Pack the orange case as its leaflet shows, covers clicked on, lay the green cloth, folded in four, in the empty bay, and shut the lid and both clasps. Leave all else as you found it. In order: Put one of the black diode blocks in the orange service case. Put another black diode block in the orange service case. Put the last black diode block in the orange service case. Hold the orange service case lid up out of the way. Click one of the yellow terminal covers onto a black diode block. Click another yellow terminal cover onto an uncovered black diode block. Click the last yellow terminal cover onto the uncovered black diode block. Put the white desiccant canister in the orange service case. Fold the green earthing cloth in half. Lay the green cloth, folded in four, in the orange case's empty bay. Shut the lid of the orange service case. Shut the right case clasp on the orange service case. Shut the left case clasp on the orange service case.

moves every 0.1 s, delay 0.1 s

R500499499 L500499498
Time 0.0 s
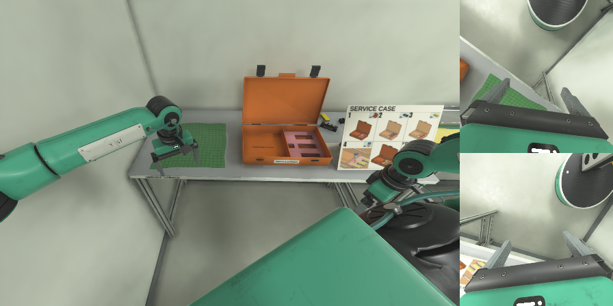C546 R605633318499600499413499451110e640509265 L458624349500600500413500451110e392568283 E471545

R500498499 L500498498
R499494498e501496502 L500494499e501495501
R499488498e501490502 L499488499e501489501
R500483498e501484502 L499483498e501484501
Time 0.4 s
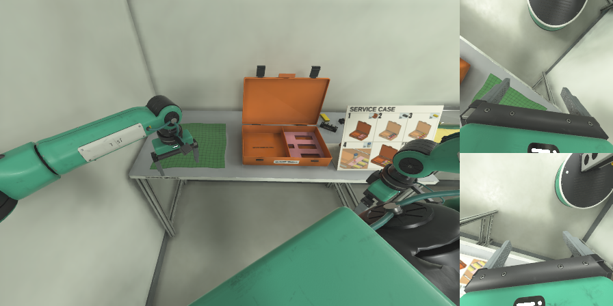C546 R605633318499600499413499451110e639510265 L458624349500600500413500451110e392569283 E471545

R500479499e500481501 L499479498e501481501
R500474499e499479498 L500474498e501478501
R500474499e499479498 L500475499e501479501
R499477498e500480500 L500478499e502480501
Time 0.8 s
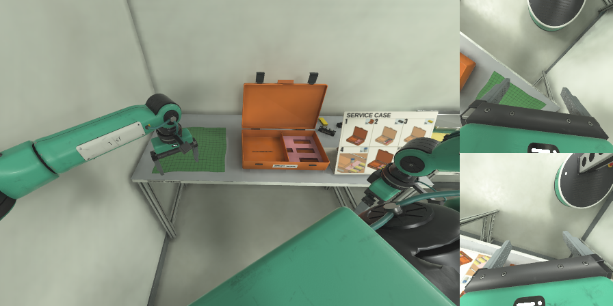C546 R605632318499600499413499451110e639509264 L458622349500600500413500451110e392568283 E471545

R499480498e501482502 L500479499e501481501
R500481499e501482503 L500480499e501481501
R500481499e501483503 L499481498e501482500
R499479498e501482502 L499480498e501481500
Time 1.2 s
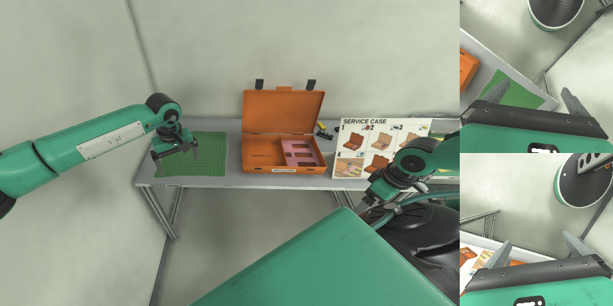C546 R605632318499600499413499451110e639509263 L458622349500600500413500451110e392568283 E471545

R499478498e501480501 L499478498e501479501
R500479498e501480502 L500479498e502480501
R500479499e501481502 L500479498e502480501
R500479499e501481502 L500479499e502480501
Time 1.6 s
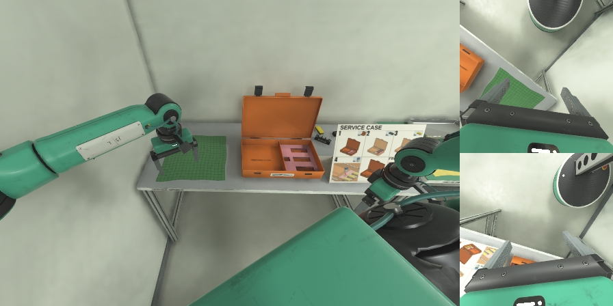C546 R605632318499600499413499451110e639509263 L458622349500600500413500451110e392569283 E471545

R500479499e501481502 L500479499e501480501
R499478498e500480502 L499479498e501480501
R499478498e500481502 L499478498e501480501
R500479498e501481502 L499479498e501481501
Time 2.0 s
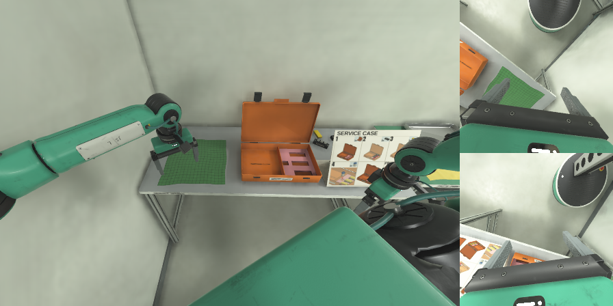C546 R605631318499600499413499451110e639509263 L458622349500600500413500451110e391568283 E471545

R500479499e501481503 L500479498e502480501
R499480499e501481503 L500479498e502480501
R499480498e501482502 L500480499e502481501
R500479498e501482501 L500480499e502481501
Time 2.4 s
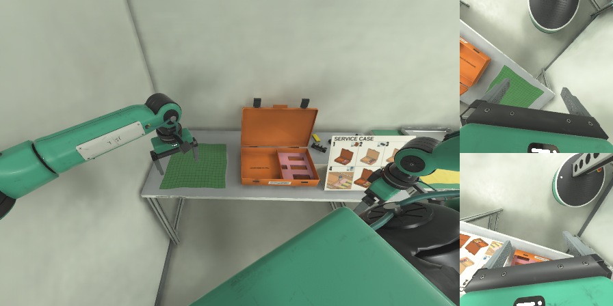C546 R605632318499600499413499451110e639509264 L458622349500600500413500451110e392568283 E471545

R500481498e502482503 L499481498e501481501
R499486498e503485507 L499485498e501483500
R499491498e502491506 L499491498
hold
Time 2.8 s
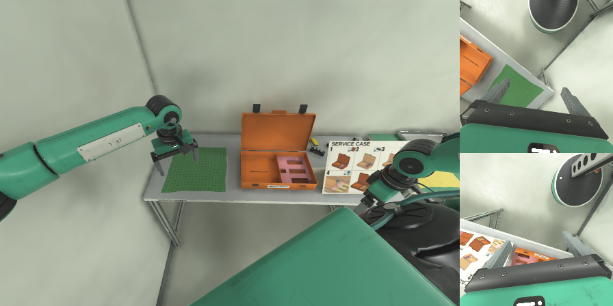C546 R605633318499600499413499451110e639510265 L458624349500600500413500451110e392569283 E471545

hold
hold
hold
hold
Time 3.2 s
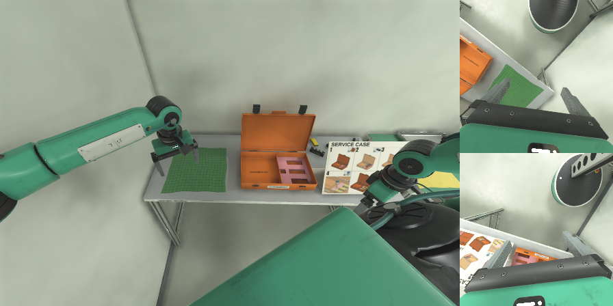C546 R605633318499600499413499451110e639509265 L458624349500600500413500451110e392568282 E471545

E504500
E524502
E554505
E583508
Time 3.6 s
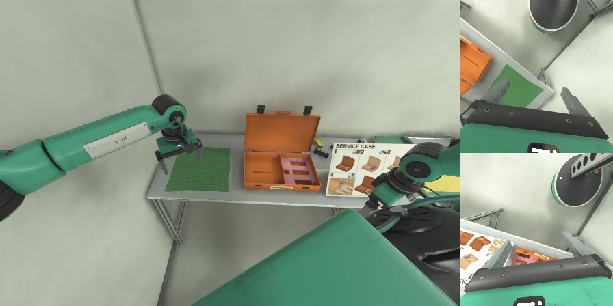C546 R610633313499600499411499455110e641509258 L464624351500600500410500456110e394568288 E474545

E596510
E589509
E562506
hold
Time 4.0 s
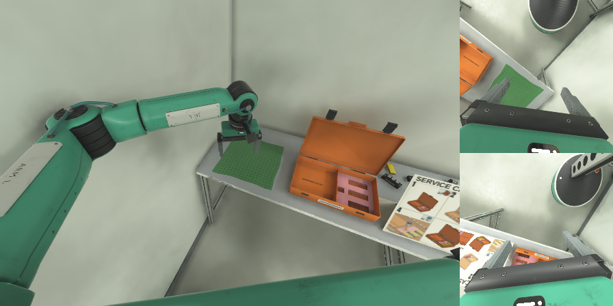C548 R634632267499600500400499492110e643508204 L513623356500600500400500492110e425567324 E496548

hold
hold
hold
hold
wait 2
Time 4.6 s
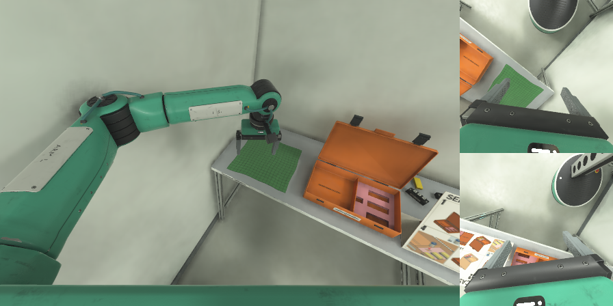C549 R637632257499600500400499499110e641508193 L523623355500600500400500500110e433567329 E500548

B503498498
B508495494
B515491490
B522486486
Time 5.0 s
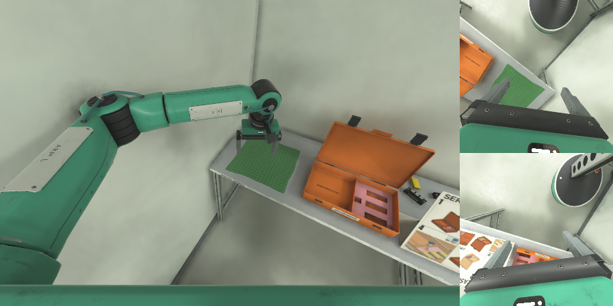C549 R638632257499600500400499499110e642508194 L524622355500600500400500500110e433567329 E500548

B529482481
B535478476
B540474472
B544471469
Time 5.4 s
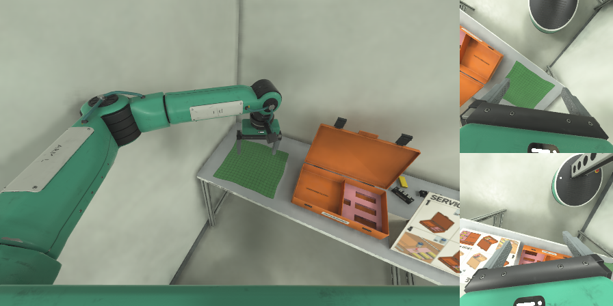C549 R638632257499600500400499499110e641508193 L524623355500600500400500500110e431567327 E500548

R500499498 B549468467
B553466464
B555464462
B557462460
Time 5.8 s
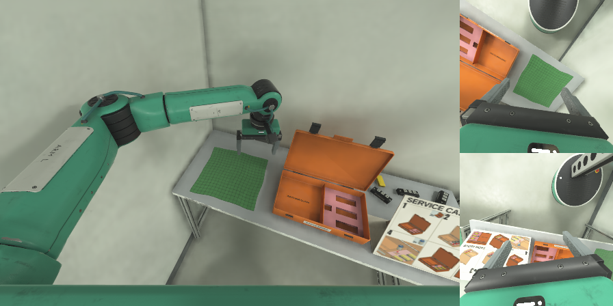C549 R638632257499600500400499499110e640508193 L524623355500600500400500500110e430567325 E500548

B559461459
B560461458
B559461459
B558461460
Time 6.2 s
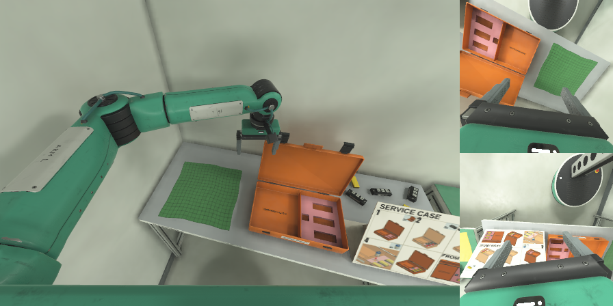C549 R638632257499600500400499499110e640508192 L523623355500600499400500500110e430567324 E500548

B556463461
B554465463
B550467465
B546470468
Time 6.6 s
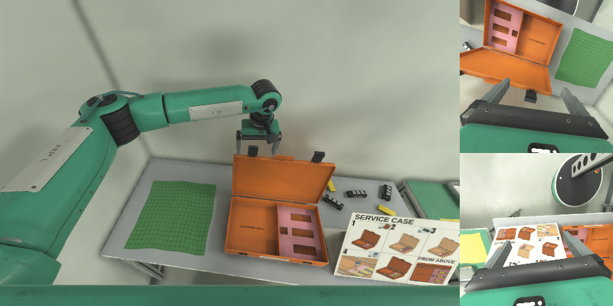C549 R637632256499600500400499499110e639508191 L523623355500600499400500500110e429567325 E500548

B542473472
B537477475
B530480479
B524485483
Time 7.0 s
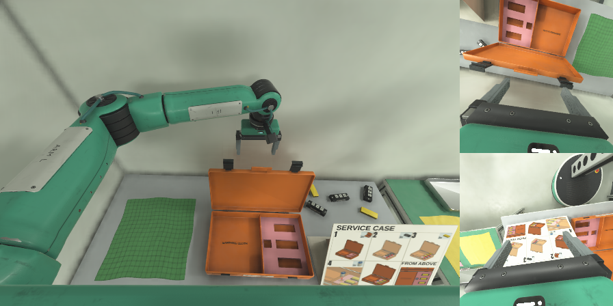C549 R637632256499600500400499499110e639508192 L523623354500600499400500500110e430567326 E500548

B518489488
L498498497 B511493493
hold
hold
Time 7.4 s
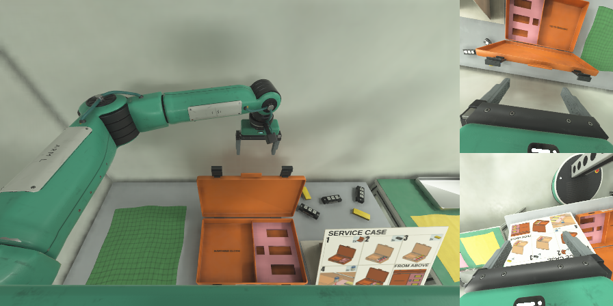C549 R637632256499600500400499499110e640508192 L523623354500600499400500499110e432567328 E500548

hold
Le505493501
Le505478502
Re502502502 Le504468501
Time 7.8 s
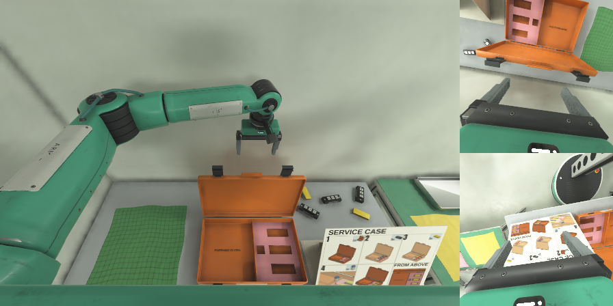C549 R637632257499600500400499499110e641508194 L523622355500600500400500500110e433566330 E500548

Le504467500
L499498498e506467499
L498499497e507477499
Le504488499
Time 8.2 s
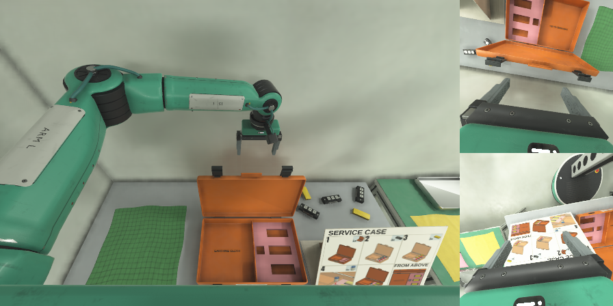C549 R637632257499600500400499499110e641508193 L523623355500600500400500499110e434552329 E500548

hold
hold
hold
hold
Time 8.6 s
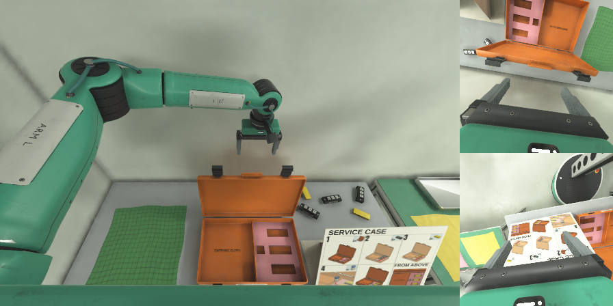C549 R637632257499600500400499499110e641508193 L523622355500600500400500499110e435548329 E500548

R494499503500497500500 L491498498
R487500510500492500500 L481497497
R476507522500485500500 L465499496
R467513534500480500500 L453502494
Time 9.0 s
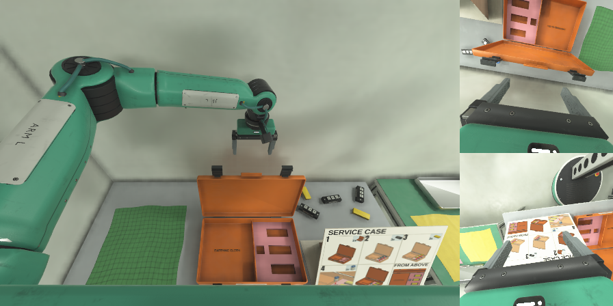C549 R634633260499600499400499491110e642509195 L518622355500600500400500499110e431548329 E500548

R464516542500475500500 L446505492
R464516546500471499500 L444507490
R466514549500469500500e530561545 L444509488e451499486
R469511551501470500500 L444510487
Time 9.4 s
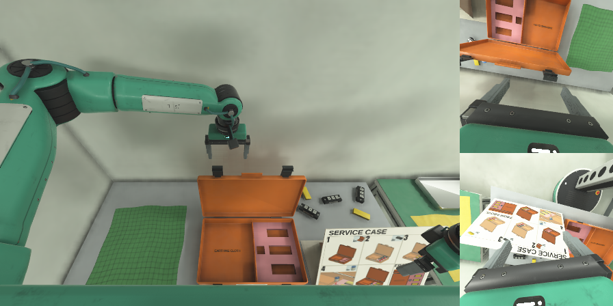C549 R619640278500600499412499453110e656525211 L496625351500600500400500499110e411548325 E500548

R473508553501470500500 L444511486
R474506554501470500500 L444513484
R475505556500470500500 L446517482
R477506557500470499500 L449520480e461507476
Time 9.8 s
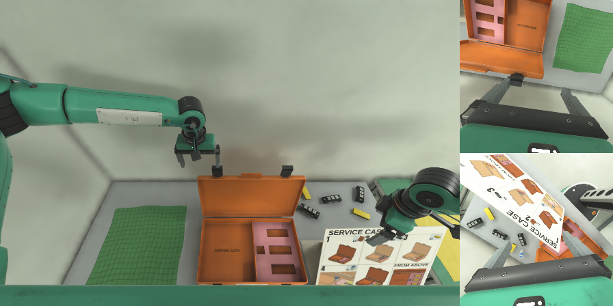C549 R607643302499600499441499419110e663553231 L472630345500600500400500499110e389549316 E500548

R480512555501470499500e488558550 L452523477e464507474
R483520553501470500500e484549548 L455525474
R487532546501469500500 L458527470
R490542539501469499500 L461529468
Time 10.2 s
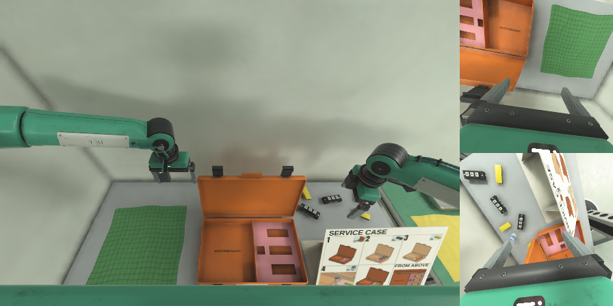C549 R599650326499600499483499401110e659578251 L452641335500600500400500499110e372552304 E500548

R493550532501470499500 L465531467
R496554526501470500500 L467534465
R499558520501470500500 L470535464
R501559516501470499500 L473535463e483515476
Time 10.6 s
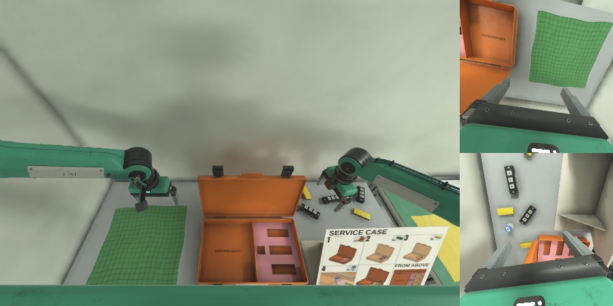C549 R596672339499600499529499404110e651594264 L438655320500600499400500499110e360559291 E500548

R502560513501469499500 L475536463
R504559510501470500500 L477537462e484523472
R504553507501473500500 L478537461e486525471
R504543504501477500500 L479536460501500500500
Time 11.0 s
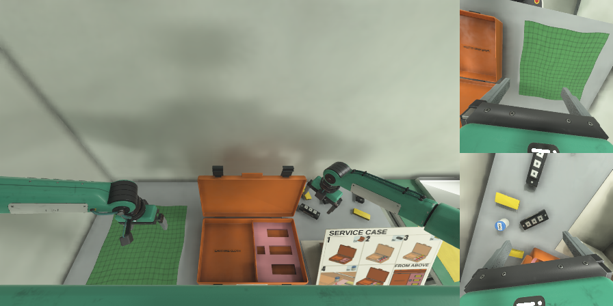C549 R596697346499600499567500426110e642604271 L427671304500600499400500499110e352567279 E500548

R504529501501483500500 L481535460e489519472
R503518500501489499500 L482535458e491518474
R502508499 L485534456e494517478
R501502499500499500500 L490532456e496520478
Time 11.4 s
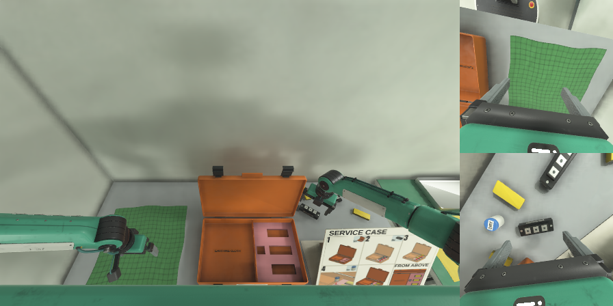C549 R597709347500600500582500443110e637610274 L420687287500600500400500499110e348576267 E500548

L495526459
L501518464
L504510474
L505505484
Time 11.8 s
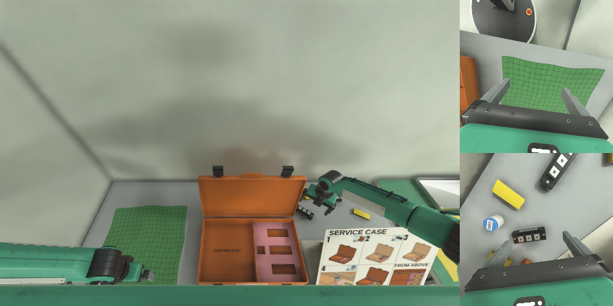C549 R597709347500600500582500443110e637610275 L418698271500600500400500499110e347583260 E500548

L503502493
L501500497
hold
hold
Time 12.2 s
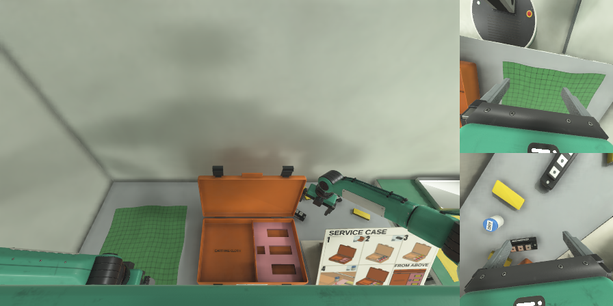C549 R597709347500600500582500443110e637610274 L419699268500600500400500499110e347585260 E500548

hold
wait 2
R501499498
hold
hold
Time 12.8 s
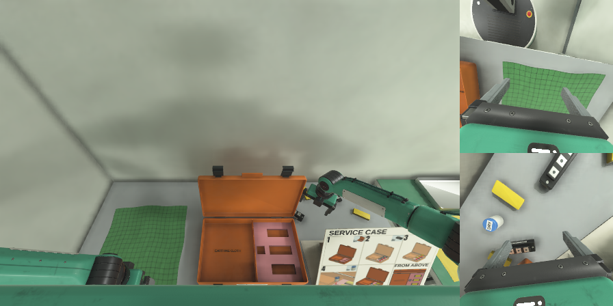C549 R598709347500600500582500443110e637610274 L419699268500600500400500499110e347585259 E500548

hold
R497496503497500503500
R493494507492501506500
R482495510489501508500
R471497510488501509500
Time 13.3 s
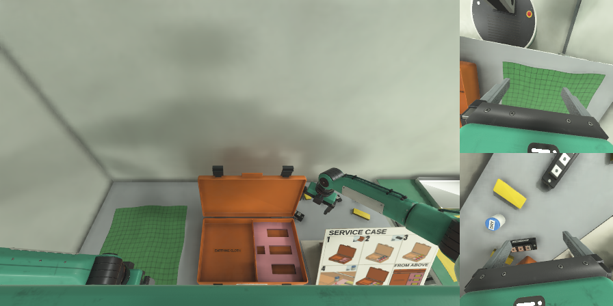C549 R596708349495600494582501443110e635610277 L419699268500600500400500499110e347585260 E500548

R467495507487502509500
R471494502487502509500
R483498497489501508500
R495502495491501507500
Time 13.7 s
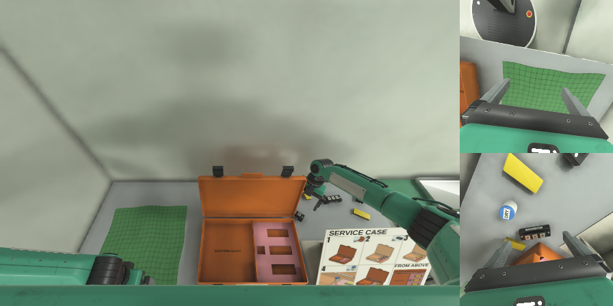C549 R584707351482595476581500441110e625614285 L419699268500600500400500499110e347585259 E500548

R500502496495501504500
hold
hold
hold
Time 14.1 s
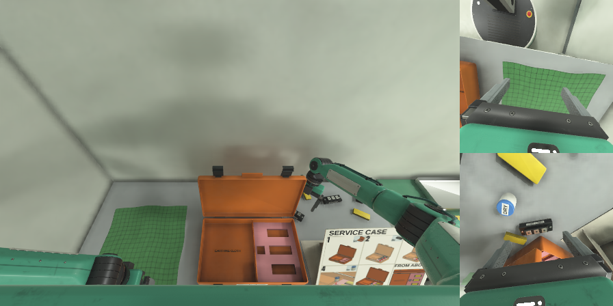C549 R582707351476591468580500440110e622616288 L419699268500600500400500499110e347585259 E500548

R499508496
R497516493
R495520491
R494520492500499500500
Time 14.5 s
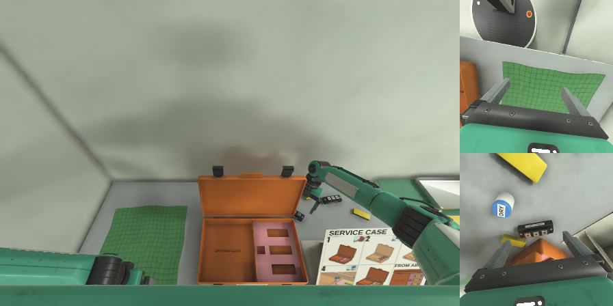C549 R581712349476591468580500440110e621618287 L419699268500600500400500499110e347585259 E500548

R495519492
R496517493e491505503
R496513494
R498509496
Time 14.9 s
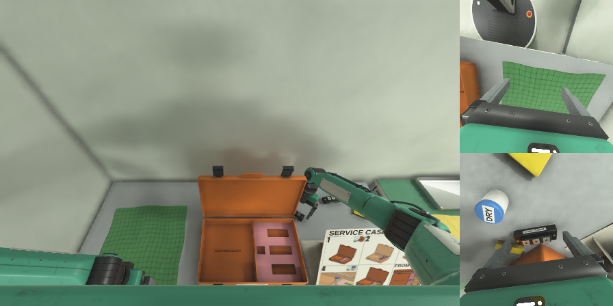C549 R579720346476591467581500441110e617621287 L419699268500600500400500499110e347585259 E500548

R499505497
hold
R500499499
R500499499500500500472
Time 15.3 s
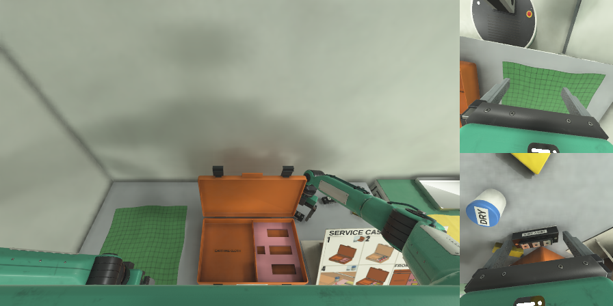C549 R578722345476591467581500441110e616622287 L419699268500600500400500499110e347585259 E500548

hold
hold
hold
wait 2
R501490500
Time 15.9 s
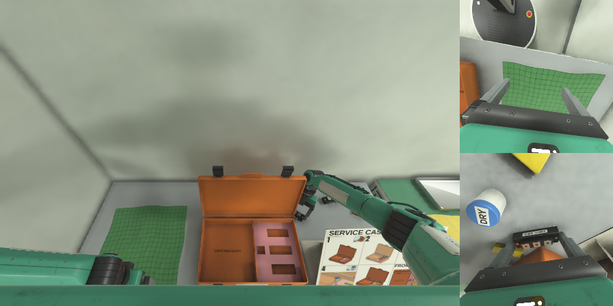C549 R578722345476591467581500441093e616622287 L419699268500600500400500499110e347585259 E500548

R502478501500502500500
R505460504500505500500
R508446506500510500500
R509437508500518500500
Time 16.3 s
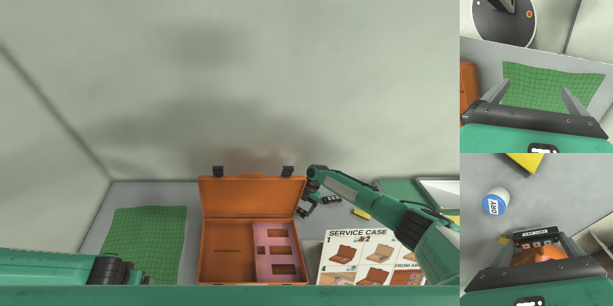C549 R580710347475592469577500437093e621618286 L419699268500600500400500499110e347585259 E500548

R509435508500525501500
R508434507500530501500e533472484
R507434506500532501500
R507433503500533501500
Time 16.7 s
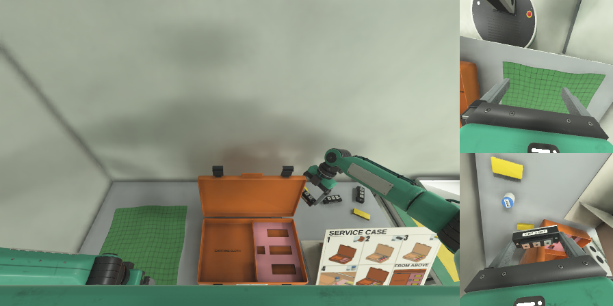C549 R583683350465592481548500412093e636607279 L419698268500600500400500499110e347585259 E500548

R505435496500533501500
R499445482500533501500
R493459467500534501500
R485485454500534501500
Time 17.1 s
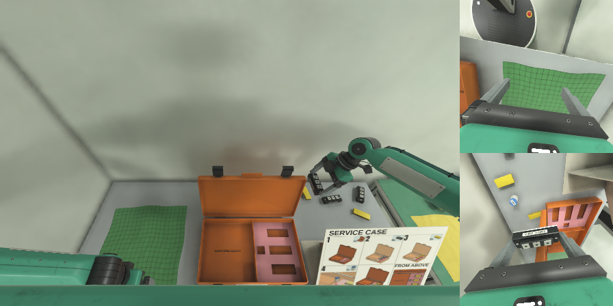C549 R584658346460592501500500400093e649594267 L419698268500600500400500499110e347585259 E500548

R478507447500533501500
R472519446500533501500
R470520448500533501500
R467521449499533501500
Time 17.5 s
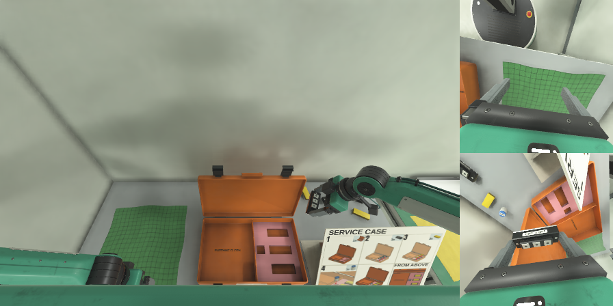C549 R575661325465591521451501413093e658586251 L419698268500600500400500499110e347585260 E500548

R466521450499533501500
R465521451500533500500
R465522451500533500500
R468527453500534500500
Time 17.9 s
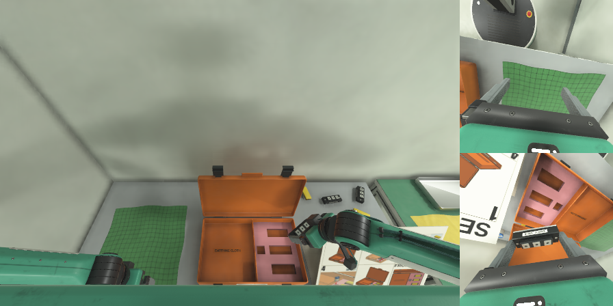C549 R561670303478592534416500446093e655597244 L419698268500600500400500499110e347585260 E500548

R472534456501533500500e463562474
R481544464501528500500
R491553473500522500500
R503553485500514500500
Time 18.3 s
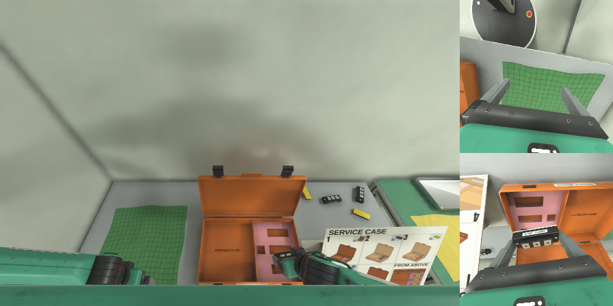C549 R551687287495591540401500488093e642621233 L419699269500600500400500499110e347585260 E500548

R510545496500508500500
R512531502e498502499
R509518502e501499503
R505507501
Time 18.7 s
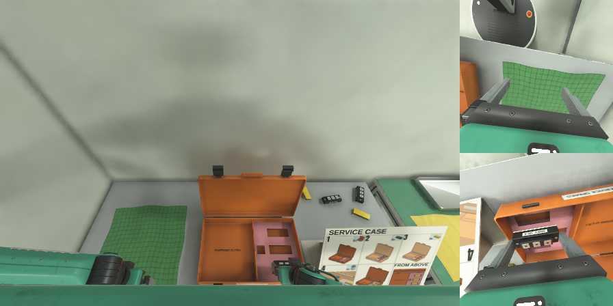C549 R554704286500591540400500499093e636627227 L419699269500600500400500499110e347585260 E500548

hold
hold
R501507499
R502515500
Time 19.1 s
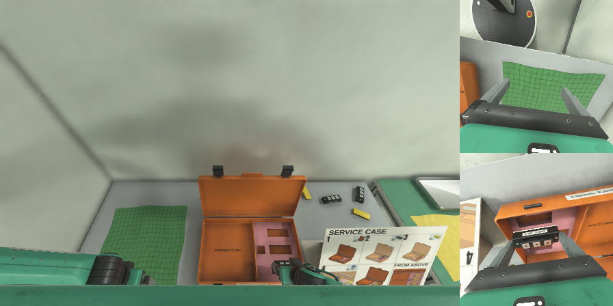C549 R555706286499592540400500499093e637627227 L419699269500600500400500499110e347585260 E500548

R502520500
R502521500
R501518499
R501512499
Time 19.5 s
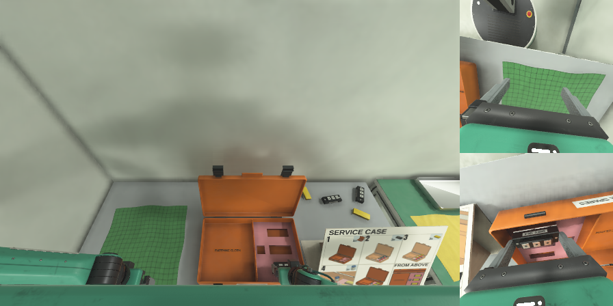C549 R555715286499592540400500499093e634629227 L419699269500600500400500499110e347585260 E500548

R500506499
hold
R500499499
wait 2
R500501500
R499503501501501500500
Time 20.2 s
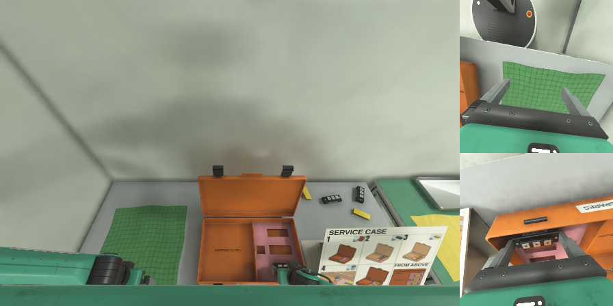C549 R555718286499592540400500499093e633630226 L419699269500600500400500499110e347585260 E500548

R500499499500500500500
R500499500500500501500
hold
hold
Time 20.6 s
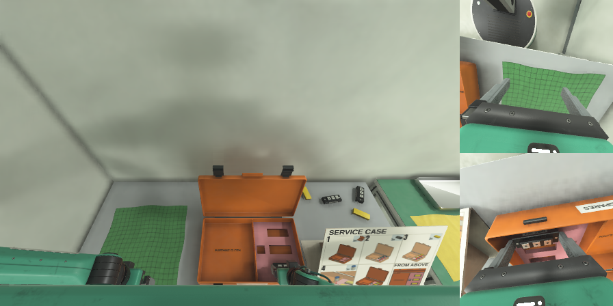C549 R555718286500592540400500499093e633631227 L419699269500600500400500499110e347585260 E500548

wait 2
R500496501
R500494501
R500495500
hold
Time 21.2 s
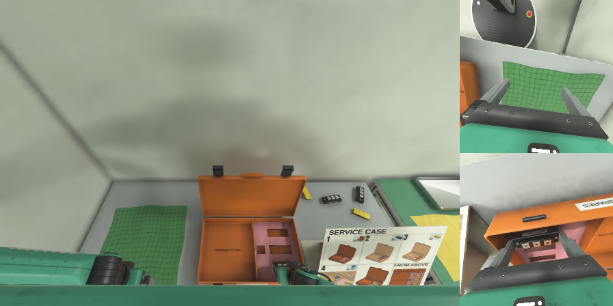C549 R555717287500592540400500499093e633631227 L419699269500600500400500499110e347585260 E500548

hold
hold
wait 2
R500502499
R500504499501501500500
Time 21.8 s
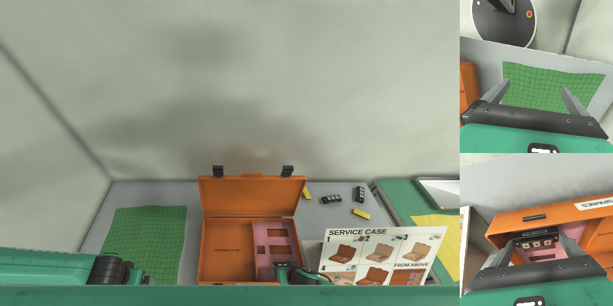C549 R555716287500592540400500499093e633631227 L419699269500600500400500499110e347585260 E500548

R500505498
R500499499500500500500
hold
hold
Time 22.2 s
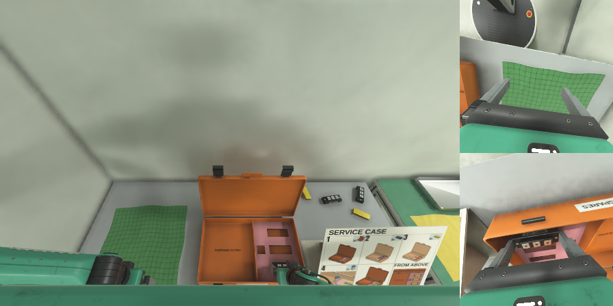C549 R555718286500591541400499500093e632631226 L419699269500600500400500499110e347585260 E500548

hold
hold
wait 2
R500500498
R500501499
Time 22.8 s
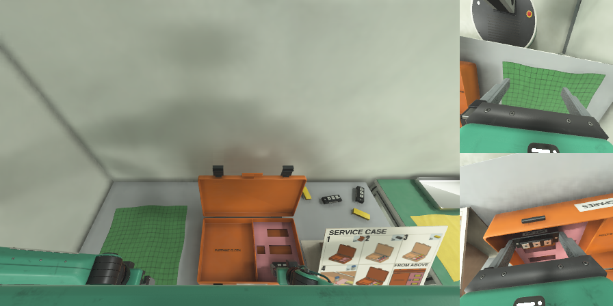C549 R555717287500591541400500500093e632631226 L419699269500600500400500499110e347585260 E500548

R501502499
R501502499
hold
R501502499
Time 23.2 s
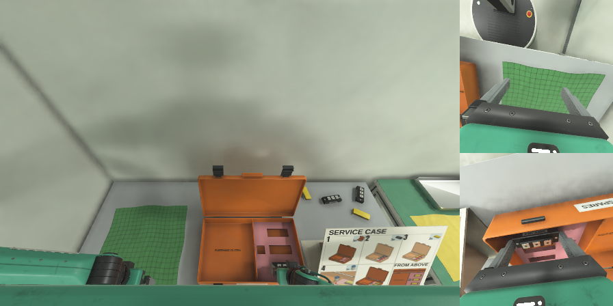C549 R555718287499591541400499500093e632631226 L419699269500600500400500499110e347585260 E500548

hold
R502502499
R501502498
R500502498
R500502499
hold
R501502500
R501502501
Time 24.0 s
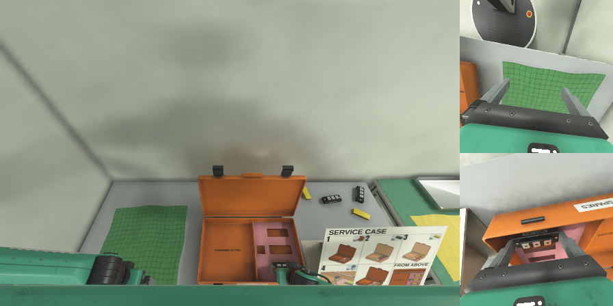C549 R554718287499591541400499500093e632631226 L419699269500600500400500499110e347585260 E500548

R502502501
R503502500
R504502499
hold
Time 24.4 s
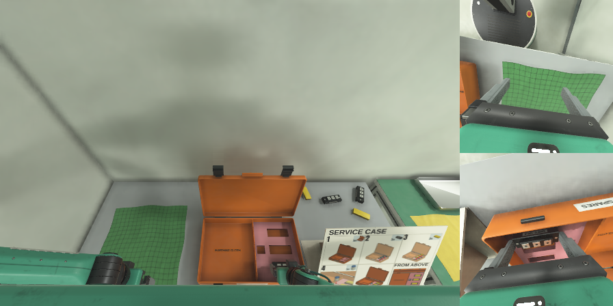C549 R555718287499591541400499500093e633631226 L419699269500600500400500499110e347585260 E500548

R504502498
R504502496
hold
R502502497
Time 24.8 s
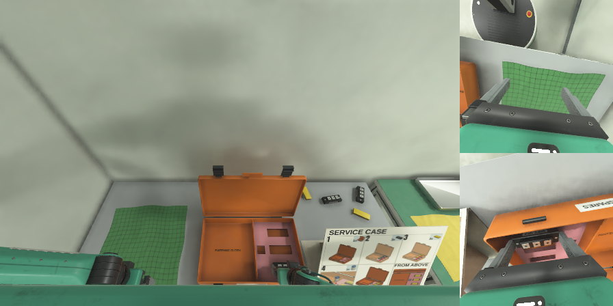C549 R555718286499591541400499500093e633631226 L419699269500600500400500499110e347585260 E500548

R500502498
R501502499
hold
R501500499
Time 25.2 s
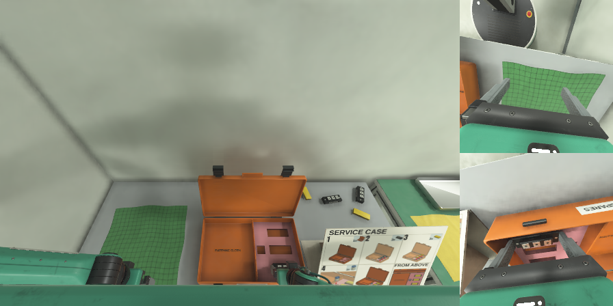C549 R555719286500591540400500500093e632631225 L419699269500600500400500499110e347585260 E500548

R501501499
R501502499
R501503499
R501503499500500500500
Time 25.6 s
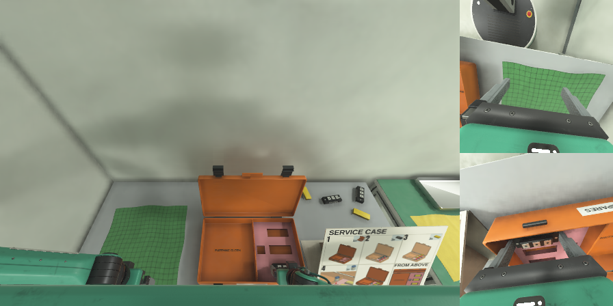C549 R555719286500591541400500500093e632631225 L419699269500600500400500499110e347585260 E500548

R500502499
R500501499
R500502499
R500502499500499501500
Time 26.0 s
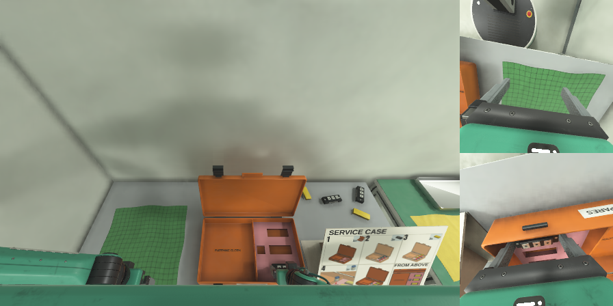C549 R555721286500591540400500500093e631632225 L419699269500600500400500499110e347585260 E500548

R500502499
hold
R500503499
hold
hold
R501502499
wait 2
R501499499
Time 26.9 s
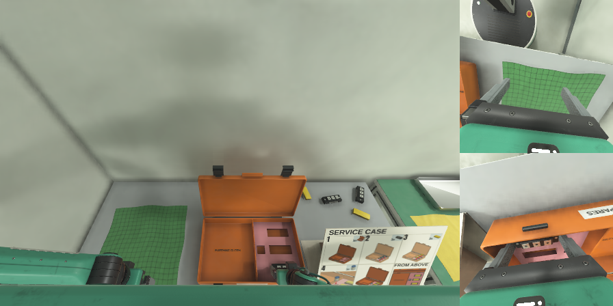C549 R555721286499591540400499499093e632632226 L419699269500600500400500499110e347585260 E500548

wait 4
R500500499500500500514
R500500499500500500508
hold
hold
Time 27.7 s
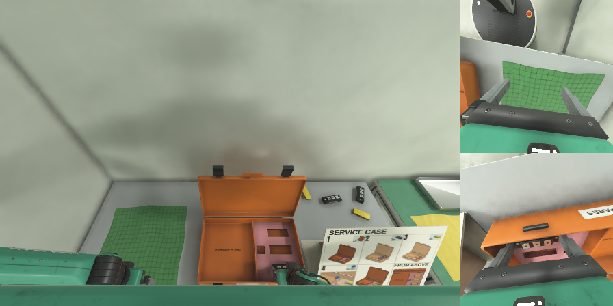C549 R555721286499592540400499499093e632632226 L419699269500600500400500499110e347585260 E500548

hold
hold
R500498499
R500491499
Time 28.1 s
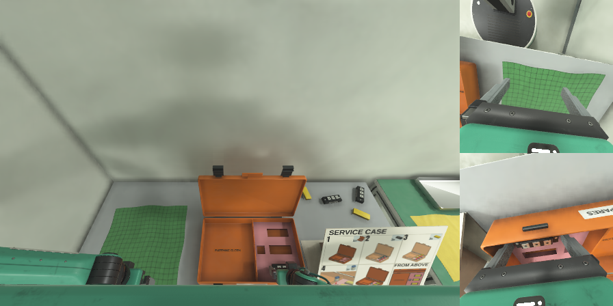C549 R555721286499592540400499499101e632632225 L419699269500600500400500499110e347585260 E500548

R500481500
R500464501
R499450502500499500497
R497442505499495500507e517483514
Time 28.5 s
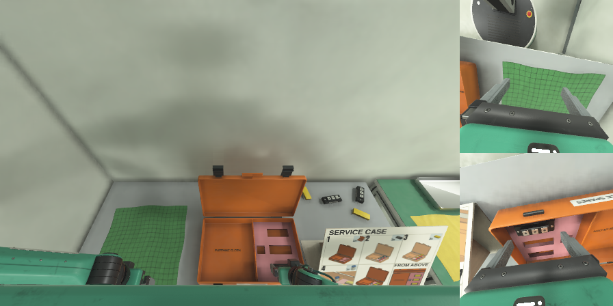C549 R555710286498592540400499499101e634629226 L419699269500600500400500499110e347585260 E500548

R496440510497492500491e517483523
R498440517495487499500e516481531
R501444523493483499486e516478536
R508455533492480498500e515474540
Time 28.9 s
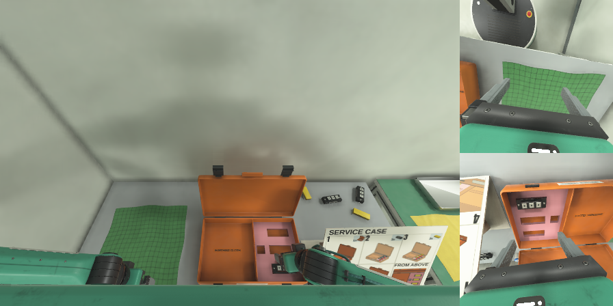C549 R554684292493594535401499483081e641622234 L419698269500600500400500499110e347585260 E500548

R516469542492478497492e513473540
R523490548493478497500
R529508549493478497492
R534516548493478496500
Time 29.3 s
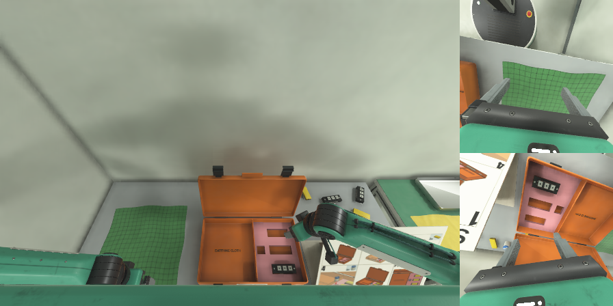C549 R561675310488597521412500453065e647611250 L419699268500600500400500499110e347585260 E500548

R538516546493478495495
R541513544494478495500
R543510543495478494500
R546507542495477493500
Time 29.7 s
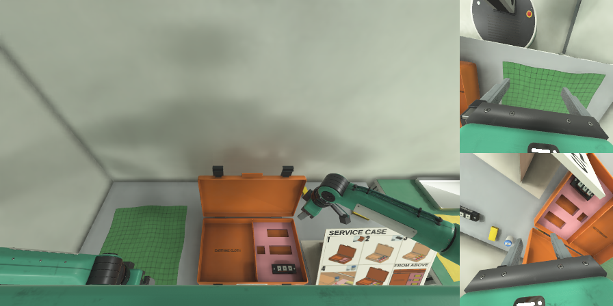C549 R577682330491599507432499427059e646607260 L419699268500600500400500499110e347585260 E500548

R548505540496477493500
R550504539496478493500
R551504537497478492500
R551508536498477492500
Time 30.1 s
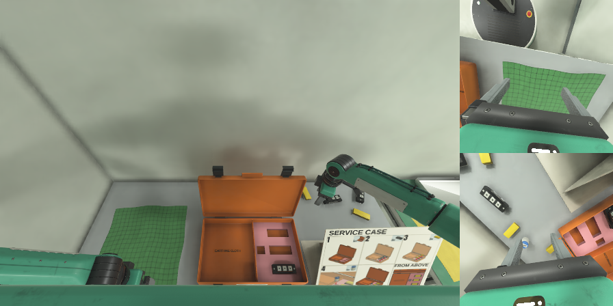C549 R598685348499600499460499408059e643605269 L419699268500600500400500499110e347585260 E500548

R552515533499477491500
R550525527499478491500
R547532521500478491500
R538535512500480492500
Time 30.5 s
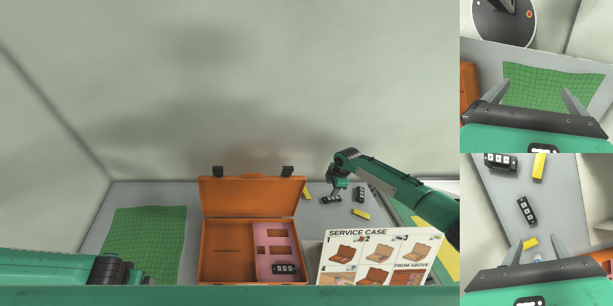C549 R619694362511599498492499400059e638605278 L419699268500600500400500499110e347585259 E500548

R528534505501484493500
R517526500501489495500
R509516498501493497500
R503508498501496498500
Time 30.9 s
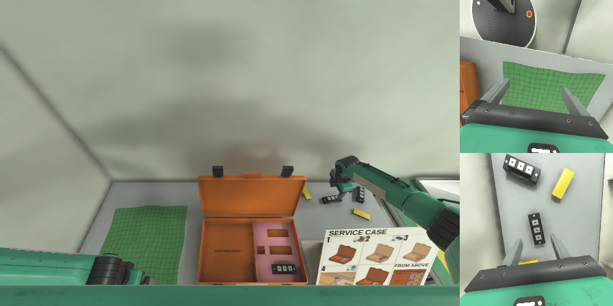C549 R630706365519598502513499401059e633609281 L419699268500600500400500499110e347585259 E500548

hold
hold
hold
hold
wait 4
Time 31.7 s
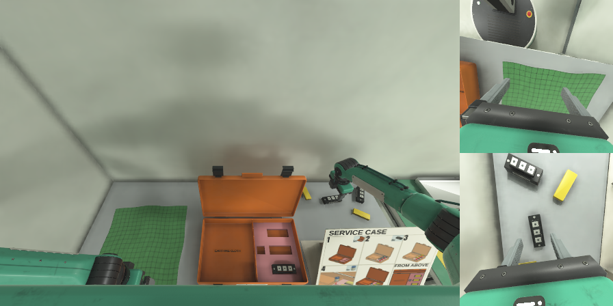C549 R630708365520598503515500401059e632610281 L419699268500600500400500499110e347585259 E500548

R501510498
R502522498
R503527498501500499500
R503524499
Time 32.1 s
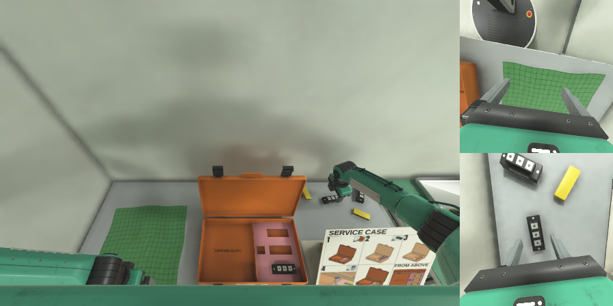C549 R631714365520598503515500401059e630612282 L419699268500600500400500499110e347585260 E500548

R503520499
R503515500
R502508499
hold
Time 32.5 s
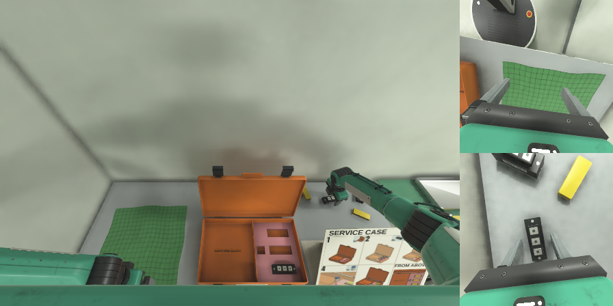C549 R632723365521598503515500401059e624617285 L419699268500600500400500499110e347585259 E500548

hold
R500499499500500500462
hold
hold
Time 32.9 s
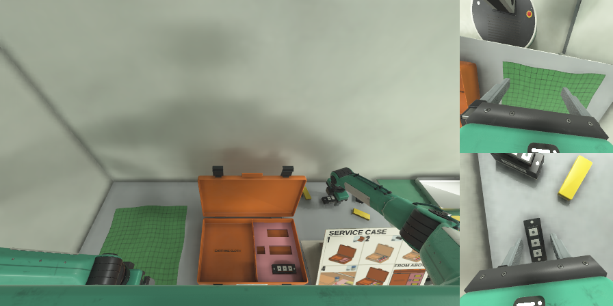C549 R632723365521598503515500401047e624617285 L419699268500600500400500499110e347585260 E500548

hold
hold
hold
R499490498e507493500
R498480497
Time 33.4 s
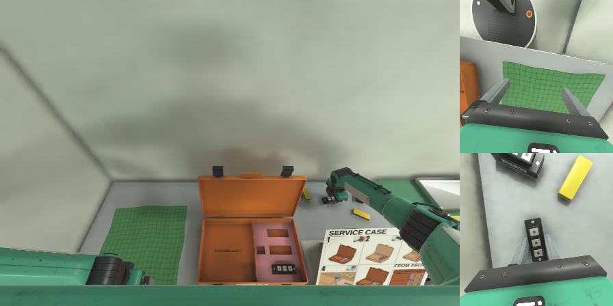C549 R632723365521598503515500401033e623617285 L419699268500600500400500499110e347585259 E500548

R496465491
R492453483
R488446477500501501500
R482447473
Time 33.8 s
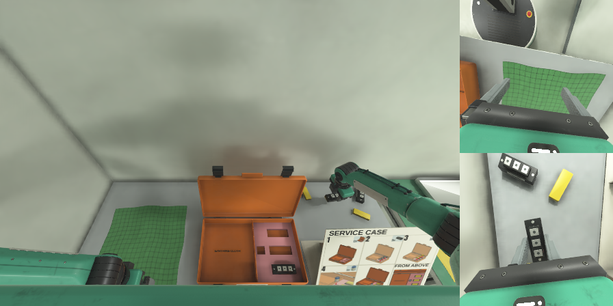C549 R630706360521598504515501401033e635609279 L419698268500600500400500499110e347585259 E500548

R472456468499502500500
R463467465499503500500
R456476464
R453479463500502500500
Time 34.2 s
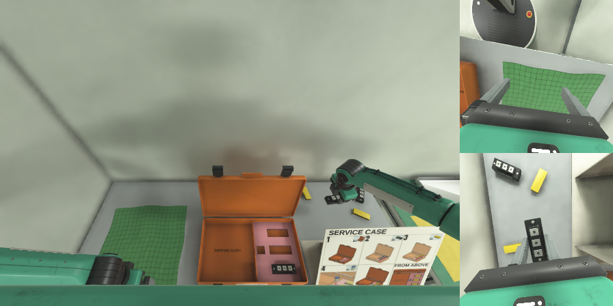C549 R617690347521598503512501401033e646600269 L419698268500600500400500499110e347585260 E500548

R452479463500503500500
R451477464
R452476465499502501500e499500502
R452476465499503501500
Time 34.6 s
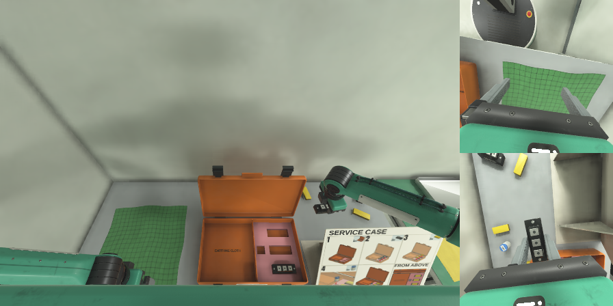C549 R597680331521598503510501400033e648599265 L419698268500600500400500499110e347585260 E500548

R451476466
R451479465500502500500
R449488464500502500500
R450500465500502500500
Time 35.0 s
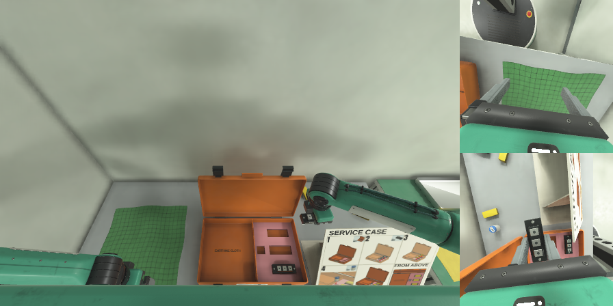C549 R577671316521598502506501400033e646602268 L419699268500600500400500499110e347585260 E500548

R455519470499502500500
R463536476499502500500
R473549484500502500500
R483555491500502501500
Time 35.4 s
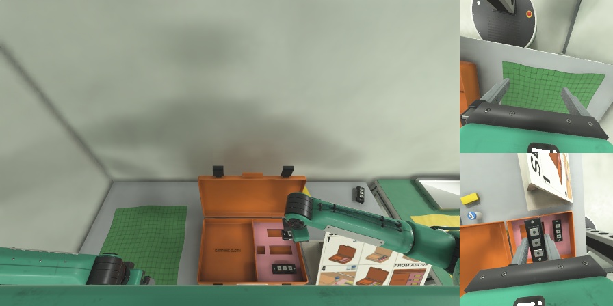C549 R559682305521598501503500400033e635615271 L419699268500600500400500499110e347585260 E500548

R491551495500502501500
R496542498501502500500
R499529500
R500518500
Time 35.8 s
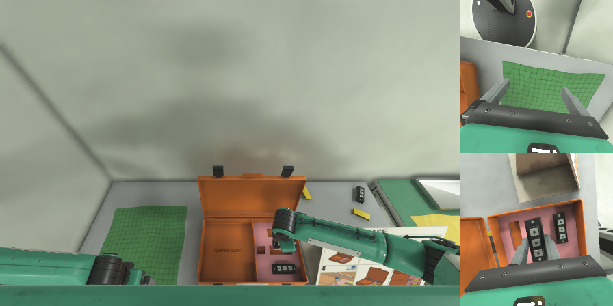C549 R555703303521598500500500400033e628625269 L419699268500600500400500499110e347585260 E500548

R501507500
hold
R500499499
hold
R500501499e500499503
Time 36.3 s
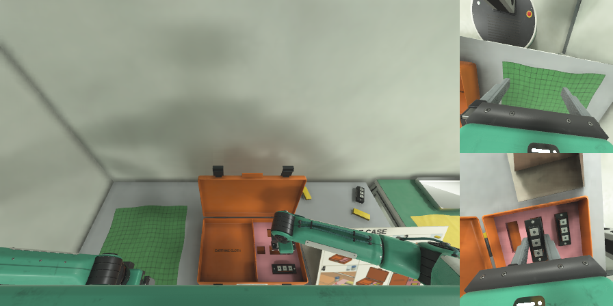C549 R555706303521598500500500400033e626627268 L419699268500600500400500499110e347585260 E500548

R501510499500501500500e498501502
R501520498
R501523498
R501520498
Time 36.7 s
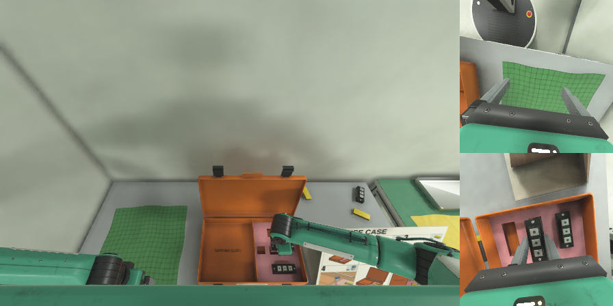C549 R555712303521598500499500400033e625628269 L419699268500600500400500499110e347585260 E500548

R500511498
hold
hold
hold
hold
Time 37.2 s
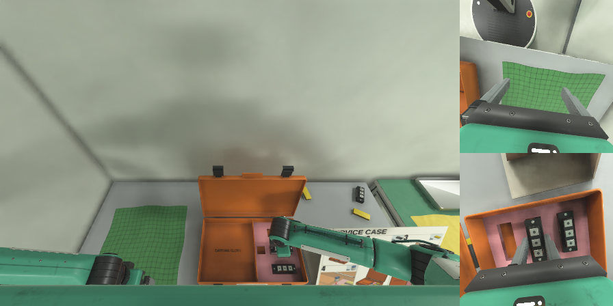C549 R555716303521598500499500400033e623629268 L419699268500600500400500499110e347585260 E500548

R501499500
hold
hold
R501499499
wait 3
R500502499
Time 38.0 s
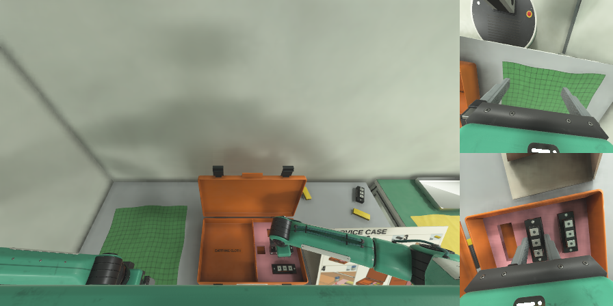C549 R555716303521598500499500400033e624629268 L419699268500600500400500499110e347585260 E500548

R500504499
R500505499
R501504499
R501504499
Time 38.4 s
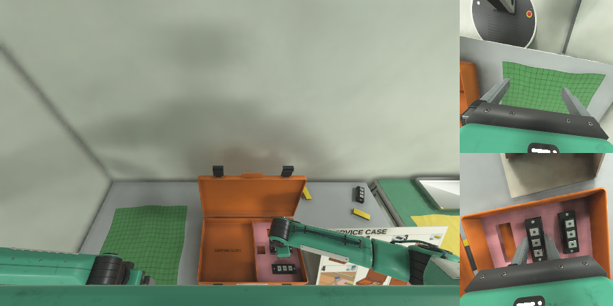C549 R555719303521598500499500400033e623630268 L419699268500600500400500499110e347585260 E500548

R501505499
R501505499
R501504499
R500502499
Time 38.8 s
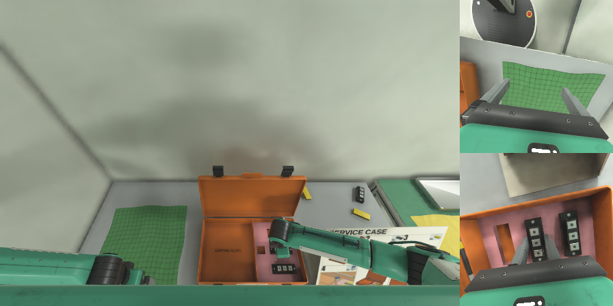C549 R555721303521598500499500400033e622631267 L419699268500600500400500499110e347585260 E500548

hold
R500499499
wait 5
Le499502496
Le498505488
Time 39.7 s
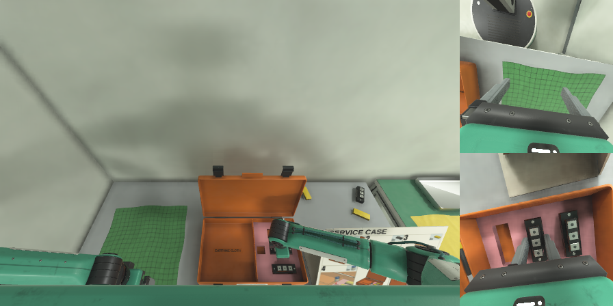C549 R555721303521598500499500400033e622631267 L419699268500600500400500499110e347585260 E500548

Le497508482
Le497508481
L500499499e498508481
Le498507482
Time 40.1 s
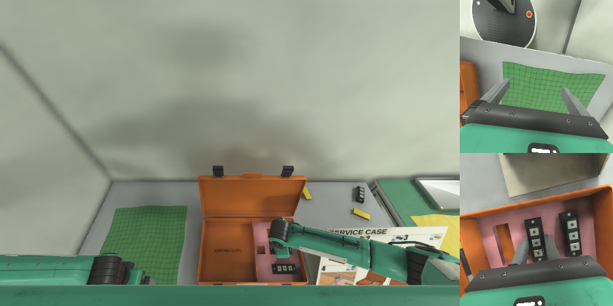C549 R555721303521598500499500400033e622631267 L420699268501600500400501499110e346588253 E500548

Le499508483
L500499499e500508484
Le500508483
Le500508483
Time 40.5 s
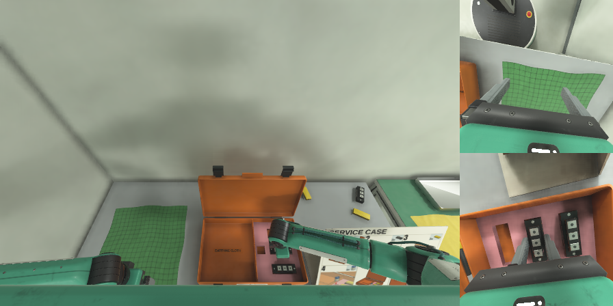C549 R555721303521598500499500400033e622631267 L420699268501600500400501499110e346591245 E500548

L500500499e501508483
Le502509483
Le502509483
L500499499e503510481
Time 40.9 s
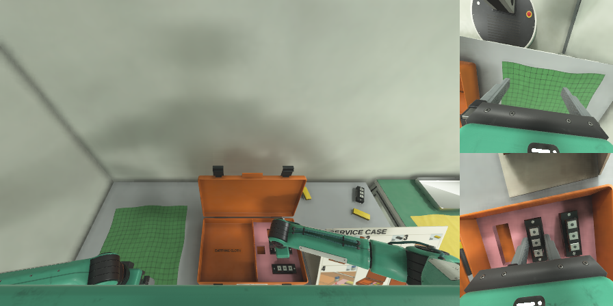C549 R555721303521598500499500400033e622631268 L419699268501600500400501499110e346594238 E500548

Le503509482
Le505511481
Le506512480
L501499499500500501500e506513479
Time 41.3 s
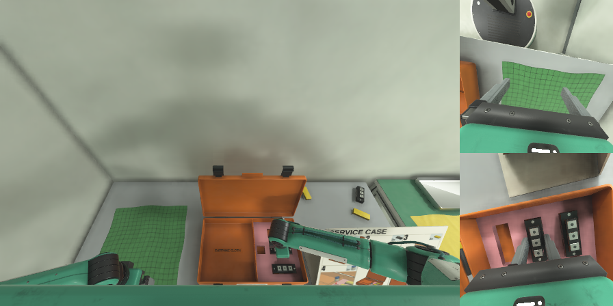C549 R555721303521598500499500400033e622631268 L419699268501600500400501499110e347598230 E500548

Le508514478
Le508514475
L500500499e510515473
Le513517472
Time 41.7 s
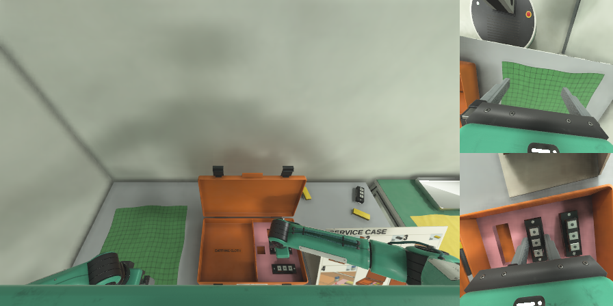C549 R555721303521598500499500400033e622631268 L419699269501600500400501499110e350604220 E500548

Le516518470
Le518519469
Le522521468
L500499499e526522467
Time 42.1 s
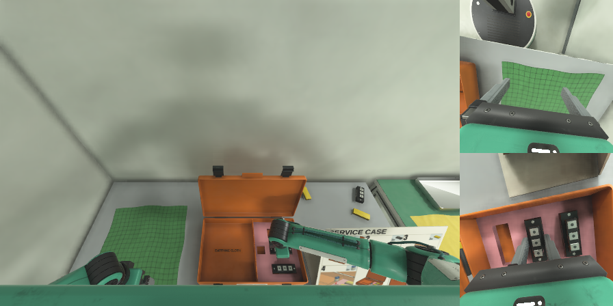C549 R555721303521598500499500400033e622631268 L420699269501600500400501499110e357611208 E500548

L500499498e529522467
Le533522468
L500500499e537523470
L500500499e540523472
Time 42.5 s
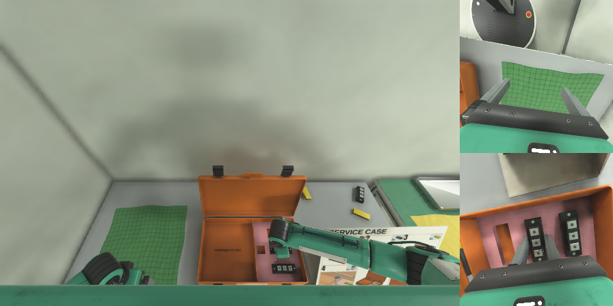C549 R555721303521598500499500400033e622631268 L419698269501600500400501499110e369620193 E500548

Le536520478
L500499498
hold
hold
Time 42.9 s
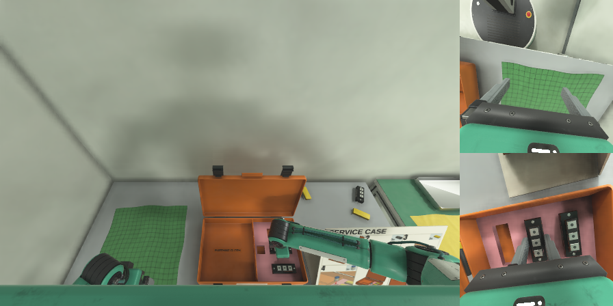C549 R555721303521598500499500400033e621631268 L419698269501600500400501499110e382627185 E500548

hold
R500499499500499500514
R500499499500499500508
hold
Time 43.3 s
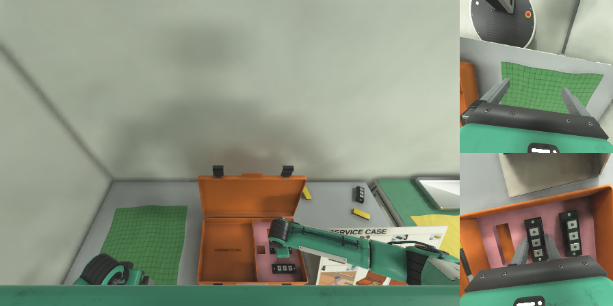C549 R555721303521598500500500400044e622631268 L419699269501600500400501499110e382627184 E500548

hold
R501496499 L500499499
R501489499 L499496499e495497503
R499477499 L498493498e489493505
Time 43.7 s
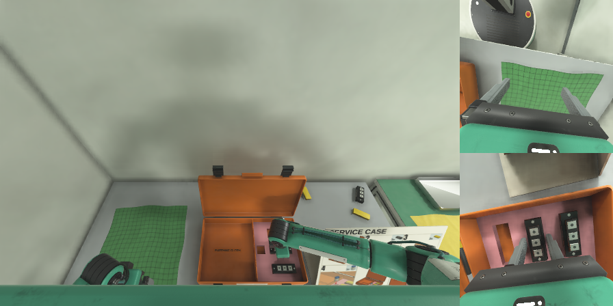C549 R555721303521598500500500400041e622631268 L419698269501600500400501499110e382627184 E500548

R497462498 L498491498e486491506
R492452495 L499493498e487492507
R483449489500501500500 L500498498e489494507
R488452493 L499502499500500501500e492496506
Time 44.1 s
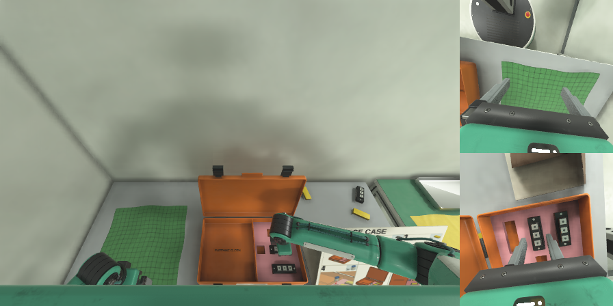C549 R553706302521598500500500400041e625627269 L418696268500600500400500499110e377623186 E500548

R510456506
R533462519
R546469526
R549473527
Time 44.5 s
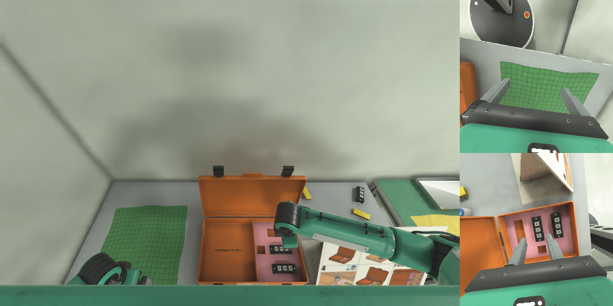C549 R557687305521598501499501400041e632620271 L418697268500600500400500499110e375623188 E500548

R548473527
R547476528
R547484530
R544494530 L500499499
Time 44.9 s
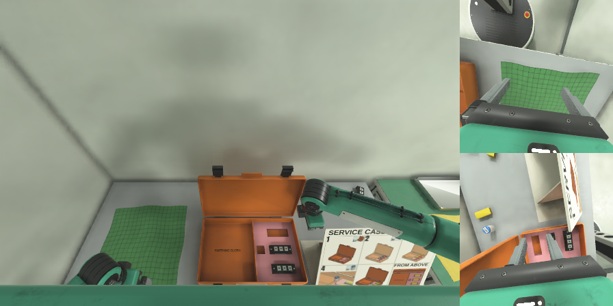C549 R577676317521598500499500400041e643606268 L418696268500600500400500499110e374623188 E500548

R537504526
R528509520
R518509513
R509505506
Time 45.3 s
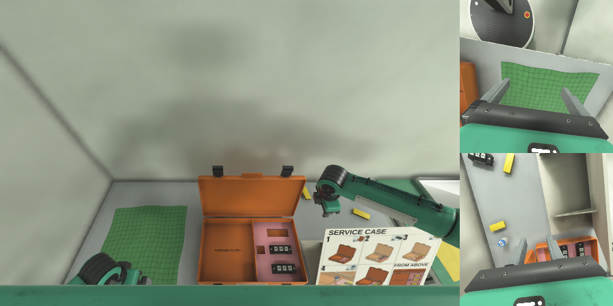C549 R593677329521598500499500400041e647600267 L418696268500600500400500499110e374623188 E500548

R503502502
hold
hold
L500500499
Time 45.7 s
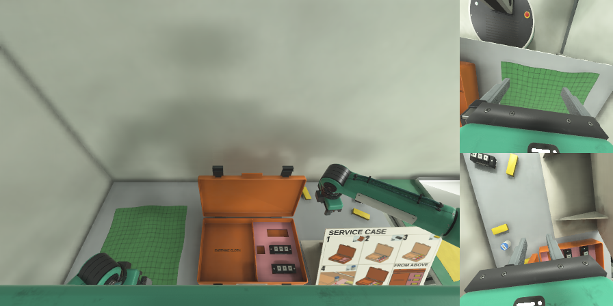C549 R596679331521598500499500400041e647600267 L418696268500600500400500499110e374622188 E500548

hold
R499499498
R498499498 L500499498
hold
hold
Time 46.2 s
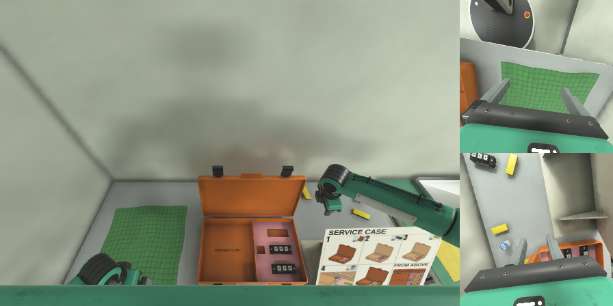C549 R595679331521598500499500400041e647600267 L418696268500600500400500499110e374622188 E500548

hold
B501497500
B505488500
B510474500
B514461499
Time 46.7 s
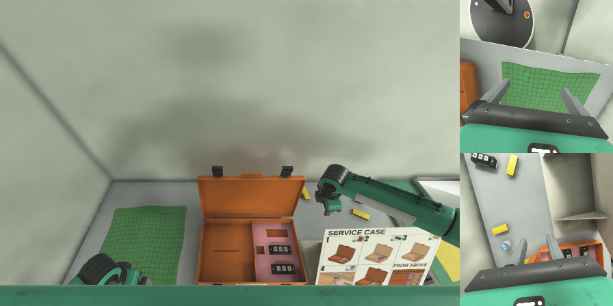C549 R596678331522598500499501400041e649600268 L419697268500600500400500499110e376622188 E500548

L506498501 B517452499
B519447499
B520447499
B518451499
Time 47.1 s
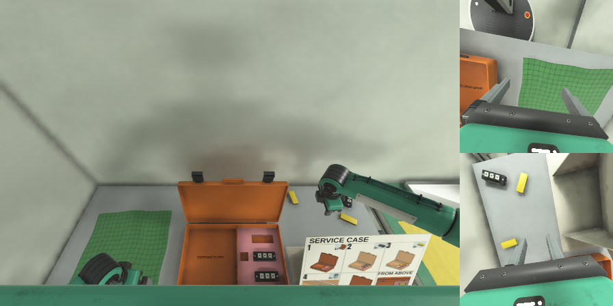C549 R595679331521598500499500400041e647600267 L419696268500600500400500499110e374623188 E500548

B515460500
B510473500
B505487500
hold
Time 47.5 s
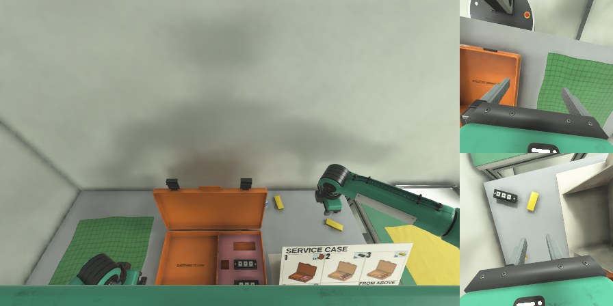C549 R594679331521598500499500400041e645600266 L417696267499600500400499499110e372622187 E500548

R496497498
hold
hold
hold
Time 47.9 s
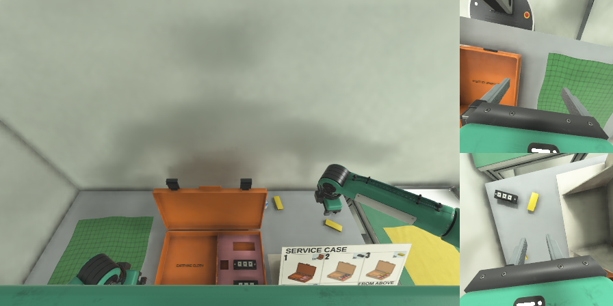C549 R595678331521598500499501400041e648600267 L418697268500600500400500499110e375622188 E500548

hold
hold
hold
R505499502500493499500
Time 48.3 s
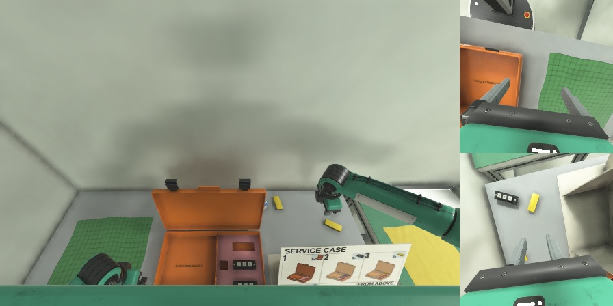C549 R595679331521598500499500400041e646600267 L418696268499600500400499499110e374622187 E500548

R514502506500486497503
R526513510501479496500
R536525513501473495509
R542531515501470495500
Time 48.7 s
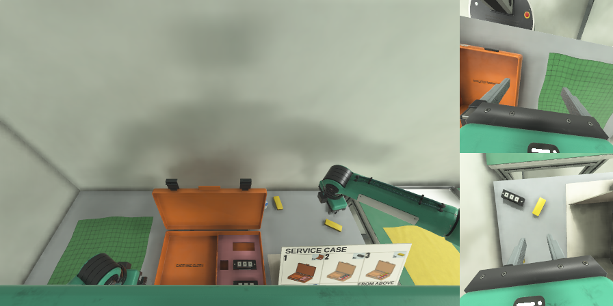C549 R601681334524597505518500402044e648599266 L418696268500600500400500499110e375622188 E500548

R542533518502470495507
R541533520503470495500
R539532523504470495500
R533527524504470496500
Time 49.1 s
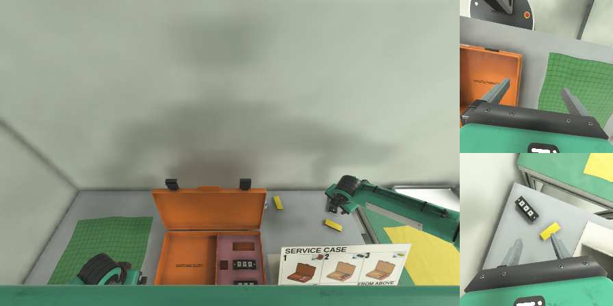C549 R618696342526595518559500419060e649598264 L418696268500600500400500499110e374622188 E500548

R525522522504471497500
R515514517505476498500
R507508511504482498500
R503503505502490499500
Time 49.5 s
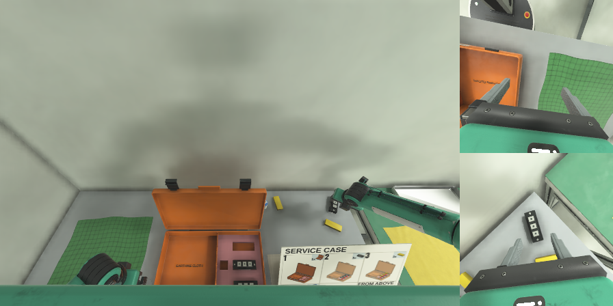C549 R630706352520592533586500449060e648599264 L418696268500600500400500499110e374622187 E500548

hold
hold
hold
R500507503
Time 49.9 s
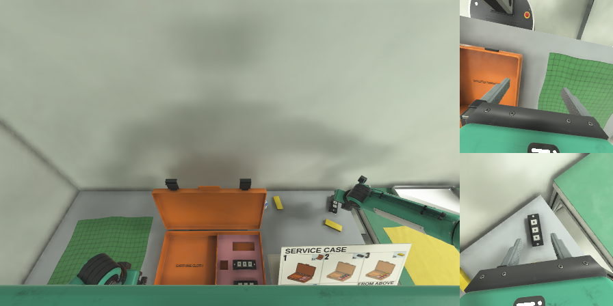C549 R631707353517591537590500457060e648599265 L418696268500600500400500499110e374622188 E500548

R501515507501499500500
R502521509
R503521509500499499500
R502519508500499499500
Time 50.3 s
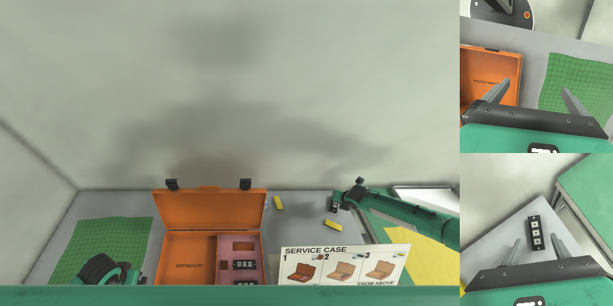C549 R631713356517591537591501458060e645603267 L418696268500600500400500499110e374622188 E500548

R502516507
R502513505
R502509503
R501504501
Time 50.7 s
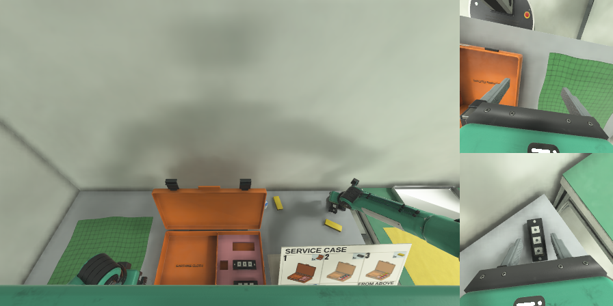C549 R632721359517591537591500459060e640609271 L418696268500600500400500499110e374622187 E500548

hold
hold
R500499499500500500462
hold
hold
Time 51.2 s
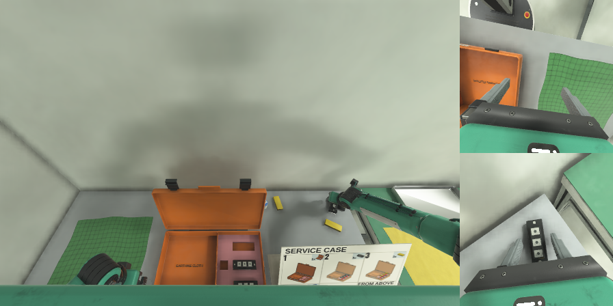C549 R633723360517591537591500459060e639609272 L418696268500600500400500499110e374622188 E500548

hold
hold
hold
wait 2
R498491499
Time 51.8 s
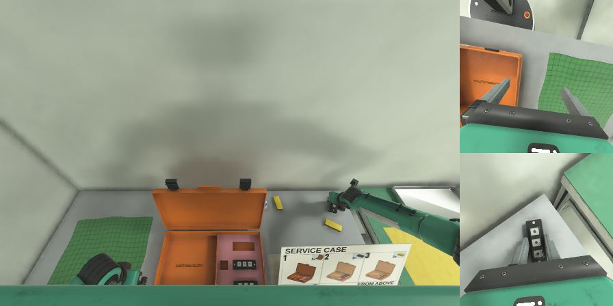C549 R633723360517591537591500459033e639609272 L418696268500600500400500499110e374622188 E500548

R494481497
R482469493
R469462487
R460459482500502500500
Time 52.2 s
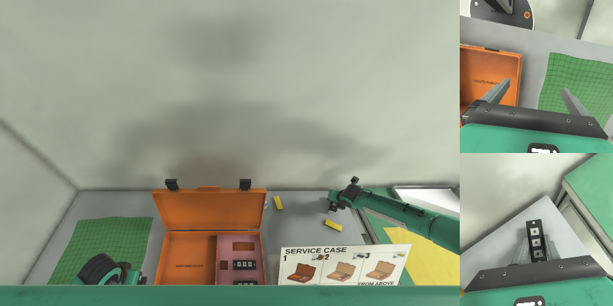C549 R627714358517591537591500459033e642606269 L418696268499600500400499499110e374622187 E500548

R455460478500504500500
R452463477500508500500
R451466476500513501500
R451468475500516501500e496503506
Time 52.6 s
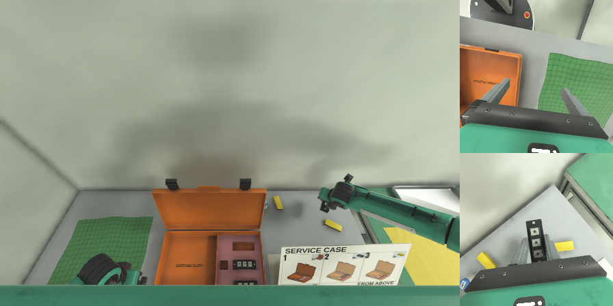C549 R609697349520591536587500451033e647600265 L418696268500600500400500499110e374622188 E500548

R450468474500518500500
R450468474500518500500
R450468473500518500500
R451467473500518500500
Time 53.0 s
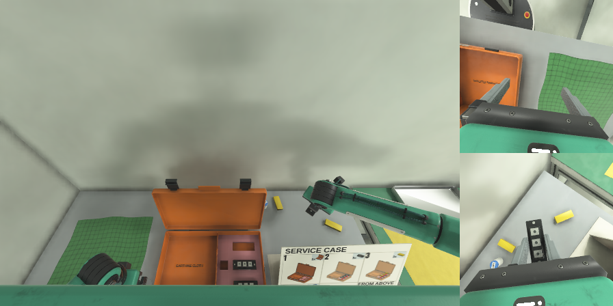C549 R588683338528591530572500430033e645603268 L418696268500600500400500499110e374622188 E500548

R452466472500519500500
R453465472500519500500
R454465473499518500500
R458467476499516500500e469515527
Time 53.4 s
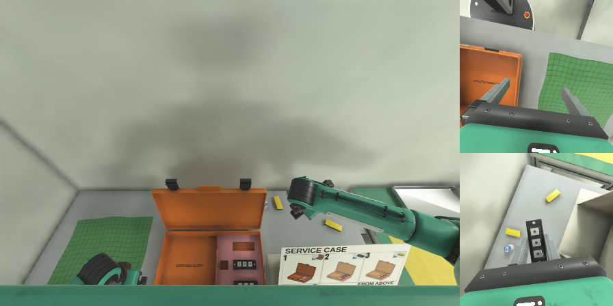C549 R569669326535591521550501414033e636612275 L418696268500600500400500499110e374622188 E500548

R463469478500515500500e474498536
R464470479500514500500e477473552
R462470478499515500500e474457563
R460473477499516500500e466456561
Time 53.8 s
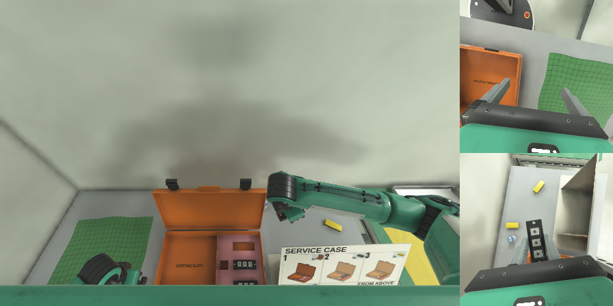C549 R553656317539591513531501405033e625611290 L418696268500600500400500499110e374622188 E500548

R455492477499516500500e456471550
R452515479499516500500e448483541
R457536484499514500500e449488533
R465548491500510501500e453491525
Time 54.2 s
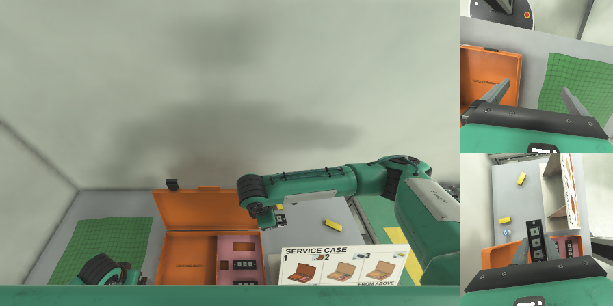C549 R534656307541591503508500400033e607598312 L418696268500600500400500499110e375622187 E500548

R472555495500506501500e461506512
R477558498e467523500
R480560499e471530494
R482558500
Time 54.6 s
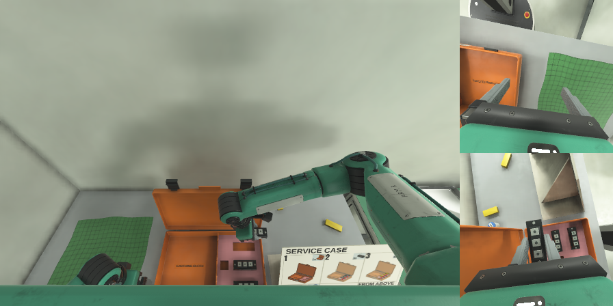C549 R522681306542591500500499400033e589600318 L418696268500600500400500499110e375622187 E500548

R485552500
R488544500
R493531500
R496518501
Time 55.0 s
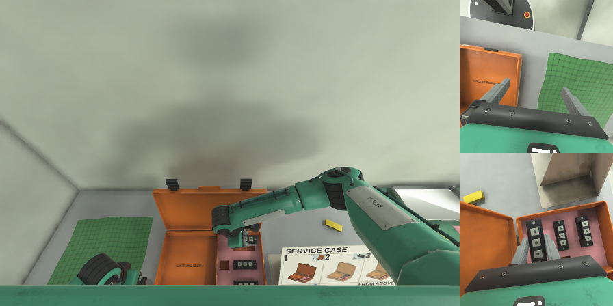C549 R516701306541591500500499400033e579612314 L419696268500600500400500499110e375622187 E500548

R499508500
hold
hold
hold
hold
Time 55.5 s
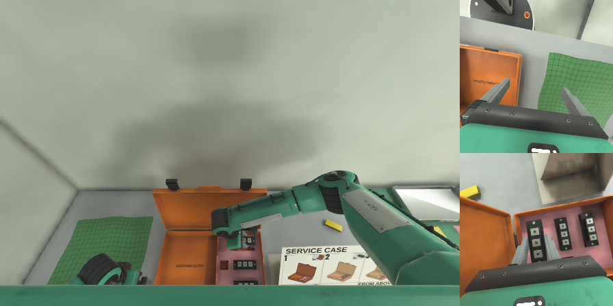C549 R515705306541591500500500400033e577615312 L419696268500600500400500499110e375622187 E500548

hold
R502499499
hold
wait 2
R501506499
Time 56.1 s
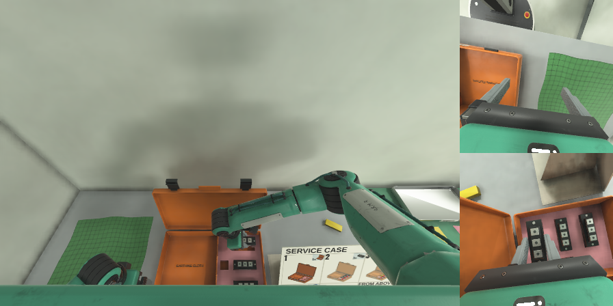C549 R516705306541591500500500400033e578615312 L418696268500600500400500499110e375622187 E500548

R502513498500499500500
R504519498500498500500
R504520498e494506496
R502517498501499500500
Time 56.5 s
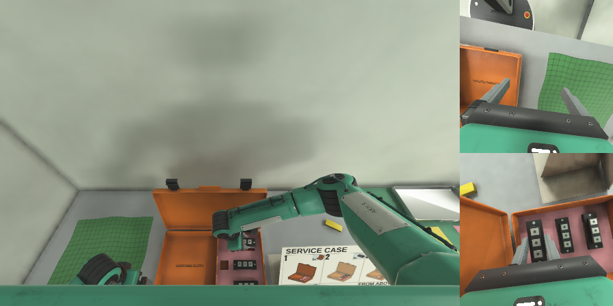C549 R516710306541591500502499400033e577617311 L419696268500600500400500499110e375622187 E500548

R501512499
R501506499
hold
hold
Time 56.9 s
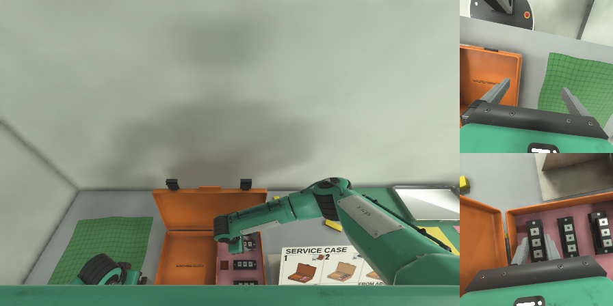C549 R517716306541591501503500400033e575619309 L419697268500600500400500499110e375622187 E500548

R501499499
R500501499
R500504499
R500505499
R500505499
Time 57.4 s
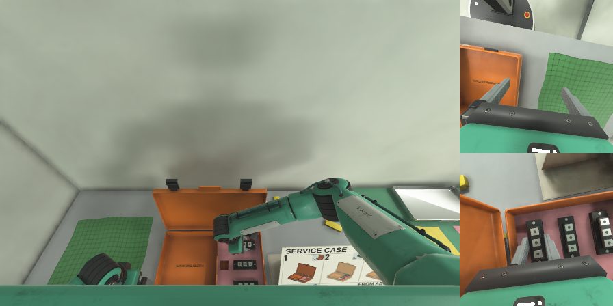C549 R516717306541591501503500400033e574620309 L419696268500600500400500499110e375622187 E500548

R500504499
R501504499
R501505499
R501505499
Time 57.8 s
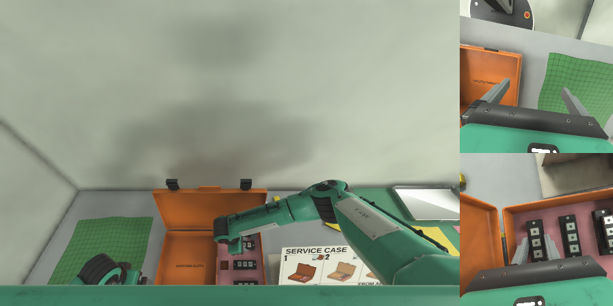C549 R516720306541591501503500400033e573621308 L419696268500600500400500499110e375622187 E500548

R501505499
R501499499
hold
hold
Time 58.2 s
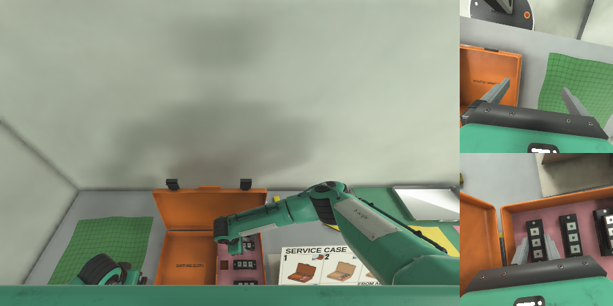C549 R516721306541591501503500400033e573621308 L418697268500600500400500499110e375622188 E500548

hold
hold
hold
R501499499500500500515
R501499500500500500508
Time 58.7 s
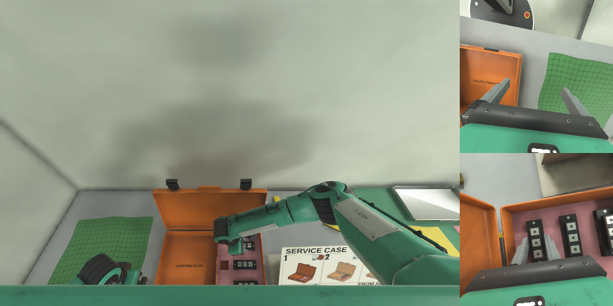C549 R516721306541591501503500400033e573621308 L419696268500600500400500499110e375622187 E500548

hold
hold
R501498499
R501492499
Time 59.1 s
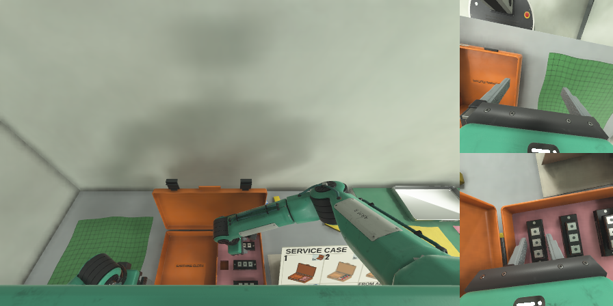C549 R516721306541591501503500400041e573621308 L419696268500600500400500499110e375622187 E500548

R501482499
R503468501
R507456503500500501500
R518452504500500502500e530472513
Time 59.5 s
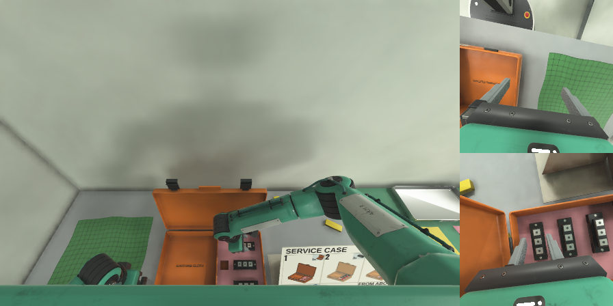C549 R517711307541591501503500400041e576618310 L419697268500600500400500499110e375622187 E500548

R530454503500500503500e541469510
R537455500499500504500
R539456498499500506500
R539456497500500507500
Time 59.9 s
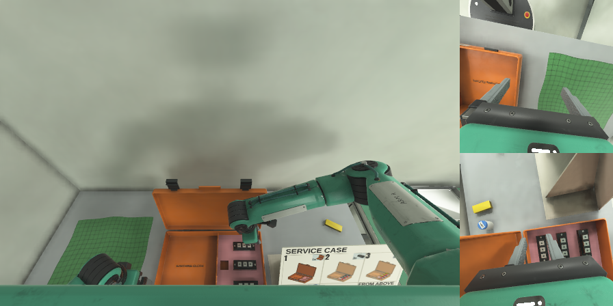C549 R529691308536593501503500400041e593606314 L419697268500600500400500499110e375622187 E500548

R539457496500500507500
R540458497499500507500
R541458498499501507500e555463476
R541459498500501507500e553461471
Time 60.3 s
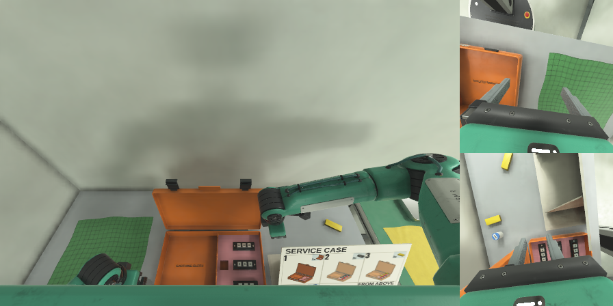C549 R546673307525597501503500400041e617592308 L418697268500600500400500499110e375622187 E500548

R541460499500500507500e552464463
R541460501499500507500e550465456
R542460501499500507500
R542461502500500507500
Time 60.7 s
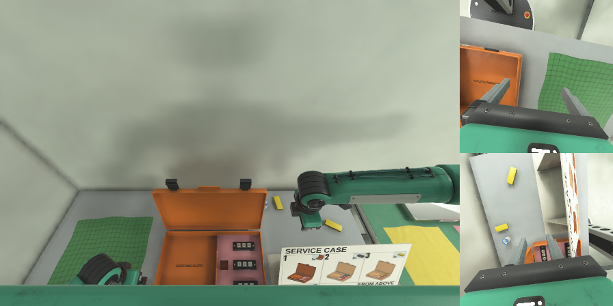C549 R563655308514599500503500400041e640576293 L418696268500600500400500499110e374622187 E500548

R542462503500500506500
R542462504500500506500
R543463504500500506500
R544464505500500505500
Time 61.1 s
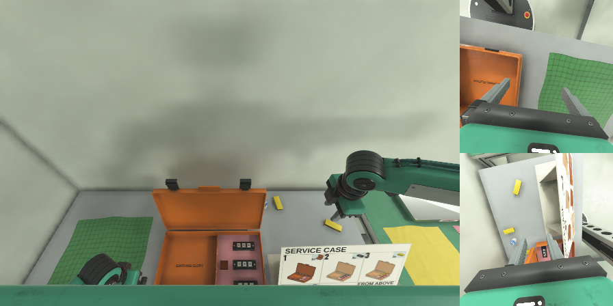C549 R582639310504600500503500400041e656564268 L418697268500600500400500499110e374622188 E500548

R544465505500500503500
R539470505
R533476505
R524485504500500500500
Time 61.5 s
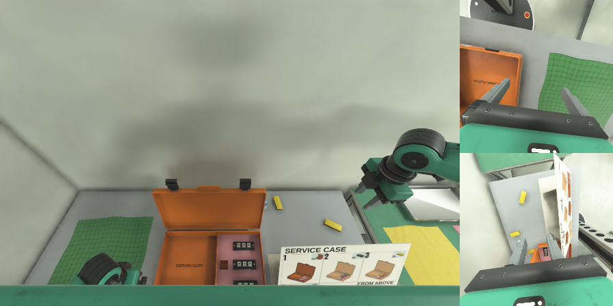C549 R599625313500600500503500400041e662559247 L418696268500600500400500499110e374622188 E500548

R515493503
R507498501
hold
hold
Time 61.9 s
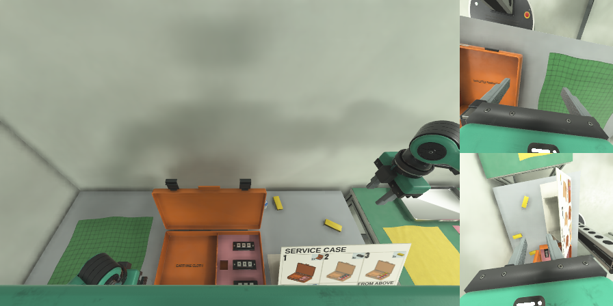C549 R605623315500600500503500400041e663559242 L418697268500600500400500499110e374623188 E500548

R499499498
hold
hold
R498499499
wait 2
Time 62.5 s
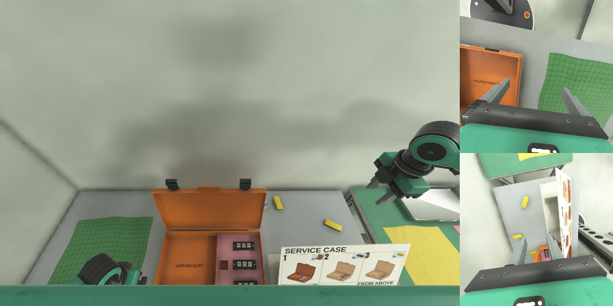C549 R605623315500600500503500400041e663559242 L418697268500600500400500499110e374622188 E500548

hold
B496500500
B485500500
R499498497 B469501501
B456501501
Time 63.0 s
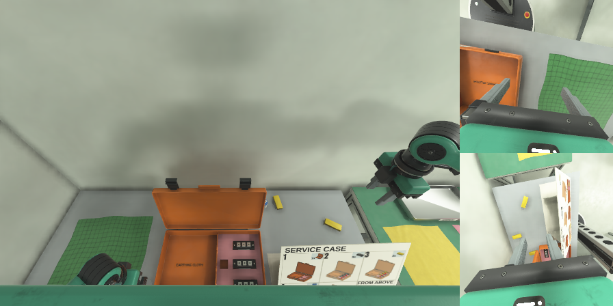C549 R605623314500600500503500400041e663559239 L418697267500600500400500499110e374622186 E500548

B447501501
B444501501
B448501501
B457500500
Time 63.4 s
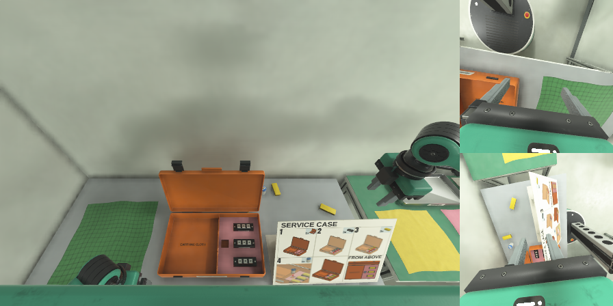C548 R605622314500600501503501400041e663559242 L418696268500600500400500499110e374622188 E500548

R499502507499500500500 B471500500
B486500500
hold
hold
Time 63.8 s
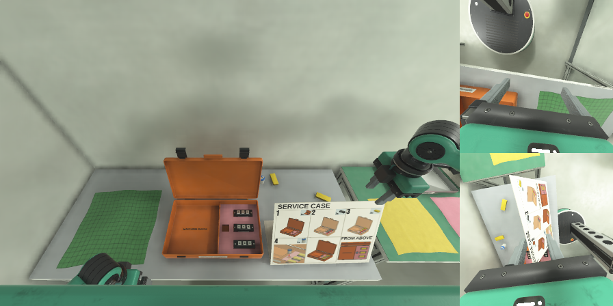C548 R605622316500600501503501400041e663559245 L418696269500600501400500499110e374623190 E500548

hold
hold
R500498495
hold
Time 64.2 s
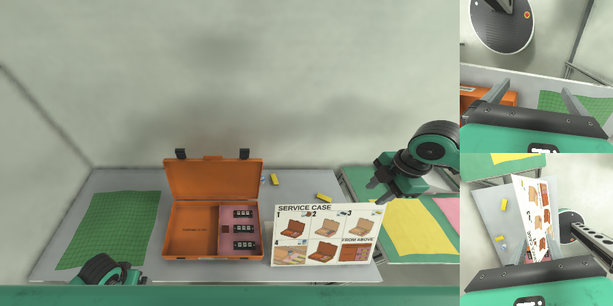C549 R605623315500600500503500400041e663559241 L418697268500600500400500499110e374622187 E500548

hold
hold
hold
L504494504e493499510
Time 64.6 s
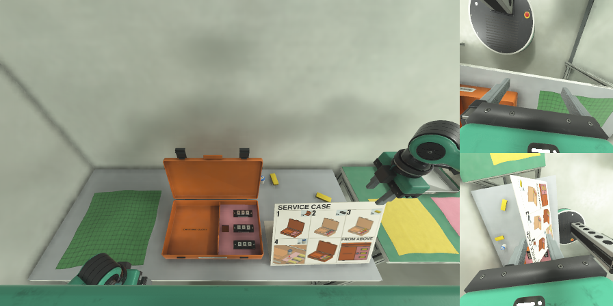C549 R605623315500600500503500400041e663559242 L418697268500600500400500499110e374623188 E500548

L509487511e486500523
L516477523501500500500e483504539
L521469533e494516545
L526464540502500500500e499519554
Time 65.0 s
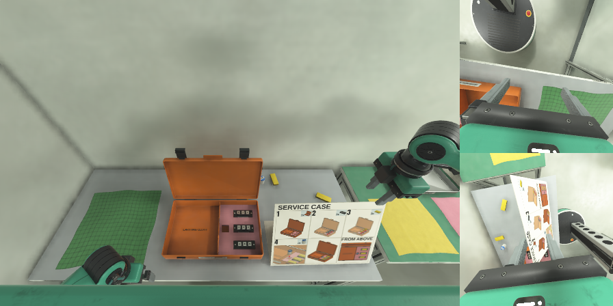C549 R605623315500600500503500400041e663559242 L422691274499600501400499499110e370623198 E500548

L529463543502500499497e494512567
L528463544502500499500e491503577
L527464544502500499500e494498580
L527464544502500499500e499493580
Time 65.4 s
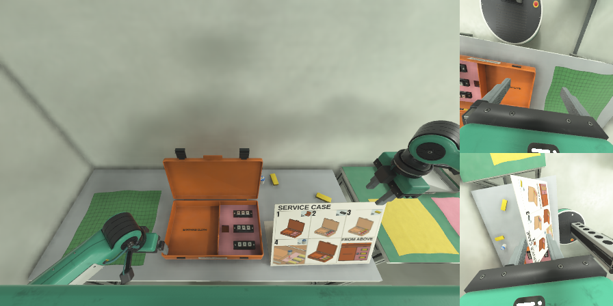C549 R605623315500600500503500400041e663559242 L434676292499600503400499499107e367629225 E500548

L527464545503500499497e503487579
L527464546e507481577
L528464546502500499500e510475575
L528465547503500499500e513470571
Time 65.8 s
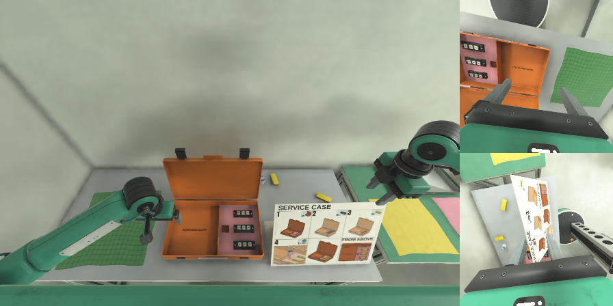C549 R605623314500600500503500400041e663559241 L445660311499600507400499500104e368624258 E500548

L527466547503500499500e516469564
L526466547502500499500e522473556
L526467548502500499500e524471552
L526469549503500499500e528475546
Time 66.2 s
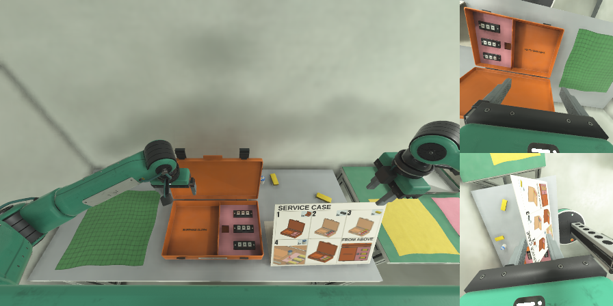C549 R605623314500600500503500400041e663559241 L457646332499599510400499500104e375611286 E500548

L527473550503500499500e530475542
L530480551503500499500e534476539
L531488552503500500500
L528498545503500500500
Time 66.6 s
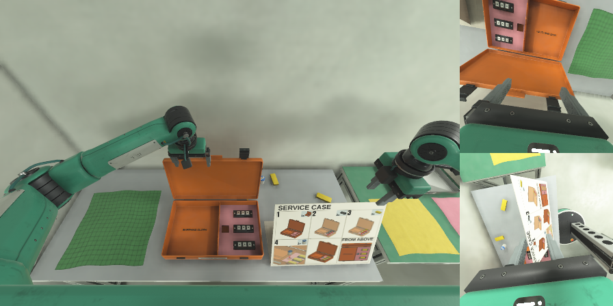C549 R605623314500600500503500400041e663559241 L469635354500599514400500499104e388600305 E500548

L524506536
L516508523502500499500
L509507513
L502504505
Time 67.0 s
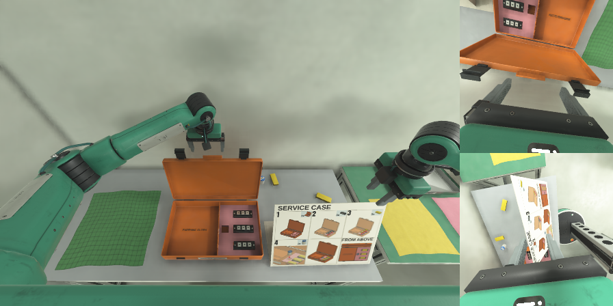C549 R605623314500600500503500400041e662559240 L480636370499599516400500499104e401597313 E500548

hold
L499500498501500500500
hold
L500501499
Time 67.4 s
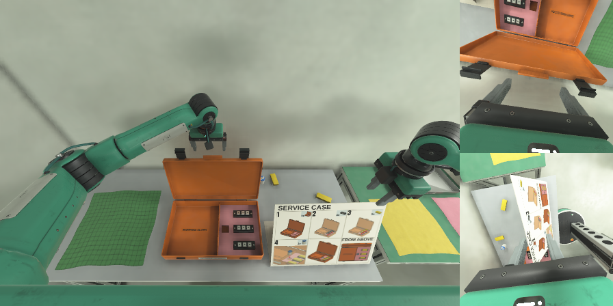C549 R605623314500600500503500400041e663559240 L481637372500599517400500499104e402597314 E500548

L502509499
L504517498501501500497
L505522498
L503523498
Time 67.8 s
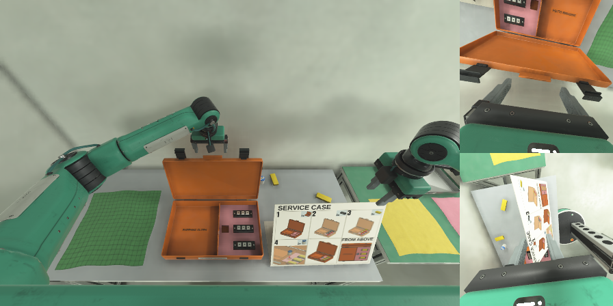C549 R605623314500600500503500400041e663559240 L482641372500598517400500500103e403599313 E500548

L501520499501500500497
L500515499
L499508498
L499502499500500499500
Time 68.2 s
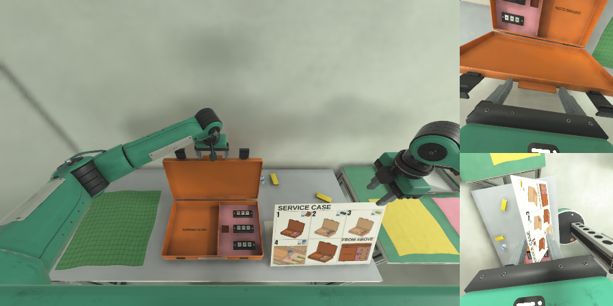C549 R605623314500600500503500400041e663559240 L483650372499598518400499500098e404602312 E500548

L499501499500500500497
hold
L499501499500500500497
hold
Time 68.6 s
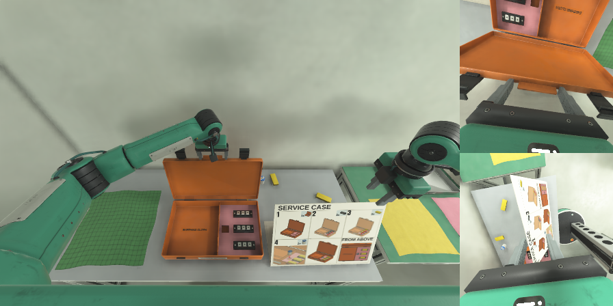C549 R605623314500600500503500400041e663559241 L483650372500598518400500500095e404603312 E500548

L498501499500500500497
hold
L498501499500500500497
hold
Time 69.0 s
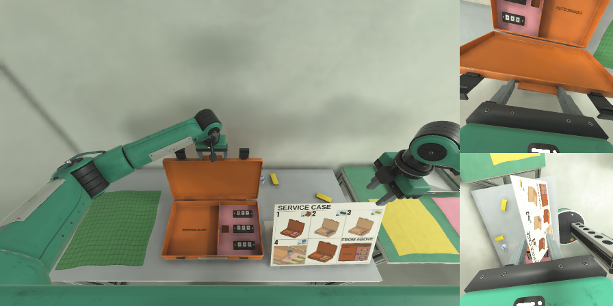C549 R605623314500600500503500400041e663559241 L483650372500598518400500500089e404603312 E500548

L498501498500500500497
hold
L499501498500500500497
hold
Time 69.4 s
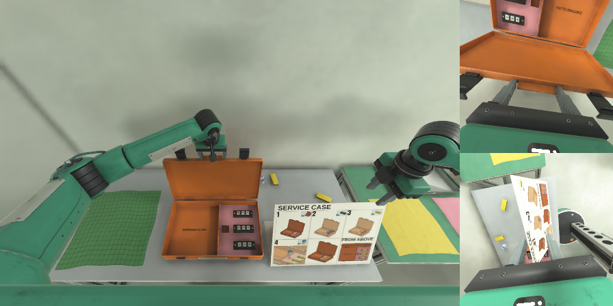C549 R605623314500600500503500400041e663559241 L483650372500598518400500500083e404603312 E500548

L500501498499500500497
Le504503500
L501501498500500500497
hold
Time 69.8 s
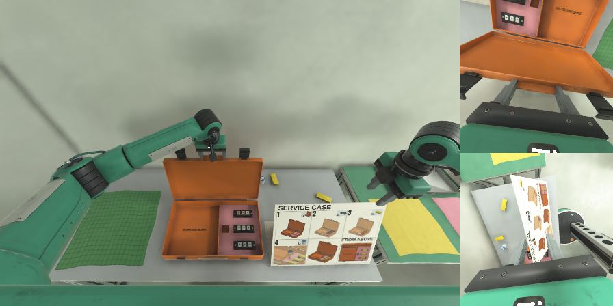C549 R605623314500600500503500400041e663559241 L483650372500598518400500499080e404603312 E500548

hold
hold
R493503502500504500500 L500500488
R485508506500509500505 L499499477499501501500
R474518513500515500500 L499498467
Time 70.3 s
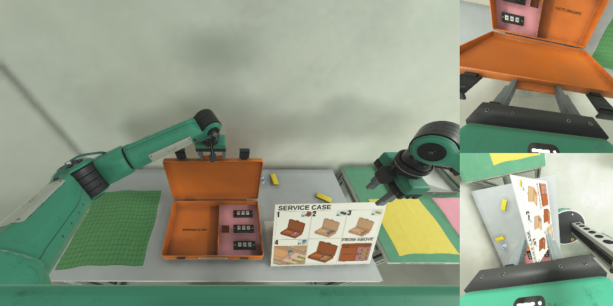C549 R604623314500600500501500400041e663559242 L483650371500598518400500499080e403603311 E500548

R466528521500520500500 L499499462
R461535526500523500500 L499501460499501500500e490510489
R460538528501524500503 L499503460e491512488
R460539528501524500500 L499505459
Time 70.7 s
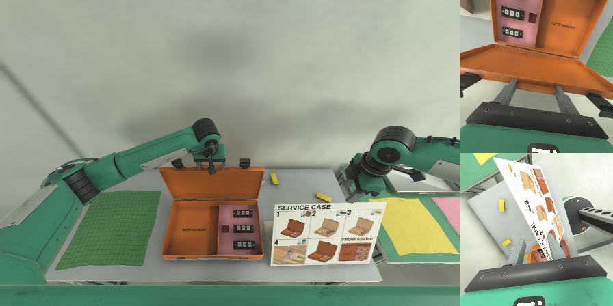C549 R591635323500600500473500404046e658562261 L483648357500598518400500499080e398606308 E500548

R460539527501524500504 L499507459
R460539527500525500500 L499510460
R460540527500525500503e466523548 L499511461
R460540527501524500500 L499513462
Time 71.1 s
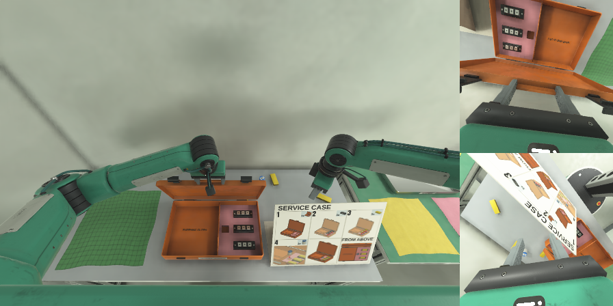C549 R574652335500600499440500420053e647571283 L483651340500598518400500500080e395610303 E500548

R460540527501524500500 L499516463
R460540526501524500500 L499518464
R460540525501524500500 L499520465e498516485
R460541525501523500500 L499523467
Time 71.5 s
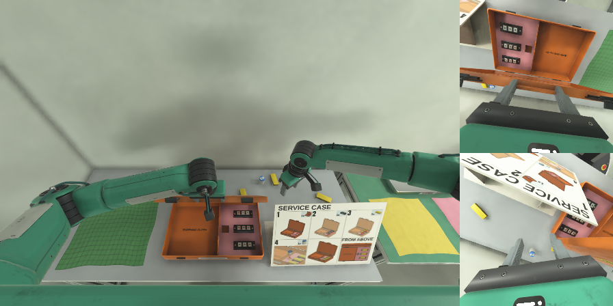C549 R556670346500600499416500446056e631583300 L483657325500598518400500500080e392615298 E500548

R460541524501522500500 L499525468
R460541523501516500500e450529521 L499527470
R460542523501510500500e448527518 L499528472
R460542523501505500500e445527514 L499529475
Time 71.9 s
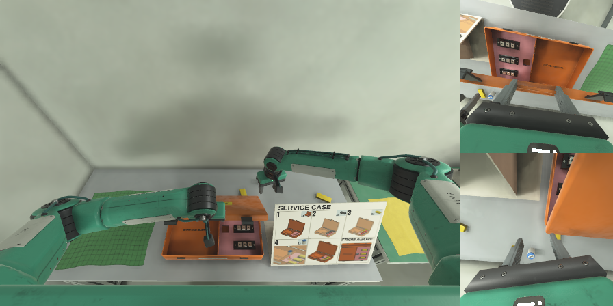C549 R539688357500600499403500474056e611596310 L483666311500598518400500500080e391621291 E500548

R461540523e442526510 L499530476
R466534522e445522507 L499531478
R472528520 L499532480
R482518516 L499530483
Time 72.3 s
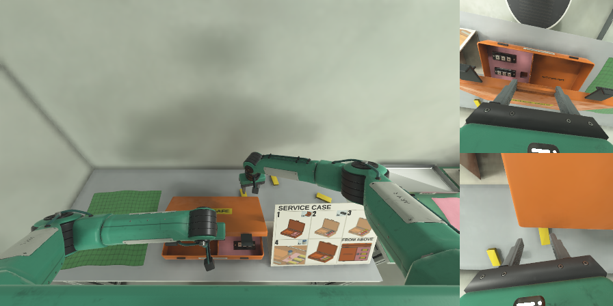C549 R522706366500600499402500479056e587607314 L484679300500598517400500500080e391627284 E500548

R491509511 L499528486
R498503506 L499526488
L499523490
L499519492
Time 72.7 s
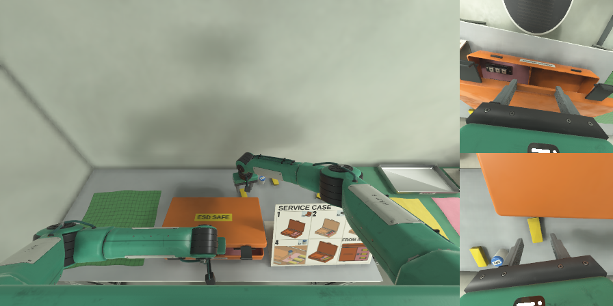C549 R516711370500600499402500479056e576611314 L484691294500598517400500500080e391631279 E500548

L499515493
R500498499 L499508495
hold
hold
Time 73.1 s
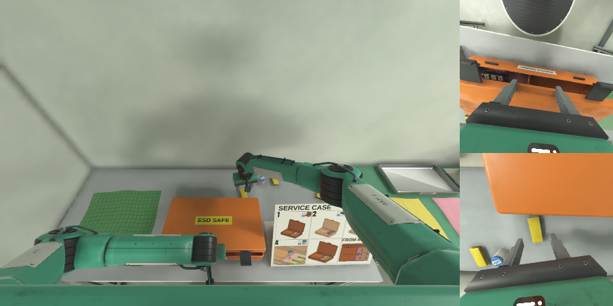C549 R516711370500600500402500478056e576610314 L484698292500598518400500500080e391632276 E500548

hold
hold
hold
R501499498
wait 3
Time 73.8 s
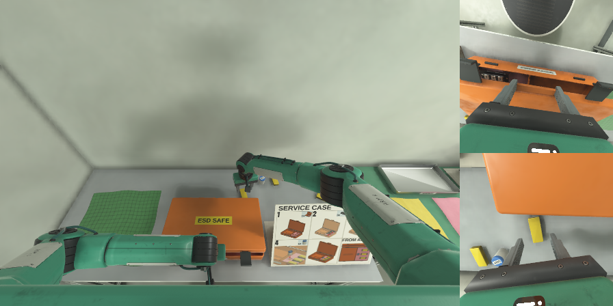C549 R517711370500600500402500478056e577610314 L484698292500598518400500500080e391632276 E500548

R501509498
R501521497
R501526496501499500500
R502524497
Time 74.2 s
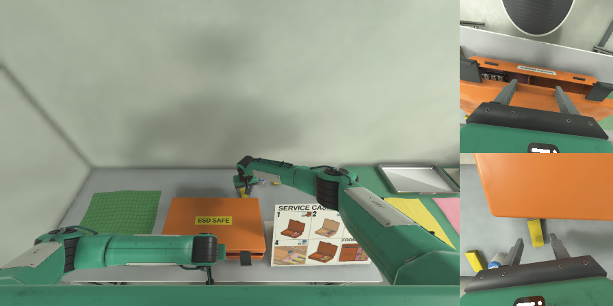C549 R517717370500600499402500478056e574613313 L484698292500598518400500500080e391632276 E500548

R501520498
R500515499
R500507498
R500501498
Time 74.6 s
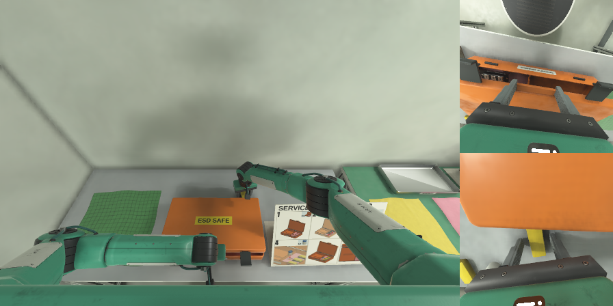C549 R517726370500600500403500478056e568618310 L484698292500598518400500500080e391632276 E500548

hold
R500498499500500500462
hold
hold
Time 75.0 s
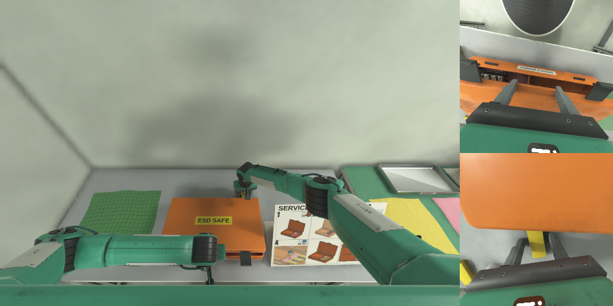C549 R517726370500600500403500478041e567618310 L484698292500598518400500500080e391632276 E500548

hold
hold
hold
R502491500 L498488500
R507482502e512489507 L497478503e498495505
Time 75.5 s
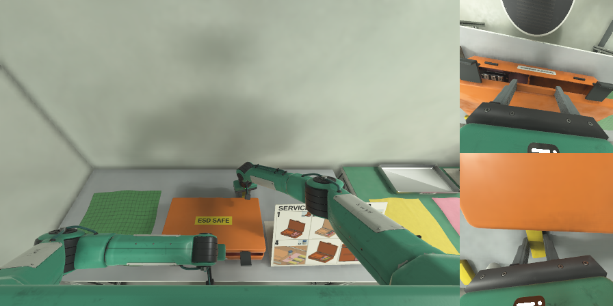C549 R517726370500600500403500478029e567618310 L484698292500598518400500500080e391632276 E500548

R522473511 L497469507500500501500
R537469518 L497465511
R548467520 L498463515
R553467518 L498465518
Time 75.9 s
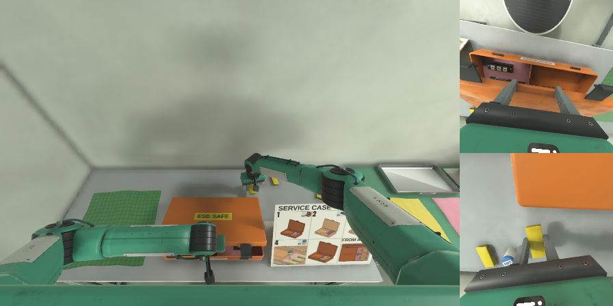C549 R528715376500600500403500478029e577612313 L483686296500599517400500500080e390630280 E500548

R555467516e537479502 L498466520
R554468515e534479501 L498467523
R549473512e528484498 L498469525
R541480509e520489497 L498470527
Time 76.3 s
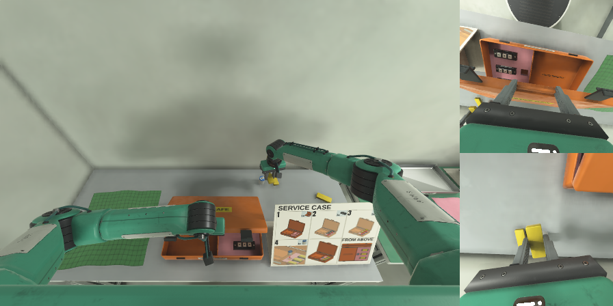C549 R552701384500600500403500478029e595603314 L483672305500599516400500500080e390624287 E500548

R529488506 L498472529
R518496503 L498474530
R508499500 L498476532e505488515
R503499499 L498478533
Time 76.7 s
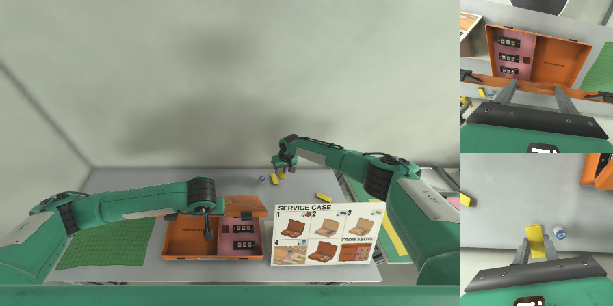C549 R563698387500600500403500478029e602600312 L483661317500599516400500501080e391618294 E500548

L498481534
L498482536
L498485537
L498487537
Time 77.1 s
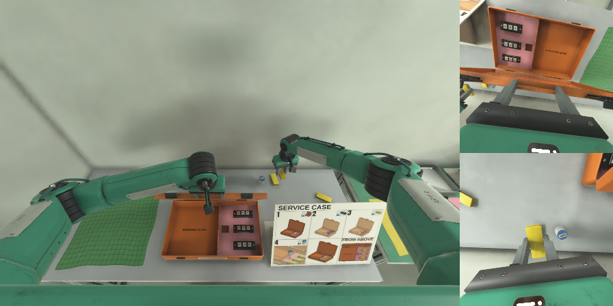C549 R564697387500600500403500478029e603600312 L483653331500599517400500501080e393613300 E500548

L498490537e509491511
R499499499 L498492538
L498494537
L498496537
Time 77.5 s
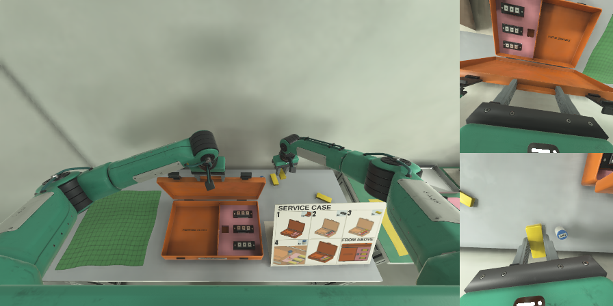C549 R563698387500600500403500478029e603600312 L483649347500599517400500501080e396608304 E500548

L498498535
L498500532
L498501528
L498502524e512498507
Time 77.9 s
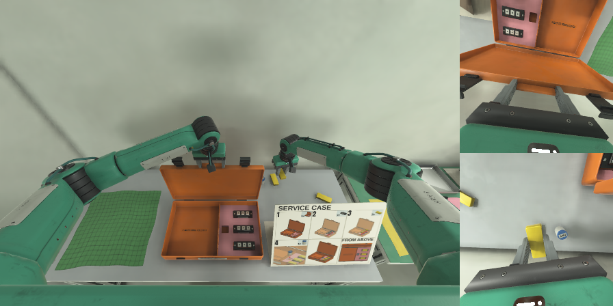C549 R563698386500600500403500478029e603600312 L483649361500599517400500500080e399604308 E500548

L498502521e511499505
L498503517
L498502510
hold
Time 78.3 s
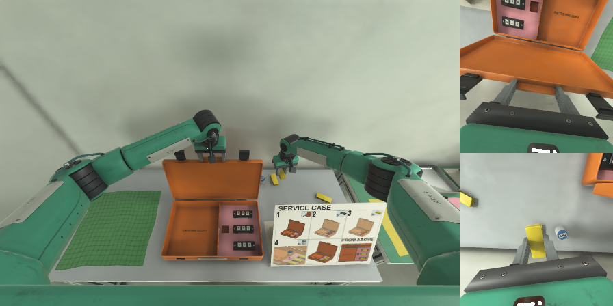C549 R563698386500600500403500478029e603600312 L483650370501599516400500500080e403604311 E500548

hold
hold
L497500498500500501518
hold
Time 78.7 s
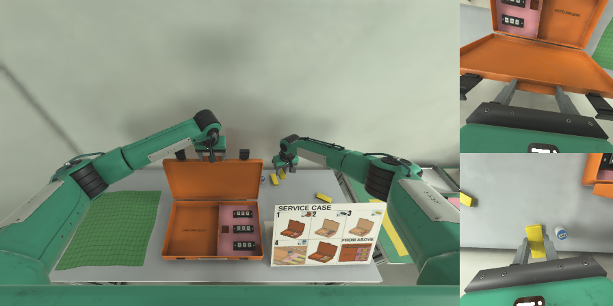C549 R563698386500600500403500478029e603600312 L483650370500599517400500500080e403603311 E500548

hold
hold
R500497498 L501499498
R501490495 L501492498
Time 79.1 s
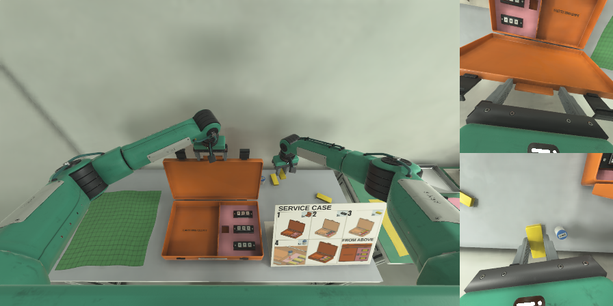C549 R564698386500600500403500478029e603600312 L482650370500599517400500500098e403603311 E500548

R502479491 L499485496
R501464483500499500500 L491485486
R499452473500496500500 L481491473
R489456461499489500500e532476489 L473503462499500500500
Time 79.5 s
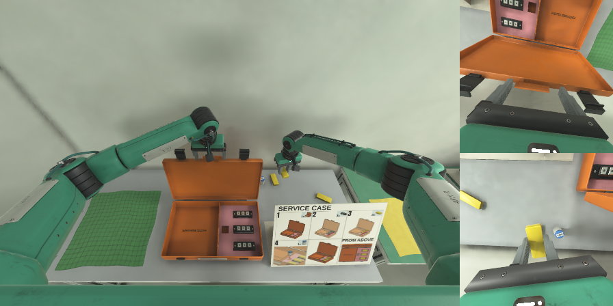C549 R564687381500600501403501476029e610595309 L480645366500599517400499500098e401602310 E500548

R478469452499482500500e523482491 L469515457498500500500
R468494450499477500500e509497495 L468522455497500500500
R461515452499475500500e495509500 L468523456497500500500
R456522452499473500500e487513504 L469524456497500501500
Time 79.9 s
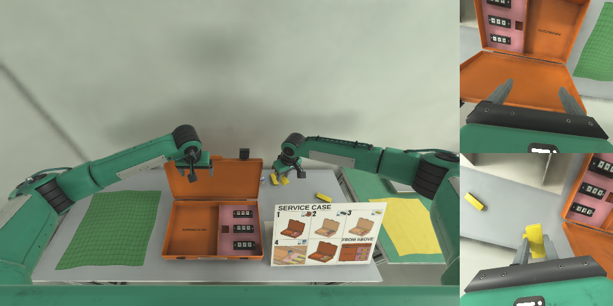C549 R555678362500600501413501450029e622588306 L468651349500599514400500500098e386605301 E500548

R454515452499473500500 L469524456497500501500
R453504451499473500500 L470524455497500500500
R453496451500473500500 L470524454497500500500
R453488452500473500500 L471524454497500500500e473501464
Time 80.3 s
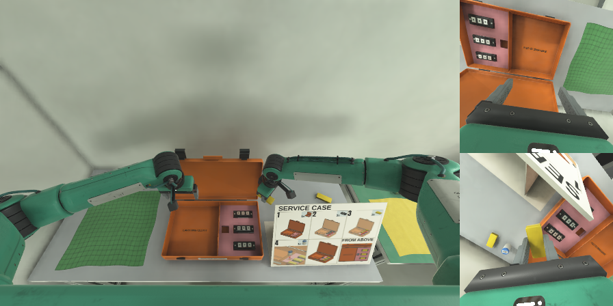C549 R535683341500600500440500420029e617593307 L455663330499599510400499500098e372607286 E500548

R454485453500473500500e475499516 L472524454497500500500
R457491452499474500500e471502516 L473524454497501500500
R462503451499474500500e469509512 L473525454497501501500
R476526456499477500500e475518504 L474525454497500501500
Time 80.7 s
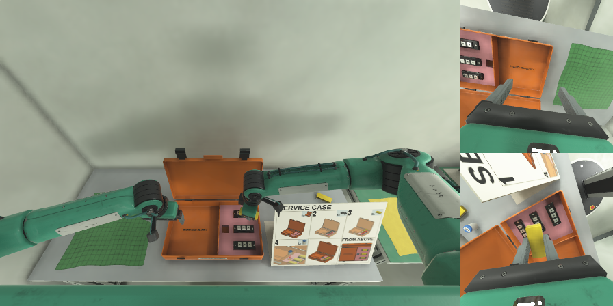C549 R517679321500600500476500403029e607593313 L443673310499600506400499501098e361605270 E500548

R491545464500481500500 L475524454497500500500
R504551476500488501500 L476524453497500500500
R510545486500494501500 L476525453497500500500
R511532492 L476525454
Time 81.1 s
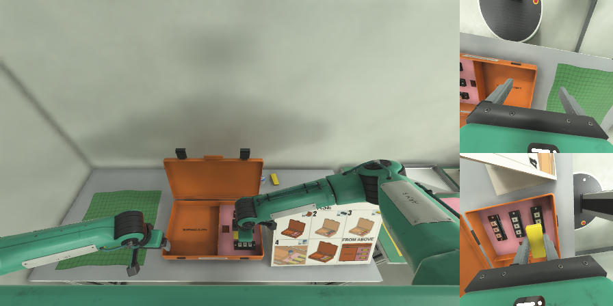C549 R514697308500600500500500400029e599603313 L432684291499600502400499501098e352601255 E500548

R507520496 L475524456
R504509498 L477521460499500501500
L481518467
L487513478500500500500
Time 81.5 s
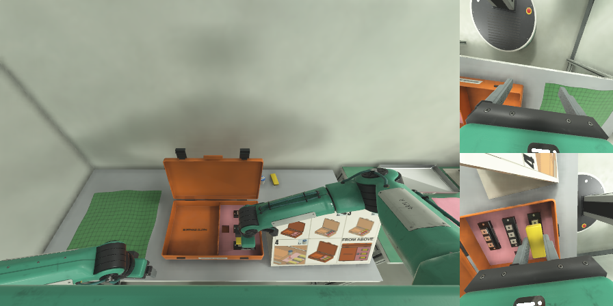C549 R516705307500600500500500400029e600608310 L422695273499600500400499501098e347594244 E500548

L493507487
L497502494
hold
L501500499
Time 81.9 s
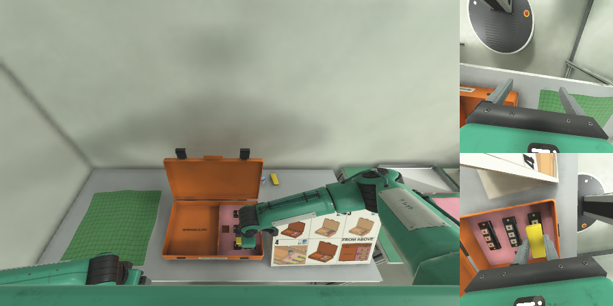C549 R516705307500600500500500400029e600608310 L418698268499600500400499501098e346592241 E500548

hold
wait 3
R502500500 L502498499
hold
hold
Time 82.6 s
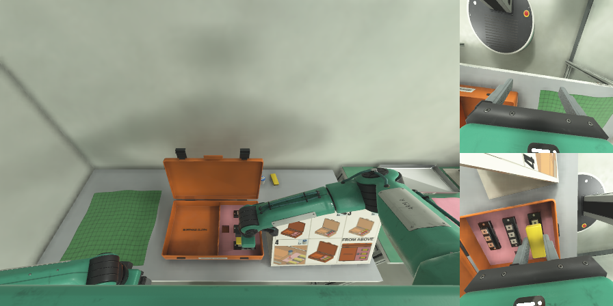C549 R516705307500600500500500400029e600608310 L418698268499600500400499501098e346592241 E500548

hold
R501507499
R502516499e494506499
R503522498500499500500
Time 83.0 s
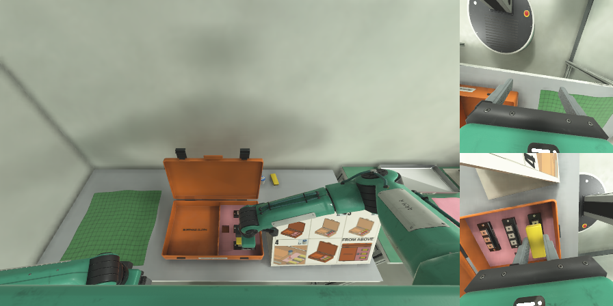C549 R516707307500600500500500400029e600609309 L419698268499600500400499501098e346592241 E500548

R502522498
R502519498
R502514499501500500500
R501508499
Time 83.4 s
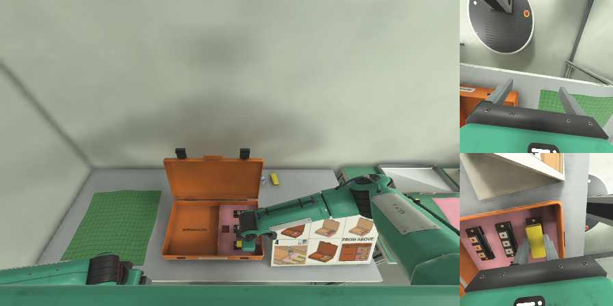C549 R517716307500600500501500400029e597613308 L419698268499600500400499501098e346592241 E500548

hold
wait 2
R501500500
R501503500
R501505499
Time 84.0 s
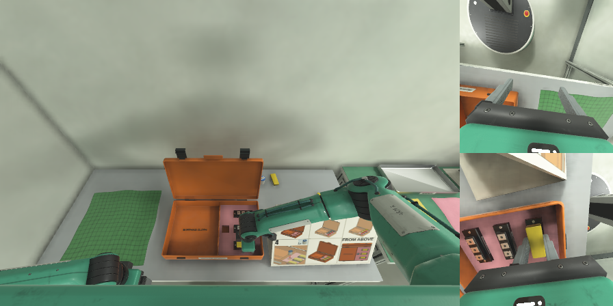C549 R517718307500600500501500400029e597614307 L419698268499600500400499501098e346592241 E500548

R501505499
R501505499
R502506499500501500500
R501499499500500500500
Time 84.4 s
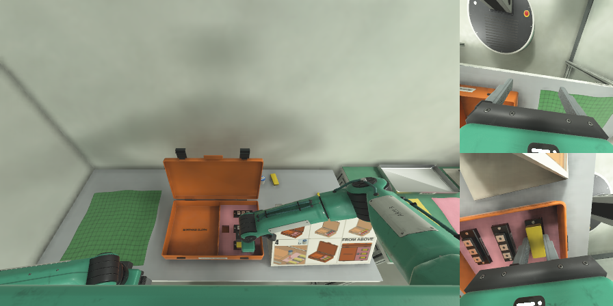C549 R517720307499600500501500400029e596615307 L419698268499600500400499501098e346592241 E500548

hold
hold
hold
hold
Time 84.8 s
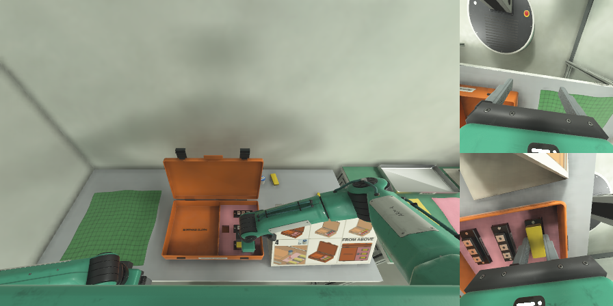C549 R517719307499600500501500400029e596615306 L419698268499600500400499501098e346592241 E500548

hold
hold
R502500499500501499500 Le501503496
Le501506489
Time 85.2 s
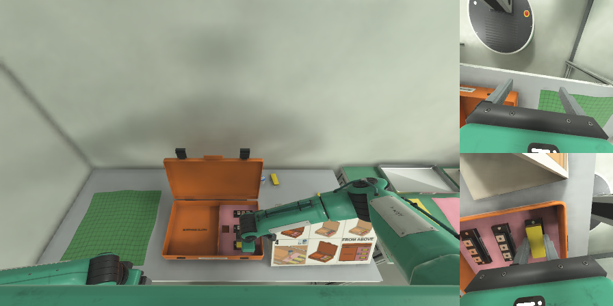C549 R517719307499600500501500400029e596615306 L419697268499600500400499501098e346592241 E500548

Le502509484
Le502509483
Le503509482
Le504510481
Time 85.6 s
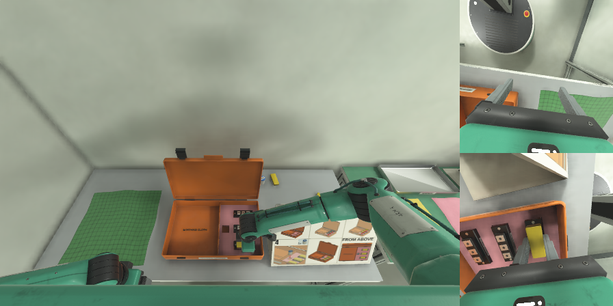C549 R517719307499600500501500400029e597615307 L419698268499600500400499501098e346595235 E500548

Le504511480
Le505512480
Le506512479
Le508514476
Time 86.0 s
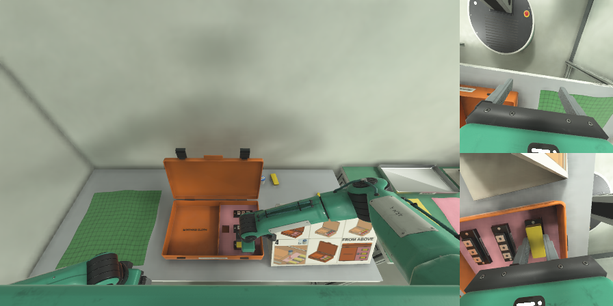C549 R517719307499600500501500400029e597615307 L419698268499600500400499501098e348599226 E500548

Le510515474
L501499499e512516473
Le514517472
Le517519470
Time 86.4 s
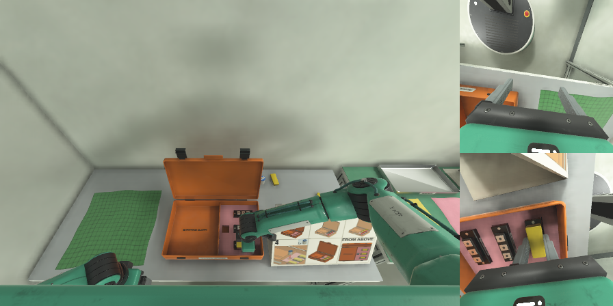C549 R517720307499600500501500400029e597615307 L419698268500600500400500501098e352605215 E500548

Le521521468
L501499499500500501500e524522468
Le528523468
L500499499e531523468
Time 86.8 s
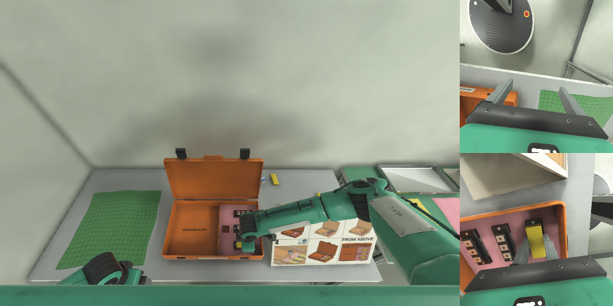C549 R517720307499600500501500400029e597615307 L419697269499600500400499501098e361614202 E500548

Le535523469
L501500498e538523471
Le541523473
Le544523476
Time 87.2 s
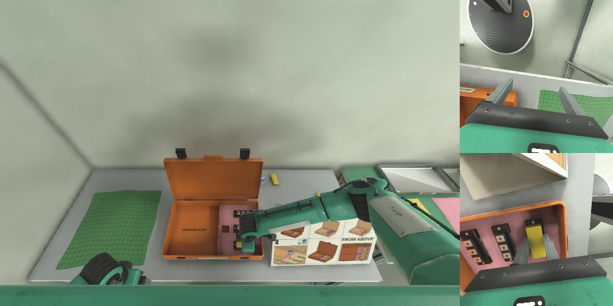C549 R517720307499600500501500400029e596615307 L419698268499600500400499501098e375623188 E500548

L501499499e536518483
Le519509493
hold
hold
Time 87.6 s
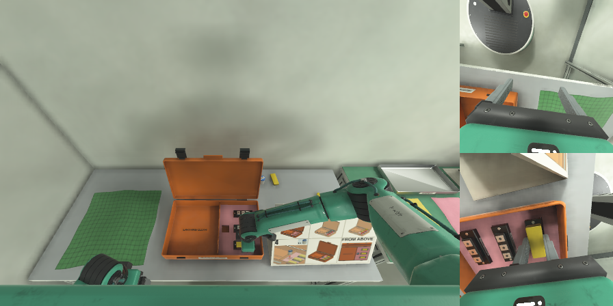C549 R516720307499600500501500400029e596615307 L418698269499600501400499501098e389630181 E500548

hold
R502500499500500499515
R502500499500500499508
hold
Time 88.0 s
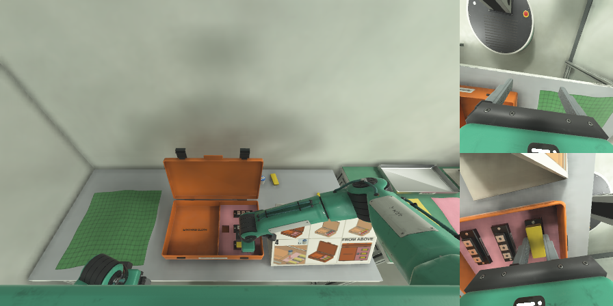C549 R517720307500600500501500400039e596615307 L419698269499600501400499501098e389630181 E500548

R500499499500500500500
L500499499
R500495499 L500498499
R500489499 L500496499e492497504
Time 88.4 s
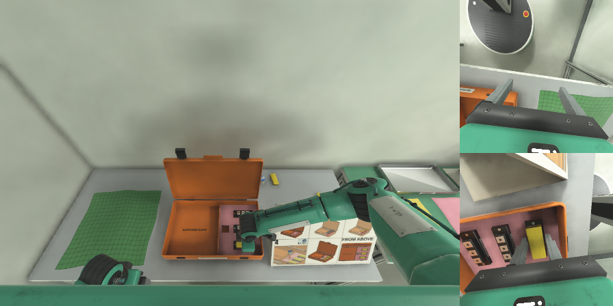C549 R517720307500600500501500400037e596615307 L418697269499600501400499501098e389630181 E500548

R500479499 L500496498500499500500e487494506
R499467500 L500499498e488494506
R499463500 L501501498500499499500e490495506
R500466500 L501502498e490496506
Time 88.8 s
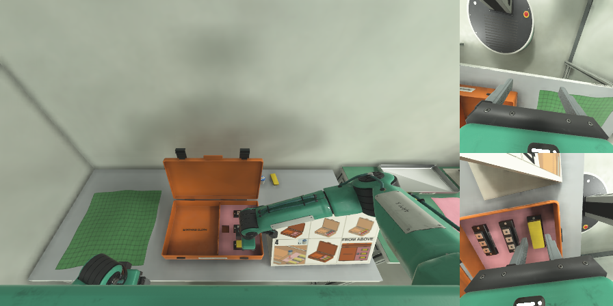C549 R516709307500600500501500400037e598611309 L418697268499600500400499500098e385628182 E500548

R501476499 Le492497505
R502487499 L501500499
R502495498
L500500499
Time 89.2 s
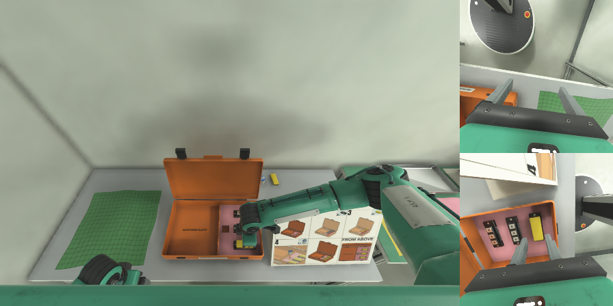C549 R517700307500600500501500400037e601606311 L418697268500600500400500499098e382626184 E500548

hold
hold
hold
B502504500
L501499499 B508513500
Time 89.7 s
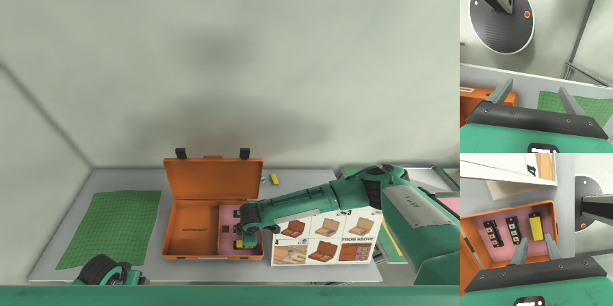C549 R517700307500600500501500400037e601605311 L418698268500600500400500499098e381626184 E500548

B516525500
B524536501
B529544501
B531549501
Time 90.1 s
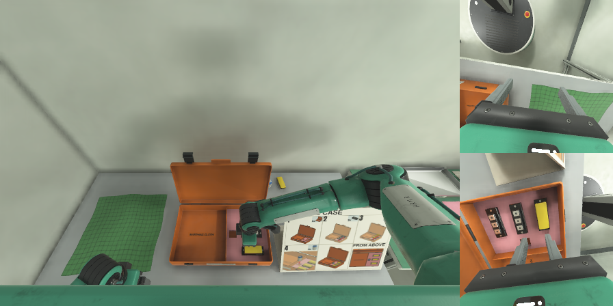C549 R516700308499600500501500400037e602606310 L417697269499600501400500499098e382626183 E500548

B531549500
L502498497500500500500 B529545500
B524538500
B518528501
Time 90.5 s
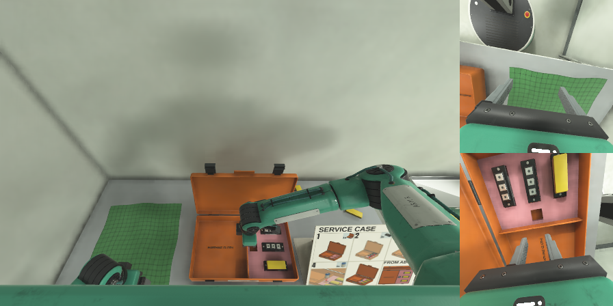C549 R517700307500600500501500400037e605605309 L419698267500600500400500499098e385626182 E500548

B510515501
hold
hold
hold
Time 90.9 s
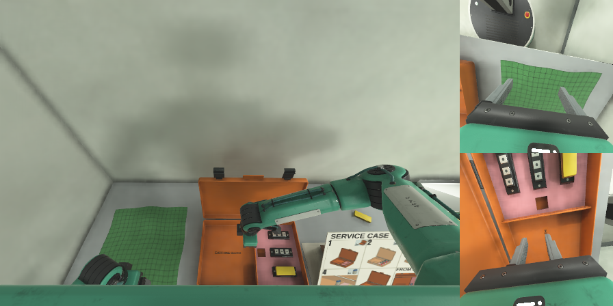C549 R518700306500600500501500400037e603605310 L419697267500600500400500499098e383626183 E500548

hold
hold
L498501501
hold
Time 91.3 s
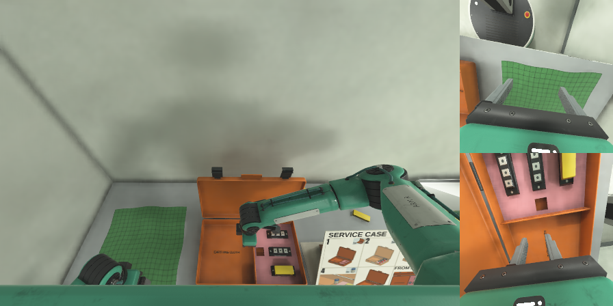C549 R517700307500600500501500400037e601605311 L418698268500600500400500499098e382626184 E500548

hold
hold
hold
R503491501
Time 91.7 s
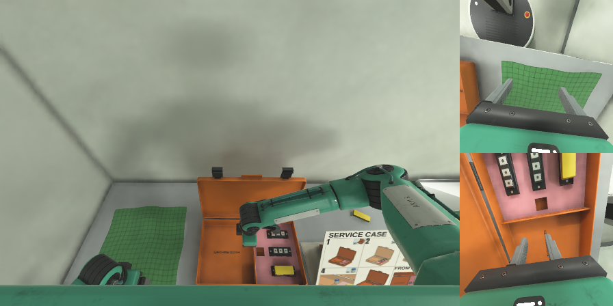C549 R517700307500600500501500400037e601605311 L418698268500600500400500499098e381626184 E500548

R506480503500500500505
R514464506500499500500
R523452507500497499511
R533447510500494499500
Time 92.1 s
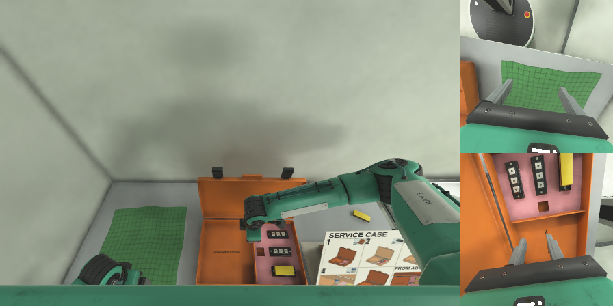C549 R521689309500600500502500400052e606600311 L419698268500600500400500499098e382626184 E500548

R542451511500492498511e539455494
R550459512500490498500e542456486
R556467512500488498511e545460477
R562478512500488497500
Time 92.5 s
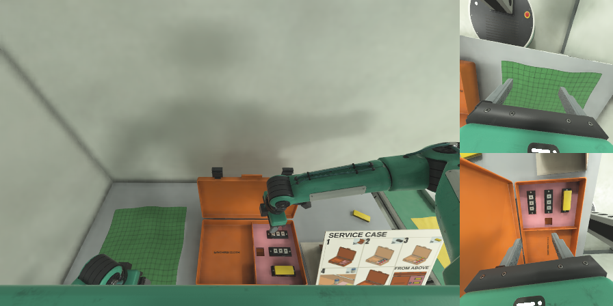C549 R539670315502600501515501401074e622583308 L418698268500600500400500499098e381626184 E500548

R564486512500488497511
R565495511500488497500
R566501511501488497508
R566504511501487497500e529486461
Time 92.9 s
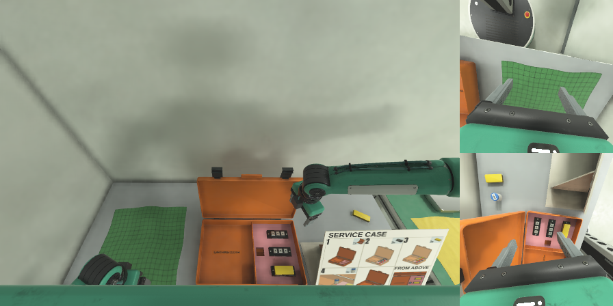C549 R567665321506600502533500406094e641571293 L418698268500600500400500499098e381626184 E500548

R566505511501487497500e525487462
R565504511501488498500e522489462
R565504509501488498500e519491463
R565502508502488497500e516492465
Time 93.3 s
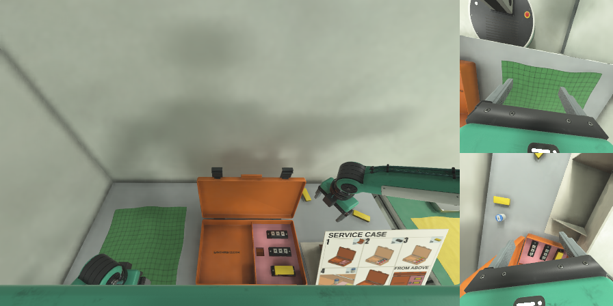C549 R595668326508600505550500413094e653565276 L418698268500600500400500499098e381626184 E500548

R565499508502488497500
R565496506502488497500
R564497504502487498500
R558513505502487498500
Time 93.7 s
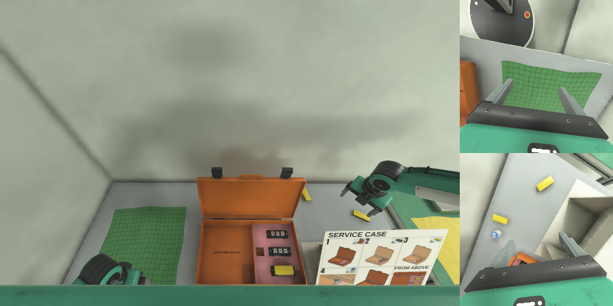C549 R623668330510599509565501424094e659563260 L418698268500600500400500499098e381626184 E500548

R552531508501488497500
R544544512502488497500
R538550513502488498500
R534553512502488498500
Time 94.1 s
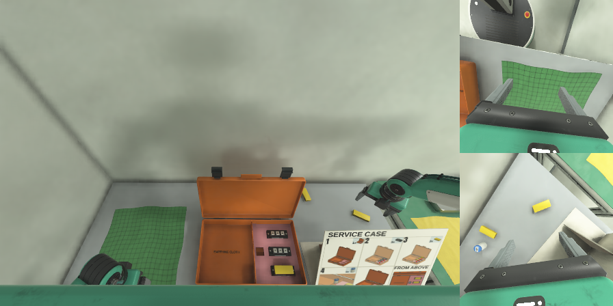C549 R645682335510599513578500437094e659565259 L418698268500600500400500499098e381626184 E500548

R530553512502489498500
R525549510502491499500
R520541509502494499500
R513529507502497499500
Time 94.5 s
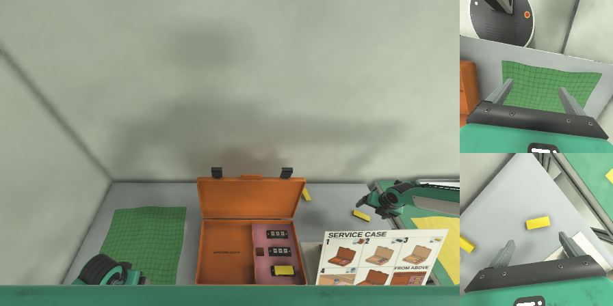C549 R658704340510598517586500449094e653576271 L418698268500600500400500499098e381626184 E500548

R506518504501498499500
R501508501
hold
hold
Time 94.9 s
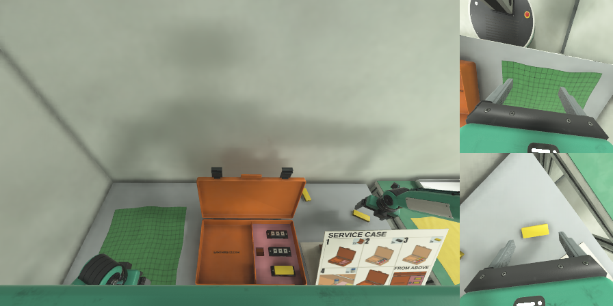C549 R661712342510598518587500451094e650583275 L418698268500600500400500499098e381626184 E500548

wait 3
R498498500
R497498500
hold
hold
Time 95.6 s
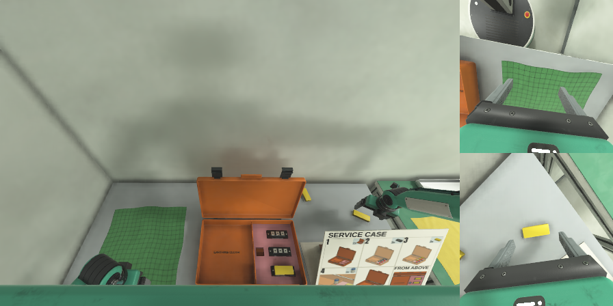C549 R660711342510598518587500451094e649583275 L418698268500600500400500499098e381626184 E500548

hold
R500509501
R500520503
R500526504
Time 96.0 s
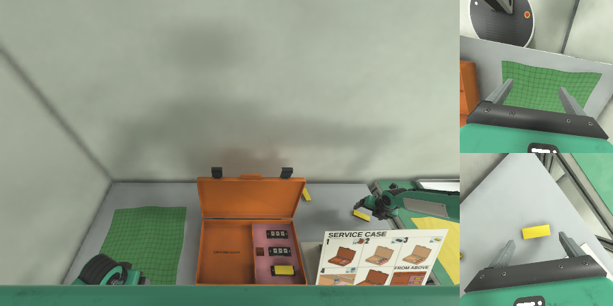C549 R661714343510598518587500451094e649585276 L418698268500600500400500499098e381626184 E500548

R501524505
R501520504
R501514502
R501507500
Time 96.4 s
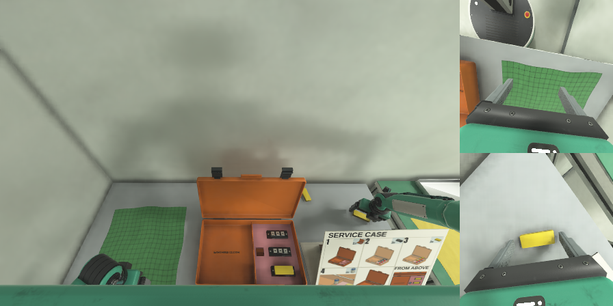C549 R661725344510598518587500451094e643596279 L418698268500600500400500499098e381626184 E500548

hold
hold
R498498499500500500468
hold
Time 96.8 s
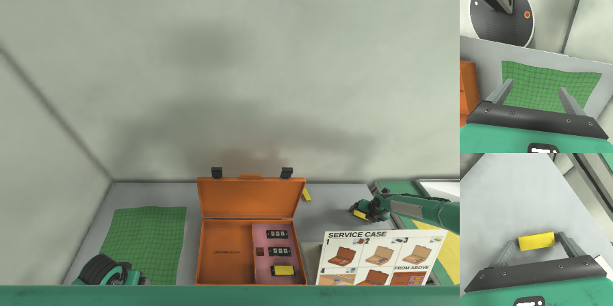C549 R661726345510598518587500451093e641598280 L418698268500600500400500499098e381626184 E500548

hold
hold
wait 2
R499490500e503490503
R499479501500502499500
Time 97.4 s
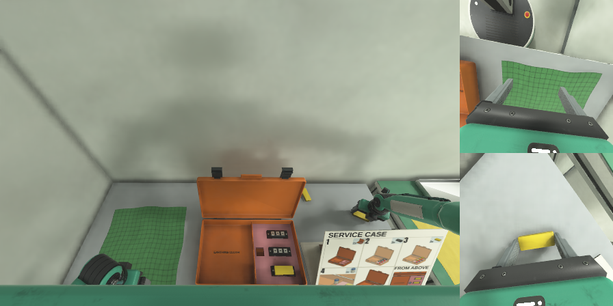C549 R661726345510598518587500451073e641598279 L418698268500600500400500499098e381626184 E500548

R497462504500507500500
R494449505500513500500
R492440506500521500500
R489437505500528500500e515458491
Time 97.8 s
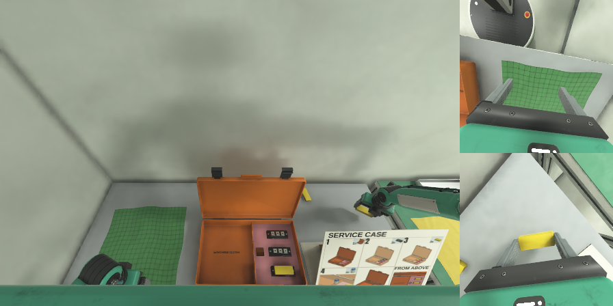C549 R660712346512598517582500442073e647584279 L418698268500600500400500499098e381626184 E500548

R486437503500532501500e513463489
R482438501500534501500e511470487
R477440497500535500500e509475487
R471442494500536500500
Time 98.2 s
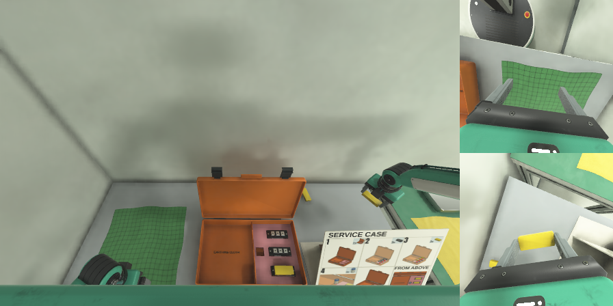C549 R655685348518598511549501413073e653568273 L418697268500600500400500499098e381626184 E500548

R464447489499536500500
R457454483499536501500
R450465478500536501500
R446476473499536500500e500493502
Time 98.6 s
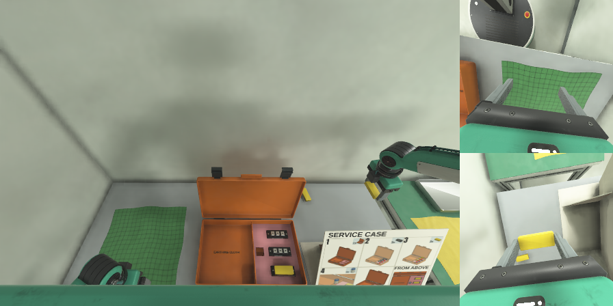C549 R640663344521598500498501400073e656561268 L418698268500600500400500499098e381626184 E500548

R443485469499535500500e497495508
R441492468499535501500
R440497468499536501500
R439499470499536501500
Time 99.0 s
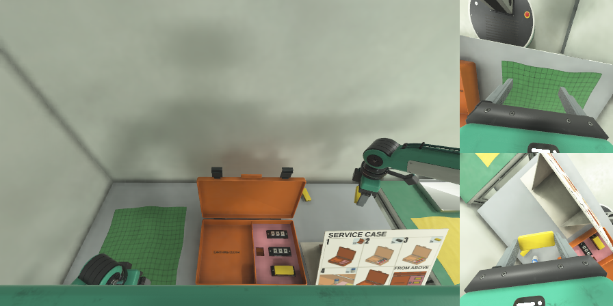C549 R617656331518598490448501415073e656559269 L418698268500600500400500499098e381626184 E500548

R439501471500536501500e491506519
R438504473500535501500e488505524
R437508476500534501500
R437513480499533501500
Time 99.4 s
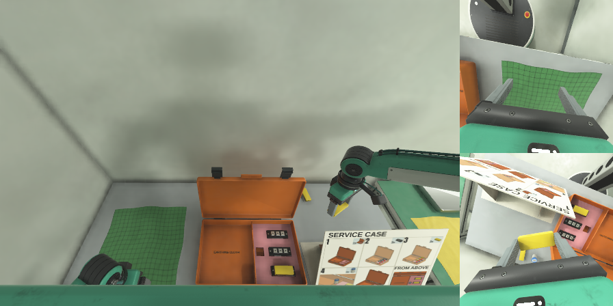C549 R592656319510598482412501453073e652562277 L418698268500600500400500499098e381626184 E500548

R441523482499529501500
R447533484500522501500e475524533
R456543484500514501500
R466551483500508501500
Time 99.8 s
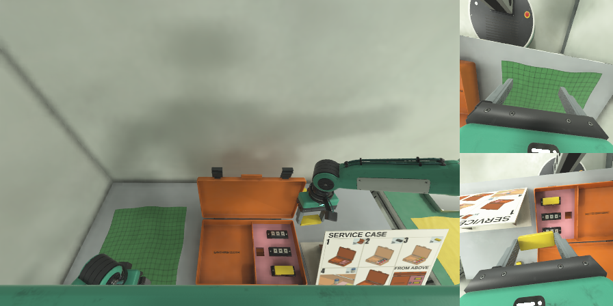C549 R568666311502598479400501492073e643570290 L418698268500600500400500499098e381626184 E500548

R475556483
R482557484e476536513
R488553486e479532509
R492545488501500500500e483528505
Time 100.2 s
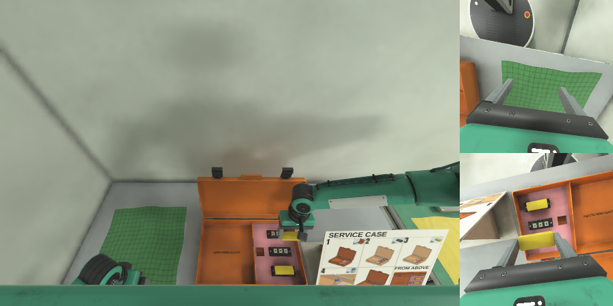C549 R556689304500598479400500500073e633585298 L418698268500600500400500499098e381626184 E500548

R496532491
R498518495
R499508498
hold
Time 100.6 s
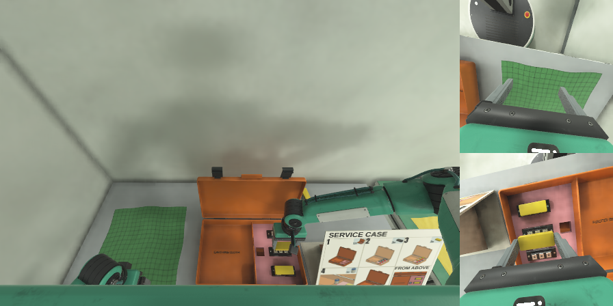C549 R554704301500598479400500500073e627594299 L418697268500600500400500499098e381626184 E500548

hold
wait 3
R501499498
hold
R501500499
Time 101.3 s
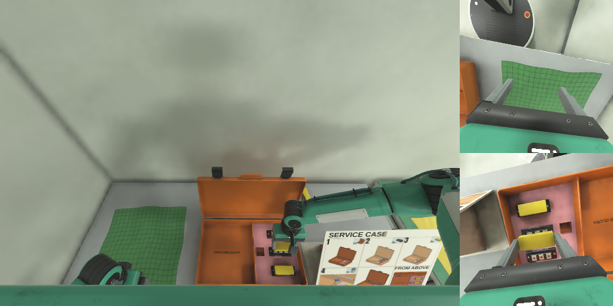C549 R554704301500598479400500500073e627594299 L418697268500600500400500499098e381626184 E500548

hold
hold
R500506499
R499514498500501500500
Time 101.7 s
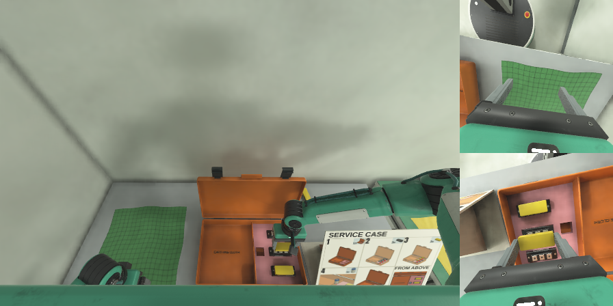C549 R554705301500598479400500500073e627594299 L418697268500600500400500499098e381626184 E500548

R499520498
R499522499
R500519499
R500513499e493506502
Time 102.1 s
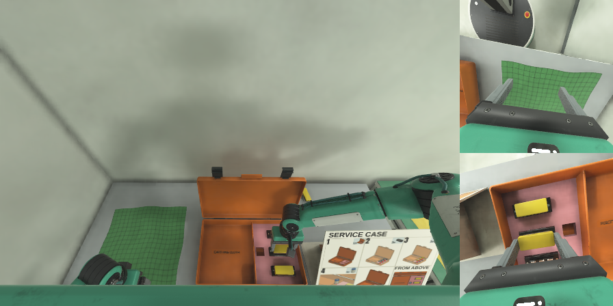C549 R554712301500598479400500501073e624599299 L418697268500600500400500499098e381626184 E500548

R500506499
hold
hold
hold
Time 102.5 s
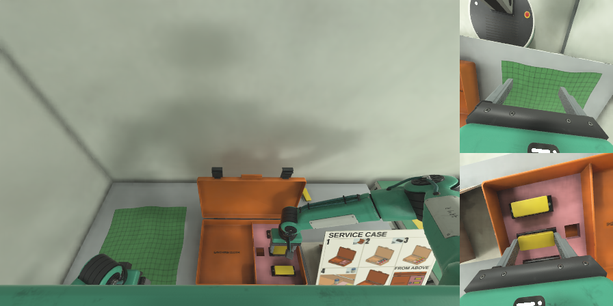C549 R554716301500598479400500501073e623601299 L418698268500600500400500499098e381626184 E500548

R500501499
R500503499
R500505499
R500505499
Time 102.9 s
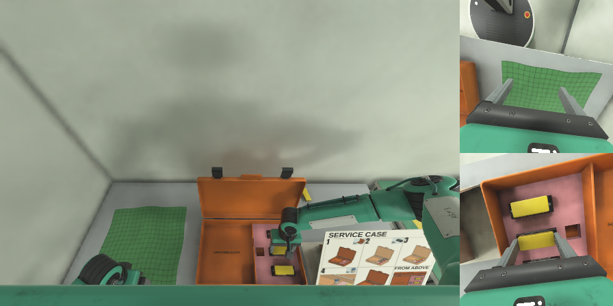C549 R554717300500598479400500501073e622601299 L418698268500600500400500499098e381626184 E500548

R501505499
R501505500
R501506499
R500499499500500500500
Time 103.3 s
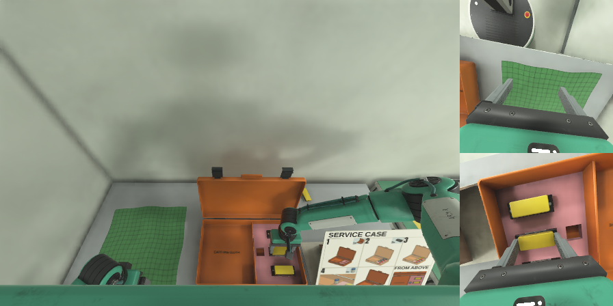C549 R554719301499598479400499500073e622602299 L418698268500600500400500499098e381626184 E500548

hold
R500500500
hold
hold
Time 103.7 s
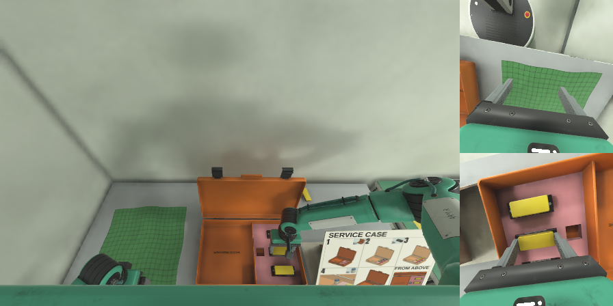C549 R553719300499598478400499500073e622602299 L418698268500600500400500499098e381626184 E500548

hold
R501500499501501499514
R501500499501501499508
R500499499
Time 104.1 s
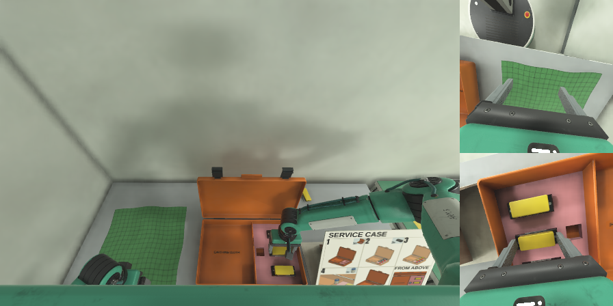C549 R554719300499598479400500501086e622602299 L418698268500600500400500499098e381626184 E500548

hold
R500497500
R500489500
R502478500500499500500
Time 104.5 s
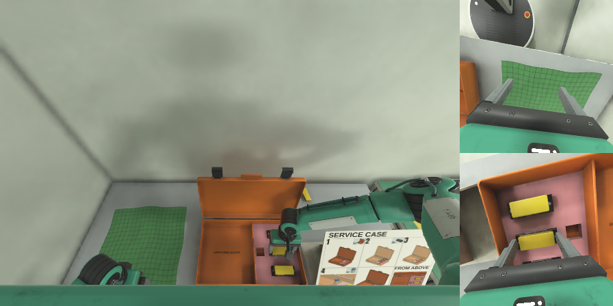C549 R554718301500598479400500501081e622602299 L418698268500600500400500499098e381626184 E500548

R509464501500498500500
R519454504500494500506e524466496
R532454514502486500500e526460494
R541460525503477500500e525459492
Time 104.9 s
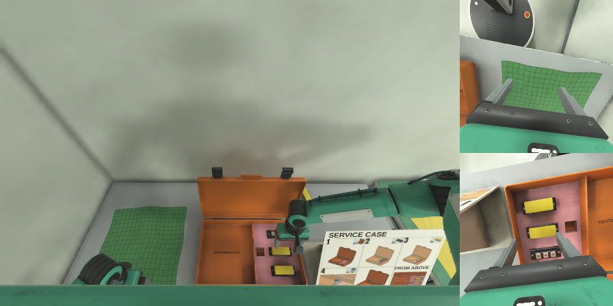C549 R559702303501598480400500494081e630593298 L418698268500600500400500499098e381626184 E500548

R545466533503471500500e522462491
R545470539503468501508e518465491
R542471543503466501500
R539471546503466501503
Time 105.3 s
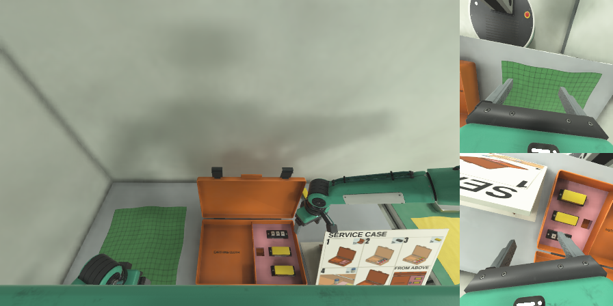C549 R578688318506599487412500452089e639576294 L418698268500600500400500499098e381626184 E500548

R535471547503466502500
R532471549503466503500
R528470551503466503500e501482501
R525474553503466503500e497484506
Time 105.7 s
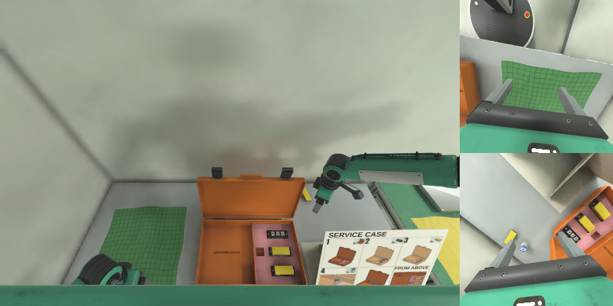C549 R593675340506600495446500416092e644567290 L418698268500600500400500499098e381626184 E500548

R523487555502466503500
R519505554502466503505
R512529544501469503500
R505550531501474503497
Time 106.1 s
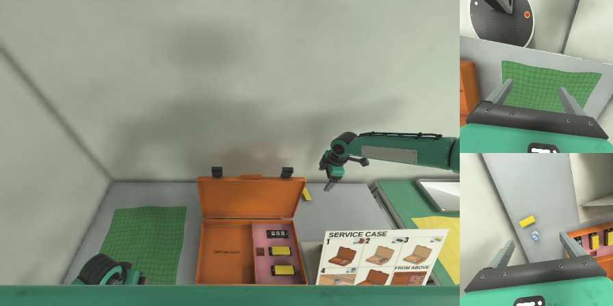C549 R601673363502600500493500400097e640564295 L418697268500600500400500499098e381626184 E500548

R500561519501483502500e471541521
R498562512501492500500e468542519
R496556506501497500500e470540514
R495547502e474536509
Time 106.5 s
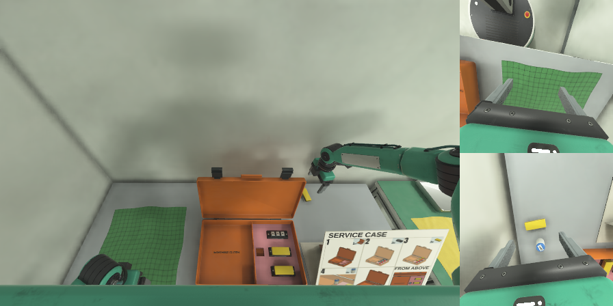C549 R601699372499600500515500401094e628581303 L418698268500600500400500499098e381626183 E500548

R497533500
R498520499
R499509499
hold
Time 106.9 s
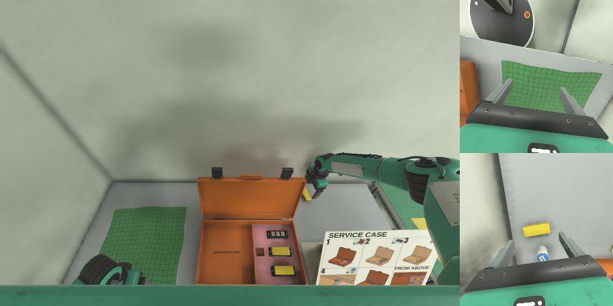C549 R600711373499600501515501401094e620592306 L418698268500600500400500499098e381626183 E500548

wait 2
R500499498
R500502498
R500511498500500499500
R500521498499499499500
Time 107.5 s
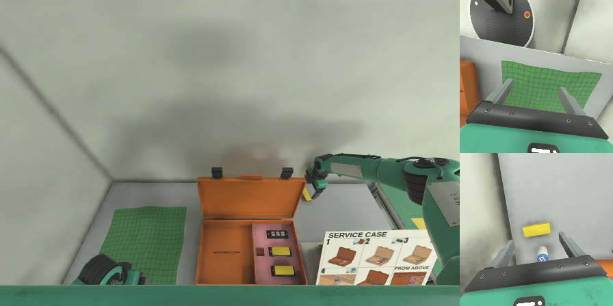C549 R600712373499600501515501401094e620593306 L418698268500600500400500499098e381626183 E500548

R501526499499499499500
R501526499500500499500
R500520499
R500514499
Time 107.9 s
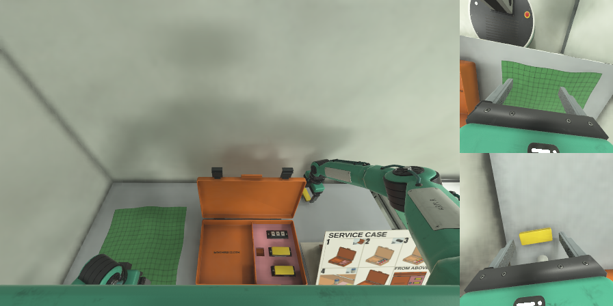C549 R601722372500600500516500401094e612602306 L418698268500600500400500499098e381626183 E500548

R500507499
hold
hold
R500498499500500500468
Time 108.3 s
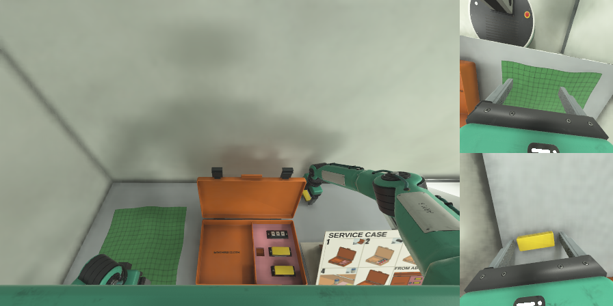C549 R600727372500600500515500401094e609606306 L418698268500600500400500499098e381626183 E500548

hold
hold
hold
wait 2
R500491499
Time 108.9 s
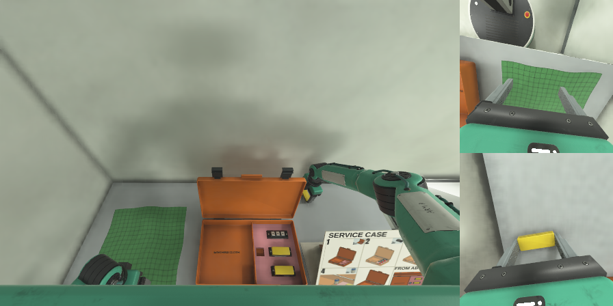C549 R600727372500600500515500401073e609606306 L418698268500600500400500499098e381626183 E500548

R500480498e513481504
R500464496500501500500e525466503
R500451492500502500500e533457499
R499442488500508500500e536453494
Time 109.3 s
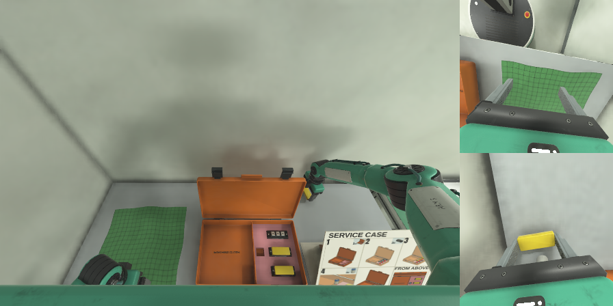C549 R601719372501600500515500401073e616598306 L418698268500600500400500499098e381626183 E500548

R497439485499515501500e534453490
R495440480499523501500e531456487
R493443474499528501500e530460482
R490450465499531500500e528466478
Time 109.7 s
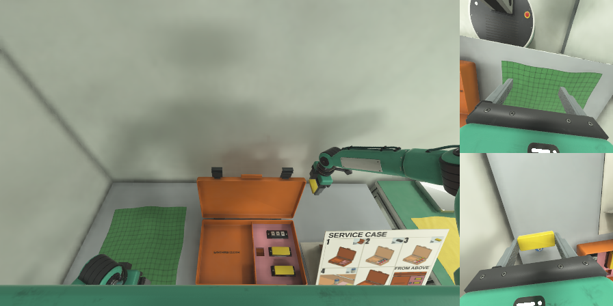C549 R600694366500600500494501400073e631577302 L418698268500600500400500499098e381626183 E500548

R487460456499532500500e526473475
R483476447500532500500
R479490442500532501500e521503471
R474497443499533501500e516511475
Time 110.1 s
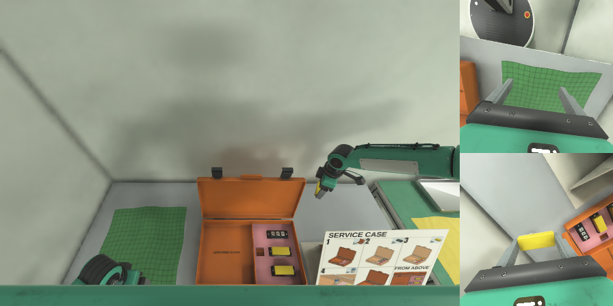C549 R595677348501600500450501413073e643565291 L418698268500600500400500499098e381626184 E500548

R468499448499533500500e508511486
R457496463500532500500e496507505
R447495478500531500500
R446508489500532500500
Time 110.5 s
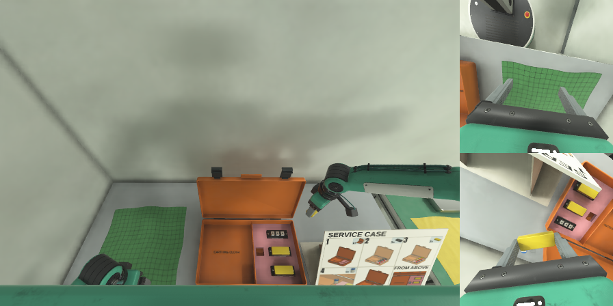C549 R581676328500600500415500447073e646569286 L418698268500600500400500499098e381626184 E500548

R451527494500531501500
R462543493500526501500
R473550490500520501500e473538516
R481547489501512501500e477533510
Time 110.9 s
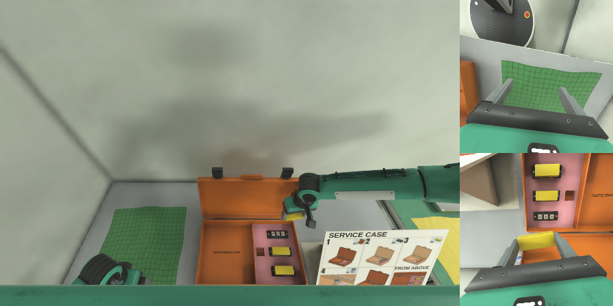C549 R561686323500600499401500488073e636581296 L418698268500600500400500499098e382626184 E500548

R487540490501505500500e482527506
R492528493501502500500e487519503
R496517496
R499507497
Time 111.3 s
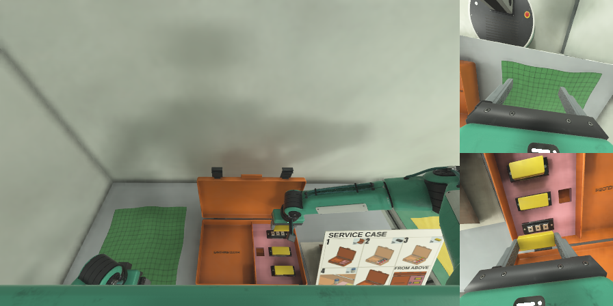C549 R554703320500600499400500499073e627593300 L418698268500600500400500499098e381626184 E500548

hold
R500499499
hold
R500500499
R500507499
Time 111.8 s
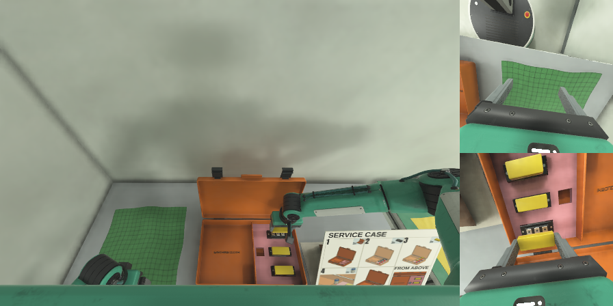C549 R554706319500600500400500500073e626595300 L418698268500600500400500499098e381626184 E500548

R499514499
R499519498
R499521498
R500519498
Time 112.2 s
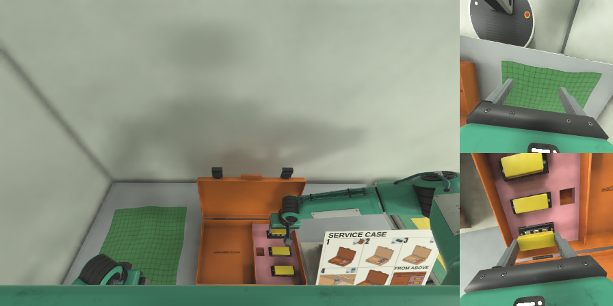C549 R553711319500600499400500500073e624598300 L418698268500600500400500499098e381626184 E500548

R500514499
R500507499
hold
hold
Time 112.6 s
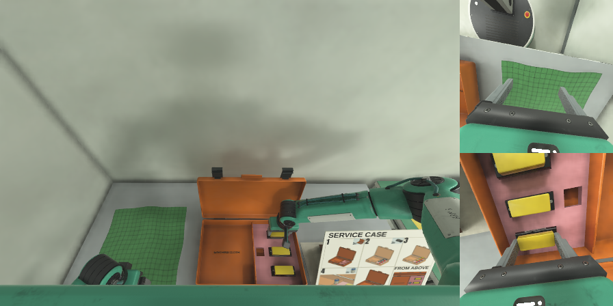C549 R553718319500600499400500500073e622602299 L418698268500600500400500499098e381626184 E500548

hold
R500501500
R500504500
R500505499
R501505499e496501503
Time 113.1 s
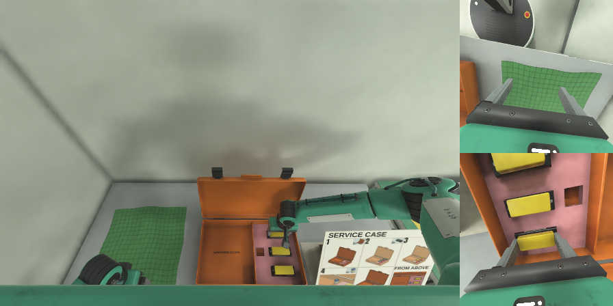C549 R553719319500600499400500500073e622603299 L418698268500600500400500499098e381626184 E500548

R500505499
R500505499
hold
R500499499
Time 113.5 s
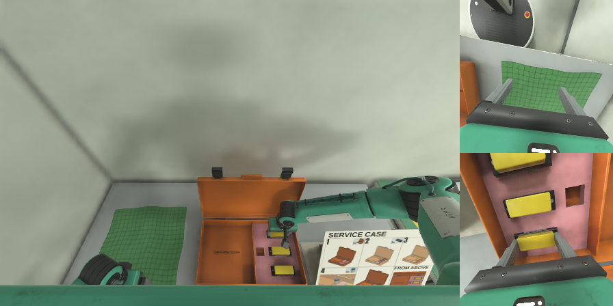C549 R553720319500600499400500500073e621603300 L418698268500600500400500499098e381626184 E500548

hold
hold
hold
hold
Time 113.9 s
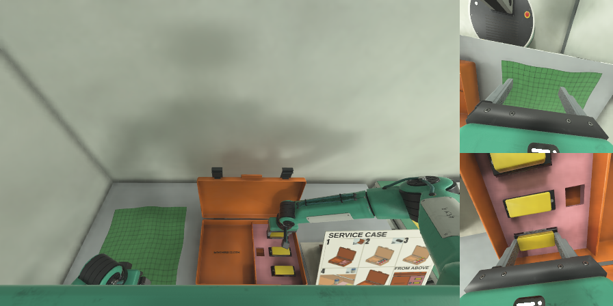C549 R553720319500600499400500500073e621603300 L418698268500600500400500499098e381626184 E500548

hold
R500500499500500500514
R500500499500500500508
hold
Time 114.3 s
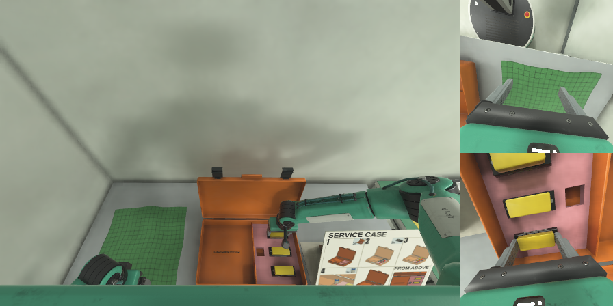C549 R553720319500600499400500500085e621603300 L418698268500600500400500499098e381626184 E500548

hold
R501495499
R500488499
R501475500500499500500
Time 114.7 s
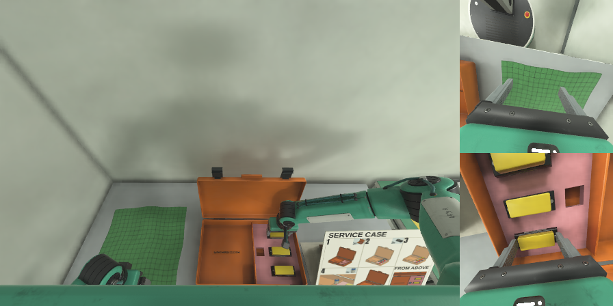C549 R553719319500600499400500500081e621603300 L418698268500600500400500499098e381626184 E500548

R501460499500498500500
R506449500501495500503e519468500
R513444501502488500500e524460497
R524447503502480500489e529457490
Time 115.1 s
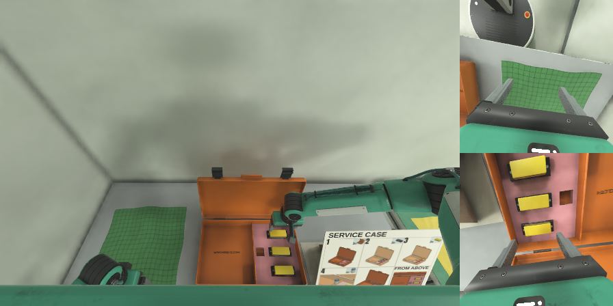C549 R555701319500600501400500493084e628593299 L418698268500600500400500499098e381626184 E500548

R537456505503474500500
R548470508503471501482
R556485510503470502500
R557494515503470502494
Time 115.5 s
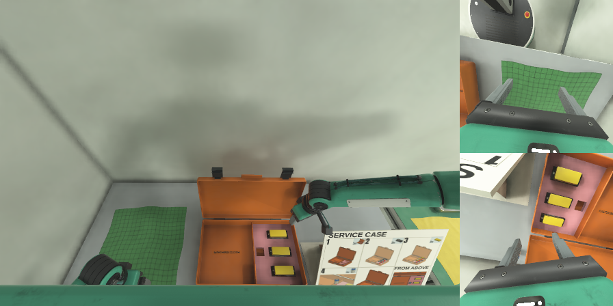C549 R572685323497600505410500456066e641576291 L418698268500600500400500499098e381626184 E500548

R554497524503469502500e518488474
R544497536503469502500
R530496548503469502500
R514501554503469503500
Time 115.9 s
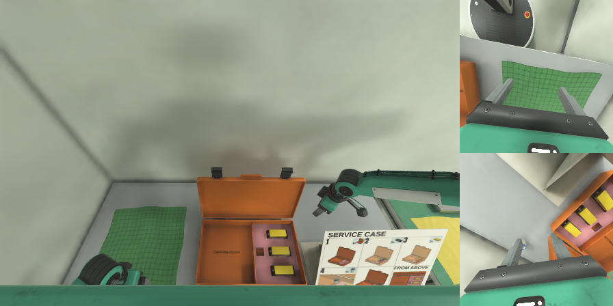C549 R593683336490599507439499421060e649570281 L418698268500600500400500499098e381626184 E500548

R499512554502469503500
R490525549502470503503
R483536541502471503500
R482540532502476503495
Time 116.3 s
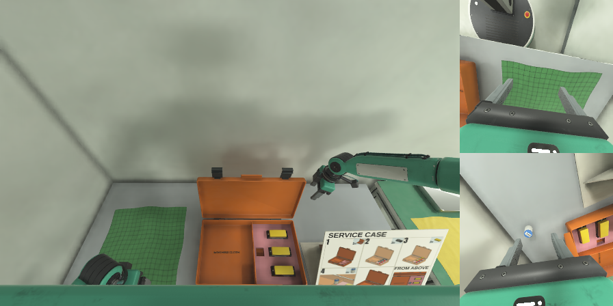C549 R592691358482598503479499402063e641575292 L418698268500600500400500499098e381626184 E500548

R483537523501484502500e464534524
R486530514501491501500
R490520508501496500500
R495511503
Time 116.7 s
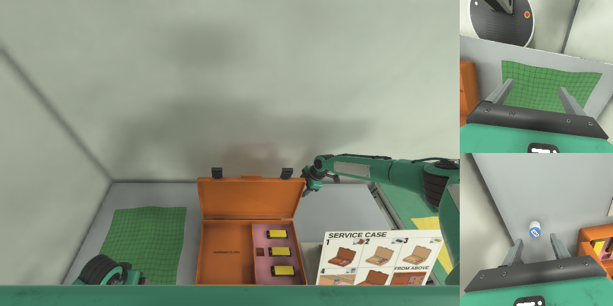C549 R585706367478598500500500400058e626590302 L418698268500600500400500499098e381626183 E500548

R498504500
R499501499
hold
hold
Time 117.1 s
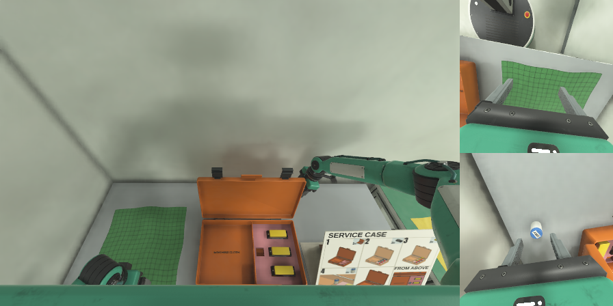C549 R584708368479598500501500400058e623592303 L418698268500600500400500499098e381626183 E500548

R498507500
R496515500500500499500
R495519499
R496519499
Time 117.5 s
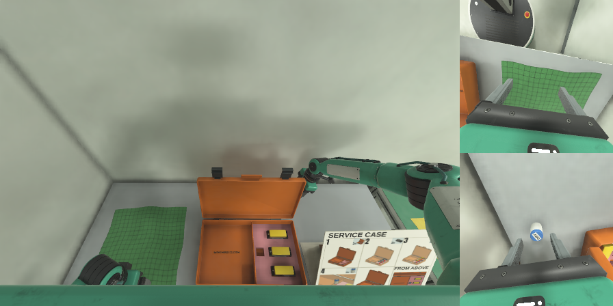C549 R583712369480598500501500400058e621595304 L418698268500600500400500499098e381626184 E500548

R496518499
R497516499
R497514499e487511503
R498511499e489508503
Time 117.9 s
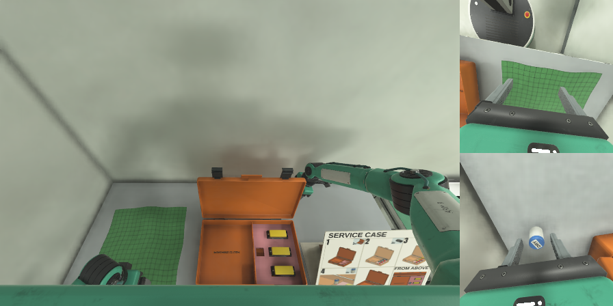C549 R582720369480598500501500400058e616602304 L418698268500600500400500499098e381626183 E500548

R498506499
hold
hold
R500498499500500500462
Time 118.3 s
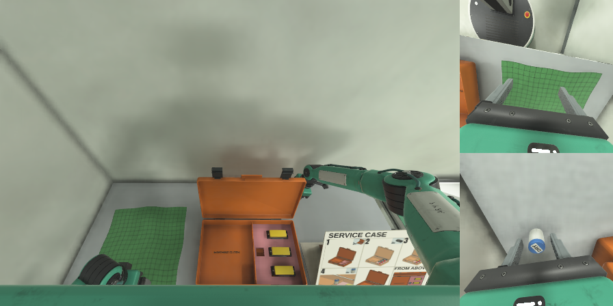C549 R581723369480598500501500400058e613604305 L418698268500600500400500499098e381626183 E500548

hold
R500499499
hold
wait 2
R500491499
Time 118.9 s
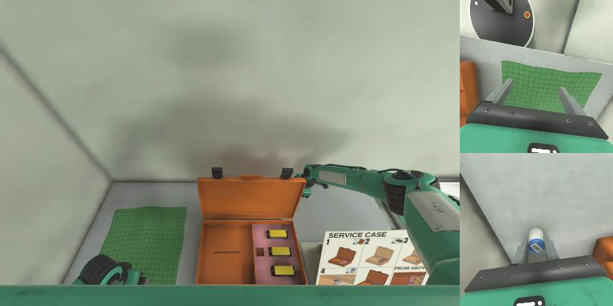C549 R581723369480598500501500400030e613604305 L418698268500600500400500499098e381626183 E500548

R501480498
R503464497
R504450495500501500500e529462497
R505441494500502501500e531456495
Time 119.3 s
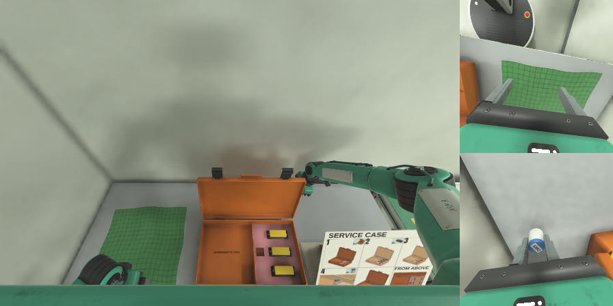C549 R582715368480598500500500400030e619597304 L418698268500600500400500499098e381626183 E500548

R505438492499502501500e530457491
R506437491499503500500e529460486
R507437490499503500500e527463483
R509438489499503501500e525465481
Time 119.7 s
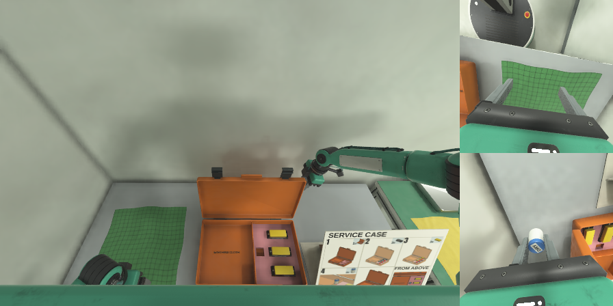C549 R584689366480598501497501400030e633578300 L418698268500600500400500499098e381626183 E500548

R511441485500503501500e525467477
R516451477500503500500e527474469
R518466468499503500500e526482465
R507491458499503500500
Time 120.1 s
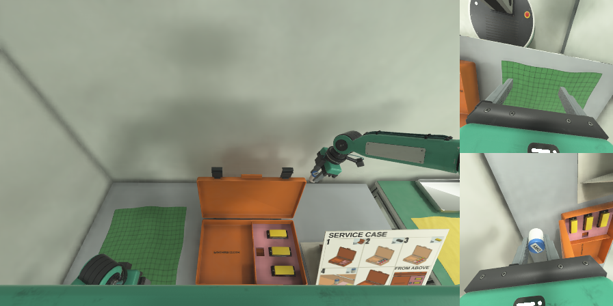C549 R590664359480598502492501400030e645564289 L418697268500600500400500499098e381626183 E500548

R492511451499503500500
R473515451500503500500
R460508455500503500500
R452502459500503500500e496501507
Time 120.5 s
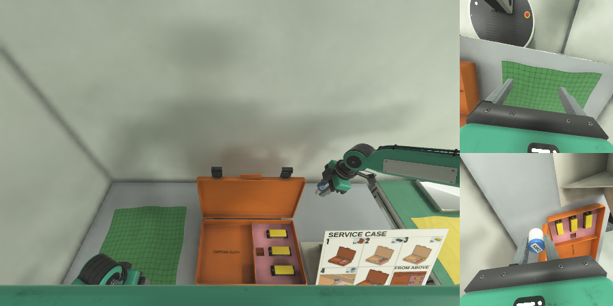C549 R587665341480598503488500401030e651563279 L418697268500600500400500499098e381626184 E500548

R449500461500503501500
R449503463500503501500
R449510464499503500500
R451518467499503500500
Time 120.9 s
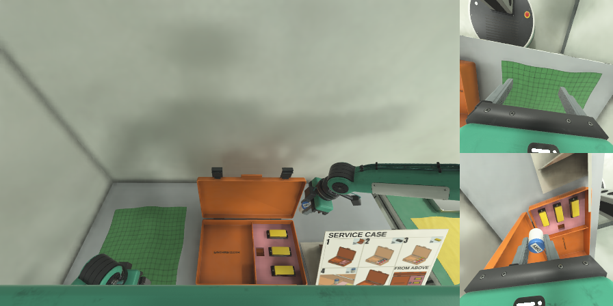C549 R567667323480598504483501401030e649566283 L418698268500600500400500499098e381626184 E500548

R454527470500503500500
R459536473500503501500
R463543476500503501500e471540521
R469548479501503500500e469542517
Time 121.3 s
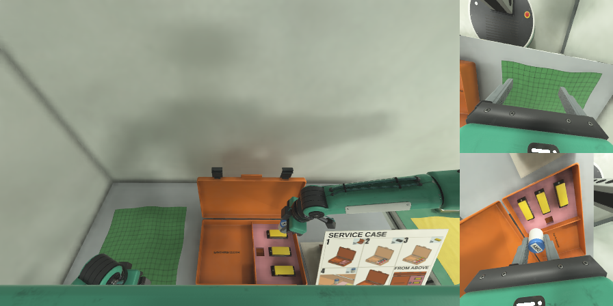C549 R547679310480598504479500402030e638579294 L418698268500600500400500499098e381626184 E500548

R473550482501502500500
R479546487
R485538491500501500500
R491527494
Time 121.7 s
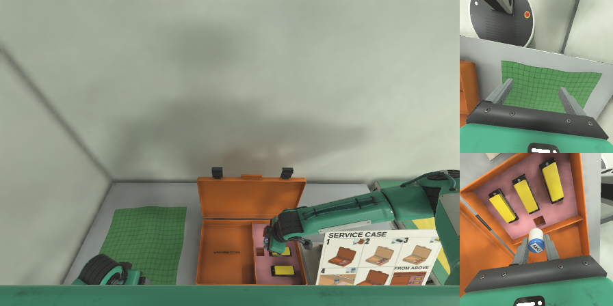C549 R535700303480598505476500403030e626597299 L418698268500600500400500499098e381626184 E500548

R495516496
R498507498
hold
hold
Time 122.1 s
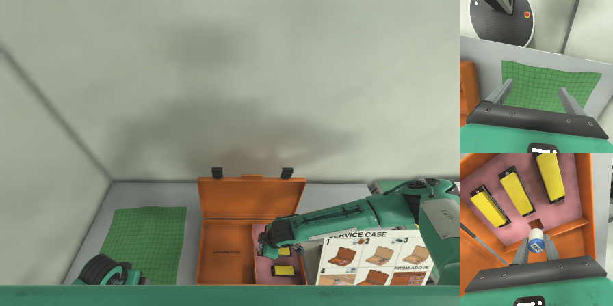C549 R532708301480598505475500403030e621604299 L418698268500600500400500499098e381626184 E500548

hold
R500509498
R499519498
R499521499e491511500
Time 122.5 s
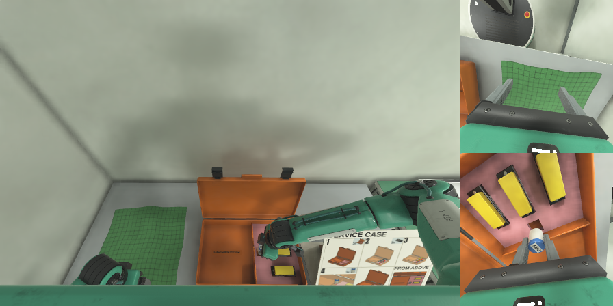C549 R532711301480598505475500403030e621605299 L418698268500600500400500499098e381626184 E500548

R500517499e493508500
R501510499e496505500
Re498501500
hold
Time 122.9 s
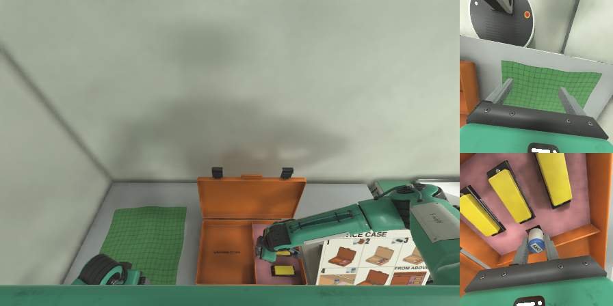C549 R532717301480598505475500403030e618608298 L418698268500600500400500499098e381626184 E500548

hold
R500500499
R500502499
R500504499
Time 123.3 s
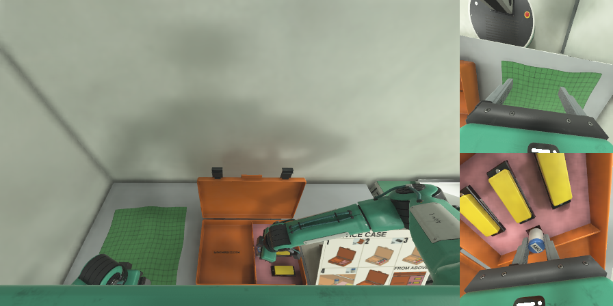C549 R532718301480598505475500403030e618609298 L418698268500600500400500499098e381626184 E500548

R500505499
R500505499
R500505499
R500505499
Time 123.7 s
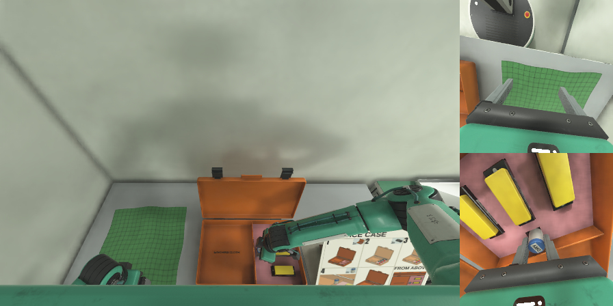C549 R531720301480598505475500403030e617610298 L418698268500600500400500499098e381626184 E500548

R500505499
R500505499
R500499499
hold
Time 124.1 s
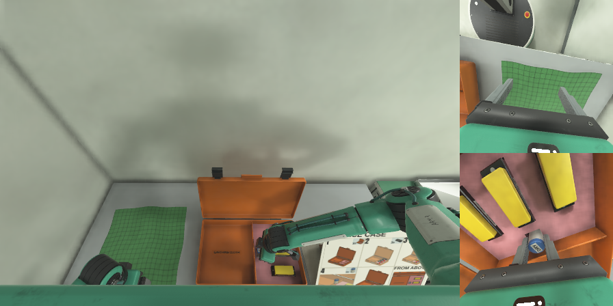C549 R531722301480598505475500403030e616611298 L418698268500600500400500499098e381626184 E500548

hold
hold
hold
hold
R500499499500500500514
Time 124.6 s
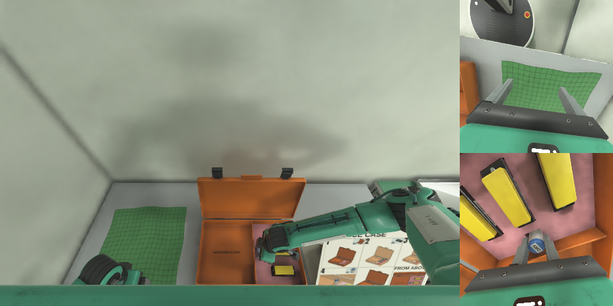C549 R531721301480598505475500403030e617611298 L418698268500600500400500499098e381626184 E500548

R500500500500500500509
hold
R501499499
R501498499
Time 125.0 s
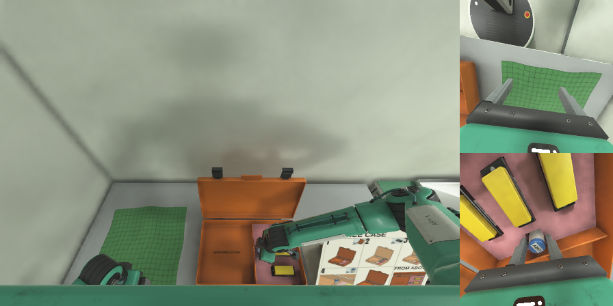C549 R531722301481598505475500403039e616611298 L418698268500600500400500499098e381626184 E500548

R501491499
R501482499
R503468500
R505458500
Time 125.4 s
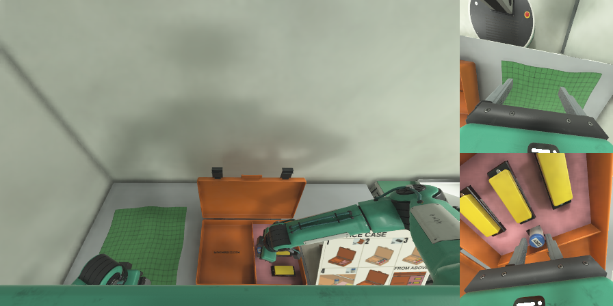C549 R532716301481598505475500403039e618609298 L418698268500600500400500499098e381626184 E500548

R505459499e515476503
R502469497e510482503
R497483498e502492503
R493494500e497499504
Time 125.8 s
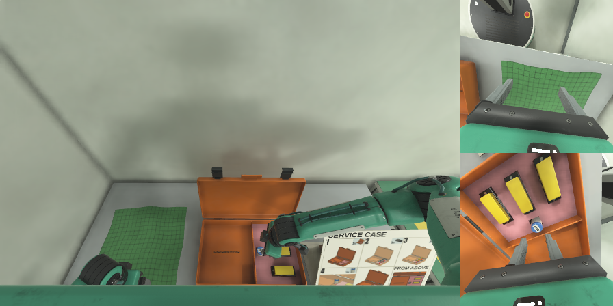C549 R533701301480598505475500403039e624600299 L418698268500600500400500499098e381626184 E500548

Re496501503
R498499499
hold
hold
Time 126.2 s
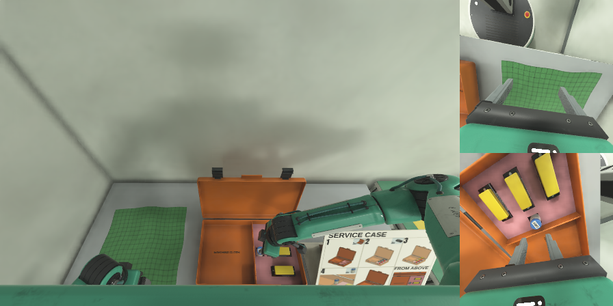C549 R532700301481598505475500403039e623600299 L418698268500600500400500499098e382626184 E500548

hold
hold
B500500503
B500501513
B501502526
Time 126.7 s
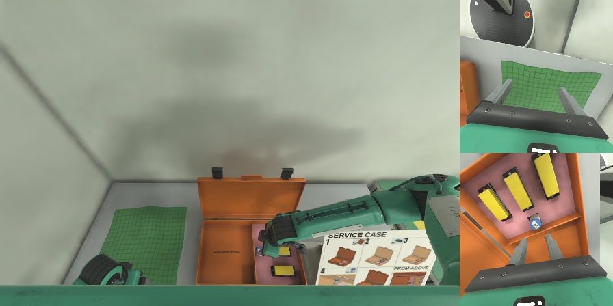C549 R531700301481598505475500403039e623600299 L418698268500600500400500499098e381626184 E500548

B502503539
B502504551
B502505561
B502505569
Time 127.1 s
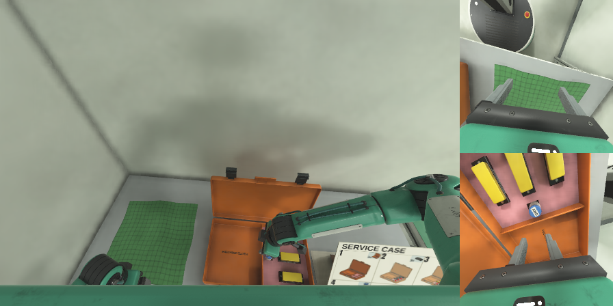C549 R531700301480598505475500403039e623600299 L418698268500600500400500499098e381626184 E500548

R500499499 B502506573
B502506575
B502506574
B502505570
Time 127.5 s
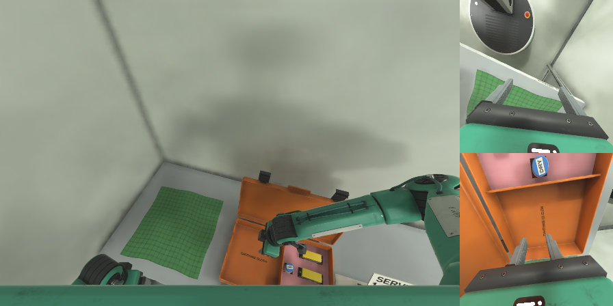C549 R532700301481598505475500403039e623600299 L418698268500600500400500499098e381626184 E500548

B502505563
B501504554
B501504544
B501502531
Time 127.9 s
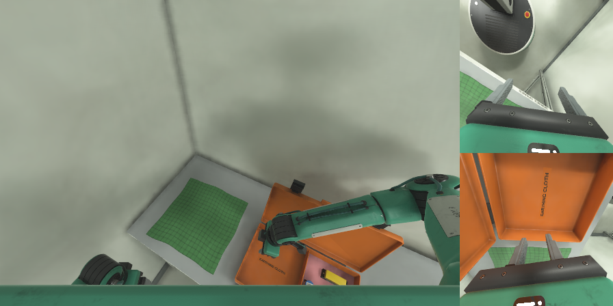C549 R532700301481598505475500403039e624600299 L418698268500600500400500499098e382626184 E500548

B501501517
hold
hold
hold
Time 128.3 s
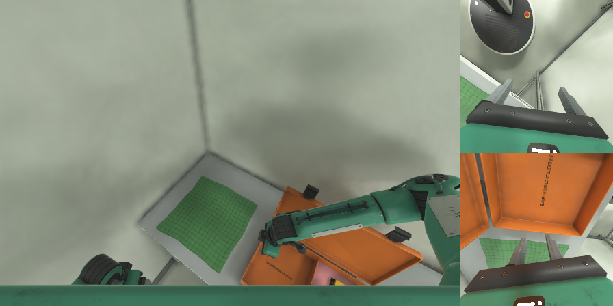C549 R532700301481598505475500403039e624600299 L418698268500600500400500499098e382626184 E500548

hold
hold
R502490500500497500500 L503500508e493503513
R504478502500493500504 L507501519500500500493e486506529
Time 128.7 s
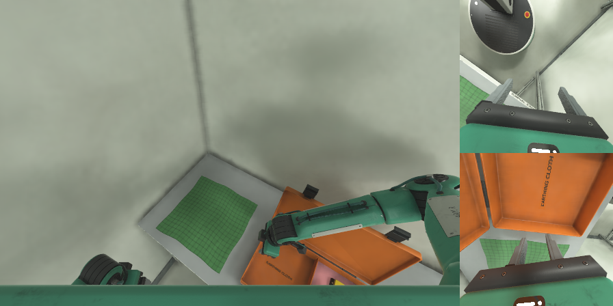C549 R532700301481598505475500403039e623600300 L418698268500600500400500499098e381626184 E500548

R507461505500487499500 L512505535e480510552
R509448506500480498500 L516511549500499500485e481513569
R510439508500473498500 L517514558501493500500e493518570
R510435510499469498500 L517516560502486499485
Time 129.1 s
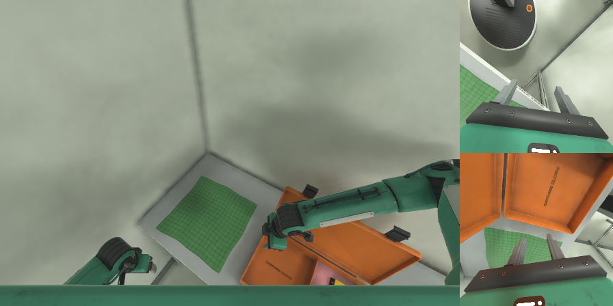C549 R534685303481598502494501400043e627587303 L423701282499600500400499499076e374631204 E500548

R509434511500466497500 L518515561504480499500
R508434512500465497504 L519514560504475500489e535529546
R504436517501465497500 L519512561504473501500e527518555
R498441525501464498500 L518511563504473501500e518507563
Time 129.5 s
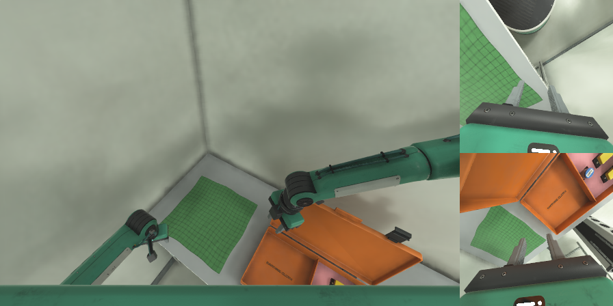C549 R538657308486599494541500409048e629561306 L430708308499600503404500471050e384642226 E500548

R485459538501464498500 L517509564505473502500e514499567
R474480545501465498500 L516508563504473502500e515494568
R475506531502465498500 L516507563504473502500e519489569
R481528512502465498505 L516505562503474502500e522484568
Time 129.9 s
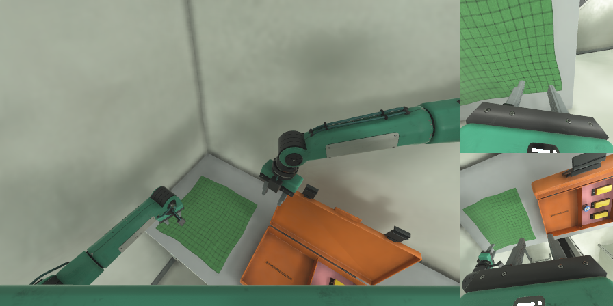C549 R533640323493599491582500442047e620547312 L437713336493600507423499436050e391643254 E500548

R486548500503465499500 L515503554503480501500e524482561
R486559497503465500497 L512503544502486501500e524482549
R484563497503465500500 L508504530e519486535
R482564498503465500500 L505504518501498500500e513492521
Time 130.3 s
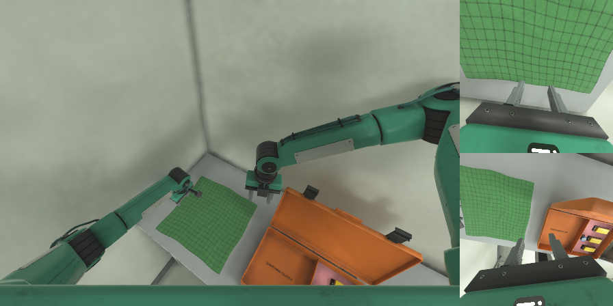C549 R525659326500600491600500491052e606557320 L443716360488599507447499415050e401636279 E500548

R482564500503465501500 L501503507
R481563500503465501500e471548503
R482563500503465502500e472553498
R483563500503466502500e475554493
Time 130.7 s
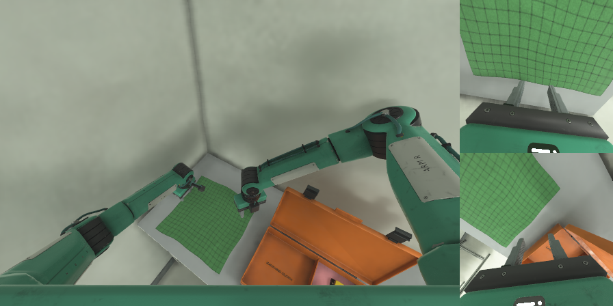C549 R517686326502600495591500542050e591575324 L444717365488599507449500414050e404634284 E500548

R485557501503468502500e478549490 L501499499
R487547501502472502500e478538491
R490533500502480502500
R494520500502488501500
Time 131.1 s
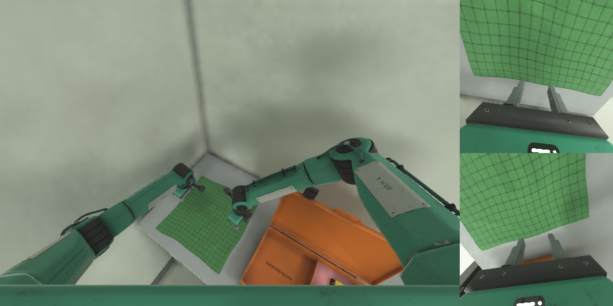C549 R510710327501600498561501579050e581595321 L444717365488599507448500414050e404634284 E500548

R498509500
R500502499
hold
R501499499500500500500
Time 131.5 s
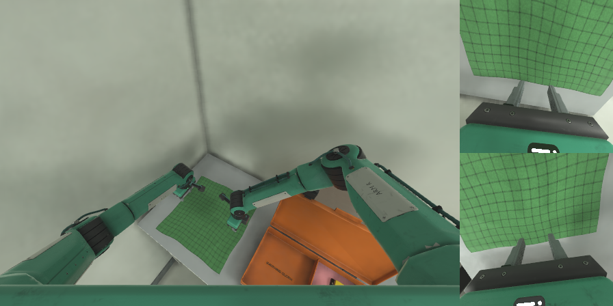C549 R508716327500600500553500585050e578598320 L444717365488599507448500414050e405634284 E500548

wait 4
L500498499
hold
hold
hold
R501504497 L500504499
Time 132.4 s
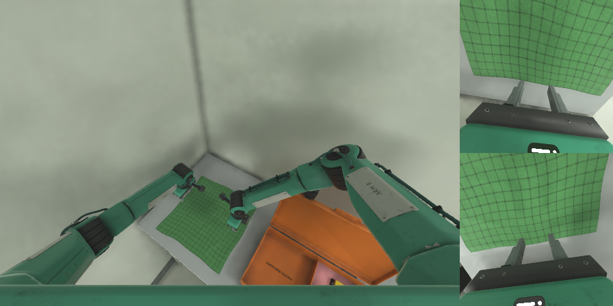C549 R508716327500600500553500585050e578598320 L444717365488599507448500414050e404634284 E500548

R501513493 L502514498500501500500
R501520490500500501500 L503521498
R502523490 L503523498
R502519493 L502518498
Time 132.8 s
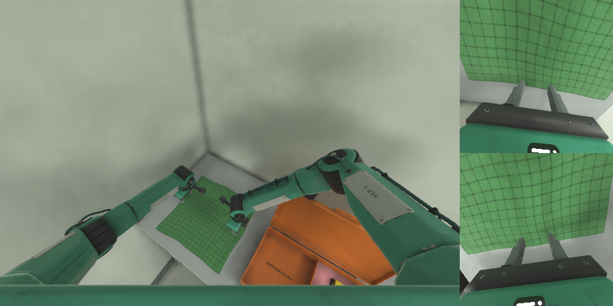C549 R508721325500600500553500585050e577602319 L445722365488599507448500415050e407635285 E500548

R501511496 L502511498
R501505499 L500506499
R500504499
R500504499
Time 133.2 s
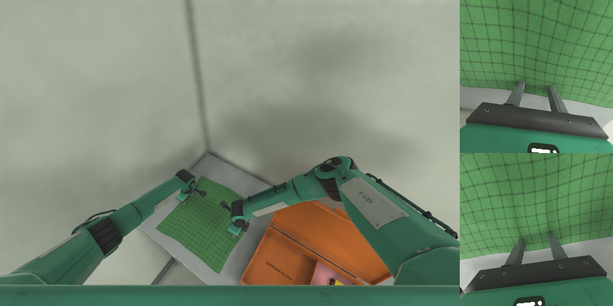C549 R509727324499600500553500585049e575606317 L445727365488599508448500415050e410636286 E500548

L500504498
L500503499
R501502499 L500502499
R501502499500500500490 L500502499500500500490
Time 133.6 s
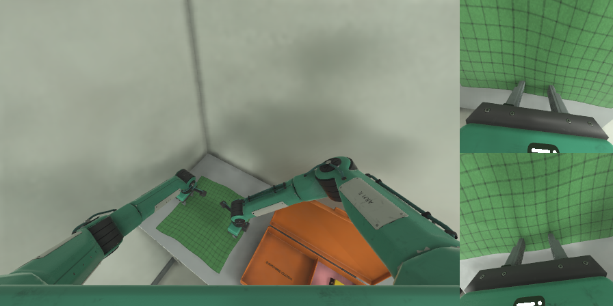C549 R509727324499600500553501585049e575607318 L445727366488599508448500415050e410636286 E500548

R500502499 L500502498
R500501499
L500501498
R500501499501500500490 L500502498500500500490
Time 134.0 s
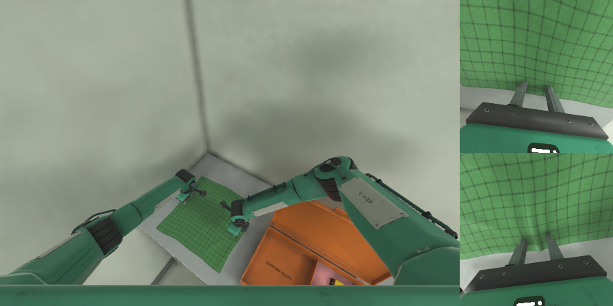C549 R509727324500600499552501585040e575606317 L445727365488599508448500415040e410635286 E500548

R501501499
R501501499500500500497 L499502498
R501502499500500500490
L499502498499500500490
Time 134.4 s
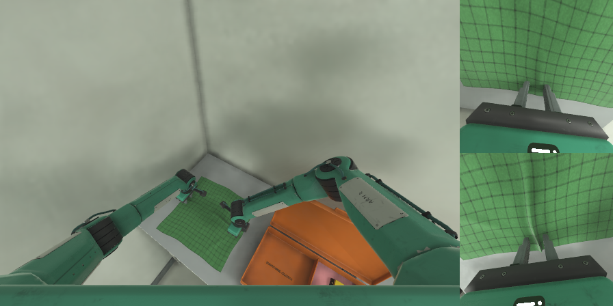C549 R509727323500600500552500585028e575606317 L445727365489599508447501415031e410636286 E500548

R501501500500500500497 L500502498
L500502498500500501497
R501502500
R501502500501500500491 L500502498500500500491
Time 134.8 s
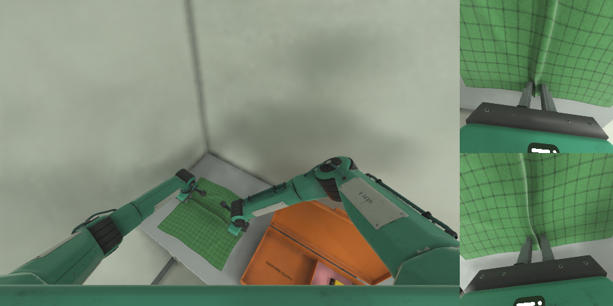C549 R509727323499600500552501585018e575606317 L445727365488599507447500415019e410635286 E500548

R501501499 L499502498
hold
R502502499
R501502499500500500495 L499502498500500501495
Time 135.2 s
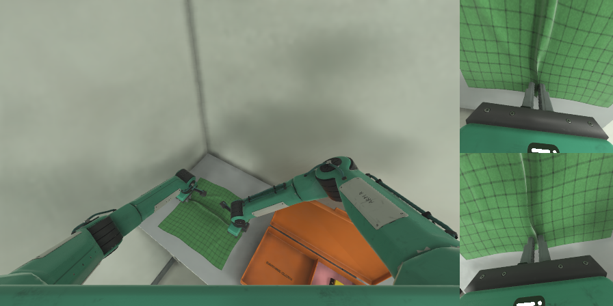C549 R508727323499600500552500585009e575606317 L445727365489599508447500415010e410635286 E500548

R501502499500500500495 L499502498500500501495
hold
R501501499
L499503498
hold
R500502499 L499502497
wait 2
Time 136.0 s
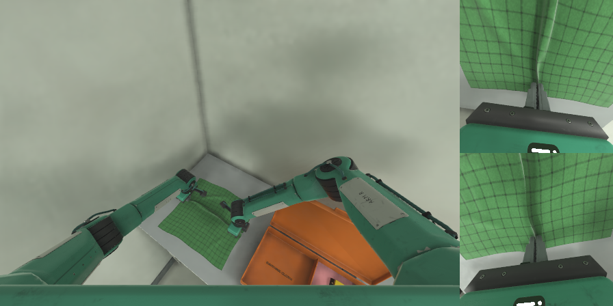C549 R509727324499600500552500585002e575607317 L445727365488599508447500415003e410635286 E500548

hold
R501501499 L499503498
hold
hold
L499502497
R500502499
hold
hold
L499503498
R501501499
hold
L499502497
R500502499
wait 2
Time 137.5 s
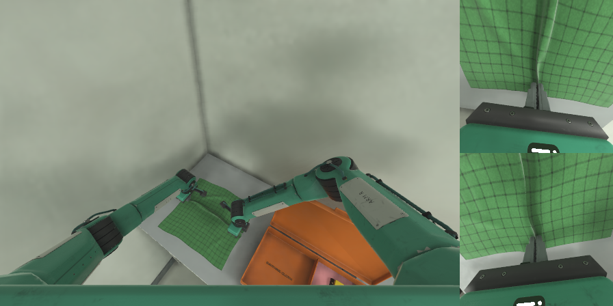C549 R509727324499600500552500585002e575606317 L445727365488599508447500415003e410635286 E500548

R501501499 L499503498
hold
hold
R500502499
L499502497
hold
hold
hold
R501501499 L499503498
hold
hold
R500502499 L499502497
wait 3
L499503498
R501501499
hold
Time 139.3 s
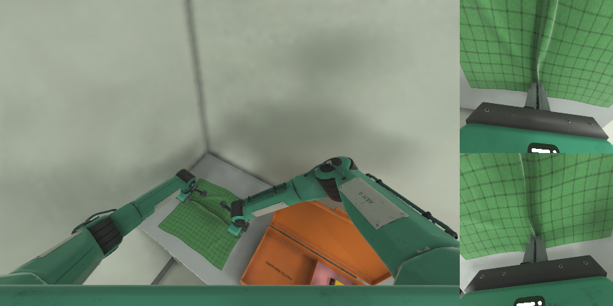C549 R509727324499600500552500585002e575607317 L445727366488599508447500415003e410635286 E500548

R500502499
L499502497
hold
hold
hold
R501501499 L499503498
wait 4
R503488499500502500500 L505489501500502500500
R506474499500504500500 L511475505500503500500
R509461500500505500500 L516461510500505500500
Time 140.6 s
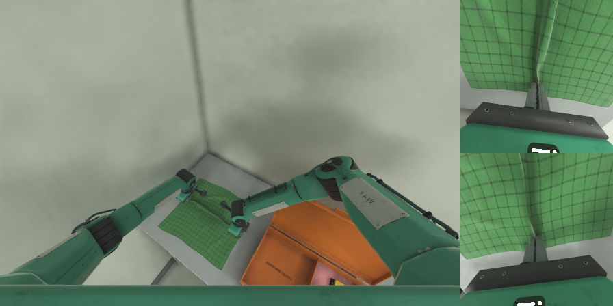C549 R509725323499600500553500585002e577605317 L446726365488599508446500416002e409635286 E500548

R510455498500506500500 L519454511500506500500
R510453498500506500500 L521451511500506500500e502489514
R511453499500506500500 L521452511500506500500e506489516
R512454500500507500500 L523454513500506500500e509488519
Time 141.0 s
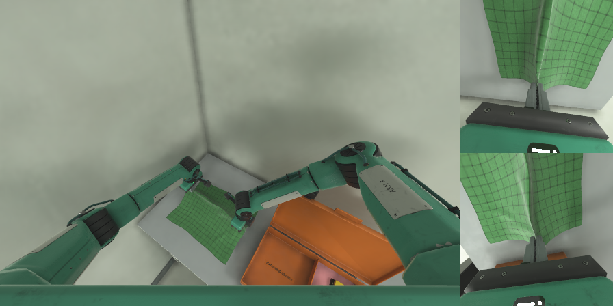C549 R513707323499600500560500580002e586594321 L454708370489599509440500420002e407631290 E500548

R513456501499507500500 L525456515500506500500e513486521
R514458502499507500500 L527458515499507500500e517485522
R514460503500507500500 L527460515500507500500
R511471500500506499500 L523470511500506500500
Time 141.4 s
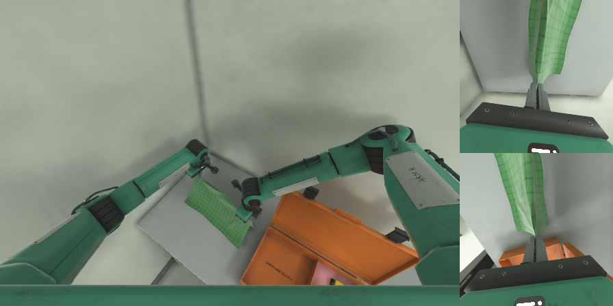C549 R519688324499600500568500573002e597581321 L464689376490599509432500426002e411625298 E500548

R506486497499505499500 L515485506500505500500
R495508491 L501508497500503500500
R486527487500501500500e482519503 L488527489
R479537481 L478537482
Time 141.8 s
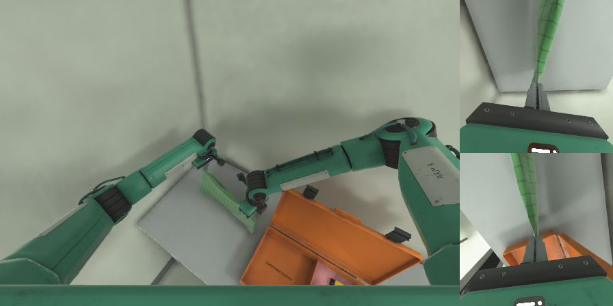C549 R520682323500600500573501569002e599578321 L470682380490599510427500432002e414622302 E500548

R475538478 L475538478
R473537476 L473537476e483515477
R473537475 L473536475
R473537475 L473536474
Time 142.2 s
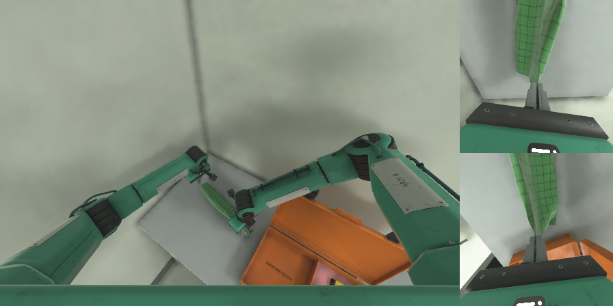C549 R511698315500600500573500568002e588591321 L461699371491599510427500431002e408628293 E500548

R473536475 L472536475
R473534475 L473534476
R474531476 L473530476
R475525477 L474525476
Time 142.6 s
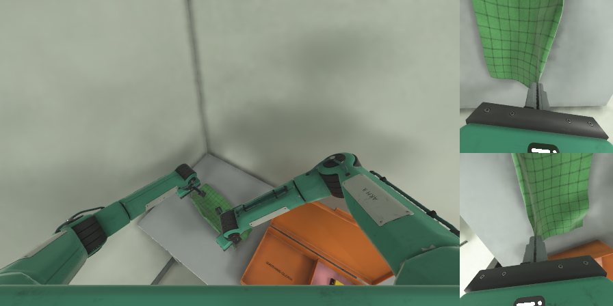C549 R499714304500600500573500568002e575606317 L449715361491599510427500431002e400632284 E500548

R476519478 L476519477e487505481
R480514481 L480514481e489504484
R484511485 L484510485
R492506491 L492505491
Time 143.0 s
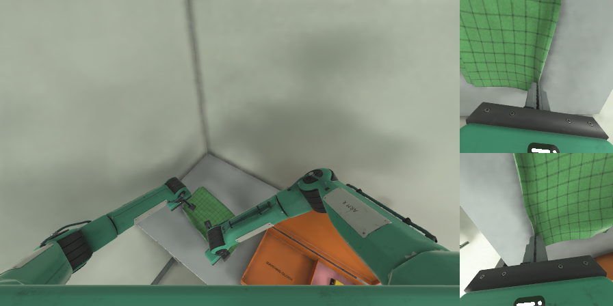C549 R489724295500600500573500568002e564615312 L439724352491599510427500431002e393634275 E500548

hold
hold
hold
hold
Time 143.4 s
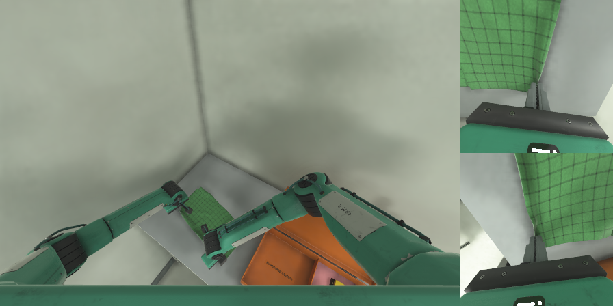C549 R487725293500600500573500568002e562617311 L436726350491599510427500431002e392634274 E500548

R500499499
R500499499500500500530 L500499499500501500530
hold
hold
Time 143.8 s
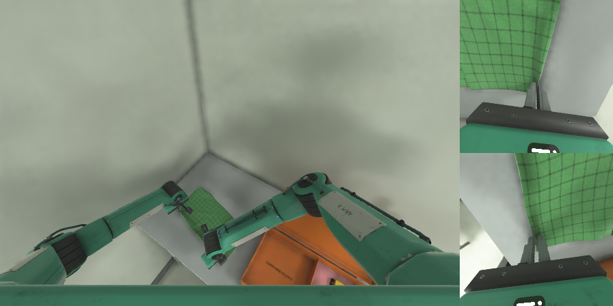C549 R487725293500600500573500568019e562617311 L436726350491599510427500432015e391634274 E500548

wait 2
R501500499
R501495499 L501495499
R501486499 L501488499
R506477505500501500500 L499475497500499500500
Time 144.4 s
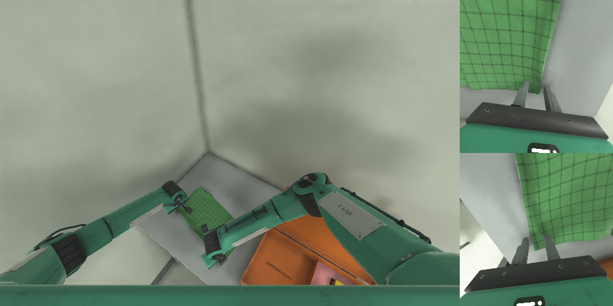C549 R487725293500600500573501568032e562617311 L436725350491599510427500432032e391634274 E500548

R515471516500503500500 L494462494500497500500
R526473529499510499504 L484456487498493499503
R536481540498519498500 L472458479496486497500
R541488546497527498507 L462467472495480494506e464484473
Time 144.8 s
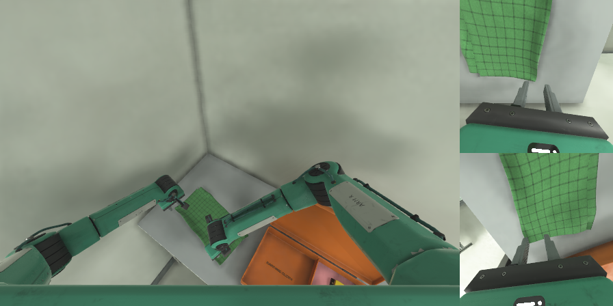C549 R493714300500600499578500563035e570609316 L433711347491599509430500428034e383629271 E500548

R541490548496531498500 L456478469495475492500e465485466
R536488550495533498505 L472486465495472491505
R528485553495533499500e521488501 L505489462496471491500
R515481555495533500500e508489503 L536492465497472490505
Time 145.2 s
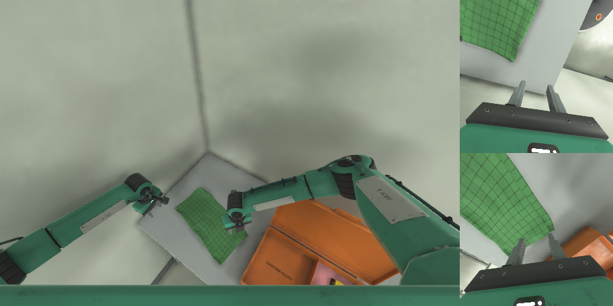C549 R509709321502600492597500524047e586603317 L418700334501600500459501409045e368622258 E500548

R500476556496533500500 L552494473498472490500
R483483549496533500500 L559497480499471490500
R466499539496533501500 L561500483500471490500
R461516522496532502506 L558508487502472490500e531532482
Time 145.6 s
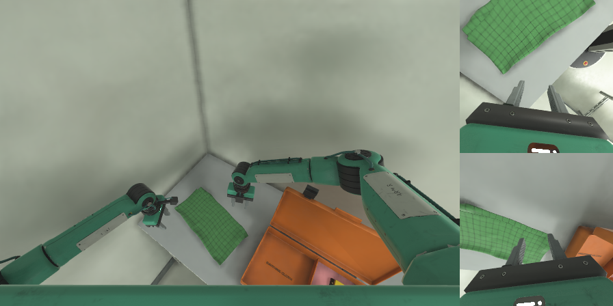C549 R508701345496599485597500474047e584601318 L437698322516599501501500400050e371629249 E500548

R466529504496532503500 L554518492503472490500e537534478
R477531493497528503496 L546526497504472490500
R487523492499521502500 L533530502505472491500
R493512494500513502500 L519527505505476493500
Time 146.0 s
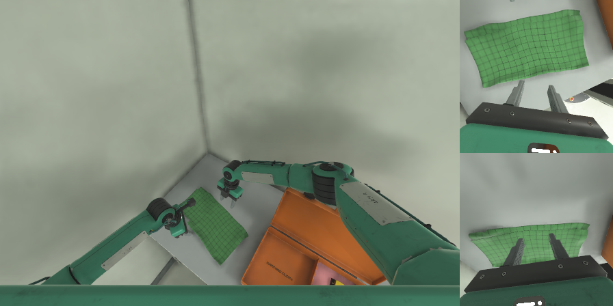C549 R495711350486597482575499434049e571611315 L460705319528595513542500409050e386642240 E500548

R497504497500506501500 L508520505504482495500
L502511504503489497500
hold
hold
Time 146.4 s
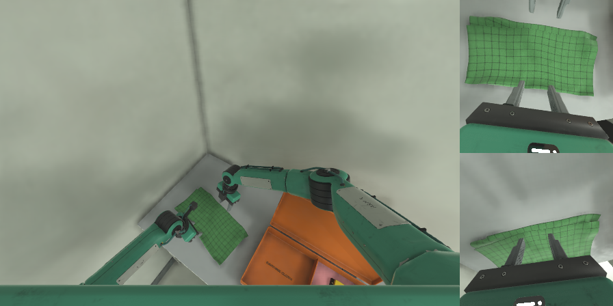C549 R492714349482597484566499425049e570613313 L465714322530592526566500425050e394648233 E500548

hold
hold
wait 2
R501499498e498498502
hold
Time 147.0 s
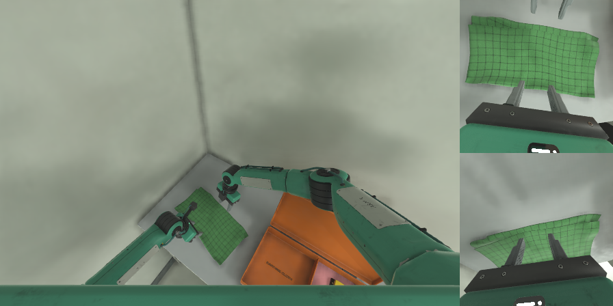C549 R492714349482597484566499425049e570613313 L465714322530592526566500425050e394648232 E500548

hold
hold
R499505499500499500500 L501505501
R495515501500497500500 L502516504501499499500
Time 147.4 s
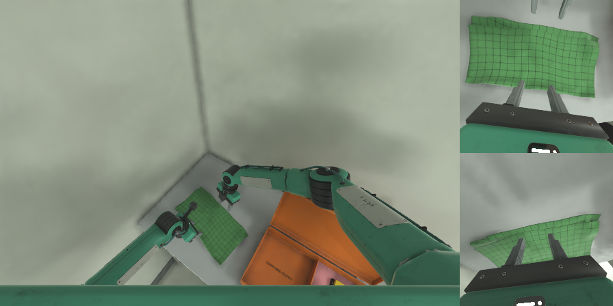C549 R492714349482597484566499425049e570613314 L465714322530592526566500425050e394648232 E500548

R492522501500497500500 L502523505501498499500
R492524501501497501500 L501525505
R495520501 L501520503
R498511500501499500500 L501512500
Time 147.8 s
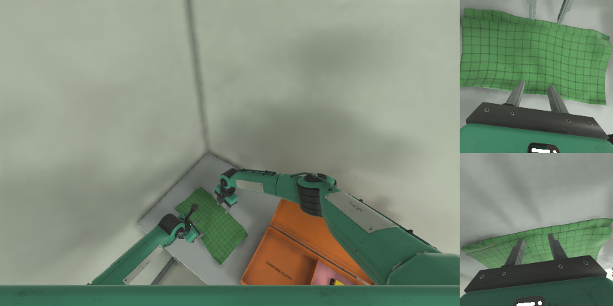C549 R490723349482597483569500428049e561618310 L465723324530591528567500426050e398649234 E500548

R501505499 L501506499
R501504498 L501505499
R501504499 L501506499
L501504499
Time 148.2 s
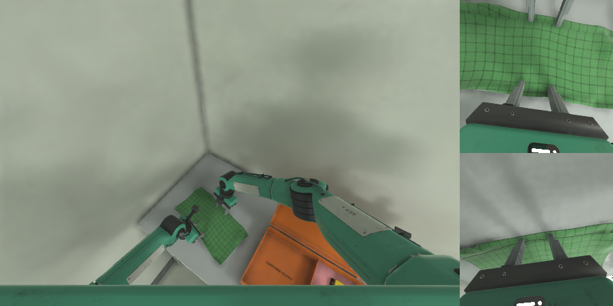C549 R489726350482597483570500429049e557620309 L465726325531591528567500426050e399650235 E500548

hold
R501503498 L501503499
R501502498500500500490 L501503499500500501490
R502502499 L501502499
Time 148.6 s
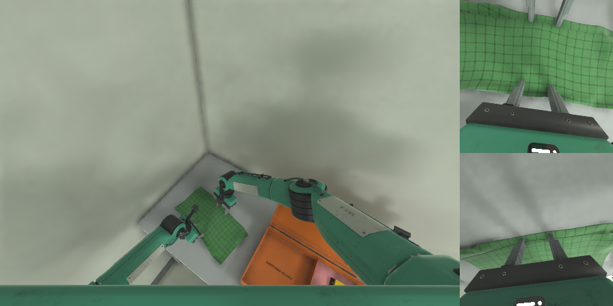C549 R489726351483597483570500429049e556620309 L465726326531591528568500426050e399650236 E500548

hold
hold
R502501499500500500490 L500502499500500500490
R501501498
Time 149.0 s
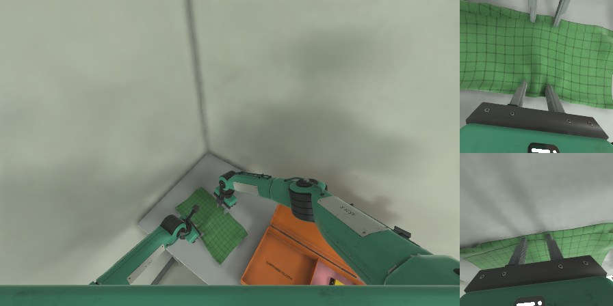C549 R489726351483597483570500429040e556620309 L466726325531591528567500426040e399650235 E500548

R501502498500500500497
hold
R501501498500500500490 L500503499500500501490
R502501499500500500490
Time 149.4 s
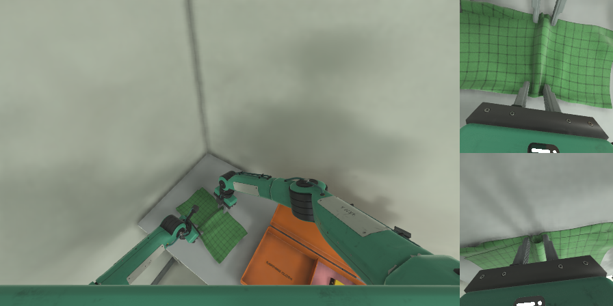C549 R488726350483597483570500429028e556620309 L466726325531591528567499426031e399650235 E500548

R502502500 L500502499500500501497
hold
R502502499500500500491 L500502499500500500491
L500503499
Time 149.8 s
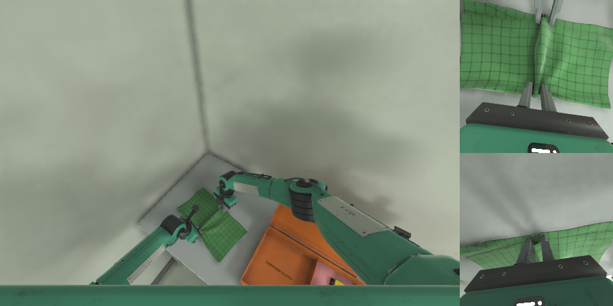C549 R488726350483597483570500429019e556620309 L466726325530591528568500426019e399650235 E500548

hold
R501502499
R501502499500500500495 L500502499500500501495
R502502499500500500495 L500502499500500501495
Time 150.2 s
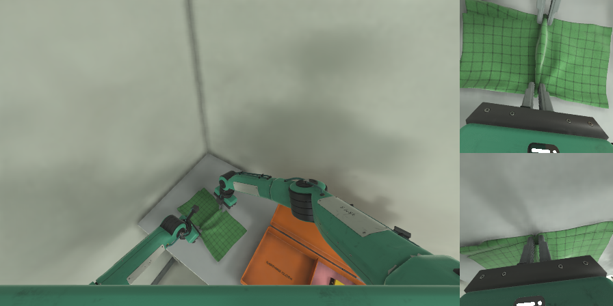C549 R488726350482597483570500429007e556620309 L466726325531591528568500426008e399650235 E500548

L500503499
R502501499
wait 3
R502488498 L500489498
R501474497 L501475498
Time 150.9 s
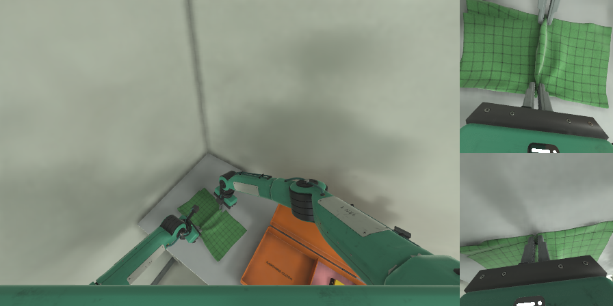C549 R489726350482597483570500429007e556620309 L466726325531591528568500426008e399650235 E500548

R501460497 L502461497
R501453495e528475516 L502454495
R502451492500502500500e528474515 L502452495500501500500
R503453489500505500500e528476512 L502454494500504500500
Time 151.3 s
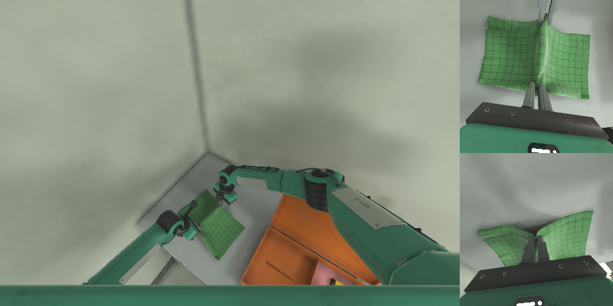C549 R489712348483597483570500429007e568612314 L466711324530591528568500426008e395648233 E500548

R507456484500509500500e532478507 L502457493500509500500
R510459478500513500500e535480504 L503460491500513500500
R513462473499516501500e537483500 L503462489499516500500
R514464470499518501500 L503465488499518500500
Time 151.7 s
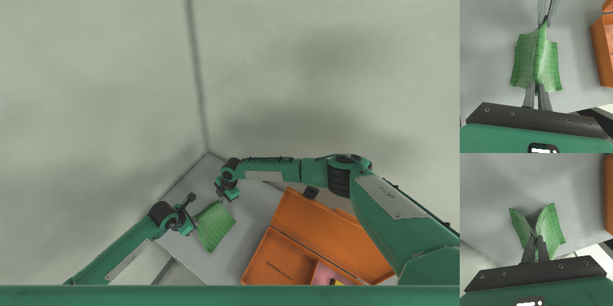C549 R491693342481597486561501420007e582603318 L466693321533591525558501419008e388644236 E500548

R514466468500519500500 L504467487500520500500
R514470465499519500500 L505470485500520500500
R514473462499519500500 L507474483499519500500
R514476460500520500500 L509477482499519500500
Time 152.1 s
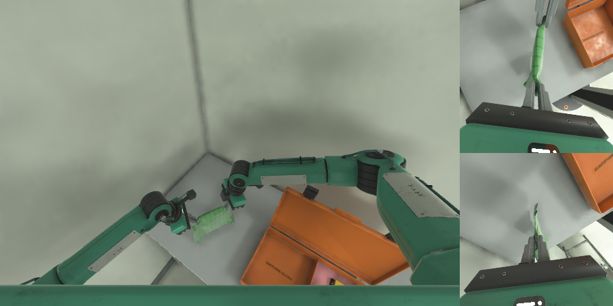C549 R497679329478597492537501407007e597597316 L468679316538591514533501406008e380638242 E500548

R514479459500520500500 L509478481500520500500
R513480460499519501500 L509479482500519500500e498496514
R512482465499516500500 L508482484499517500500
R510486472500513500500e511501493 L507486486499514500500
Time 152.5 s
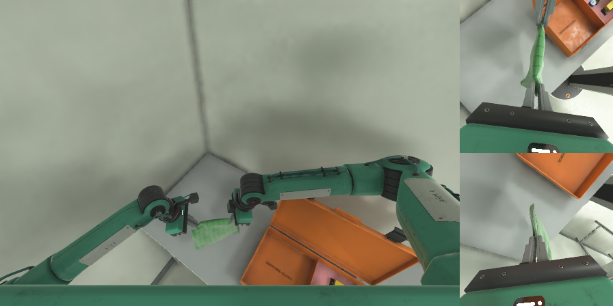C549 R503669312476597499508501400004e608598311 L471669308541591503505501400008e377635248 E500548

R505492484500508500500 L503492493
L501497497500502500500
hold
hold
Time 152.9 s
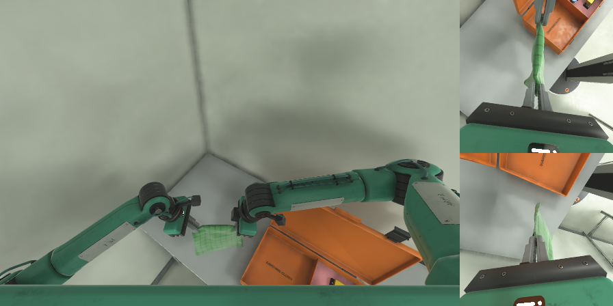C549 R506665305476597502495501400004e611598309 L473666305541591497493500400008e377634251 E500548

hold
hold
hold
hold
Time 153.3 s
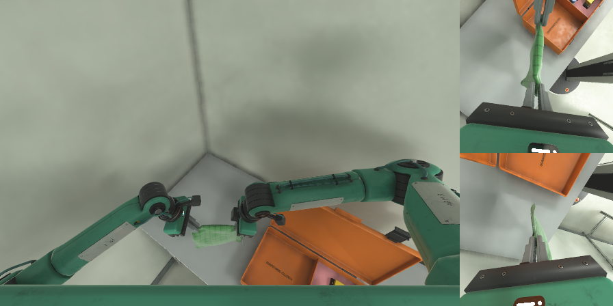C549 R506665305476597501495500400004e611598309 L473666305541591497493500400008e377634251 E500548

hold
hold
hold
hold
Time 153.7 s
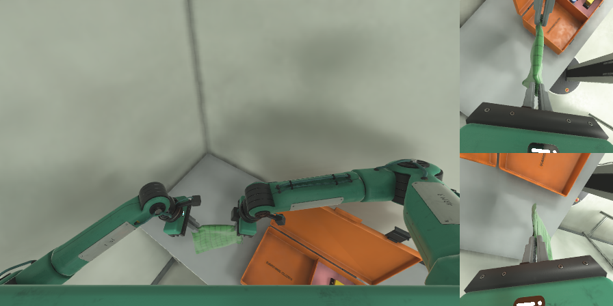C549 R506665305476597501495500400004e611598309 L473666305541591497493500400008e377634251 E500548

hold
hold
hold
hold
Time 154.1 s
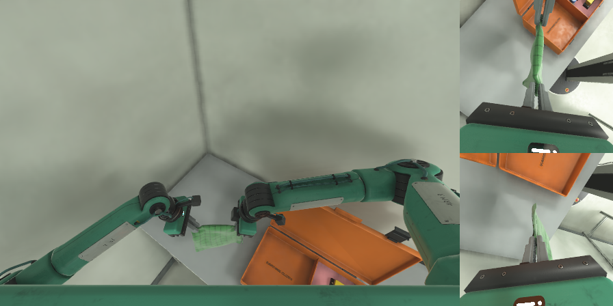C549 R506665305476597501495500400004e611598309 L473666305541591497493500400008e377634251 E500548

hold
hold
hold
hold
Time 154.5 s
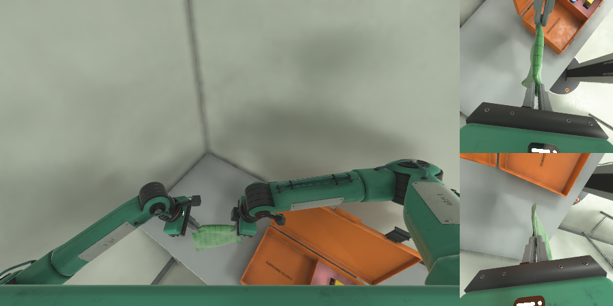C549 R506665305476597501495500400004e611598309 L473666305541591497493500400008e377634251 E500548

hold
hold
hold
hold
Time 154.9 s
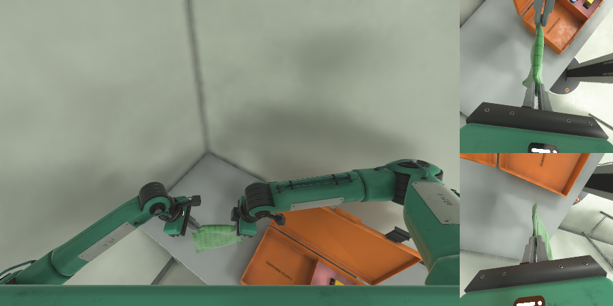C549 R506665305476597501495500400004e611598309 L473666305541591497493500400008e377634251 E500548

hold
hold
hold
hold
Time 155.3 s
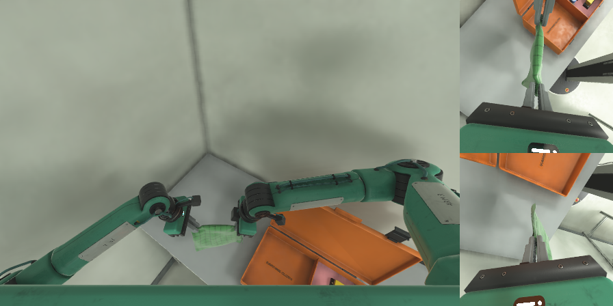C549 R506665305476597501495500400004e611598309 L473666305541591497493500400008e377634251 E500548

B498500497
B493501488
B485503474
B477505461
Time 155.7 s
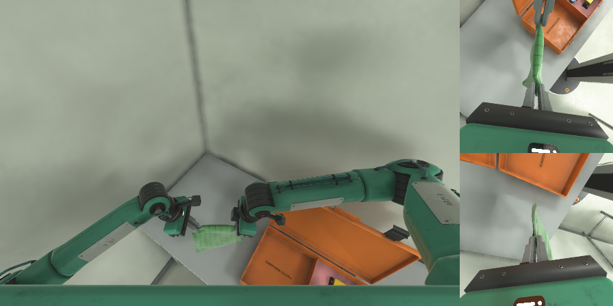C549 R506666305476597501495500400004e612598308 L473666304541591497493500400008e377634250 E500548

R501498495 B470507449
B464508439
B460509431
B458510427
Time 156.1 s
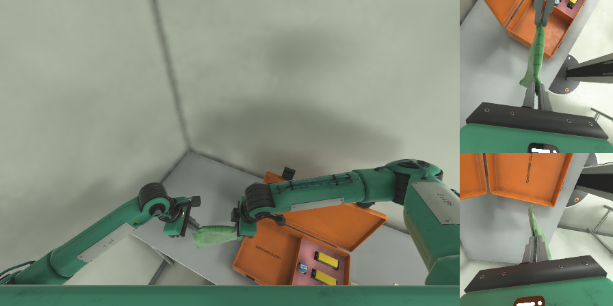C549 R506665304476597501495500400004e611598308 L473665304541591497493500400008e377634250 E500548

B457511425
B457511425
B459510429
B463509435
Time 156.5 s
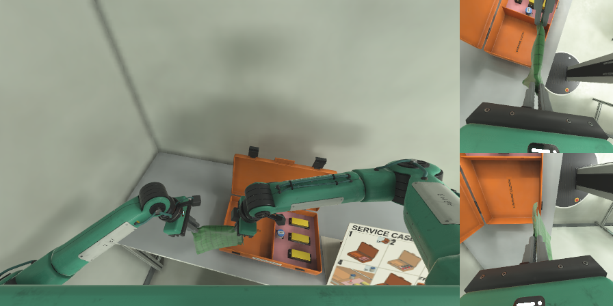C549 R506665305476597501495500400004e611598309 L472666305541591497493500400008e377634251 E500548

B467508443
B473506454
B481504467
B489502481
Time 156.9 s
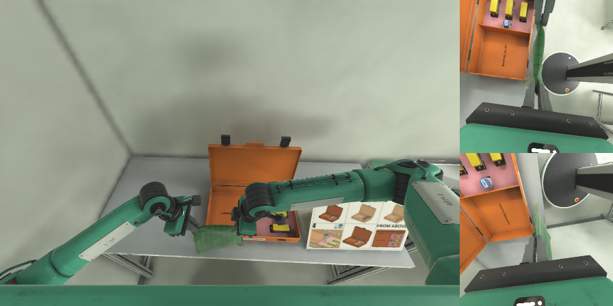C549 R506665306476597502495500400004e611598310 L473666305541591497493500400008e377634253 E500548

hold
hold
hold
hold
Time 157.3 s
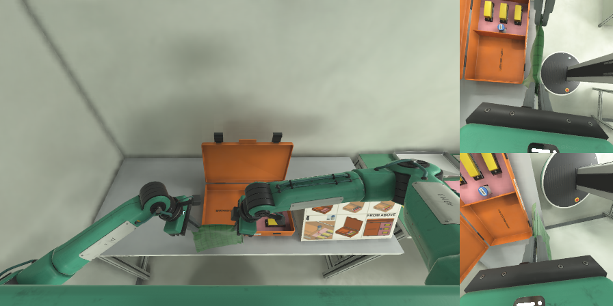C549 R506665306476597501495500400004e611598309 L473666305541591497493500400008e377634252 E500548

hold
hold
hold
hold
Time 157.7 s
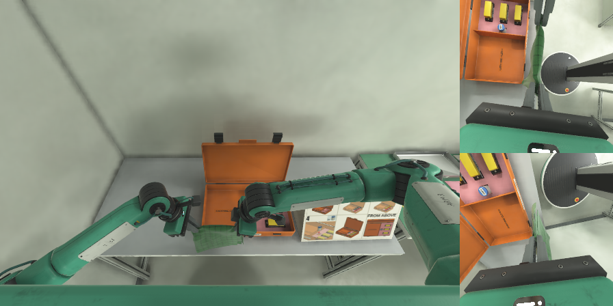C549 R506665305476597501495500400004e611598309 L473665305541591497493500400008e377634251 E500548

hold
hold
hold
hold
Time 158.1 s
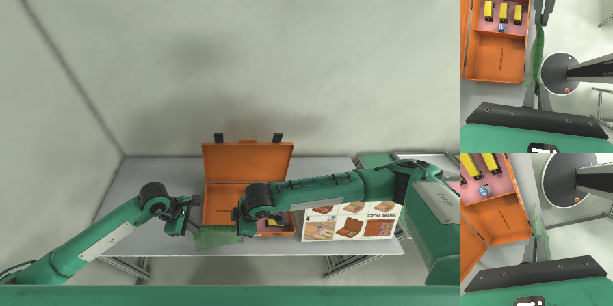C549 R506665305476597501495500400004e611598309 L473666305541591497493500400008e377634251 E500548

hold
hold
hold
hold
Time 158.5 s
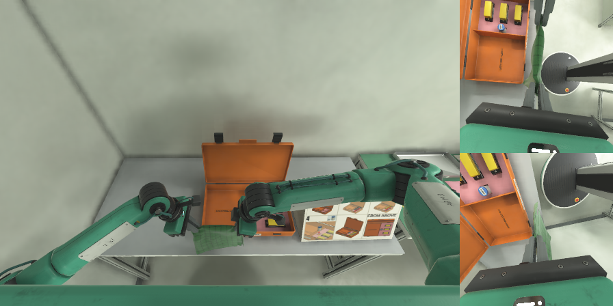C549 R506665305476597501495500400004e611598309 L473666305541591497493500400008e377634251 E500548

hold
hold
hold
hold
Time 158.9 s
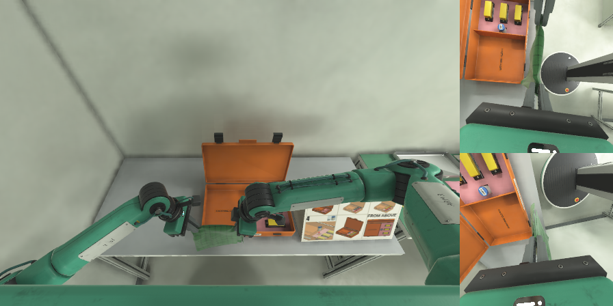C549 R506665305476597501495500400004e611598309 L473666305541591497493500400008e377634251 E500548

hold
R507508505 L507508505
R513518513 L513518513
R517525520501501500500 L516525521501501500500
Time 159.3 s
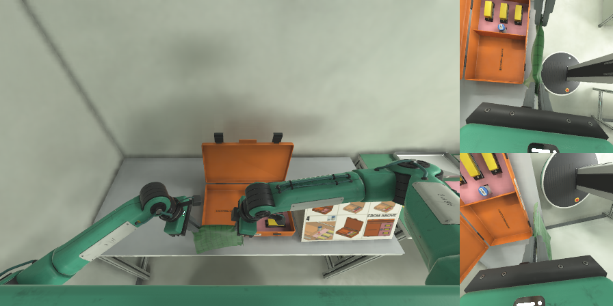C549 R507667306476597501496500400004e613598308 L474667306541591497493500400008e379635252 E500548

R517527526502501500500 L516527527
R513527532503501500500 L511527533503500500500
R506525537504500500500 L505525537505500500500
R502523539505500500500 L500523539506500500500
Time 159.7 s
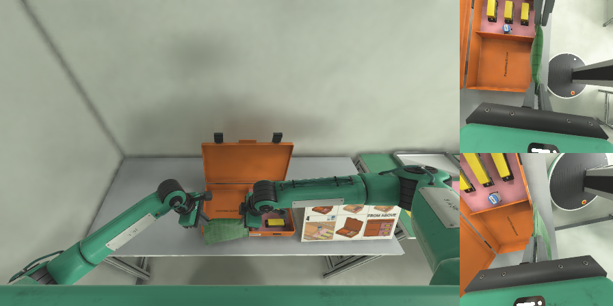C549 R513678318476597504494503400004e615600305 L479679317541591498492502400008e386639258 E500548

R500522540506500500500e488503506 L499522540506500500500e516504514
R501522540507500500500 L499522541506500500500e518504515
R501522540507500500500 L500523540506500500500
R501524537506500500500 L500524538506500500500
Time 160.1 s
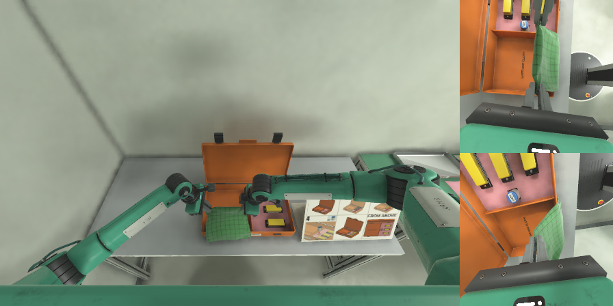C549 R513689335476596511495510401004e611601307 L480689335541591505491510401008e393640264 E500548

R501524536506500500500 L500525535507499500500
R501525534506500500500 L499526534507499500500
R500526531506500500500 L498527532506500500500
R500527529506501500500 L499527530506500500500
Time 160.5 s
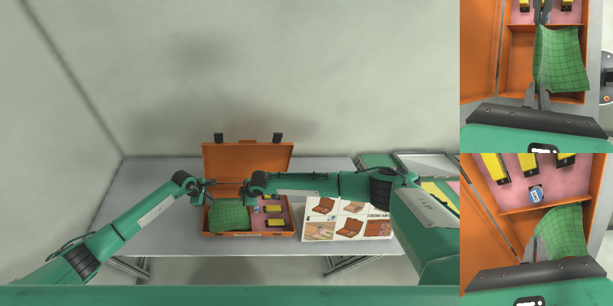C549 R513700351476595519495518402004e604606308 L480700351541590513491518402008e400641270 E500548

R501527527506501500500 L499527527505500500500
R501528524504500500500e476512502 L499528523504500500500
R500527521503500500500e475511503 L500527521503499500500
R500524517503500500500 L500524517503499501500
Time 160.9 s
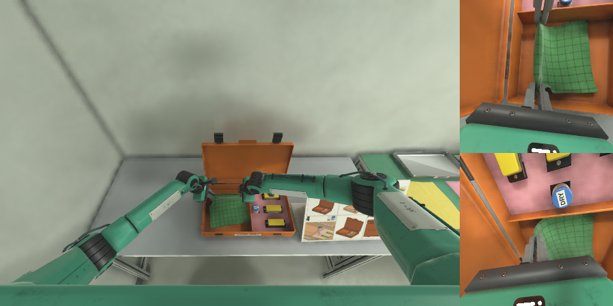C549 R513713363476594525495525403004e595612308 L480713363541589519491525404008e408641276 E500548

R501519512 L499519513
R501509506 L499510506502500500500
R500502501
hold
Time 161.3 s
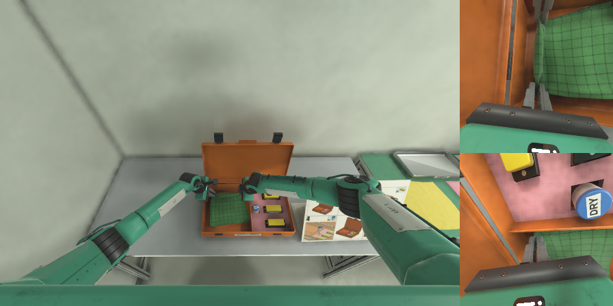C549 R513721369475593528495527404004e588615308 L480721369541589522491527404008e414641279 E500548

hold
R501499499501500500522 L500499499500500500518
hold
hold
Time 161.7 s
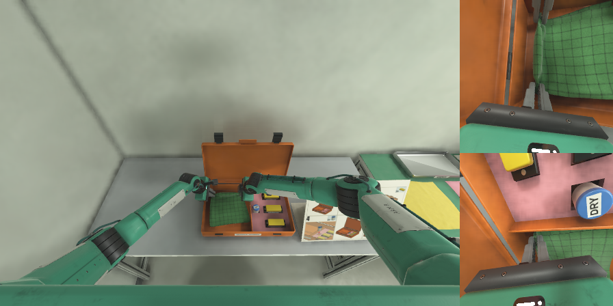C549 R513721370475593528495528404016e588615308 L480721369541589522491528404008e414641279 E500548

hold
R499497498 L500498499
R499490498 L500491499
R499481498 L500482499e497499499
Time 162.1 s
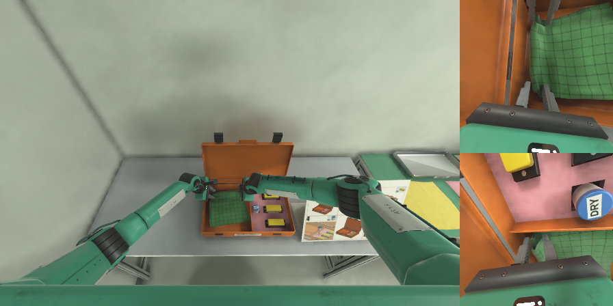C549 R513721369475593528495528404026e589615308 L480721369541589522491528404026e414641279 E500548

R498469492 L497470496
R496459484499498499510 L492463489500499501503
R493455470498491497500e521476507 L483471472500497505500
R490455461498485496529e518472509 L476486454500496509492
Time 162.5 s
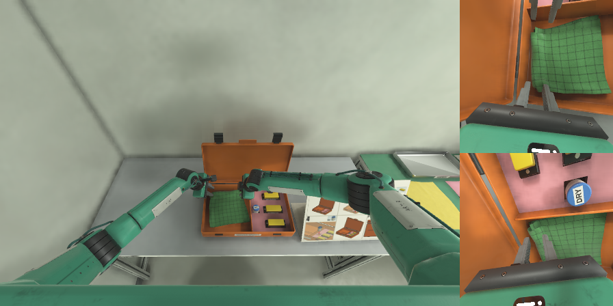C549 R512709366476593528496528404030e595610309 L478710367540589522492528404026e407640276 E500548

R493450466497478494500 L473494445500495511500
R498444480496472491524 L473495443500494512494e472502463
R504441501496470490500 L473493444500493512500e475501464
R509443518497470490523 L471490446500493513497e475497466
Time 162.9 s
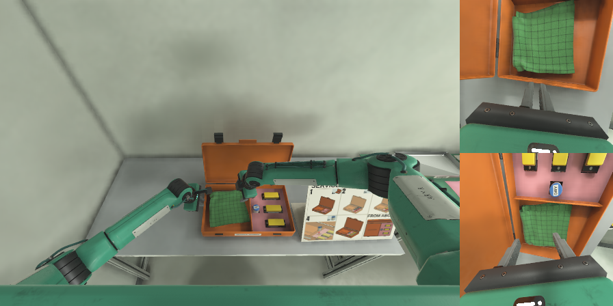C549 R510687354478596518527524407080e603595315 L468705346524594525495527404013e394641262 E500548

R513445529499470490500 L469486448500494513500e475494470
R514448534500470490500 L469484450499494512500
R515450537501470490500 L473486456499495509500
R514451540503470490500 L478490463499497505500
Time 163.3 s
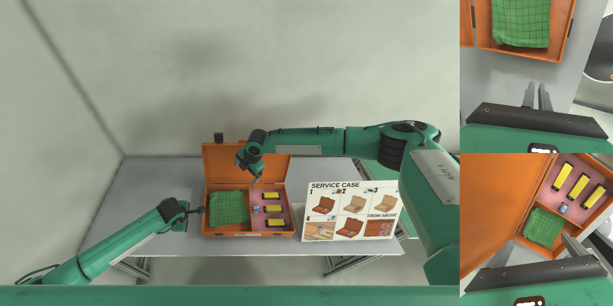C549 R515664365487599508568515428103e601576321 L455700324505596526499526404010e382639248 E500548

R513453542504470491500 L486496474
R511456543505471492504 L492499484500500501500
R506464541506471492500
R501473537506473493497e479486507 L500500497
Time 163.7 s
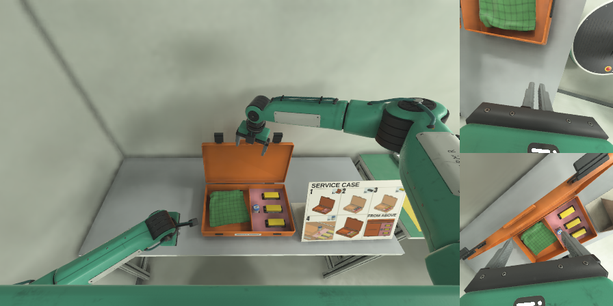C549 R520644383496599510594507466107e597565325 L448697313500597526501526403010e375635240 E500548

R497485527506478495500e480491507
R495494516505485497500
R497499506503492498500
L501499499
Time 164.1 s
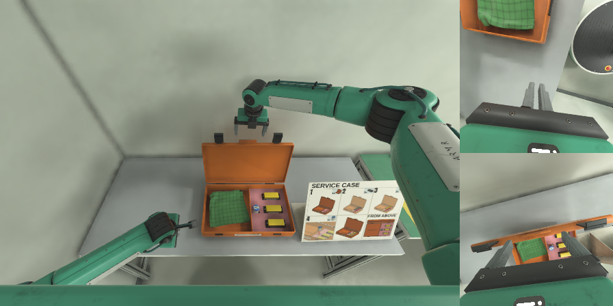C549 R519637396499599517600501498104e590561327 L448698312500597526501526403010e375634240 E500548

R501499499
hold
hold
hold
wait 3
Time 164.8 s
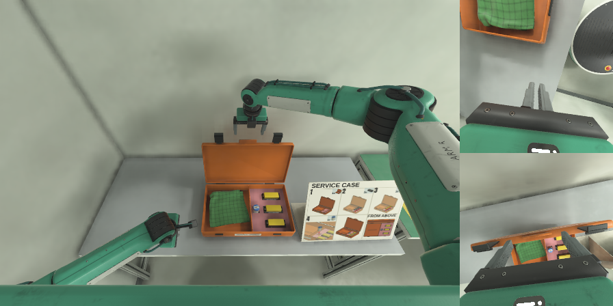C549 R519637396499598518600500500104e589561327 L448698312500597526501526403010e375635240 E500548

L501500499
hold
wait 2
R501508499
R501516499500500500497
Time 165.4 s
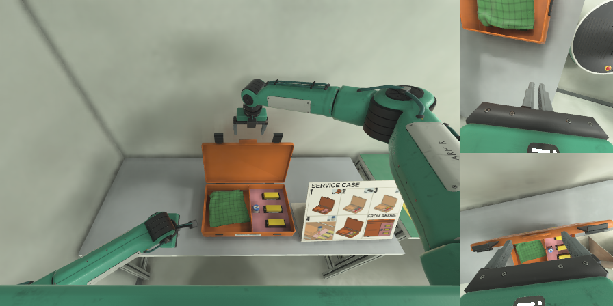C549 R519637396499598518600500500104e589561327 L448698312500597526501526403010e375635240 E500548

R501521498
R502521499499500500497
R502518499
R501514498
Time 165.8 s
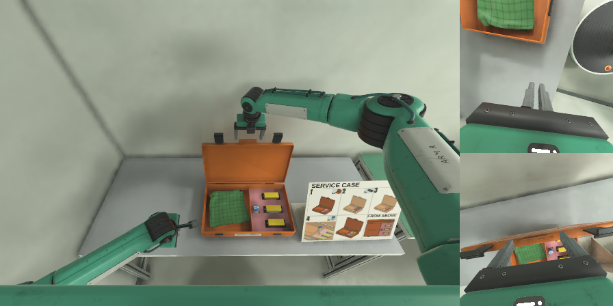C549 R519646396500599517600500500098e587566327 L448698312500597526501526403010e375635240 E500548

R500507498501500500500
hold
hold
R501499498500500500497
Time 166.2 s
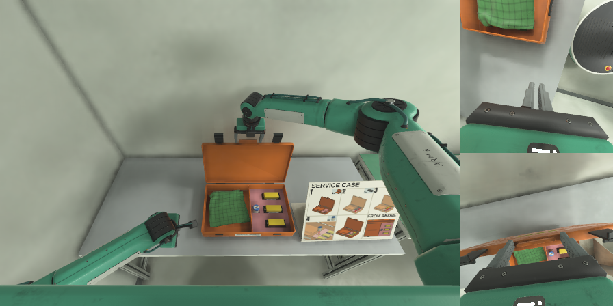C549 R519650396500598517600500500098e587568327 L448698312500597526501526403010e375635240 E500548

hold
R501499499500500500497
hold
R500499499500500500497
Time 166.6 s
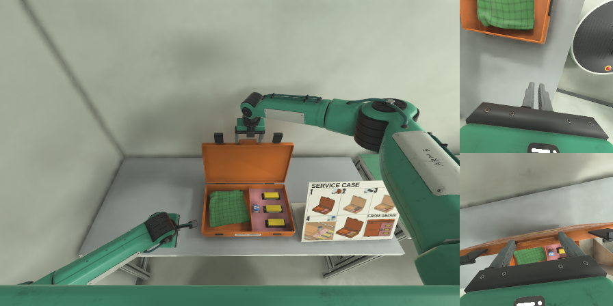C549 R519650396500599517600500500092e587568327 L448698312500597526501526403010e375635240 E500548

hold
R501499498500500500497
hold
R501499499500500500497
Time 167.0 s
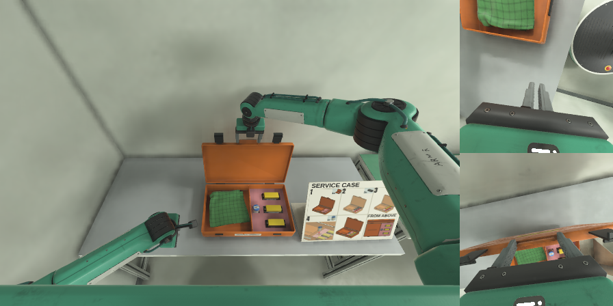C549 R519650396500599517600500500086e587568327 L448698312500597526501526403010e375635240 E500548

hold
R501499499500500500497
hold
R502499498500500500497
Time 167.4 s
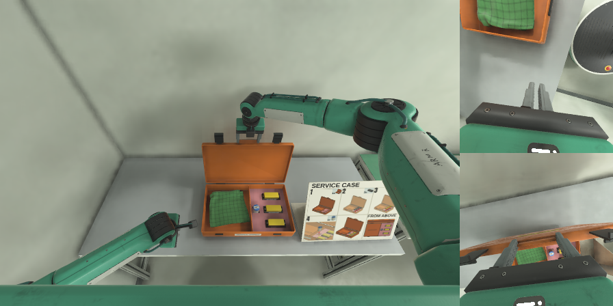C549 R519650396500599517600500500080e587568327 L448698312500597526501526403010e375635240 E500548

hold
hold
hold
R502497487501500500500
R502495476e514492497
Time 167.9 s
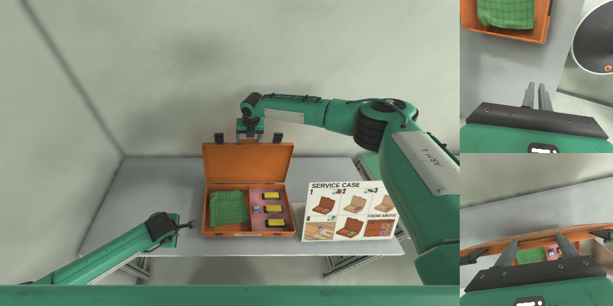C549 R519650396500599517600500500080e587568327 L448698312500597526501526403010e376635240 E500548

R502495467e515491497
R502497462e516493496
R501499459
R501501459
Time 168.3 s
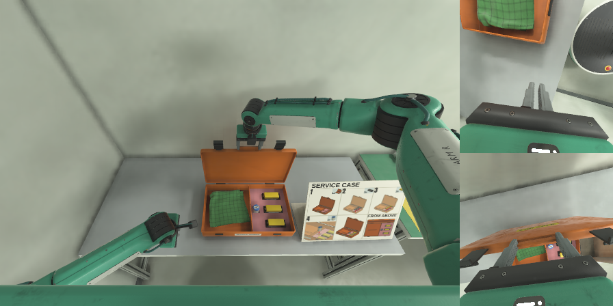C549 R519647382500598519600500500080e594564325 L448698312500597526501526403010e375634240 E500548

R501503461
R500506461
R500508461
R500510461e507501497
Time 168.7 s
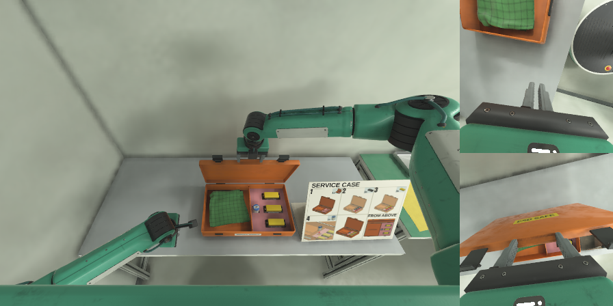C549 R519649365500598518600500500080e601563323 L448698312500597526501526403010e375635240 E500548

R500512462
R499514463
R499516464
R499518465
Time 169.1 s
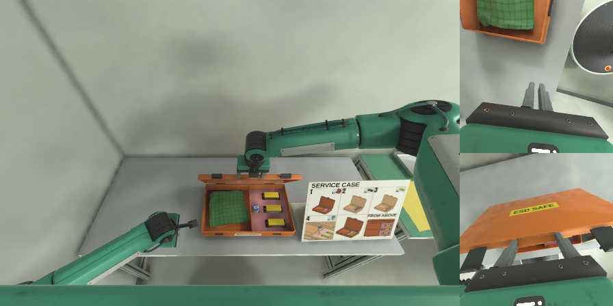C549 R519656350500598518600500500080e604565321 L448698312500597526500526403010e375635240 E500548

R499520467
R499521468 L500499499
R499523469
R498526470
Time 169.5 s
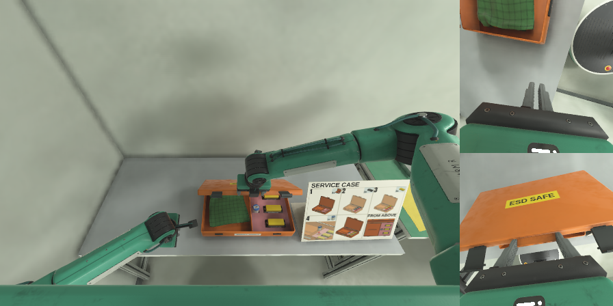C549 R519665336499598518600501501080e605572320 L448698312500597526500526403010e375635240 E500548

R498527473
R498528475e492519499
R498530477
R498532478
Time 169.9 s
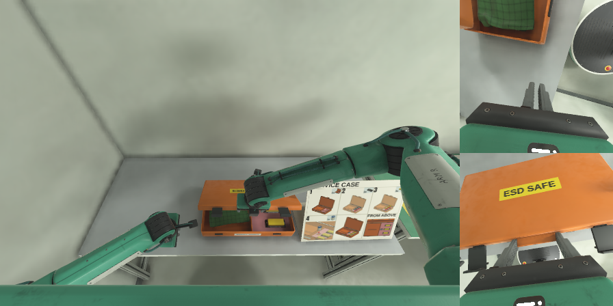C549 R519678326499598518600501501080e603581319 L448698312500597526500526403010e375635240 E500548

R498533480
R498533482
R498533485
R498532487
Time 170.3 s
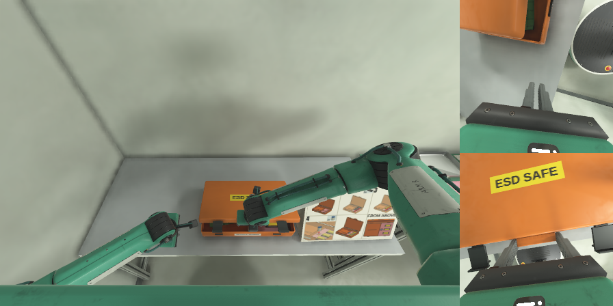C549 R519693318499598518600501500080e601592317 L448698312500597526500526403010e375635240 E500548

R498527490
R498521492
R498515494
R499510495
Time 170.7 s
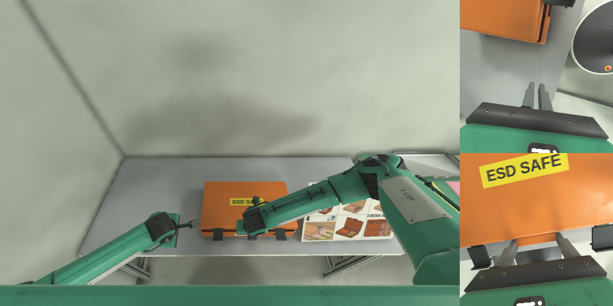C549 R519704315499598519600501500080e599600314 L448698312500597526500526403010e375635240 E500548

R498506496
R498504496
R498503496
R498502496
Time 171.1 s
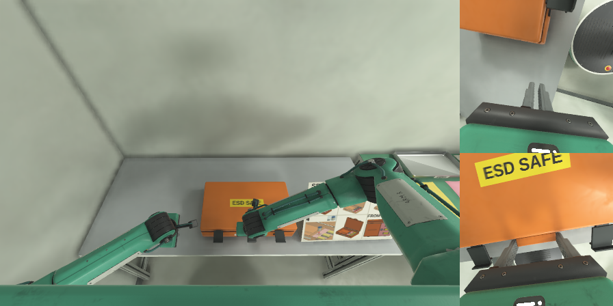C549 R519707314499598519600501500080e598602313 L448698312500597526500526403010e375635240 E500548

R498502496
R499502496
R499502496
R499502496
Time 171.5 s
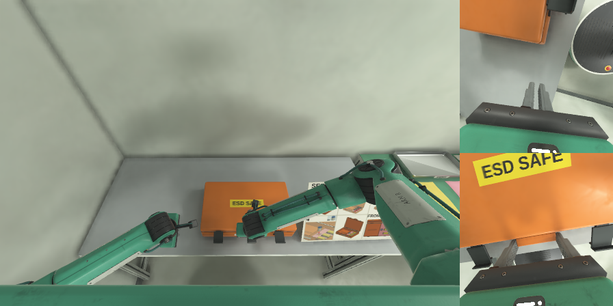C549 R520709314499598519600501500080e597603313 L448698312500597526500526403010e375635240 E500548

R499502496
R499502497
hold
hold
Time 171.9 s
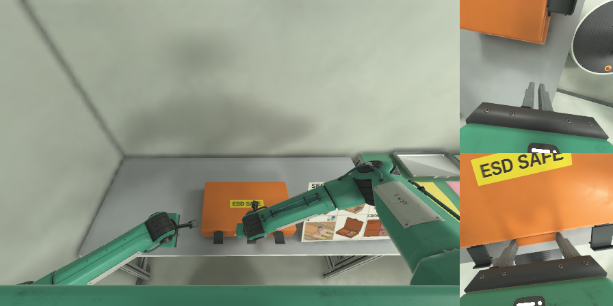C549 R520710314499598518600501500080e597604312 L448698312500597526501526403010e375635240 E500548

hold
R500499499500500500500
hold
hold
hold
R500499499500500500500
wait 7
R500499499500500500518
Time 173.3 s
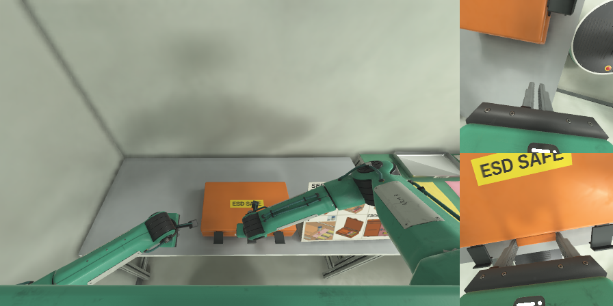C549 R520710314499598519600501500080e597604312 L448698312500597526501526403010e375635240 E500548

hold
hold
hold
R501499500 L501499499
R500491499499500499500 L507498501500503501500
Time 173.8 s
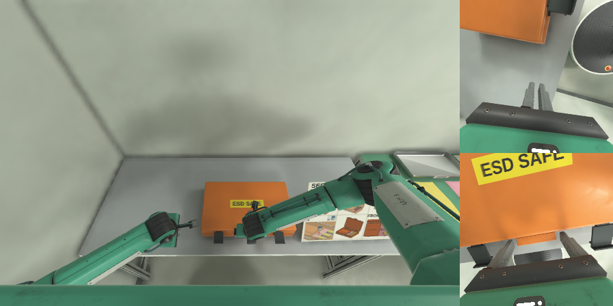C549 R520710314499598519600501501098e597604313 L448698312500597526501526403010e375635240 E500548

R501482496 L514498499499507501500
R510474489500501500500 L519501481497515503500
R522471481501501500460 L522505460497523505500
R533480484502500500460 L520506452497525505500e493493505
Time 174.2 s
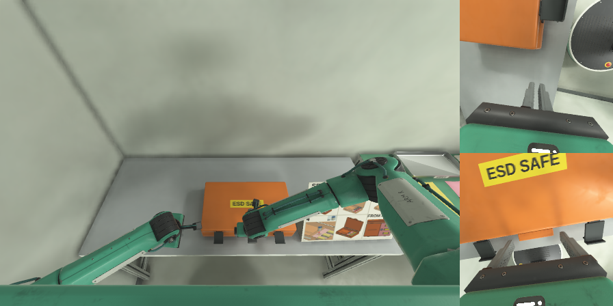C549 R521704312500598518600500500098e601601313 L453698309501597524489523403010e377636242 E500548

R540493490502500500464 L516506454498523505500e486483526
R542501495502500499460 L514506460498521504500e486475549
R538503497502500499460 L517507465498520504500e498475565
R532503497502500500460e529497480 L522506467498521505500e514480569
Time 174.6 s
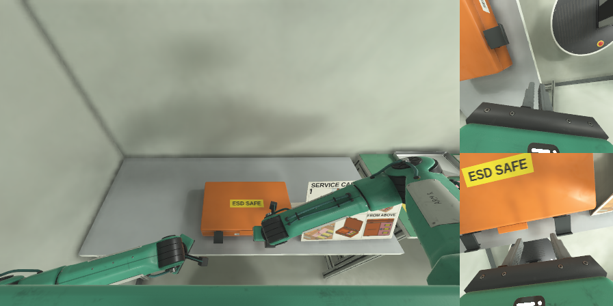C549 R537699309500598521600500500058e615595309 L460701291501598521454519413010e372630253 E500548

R529503496502500500460e529502475 L527505473498522505500e528488565
R523504495502500500500e521504480 L535500496499525506500e540495559
R516505496503500500465 L542495523500529507500
R508503498 L542492542500531508500
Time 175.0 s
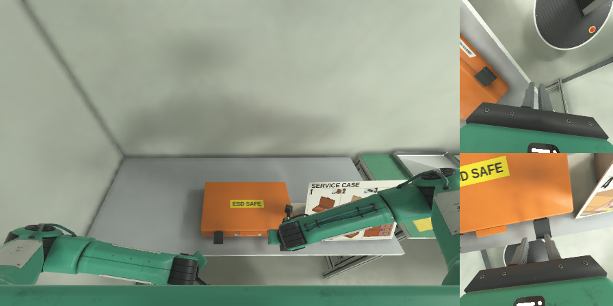C549 R549701307500597524600500500024e626595299 L472703282500598519427513433010e382624279 E500548

L536492550501531508500
L527494548503530507500
L517498540503529505500
R499499498 L504502521503524504500
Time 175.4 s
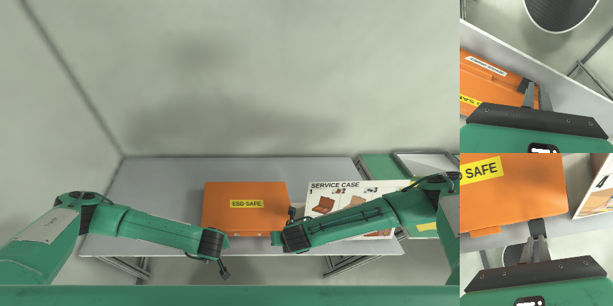C549 R551702307500597525600500500010e627596297 L487700301498597522404504474010e399619298 E500548

L493504505503517503500
L493503498
L496501498500502500500
L499500499
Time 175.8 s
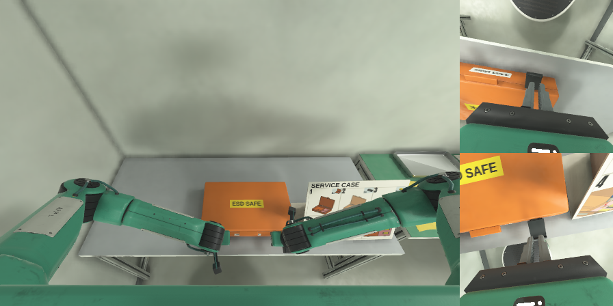C549 R551702307500597525600500500010e627596297 L487702307500597526400500499010e401614303 E500548

hold
hold
hold
R498499499 L498499498
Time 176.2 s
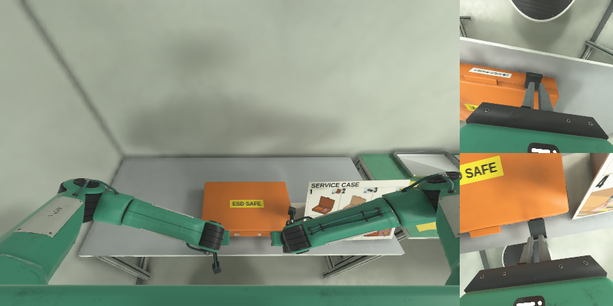C549 R551702307500597525600500500010e627596297 L486702307500597526400500500010e401614303 E500548

hold
hold
hold
R501507502 L502509501
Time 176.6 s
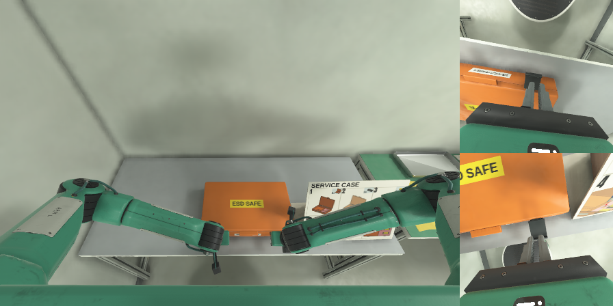C549 R550702307500597525600500500010e627596298 L486702307500597526400500500010e401614303 E500548

R502514504 L505518503501500500500
R502518505 L506522504
R501519505 L505522504
R500519505 L502520504
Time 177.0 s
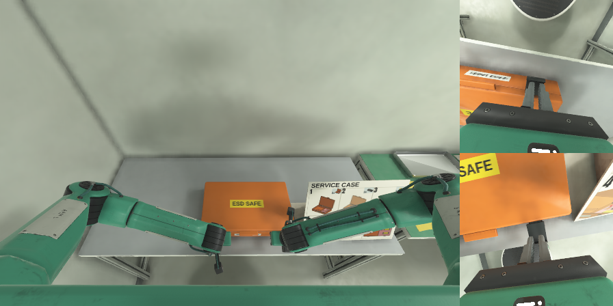C549 R551707309500597525600500500010e626598298 L488708308500596526400500499010e404617303 E500548

R500516505 L501517505
R500512507 L500513506
R499509507 L499510507
R500506506 L499506506
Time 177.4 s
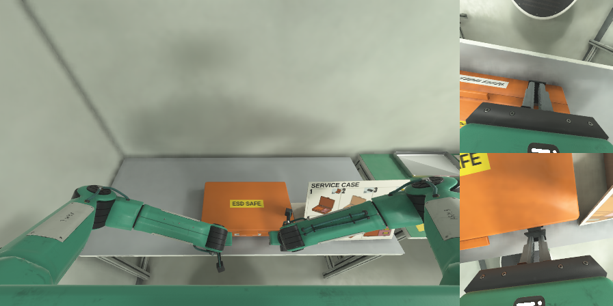C549 R551714311500597525600500500010e623602298 L489716311500596526400500500010e407620302 E500548

R500503504 L500503504
R500501503 L499502504
R499499503501500500500
hold
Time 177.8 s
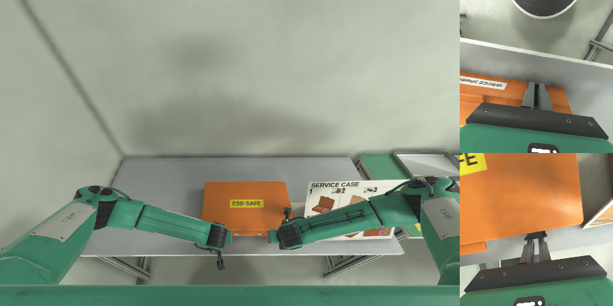C549 R551717313500597525600500500010e622602299 L489718313500597526400500500010e407620302 E500548

R500499503
R500498502 L499498503
R500495495 L500494496
R500490486502500500520 L500489487501500500521
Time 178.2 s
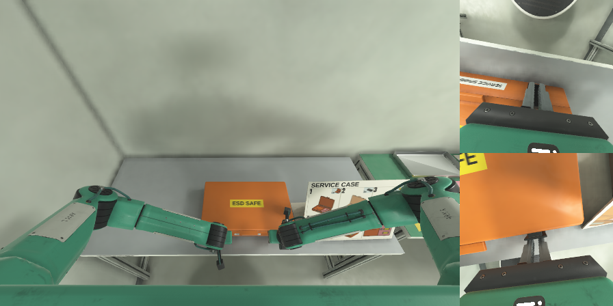C549 R551717313500597525600500500010e622602299 L489718313500597526400500500010e407620302 E500548

R500482477 L499482479
R499473474501500500527 L499473475501500500539
R499464476 L500464476
R499460479500500500520e512482499 L500460479500500500520
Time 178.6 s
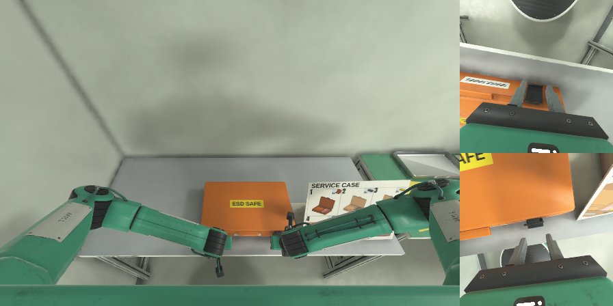C549 R551709305500596527600500500050e626601295 L489711305500596526400500500050e405619301 E500548

R499463483e510483500 L499463483
R499470486 L499470487500500500500
R499483491 L500483492
hold
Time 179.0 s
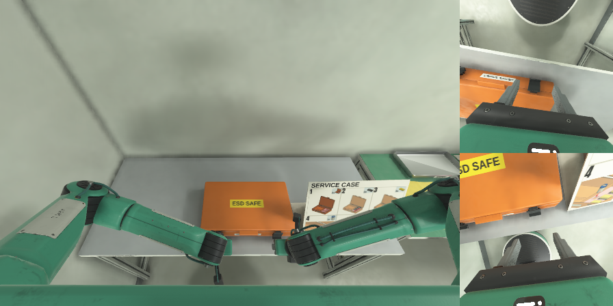C549 R551694298500596527600500500070e631594294 L489696298500596527400500500070e402615303 E500548

R500499499
hold
L499499499
hold
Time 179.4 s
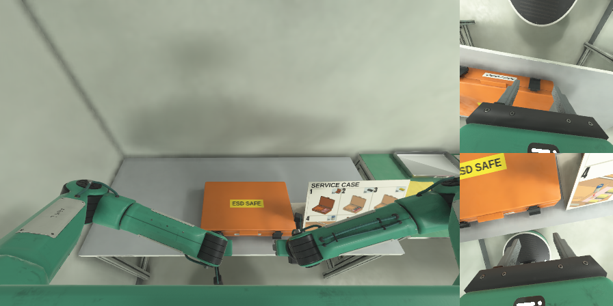C549 R552692297500596527600500500070e632594294 L489694297500596527400500500070e402615303 E500548

hold
hold
hold
hold
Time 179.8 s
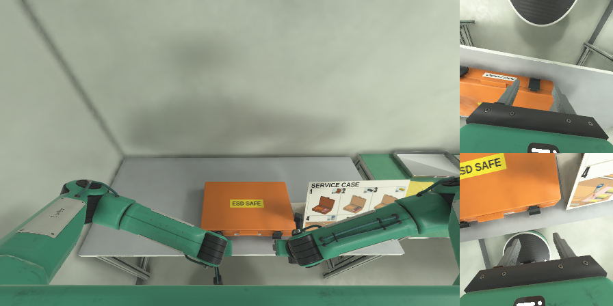C549 R552692297500596527600500500070e632594294 L489694297500596527400500500070e402615303 E500548

hold
hold
hold
hold
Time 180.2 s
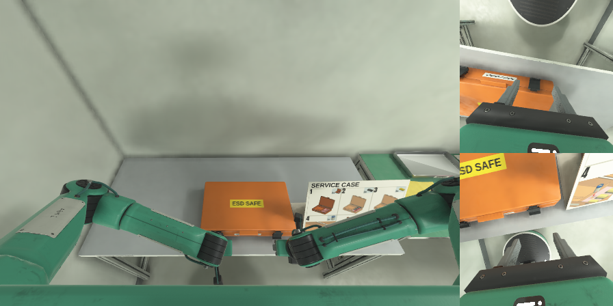C549 R552692297500596527600500500070e632594294 L489694297500596527400500500070e402615303 E500548

done
